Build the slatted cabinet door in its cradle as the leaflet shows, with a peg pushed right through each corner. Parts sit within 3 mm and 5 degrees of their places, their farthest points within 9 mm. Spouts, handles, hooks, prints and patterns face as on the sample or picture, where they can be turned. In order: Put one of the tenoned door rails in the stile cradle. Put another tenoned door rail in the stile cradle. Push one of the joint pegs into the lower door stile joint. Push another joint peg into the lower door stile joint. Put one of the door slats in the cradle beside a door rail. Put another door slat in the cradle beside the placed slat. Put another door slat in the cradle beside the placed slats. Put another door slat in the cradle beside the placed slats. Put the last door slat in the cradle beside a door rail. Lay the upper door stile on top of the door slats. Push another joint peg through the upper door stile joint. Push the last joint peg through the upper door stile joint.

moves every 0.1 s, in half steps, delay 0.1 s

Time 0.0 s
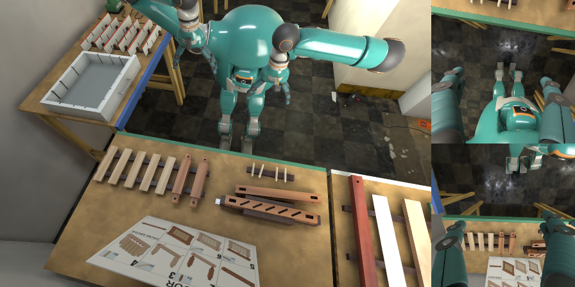C561 R479624401500600500599500488126t500425646i512574647m488574647e422579448 L547643379500600500401500511126t500575645i512426647m488426647e620597375

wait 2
R503502500500500497500
R507504501501498493500
R514508502503496490500
R519510503505494485500e498500506
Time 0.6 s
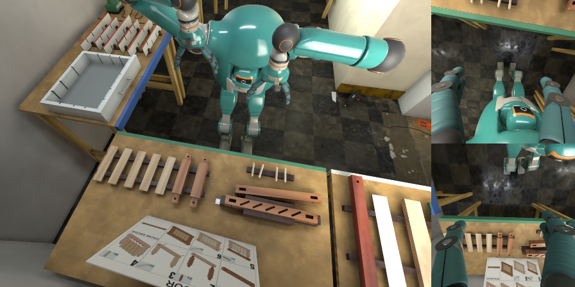C561 R481625401505600501599496489126t500425646i512574647m488574647e422580448 L547643379500600500401500511126t500575645i512426647m488426647e620597375

R523510501503494481500e497500510
R528510501502494476500e494504508
R534510500503494471500e489508507
R538508498503494466500e489510507
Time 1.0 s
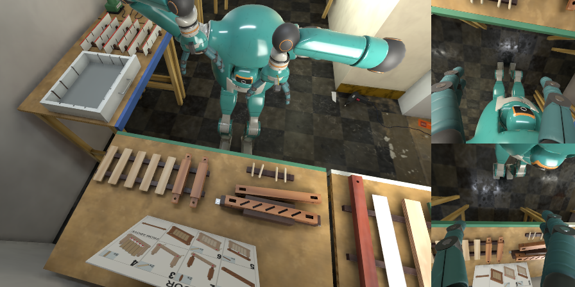C561 R488627402522597505597478494126t500425646i512574647m488574647e420580449 L547643379500600500401500511126t500575645i512426647m488426647e620596375

R541506495503494463500e488510508
R543502492500496460500e487512510
R546496486498500456500e485514511
R544490482496504452500e485514511
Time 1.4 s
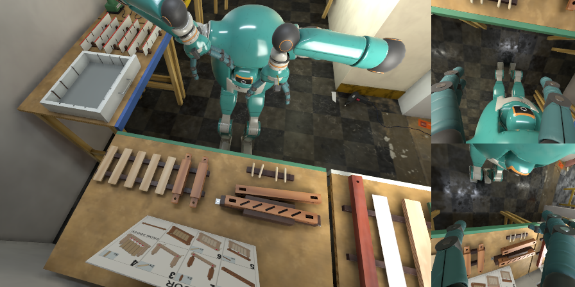C561 R500627400554584506584446496126t500425646i512574647m488574647e418583451 L547643379500600500401500511126t500575645i512426647m488426647e620597375

R542484473495508451500e482516511
R537480463492514448500e481518510
R527478452489520448500e480520512
R515474442489526451500e481520510
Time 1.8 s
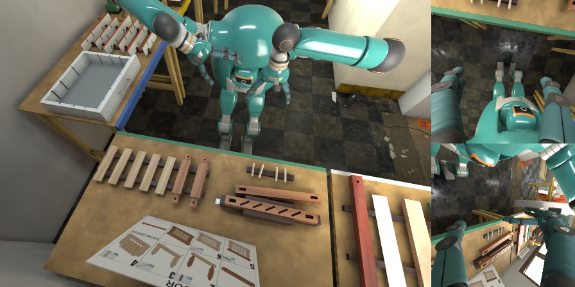C561 R508621390582557492557418491126t500425646i512574647m488574647e414586454 L547643379500600500401500511126t500575645i512426647m488426647e620596375

R502476430489534454500e482524509
R485482419488542458500e481524510
R466492413490548462500e479526509
R447506408492554469500e481526507
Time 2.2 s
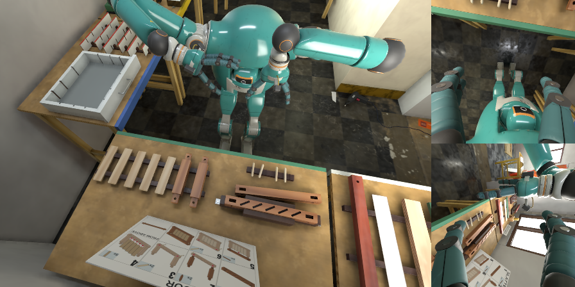C561 R504618374588532466529405485126t500425646i512574647m488574647e410591455 L547643379500600500401500511126t500575645i512426647m488426647e620596375

R426522402497560476500e481528507
R403538404503566484500e484528507
R382554410511570491500e484526507
R363568420517572499500e483528504
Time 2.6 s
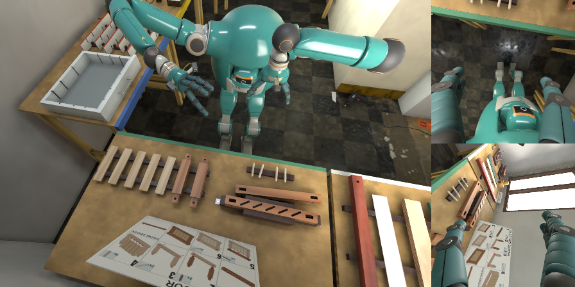C561 R483625352565523428506403475126t500425646i512574647m488574647e406597457 L547643379500600500401500511126t500575645i512426647m488426647e620597375

R349578434520570507500
R344584451524566515500e483534501
R348582465527558523500e481540494
R362580483532544530500e482544487
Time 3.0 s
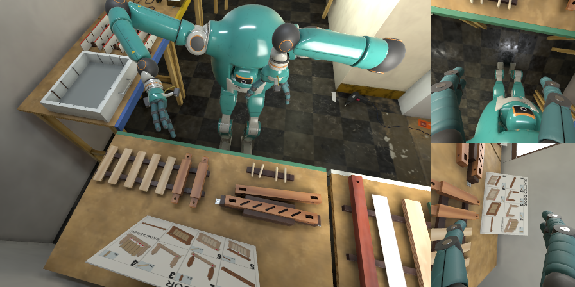C561 R445646340517546413501411454126t500425646i512574647m488574647e402604457 L547643379500600500401500511126t500575645i512426647m488426647e620597375

R385580499538530532500e483544483
R412580514545516530500
R438580523550504527500
R461576533553492524500e493536465
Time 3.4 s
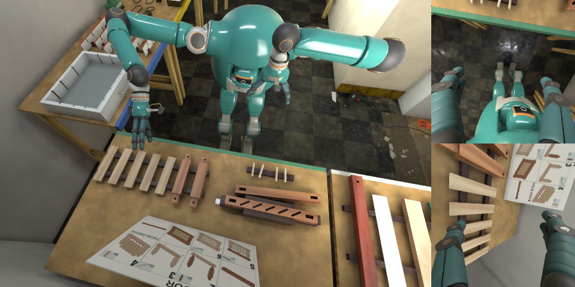C561 R427665344498574433513434426126t500425646i512574647m488574647e399613452 L547643379500600500401500511126t500575645i512426647m488426647e620596375

R482568537554482520500e496526465
R499556541552472516500e500522460
R514546546552464510500e502520457
R519534548550460506500e504516459
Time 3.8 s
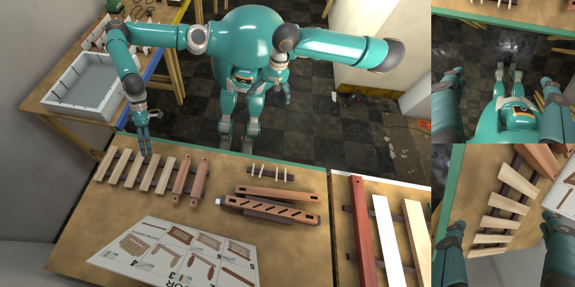C561 R427676353500593462534465413126t500425646i512574647m488574647e399618444 L547643379500600500401500511126t500575645i512426647m488426647e620597375

R527524549548456502500e507510458
R531514547547454498500e508506460
R532502546542454494500e510504461
R529492543538454493500e512498461
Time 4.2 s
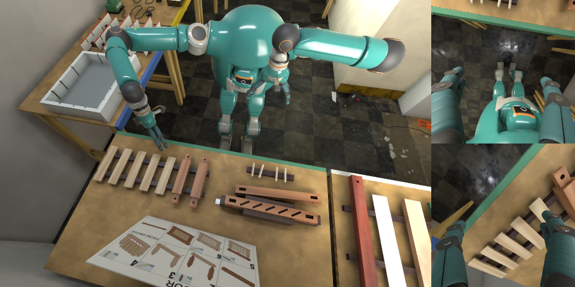C561 R434679365508600497563493423126t500425646i512574647m488574647e401620435 L547643379500600500401500511126t500575645i512426647m488426647e620597375

R526486540533454492500e513496464
R523482538530456489500e512498468
R521480534529460488500e512496471
R518478528525466490500e511496475
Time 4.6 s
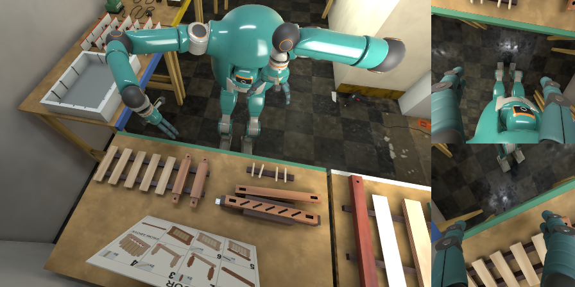C561 R439675374512596524585502448126t500425646i512574647m488574647e403619429 L547643379500600500401500511126t500575645i512426647m488426647e620596375

R515476526522470490500e511492478
R512476520519472490500e511494478
R510478516515476492500e509494484
R507484514512482492500e506494490
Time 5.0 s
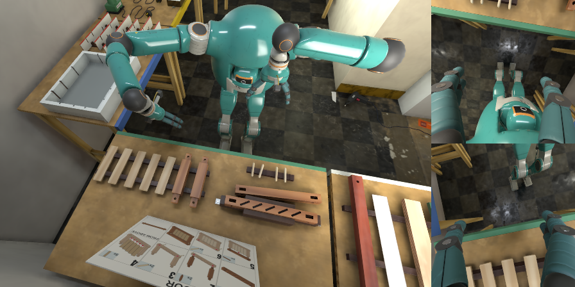C561 R442670379512591540595502468126t500425646i512574647m488574647e405617424 L547643379500600500401500511126t500575645i512426647m488426647e620597375

R505488510508488494500e505496491
R503492505505492497500e505496491
R500496503504496498500
hold
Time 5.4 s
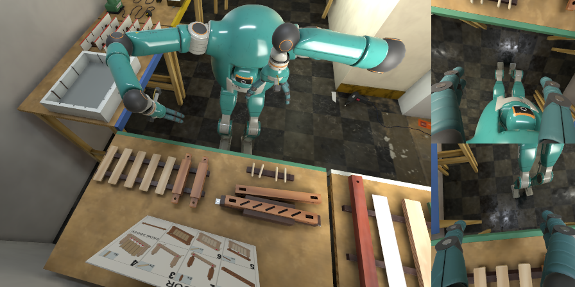C561 R443668381512588546597500474126t500425646i512574647m488574647e406616423 L547643379500600500401500511126t500575645i512426647m488426647e620596375

hold
R500500500
hold
B503499500
B511495502
B524490504
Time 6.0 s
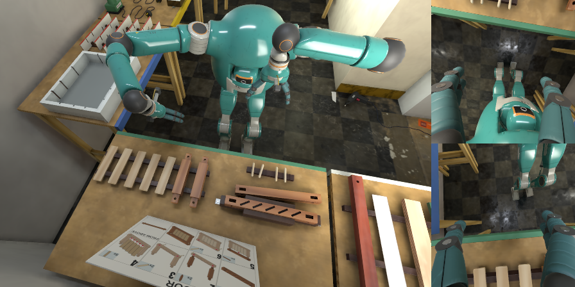C561 R442668379512588545597500474126t500425646i512574647m488574647e405616421 L546643378500600499401500511126t500575645i512426647m488426647e619596374

B536485506
B546481507
B552478508
B555477508
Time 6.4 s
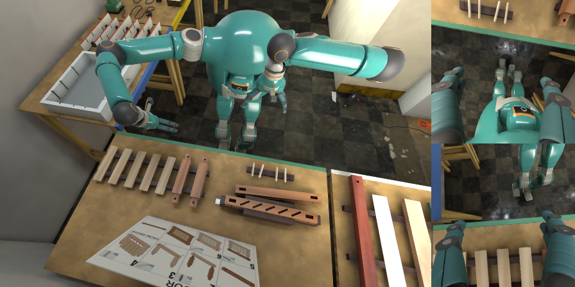C561 R434668359511588546597500476126t500425646i512574647m488574647e396616400 L538643360500600499400500509126t500575645i512426647m488426647e611596358

B553477508
B548480507
B540483506
B529488505
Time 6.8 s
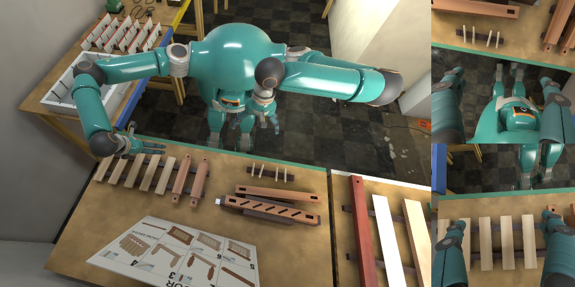C561 R424668336510588546598500479126t500425646i512574647m488574647e387616377 L528643339500600500400500507126t500575645i512426647m488426647e602596339

B515493503
hold
hold
hold
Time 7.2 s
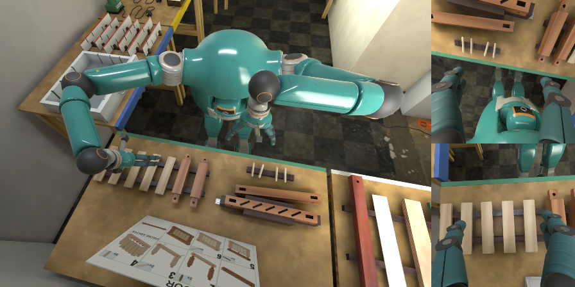C561 R423668332510588546598500479126t500425646i512574647m488574647e385616372 L527643335500600500400500506126t500575645i512426647m488426647e600596336

hold
hold
hold
hold
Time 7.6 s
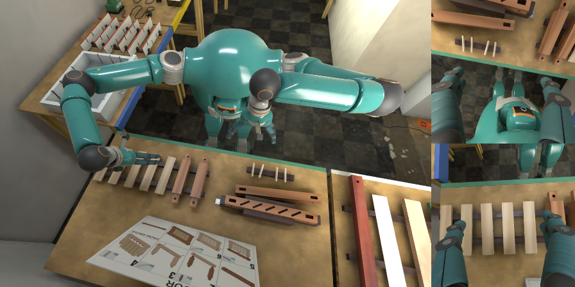C561 R423668332510588546598500479126t500425646i512574647m488574647e385616372 L527643336500600500400500506126t500575645i512426647m488426647e601596336

Rt500503500i500497500m500497500 L490508497503500500500t500497500i500503500m500503500
Rt500512500i500489500m500489500 L477518491508502499500t500488500i500512500m500512500
Ri500488500m500488500 L459534483515504497500t500488500i500512500m500512500
Rt500510499i500489499m500489499 L444546479521506497500t500490500i500511500m500511500
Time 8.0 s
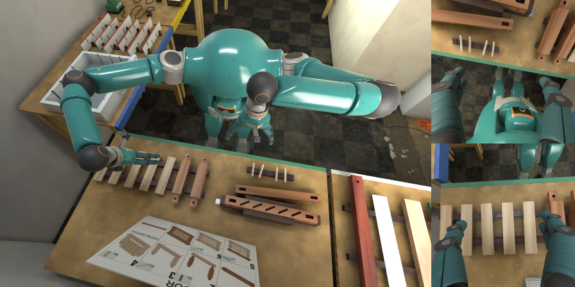C561 R423668332510588546598500479118t500432646i512567647m488567647e385616372 L524646335501600504400501507117t500568646i512434647m488434647e595599332

Rt500507499i500490499m500490499 L430556474524506497500t500493500i500511500m500511500
Rt500506500i500489500m500489500 L421564469527506496500t500494500i500511500m500511500
Rt500506500i500488500m500488500 L417568468529506496500t500494500i500511500m500511500
Rt500506500i500487500m500487500 L417568468529508496500t500494500i500511500m500511500
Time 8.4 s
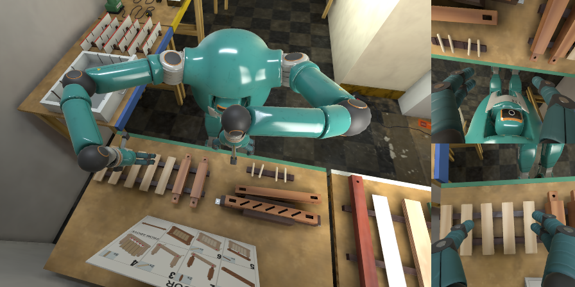C561 R423668332510588546598500479092t500442646i512552647m488552647e385616372 L506660328506596527401502513092t500557646i512448647m488448647e576611325

Rt500507500i500488500m500488500 L415568470529508496500t500493500i500511500m500511500
Rt500508500i500488500m500488500 L415568470528506498500t500492500i500511500m500511500
Rt500509500i500488500m500488500 L424560472525506498500t500491500i500512500m500512500
Rt500509500i500495500m500495500 L439552477521506497500t500491500i500510500m500510500
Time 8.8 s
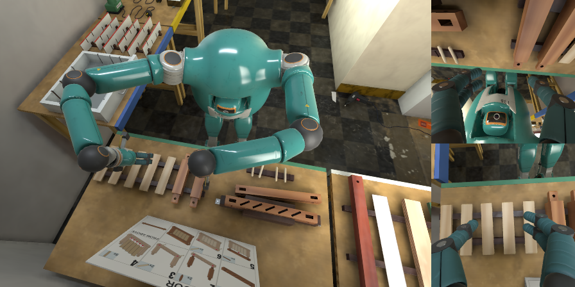C561 R423668332510588546598500479073t500450646i512539647m488539647e385616372 L490673323510589545402502518074t500550646i512459647m488459647e550624325

Rt500509500i500495500m500495500 L456538484514504499500t500491500i500505500m500505500
Rt500509500i500497500m500497500 L472524489508502499500t500492500i500504500m500504500
Rt500503500i500499500m500499500 L487510494t500490500
Rt500508499i500492499m500492499 Lt500493499i500508499m500508499
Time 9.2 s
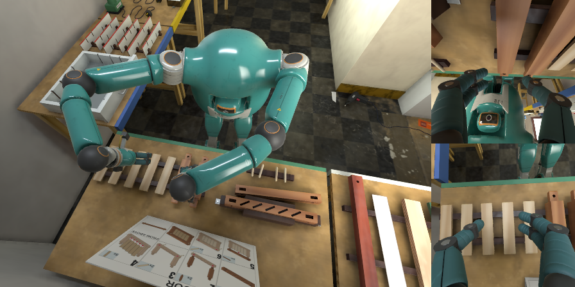C561 R423668332510588546598500479056t500460646i512533647m488533647e385616372 L481681320512583555402501521056t500540646i512467647m488467647e536630330

Rt500503500i500499500m500499500 Lt500498500i500501500m500501500
Rt500505500 Lt500498500
Rt500507499i500497499m500497499 Li500497500m500497500
Rt500502500i500501500m500501500 L500506500
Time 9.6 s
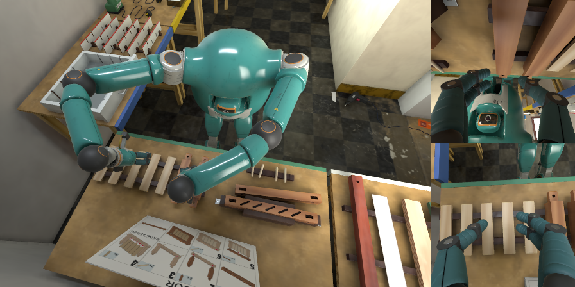C561 R423668332510588546598500479048t500466645i512531646m488531646e385616372 L481681320512583554402501521049t500534646i512469647m488469647e536630330

L499514502
L499524502
L499532502
L499538502
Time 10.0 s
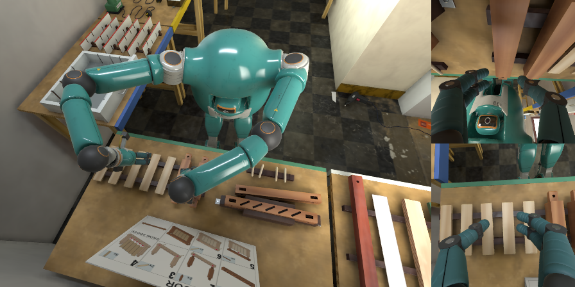C561 R423668332510588546598500479047t500467645i512531646m488531646e385616372 L481685320512583554402501521049t500534646i512468647m488468647e536632330

L502540501501500498500
L502534501
L500526500
L498518499
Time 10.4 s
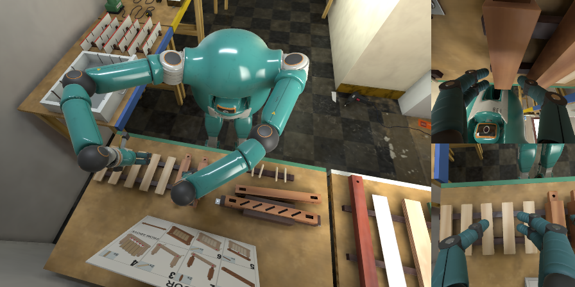C561 R423668332510588546598500479048t500467645i512531646m488531646e385616372 L481693321513583555402502521049t500534646i512468647m488468647e535636330

L498512499
L500506500
hold
hold
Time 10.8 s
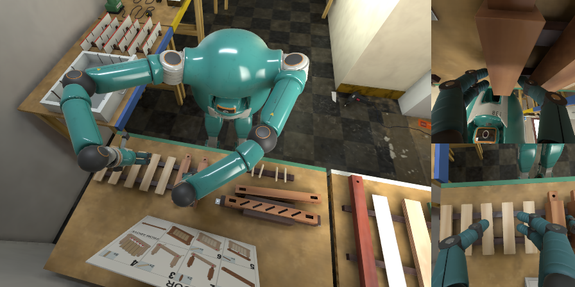C561 R423668332510588546598500479048t500467645i512531646m488531646e385616372 L481695321513583555402501521049t500534646i512468647m488468647e535637331

hold
Lt500495500i500504500m500504500
Lt500494500i500505500m500505500
Lt500494500i500505500m500505500
Lt500494500i500505500m500505500
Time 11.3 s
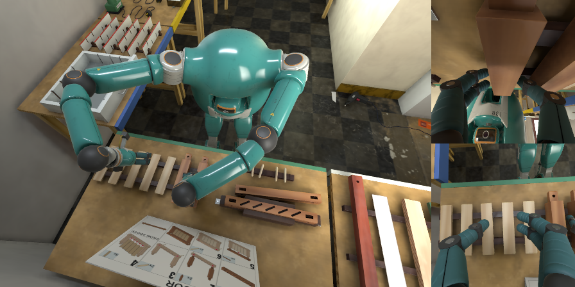C561 R423668332510588546598500479048t500467645i512531646m488531646e385616372 L481695321513583555402501521041t500529646i512471647m488471647e535637331

Lt500494500i500505500m500505500
Lt500494500i500505500m500505500
Lt500498499i500501500m500501500
Lt500486495i500510497m500510497
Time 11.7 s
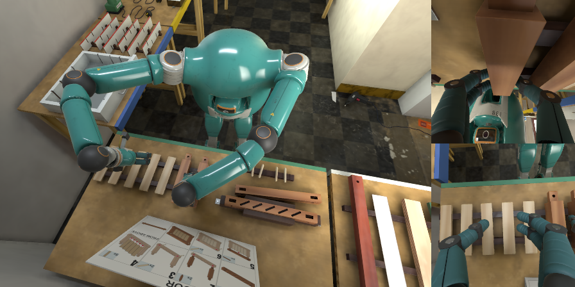C561 R423668332510588546598500479048t500467645i512531646m488531646e385616372 L481694321513583555402501521034t500526646i512474647m488474647e535637331

Lt500474488i500519493m500520493
Lt500466482i500527489m500527489
Lt500467484i500526490m500526490
Lm500527490
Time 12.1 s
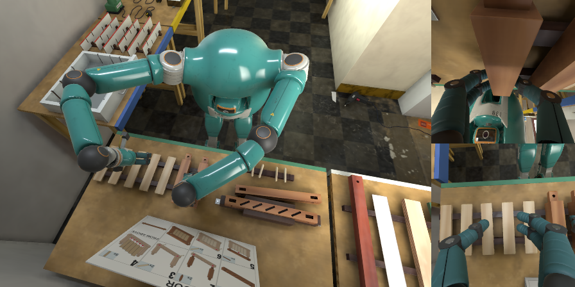C561 R423668332510588546598500479048t500467645i512531646m488531646e385616372 L481695321513583555402502521031t500523645i512475646m488475646e535637331

Li500527490
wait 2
L500490500
L501480498499500502500
L511468496496500502500
L524456494490500502500
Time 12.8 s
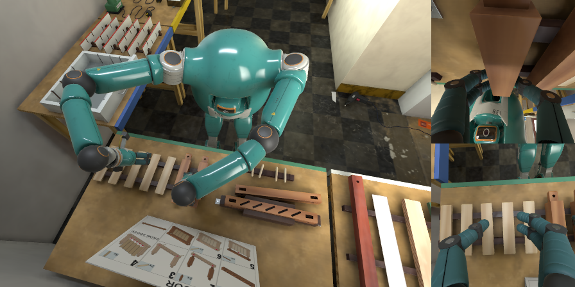C561 R423668332510588546598500479048t500467645i512531646m488531646e385616372 L482691320512584553402501521031t500523645i512475646m488475646e537635329

L543446487482500503500e577446471
L560442482474500506500
L573442479469500508500
L582442475467500508500
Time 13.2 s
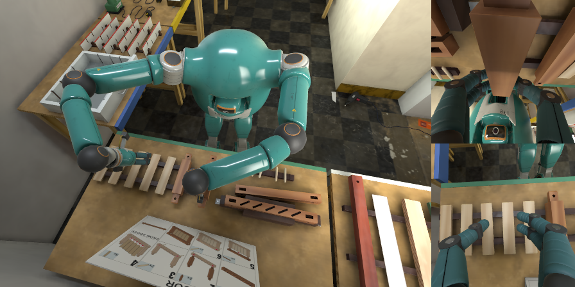C561 R423668332510588546598500479048t500467645i512531646m488531646e385617372 L494679316508593537402501521031t500523645i512475646m488475646e558623323

L586446473464500509500
L586446473462500507500
R506500500 L585450475462500507500
R515504497 L585454475464502509500
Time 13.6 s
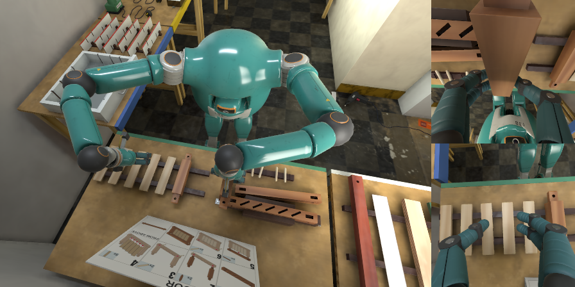C561 R424668332510588546598500479048t500467645i512531646m488531646e385617372 L515666309501600505402500520031t500523645i512475646m488475646e583611325

R532510493 L587464472465502507500
R550514490 L587474469465500507500
R570520486 L584484469464500509500
R585524483 L584492466462500507500e596496551
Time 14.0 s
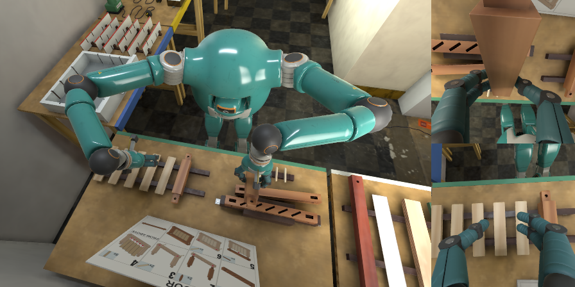C561 R437672330510588546598500479048t500467645i512531646m488531646e388619366 L534661301495597477402499521031t500523645i512475646m488475646e606608333

R594526483 L584496466464498506500e594500556
R596526482 L585496465462498507500e590504564
R587524485 L585496465462500507500
R571522487e541506458 L585498468462500507500
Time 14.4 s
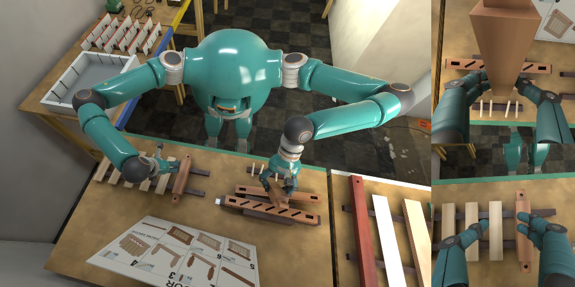C561 R454677327509588547598500479048t500467645i512531646m488531646e398622354 L550660294490588454402500520031t500523645i512475646m488475646e626609347

R550514490e529504472 L584496466462500507500
R532508493e521504481 L584498466464498509500
R515506497e511502491 L580504468465498507500
Re501502498 L574506469466500506500
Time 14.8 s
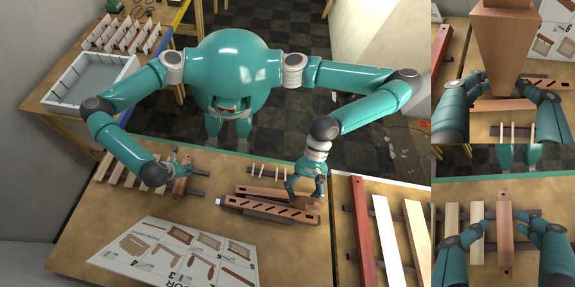C561 R462679325510588546598500479048t500467645i512531646m488531646e403623349 L568659286486571431402500520031t500523645i512475646m488475646e640611365

L563518475472500505500
L551512480476500506500
L536512489483500504500
R500500500 L522508493490500502500
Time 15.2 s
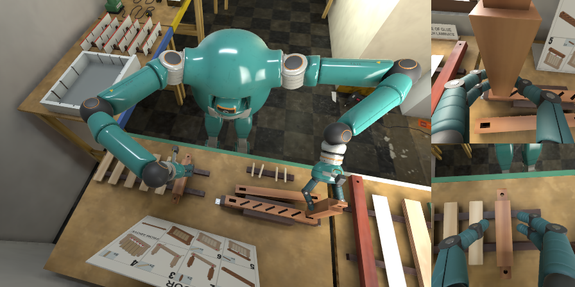C561 R462679325510588546598500479048t500467645i512531646m488531646e402623349 L579663282483558420402499520031t500523645i512475646m488475646e645613376

L508504497
Lt500469485i500527489m500527489
L500500500
hold
hold
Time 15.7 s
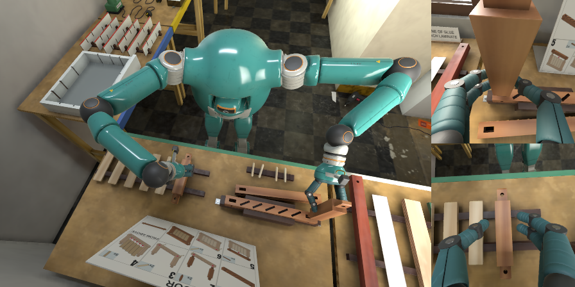C561 R462679325510588546598500479048t500467645i512531646m488531646e403623349 L581663281483556419402499521031t500523645i512475646m488475646e645613376

R500506500 L499502502
R500514500 L496506502
R499524502 L496510502498500499500
R499532502 L496512502
R500536500 L497512500
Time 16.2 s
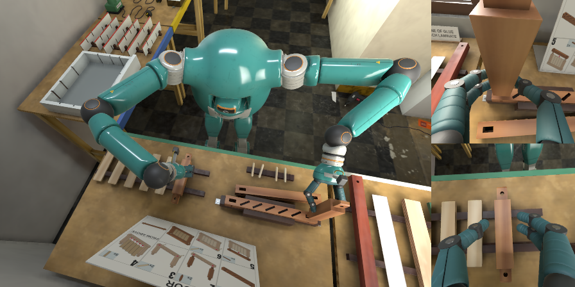C561 R462683325510588546598500479048t500467645i512531646m488531646e402626349 L580665281483556419402500520031t500523645i512475646m488475646e645614375

R500538500 L500512500
R500534500 L500510500
R500528500 L500510500
R500518500
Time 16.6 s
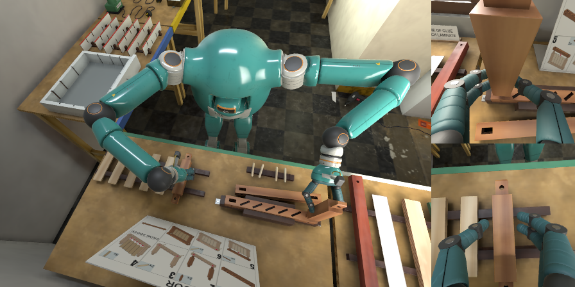C561 R462691325510588546598500479048t500467645i512531646m488531646e403630349 L580666281483555418402500521031t500523645i512476646m488475646e645615375

R500512500 L502510501503500500500
hold
R501502498 L500508500
hold
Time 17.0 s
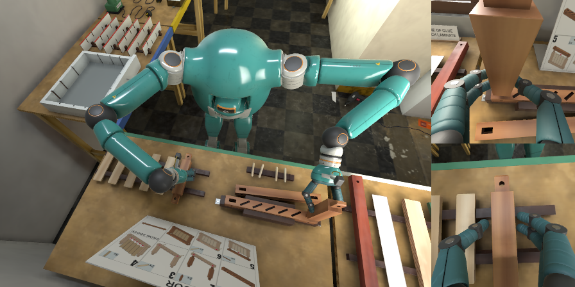C561 R462693325510588546598500479048t500467645i512531646m488531646e403630349 L580667281483555419402500521031t500523645i512476646m488475646e645615375

hold
Rt500504500i500496500m500496500 L500514500
Rt500505500 L500520500
Ri500495500m500495500 L500526500
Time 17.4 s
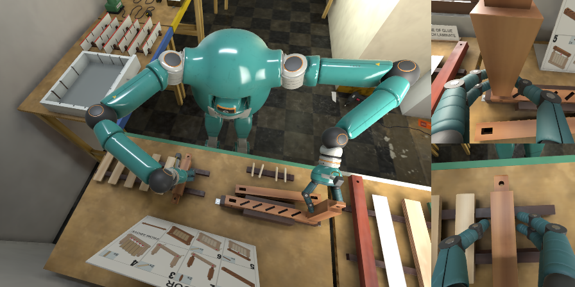C561 R462693325510588546598500479043t500469645i512529646m488529646e403630348 L579668281483555418402500521031t500523645i512476646m488475646e645615374

Rt500505500i500496500m500496500 L500526500
Rt500505500i500496500m500496500 L502528501
Ri500496500m500496500 L500526500
Rt500499500i500499500m500499500 L500520500
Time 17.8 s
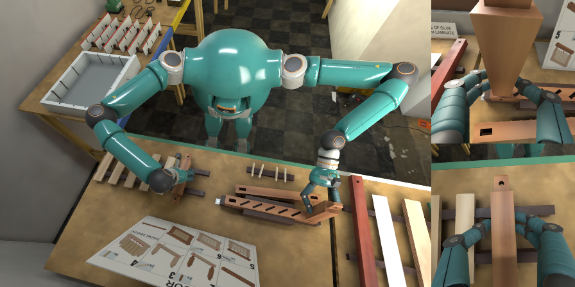C561 R462693325510588546598500479035t500474646i512525647m488525647e403630348 L579672281483555418402500521031t500523645i512476646m488475646e645616373

R500500500t500512497i500491498m500491498
Rt500525490i500482494m500482494 Lt500469486
Rt500534483i500475490m500475490
Rt500532484
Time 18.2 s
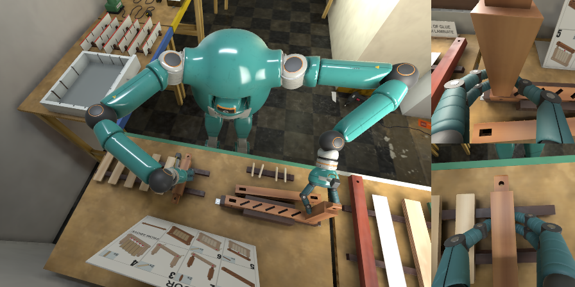C561 R462693325510588546598500479031t500476645i512524646m488524646e403630349 L579672281483555418402500521031t500523645i512476646m488475646e645616373

Rt500532485i500473490m500473490
Rt500531485 L502512501
R501492498 L502516501
R501482498 L500522500502498501500
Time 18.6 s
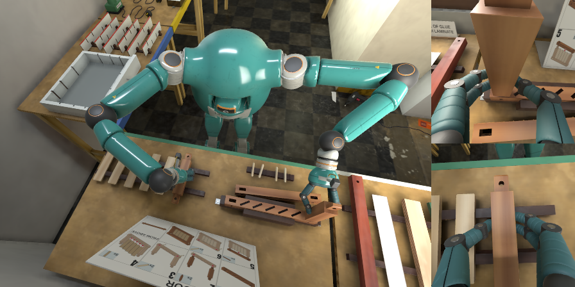C561 R462692325510588546598500479031t500477644i512524646m488524646e403630349 L579673281483555418402500521031t500523645i512476646m488475646e645617373

R505470497496500502500e503474500 L501526498
R511460493490500502500e502468501 L500526500
R519450490483500504500 L502522501
R529446488476500506500 L502520501
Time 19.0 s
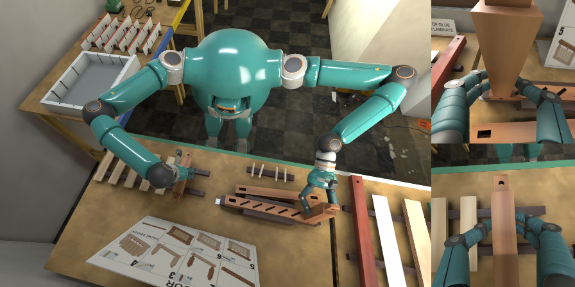C561 R465684324508591540598500479031t500477644i512524646m488524646e403624349 L579674281483554418402500520031t500523645i512476646m488476646e645618372

R538446483471500507500 L502514501
R542450481465500507500 L502508501
R542450481465500507500
R542448481464500506500 L502508501
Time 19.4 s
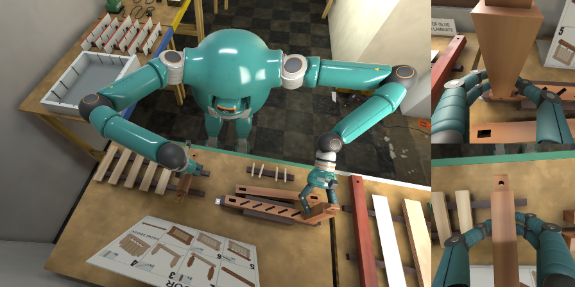C561 R473673320503599516598500479031t500477644i512524646m488524646e406617348 L579674281483555418402500520031t500523645i512476646m488476646e645617372

R542452481462500507500
R542456481464500509500
R544464479464500509500e537464487
R544472479464500509500e537468487
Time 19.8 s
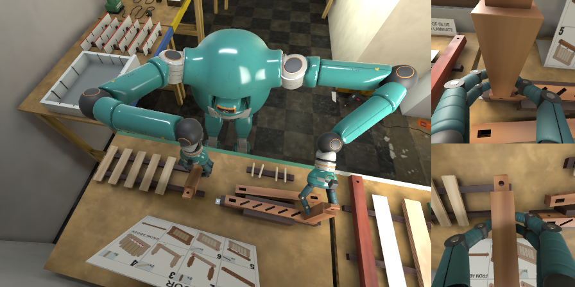C561 R483663314496599484598500479031t500477644i512524646m488524646e413609345 L579674281483555418402500520031t500523645i512476646m488476646e645617372

R542480478464500509500e541474485
R542490478464500509500e543480484
R544494477462498507500
R542494475462498507500
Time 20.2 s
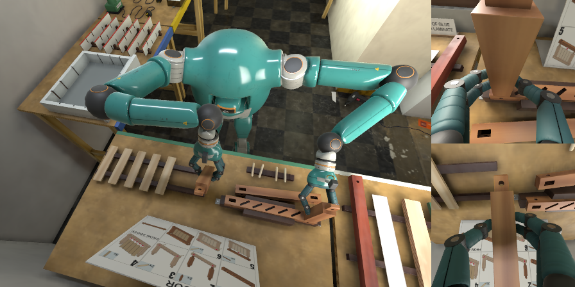C561 R492661310491591461598500479031t500477644i512524646m488524646e423604342 L579674281483555418402500520031t500523645i512476646m488476646e645617372

R541494477465500507500
R541496477464500509500
R541496477462500507500
R541498477462500507500
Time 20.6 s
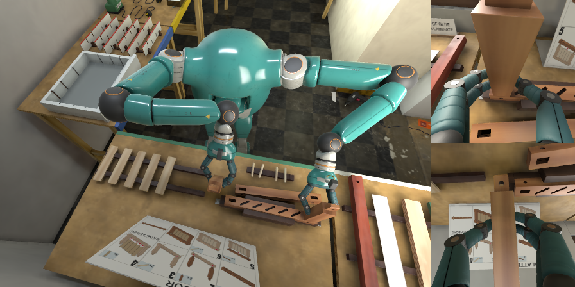C561 R502659303486574434598499479031t500477644i512524646m488524646e435603338 L579674281483555418402500520031t500523645i512476646m488476646e645617372

R542502475464500509500
R542506475464500509500
R537510479468500507500e562508489
R530514483472498505500e555506494
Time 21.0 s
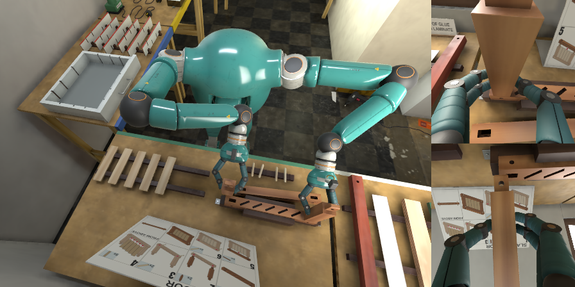C561 R510660298483554418598499479031t500477644i512524646m488524646e449604335 L579674281483555418402500520031t500523645i512476646m488476646e645617372

R522514487480498504500e541510495
R514512493487500502500
R507506495493500502500
hold
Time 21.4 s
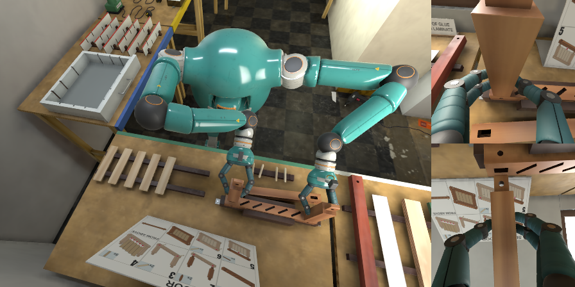C561 R513662296482547413598500479031t500477644i512524646m488524646e456606334 L579674281483555418402500520031t500523645i512476646m488476646e645617372

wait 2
Lt500478492i500524491m500522494
Lt500492500i500507500m500507500
Lt500518507i500483505m500483505
Lt500544503i500460503m500460503
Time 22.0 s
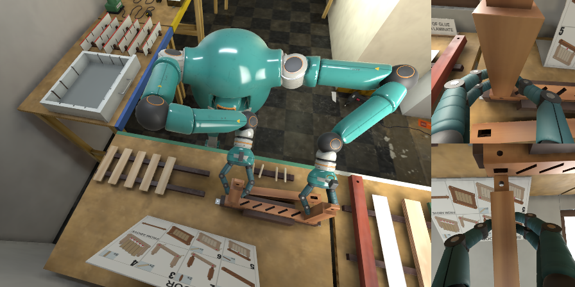C561 R513662296482547413598500479031t500477644i512524646m488524646e456606334 L580674281483555418402500520035t500526647i512474648m488474648e645617372

Li500460501m500458501
Lt500534495i500470497m500466496
Lt500517495i500482496m500482495
L500500500i500489497
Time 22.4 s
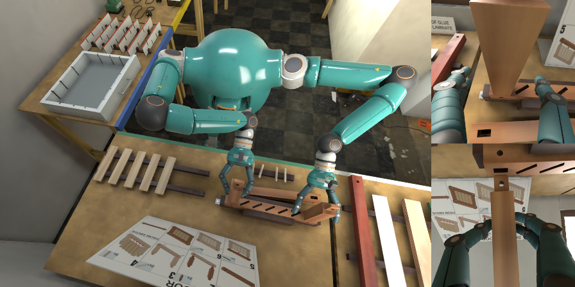C561 R513662296482547413598500479031t500477644i512524646m488524646e456606334 L580675281483556419402500520126t500572647i512431648m488429648e645617372

Lt500506498
R500502500 L500498503503500500500t500493499i500507499m500507500
R499506502500500497500 L502496510506500500500t500489499i500511499m500512500
R497510503 L503492521513500498500t500489499i500510499m500511499
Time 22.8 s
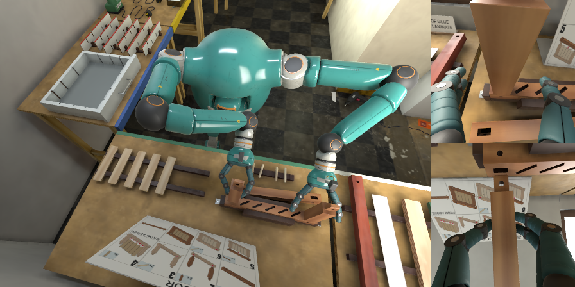C561 R512663296482547413598499479031t500477644i512524646m488524646e455607334 L580675283484559421402499520112t500566646i512437647m488436647e645617373

R497512503 L504490532520500496500t500490499i500510499m500510499
R499514502 L501492543526500494500t500492500i500512500m500511500
R500514500t500530486i500473489m500473489 L494498553532500493500t500493500i500512500m500512500
R500512500 L485506558536500491500t500494500i500512500m500513500
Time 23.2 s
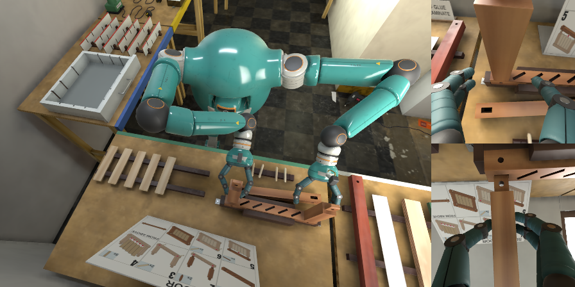C561 R512666297482547413598499479031t500477644i512524646m488524646e455609333 L580674292486572432402500520093t500557646i512448647m488447647e645614375

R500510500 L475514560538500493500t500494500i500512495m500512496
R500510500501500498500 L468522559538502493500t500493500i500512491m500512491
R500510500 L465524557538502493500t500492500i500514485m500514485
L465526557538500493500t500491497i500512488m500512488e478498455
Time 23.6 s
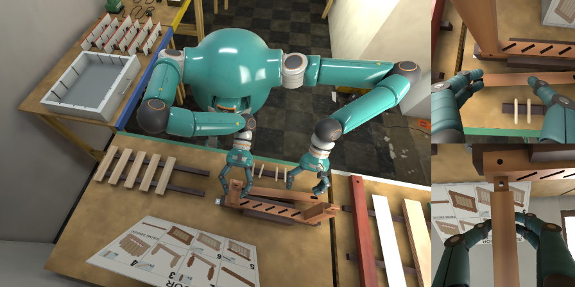C561 R512666297483546413598498479031t500477644i512524646m488524646e455609333 L573679307492590458402500520065t500548646i512466635m488466635e643614369

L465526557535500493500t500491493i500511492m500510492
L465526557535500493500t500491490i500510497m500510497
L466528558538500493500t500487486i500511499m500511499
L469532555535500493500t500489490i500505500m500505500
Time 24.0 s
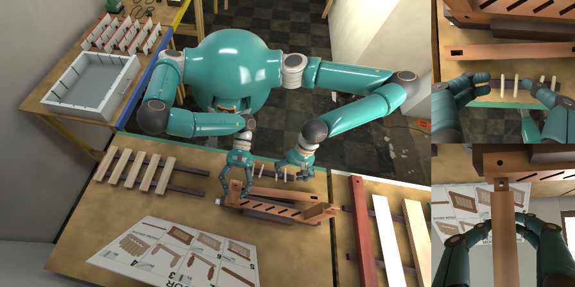C561 R512666297483547413598498479031t500477644i512524646m488524646e455610333 L566685321497599484402500520039t500534633i512478630m488478631e637614358

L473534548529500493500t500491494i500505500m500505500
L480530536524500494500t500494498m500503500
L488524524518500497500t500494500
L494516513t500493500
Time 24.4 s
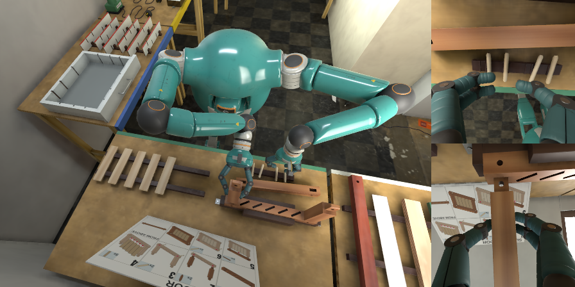C561 R512666297483547413598498479031t500477644i512524646m488524646e455610333 L562691328500600500402500520027t500526629i512481630m488481631e632617351

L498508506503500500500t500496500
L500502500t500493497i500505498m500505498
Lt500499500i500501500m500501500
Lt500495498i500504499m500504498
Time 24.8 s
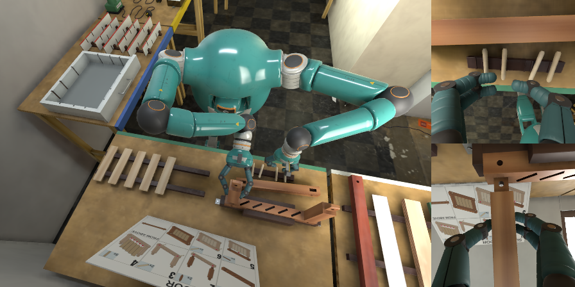C561 R512666297483547413598498479031t500477644i512524646m488524646e455610333 L562692329501600500402501520019t500520628i512484629m488484630e631618350

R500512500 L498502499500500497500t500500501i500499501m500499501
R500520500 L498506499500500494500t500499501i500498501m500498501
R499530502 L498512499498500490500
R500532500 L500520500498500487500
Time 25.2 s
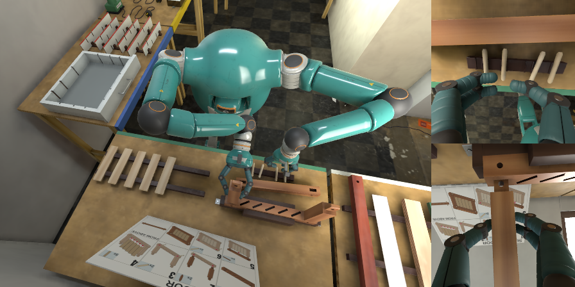C561 R512669297483546413598498479031t500477644i512524646m488524646e456611332 L562693328505600499402505520019t500519629i512483630m488483630e629618348

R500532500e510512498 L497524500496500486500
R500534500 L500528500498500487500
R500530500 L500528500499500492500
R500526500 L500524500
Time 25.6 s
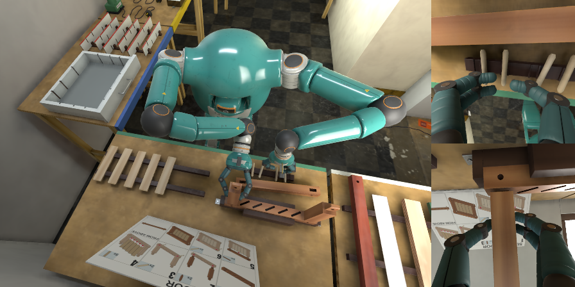C561 R512674297482546413598498479031t500477644i512524646m488524646e457614332 L562699329514599498403514520020t500519629i512482630m488482631e625621343

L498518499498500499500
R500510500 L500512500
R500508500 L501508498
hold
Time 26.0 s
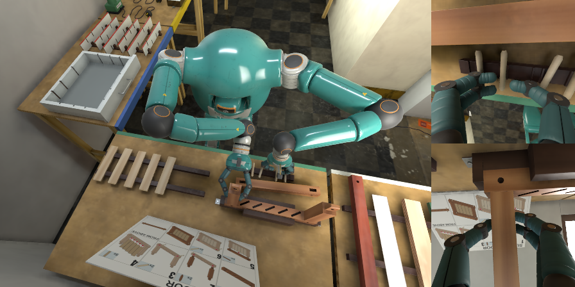C561 R512674297483546413598498479031t500477644i512524646m488524646e457614332 L561701329513599497403514520019t500519629i512482630m488482631e624623342

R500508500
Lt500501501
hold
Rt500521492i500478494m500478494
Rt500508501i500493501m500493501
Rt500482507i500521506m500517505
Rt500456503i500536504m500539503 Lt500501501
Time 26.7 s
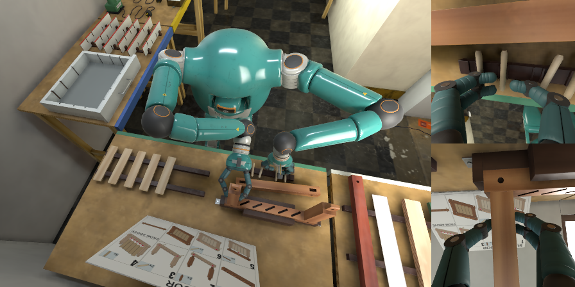C561 R512674297483547413598498479036t500474647i512526649m488526649e457614332 L561701329513599497403513521020t500519629i512482630m488482631e625623342

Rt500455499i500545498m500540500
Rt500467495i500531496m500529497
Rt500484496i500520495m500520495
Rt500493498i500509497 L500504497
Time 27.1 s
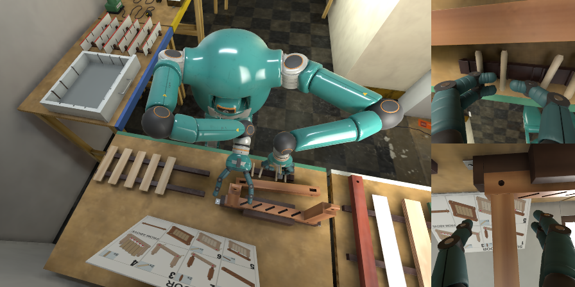C561 R512675297483547413598498479118t500431647i512568649m488564649e457615332 L562701329513599497403513521020t500519629i512482630m488482631e625623343

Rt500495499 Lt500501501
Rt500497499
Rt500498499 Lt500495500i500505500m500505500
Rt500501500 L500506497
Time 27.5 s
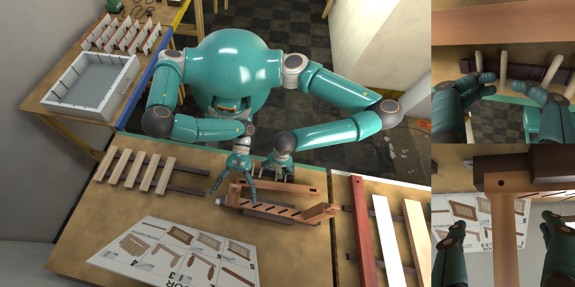C561 R512675297483547413598498479126t500424646i512574646m488574647e457614332 L561701329513599497403513521019t500519629i512483630m488483631e625623342

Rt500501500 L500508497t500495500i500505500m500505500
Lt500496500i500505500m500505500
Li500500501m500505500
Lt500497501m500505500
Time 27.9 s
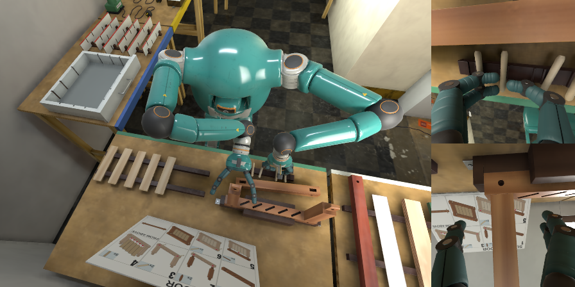C561 R512675297483547413598498479126t500425646i512574646m488574647e457614332 L562702329514599497403514520008t500513629i512487630m488489631e624623342

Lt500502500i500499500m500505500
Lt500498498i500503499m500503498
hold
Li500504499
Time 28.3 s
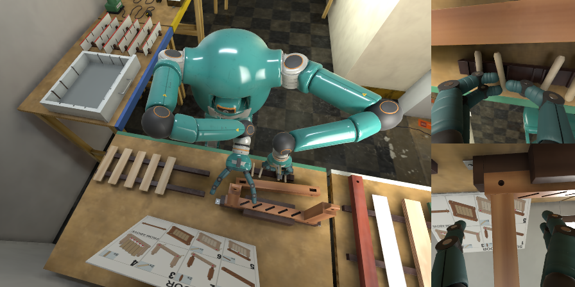C561 R512675297483547414598498479126t500425646i512574646m488574647e457614332 L562702329514599497403514520006t500513628i512486630m488492631e624623342

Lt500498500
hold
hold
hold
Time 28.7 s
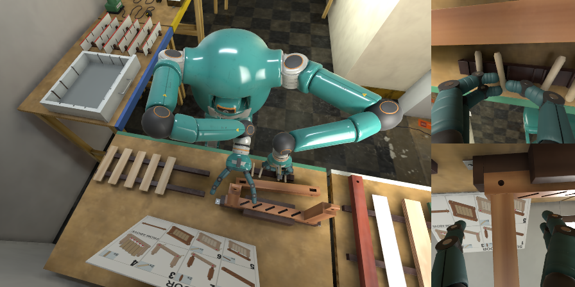C561 R512675297483547413598498479126t500425646i512574646m488574647e457614332 L562702329514599497403514520006t500512628i512486630m488492630e624623342

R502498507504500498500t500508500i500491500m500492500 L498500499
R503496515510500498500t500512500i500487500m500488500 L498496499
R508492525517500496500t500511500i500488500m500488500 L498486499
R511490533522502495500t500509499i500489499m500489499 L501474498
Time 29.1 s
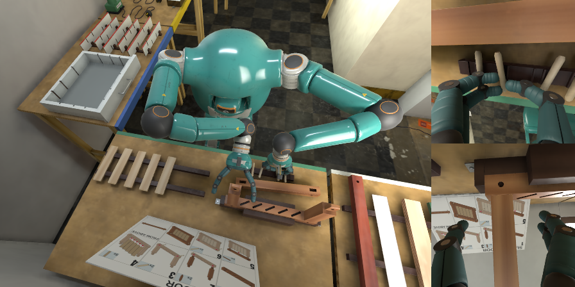C561 R513674300484553417598497479110t500436646i512562647m488563647e456614332 L561701329514599497403514520006t500512629i512487630m488492630e624623342

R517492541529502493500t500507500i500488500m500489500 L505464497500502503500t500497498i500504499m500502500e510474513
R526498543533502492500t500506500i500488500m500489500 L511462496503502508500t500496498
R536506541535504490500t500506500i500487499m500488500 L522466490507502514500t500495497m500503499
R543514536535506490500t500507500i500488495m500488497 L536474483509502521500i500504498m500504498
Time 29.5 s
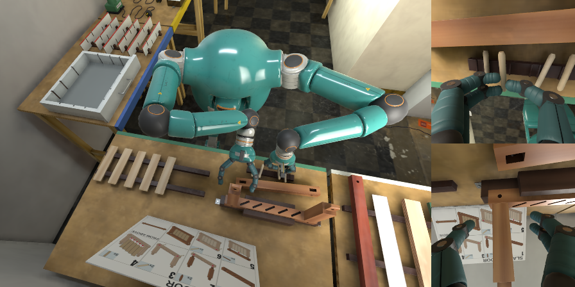C561 R519674309486572432597497476089t500444646i512548646m488550647e457614332 L564693327508600499403508522004t500512629i512489630m488492631e629618348

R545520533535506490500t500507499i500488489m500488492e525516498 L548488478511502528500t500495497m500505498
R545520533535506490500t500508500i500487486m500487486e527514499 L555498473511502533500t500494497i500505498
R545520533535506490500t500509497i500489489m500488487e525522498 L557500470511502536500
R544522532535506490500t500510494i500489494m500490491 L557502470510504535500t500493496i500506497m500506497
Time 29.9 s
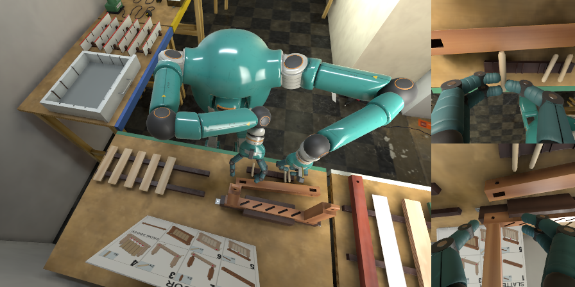C561 R529678318489588455596497471063t500453645i512532633m488533634e462617331 L575691322485599508404483523004t500511629i512489630m488492631e640617363

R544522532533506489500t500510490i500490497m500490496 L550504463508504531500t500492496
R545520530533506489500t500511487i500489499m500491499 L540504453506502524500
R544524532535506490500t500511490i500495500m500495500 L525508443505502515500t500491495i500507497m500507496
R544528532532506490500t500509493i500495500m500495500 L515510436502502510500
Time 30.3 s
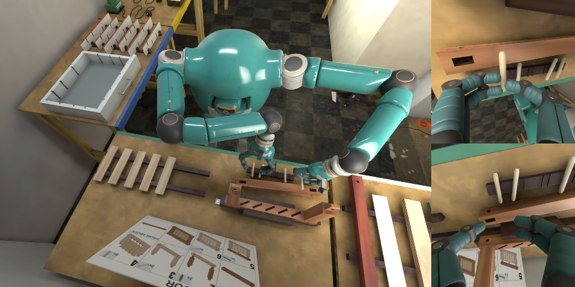C561 R537683324494597476594498467040t500465634i512521630m488524631e468625331 L583692314468594513409466522003t500511629i512489630m488492631e642619365

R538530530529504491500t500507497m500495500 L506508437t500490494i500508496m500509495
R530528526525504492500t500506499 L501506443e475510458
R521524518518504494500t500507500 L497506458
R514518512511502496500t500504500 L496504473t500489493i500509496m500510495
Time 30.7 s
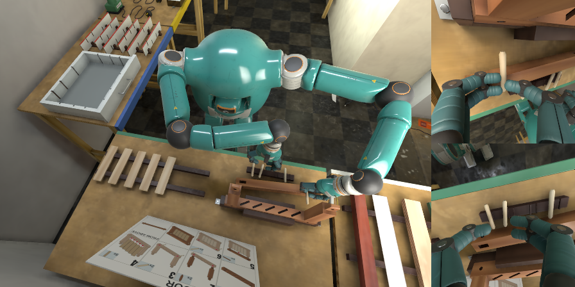C561 R546689331499600498593500463026t500475629i512518630m488518631e472632332 L584694300465593515410463523003t500511629i512490630m488492631e637622356

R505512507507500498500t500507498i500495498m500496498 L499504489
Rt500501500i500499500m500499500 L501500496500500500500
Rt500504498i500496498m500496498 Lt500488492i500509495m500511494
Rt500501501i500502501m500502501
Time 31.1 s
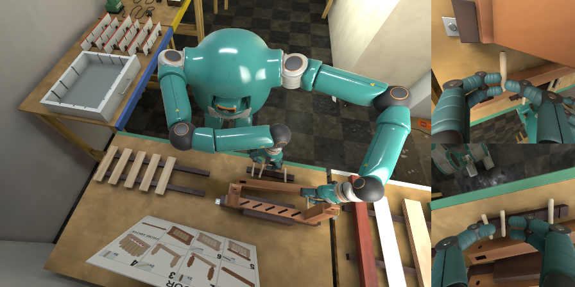C561 R547691332500600502593500463018t500480628i512515629m488516630e472634332 L584694299465593515410463523002t500511629i512490630m488492631e636622355

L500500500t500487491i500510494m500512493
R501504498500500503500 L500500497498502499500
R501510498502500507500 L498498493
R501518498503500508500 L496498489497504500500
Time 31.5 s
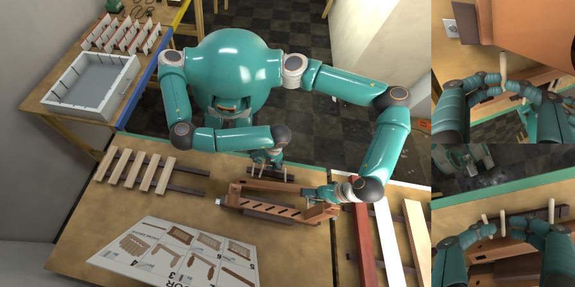C561 R547692332497600503593504463020t500481629i512517630m488518631e473634332 L584694297466593514410463524002t500511629i512490630m488492631e636622355

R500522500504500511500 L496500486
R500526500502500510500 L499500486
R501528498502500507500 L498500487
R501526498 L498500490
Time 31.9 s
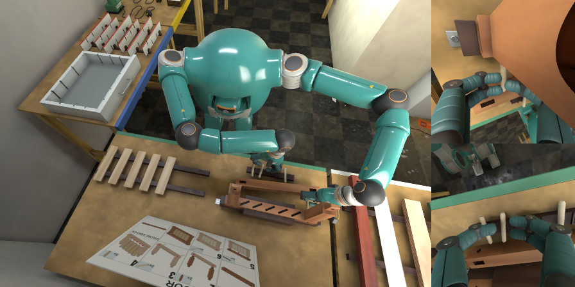C561 R547697332491600505592510463020t500481629i512517630m488518631e477636333 L583694295466593514411463526002t500511629i512490630m488493631e634623352

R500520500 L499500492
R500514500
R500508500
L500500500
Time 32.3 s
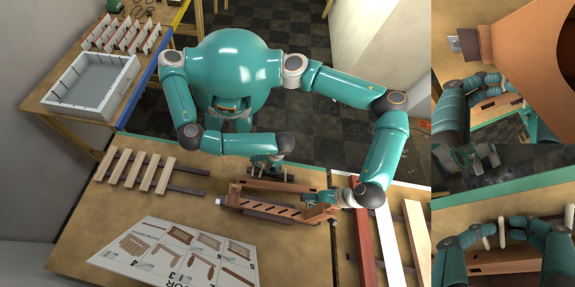C561 R547700332491600504592510463019t500481629i512517630m488517629e478638334 L583694294466593514411463526002t500511629i512490630m488493631e634623352

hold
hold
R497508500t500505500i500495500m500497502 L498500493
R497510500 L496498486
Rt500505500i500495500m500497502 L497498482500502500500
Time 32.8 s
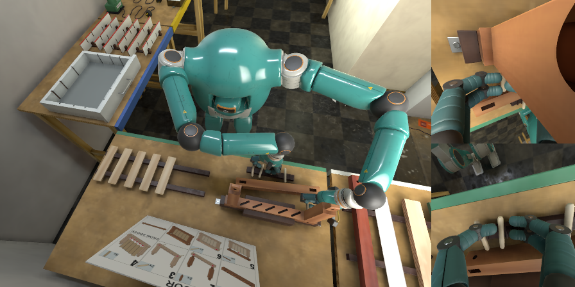C561 R547700332492600504592509463014t500484629i512515631m488515629e478638334 L583694293466593514411463526002t500511629i512490630m488493631e633624351

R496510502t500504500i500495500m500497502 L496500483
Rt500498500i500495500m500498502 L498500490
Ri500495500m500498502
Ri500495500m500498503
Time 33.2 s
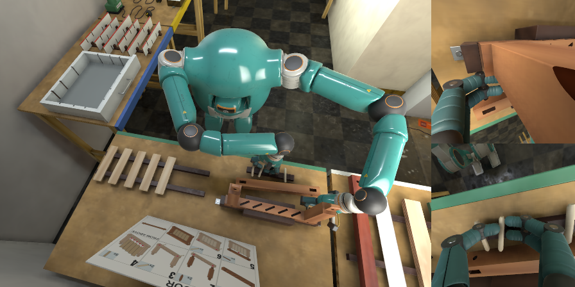C561 R547700332491600504592509463009t500484629i512509631m488511628e478638334 L582694290466593514411463526002t500511629i512491630m488493631e631625349

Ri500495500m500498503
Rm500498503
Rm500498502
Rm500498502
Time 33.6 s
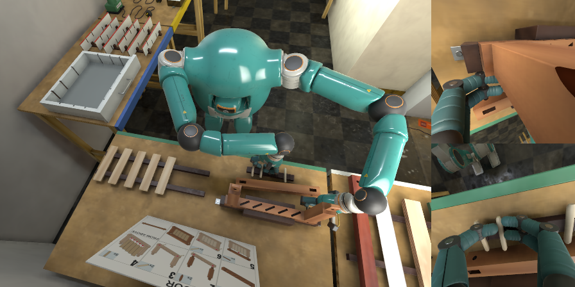C561 R547700332491600504592509463006t500483629i512505631m488508628e478638334 L582694290466593514411463526002t500511629i512491630m488493631e631625349

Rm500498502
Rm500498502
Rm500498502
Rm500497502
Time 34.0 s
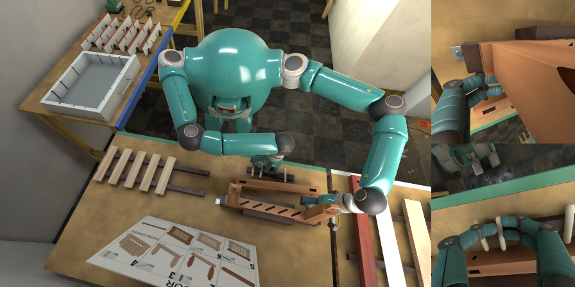C561 R547700332491600504592509463006t500483629i512505631m488507629e478638334 L582694290466593514411463526002t500511629i512491630m488493631e631625349

Rt500506498i500497498m500500501
Rt500513493i500491494m500494497 L498500499t500490493i500507496m500509495
R496504502t500519488i500486490m500489493 Lt500496498i500503499m500503499
R496500502t500520487i500484489m500487493 Lt500501500i500499500m500499500
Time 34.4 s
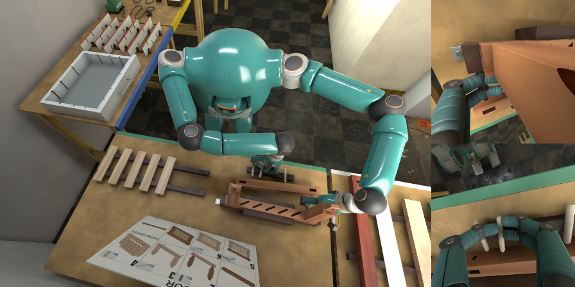C561 R547700332491600504592510463003t500485630i512505631m488506628e478638334 L582694290466593514411463526003t500511630i512490631m488492631e631625349

R497488500i500482488 Lt500502500i500498500m500498500
R498474499t500520486 Lt500503499i500497499m500497499
R496462499500500497500m500487492 Lt500504499i500496499m500496499
R491460498499498492500e474476491 L500500503t500504500i500496500m500494500
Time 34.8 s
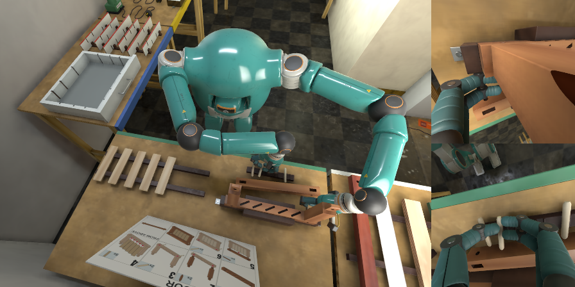C561 R546695332492600504592509463002t500486630i512505631m488505629e477636333 L582694290466593514411463526009t500514629i512487630m488490630e631625349

R482466490497496485500 L504500517t500502500i500498500
R472474487495496478500 L508500531m500497500
R463486482495496469500 L509500536
R457496479494494466500 L507502535
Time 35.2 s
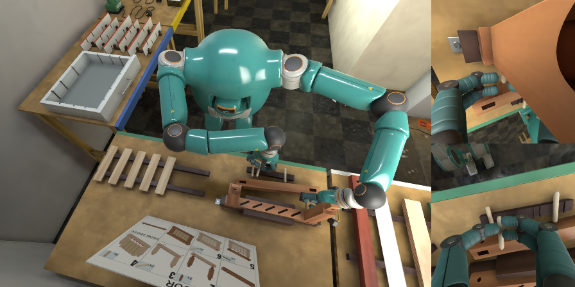C561 R541690329509600501594492465002t500486630i512505631m488505630e461635330 L583694296466593514411463526014t500516629i512485630m488485631e635624353

R454500477493492465500 L503500521
R454500477493492462500
R454502477493494462500
R455502475493494465500
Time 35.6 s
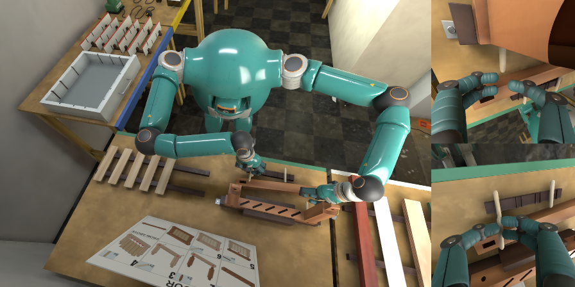C561 R530689323539592496588461472002t500486630i512505631m488505630e437642332 L584694298466593514411463526014t500516629i512485630m488485631e636623355

R457502474494494466500
R455504472495494469500
R457508471494496476500
R461512469496498483500
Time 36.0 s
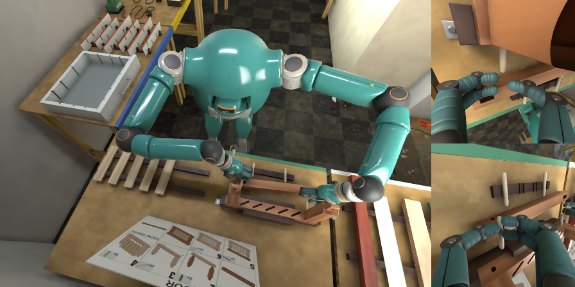C561 R522690317556583494580444477002t500486630i512505631m488506630e418650340 L584694298466593514411463526014t500516629i512485630m488485631e636623355

R472510474499498492500
R482508482
R492504491
hold
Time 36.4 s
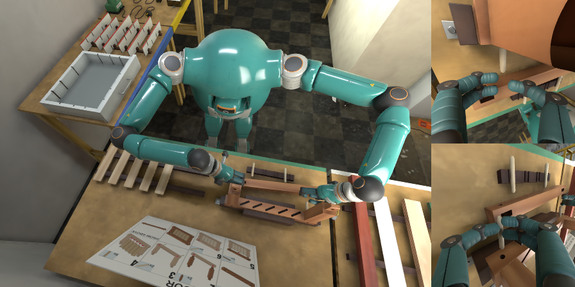C561 R518692313559580494578441478002t500486630i512505631m488506630e414652343 L584694298466593514411463526014t500516629i512485630m488485631e636623355

Rm500486490
hold
L500500500500498500500
R498500496496500502500 L502500501498494496500
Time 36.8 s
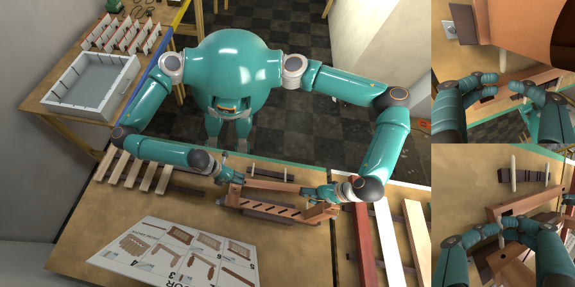C561 R518692313559580494578441478002t500486630i512505631m488506630e414652343 L584694298466593514410464525014t500516629i512485630m488485631e636623355

R495498493493500502500 L503502500495488490500
R493498489490500502500 L506502500492480485500e505484512
R495498485490500502500 L506502500490474481500
R496498486494500500500 L506504500488472480500
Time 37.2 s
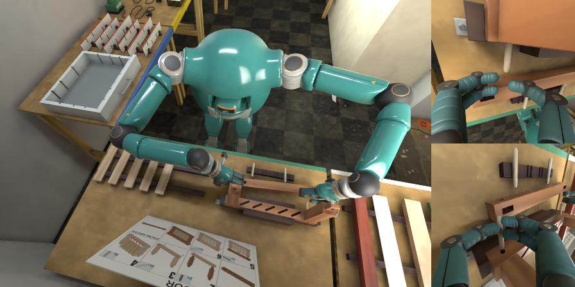C561 R517691311558581489579441482002t500486630i512505631m488506630e414651343 L585694298475597505405474515014t500516629i512485630m488485631e637620357

R496500486 L506506500488472480500
R498500487 L504504501490472478500
R499500492 L503504500490470478500
L506504500488472480500
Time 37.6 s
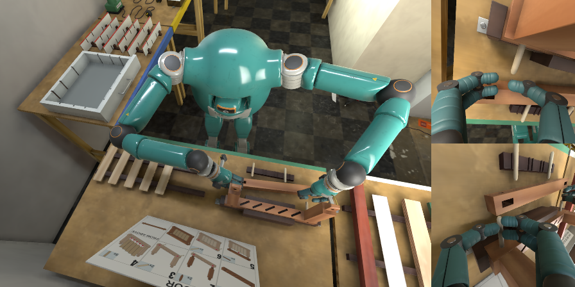C561 R516691308558581488579441482002t500486630i512505632m488505629e414651343 L587696298493599491401492492014t500516629i512485630m488485631e638619358

L506504500490474481500
R500500500 L502502494492480485500
L499500486495488490500
L499500483498494496500
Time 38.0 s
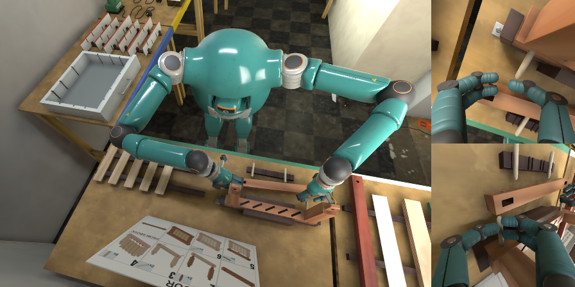C561 R516691308558581488579441482002t500486630i512505632m488505629e414651343 L587696296504599485402501481014t500516629i512485630m488485631e636619356

L497500482
L497498482
L497498482
L496498483
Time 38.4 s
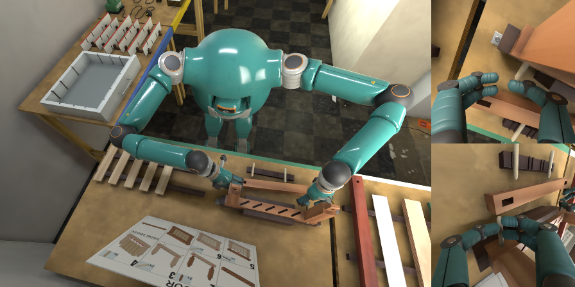C561 R516691308558581488579441482002t500486630i512505632m488505629e414651343 L587695292504599485402501480014t500516629i512485630m488485631e634619353

L496498489
Le494494495
hold
hold
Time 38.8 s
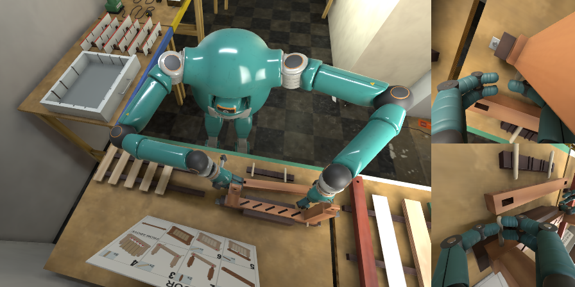C561 R516691308558581488579441482002t500486630i512505632m488505629e414650343 L586695291504599485402501480014t500516629i512485630m488485631e633619352

R500502500
hold
R498500493 L502500507
R498500487 L504498520
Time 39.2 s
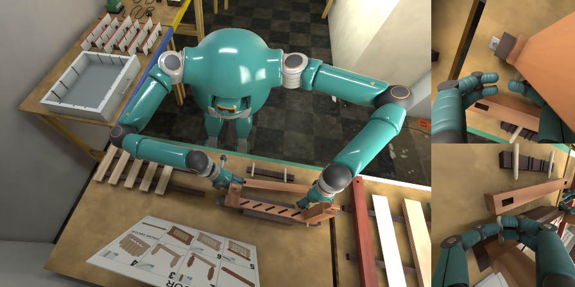C561 R516691307558581488579441482002t500486630i512505632m488505629e414651343 L586695291504599485402501480014t500516629i512485630m488485631e633619353

R497500485 L509494539
R498500487 L513488556
R498500493 L512480566502502504500
L510476569503506505500
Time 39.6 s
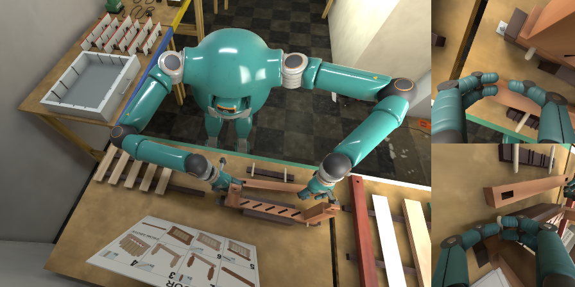C561 R515691305558581488579441482002t500486630i512505632m488505629e414651343 L589693302503599485402500480014t500516629i512485630m488485631e639616361

L502472557505510512500
L492470540509514518500
L483470523509518523500
L477470509509522526500
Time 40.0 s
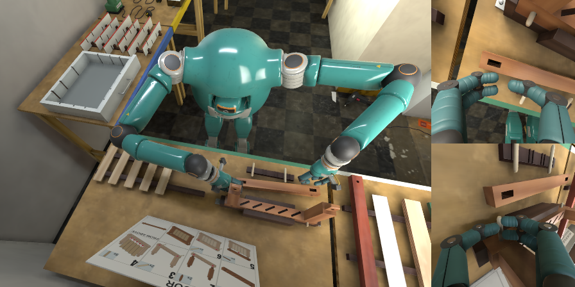C561 R515691305558581488579441482002t500486630i512505632m488505629e414651343 L586685312487599491401486492014t500516629i512485630m488485631e643613371

L475468502511524528500
L473468504512524529500
L473470504512524529500
L473472504511524528500
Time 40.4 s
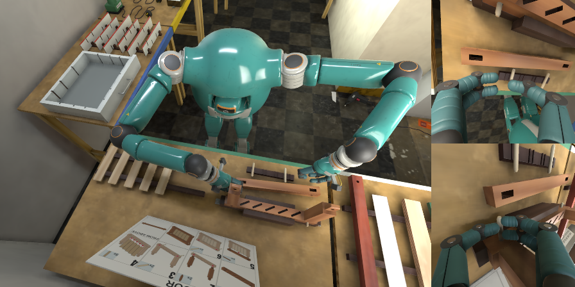C561 R515691305558581488579441482002t500486630i512505632m488505629e414651343 L580678313466594504406465508014t500516629i512485630m488485631e643613371

L473472504509522529500
L475472502509522529500
L473470501511524528500
L472472502511524528500
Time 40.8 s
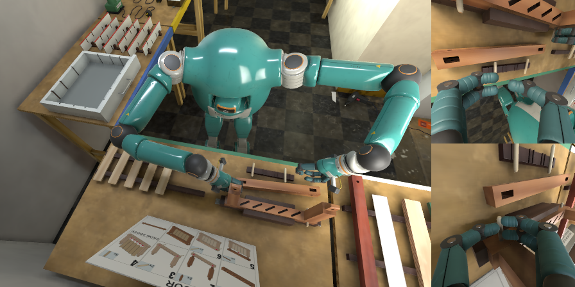C561 R515691305558581488579441482002t500486630i512505632m488505629e414651343 L573672314449584519418446520014t500516629i512485630m488485631e642614367

L473472504511524528500e488504477
L473472504511524528500
L472470502511524528500
Rt500520484m500487491 L472472502511522528500
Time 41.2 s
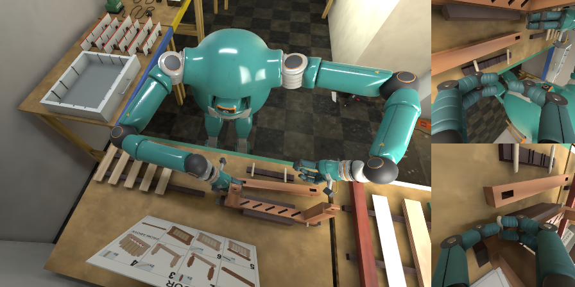C561 R515691305558581488579441482002t500486630i512505632m488505629e414651343 L568666315438571534434430527014t500516629i512485630m488485631e639616361

L473474504512522529500
L473474504511522528500
L475476502508520525500
L479480503507518522500
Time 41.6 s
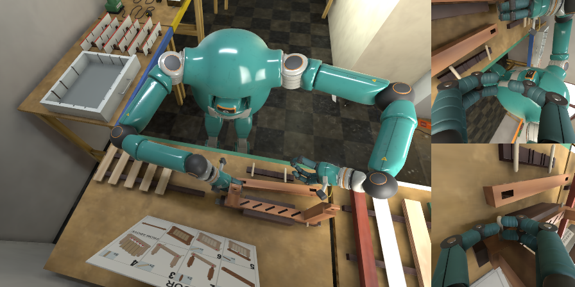C561 R515691305558581488579441482002t500486630i512505632m488505629e414651343 L562660316432555549454416530014t500516629i512485630m488485631e635620354

L485486503505512515500
L489490501505508510500
hold
hold
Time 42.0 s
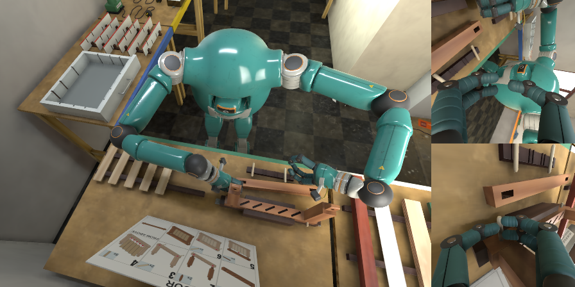C561 R515691305558581488579441482002t500486630i512505632m488505629e414651343 L559657317432547556464412530014t500516629i512485630m488485631e632622351

hold
Lt500502503i500498503m500498503
Lt500514513i500485512m500486512
Lt500536519i500464518m500464518
Lt500547514i500452514m500452513
Lt500542505i500456505m500456505
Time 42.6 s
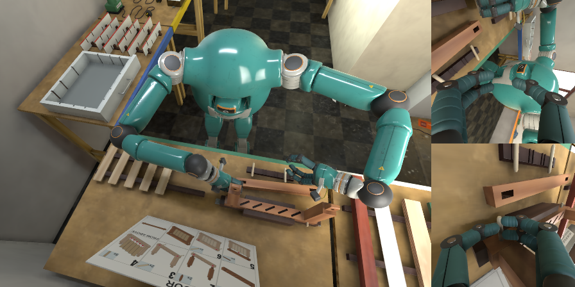C561 R515691305558581488579441482002t500486630i512505632m488505629e414651343 L559657317432547556464412530058t500538646i512463646m488463646e633622351

Lt500526499
Lt500514497i500487497m500487497
Li500495499m500495499
hold
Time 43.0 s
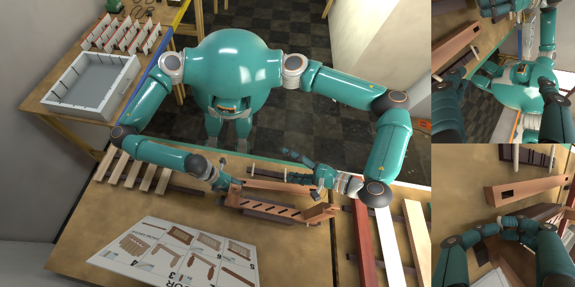C561 R515691305558581488579441482002t500486630i512505632m488505629e414651343 L559657317432547556464412530126t500573646i512428647m488428647e633622351

Rt500511493i500490494m500493496 Li500499500m500499500
Rt500501500i500499500m500499500
Rt500498500i500501500m500501500
Rt500497500i500503500m500503500
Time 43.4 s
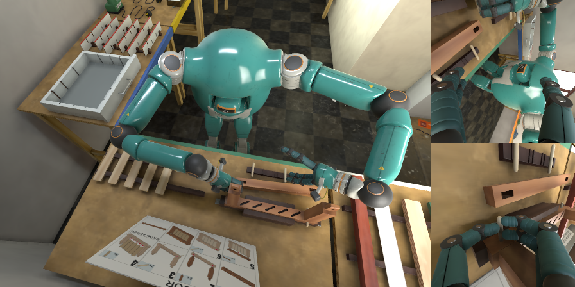C561 R515691305558581488579441482003t500485631i512505632m488506630e414651343 L559657317432547556464412530126t500575645i512426647m488426647e633622351

Rt500496500i500505500m500505500
Rt500495499i500510499m500508500
Rt500499499m500507501
Rt500501499
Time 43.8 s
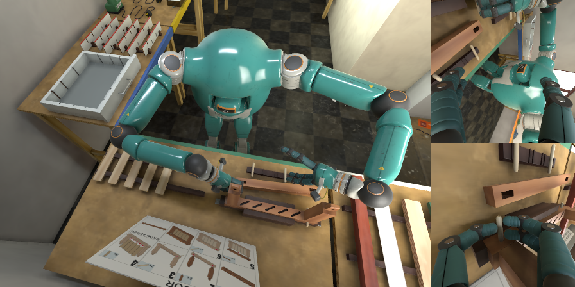C561 R515691305558581488579441482013t500481630i512511631m488511630e414651343 L559657317432547556464412530126t500575645i512426647m488426647e633622351

Rt500503500
Rt500502500
R502500507e498492499
R504500520
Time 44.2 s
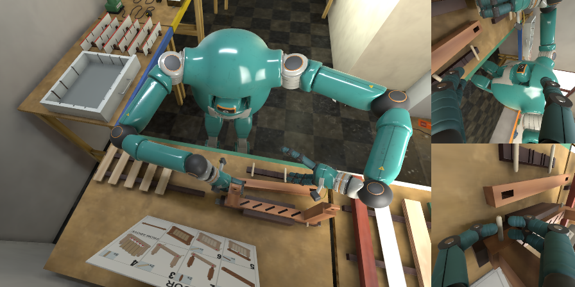C561 R515691305558581488579441482015t500483630i512515631m488514630e414650343 L559657317432547556464412530126t500575645i512426647m488426647e633622351

R507500529
R508502533i500499500
R505500525
R501500511
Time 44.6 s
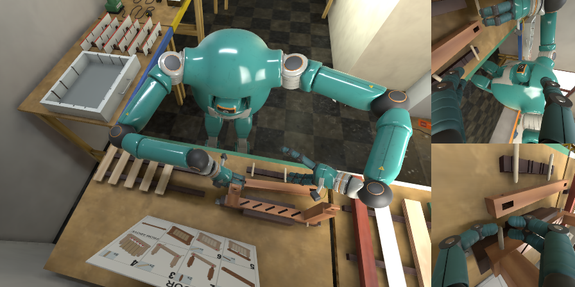C561 R517691311558581488579441482015t500483630i512515631m488514630e413650343 L559657317432547556464412530126t500575645i512426647m488426647e633622351

R500500503
hold
hold
R507500498497502500500
R514500496493504502500
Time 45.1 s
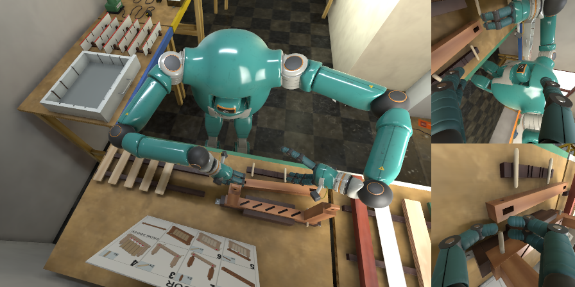C561 R517691312558581488579441482014t500483630i512515631m488514630e413650343 L559657317432547556464412530126t500575645i512426647m488426647e633622351

R516500493492506501500
R513502490493506502500
R506502487
R499498483
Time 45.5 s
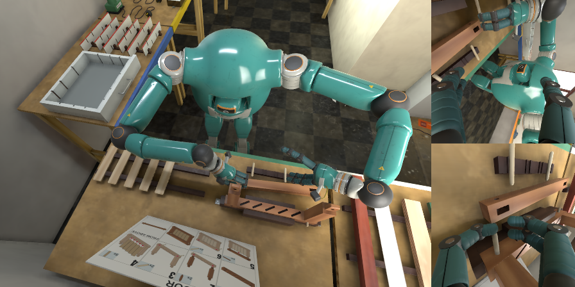C561 R520692310556581481579441482014t500483630i512515631m488514630e416651342 L559657317432547556464412530126t500575645i512426647m488426647e633622351

R497498482
R496498480
R496498483
R496498483
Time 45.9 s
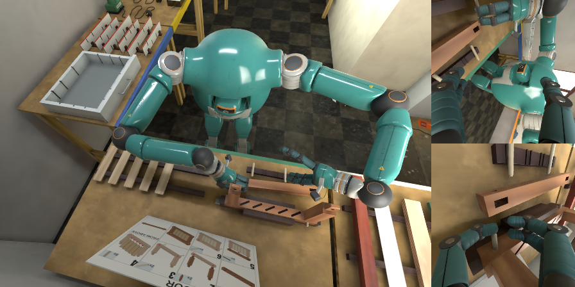C561 R519691306556581481579441482014t500483630i512515631m488514630e416650341 L559657317432547556464412530126t500575645i512426647m488426647e633622351

R498498487
R498500490
R500500494
hold
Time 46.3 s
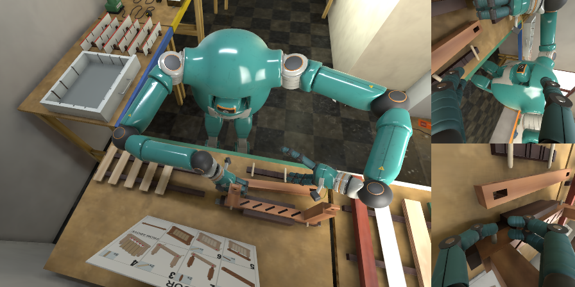C561 R519691303556581481579441482014t500483630i512515631m488514630e417650341 L559657317432547556464412530126t500575645i512426647m488426647e633622351

hold
hold
R501500508
R501498517
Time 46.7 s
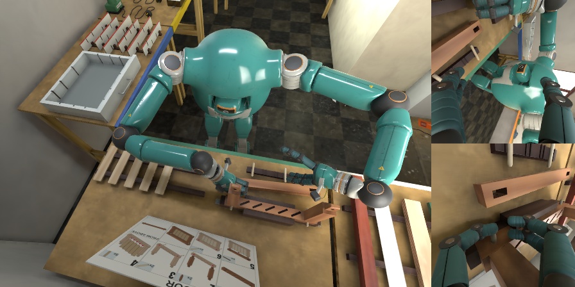C561 R519691304556581481579441482014t500483630i512515631m488514630e417650341 L559657317432547556464412530126t500575645i512426647m488426647e633622351

R502490528
R499480536502500504500
R486474541504500511500
R473474540506498518500
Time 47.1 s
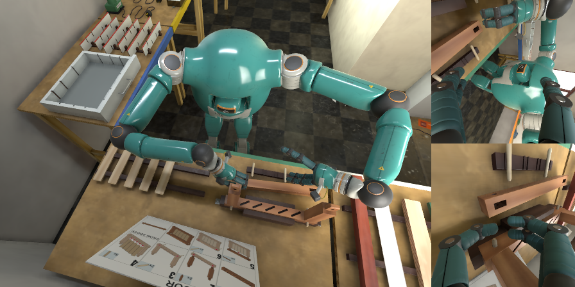C561 R517687313552584483582446481014t500483630i512515631m488514630e415647341 L559657317432547556464412530126t500575645i512426647m488426647e633622351

R456476533508498525500
R444480526511498530500e491446498
R436482522511500533500
R435484521511500533500
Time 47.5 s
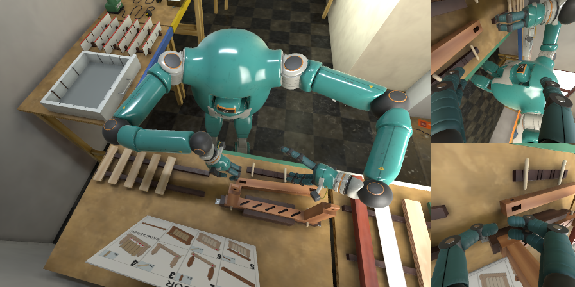C561 R504682318531594489592467479014t500483630i512515631m488514630e414637341 L559657317432547556464412529126t500575645i512426647m488426647e633622351

R434484522513498534500
R435486521513498534500
R443486517510498532500
R453488515509498526500
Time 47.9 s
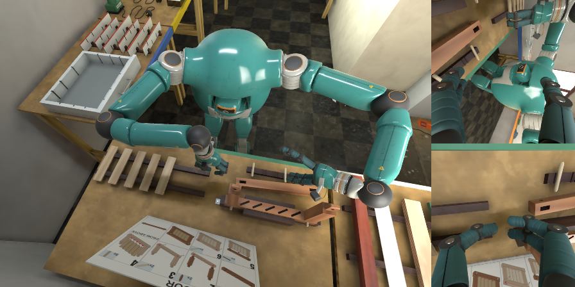C561 R491680323510599496597489479014t500483630i512515631m488514630e413629341 L559657317432547556464412530126t500575645i512426647m488426647e633622351

R464492511507500519500
R476496506504500511500
R489498504502500507500
R499500502500500503500
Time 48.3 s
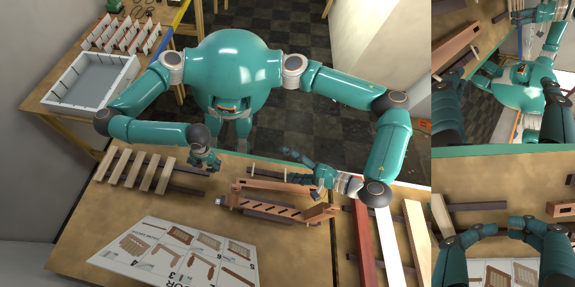C561 R485679324500600500598500479014t500483630i512515631m488514630e413627341 L559657317432547556464412530126t500575645i512426647m488426647e633622351

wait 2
Ri500501500
Rt500494506i500507506m500507506
Rt500476516i500525515m500525516
Rt500456517i500540517m500541517
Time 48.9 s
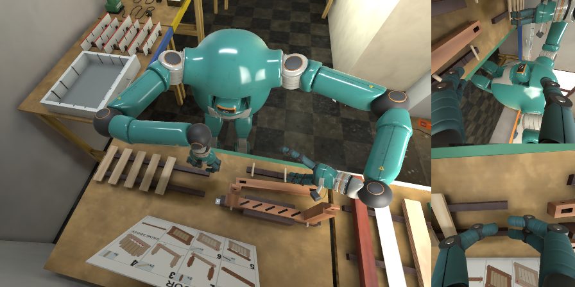C561 R485679324500600500598500479020t500481633i512518634m488518634e413627341 L559657317432547556464412530126t500575645i512426647m488426647e633622351

Rt500453510i500547510m500547510
Rt500463501m500534502
Rt500480497i500520498m500520498
Rt500491498i500511498m500511498
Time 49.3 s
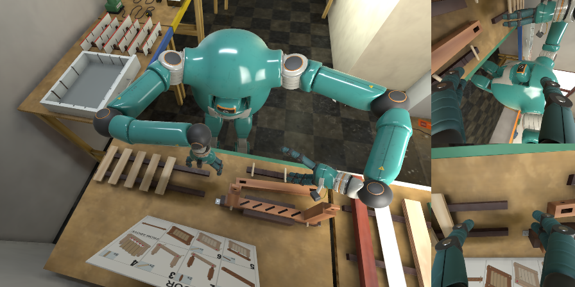C561 R485679324500600500598500479119t500430647i512566648m488566648e413627341 L559657317432547556464412530126t500575645i512426647m488426647e633622351

hold
hold
R487502500t500505500i500496500m500495500
R474506499t500513500i500488500m500488500
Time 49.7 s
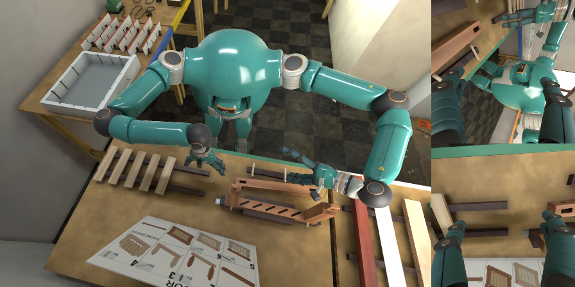C561 R485679324500600500598500479126t500426646i512573647m488573647e412627342 L559657317432547556464412530126t500575645i512426647m488426647e633622351

R455510501i500488500m500488500
R436512501t500510500i500489500m500489500
R421516501500502500500t500507500i500489500m500489500e436496551
R411518500t500505500i500489500m500488500
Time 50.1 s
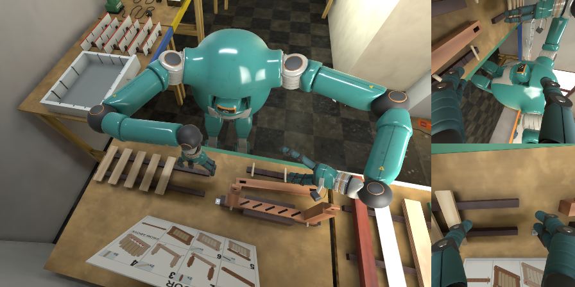C561 R471682324500600500598500478101t500440646i512558647m488558647e401627350 L559657317431547556464412529126t500575645i512426647m488426647e633622351

R405518500t500505500i500489500m500489500
R405518500t500506500i500489500m500489500
R415518501501502498500t500507500i500489500m500488500
R429514500t500508500i500489500m500488500
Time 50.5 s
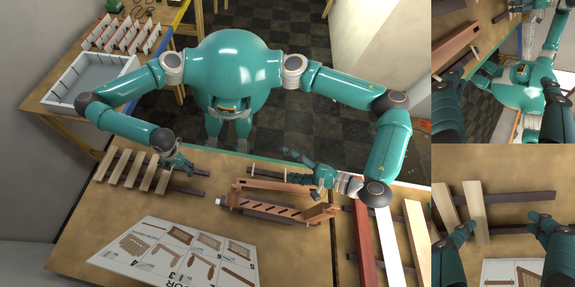C561 R453685324500600500597500478084t500446646i512547647m488546647e388627364 L559657317431547556464412530126t500575645i512426647m488426647e633622351

R449510498t500509500i500489500m500488500
R469506500t500509500i500495500m500495500
R484504500t500509500i500495500m500495500
Rt500508500i500496500
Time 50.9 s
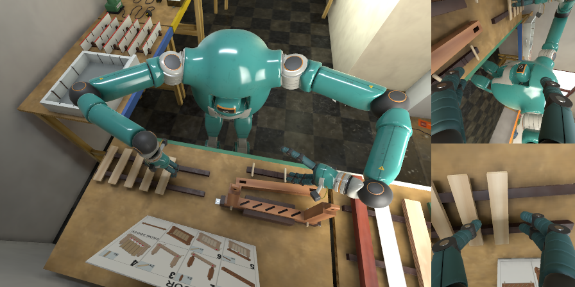C561 R443687324501600500597499477062t500457646i512536647m488535647e384626370 L559657317432547556464412530126t500575645i512426647m488426647e633622351

R500500500t500502500i500499500m500499500
Rt500508499i500492499m500492499
Rt500503500i500498500m500499500
Rt500505500
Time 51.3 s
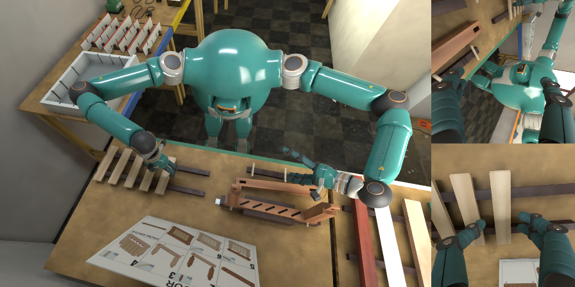C561 R443687324501600500597499477049t500464646i512531647m488530646e384626370 L559657317432547556464412530126t500575645i512426647m488426647e633622351

R500504500t500502500i500502500
R500510500
R500518500
R501528498
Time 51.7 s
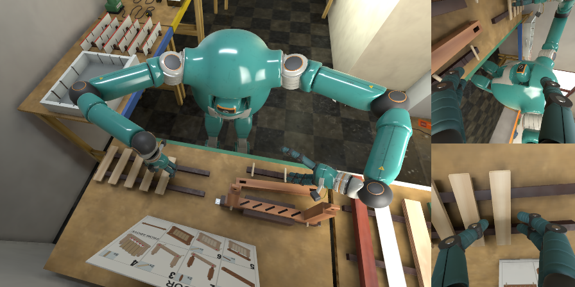C561 R443689324501600500597499477050t500466646i512532647m488532647e384627370 L559657317432547556464412530126t500575645i512426647m488426647e633622351

R500532500
R500532500
R500526500
R500518500e503500497
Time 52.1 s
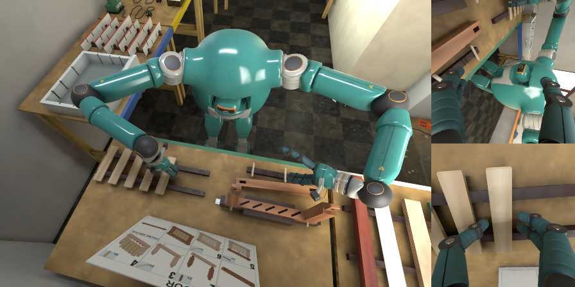C561 R444696324501600500597499477050t500466646i512533647m488532647e385630370 L559657317432547556464412530126t500575645i512426647m488426647e633622351

R500508500
R500502500499500502500
hold
hold
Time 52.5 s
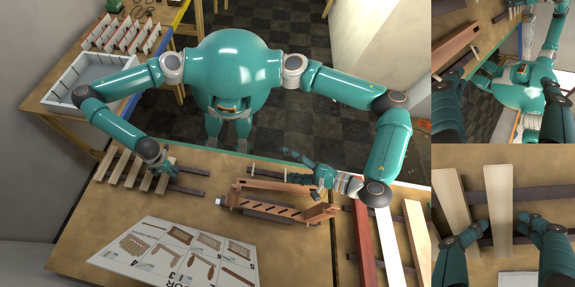C561 R444697324500600500597500477050t500466646i512533647m488532647e385629369 L559657317432547556464412530126t500575645i512426647m488426647e633622351

hold
Rt500505500i500495500m500495500
hold
Rt500505500i500495500m500495500
Rt500505500i500495500m500495500
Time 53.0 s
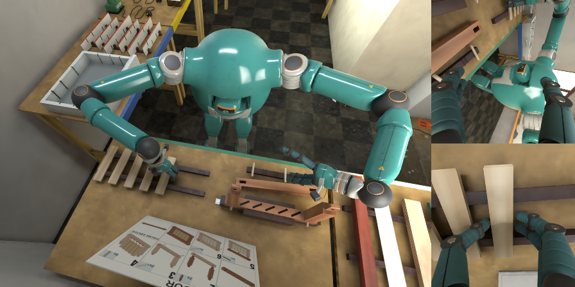C561 R444697324500600500597500477040t500471646i512528647m488527647e385629369 L559657317432547556464412530126t500575645i512426647m488426647e633622351

Rt500505500i500495500m500495500
Rt500506500i500495500m500495500
Rt500501500i500495500m500499500
Rt500507498i500495499m500495499
Rt500520492i500486495m500485495
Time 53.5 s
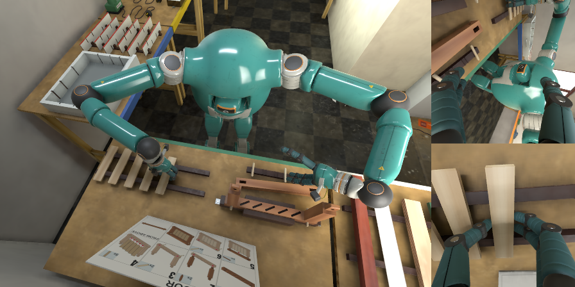C561 R444697324500600500597500477034t500473646i512524647m488525647e385629369 L559657317432547556464412530126t500575645i512426647m488426647e633622351

Rt500532485i500477491m500476490
Rt500534484i500474490m500473489
hold
Ri500474490
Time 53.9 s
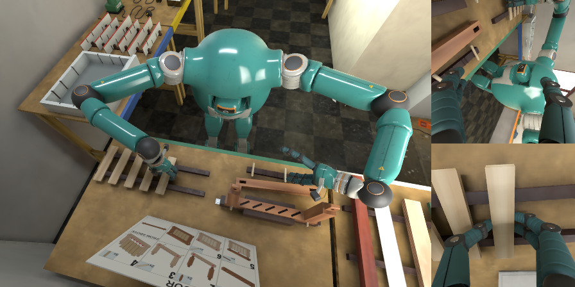C561 R443697324500600500597500477031t500476645i512524646m488523646e385629369 L559657317432547556464412530126t500575645i512426647m488426647e633622351

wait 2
R500494500 L487496500t500491500i500508500m500508500
R503486500 L470490501t500487500i500512500m500512500
R507474501498494499500 L448480500t500488500i500511500e483488483
R515464505494488498500 L428472501t500491500i500510499m500510499
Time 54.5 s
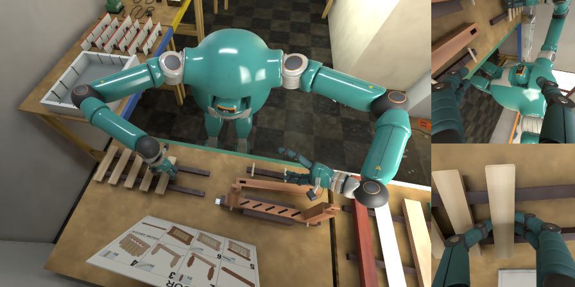C561 R444694324500600499598500479031t500476645i512524646m488523646e385628369 L553655317432547556464412529109t500563646i512437647m488437647e630621348

R523454507491480498500 L411466500t500494500i500510500m500510500
R530450508490474497500 L401462499501500498500t500494500i500511500m500511500
R538448508487470494500 L397460501t500494500i500511500m500511500e448484459
R539448510485468495500 L397462501t500494500i500511500m500511500e444480460
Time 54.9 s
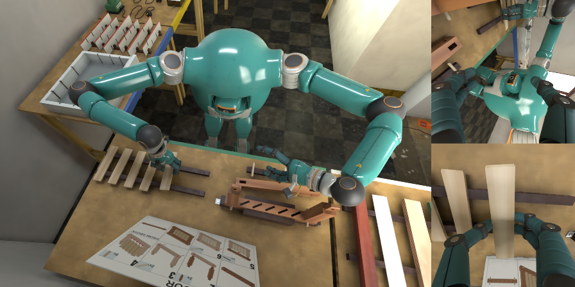C561 R452682326505599490600495500031t500476645i512524646m488523646e385624370 L529646317432547556463412529087t500555646i512451647m488451647e621619340

R541448511485466495500 L397462501t500493500i500511500m500511500
R543448511485464493500 L399462501t500492500i500511500m500511500
R542448509484464494500 L408462500500500500500t500492500i500512500m500512500
R542450509485466495500 L421468501t500492500i500512500m500512500
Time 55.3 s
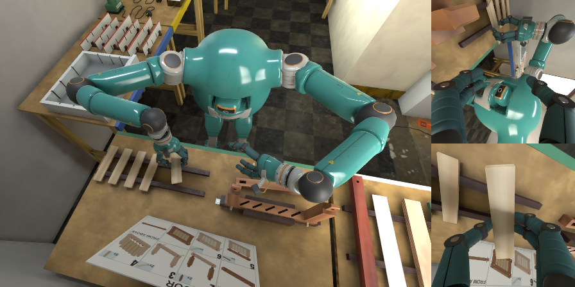C561 R460672328511598481597494524031t500476645i512524646m488523646e386621370 L510639317433547557463412529068t500547646i512462647m488462647e607616332

R542450509487466494500 L442478500500498500500t500491500i500512500m500512500
R542448509485466493500 L463486500500498500500t500491500i500507500m500511500e474484491
R542448509484466494500 L484494500t500489500i500506500m500506500e487490497
R541448511484466494500 Lt500488500i500504500m500504500
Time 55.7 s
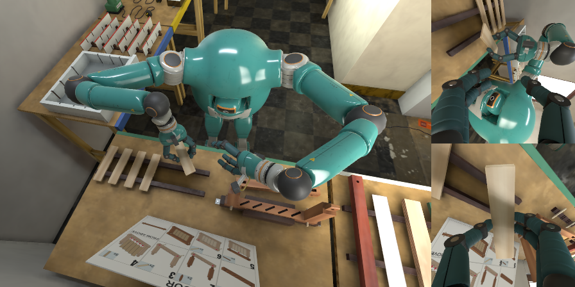C561 R470659330522594474585494552031t500476645i512524646m488523646e387618368 L501635317432548556462412529044t500535646i512473647m488475647e600613329

R542450509484464494500 Li500501500
R542450509485466495500e506482492 Lt500492498i500509498m500508498
R536454507488470495500 Lt500496500i500501500m500501500
R530462508488474495500 L500500500t500493499i500505499m500504499
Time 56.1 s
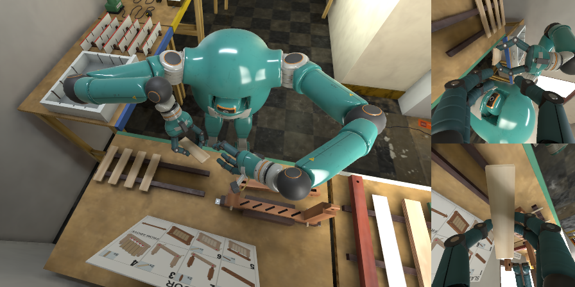C561 R478650332531590471571498570031t500476645i512524646m488523646e389614366 L501635317432548556462412529031t500526645i512478646m488479646e600613329

R522474505490480497500 Lt500499501i500498501m500497501
R515482505494488498500 Li500498500m500497500
R507492501498494499500
Lt500501500
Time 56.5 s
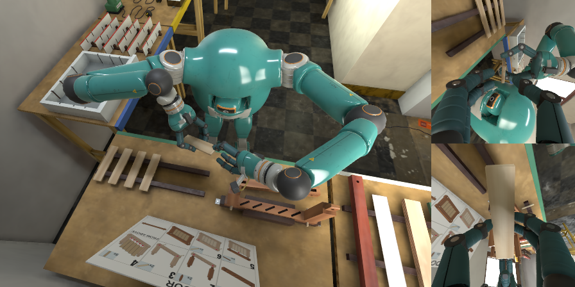C561 R482646333536588470563500578031t500476645i512524646m488523646e390614365 L501635317432548556462412529032t500525646i512476646m488476646e600613329

hold
hold
L495502503t500495500i500504500m500504500
L491506508
L486510514t500495500i500504500m500505500
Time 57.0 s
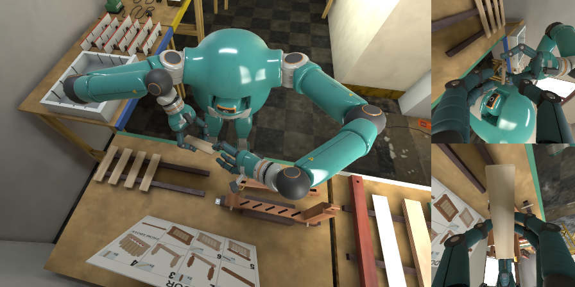C561 R482646333536588470563500577031t500476645i512524646m488523646e390614365 L500636318432548556462412529027t500522646i512478646m488478646e599614329

L481512516498500499500t500494500i500505500m500505500
L484510513t500494500m500505500
L489506509t500494500i500504500m500505500
L496504505t500494500i500505500m500505500
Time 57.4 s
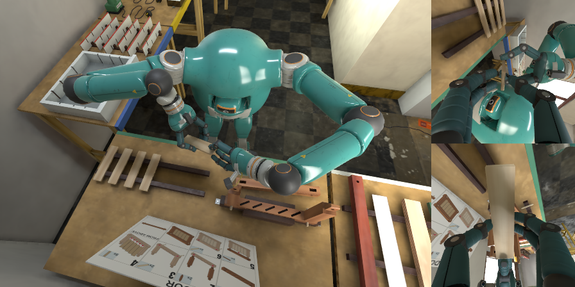C561 R482646333536588470563500577031t500476645i512524646m488523646e390614365 L497638321433548556462412530015t500515646i512483646m488484646e599614329

L499502502t500494500m500505500
Lt500495500i500505500m500505500
Lt500494500i500505500m500505500
R500498500 Lt500497500i500505500m500505500
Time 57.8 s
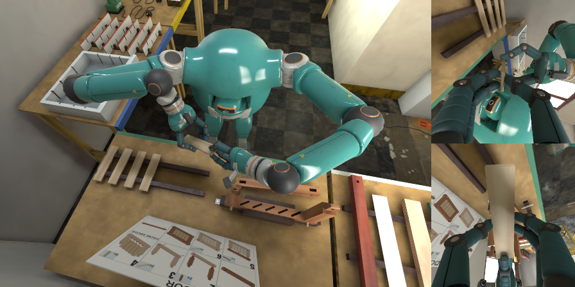C561 R482646333536588470563500577031t500476645i512524646m488523646e390614365 L497638321433548556462412530004t500510646i512489647m488488647e599614329

Lt500500499i500505500m500500499
Lt500492496i500505498m500506498
Lt500479489i500513494m500514493
Lt500469481i500521489m500523489
Lt500468479i500523487m500525487
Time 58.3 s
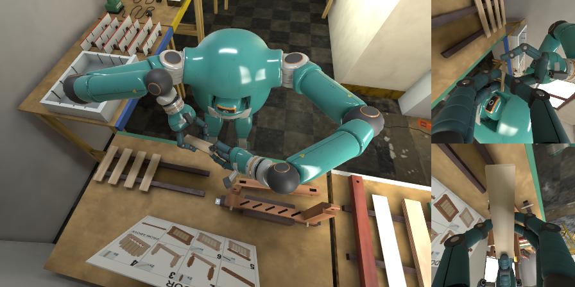C561 R482645333536588470563500577031t500476645i512524646m488523646e390614365 L497638321433548556462412530001t500508645i512490647m488490646e599614329

Rt500524490i500479492m500479492 Li500524487
Rt500509497i500493498m500493498
Rt500499500i500501500m500501500 Li500524487
Rt500498500i500502500m500502500
Rt500497500i500503500m500503500
Rt500497500i500504500m500504500
Rt500493500i500507500m500507500
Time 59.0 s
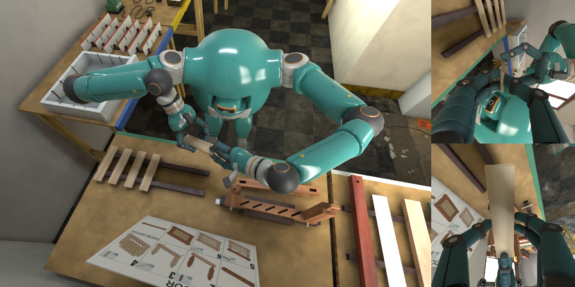C561 R482645333536588470563500577038t500472645i512527647m488527647e390614365 L497638321433548556462412530000t500507645i512490646m488490646e599614329

Rt500495500
Ri500504500m500504500
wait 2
R499498502
R496494502
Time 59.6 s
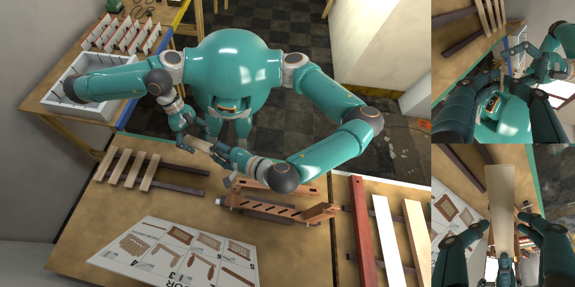C561 R482645333536588470563500577049t500467645i512532647m488532647e390614365 L497638321433548556462412530000t500507645i512490646m488490646e599614329

R490484505500502500500
R482476509502504501500
R472482511504510501500 L504500498497502497500
R462494507509516502500 L508500497492504494500
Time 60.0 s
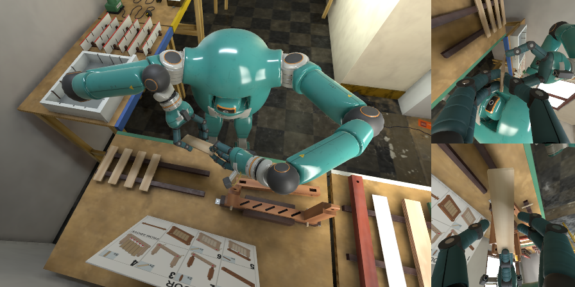C561 R478641335534589470566500575049t500467645i512533647m488533647e388612369 L497638320433549556461413531000t500507645i512490646m488490646e598614329

R453514502510522503500 L514500496487506491500
R449534496513528503500 L519500493482510487500
R446548493515532505500 L525500490479512485500
R447552491515532507500 L528502489476514482500
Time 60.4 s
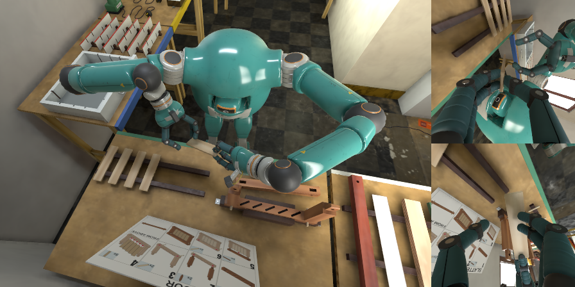C561 R467648334526592472580495560049t500467645i512533647m488533647e384613376 L501639319442562553457421544000t500507645i512490646m488490646e597609329

R447554491515532507500 L529502491473516479500
R447554491515532505500 L529500491472516481500
R446554493515534505500 L530500489472514481500
R447552491515534505500 L532502490473514479500e495462515
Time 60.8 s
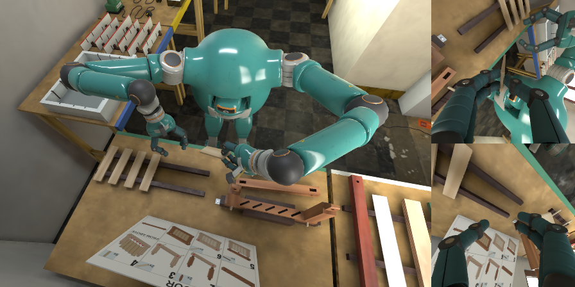C561 R455660333516596478593493537049t500467645i512533647m488533647e381615382 L508639316458579544453440564000t500507645i512490646m488490646e595603331

R445552490515532507500 L531502492473514479500e494464513
R445554490515532507500 L529502491473514479500
R445554490515532505500 L529502491474516481500t500470481i500525486
R445552490515532505500 L529502491474516481500
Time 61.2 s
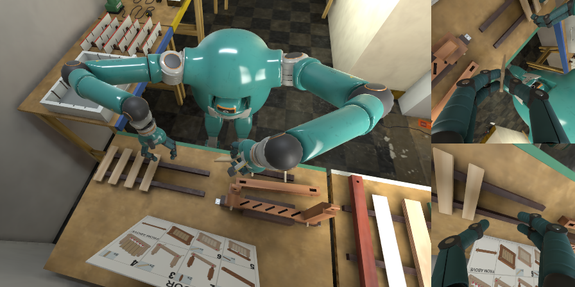C561 R443671331508599486599494513049t500467645i512533647m488533647e379617384 L515640314475592530453461580000t500507645i512490646m488490646e594596333

R445554490513534506500 L529504491472514481500
R448552493513532506500 L529504491472514481500
R453546494513528506500 L529502491474514481500
R458540493512524505500e500506497 L529504488474514481500
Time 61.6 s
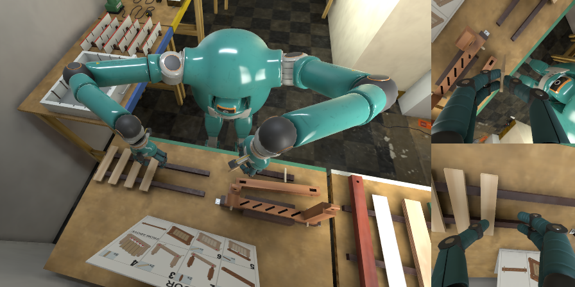C561 R432682329502600495600497491049t500467645i512533647m488533647e379620385 L522641311489598514458483589000t500507645i512490646m488490646e594592336

R471528494507518504500e500504497 L524510484477512483500
R483516496503512503500e500500500 L517512480483508489500
R493510499 L507512477488506492500e493498499
L502514476494504495500e490498497
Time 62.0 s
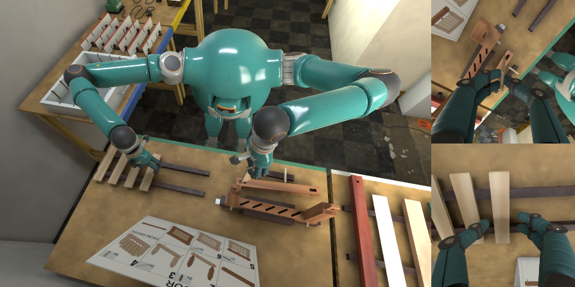C561 R427687328500600500598500478049t500467645i512533647m488533647e379620385 L526643307501600499464501593000t500507645i512490646m488490646e594590337

L499508483
L499508489
R500500500
hold
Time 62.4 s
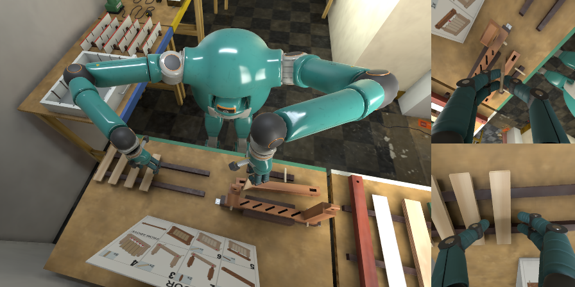C561 R427687328500600500598500478049t500467645i512533647m488533647e379620385 L526645303502600498466503594000t500507645i512490646m488490646e593591336

hold
hold
R500506500 L498500493
R500514500 L495500485498500499500
R500524500 L492502475
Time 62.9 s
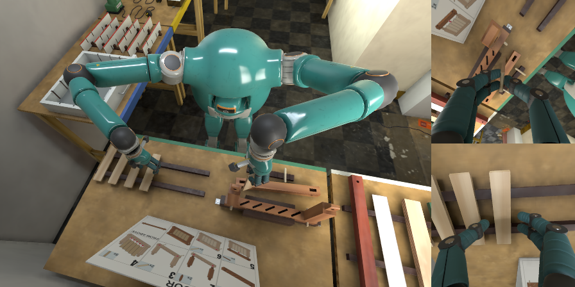C561 R426688328500600500598500478049t500467645i512533647m488533647e379620385 L526645302502600498466503594000t500507645i512490646m488490646e592591335

R501530498 L490502465497498500500
R501532498501500498500 L490504460497498500500
R500530500 L491502461
R500522500 L492502472498500499500
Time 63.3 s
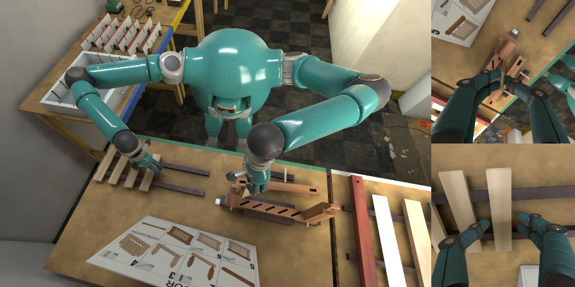C561 R427694328500600500598500478049t500467645i512533647m488533647e379623383 L524646295503600496465504594000t500507645i512490646m488490646e587593333

R499514502 L494500482
L498500490
hold
hold
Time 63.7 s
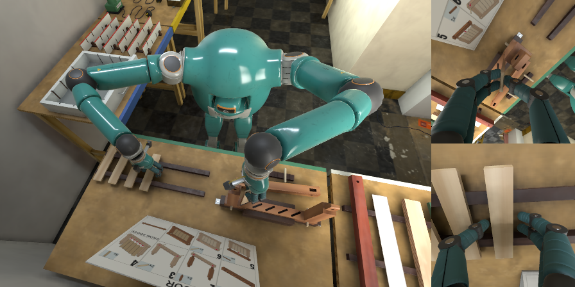C561 R426697328500600500598500478049t500467645i512533647m488533647e379623383 L523646291503600496465505593000t500507645i512490646m488490646e585593332

hold
Rt500504500i500495500m500495500 L500504500
L500510500500498500500
Rt500504500i500495500m500495500 L500514500
Rt500504500i500495500m500495500 L500514500
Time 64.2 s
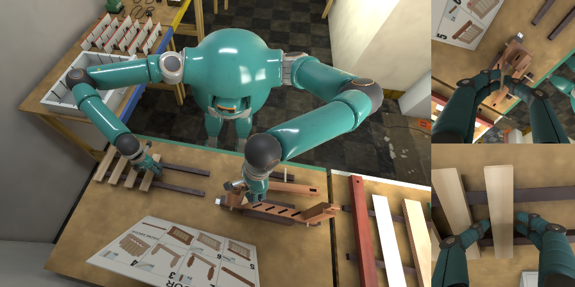C561 R426697328500600500598500478042t500470645i512529647m488529647e379623383 L523647291503600496464505593000t500507645i512490646m488490646e585594332

Rt500504500i500495500m500495500 L500512500
Rt500504500i500495500m500495500 L500512500
Rt500501500i500495500m500495500
Rt500506499i500496499m500495499 Lt500471482i500526485
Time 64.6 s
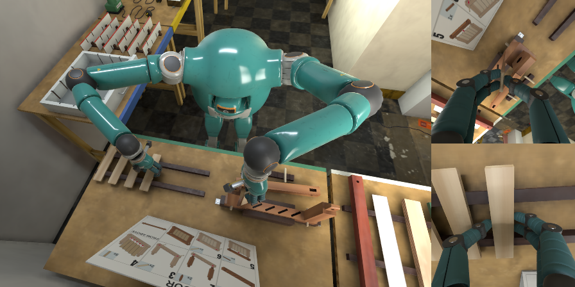C561 R427697328500600500598500478035t500473645i512525647m488525647e379623383 L523650291503600496464505593000t500507645i512490646m488490646e586595332

Rt500519494i500486496m500486496
Rt500531486i500478491m500478491
Rt500533484i500475490m500475490
Rt500533484i500473489m500473489
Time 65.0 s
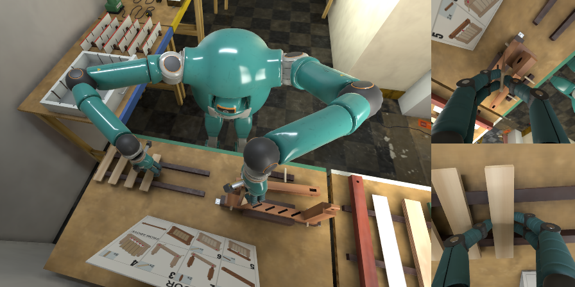C561 R426697328500600500598500478031t500475645i512523646m488523647e379623383 L523650291503600496464505593000t500507645i512491646m488490646e586595332

Rt500532485 Lt500477487i500520490m500519491
Lt500492496i500507497m500507497
Lt500501500i500499500m500499500
Lt500502500i500498500m500498500
Lt500503500i500497500m500497500
Lt500503500i500496500m500496500
Lt500506500i500496500m500496500
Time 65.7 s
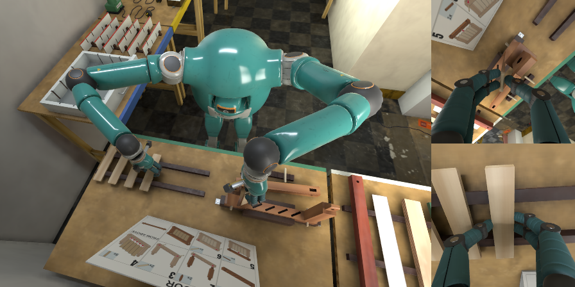C561 R426697328500600500598500478031t500476644i512523646m488523647e379623383 L523650291503600496464505593009t500512646i512486647m488486647e586595332

Li500498500m500498500
hold
Lt500501500
hold
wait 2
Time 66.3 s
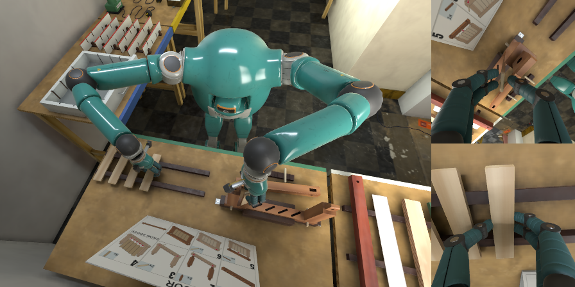C561 R427697328500600500598500478031t500476644i512523646m488523647e379623383 L523650291503600496464505593014t500516646i512485647m488484647e586595332

R501494498 L500498500t500508500i500492500m500492500
R503486500500498500500 L500496500t500509500i500491500
R510474501497494500500 L500494500
R519464503496490499500 L500490500
R533454504491482498500 L500482500
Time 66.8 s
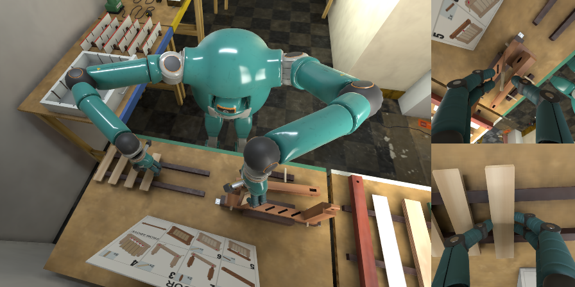C561 R429692328501600499598499483031t500476644i512523646m488523647e379622384 L523648291503600496464505593031t500525646i512477647m488477647e585594332

R546450505488476495500 L500476503m500499500
R554448504487470494500 L502464510
R560448507487466494500 L503454518e504474517
R562448508485466495500 L507452535
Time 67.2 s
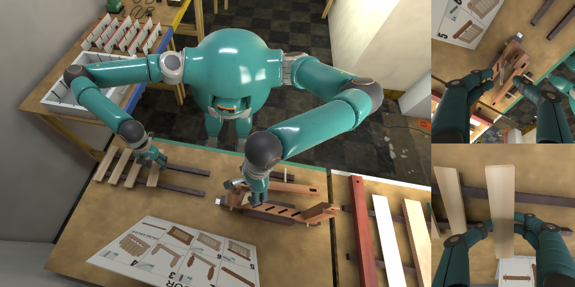C561 R438682329505599490600495501031t500476644i512523646m488523647e379619383 L523642293503600496464505593032t500525646i512476647m488476647e585591334

R560448507484466494500 L508456549502500501500
R560448507484466494500 L506468555508496506500
R561450505484466494500 L498482551513494509500
R561448505487466494500 L490494536521490513500
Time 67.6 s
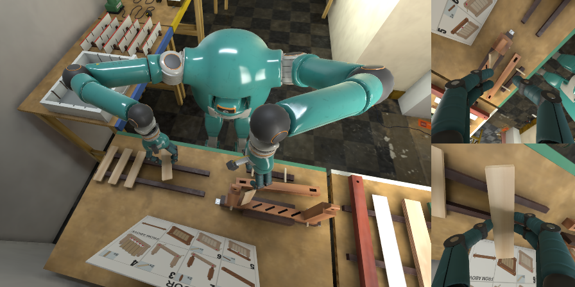C561 R454669331513597479595494531031t500476644i512523646m488523647e381618379 L524633304499600500461499592032t500525646i512476647m488476647e590587337

R559448505487466494500 L482500524525488516500
R560450504484466494500 L478502513527486521500
R561450505484466494500 L477502509529486522500
R560448507484466494500e519486472 L475504508530486520500e503522490
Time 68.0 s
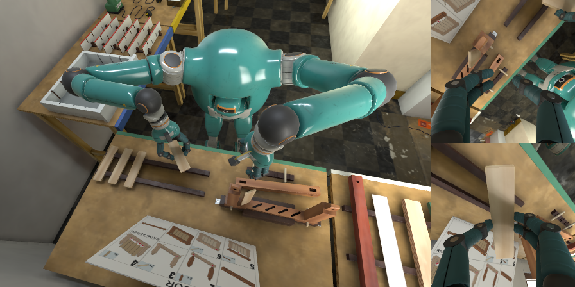C561 R465659331522594474585495552031t500476644i512523646m488523647e385616373 L520633309486598517455479587032t500525646i512476647m488476647e592592335

R559450505487466494500e519486472 L475504508530486520500e503522490
R553456506487468494500 L474504509527486521500
R544462504488474495500 L477506509527486521500
R533472502493482496500 L477504509529486522500
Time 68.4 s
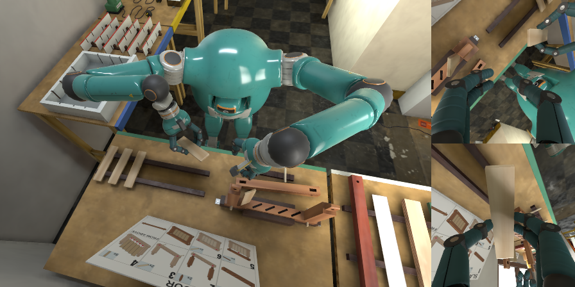C561 R478649333533590471569498572031t500476644i512523646m488523647e389614367 L514634311469589535451454574032t500525646i512476647m488476647e593597333

R521482500494488498500 L477504509529484522500
R510492501 L474504509529484522500
L475504510528486519500
L475506510528486519500
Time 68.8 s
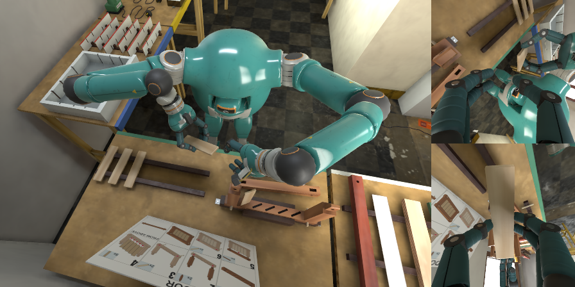C561 R482645333536588470564500577031t500476644i512523646m488523647e390614365 L507635314449571549453429553032t500525646i512476647m488476647e595605330

L477506509529486522500
L478506507526488519500
L482504506521490515500e510522498
L486502507515492510500
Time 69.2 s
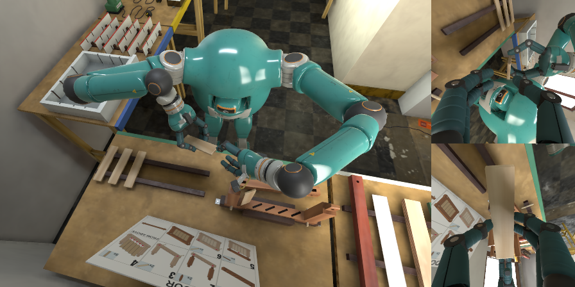C561 R482645333536588470564500577031t500476644i512523646m488523647e390614365 L503635316437554555459416536032t500525646i512476647m488476647e598611329

L492502503509494508500
L496500502
L499500502502498501500
hold
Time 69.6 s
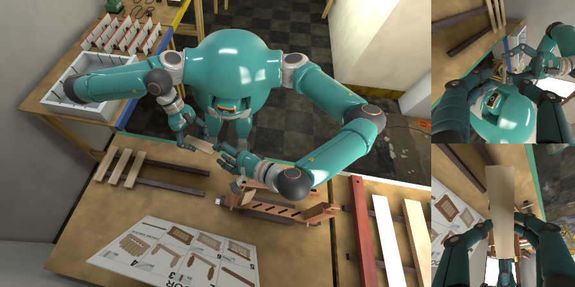C561 R482645333536588470564500577031t500476644i512523646m488523647e390614365 L501636317432548556462412530032t500525646i512476647m488476647e600613329

hold
L497504503t500495500i500504500m500504500
L491506508500502500500i500505500m500505500
L484510513t500495500i500505500m500505500
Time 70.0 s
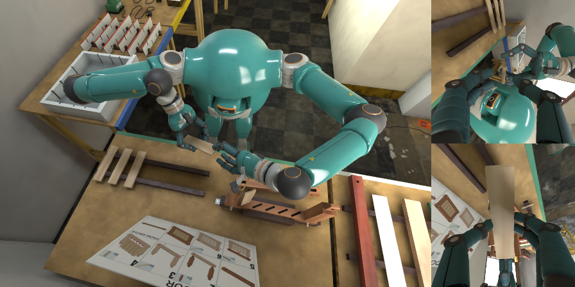C561 R482645333536588470564500577031t500476644i512523646m488523647e390614365 L500636317432548556462412529029t500523646i512477647m488478647e599613329

L481512516497502500500t500495500i500505500m500505500
L486510514t500495500i500505500m500505500
L491506508t500495500i500505500m500505500
L496504505t500495500i500505500m500505500
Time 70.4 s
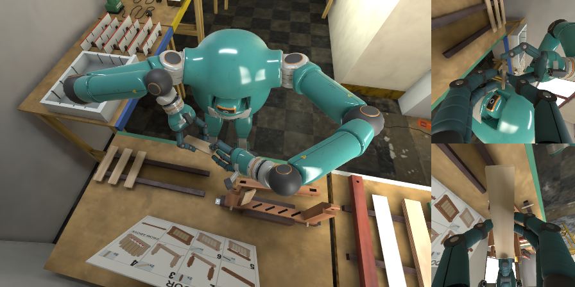C561 R482645333536588470564500577031t500476644i512523646m488523647e390614365 L497638320433548556463412531017t500517646i512483647m488483647e598614328

Lt500495500i500505500m500505500
Lt500495500i500505500m500505500
Lt500495500i500505500m500505500
Lt500495500i500505500m500505500
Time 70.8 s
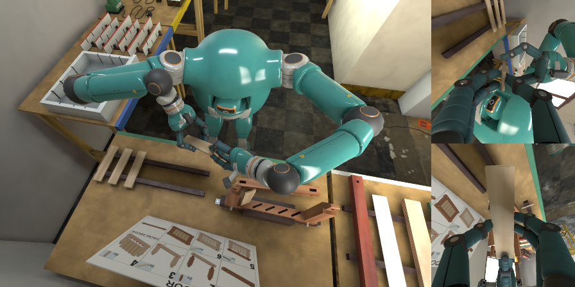C561 R482645333536588470564500577031t500476644i512523646m488523647e390614365 L497638321433548556463412531006t500511646i512489647m488489647e598614328

Lt500500499i500506500m500501500
Lt500488494i500509496m500509496
Lt500476486i500518490m500518490
Lt500467479i500524486m500525486
hold
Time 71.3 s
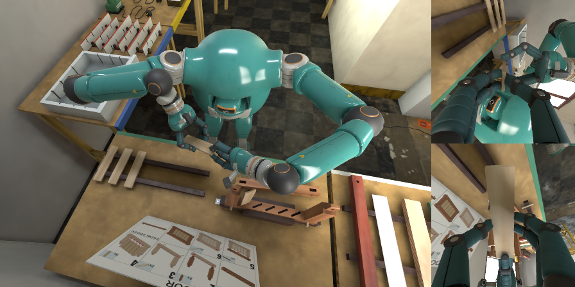C561 R482645333536588470564500577032t500475645i512524647m488524647e390614365 L497638321433548556463412531000t500509645i512492646m488491646e598614328

Rt500524490i500479492m500479492
Rt500508498i500493498m500493498 Lt500470480
Rt500499500i500501500m500501500
Rt500498500i500502500m500502500
Rt500497500i500503500m500503500
Rt500497500i500504500m500504500
Rt500493500i500507500m500507500
Rt500495501
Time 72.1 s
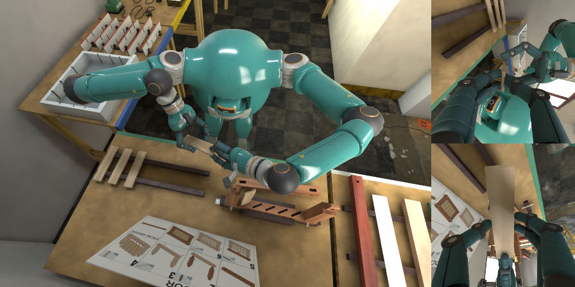C561 R482645333536588470564500577040t500471645i512528647m488528647e390614365 L497638321433548556463413531000t500509645i512492646m488491646e598614328

Ri500504500
hold
R500498500
R499494502
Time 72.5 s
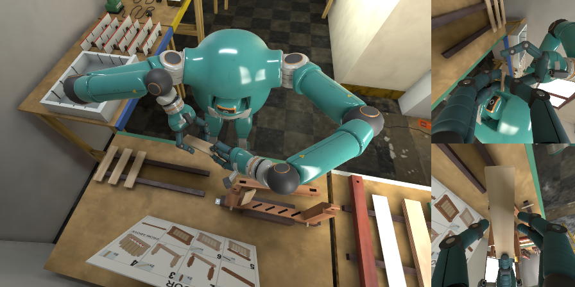C561 R482645333536588470564500577049t500467646i512532647m488533647e390614365 L497638321433548556463412531000t500509645i512492646m488491646e598614328

R495490503
R485482508502502501500
R474476512503506500500
R457486511506514502500 L504500498497502497500
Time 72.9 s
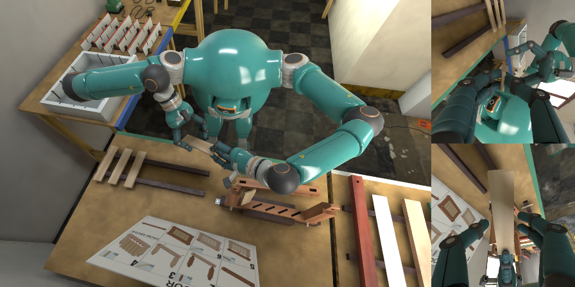C561 R477641335535589470566499575049t500467646i512532647m488533647e389612368 L497638320433549556463413531000t500509645i512492646m488491646e598614328

R442504506510520503500 L511500496494504495500
R432528500513526503500 L521500494487506491500
R424548496515532505500 L529500491480510486500t500470481i500524486
R422556496516534506500 L536500489476512482500
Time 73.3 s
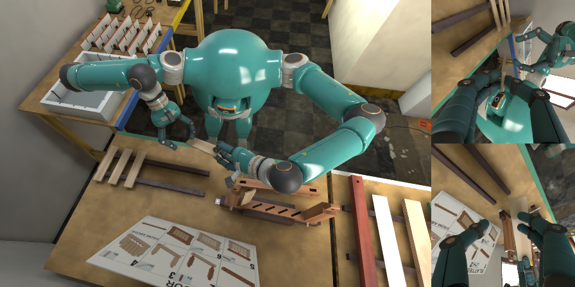C561 R462649335526593473581495559049t500467646i512532647m488533647e382612380 L502639319441560554458420543000t500509645i512492646m488491646e598611329

R423558495516534506500 L540500487474514481500
R423558495516536506500 L544502485472516481500
R423558495516536509500 L543502487472516481500e500464513
R423558495515534507500 L543502487471514478500
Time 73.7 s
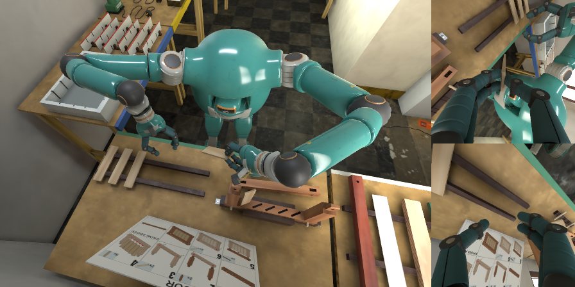C561 R447660334516596479592493537049t500467646i512532647m488533647e378613391 L511639316455576546454436561000t500509645i512492646m488491646e598604332

R423558495516534506500 L543502487471514478500
R423558495516534506500 L542504488473516479500
R423556495515534507500 L542502488473516479500
R423556495515534507500 L543502487471514478500
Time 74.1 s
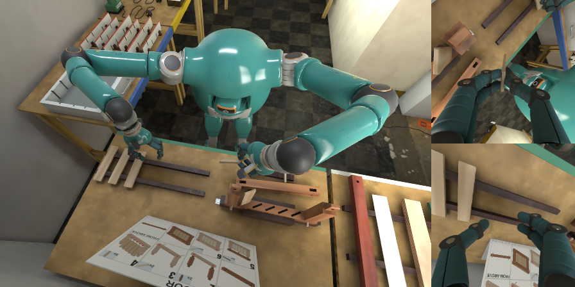C561 R429673333507599487599494511049t500467646i512532647m488533647e377613397 L521640312473591532454458578000t500509645i512492646m488491646e599598334

R423556495516534506500 L544502488470514480500
R427554496515532507500 L544504488472516481500
R436548495513528506500 L543504487473514479500
R454534495509522505500 L539504486473514479500e508480515
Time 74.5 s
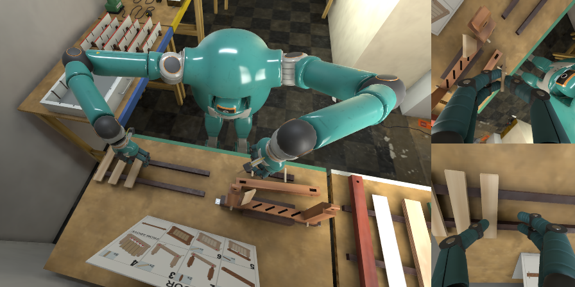C561 R412685332501600499599499485049t500467646i512532647m488533647e376615398 L532641309492599511459486590000t500509645i512492646m488491646e602594337

R470522498506514502500 L535504480476514482500e507482514
R484510500 L526506470480510486500
L514508456486506488500
L500508445492504494500
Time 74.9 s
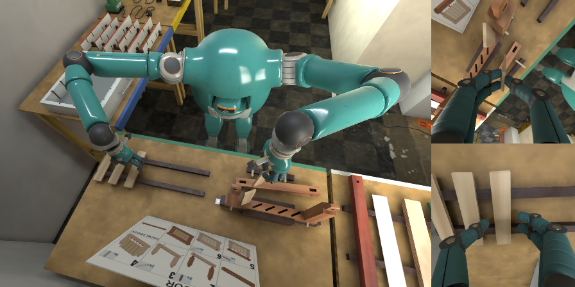C561 R409687332500600500598500481049t500467646i512532647m488533647e376616397 L537643300502600498465502594000t500509645i512492646m488491646e601592338

L492510438497502497500
L489510446
L491508458
L494506474
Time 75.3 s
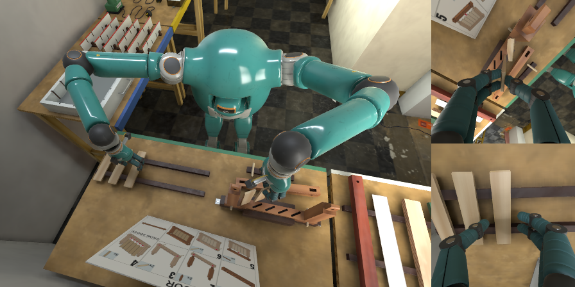C561 R409687332500600500598500481049t500467646i512532647m488533647e376616397 L535645290503600498466503594000t500509645i512492646m488491646e594595334

L496504486
L500502494
hold
L500500500
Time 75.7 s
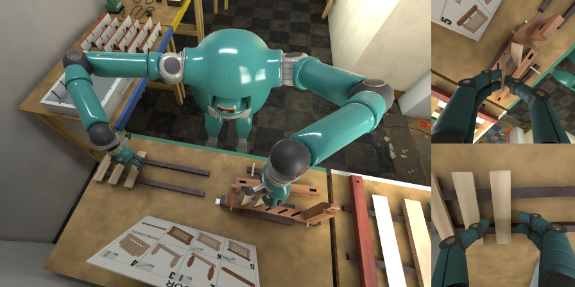C561 R409687332500600500598500481049t500467646i512532647m488533647e376616397 L535645288503600498466503594000t500509645i512492646m488491646e593595334

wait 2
R500506500 L499504502497500500500
R500514500 L497508503496498499500
R500524500 L499510502
R501532498 L500510500
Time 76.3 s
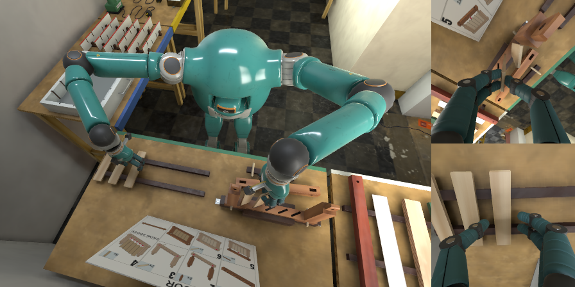C561 R409689332500600500598500481049t500467646i512532647m488533647e376616397 L535646289503600496465505594000t500509645i512492646m488491646e594595334

R503534500500502500500 L500512500
R502530501 L500512500t500471481i500525485e502498501
R500520500 L500512500
R498512499 L500508500
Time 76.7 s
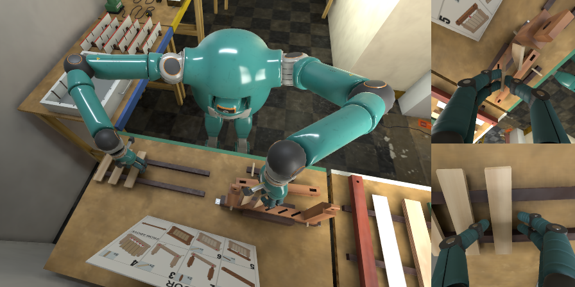C561 R410696332500600500598500480049t500467646i512532647m488533647e376618395 L535649289503600496465505594000t500509645i512492646m488491646e594596334

R500508500 L500508500
hold
hold
hold
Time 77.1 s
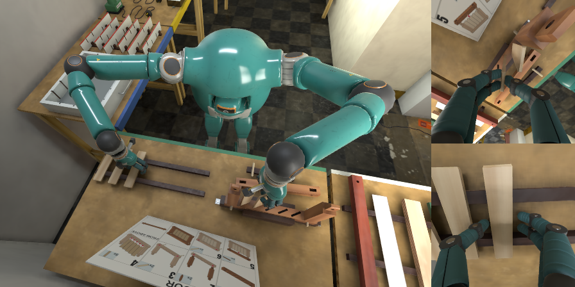C561 R410697332500600500598500480049t500467646i512532647m488533647e376619395 L535650289503600496465505594000t500509645i512492646m488491646e594596333

Rt500506500i500495500m500495500 L500500500t500484492i500513493m500513494
Lt500501500i500501500m500501500
Ri500495500m500495500 Lt500502500i500499500m500499500
Rt500506500i500495500m500494500 Lt500503500i500498500m500497500
Rt500506500i500495500m500495500 Lt500503500i500496500m500496500
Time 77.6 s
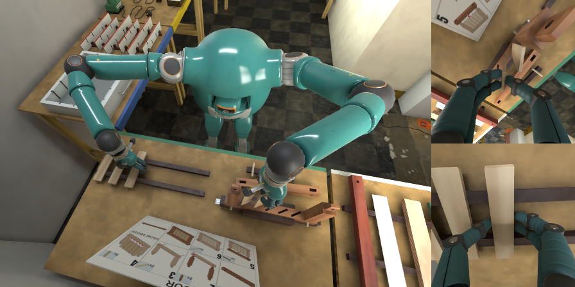C561 R410697332500600500598500480036t500474646i512527647m488527647e376619395 L535650289503600496465505594006t500512645i512490647m488489646e594596333

Rt500506500i500495500m500494500 Lm500496500
Rt500506498i500495499m500495499 Lt500502500i500497500
Rt500519492i500486495m500485495 Lt500502500i500498500
Rt500530485i500477491m500476491 Li500498500m500499500
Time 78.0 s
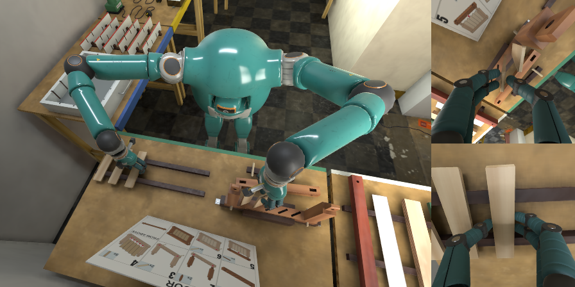C561 R410697332500600500598500480033t500476646i512525647m488525647e376619395 L535650289503600496465505594011t500514645i512487647m488486647e594596333

Rt500533483i500474490m500473489
Rt500533484i500473490m500473489 Lt500501500
Rt500532484
hold
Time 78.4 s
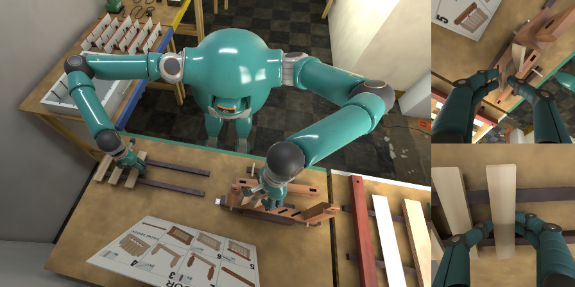C561 R410697332500600500598500480031t500477645i512525646m488525647e376619395 L535650289503600496465505594013t500516645i512485647m488486647e594596333

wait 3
R500494500 L500498500t500504500i500497500m500496500
R503486500500498500500 L500496500t500509500i500491500m500490500
R513474500497494500500 L500492500m500491500
R526464501496490499500 L500490500t500506500
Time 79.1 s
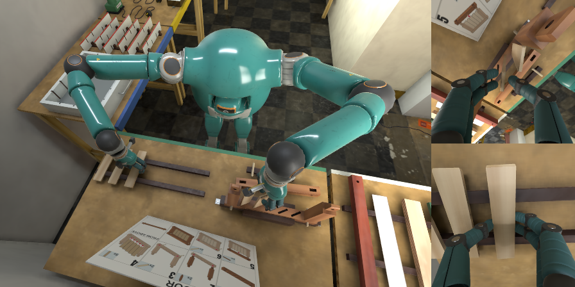C561 R411694332500600499598500482031t500477645i512525646m488525647e376618396 L535649289503600496465505594027t500523645i512479647m488479647e594596334

R541454501493482496500 L500484500
R557450501488476495500 L500476503
R570448502485470495500 L502464510
R578448501485468495500 L503454518
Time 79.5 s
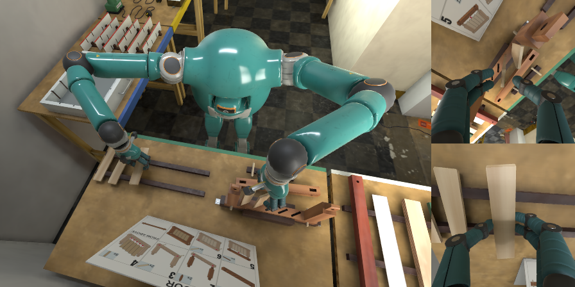C561 R423683332504600491600496499031t500477645i512525646m488525647e377615396 L535644290503600496465505594032t500525645i512476647m488476647e594594335

R581448501487466494500e505490485 L506452534502500501500
R580450502485466493500e507490482 L508456549503500503500
R580448502484466494500 L504468556507496504500
R581448503485466493500 L494480553513494509500e517488514
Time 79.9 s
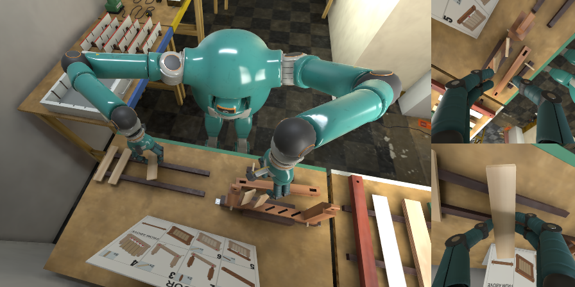C561 R438674332510598483597494522031t500477645i512525646m488525647e378614392 L536635297502600497464503593032t500525645i512476647m488476647e598590338

R581448501485466493500 L482494540520490514500
R578448501484466494500 L471498525524488518500
R578450501485466495500 L466502515528486519500
R580450502487466494500 L464504511530486520500
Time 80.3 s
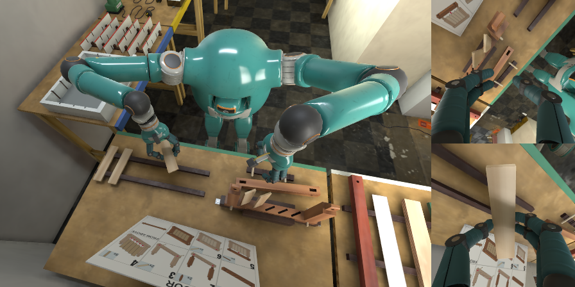C561 R456662332519595475588494547031t500477645i512525646m488525647e381615382 L531633306491599512458485589032t500525645i512476647m488476647e598591338

R581450501485466493500 L462504510529486522500
R578450501484468494500 L464504511527486521500
R570454502487472494500 L463504513528484519500
R558462502488474495500 L463504513528484519500
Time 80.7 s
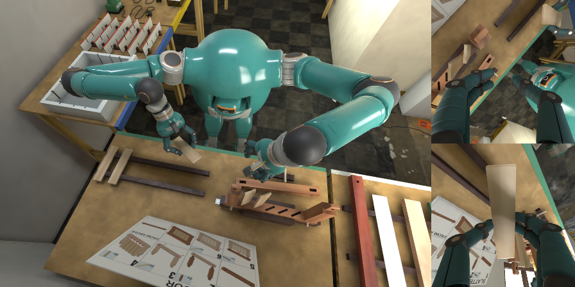C561 R475650333531590471572498570031t500477645i512525646m488525647e387615369 L521634309471590533452457576032t500525645i512476647m488476647e596596334

R543472499493480496500 L461504512529486522500
R527482499494490498500 L464504511529486522500e503524490
R513492500497494497500 L464504511529486522500
L463504513527484521500
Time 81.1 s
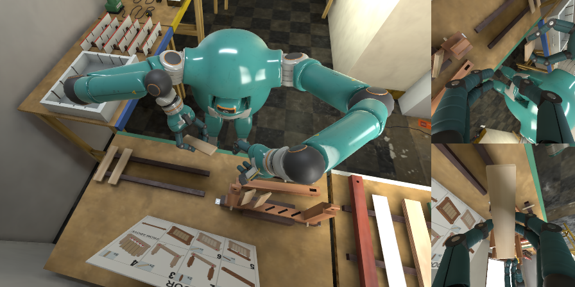C561 R482645333536588470564500577031t500477645i512525646m488525647e390614365 L513635312454575547453434559032t500525645i512476647m488476647e597602332

L463506513528484519500
L464506511528486519500
L468506510526488519500
L472504511523488517500
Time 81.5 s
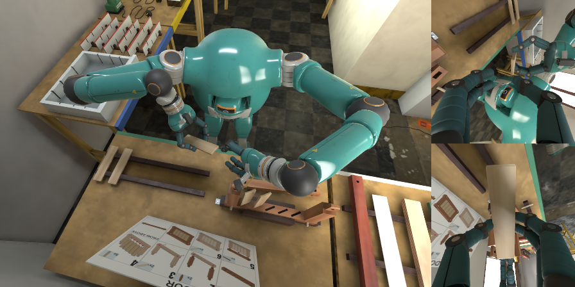C561 R482646333536588470564500577031t500477645i512525646m488525647e390614365 L505635315440559555458419541032t500525645i512476647m488476647e598610329

L481502507515492510500
L488502505509496508500
hold
L500502500502498501500
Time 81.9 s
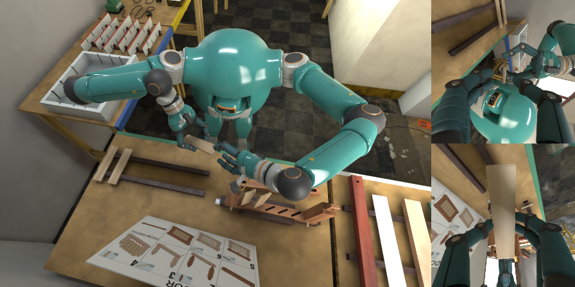C561 R482646333536588470564500577031t500477645i512525646m488525647e390614365 L501636317433548557462412530032t500525645i512476647m488476647e599614329

Rt500531485 L500500500
hold
hold
hold
L496502505t500495500i500505500m500505500
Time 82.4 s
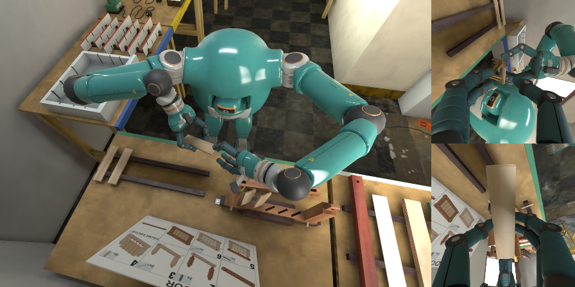C561 R482646333536588470564500577031t500477645i512525646m488525647e390614365 L501636317433548556462412529032t500525645i512476647m488476647e599614329

L492506509
L486510514i500505500m500505500
L482512518497500500500t500495500i500505500m500505500
L484510515t500495500i500505500m500505500
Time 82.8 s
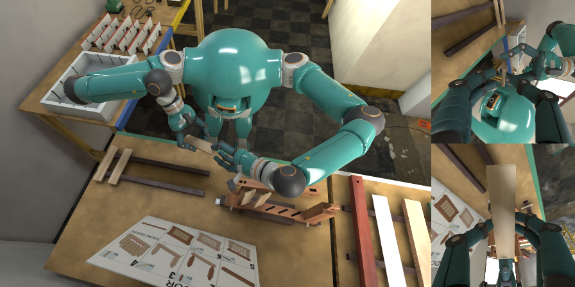C561 R482646333536588470564500577031t500477645i512525646m488525647e390614365 L498638320433548556462412530021t500520645i512482647m488481647e599614329

L491506508i500505500m500505500
L496504505t500495500i500505500m500505500
Lt500495500i500505500m500505500
Li500505500m500505500
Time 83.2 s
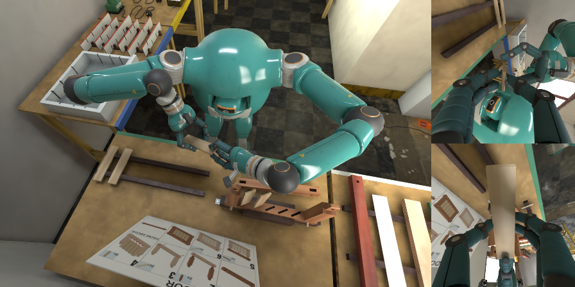C561 R482646333536588470564500577031t500477645i512525646m488525647e390614365 L497638321433548556463412530008t500513645i512488647m488488647e599614329

Lt500495500i500505500m500505500
Lt500495500i500505500m500505500
Lt500501500i500506500m500503500
Lt500489495i500509496m500509496
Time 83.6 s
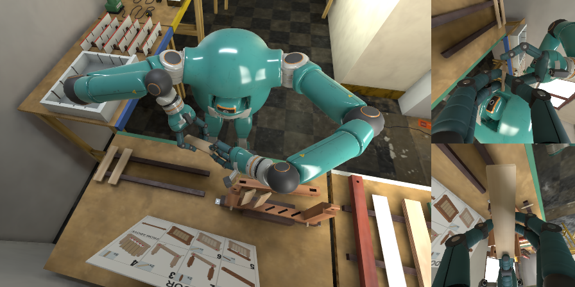C561 R482646333536588470564500577031t500477645i512525646m488525647e390614365 L497638321433548556463412530004t500511646i512491648m488490647e599614329

Lt500477486i500518490m500518490
Lt500467479i500524486m500524486
Lt500469480i500523486m500523487
Rt500524490i500479493m500478492
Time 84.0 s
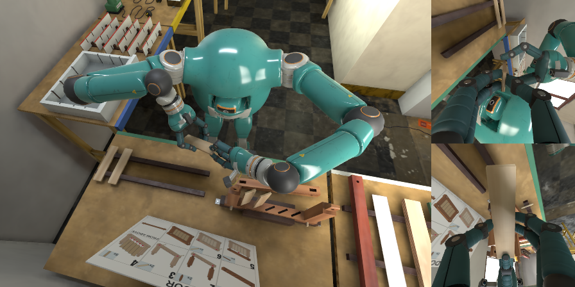C561 R482645333536588470564500577031t500477645i512525646m488525647e390614365 L497639321433548556462412530000t500510645i512493646m488492646e599614329

Rt500508497i500493498m500492498 Li500524486
R500500500t500499500i500501500m500501500
Rt500498500i500502500m500502500
Rt500498500i500503500m500503500
Rt500497500i500504500m500504500
Rt500492500i500507500m500506500
Ri500504500
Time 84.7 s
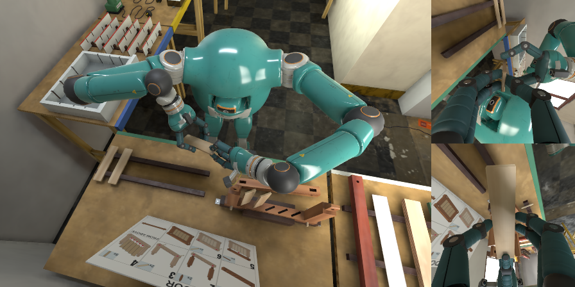C561 R482645333536588470564500577039t500473645i512529647m488529647e390614365 L497638321433548556462412530000t500510645i512493646m488492646e599614329

Rm500503500
hold
hold
R499496502
R496492502
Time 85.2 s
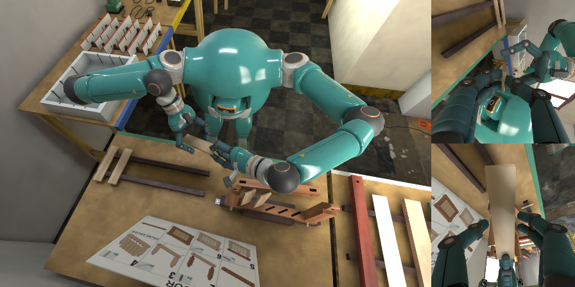C561 R482645333536588471564500577049t500466645i512532647m488532647e390614365 L497638321433548556463412530000t500510645i512493646m488492646e599614329

R489484507500502500500
R478478510502504501500
R461482512504510501500 L507500498497502497500
R444494510509516502500 L514500496494504495500e500484503
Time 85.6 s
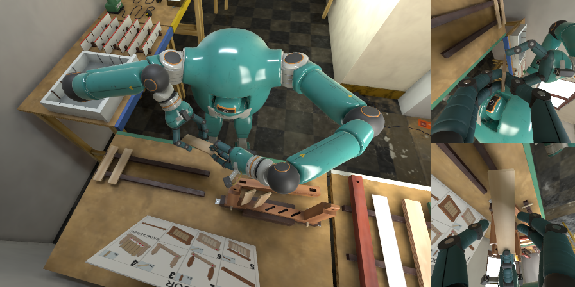C561 R478642334535589470565499576049t500466645i512532647m488532647e387612370 L497638321433549556462413531000t500510645i512493646m488492646e599614329

R428516507510522503500 L525500492487508491500
R418534504512528505500 L536500489480510486500
R412546501515532505500 L547500485476512482500
R409552499516534506500 L553500484473514482500
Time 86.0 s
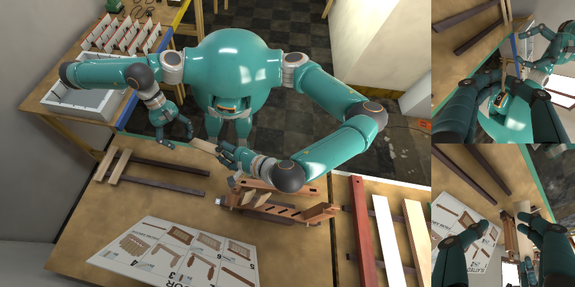C561 R459648336526592472580495559049t500466645i512532647m488532647e380612386 L505639318443563553457422545000t500510645i512493646m488492646e600609330

R409554499516534506500 L555502484472516481500
R412552499513532506500 L555502484471516478500
R411552500515532507500 L555502484471514478500e505466515
R409554499516534506500 L554502483473514479500e509468518
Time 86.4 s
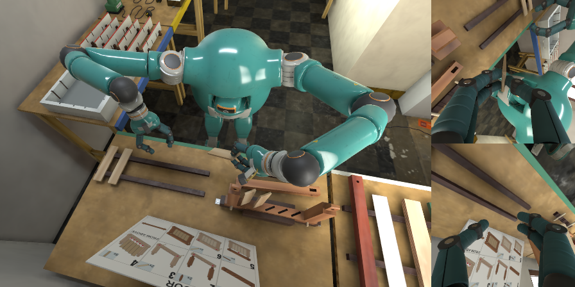C561 R439660336516596478593493537049t500466645i512532647m488532647e377609401 L518640314459581543453441566000t500510645i512493646m488492646e601602333

R409554499515534505500 L555502484473516479500
R409552499513534506500 L555502484471516478500
R411552500515534507500 L555502484470516480500
R411554500515532507500 L555504484472516481500
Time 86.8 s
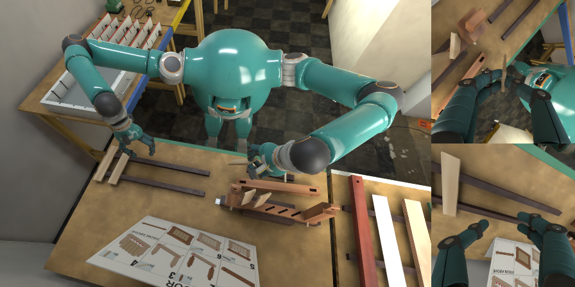C561 R422670336509599485599493514049t500466645i512532647m488532647e378607408 L529640311475592530454461580000t500510645i512493646m488492646e605598337

R409554499513532506500 L554504486473514479500
R412552499515532505500 L553504484471514478500
R422546499513530506500 L550502482473514479500e517482520
R435540500512524505500 L546504476476512482500
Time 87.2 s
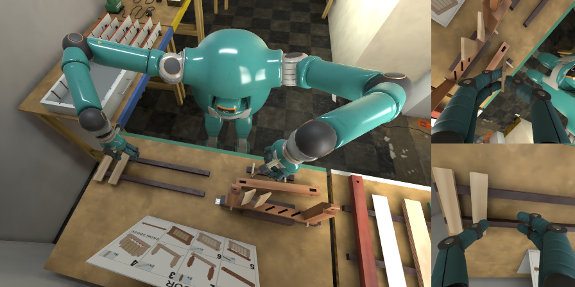C561 R402681335503600495599497489049t500466645i512532647m488532647e377609407 L542641307492599511459487590000t500509645i512493646m488492646e609594341

R453528499507518504500 L534506466480510486500
R472518499505512504500 L520508454486508488500
R484508500 L504508443492506494500
L492510438497502497500
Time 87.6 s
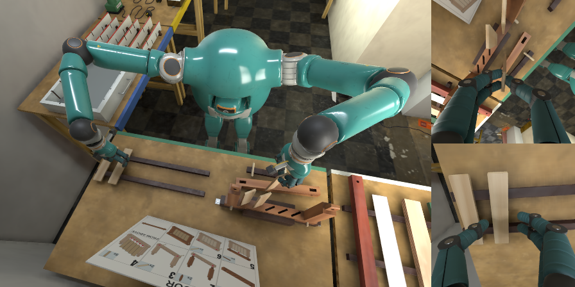C561 R393687335500600500597500477049t500466645i512532647m488532647e377610406 L548642298502600498466502594000t500509645i512493646m488492646e607595340

R500500500 L489510446
L491508458497500500500
L494506474
L496504486
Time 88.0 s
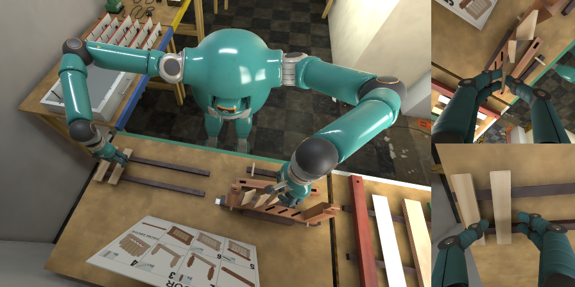C561 R393687335500600500597500477049t500466645i512532647m488532647e377610406 L546645287502600497466504594000t500509645i512493646m488492646e602597336

hold
hold
L500500500
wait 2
R500506500 L500504500500498500500
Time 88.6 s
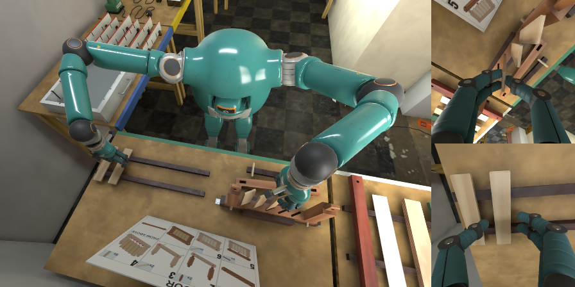C561 R393687335500600500597500477049t500466645i512532647m488532647e377610406 L546645286502600497466504594000t500509645i512493646m488492646e601597336

R500514500 L500508500498498499500
R500524500 L500512500
R500532500 L500512500e500496503
R500532500 L502512501
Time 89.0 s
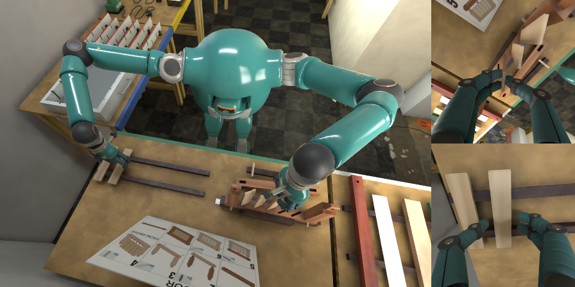C561 R393692335500600500597500477049t500466645i512532647m488532647e376612405 L546647286503600496465505594000t500509645i512493646m488492646e601597336

R500530500 L500510500500498500500
R500522500 L500510500
R500514500 L500510500
L500506500
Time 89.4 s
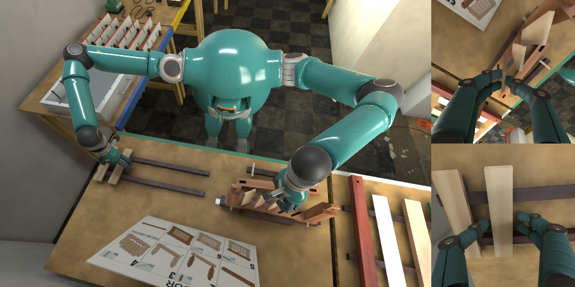C561 R393697335500600500597500477049t500466645i512532647m488532647e376613403 L546650286503600496465505593000t500509645i512493646m488492646e602597336

hold
R500500500
hold
Rt500503501i500496500m500495500 Lt500477487i500519490m500518491
Rt500504501i500495500 Lt500492496i500507497m500506497
Rt500505500i500495500m500495500 Lt500501500i500499500m500499500
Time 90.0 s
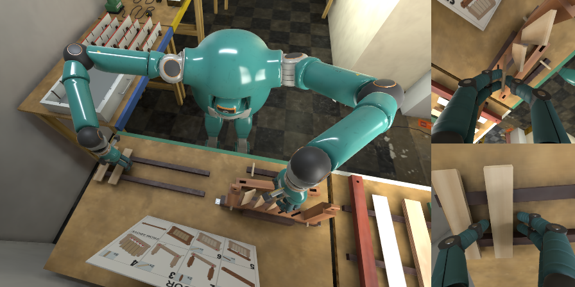C561 R393697335500600500597500477043t500469646i512529647m488529647e376613403 L546650286503600496465505593002t500510645i512492646m488492646e602598336

Rt500505500i500495500m500495500 Lt500502500i500498500m500498500
Rt500506500i500495500m500494500 Lt500503500i500497500m500497500
Rt500505500i500495500 Lt500503500i500497500m500497500
Rt500501500i500495500m500494500
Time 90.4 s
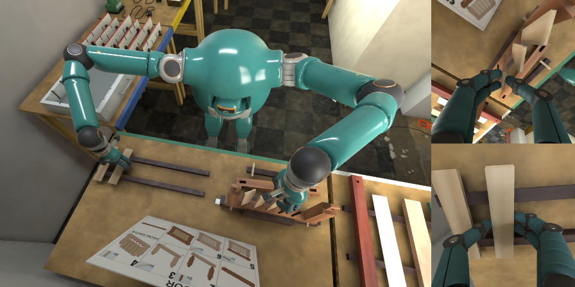C561 R393697335500600500597500477035t500473646i512524647m488524647e376613403 L546650286503600496465505593009t500514645i512488647m488488646e602598336

Rt500507498i500495499m500495499 Li500496500m500497500
Rt500521492i500486495m500485495 Lt500501500
Rt500533485i500478491m500477491 Lm500498500
Rt500534483i500475490m500475489 Lt500501500
Rt500534484i500475490m500474489 Lm500499500
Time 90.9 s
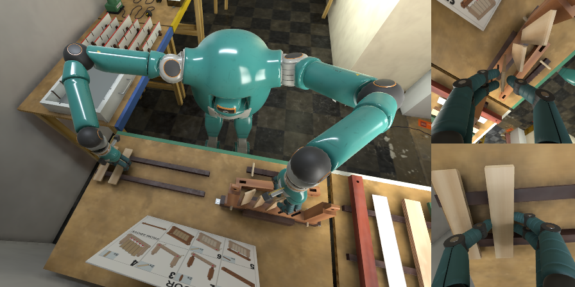C561 R393697335500600500597500477031t500475645i512523646m488523647e376613403 L546650286503600496465505593013t500515645i512486647m488486646e602598336

Rt500533484i500474490
hold
hold
hold
R500494500 Lt500504500i500496500m500496500
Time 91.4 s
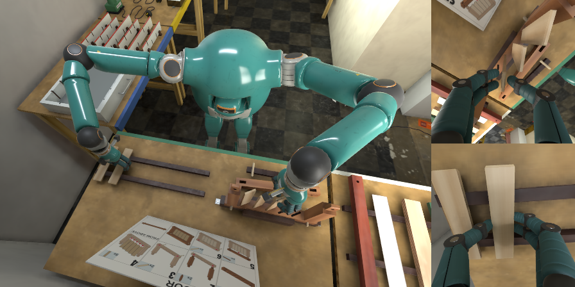C561 R393697335500600500597500477031t500476645i512523646m488523647e376613403 L546650286503600496465505593013t500516645i512485647m488485646e602598336

R503484500 L500496500t500509500i500491500m500491500
R517472499498494499500 L500492500i500491500
R533464499494488498500 L500490500
R557454498490480497500 L500484500
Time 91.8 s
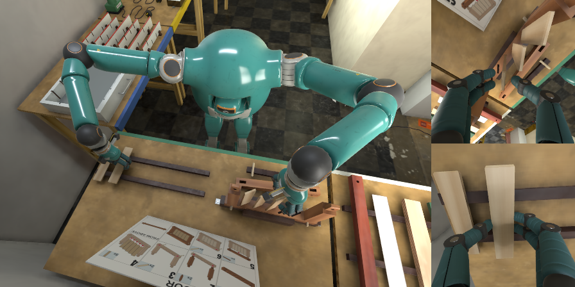C561 R398690335501600497599499483031t500476645i512523646m488523647e377611405 L546648286503600496465505593030t500524645i512477647m488477646e602597336

R575448498488474495500 L500474503
R588448499488470495500 L502464510
R595450497487466494500 L504454517
R598450496484466494500 L506452534
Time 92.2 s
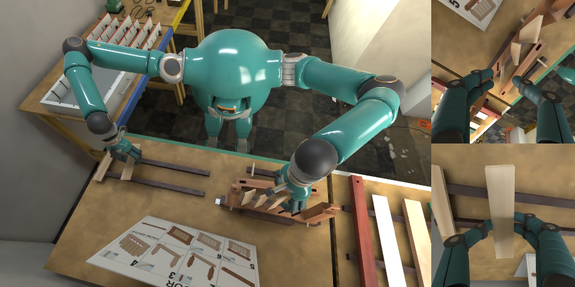C561 R417679334506599488600495507031t500476645i512523646m488523647e377609406 L547639289503600496465505593031t500524645i512476647m488476646e601594337

R598448499484466494500 L507456551502500501500
R598448499485466493500 L502468557509498505500
R598448496485466493500e501512462 L490480555513494509500
R596450495484466494500e505510451 L473492540520490514500
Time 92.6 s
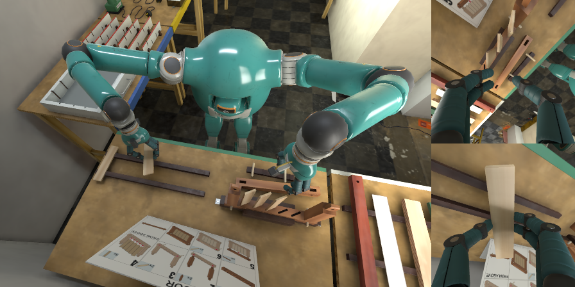C561 R439667334515597478594493533031t500476645i512523646m488523647e377611400 L545633301498600503462497592031t500525645i512476647m488476646e606592341

R598450496485466495500e505512441 L461498527525488516500
R596452498487466494500e513512432 L455504519528486519500
R596450498485464493500 L451504514528486519500
R598448496484464494500 L451502514527486521500
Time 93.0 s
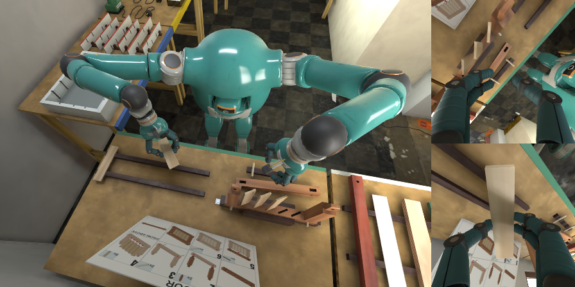C561 R458658334523593473583495555031t500476645i512523646m488523647e380614386 L536634305485597520455475586031t500525645i512476647m488476646e602594338

R595450497485466495500 L450504515529484522500
R586454497487470494500 L451504514529484522500e489518485
R575462498488474495500 L451504514529486522500e489518485
R554472499491480495500 L450504515527486521500e493522486
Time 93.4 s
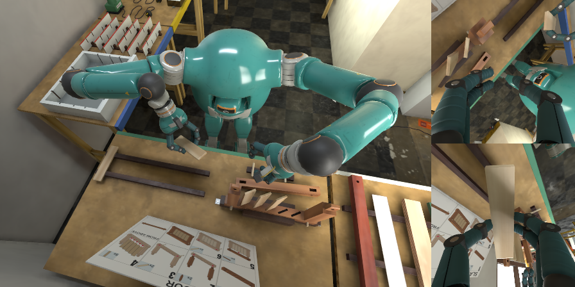C561 R477648333533590471568499573031t500476645i512523646m488523647e388615368 L525634309467587537452450572031t500525645i512476647m488476646e600598335

R535482499494488498500 L450504515528486519500e493526486
R517492499 L450506515530486520500e496530486
R504498501498498499500t500532485m500473488 L450506515529484522500
L452504517527484521500
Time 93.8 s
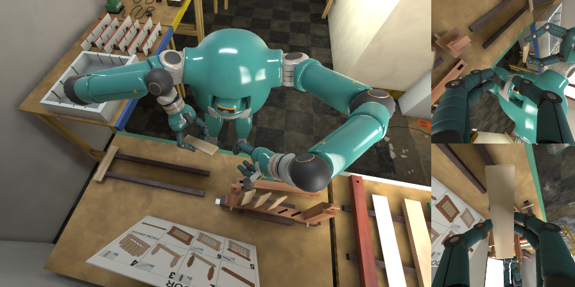C561 R482645333536588470564500577031t500476645i512523646m488523647e391614365 L513635312450571550454429554031t500525645i512476647m488476646e599604332

L452506517527486521500
L457504513526488519500
L464504511521488515500
L474504509515492510500
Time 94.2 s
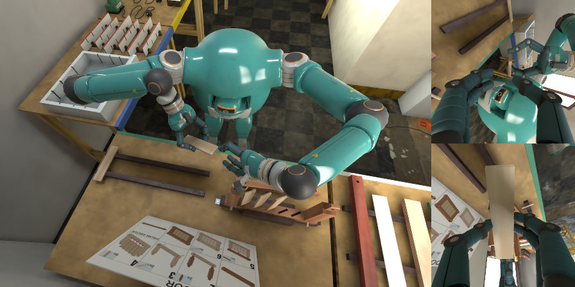C561 R482645333536588470564500577031t500476645i512523646m488523646e390614365 L503635316436553556460415535031t500525645i512476647m488476646e599611329

L483502504509494508500
L493500502505498504500
hold
L500500500
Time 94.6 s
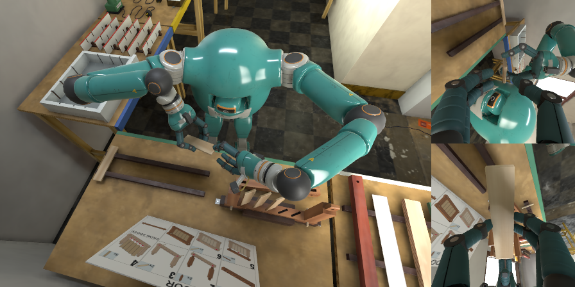C561 R482645333536588470564500577031t500476645i512523646m488523646e390614365 L501635317433548557462412530031t500525645i512476647m488476646e599613329

hold
L499502502t500497500i500504500m500504500
L495504503t500496500i500505500m500505500
L491506508i500505500
L486508514t500496500i500505500m500505500
L481510516499500502500t500496500i500505500m500505500e496494499
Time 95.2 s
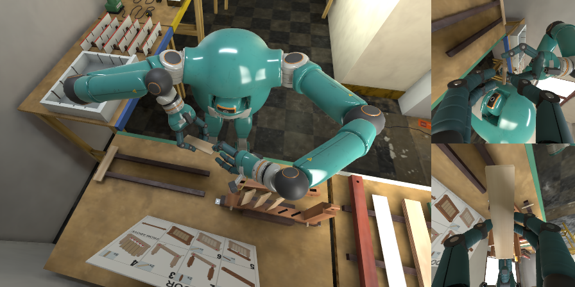C561 R482645333536588470564500577031t500476645i512523646m488523646e390614365 L500636318433548557462412530023t500521645i512480647m488481646e599614329

L484508513i500505500m500505500e496492499
L489504509t500496501i500505500m500505500e496498499
Lt500496501i500505500m500505500e497500497
L499500502t500496500i500505500m500505500
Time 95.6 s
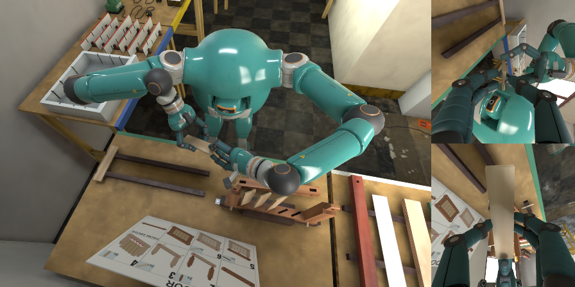C561 R482645333536588470564500577031t500476645i512523646m488523646e390614365 L497638321433548557463412530014t500517645i512486647m488486647e598613329

L500500500498500499500t500494500i500505500m500505500
Lt500494500i500505500m500505500
Lt500495500i500505500m500505500
Lt500499499i500501499m500501499
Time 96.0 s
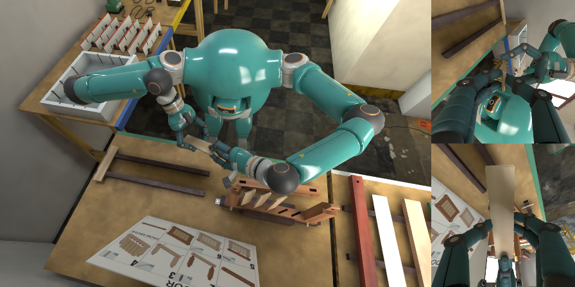C561 R482645333536588470564500577031t500476645i512523646m488523646e390614365 L497638320433549556462413531004t500512646i512491647m488491647e598612329

Lt500487493i500510495m500510495
Lt500475486i500519490m500519490
Lt500468479i500525486m500525486
Lt500470480
Rt500525490i500480492m500479492
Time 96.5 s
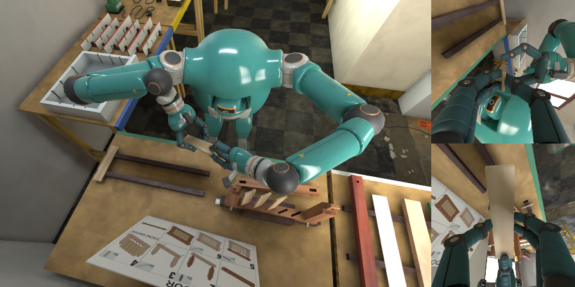C561 R482645333536588470564500577032t500475645i512524646m488524647e390614365 L496638321433549556462413531000t500509645i512492646m488492646e598612329

Rt500509498i500493498m500493498 Lt500471481
Rt500499500i500501500m500501500 Lm500525486
Rt500498500i500502500m500502500
Rt500497500i500503500m500503500
Rt500497500i500504500m500504500
Rt500493500i500507500m500507500
Rt500495500
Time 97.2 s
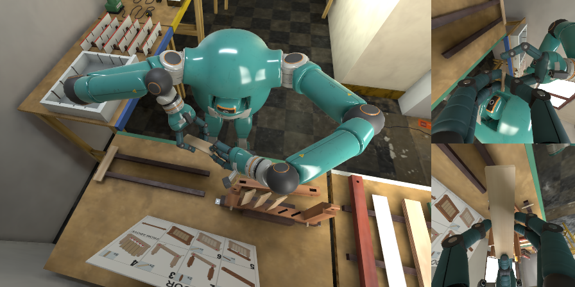C561 R482645333536588470564500577039t500471645i512528646m488527647e390614365 L497638321433549556462413531000t500509644i512492646m488492646e598612329

hold
hold
hold
R498496499
R496492502
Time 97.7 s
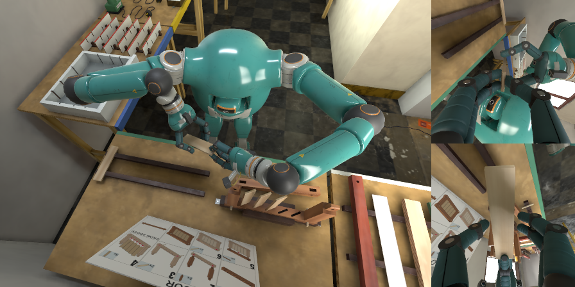C561 R482645333536588470564500577049t500467645i512533646m488532647e390614365 L497638321433549556462413531000t500509644i512492646m488492646e598612329

R486482507502502501500
R475476510503504500500
R457482513504508501500e477484546 L507500498497502497500
R437494512506514502500e468486565 L517500496493504496500
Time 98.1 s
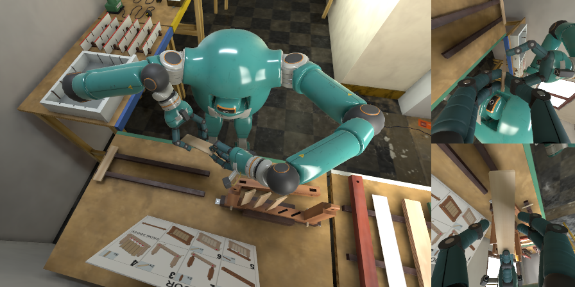C561 R477641335535589470566499575049t500467645i512533646m488532647e387612371 L497638320433549556462413531000t500509644i512492646m488492646e598612329

R421512509510522503500e464490579 L532500490487508491500
R411532506513526503500 L546502486480510486500
R407542505513528503500 L558500484477512483500
R404546505513528506500 L565500482474514481500
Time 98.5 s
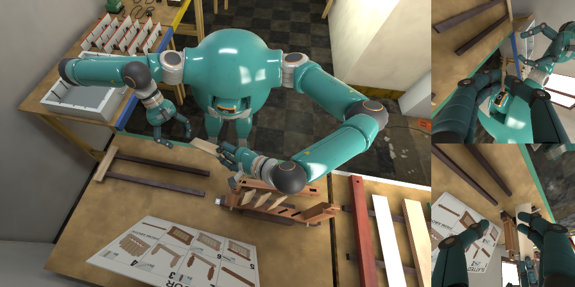C561 R460646336528592472577495563049t500467645i512533646m488532647e379610391 L505638318441560554458420543000t500509644i512492646m488492646e600608331

R404548502513528506500 L568502482472516481500
R404546502512530505500 L568502482470516480500
R404546502513530506500 L567502483471514478500
R402548504513528506500 L567502483471514478500e517472520
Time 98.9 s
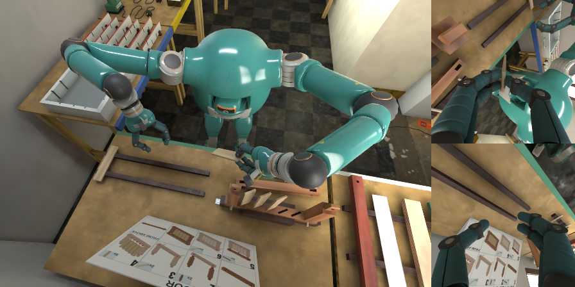C561 R438656337519595476590493544049t500467645i512533646m488532647e378607408 L520639314457579544453439564000t500509644i512492646m488492646e604603334

R404548502513528506500 L568504482473516479500e519474521
R404546502513530506500 L568504482472516481500e522480521
R404548502513530506500 L568504482472514481500e524484521
R404548502512530505500 L567502483471514478500e523484522
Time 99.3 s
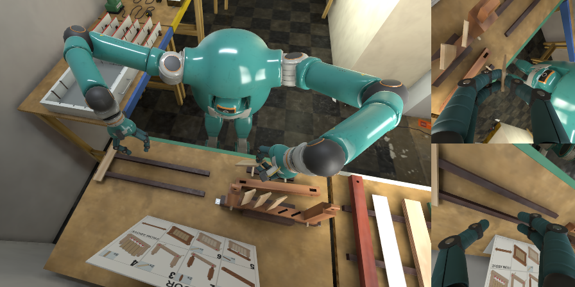C561 R414668338510598484598493520049t500467645i512533646m488532647e379604415 L538640309476593528454464582000t500509644i512492646m488492646e609598339

R402548504513528506500 L567504483471514478500e525486524
R402548504513528506500 L568506482473514479500
R404546502513530506500 L564502478473514482500
R408546503513528506500 L556504474476514482500
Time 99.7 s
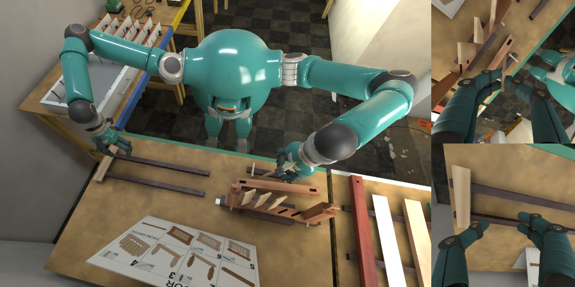C561 R395677338505599491600495500049t500467645i512533646m488532647e379604415 L551641305491599511459486590000t500509644i512492646m488492646e615596344

R416542502512524505500 L541506464482510484500
R428536501509522505500 L525508453486508488500
R449526501507516504500 L505510444491504495500
R467516501506510502500 L495510441494502498500e470500477
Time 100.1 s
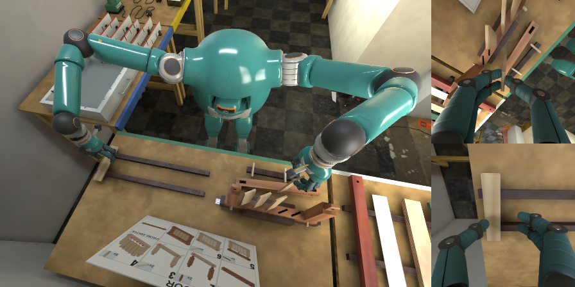C561 R378686339501600499598499482049t500467645i512533646m488532647e378607411 L559643296501600498466502594000t500509644i512492646m488492646e614597343

R484506500 L490510447
L491508458
L495508472t500472483i500525486
L497504485
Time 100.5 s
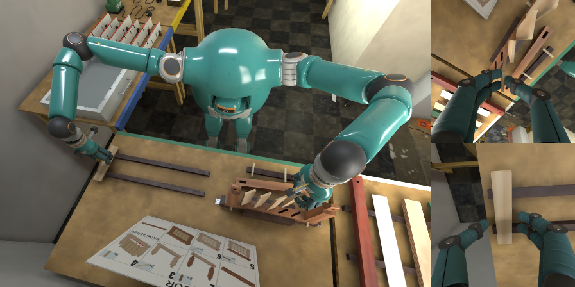C561 R375687339501600501598500479049t500467645i512533646m488532647e377608410 L558645285502600497466503594000t500509644i512492646m488492646e608598339

hold
hold
hold
hold
R500508500 L500500500500498500500
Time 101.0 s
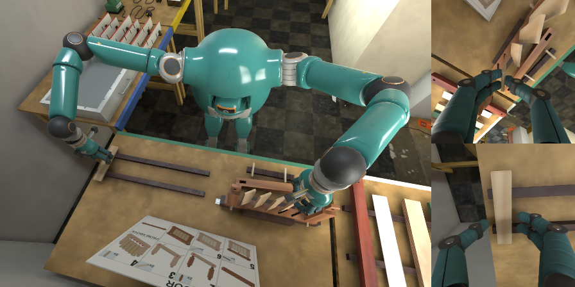C561 R375687339500600501598500479049t500467645i512533646m488532647e377607410 L558645284502600497466504594000t500509645i512492646m488492646e608598339

R500516500 L500502500498498499500
R502524501 L498502499498498499500
R502530501 L498502499497498500500
R500532500
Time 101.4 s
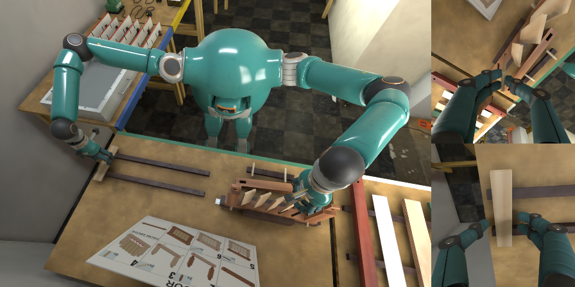C561 R375692339500600501598500479049t500467645i512533646m488532647e377609409 L557646284502600495465505593000t500509645i512492646m488492646e608598339

R500530500
R500522500
R500514500
hold
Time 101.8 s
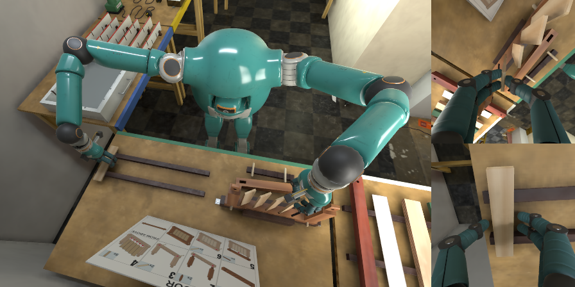C561 R375697339501600501598500479049t500467645i512533646m488532647e377610407 L557646284502600495465506593000t500509645i512492646m488492646e608598339

hold
hold
Rt500504500i500495500m500495500 L500504503
L500510503
Rt500504500i500495500m500495500 L500512500
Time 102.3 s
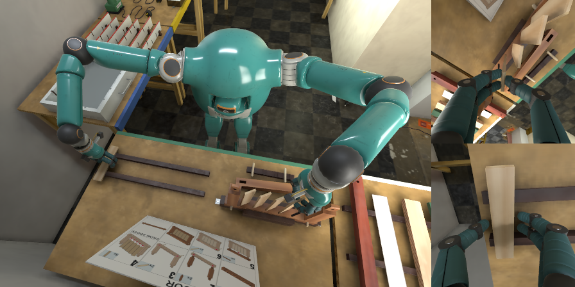C561 R375697339501600501598500479046t500468645i512531647m488531647e377610407 L557646284502600495465506593000t500509645i512492646m488492646e609599339

Rt500504500i500495500m500495500 L500512500
Rt500504500i500495500m500495500 L500514500
Rt500504500i500495500m500495500 L500514500
Rt500501500i500495500m500495500
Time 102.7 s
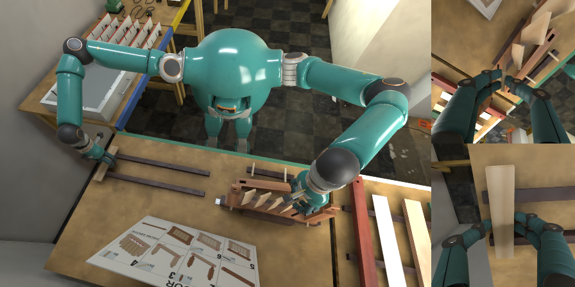C561 R375697339501600501598500479036t500473645i512525647m488525647e377610407 L557649284502600495465505593000t500509645i512492646m488492646e609600339

Rt500505499i500496499m500495499
Rt500519494i500487496m500486496
Rt500531487i500478492m500478491
Rt500533484i500476490m500475489
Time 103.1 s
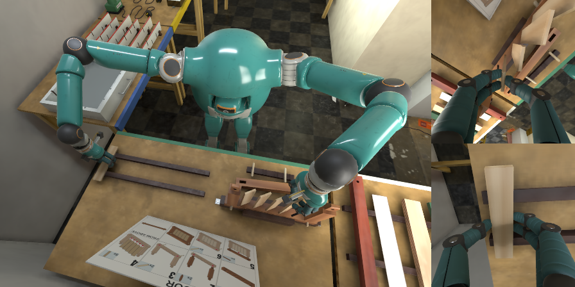C561 R375697339501600501598500479032t500474645i512523646m488523647e377610407 L557650284502600495465506593000t500509645i512492646m488492646e609600339

Rt500533484i500474490m500473489
Lt500478488i500520490m500520490
Rt500532485 Lt500492497i500507497m500507497
Lt500501500i500499500m500499500
Lt500502500i500498500m500498500
Lt500503500i500497500m500497500
Lt500503500i500497500m500496500
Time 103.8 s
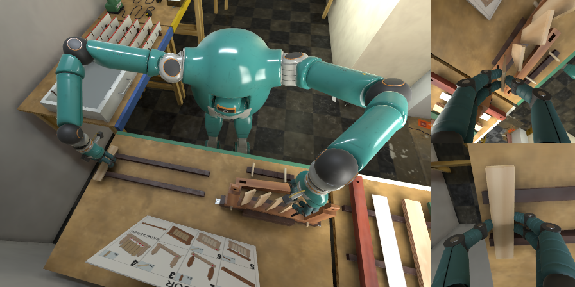C561 R375697339501600501598500479031t500476645i512523646m488523647e377610407 L557650284502600495465505593006t500513645i512489647m488489646e609600339

Li500497500
Li500497500m500497500
Lt500501500
Lt500502500i500498500
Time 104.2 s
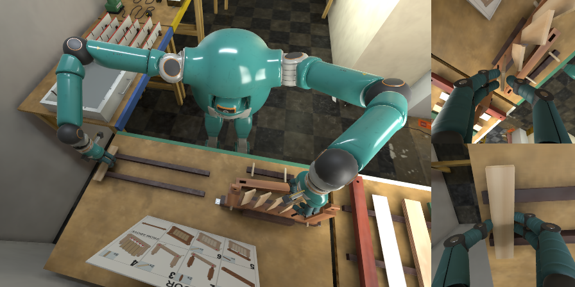C561 R375697339501600501598500479031t500476645i512523646m488523647e377610407 L557650284502600495465505593011t500514645i512486647m488486647e609600339

Lm500499500
hold
hold
hold
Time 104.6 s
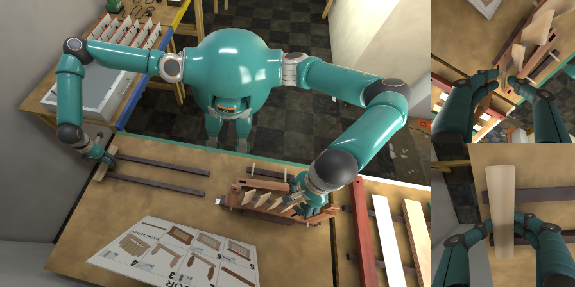C561 R375697339501600501598500479031t500476645i512523646m488523647e377610407 L557650284502600495465505593014t500516645i512485647m488485647e609600339

R500494500 Lt500508500i500491500m500491500
R503486500 L500496500t500509500
R514476499497496500500 L500492500
R528470498496492499500 L500490500
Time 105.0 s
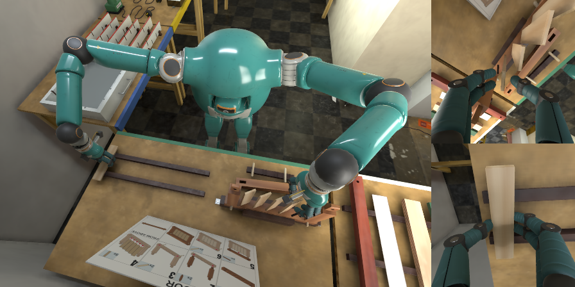C561 R377694339500600500598500480031t500476645i512523646m488523647e377609409 L557649284502600495465505593029t500524645i512478647m488478647e609599339

R549462497493486496500 L500484500
R568458495490480497500 L502476501
R582456493490476497500e503492518 L502464510
R592458494488474495500 L504454520
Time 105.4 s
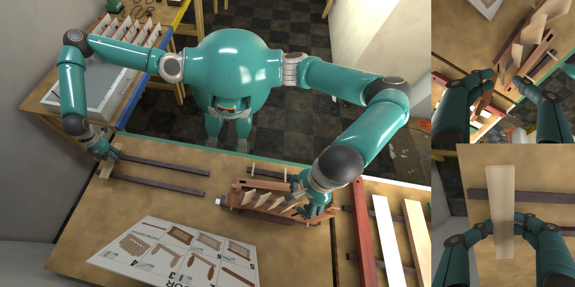C561 R390685338503600494600497494031t500476645i512523646m488523647e378606412 L558644285502600495465506593032t500525645i512476647m488476647e609598339

R596458495487472494500 L506450536
R595458497488472495500 L504456551503498500500e518476526
R595458494488472495500 L495468556509496505500e516482521
R595460494488472495500 L483482554513494509500e511492512
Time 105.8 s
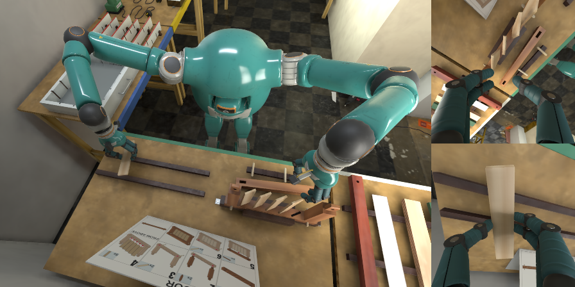C561 R414675337509598484598494518031t500476645i512523646m488523647e378605413 L557634296500600499462501593032t500525645i512476647m488476647e612593344

R596458492487472494500 L466494542520490514500e496496499
R595458494488472492500 L451498529525488516500e482502487
R596458495490472494500 L442502522528486519500
R595458494488474495500 L439504516530486520500
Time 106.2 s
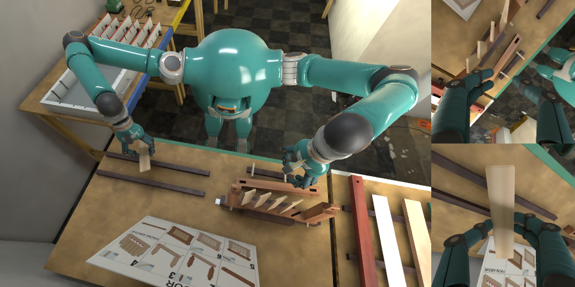C561 R433667336516596479593493537031t500476645i512523646m488523647e377608407 L548633303489598514456482588032t500525645i512476647m488476647e609594342

R595460494488472495500 L440504515529486522500
R595460494487472494500 L439504516529486522500
R596458495487472494500 L438504518529484522500
R596458495488472495500 L438504518529484522500
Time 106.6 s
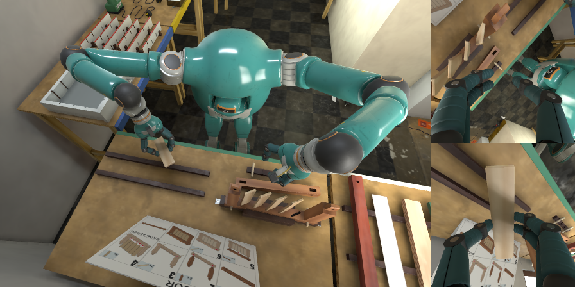C561 R453658335524593473583495556031t500476645i512523646m488523647e378612392 L534634307471590533452456576032t500525645i512476647m488476647e604598337

R595458494488472495500e527510410 L439504516527486521500e485518484
R593460493488474495500e534504414 L439504516528486519500e486518486
R583464495488476495500e539502420 L440504518530484520500e489524485
R571470497491478495500e537502435 L440506518529486522500e493528486
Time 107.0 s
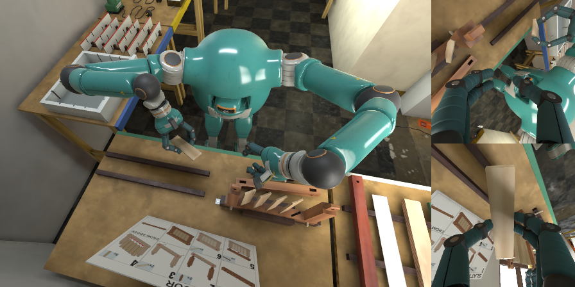C561 R475648333533590471568499573031t500476645i512523646m488523647e386614372 L518635311451573548453432556032t500525645i512476647m488476647e601603333

R551478496494484498500e528496455 L440504518529486522500
R531486498496490499500e519498472 L440504518527486521500
R516494500497496497500 L445506516526486519500
L454506514521488515500
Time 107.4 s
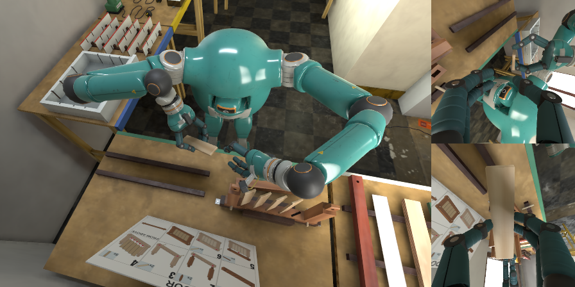C561 R482645333536588470564500577031t500476645i512523646m488523647e390614365 L505636315437554555459416536032t500525645i512476647m488476647e600609330

L467502511515492510500
L479500506509494508500
L490502502
L499502502502500501500
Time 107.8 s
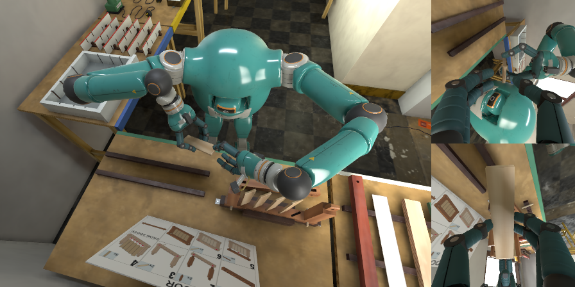C561 R482645333536588470564500577031t500476645i512523646m488523647e390614365 L501636317432548556462412529032t500525645i512476647m488476647e600612329

L500500500
Ri500473489
L500500500t500496500i500504500m500504500
L496502505t500495500i500505500m500505500
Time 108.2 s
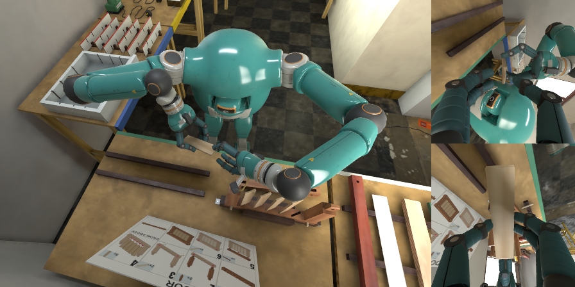C561 R482645333536588470564500577031t500476645i512523646m488523647e390614365 L501636317433548556462412529029t500523645i512478647m488478647e599612329

L489506507i500505500m500505500
L484510510498500499500t500495500i500505500m500505500
L478510513t500495500i500505500m500505500
L482508511t500495500i500505500m500505500
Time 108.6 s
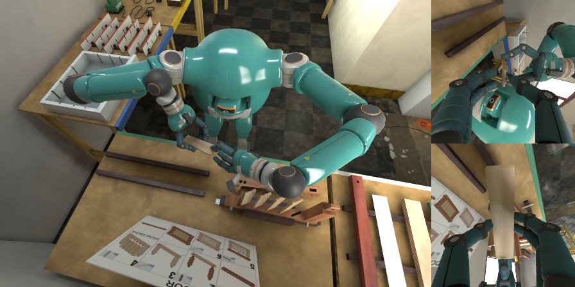C561 R482646333536588470564500577031t500476645i512523646m488523647e390614365 L497637319433549556462413530017t500517645i512484647m488484647e598613329

L489506507498502499500t500495500i500505500m500505500
L495502503t500495500i500505500m500505500
L499500502t500495500i500505500m500505500
Lt500495500i500505500m500505500
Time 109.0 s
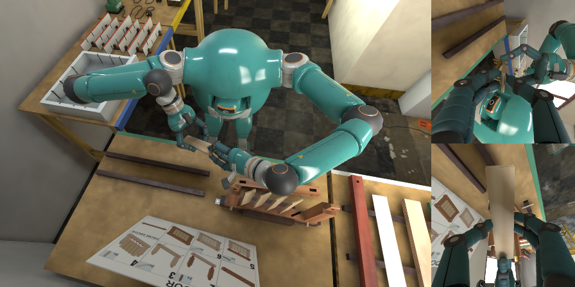C561 R482645333536588470564500577031t500476645i512523646m488523647e390614365 L496638320434549556461413531006t500512645i512489647m488489647e597613328

Lt500495500i500505500m500505500
Lt500501500i500503500m500501500
Lt500488494i500509495m500509495
Lt500477486i500518490m500518490
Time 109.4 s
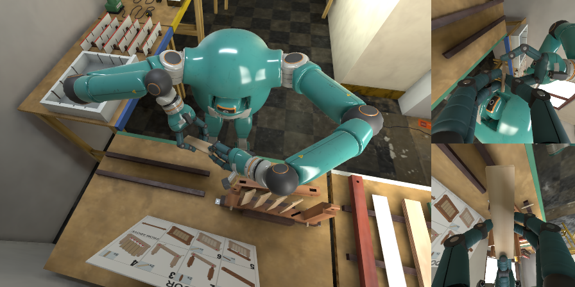C561 R482645333536588470564500577031t500476645i512523646m488523647e390614365 L496638320434549556461413531002t500510645i512492646m488491646e597613328

Lt500468479i500524486m500525486
Lm500523487
Lt500471481
Rt500524490i500479492m500479492
Rt500509497i500493498m500493498
Rt500499500i500501500m500501500
Rt500498500i500502500m500502500
Rt500497500i500503500m500503500
Rt500497500i500504500m500504500
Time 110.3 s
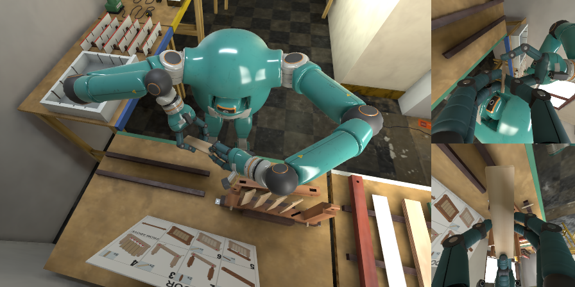C561 R482645333536588470564500577036t500473645i512526647m488525647e390614365 L496638320434549556461413531000t500509644i512492646m488492646e597613328

Rt500493500i500507500m500507500
Rt500495501
Ri500504500
hold
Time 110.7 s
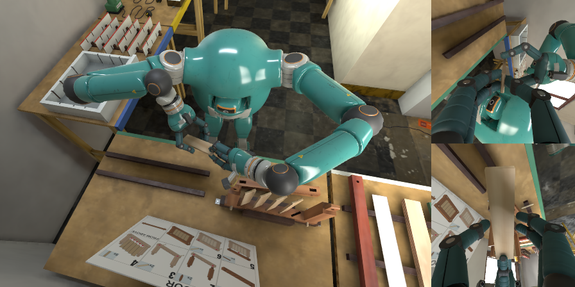C561 R482646333536588470564500577048t500467645i512532647m488532647e390614365 L496638320434549556461413531000t500509644i512492646m488492646e597613328

R500498500
R499496502
R496490502
R489482507500498503500
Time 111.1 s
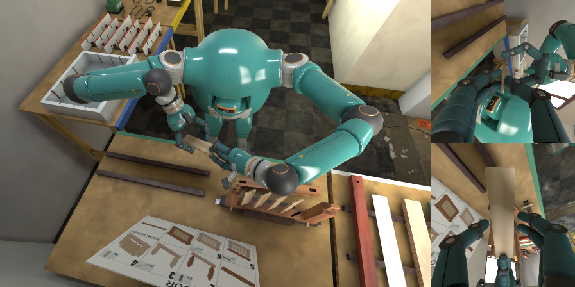C561 R481644333536588470564500577049t500467646i512532647m488533647e390614366 L496638320434549556461413531000t500509644i512492646m488492646e597613328

R485476508499496504500 L501500498
R482484506497490510500 L508500497496502499500
R480500502494484516500 L521500494493504496500
R482524493493480520500 L538500490487506491500
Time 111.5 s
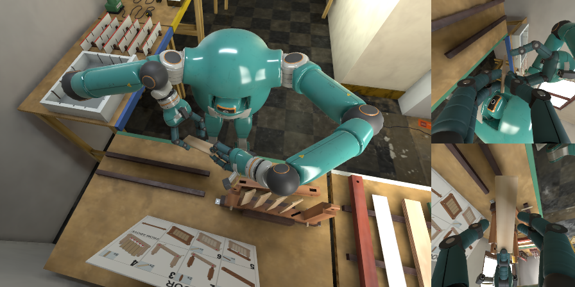C561 R477642334532590470558506581049t500467646i512532647m488533647e389612367 L498638319435552556461414534000t500509644i512492646m488492646e598612329

R488544487492476525500 L553500487482510487500
R489554485492476528500 L567502483477512483500e518472516
R487556484492476528500 L575502480473514479500e517468517
R487556484492474528500 L581500479471514478500e520468520
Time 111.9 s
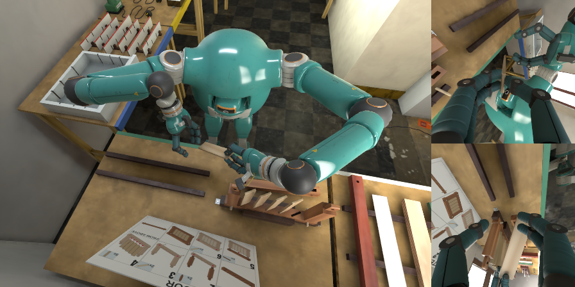C561 R474654330518594470536523590049t500467646i512532647m488533647e392616363 L515639315449570549454429554000t500509644i512492646m488492646e602607332

R487554484491474526500 L581502479473516479500e522472521
R490548487491476526500 L579502481472516481500
R489544488493480523500 L581504479471516478500
R494532492494486516500 L581502479471516478500
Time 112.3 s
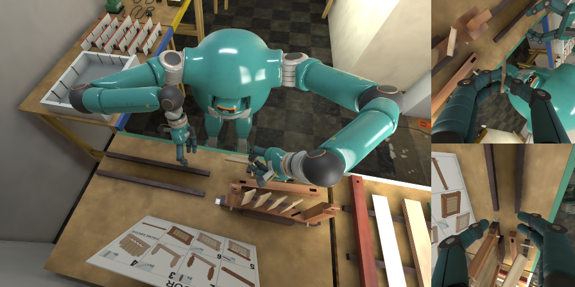C561 R471664327506594466516533593049t500467646i512532647m488533647e394620358 L533640310467586537452450572000t500509644i512492646m488492646e607602337

R494520495497490510500 L578502480473514479500
R497510497 L577502481473514479500e528482526
L579504481473516479500e529484527
L579504481473516479500e533492529
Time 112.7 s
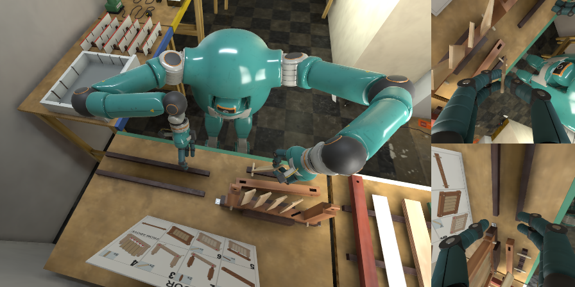C561 R470666327504594465511534593049t500467646i512532647m488533647e395621357 L549641305482596523455471584000t500509644i512492646m488492646e613598342

L578504480472514481500e533494529
L575504477473514479500
L567506473474514481500
L550506463480510486500
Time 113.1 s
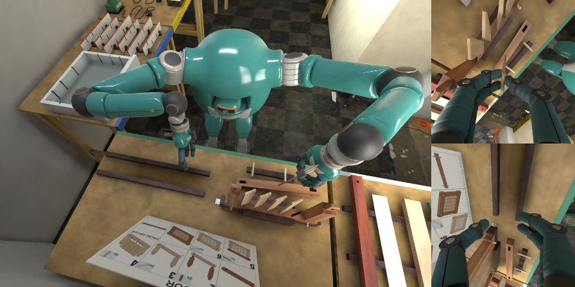C561 R470666327505594465512534593049t500467646i512532647m488533647e395621357 L567642299499600502463497593000t500509644i512492646m488492646e620598348

L530506452487506491500
L511510441492504494500
L495510438
L490510447
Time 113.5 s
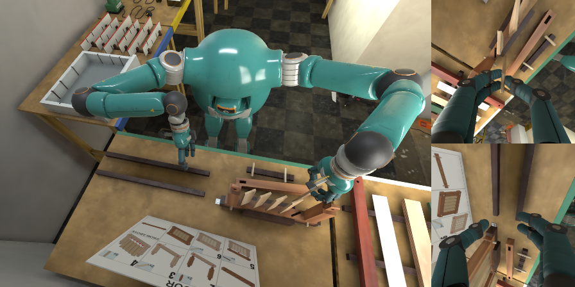C561 R470666327504594465512534593049t500467646i512532647m488533647e395621357 L569644286502600498465503594000t500509644i512492646m488492646e617599344

L491508458498500499500
L494506474e481496489
L496504486
hold
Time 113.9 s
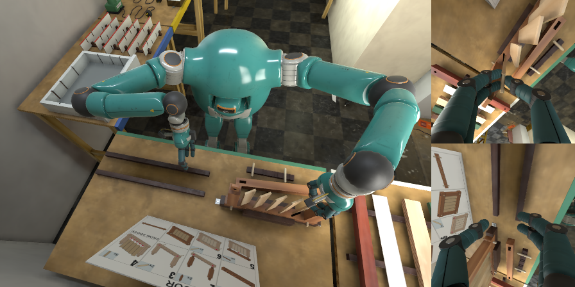C561 R470666327504594465512534593049t500467646i512532647m488533647e395621357 L568645281503600498465503594000t500509644i512492646m488492646e612599341

L501502498
hold
L500500500
R503500500t500503500i500497500m500497500
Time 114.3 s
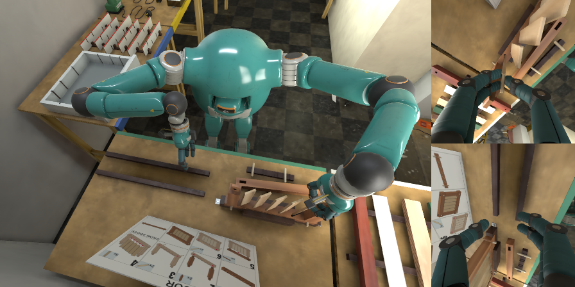C561 R470666327505594465512534593049t500467646i512532647m488533647e395621357 L568645281503600497465503594000t500509644i512492646m488492646e612599340

R513502498t500506498i500496499m500495499 L499504502497500500500
R525506495t500503500i500497500m500497500 L499510502494498500500
R546510489t500507498i500495499m500495499 L502512501
R567514486t500499501i500500501m500500501e561504444 L502510501
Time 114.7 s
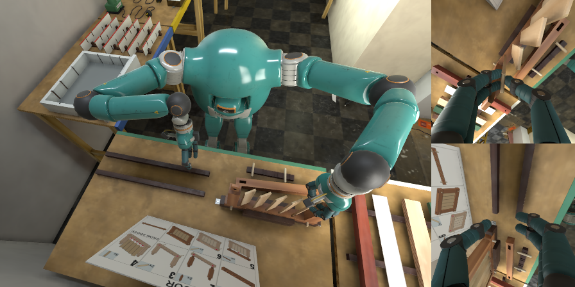C561 R478668325505594466512534593038t500473645i512528646m488528646e400622352 L568647281503600495464506593000t500509644i512492646m488492646e613600341

R585516483 L500510500
R595518481m500501500 L500512500
R599520479 L500512500
R599520479 L500510500
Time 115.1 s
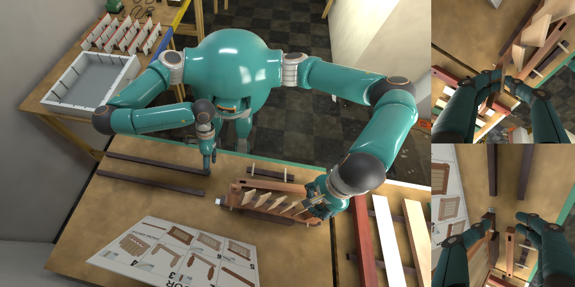C561 R496671322505594466512533594042t500470646i512529647m488529647e420625338 L568649281503600495464506593000t500509644i512492646m488492646e614601341

R601520481 L500506500
R599520479m500501500
R599520479
R599520479 Lt500472482i500524486
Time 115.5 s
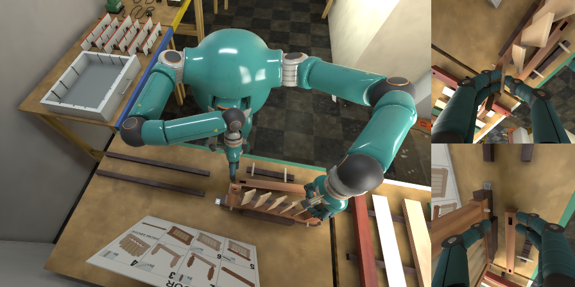C561 R518676317504594466512533594042t500470646i512529647m488529646e442627331 L568650281503600495464506593000t500509644i512492646m488492646e614601341

R599520479
R598520481
R599518479498500499500
R599518479
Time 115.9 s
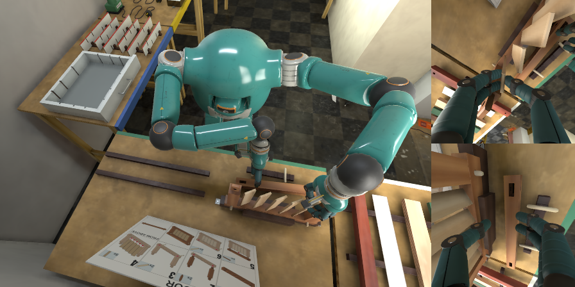C561 R541680313504594467512533594042t500470646i512529647m488529646e464630330 L568650281503600495464506593000t500509644i512492646m488492646e614601341

R587516482
R574514484498500499500
R552510489
R532506493e531494510
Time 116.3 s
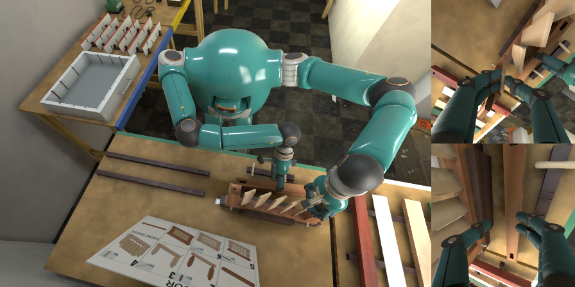C561 R557684309504594467513533594042t500470646i512529647m488529646e480631334 L568650281503600495464506593000t500509644i512492646m488492646e614601341

R517502496
hold
hold
hold
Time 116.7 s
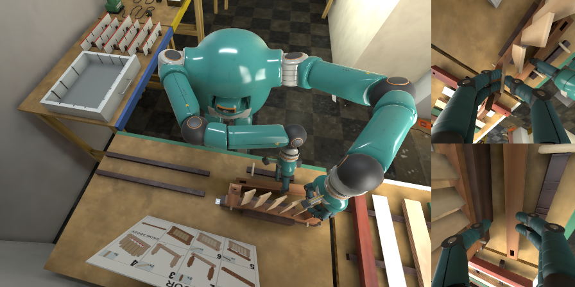C561 R559684309505594466512533594042t500470646i512529647m488529646e482630335 L568650281503600495464506593000t500509644i512492646m488492646e614601341

R498502506504500498500 Lt500478487i500519490m500518491
R495504512510500498500 Lt500492497i500507498m500506498
R494508513514500499500 Lt500501500i500499500m500499500
R494514513517500499500 Lt500502500i500498500m500498500
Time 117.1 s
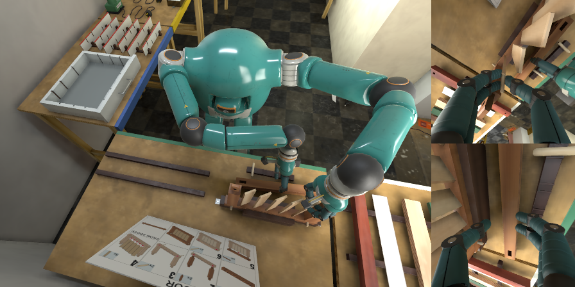C561 R558685311506596472513527596042t500470646i512529647m488529646e481631334 L568650281503600495464506593002t500510645i512491647m488491646e614601341

R495522509514502499500 Lt500503500i500497500m500497500
R497528503508502499500 Lm500497500
R500532497 Lt500502500i500498500
R500534494 Li500497500m500498500
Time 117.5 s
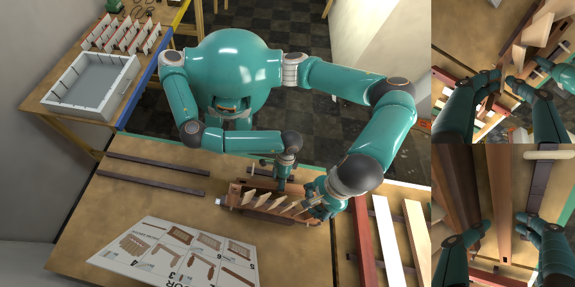C561 R558691312506598479514520597042t500470646i512529647m488529646e480636334 L568650281503600495464506593008t500513645i512488646m488487646e614601341

R502534494 Lt500502500m500498500
R502528494
R501520496 Lt500502500
R500514497 Li500499500
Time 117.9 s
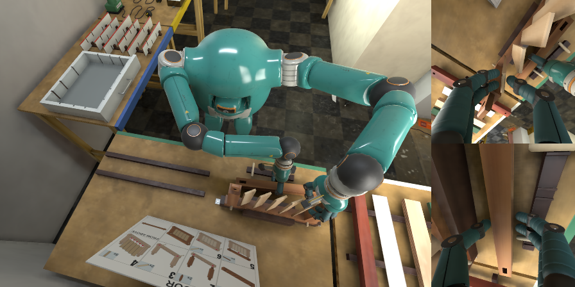C561 R558697311506598479514520597042t500470646i512529647m488529646e481639335 L568650281503600495464506593012t500515645i512486646m488486646e614601341

hold
Lt500501501
hold
hold
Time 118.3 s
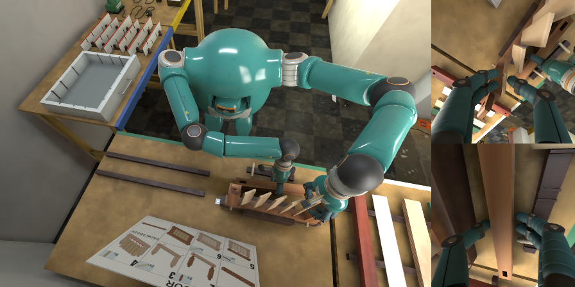C561 R558697311506598479514520597042t500470646i512529647m488529646e481639335 L568650281503600495464506593014t500516645i512485646m488486646e614601341

Rt500505500i500494500m500496501
L500498497503502500500
Rt500506500i500494500m500495500 L500498497504502501500
Rt500506500i500494500m500494500 L500498497506500502500
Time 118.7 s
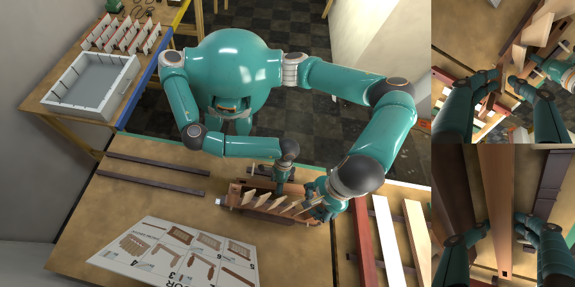C561 R558698311506598479514520597033t500475646i512525647m488525647e481639335 L568650281502600497465503594014t500516646i512485646m488486646e613601341

Rt500501500i500499500m500494500 L501498498506500502500
Rt500502499i500498499m500499499 L501498498504502501500
Rt500514495i500489496m500490497
Rt500527489i500479493m500481493
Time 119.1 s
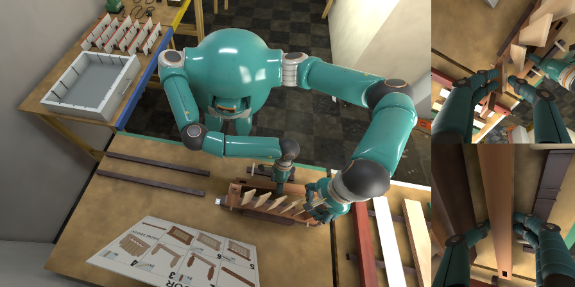C561 R558698311506598479514520597030t500476645i512523647m488523647e481639335 L568649281501600500466501594014t500516646i512485646m488486646e612601340

Rt500535483i500473489m500474490
Rt500533483i500473489m500474489 L499498502
Ri500472489
Rt500531484m500473489 L499496502
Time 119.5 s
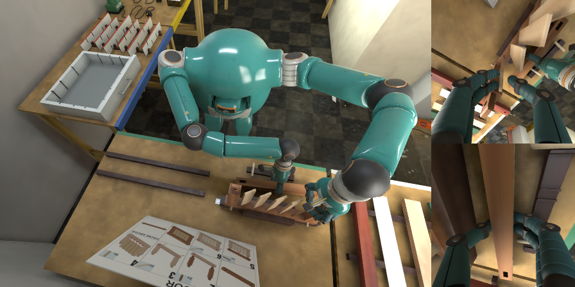C561 R558698311506598479514520597028t500478645i512523647m488523647e481639335 L568649281501600500466501594014t500516646i512485646m488486646e612601340

L502492501
L502488501
L500482500
L498476499
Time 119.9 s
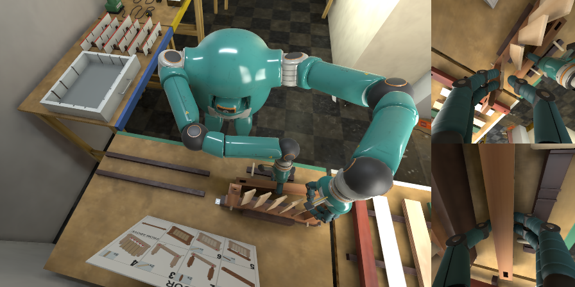C561 R558698311506598479514520597028t500478645i512523647m488523647e481639335 L568646281501600500466501594014t500516646i512485646m488486646e612600340

L500474500
L499476502
L499486502
L500496500
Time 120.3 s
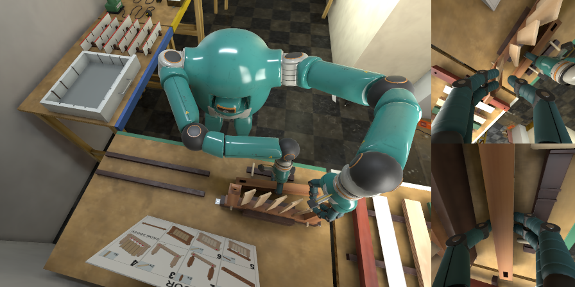C561 R558698311506598479514520597028t500478645i512523647m488523647e481639335 L568642281501600500466501594014t500516646i512485646m488486646e611599340

hold
hold
L501500493
L503504487
L506510484
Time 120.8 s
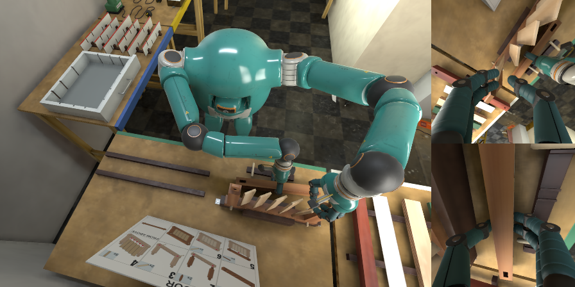C561 R558698311506598479514520597028t500478645i512523647m488523647e481639335 L568642280501600500466501594014t500516646i512485646m488486646e610599339

L506516484
L502520491
L501522498
L500522503500500500500
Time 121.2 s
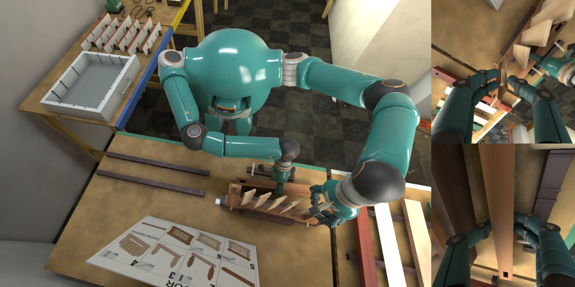C561 R558698311506598479514520597028t500478645i512523647m488523647e481639335 L569645278501600500466500594014t500516646i512485646m488486646e610601338

L499518504
L498510506
L496504507
L497500510
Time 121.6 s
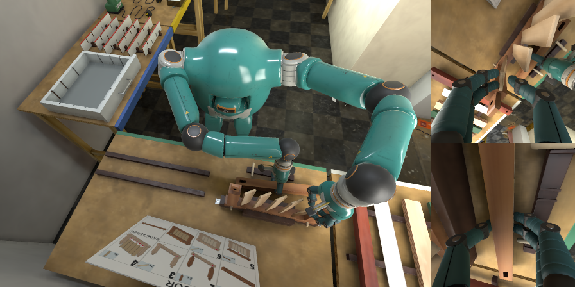C561 R558698311506598479514520597028t500478645i512523647m488523647e481639335 L569649279501600500466500594014t500516646i512485646m488486646e611602339

L498500509
L498500506
L497500503
L497500503
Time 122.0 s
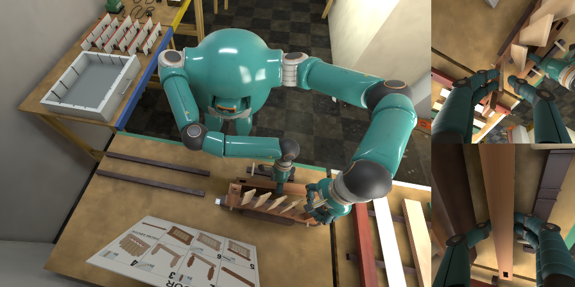C561 R558698311506598479514520597028t500478645i512523647m488523647e481639335 L568649280501600500466500594014t500516646i512485646m488486646e612602339

hold
L500500503
hold
hold
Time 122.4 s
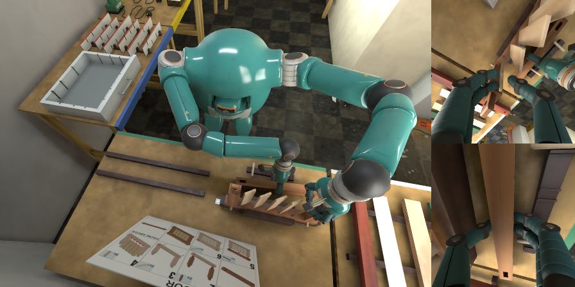C561 R558698311506598479514520597028t500478645i512523647m488523647e481639335 L568649281501600500466500594014t500516646i512485646m488486646e612602340

hold
hold
hold
L500498500
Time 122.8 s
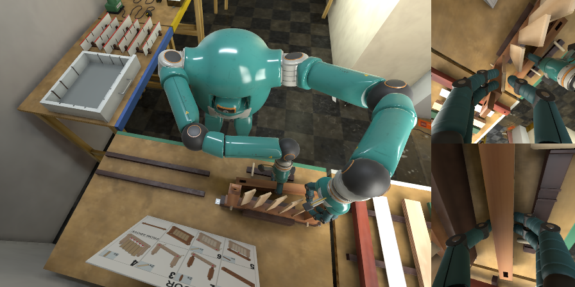C561 R558698311506598479514520597028t500478645i512523647m488523647e481639335 L568649281501600500466500594014t500516646i512485646m488486646e612602340

L500496500
L498494499
L498494499
L500490500
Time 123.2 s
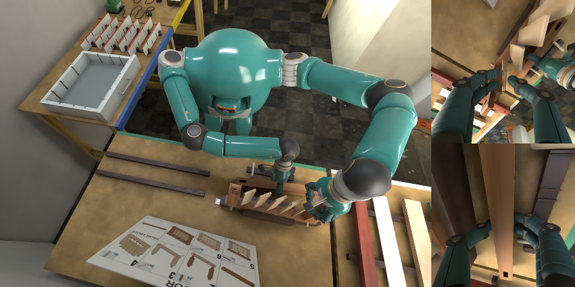C561 R558698311506598479514520597028t500478645i512523647m488523647e481639335 L568648281501600500466500594014t500516646i512485646m488486646e612601339

Rt500530485m500472488 L500488500
L500482500
L500480500
L500482500
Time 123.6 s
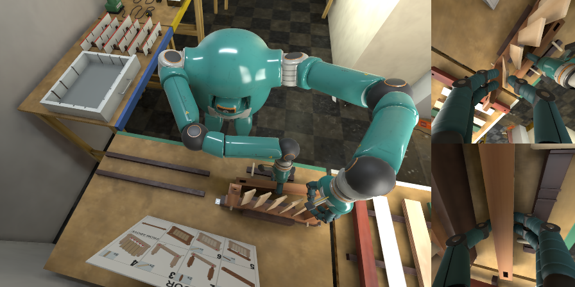C561 R558698311506598479514520597028t500478645i512523647m488523647e481639335 L568644281501600500466500594014t500516646i512485646m488486646e611600339

L500486500
hold
hold
hold
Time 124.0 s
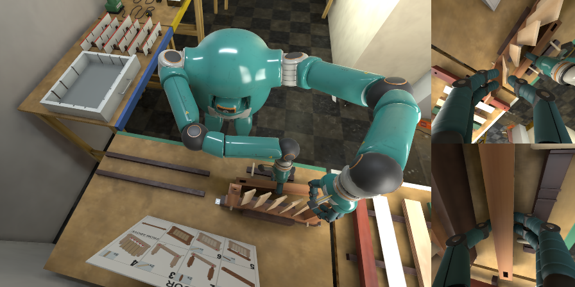C561 R558698311506598479514520597028t500478645i512523647m488523647e481639335 L568642281501600500466500594014t500516646i512485646m488486646e610599339

R500496500 L502490504
R502490501 L505478507500498500500e501486508
R500476506 L509470508499494502500e505484512
R501462508 L518470510497488503500e514486517
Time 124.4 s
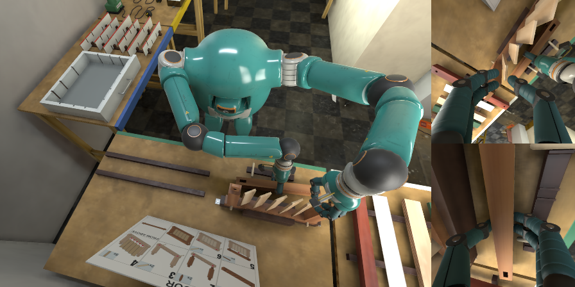C561 R558694312506598479514520597028t500478645i512523647m488523647e481638334 L569637282501600499463501593014t500516646i512485646m488486646e611597341

R499442507 L529472509496480505500e524494521
R495426509503502500500 L538480508495472506500e532498524
R492410506503504500500 L542490507495468509500
R488402505503506500500 L543496505495466509500
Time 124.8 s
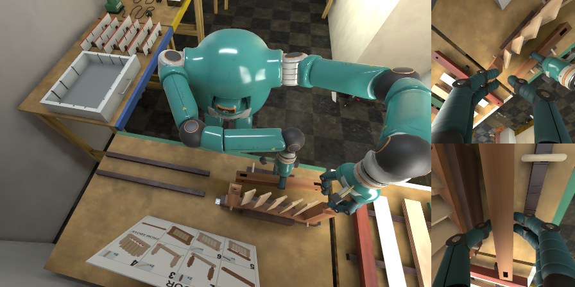C561 R556677313506598480516519597028t500478645i512523647m488523647e480630334 L578634284496600495444502583014t500516646i512485646m488486646e617596346

R485396503503506500500 L543498505494464508500
R483392501503506500500e496438505 L543498505492464509500
R484392497504506501500e499434510 L543500505492466509500
R487392494503506500500e502440513 L546500505494464508500
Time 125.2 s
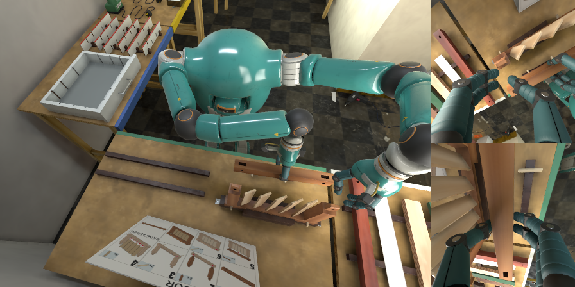C561 R553657313505598482519516597028t500478645i512523647m488523647e479617335 L586633284492599488426502567014t500516646i512485646m488486646e626598353

R489394488503504500500e507440516 L546500505494464508500
R488402480503502500500e509428523 L544498506494466508500
R487416463e509432526 L543498505494466508500
R484438445 L544504506494464508500
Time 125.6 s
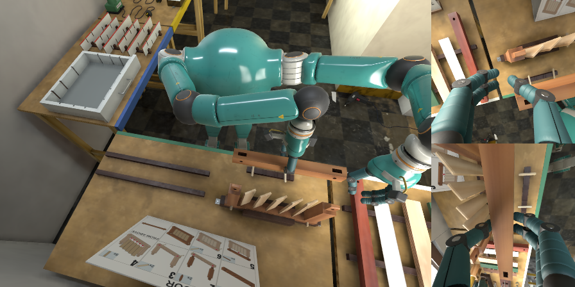C561 R550636308505599484521515597028t500478645i512523647m488523647e481603339 L596633286491598481410500544014t500516646i512485646m488486646e632600360

R484460429 L544502506492464509500
R482484422501500498500 L545506509494466508500
R483496428 L545506509494466508500
R485502440 L543504508494466508500
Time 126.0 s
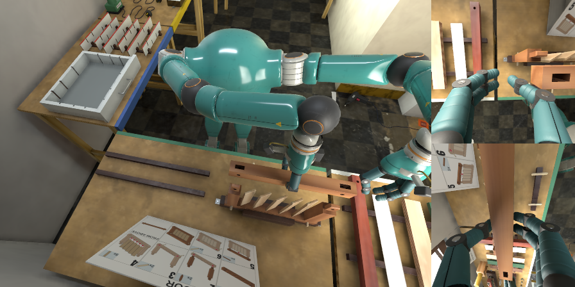C561 R547631293506599486521513597028t500478645i512523647m488523647e489600344 L605634287491596473402496519014t500516646i512485646m488486646e638602368

R490504462 L539504507494468508500
R494504479 L533504507495474506500
R498500490 L523502504496482505500
L514502502497488503500
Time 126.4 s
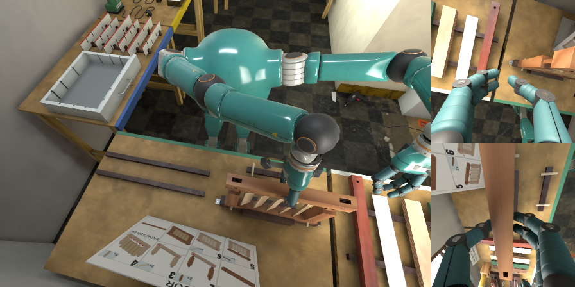C561 R546632287506599485521513597028t500478645i512523647m488523647e495601348 L613635288492594467400491498014t500516646i512485646m488486646e642604374

hold
L502500501500498500500
Rt500530486i500471488m500472487
hold
Li500499500m500499500
L500500500t500508503i500491503m500491503
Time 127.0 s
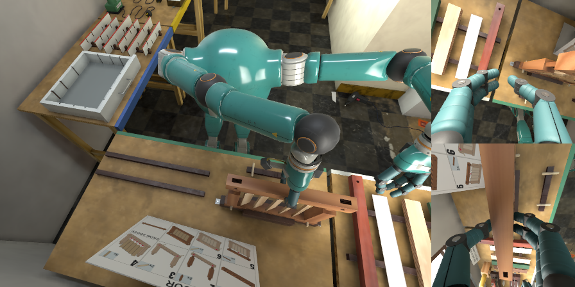C561 R546632287506599485521513597028t500478645i512523647m488523646e496601348 L614635288493594466400491497014t500516646i512485647m488485646e642605374

Lt500527506i500472506m500472506
Lt500546503i500456503m500458503
Lt500546498i500454498m500450497
Lt500535494i500464494
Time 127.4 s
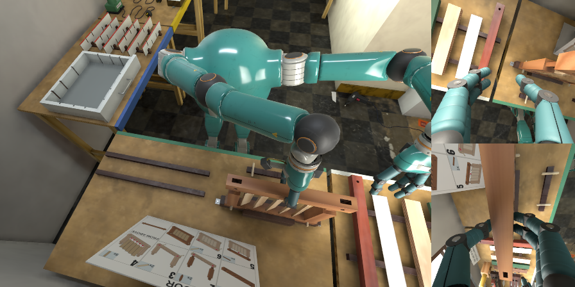C561 R546632287506599485521513597028t500478645i512523647m488523646e496601348 L614635288493594466400491497092t500556651i512447652m488447651e642605374

Lt500520494m500479495
Lt500510497
hold
Lt500501500
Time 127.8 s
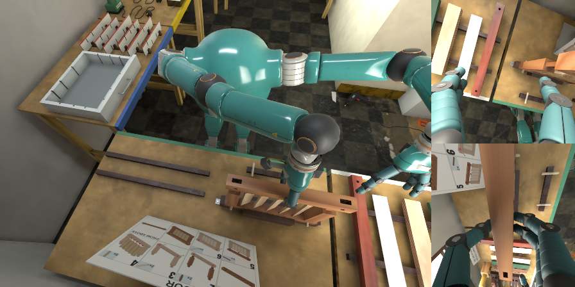C561 R546632287506599485521513597028t500478645i512523647m488523646e496601348 L614635288493594466400491497126t500576645i512427647m488427647e642605374

Lt500495500i500504500m500504500
R502498510 Lt500487500i500512500m500512500
R506498524 Li500512500m500512500
R507496541 Lt500490500i500511500m500511500
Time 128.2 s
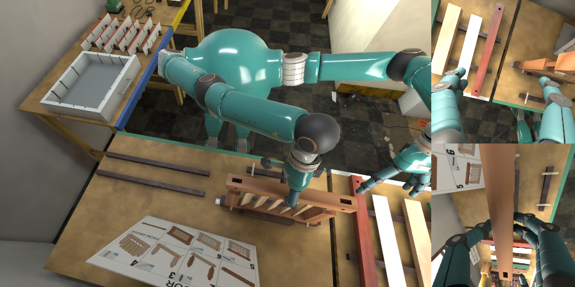C561 R546632288506599485521513597028t500478645i512523647m488523646e492601345 L614635288493594466400491497116t500568646i512434647m488435647e642605374

R509496557 Lt500493500i500511500m500511500
R504504569e444498476 Lt500494500i500512500m500512500
R493512576 Lt500494500i500511500m500511500
R475522576e429502476 Lt500493500i500511498m500511498
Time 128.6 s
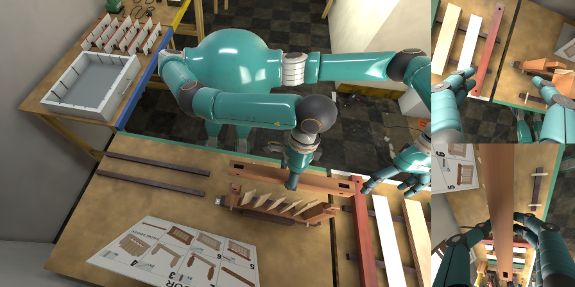C561 R547633304506599484521514597028t500478645i512523647m488523646e479601339 L614635288493594466400491497091t500557646i512449647m488450647e642605374

R460532571503500500500e423500479 Lt500493500i500512494m500512493
R450542565 Lt500492500i500512489m500512489
R445546561 Lt500491499i500513486m500512486
R450540555 Lt500491495i500511489m500511490
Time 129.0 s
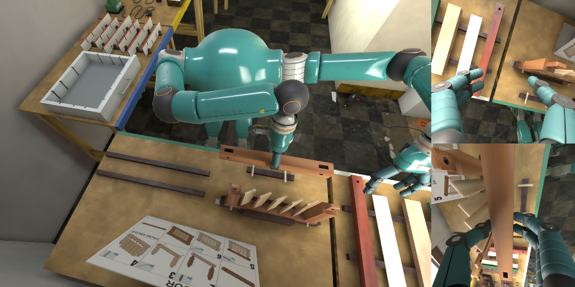C561 R538640316506599484522514597028t500478645i512523647m488523646e462604335 L614635288493594466400491497070t500550646i512463639m488463639e642605374

R458532549 Lt500491492i500510494m500510494
R470522535 Lt500491489i500509498m500510498
R482514521 Lt500488487i500512499m500513499
R492506509 Lt500489491i500512500m500512500
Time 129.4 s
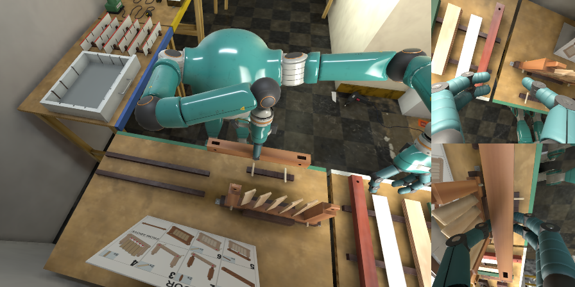C561 R529647326506599484522514597028t500478645i512523647m488523646e454607334 L614635288493594466400491497041t500535634i512477631m488478631e642605374

R497502503502500501500 Lt500491495i500510500m500505500
L494500500501504498500t500494499i500505500m500505500
L486500498503510497500t500495500i500503500
L477500496504520495500t500490500m500503500
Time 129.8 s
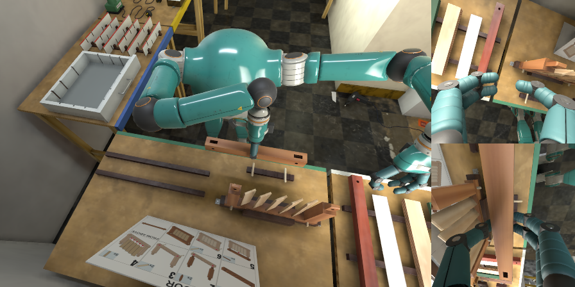C561 R529647326505599485522514597028t500478645i512523647m488523646e453607334 L613635288493594467400492499024t500527629i512486631m488485631e641604373

L467500496505526494500t500496499i500502499m500501499
L458500493505532494500t500491496i500507497m500506497
L454500492506536492500t500495500i500501500m500501500
L454500492506536492500t500495501i500499501e476484469
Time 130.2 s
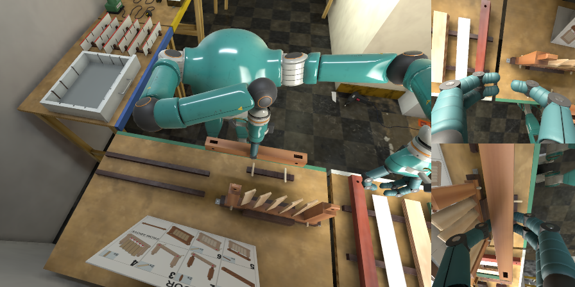C561 R529647326505599485522514597028t500478645i512523647m488523646e454607334 L605635287490596473402496520012t500518628i512490629m488489629e638603367

L453500494506536492500t500497502
L453500494506536492500t500495497i500503498m500504498
L453502494506536490500t500499500i500499500m500499500
L453504494506538490500
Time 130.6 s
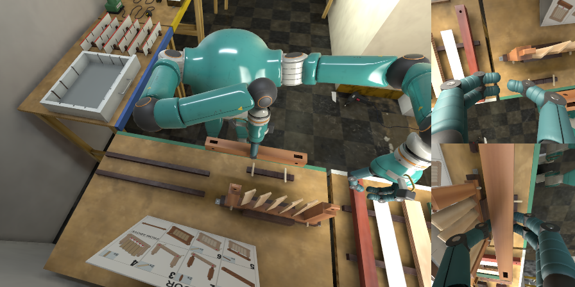C561 R529647326505599485522514597028t500478645i512523647m488523646e454607334 L593635286491598482413501549006t500513628i512490629m488490629e632600360

L453506494508536491500t500501502
L453506494506536492500
L453506494506536492500
Rt500529487m500472487 L453506494508536491500
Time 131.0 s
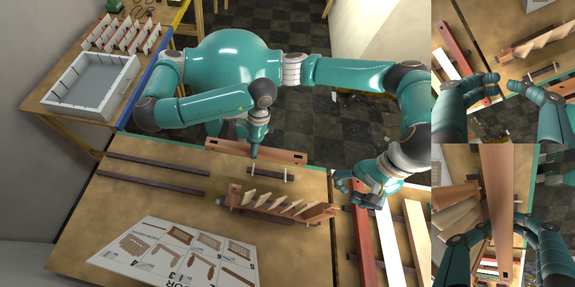C561 R529647326505599485522514597028t500478645i512523647m488523646e454607334 L583637284493599490430502571010t500514630i512487630m488487630e625599352

L453506494508536491500
L453506494506536492500
L456508494506536492500e459492471
L460514495505532491500
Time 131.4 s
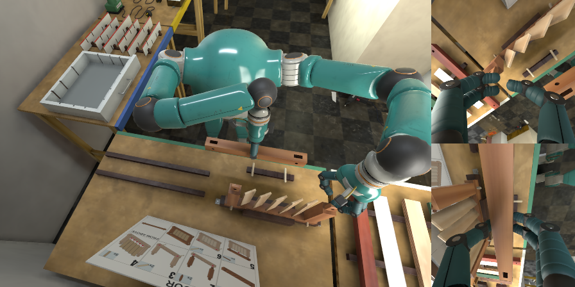C561 R529647326505599485522514597028t500478645i512523647m488522646e454607334 L574638283497600496450502586010t500514630i512487630m488487630e616598344

L467520496504524493500
L479528497504516495500
L488530498501510498500
L496526499500504500500
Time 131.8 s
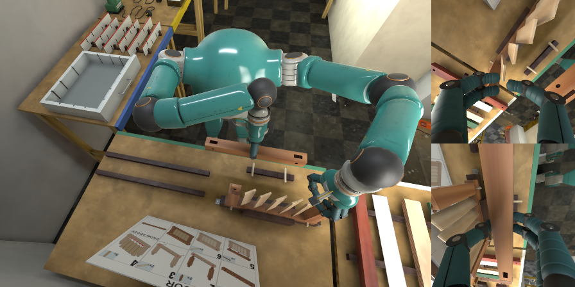C561 R529647326505599485522514597028t500478645i512523647m488522646e454607334 L568643283501600500465500594010t500514630i512487630m488487630e612599341

L500518500
L500510500
R500498500
hold
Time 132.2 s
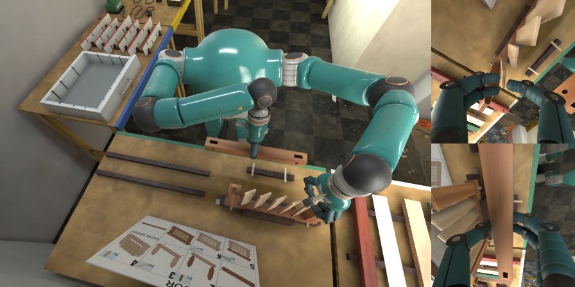C561 R529647326505599485522514597028t500478645i512523647m488522646e454607334 L567647282501600500466501594010t500514630i512487630m488487630e612600340

hold
L499506502
L500514503
L502520501
L500522500
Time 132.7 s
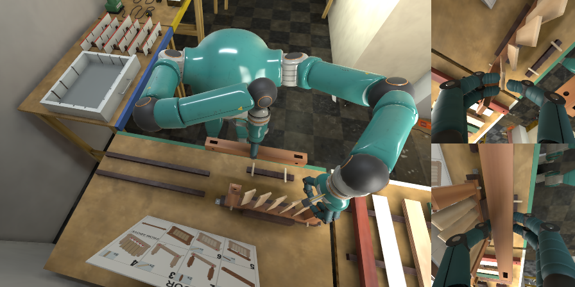C561 R529647326505599485522514597028t500478645i512523647m488522646e454607334 L567649283501600500466501594010t500514630i512487630m488487630e613601340

L500520500
L500516497
L501508496
L501502496
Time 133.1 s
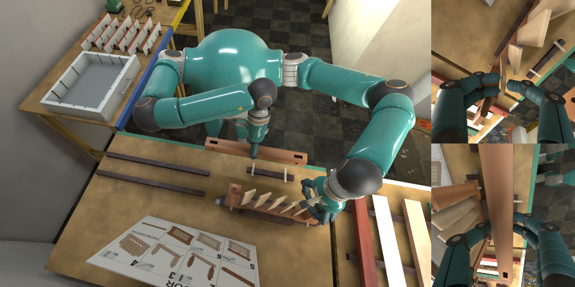C561 R529647326505599485522514597028t500478645i512523647m488522646e454607334 L567653282501600500466501594010t500514630i512487630m488487630e614603340

L501500496
L502500494
hold
L501500498
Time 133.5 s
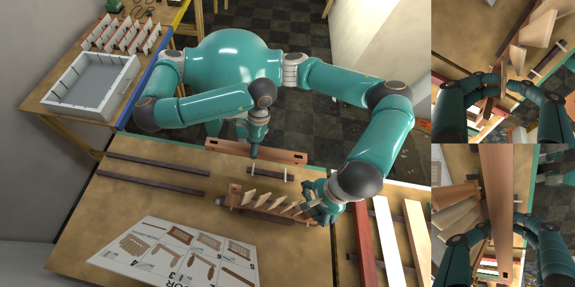C561 R529647326505599485522514597028t500478645i512523647m488522646e454607334 L568653281501600500466501594010t500514630i512487630m488487630e613603340

L501500498
hold
hold
hold
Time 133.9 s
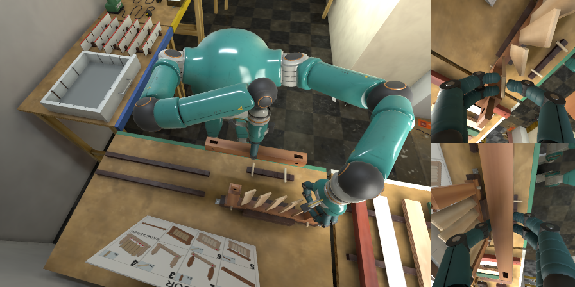C561 R529647326505599485522514597028t500478645i512523647m488522646e454607334 L568653281501600500466501594010t500514630i512487630m488487630e613603340

hold
hold
hold
hold
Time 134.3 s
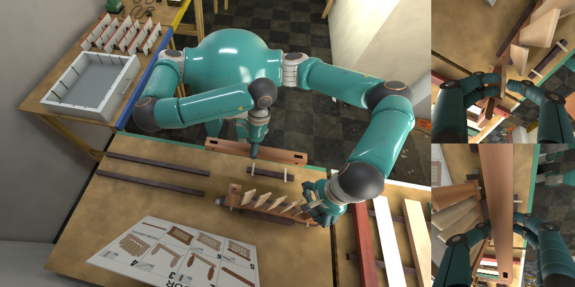C561 R529647326505599485522514597028t500478645i512523647m488522646e454607334 L568653281501600500466501594010t500514630i512487630m488487630e613603340

L499500502
hold
hold
hold
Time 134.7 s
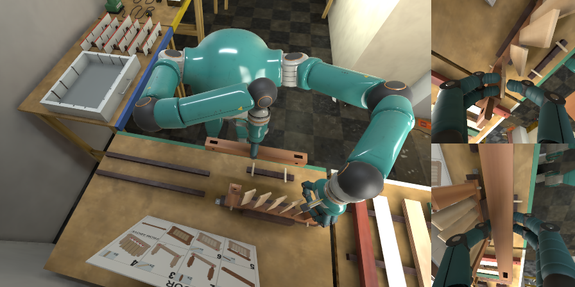C561 R529647326505599485522514597028t500478645i512523647m488522646e454607334 L568653281501600500466501594010t500514630i512487630m488487630e613603340

L502500501
hold
hold
hold
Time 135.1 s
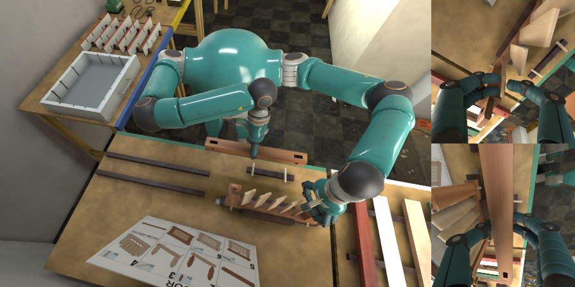C561 R529647326505599485522514597028t500478645i512523647m488522646e454607334 L568653281501600500466501594010t500514630i512487630m488487630e613603340

L499498502
L499494502
L500490500
L500488500
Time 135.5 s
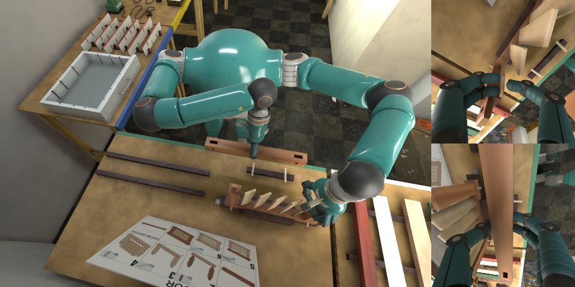C561 R529647326505599485522514597028t500478645i512523647m488522646e454607334 L568652281501600500466501594010t500514630i512487630m488487630e613602340

L500482500
L500476500
L500476500
L499480502
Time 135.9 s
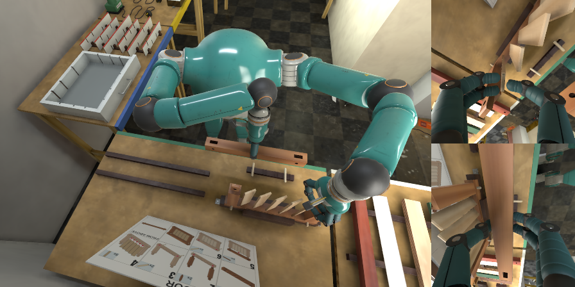C561 R529647326505599485522514597028t500478645i512523647m488522646e454607334 L568647281501600500466501594010t500514630i512487630m488487630e612601340

L499488502
L500496500
hold
hold
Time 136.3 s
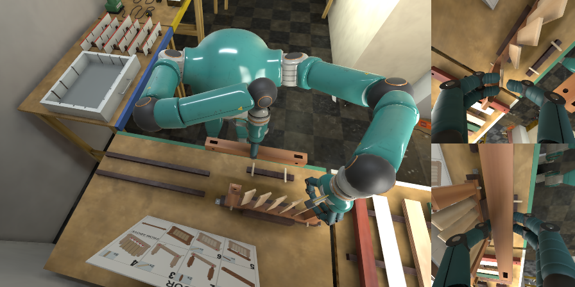C561 R529647326505599485522514597028t500478645i512523647m488522646e454607334 L568645281501600500466501594010t500514630i512487630m488487630e612600340

L502490504t500504500i500496500m500496500
L505480507500498500500t500505500i500495500m500495500e501484508
L512474508499492502500i500495500
L519472508496486505500
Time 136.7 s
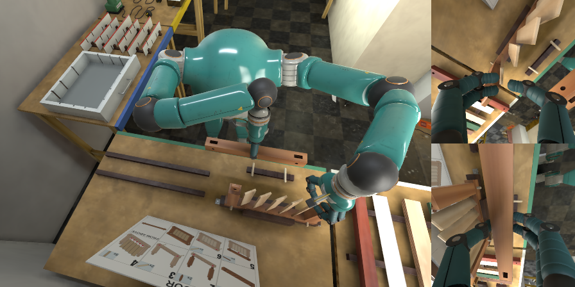C561 R529647326505599485522514597028t500478645i512523647m488522646e454607334 L569643282501600500464501593017t500517630i512484630m488484630e612598342

L529476509495478506500
L538480508496472507500
L540486505495468509500
L541492504494466508500
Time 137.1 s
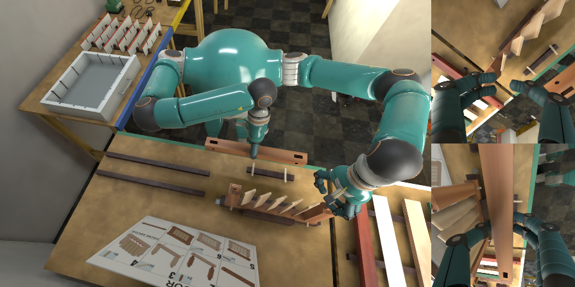C561 R529647326505599485522513597028t500478645i512523647m488522646e454607334 L577637284496600495445502584020t500519629i512482630m488482630e619598347

L544494504494466508500
R501498498 L546496505494466508500
R506492492 L546496505494464508500
R517486483 L543494505494464508500
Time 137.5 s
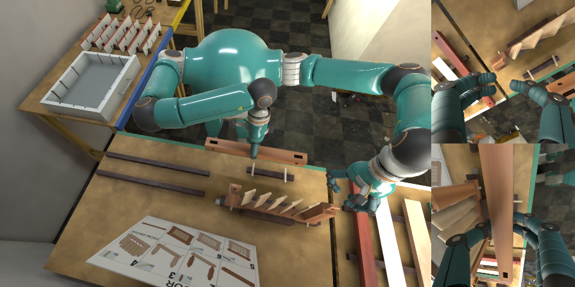C561 R529647326505599485522513597028t500478645i512523647m488522646e454607334 L585637285493599489427502569020t500519629i512482630m488482630e627599354

R530474468 L543494505494464508500
R540464456 L543496505494466508500
R552456445 L546498505494466508500
R557452436 L544498506494466508500
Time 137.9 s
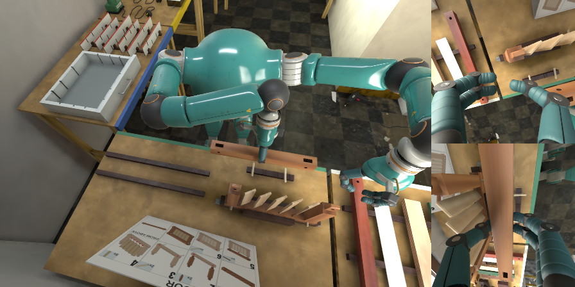C561 R538639316505599486521513597028t500478645i512523647m488522646e465604335 L596635286491598481410500543020t500519629i512482630m488482630e633601361

R550456429 L543498508494466508500
R541462427 L542500507494466508500
R524472426 L542500507494468508500
R510482424 L542500507494468508500
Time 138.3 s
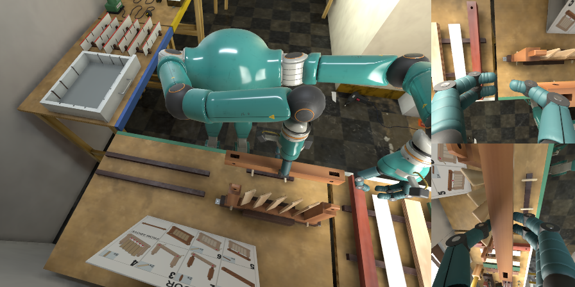C561 R547632303505599486521512597028t500478645i512523647m488522646e483600341 L604635287491596474402497522020t500519629i512482630m488482630e638603368

R496494431 L537500506494470508500
R491500443497500500500 L532500506495474506500
R491502458 L525500505496480505500
R495502478 L517500504497486503500
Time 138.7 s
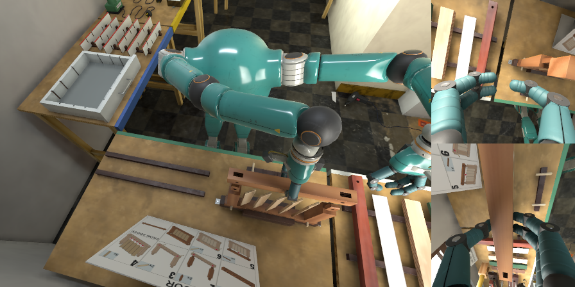C561 R546632289506599487521512597028t500478645i512523647m488522646e497600349 L612635288492594468400492501020t500519629i512482630m488482630e642605373

R496500489497500500500 L509500502
L502500501500498500500
hold
L500500500
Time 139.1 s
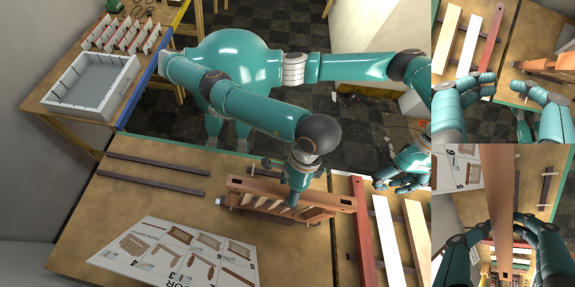C561 R546632287506599485521513597028t500478645i512523647m488522646e499601350 L614635288493594467400491496020t500519629i512482630m488482630e642605374

hold
R500502500e485500493
R500504500
R499508502
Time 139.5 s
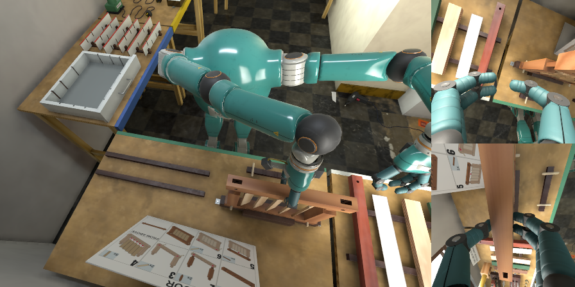C561 R546633287505599485521513597028t500478645i512523647m488522646e498601349 L614635288493594467400491496020t500519629i512482630m488482630e642605374

R500508503497500500500
R499510502
R499512502500502500500
R500512503
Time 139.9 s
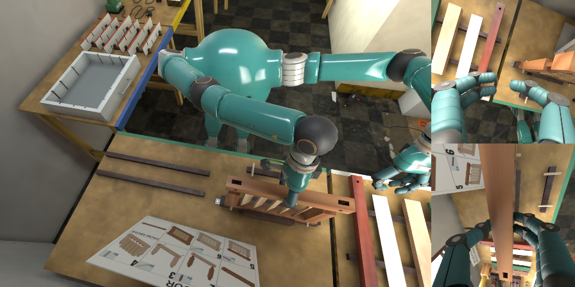C561 R546635287505599484522515596028t500478645i512523647m488522646e491601345 L614635288493594467400491496020t500519629i512482630m488482630e642605374

R502514501
R500510500
R500506500
R500502500
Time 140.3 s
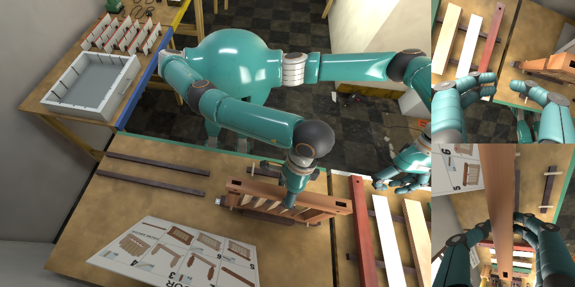C561 R546638287505599484522514596028t500478645i512523647m488522646e490603343 L614635288493594467400491496020t500519629i512482630m488482630e642605374

hold
R500500500
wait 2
R500502500
R500506500498500499500
R501512498
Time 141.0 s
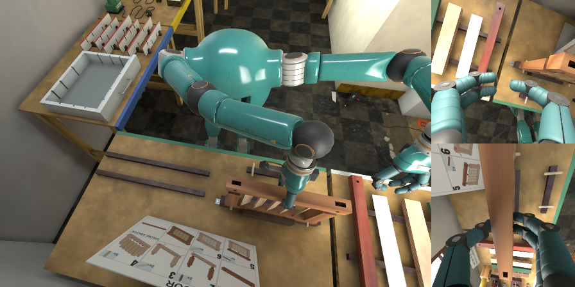C561 R546638287505599484522515596028t500478645i512523647m488522646e488603342 L614635288493594467400491496020t500519629i512482630m488482630e642605374

R501516498498498499500
R500516500
R500514500
R500512500
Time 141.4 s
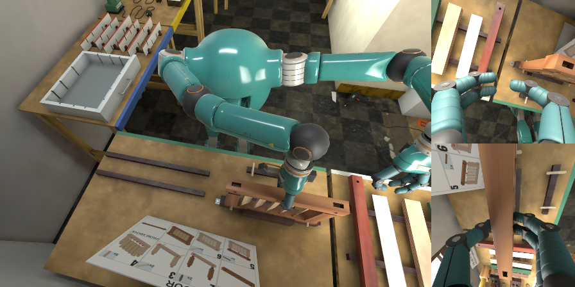C561 R546642287506598483521515596028t500478645i512523647m488522646e486605341 L614635288493594467400491496020t500519629i512482630m488482630e642605374

R500508500
R500504500
hold
hold
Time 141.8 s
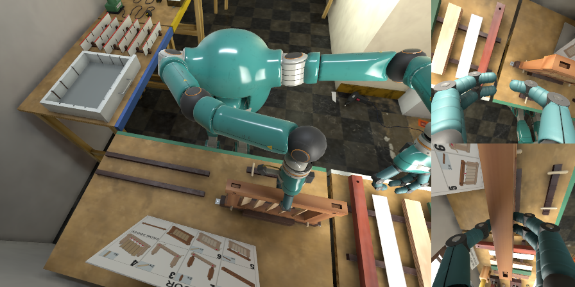C561 R546643287506598483521515596028t500478645i512523647m488522646e485606340 L614635288493594467400491496020t500519629i512482630m488482630e642605374

hold
R500504500
R500510500
hold
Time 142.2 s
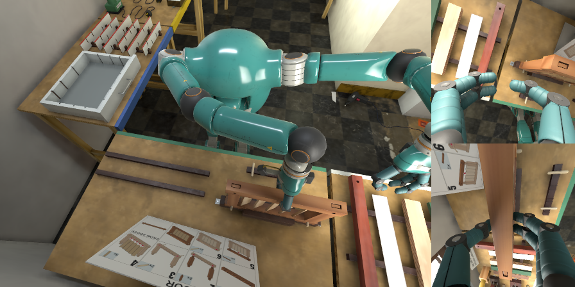C561 R546644287506598483521515596028t500478645i512523647m488522646e485606340 L614635288493594467400491496020t500519629i512482630m488482630e642605374

hold
Rt500523491i500478491m500479491 L497506510
R501506498t500508498i500492498m500492498 L491514526503502500500
R501502498t500499500i500501500m500501500 L484522547504504498500
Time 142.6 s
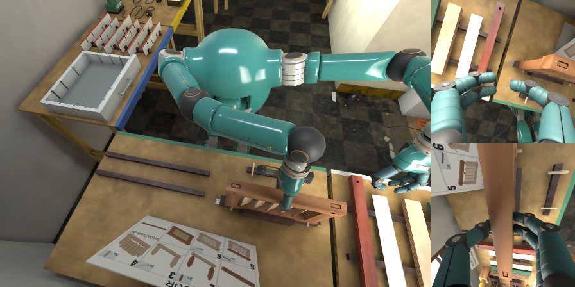C561 R546644287506598483521515596029t500477645i512522646m488522646e485606340 L613636291493594467400491497020t500519629i512482630m488482630e643605376

R500500500t500498500i500502500m500502500 L475532563507504498500
R493494502t500497500i500503500m500503500 L468544575507506498500
R485484505t500497500i500504500m500504500 L461552577510506498500
R477472515500504500500t500492500i500507500m500507500 L451558566511508496500
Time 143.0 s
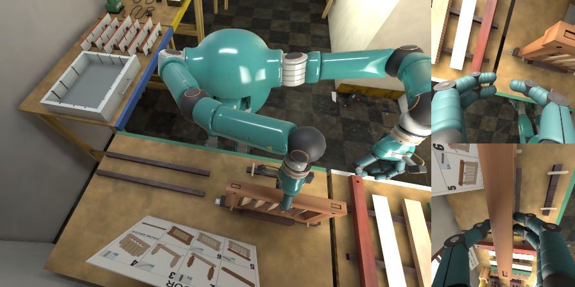C561 R545643287506598483521515596034t500474645i512525647m488525646e483605339 L607644305494596471400493500020t500519629i512482630m488482630e647608385

R473468522501508498500t500494500 L443566551514508496500
R471468533501516498500t500495500 L438574539515510495500
R474472543500524500500t500499500 L434580531515510495500
R479478553500530500500 L433580527517510496500
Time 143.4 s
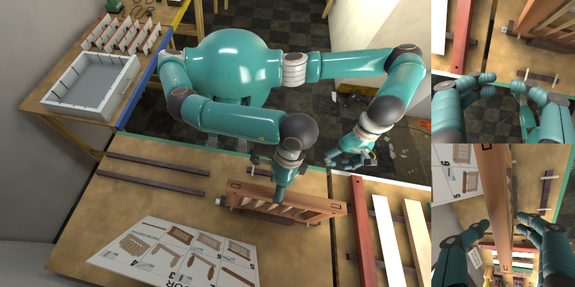C561 R539636293505598482530515594047t500467646i512531647m488531646e473602338 L594659316496598481400497506020t500519629i512482630m488482630e646608381

R483484557501534498500e469480502 L433580527517510496500e478494439
R483490557503538500500e469470508 L433582527515510495500e472494434
R479498553503540500500e469470508 L435580526512508495500e466496432
R474510549504538498500 L445578527511506496500
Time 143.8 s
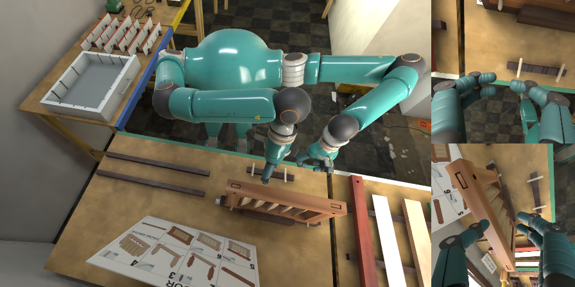C561 R535633306500598482554515583047t500467646i512532647m488531646e466596339 L579677322499600493401500513020t500519629i512482630m488482630e640607367

R468520544504538498500 L456568523510506498500
R462530538505538497500 L470550517507506498500
R458536537507538495500 L482532511504504498500
R456540536507538495500 L492516506
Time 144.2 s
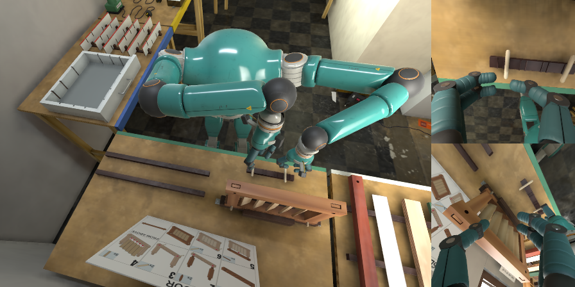C561 R527638315497599485576512564047t500467646i512532647m488531646e456598337 L571690327501600500402501518020t500519629i512482630m488482630e635610357

R457540535505538497500
R457540535505536497500e452512498
R456540533507536495500e449510501
R456540533507538495500e449508504
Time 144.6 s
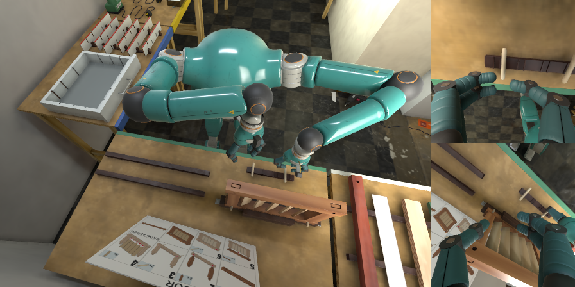C561 R517647323496599490591508541047t500467646i512532647m488531646e444601336 L570692327501600500402501518020t500519629i512482630m488482630e634610357

R455540535505538497500e449514504
R457538535505538497500e451514505
R457540535507538495500
R455540535507538495500
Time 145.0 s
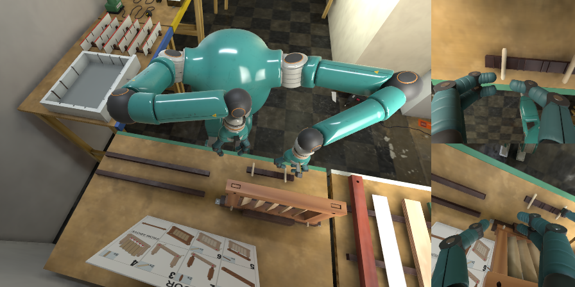C561 R507656331497600494599503513047t500467646i512532647m488531646e433604338 L570692327501600500402501518020t500519629i512482630m488482630e635610357

R456540533505536497500
R461534530505532497500
R468528525505528497500e461522509
R476522519504520498500e472522505
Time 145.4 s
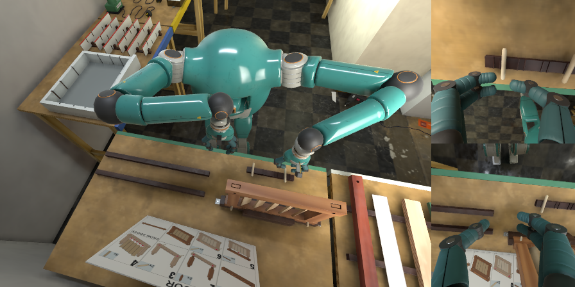C561 R497664339500600499599500484047t500467646i512532647m488531646e423608340 L570692327501600500402501518020t500519629i512482630m488482630e635610357

R485514511503512500500
R493504505500506500500
hold
hold
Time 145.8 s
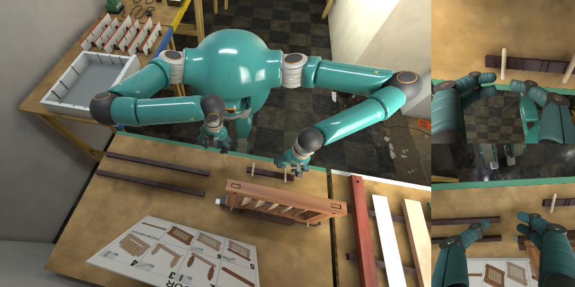C561 R495666340500600500598500479047t500467646i512532647m488531646e421609341 L570692327501600500402501518020t500519629i512482630m488482630e635610357

hold
Rt500498501i500502501m500502501
Rt500487503i500512503m500512503
Rt500474503i500526503m500527503
Rt500463500i500536500m500532501
Rt500472498m500531497
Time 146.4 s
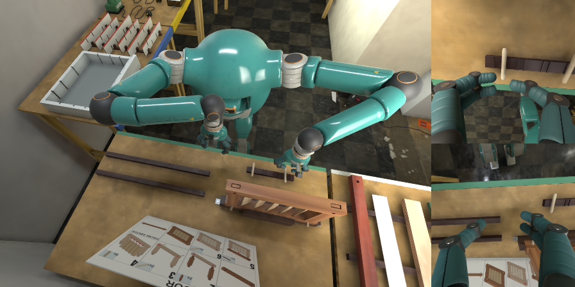C561 R495666340500600500598500479081t500450649i512548650m488548650e421609341 L570692327501600500402501518020t500519629i512482630m488482630e635610357

Ri500519496
Rt500491497
Rm500504499
Rt500497499
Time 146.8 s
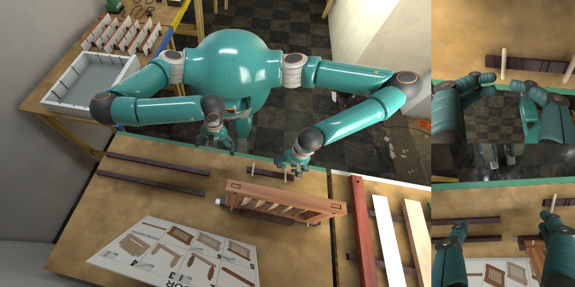C561 R495666340500600500598500479126t500427646i512572647m488573647e421609341 L570692327501600500402501518020t500519629i512482630m488482630e635610357

hold
Rt500509500i500491500m500491500 L500504500
Rt500512500i500488500m500488500 L500512500
Rt500511500i500488500m500489500 L500522500
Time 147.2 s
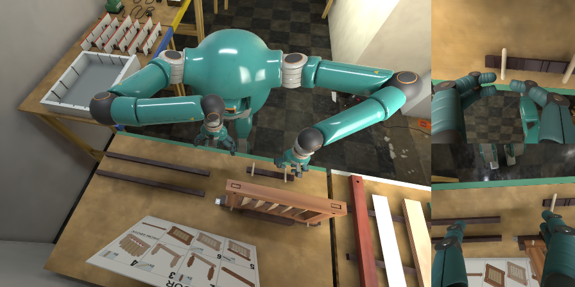C561 R495666340500600500598500479122t500430646i512569647m488569647e421609341 L570692327501600500402501518020t500519629i512482630m488482630e634611357

Rt500509500i500489500m500489500 L500530500
Rt500507500i500489500m500489500 L500532500
Rt500506500i500489500m500489500 L500530500
Rt500506500i500489500m500489500 L500524500
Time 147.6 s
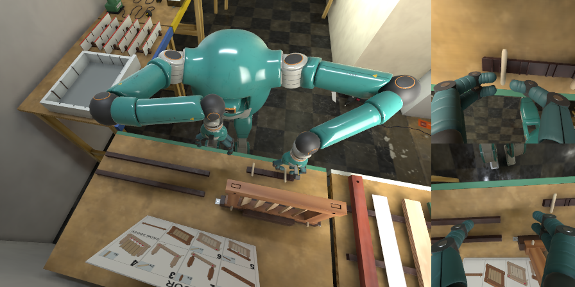C561 R495666340500600500598500479096t500441646i512554647m488555647e421609341 L570699328501600500402501518020t500519629i512482630m488482630e634613355

Rt500507499i500489496m500489497 L500516500e497500495
Rt500507499i500488492m500489493 L500508500
Rt500508499i500487486m500488487
Rt500508497i500488487m500488486 L500504500
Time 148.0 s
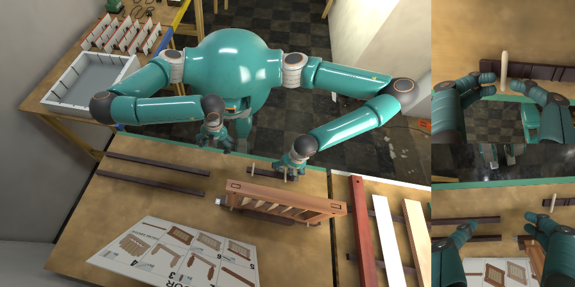C561 R495666340500600500598500479071t500450645i512537639m488539640e421609341 L570701327501600500402501518019t500519629i512482629m488482630e633613354

Rt500509494i500489491m500489490 Li500499502
R500500500t500509491i500490496m500489495
Rt500512488i500490499m500490499 Li500499503
Rt500511490i500495500m500490500 L500502500502500501500
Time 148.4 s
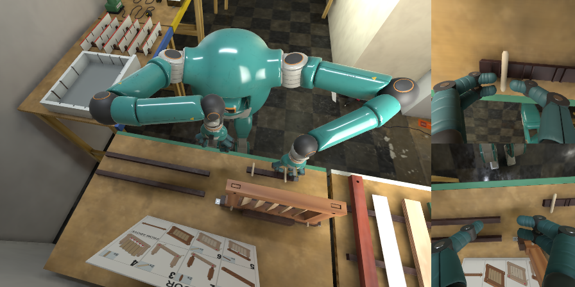C561 R495666340500600500598500479049t500461638i512526631m488527631e421609341 L570701327501600500402501518020t500519629i512482629m488482630e633613354

Rt500509493i500495500m500495500 Li500499503
Rt500507497i500496500m500496500
Rt500506499 Li500498503
Rt500505500m500498500
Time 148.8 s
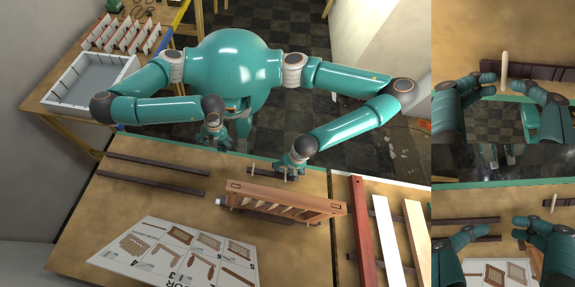C561 R495666340500600500598500479031t500472629i512520631m488520631e421609341 L571701327501600500402501518019t500519630i512483630m488482630e633613354

Rm500499500 Lt500495500i500504501m500504500
Rt500507498i500496498m500496498
Rt500505500i500499500m500499500 Lt500495500i500504501m500504501
Rt500505498i500496498m500496498 Lt500496500i500504501m500504501
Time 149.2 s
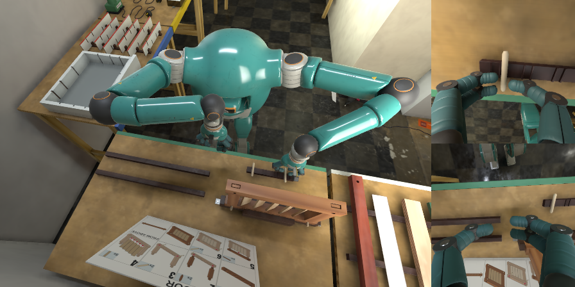C561 R495666340500600500598500479022t500478629i512517630m488517630e421609341 L571701327501600500402501518012t500515630i512486630m488485630e633613354

Rt500501501i500501501m500501501 Lt500497500i500499501m500505500
Lt500497500m500505500
Ri500502501 Lt500496500m500506500
Lt500501500m500505500
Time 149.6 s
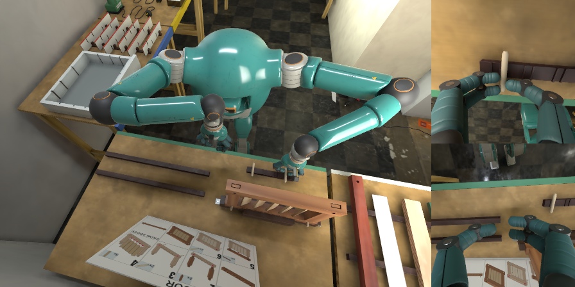C561 R495666340500600500598500479019t500481629i512517630m488517630e421609341 L571701327501600500402501518006t500512630i512487630m488490631e633613354

Rm500501500 Lt500498498i500502499m500502498
Lt500491493i500508496m500508494
Lt500484488i500513493m500512491
Lt500482487i500515492m500515490
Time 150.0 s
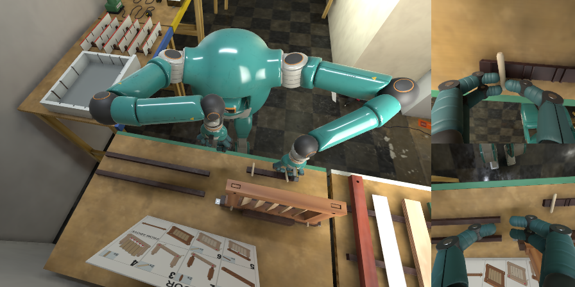C561 R495666340500600500598500479020t500481629i512518630m488518631e421609341 L571701327501600500402501518005t500511629i512487629m488491631e633613354

Li500515492m500516489
Lm500516490
L496502502
hold
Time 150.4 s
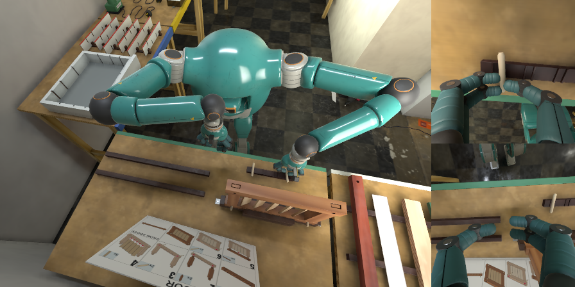C561 R495666340500600500598500479020t500480629i512518630m488518631e421609341 L571701327501600500402501517002t500509629i512488629m488491630e633613354

hold
R513506498 L496500502
R527514496 L496494502
R548524493 L496484502
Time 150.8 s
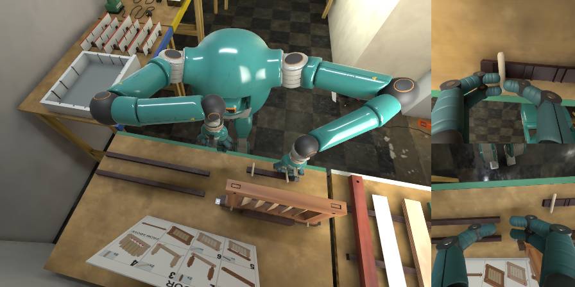C561 R497667340500600500598500479020t500480629i512518630m488518631e424610339 L571701327501600500402501517002t500509629i512488630m488491630e634613354

R566532490 L497470500
R584542488 L504456498500500503500
R594548485 L508440497502502504500
R597550485 L513424490503502508500
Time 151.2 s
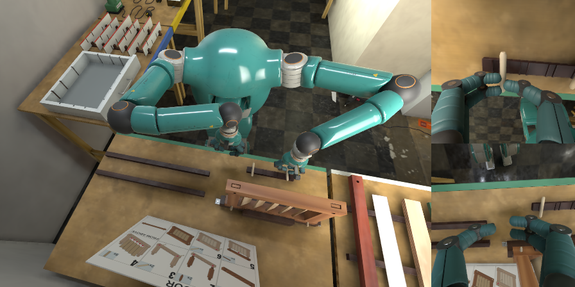C561 R513675338500600501598500479020t500480629i512518630m488518631e442615333 L571694327499600501402499518002t500509629i512490629m488491630e636610358

R594550485e593524487 L519414484505504515500
R581548488 L527406481507504519500
R566546490 L534400476509506521500
R543538492 L535398475509506523500
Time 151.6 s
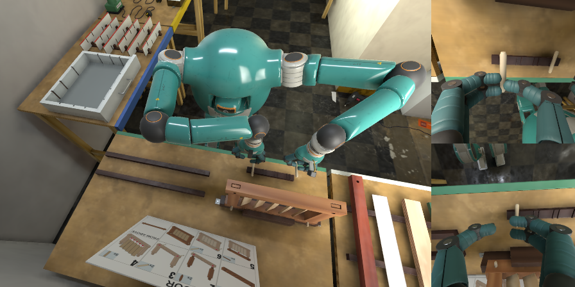C561 R534687335500600501598501479020t500480629i512518630m488518631e460621331 L577671323486599506403485521002t500509629i512490629m488491630e641607369

R525526495 L533400473507506522500
R510514498 L527414468507504519500
L524430460507504516500e488484487
R500500500 L517452446505504510500e479484469
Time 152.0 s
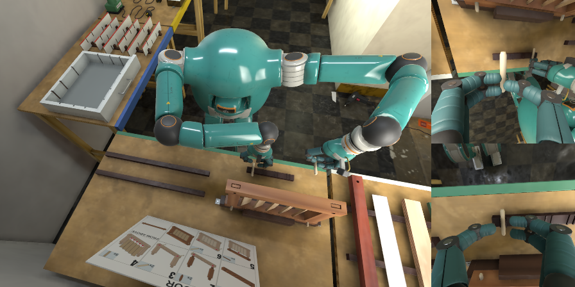C561 R537691334500600501598500479020t500480629i512518630m488518631e463624331 L583652316471595512408469523002t500509629i512490629m488491630e641605370

L508470436502502504500
L503488434
L501498440
L499500455
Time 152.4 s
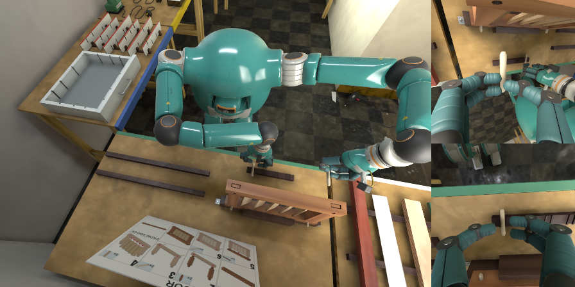C561 R537691334500600500598500479020t500480629i512518630m488518631e463624331 L584648302469594514409467523002t500509629i512490629m488491630e634604360

L498500472
L499500486
hold
hold
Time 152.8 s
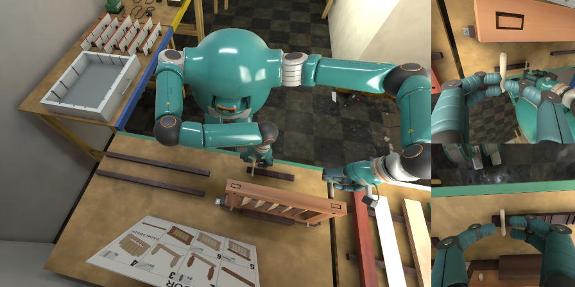C561 R537691334500600500598500479020t500480629i512518630m488518631e463624331 L584648298470594514408467523002t500509629i512490629m488491630e632604357

hold
R500508500 L500502497499500502500
R500518500501500498500 L498502493
R499526502 L496500489
R499530502 L496500486497500500500
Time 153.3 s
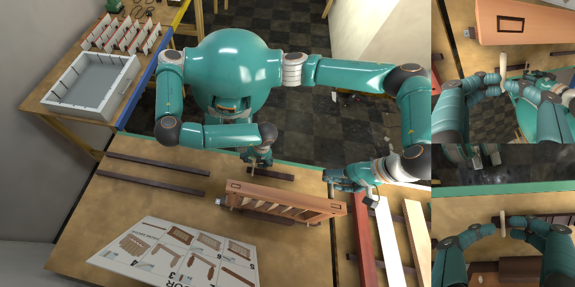C561 R537694334501600501598499479020t500480629i512518630m488518631e463626331 L584648297469594513409467523002t500509629i512490629m488491630e632604356

R499532502 L497500485
R500528500 L498500487
R500520500 L498500490
R500512500 L497500492
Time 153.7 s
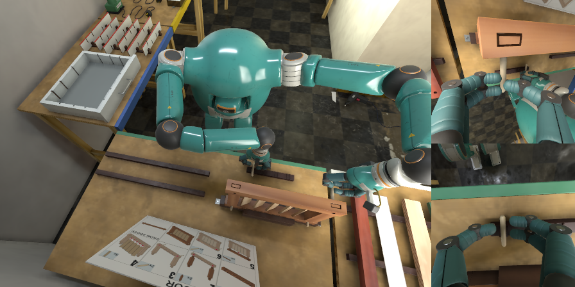C561 R537700335501600501598499478020t500480629i512518630m488518631e463630330 L583648294469594512409467524002t500509629i512490629m488491630e630604355

hold
R500502500
hold
hold
Rt500505500i500496500m500496500 L500500494
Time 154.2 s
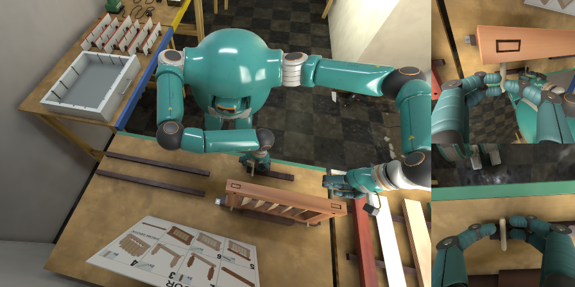C561 R537701334501600501598499478020t500480629i512518630m488518631e463630330 L583648293469594512409467524002t500509629i512490629m488491630e630604354

Ri500495500m500495500 L499500489i500513491m500515491
Rt500505500m500495500 L496500486
Rt500504500i500495500m500495500 L496500486
Rt500503500i500495500m500495500 L496500486
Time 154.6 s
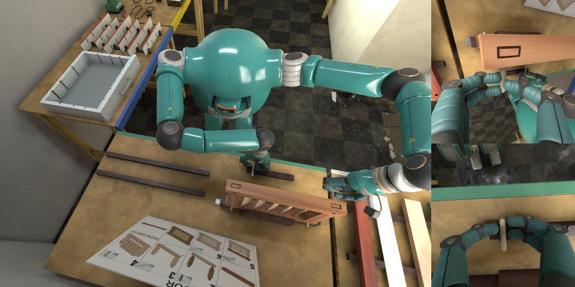C561 R537701334501600501598499478010t500486629i512513630m488513631e463630330 L582648291469594512409467524002t500509629i512490629m488491630e628604352

Rt500503500i500495500m500500499 L498500487
R498500499t500503500i500495500m500501499
Rt500499500i500500499m500499500
Rt500502498i500498498m500495499
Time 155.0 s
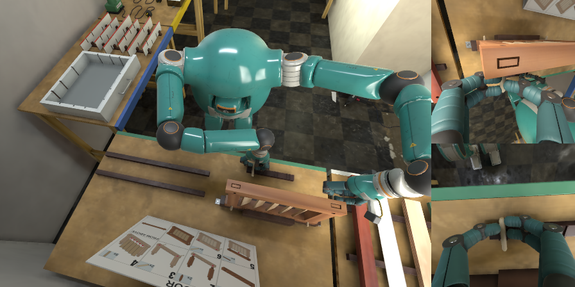C561 R537700334501600501598499478006t500488630i512509631m488513630e463630330 L582648289469594512409467524002t500509629i512490629m488491630e627604351

Ri500498498 L501500498
Rt500503498
hold
hold
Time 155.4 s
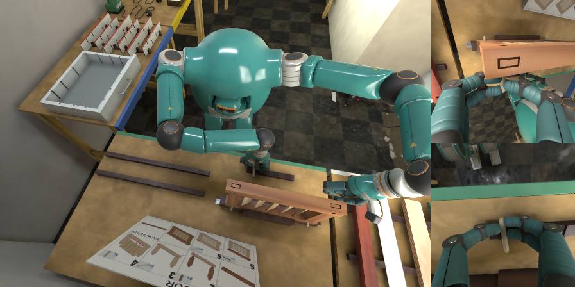C561 R537700334501600501598499479005t500488629i512509630m488512631e463630330 L582648289469594512409467524002t500509629i512490629m488491630e627604351

R498498499 Lt500491494i500507496m500508496
R498494499 Lt500501500i500501500m500501500
R498484499 Lt500502500i500499500m500499500
R498472499t500503499i500497499m500495497 Lt500503500i500497500m500497500
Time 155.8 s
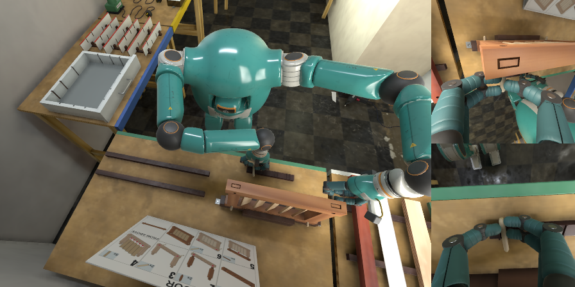C561 R537700334501600501598499479005t500488629i512509630m488512631e463629330 L582648289469594512409467524003t500511629i512490629m488491631e627604351

R498458499e492470501 Lt500503500i500496500m500496500
R494446495501502496500t500504498i500496499e483464501 L500500503i500496500m500496500e499494504
R486428488501502490500m500496498 L504500514t500503500i500498500m500497500e508492512
R477416481500500487500t500505497i500496498m500495498 L504498527i500500501m500498500
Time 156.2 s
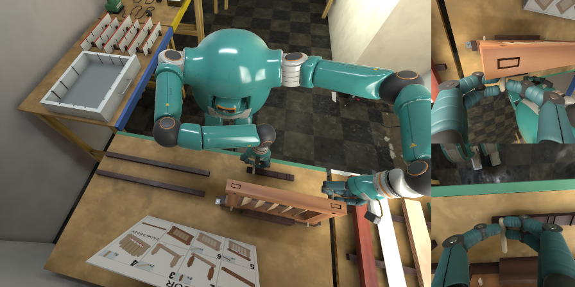C561 R536689333503600501597497478004t500489629i512508630m488510630e459622331 L582648289469594512409467524010t500514629i512486629m488487631e628603352

R471408473499500483500t500506497i500495497 L505500531t500502500i500500501
R466408469500502479500m500495497 L507502529
R465404465501502477500t500507496i500494497m500494497 L504500520
R463404463500502479500
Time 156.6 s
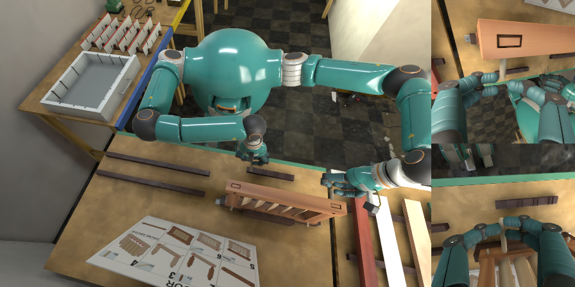C561 R530669327518598500596483477003t500489629i512508630m488510630e443615332 L583648296469594512409467524013t500516629i512485630m488485631e632604357

R463412463500502479500
R462422462500502482500t500508495i500492496m500493496
R463442463500502487500
R466460466499500492500t500509495e466490513
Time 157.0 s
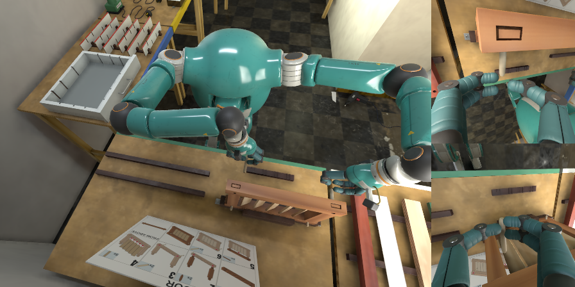C561 R522650319532595500592469476003t500489629i512508630m488509630e432612336 L583648296469594512409467524013t500516629i512485630m488485631e632604357

R474480472500500494500t500510494i500491495m500492496
R483494483
R492500491t500511493i500490494
hold
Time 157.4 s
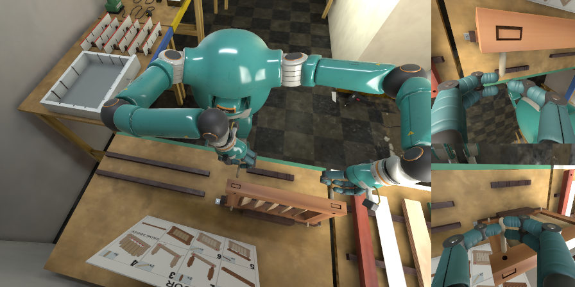C561 R517646314535594500591466476003t500489629i512508631m488509630e428612337 L583648296469594512409467524013t500516629i512485630m488485631e632604356

Rt500512493i500489494m500491495
hold
Rt500513492i500488493m500490494
R498500496500498500500 L504506498500498500500
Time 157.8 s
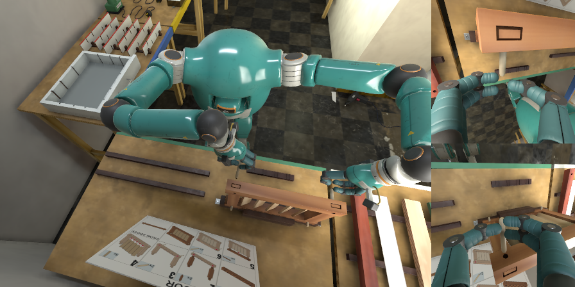C561 R517646313535594499591466476002t500489630i512508631m488509630e428612337 L583648296469594512409467524013t500516629i512485630m488485631e632604356

R499500492500496500500 L510510498499494502500
R498502487500496500500 L514514496497492500500
R497502485501496498500 L515516495497492500500
R497500485 L511512491499494502500
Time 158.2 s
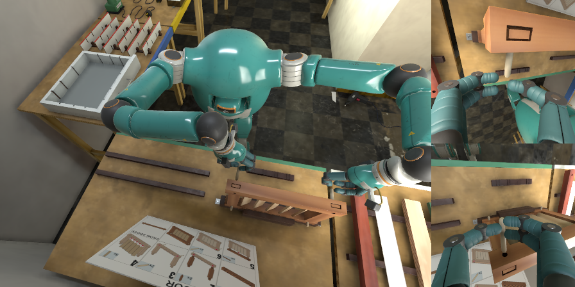C561 R516647311536593501591465478002t500489630i512508631m488509630e429613336 L586651295468594509408467520013t500516629i512485630m488485631e633605358

R496500486500498500500 L502504486
R498500490 L497498482
R499500492 L496498483
L496498483
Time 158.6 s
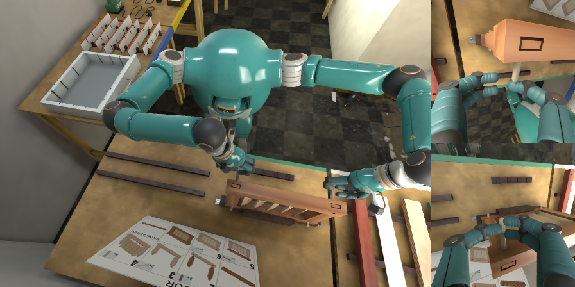C561 R516647309536593501591465479002t500489630i512508631m488509630e429613336 L586651292467594509408466519013t500516629i512485630m488485631e632605356

L496498483
L498498487
L498498490
hold
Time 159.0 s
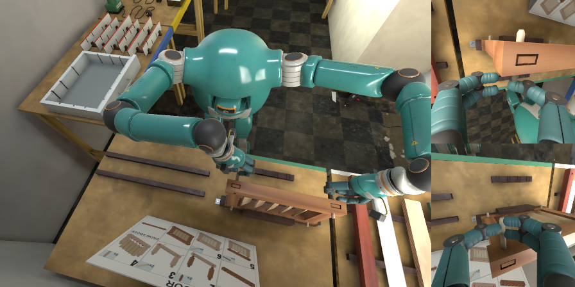C561 R516647308536593501592465479002t500489630i512508631m488508630e430613336 L585651289467594509408466519013t500516629i512485630m488485631e630605353

hold
hold
R498500496t500513491i500487492 L502500507t500508500i500492500m500492500
R496500489 L504498514t500516501i500484500m500484500
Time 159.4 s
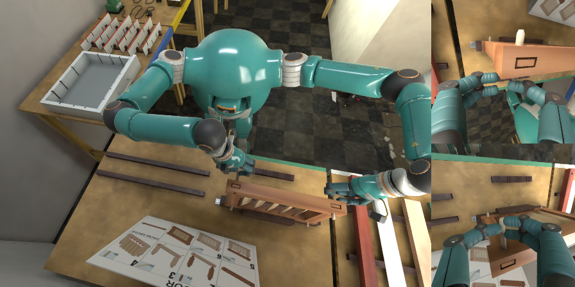C561 R516647308536593501591465479002t500489630i512508631m488508630e430613336 L585651289467594509408466519016t500517629i512484630m488484631e630605354

R497500485 L506492526
R497500485 L510484538
R496500486 L514478551
R498500487 L519476561e531492553
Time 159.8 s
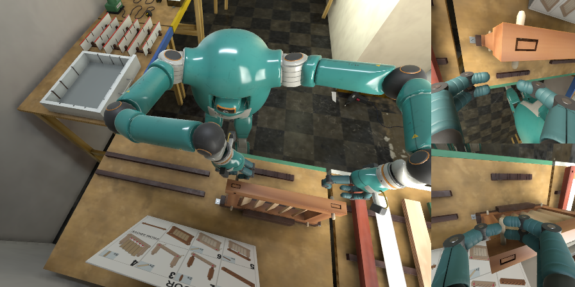C561 R515647305536593501592465479002t500489630i512508631m488508630e430614336 L587648295468594508408467519044t500531630i512470630m488470631e635605360

R498500493 L520478559
L520482554t500500499
L516488540
L510494525
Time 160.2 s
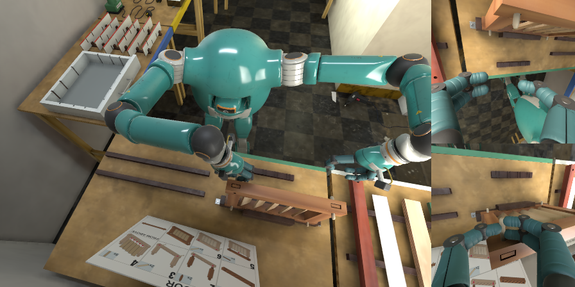C561 R515647304536593501592465479002t500489630i512508631m488509630e431614336 L592644309468594508408467518045t500532629i512470630m488470631e640605371

L505498512
hold
hold
hold
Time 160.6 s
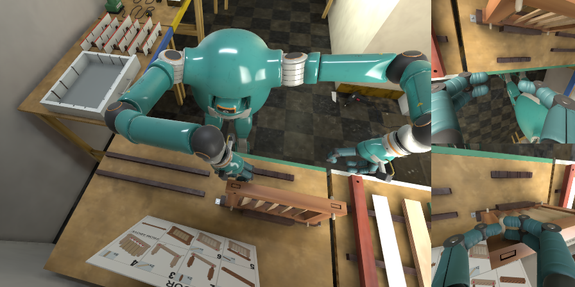C561 R515647304536593501592465479002t500489630i512508631m488509630e430614336 L592643310467594508408466519045t500532629i512470630m488470631e641605372

Rt500507496i500493496m500495498
Rt500501500i500499500m500499500
Rt500498500i500501500m500501500
Rt500497500i500503500m500503500
Rt500496499i500504499m500504499
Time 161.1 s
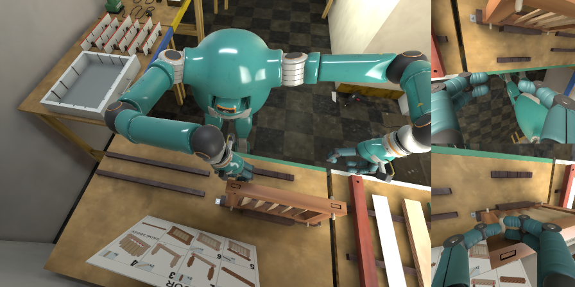C561 R515646304536593501591465479005t500488630i512509631m488510631e430614336 L592643310468594508408466519045t500532629i512470630m488470631e641605372

Rt500496500i500506500m500505500
hold
Rt500499500i500503500
hold
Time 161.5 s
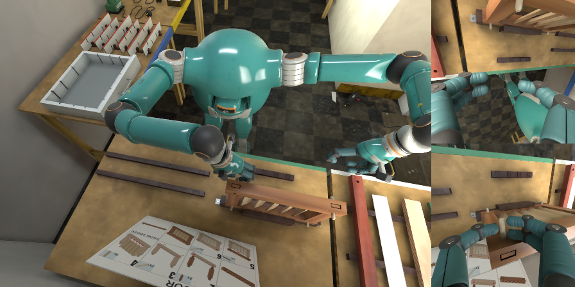C561 R515647304536593501591465479014t500484630i512515631m488515631e430614336 L592643310468594508408467519045t500532629i512470630m488470631e641605372

hold
R502500507
R504500520
R508500528
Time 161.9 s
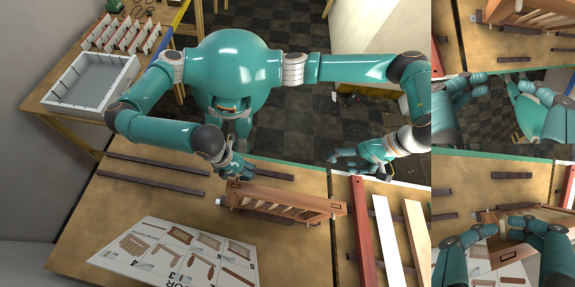C561 R515647307536593501591465479014t500484629i512515631m488515631e430614336 L592643310468594508408466519045t500532629i512470630m488470631e641605372

R508500531
R505500525
hold
hold
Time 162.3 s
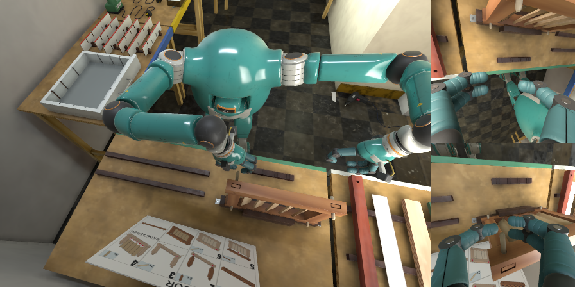C561 R516647311536593501591465479014t500484629i512515631m488515631e429614336 L592643310468594508408466519045t500532629i512470630m488470631e641605372

hold
R508500499496500502500
R515500497493502502500
R516498493490502502500e511488499
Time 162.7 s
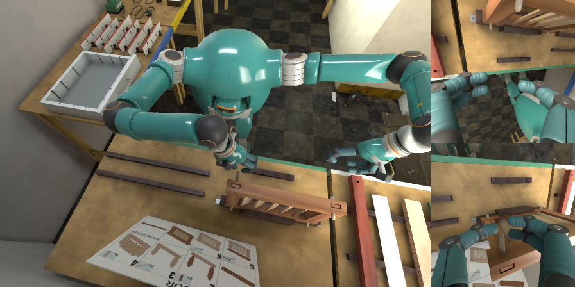C561 R518647310535594498592466480014t500484629i512515631m488515631e430613336 L592643310468594508408467519045t500532629i512470630m488470631e641605372

R513498488490502502500e510486501
R507500482
R500500482
R496502480
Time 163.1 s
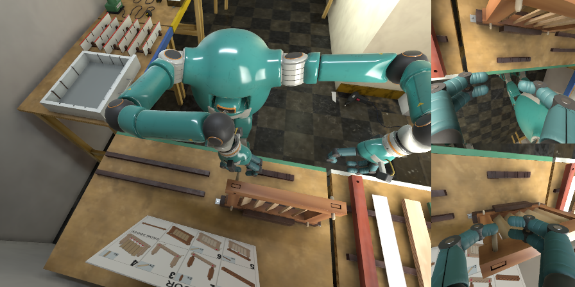C561 R519647307534594494592466480014t500484629i512515631m488515631e432611336 L592643310468594508408467519045t500532629i512470630m488470631e641605372

R496500480
R497500485
R499500489
hold
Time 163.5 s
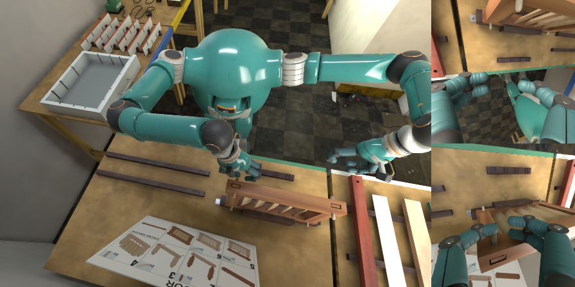C561 R519647303534594494592466480014t500484629i512515631m488515631e433612335 L592643310468594508408467519045t500532629i512470630m488470631e641605372

hold
hold
R500498506t500492500i500508500m500508500
R502496513t500485500i500516500m500515500
R506490526m500514500
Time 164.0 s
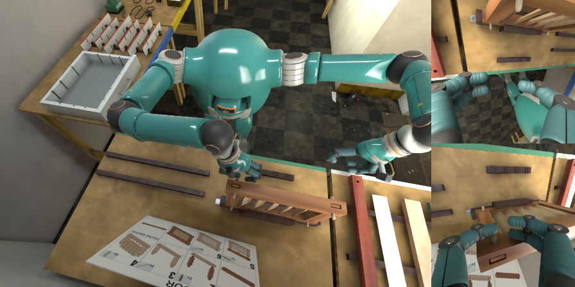C561 R519646304534594494592466480021t500480629i512518631m488518631e433612335 L592643310468594508408467519045t500532629i512470630m488470631e641605372

R509484539
R508478552
R506476563i500501500e488476511
R505478565t500499500
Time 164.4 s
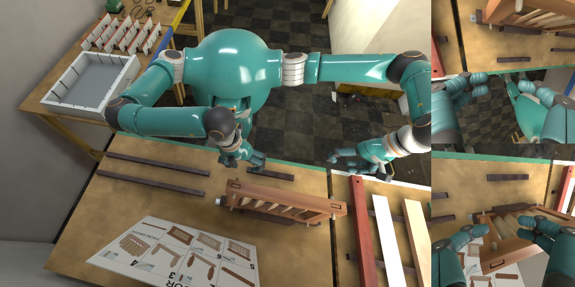C561 R520643314534594494592466480044t500469629i512531631m488530631e432608337 L592643310467594508408466519045t500532629i512470630m488470631e641605372

R504482556
R502488541
R501494527
R500498513
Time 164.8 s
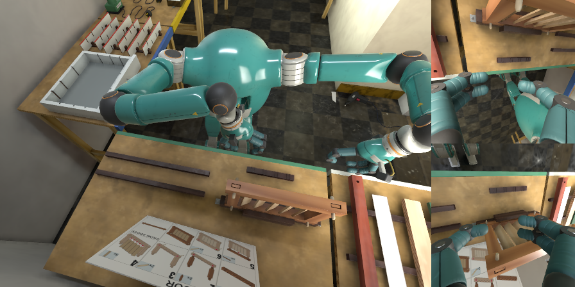C561 R521639325534594494592466480045t500468629i512531631m488530631e430605338 L592643310467594508408466519045t500532629i512470630m488470631e641605372

hold
R500500500
hold
hold
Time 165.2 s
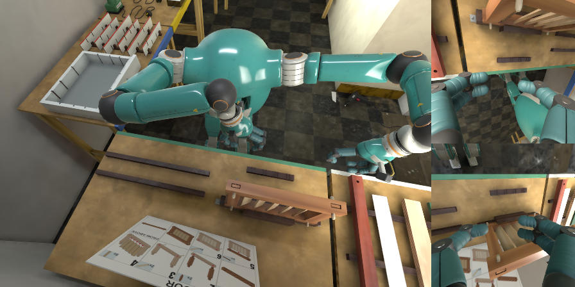C561 R521639326534594494592466480045t500468629i512531631m488530631e430605338 L592643310468594508408467519045t500532629i512470630m488470631e641605372

hold
hold
hold
hold
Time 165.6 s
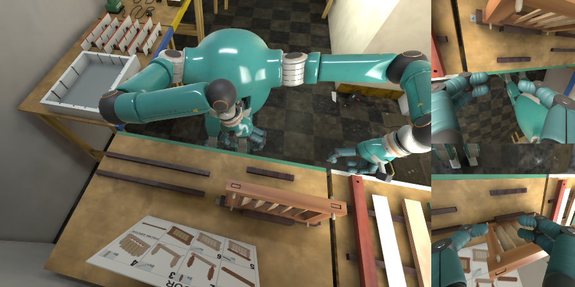C561 R521639326534594494592466480045t500468629i512531631m488530631e430605338 L592643310468594508408467519045t500532629i512470630m488470631e641605372

hold
hold
hold
hold
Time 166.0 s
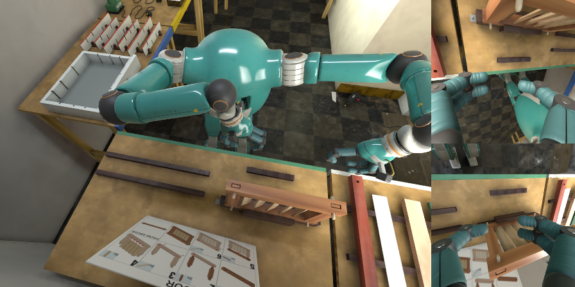C561 R521639326534594494592466480045t500468629i512531631m488530631e430605338 L592643310468594508408467519045t500532629i512470630m488470631e641605372

done
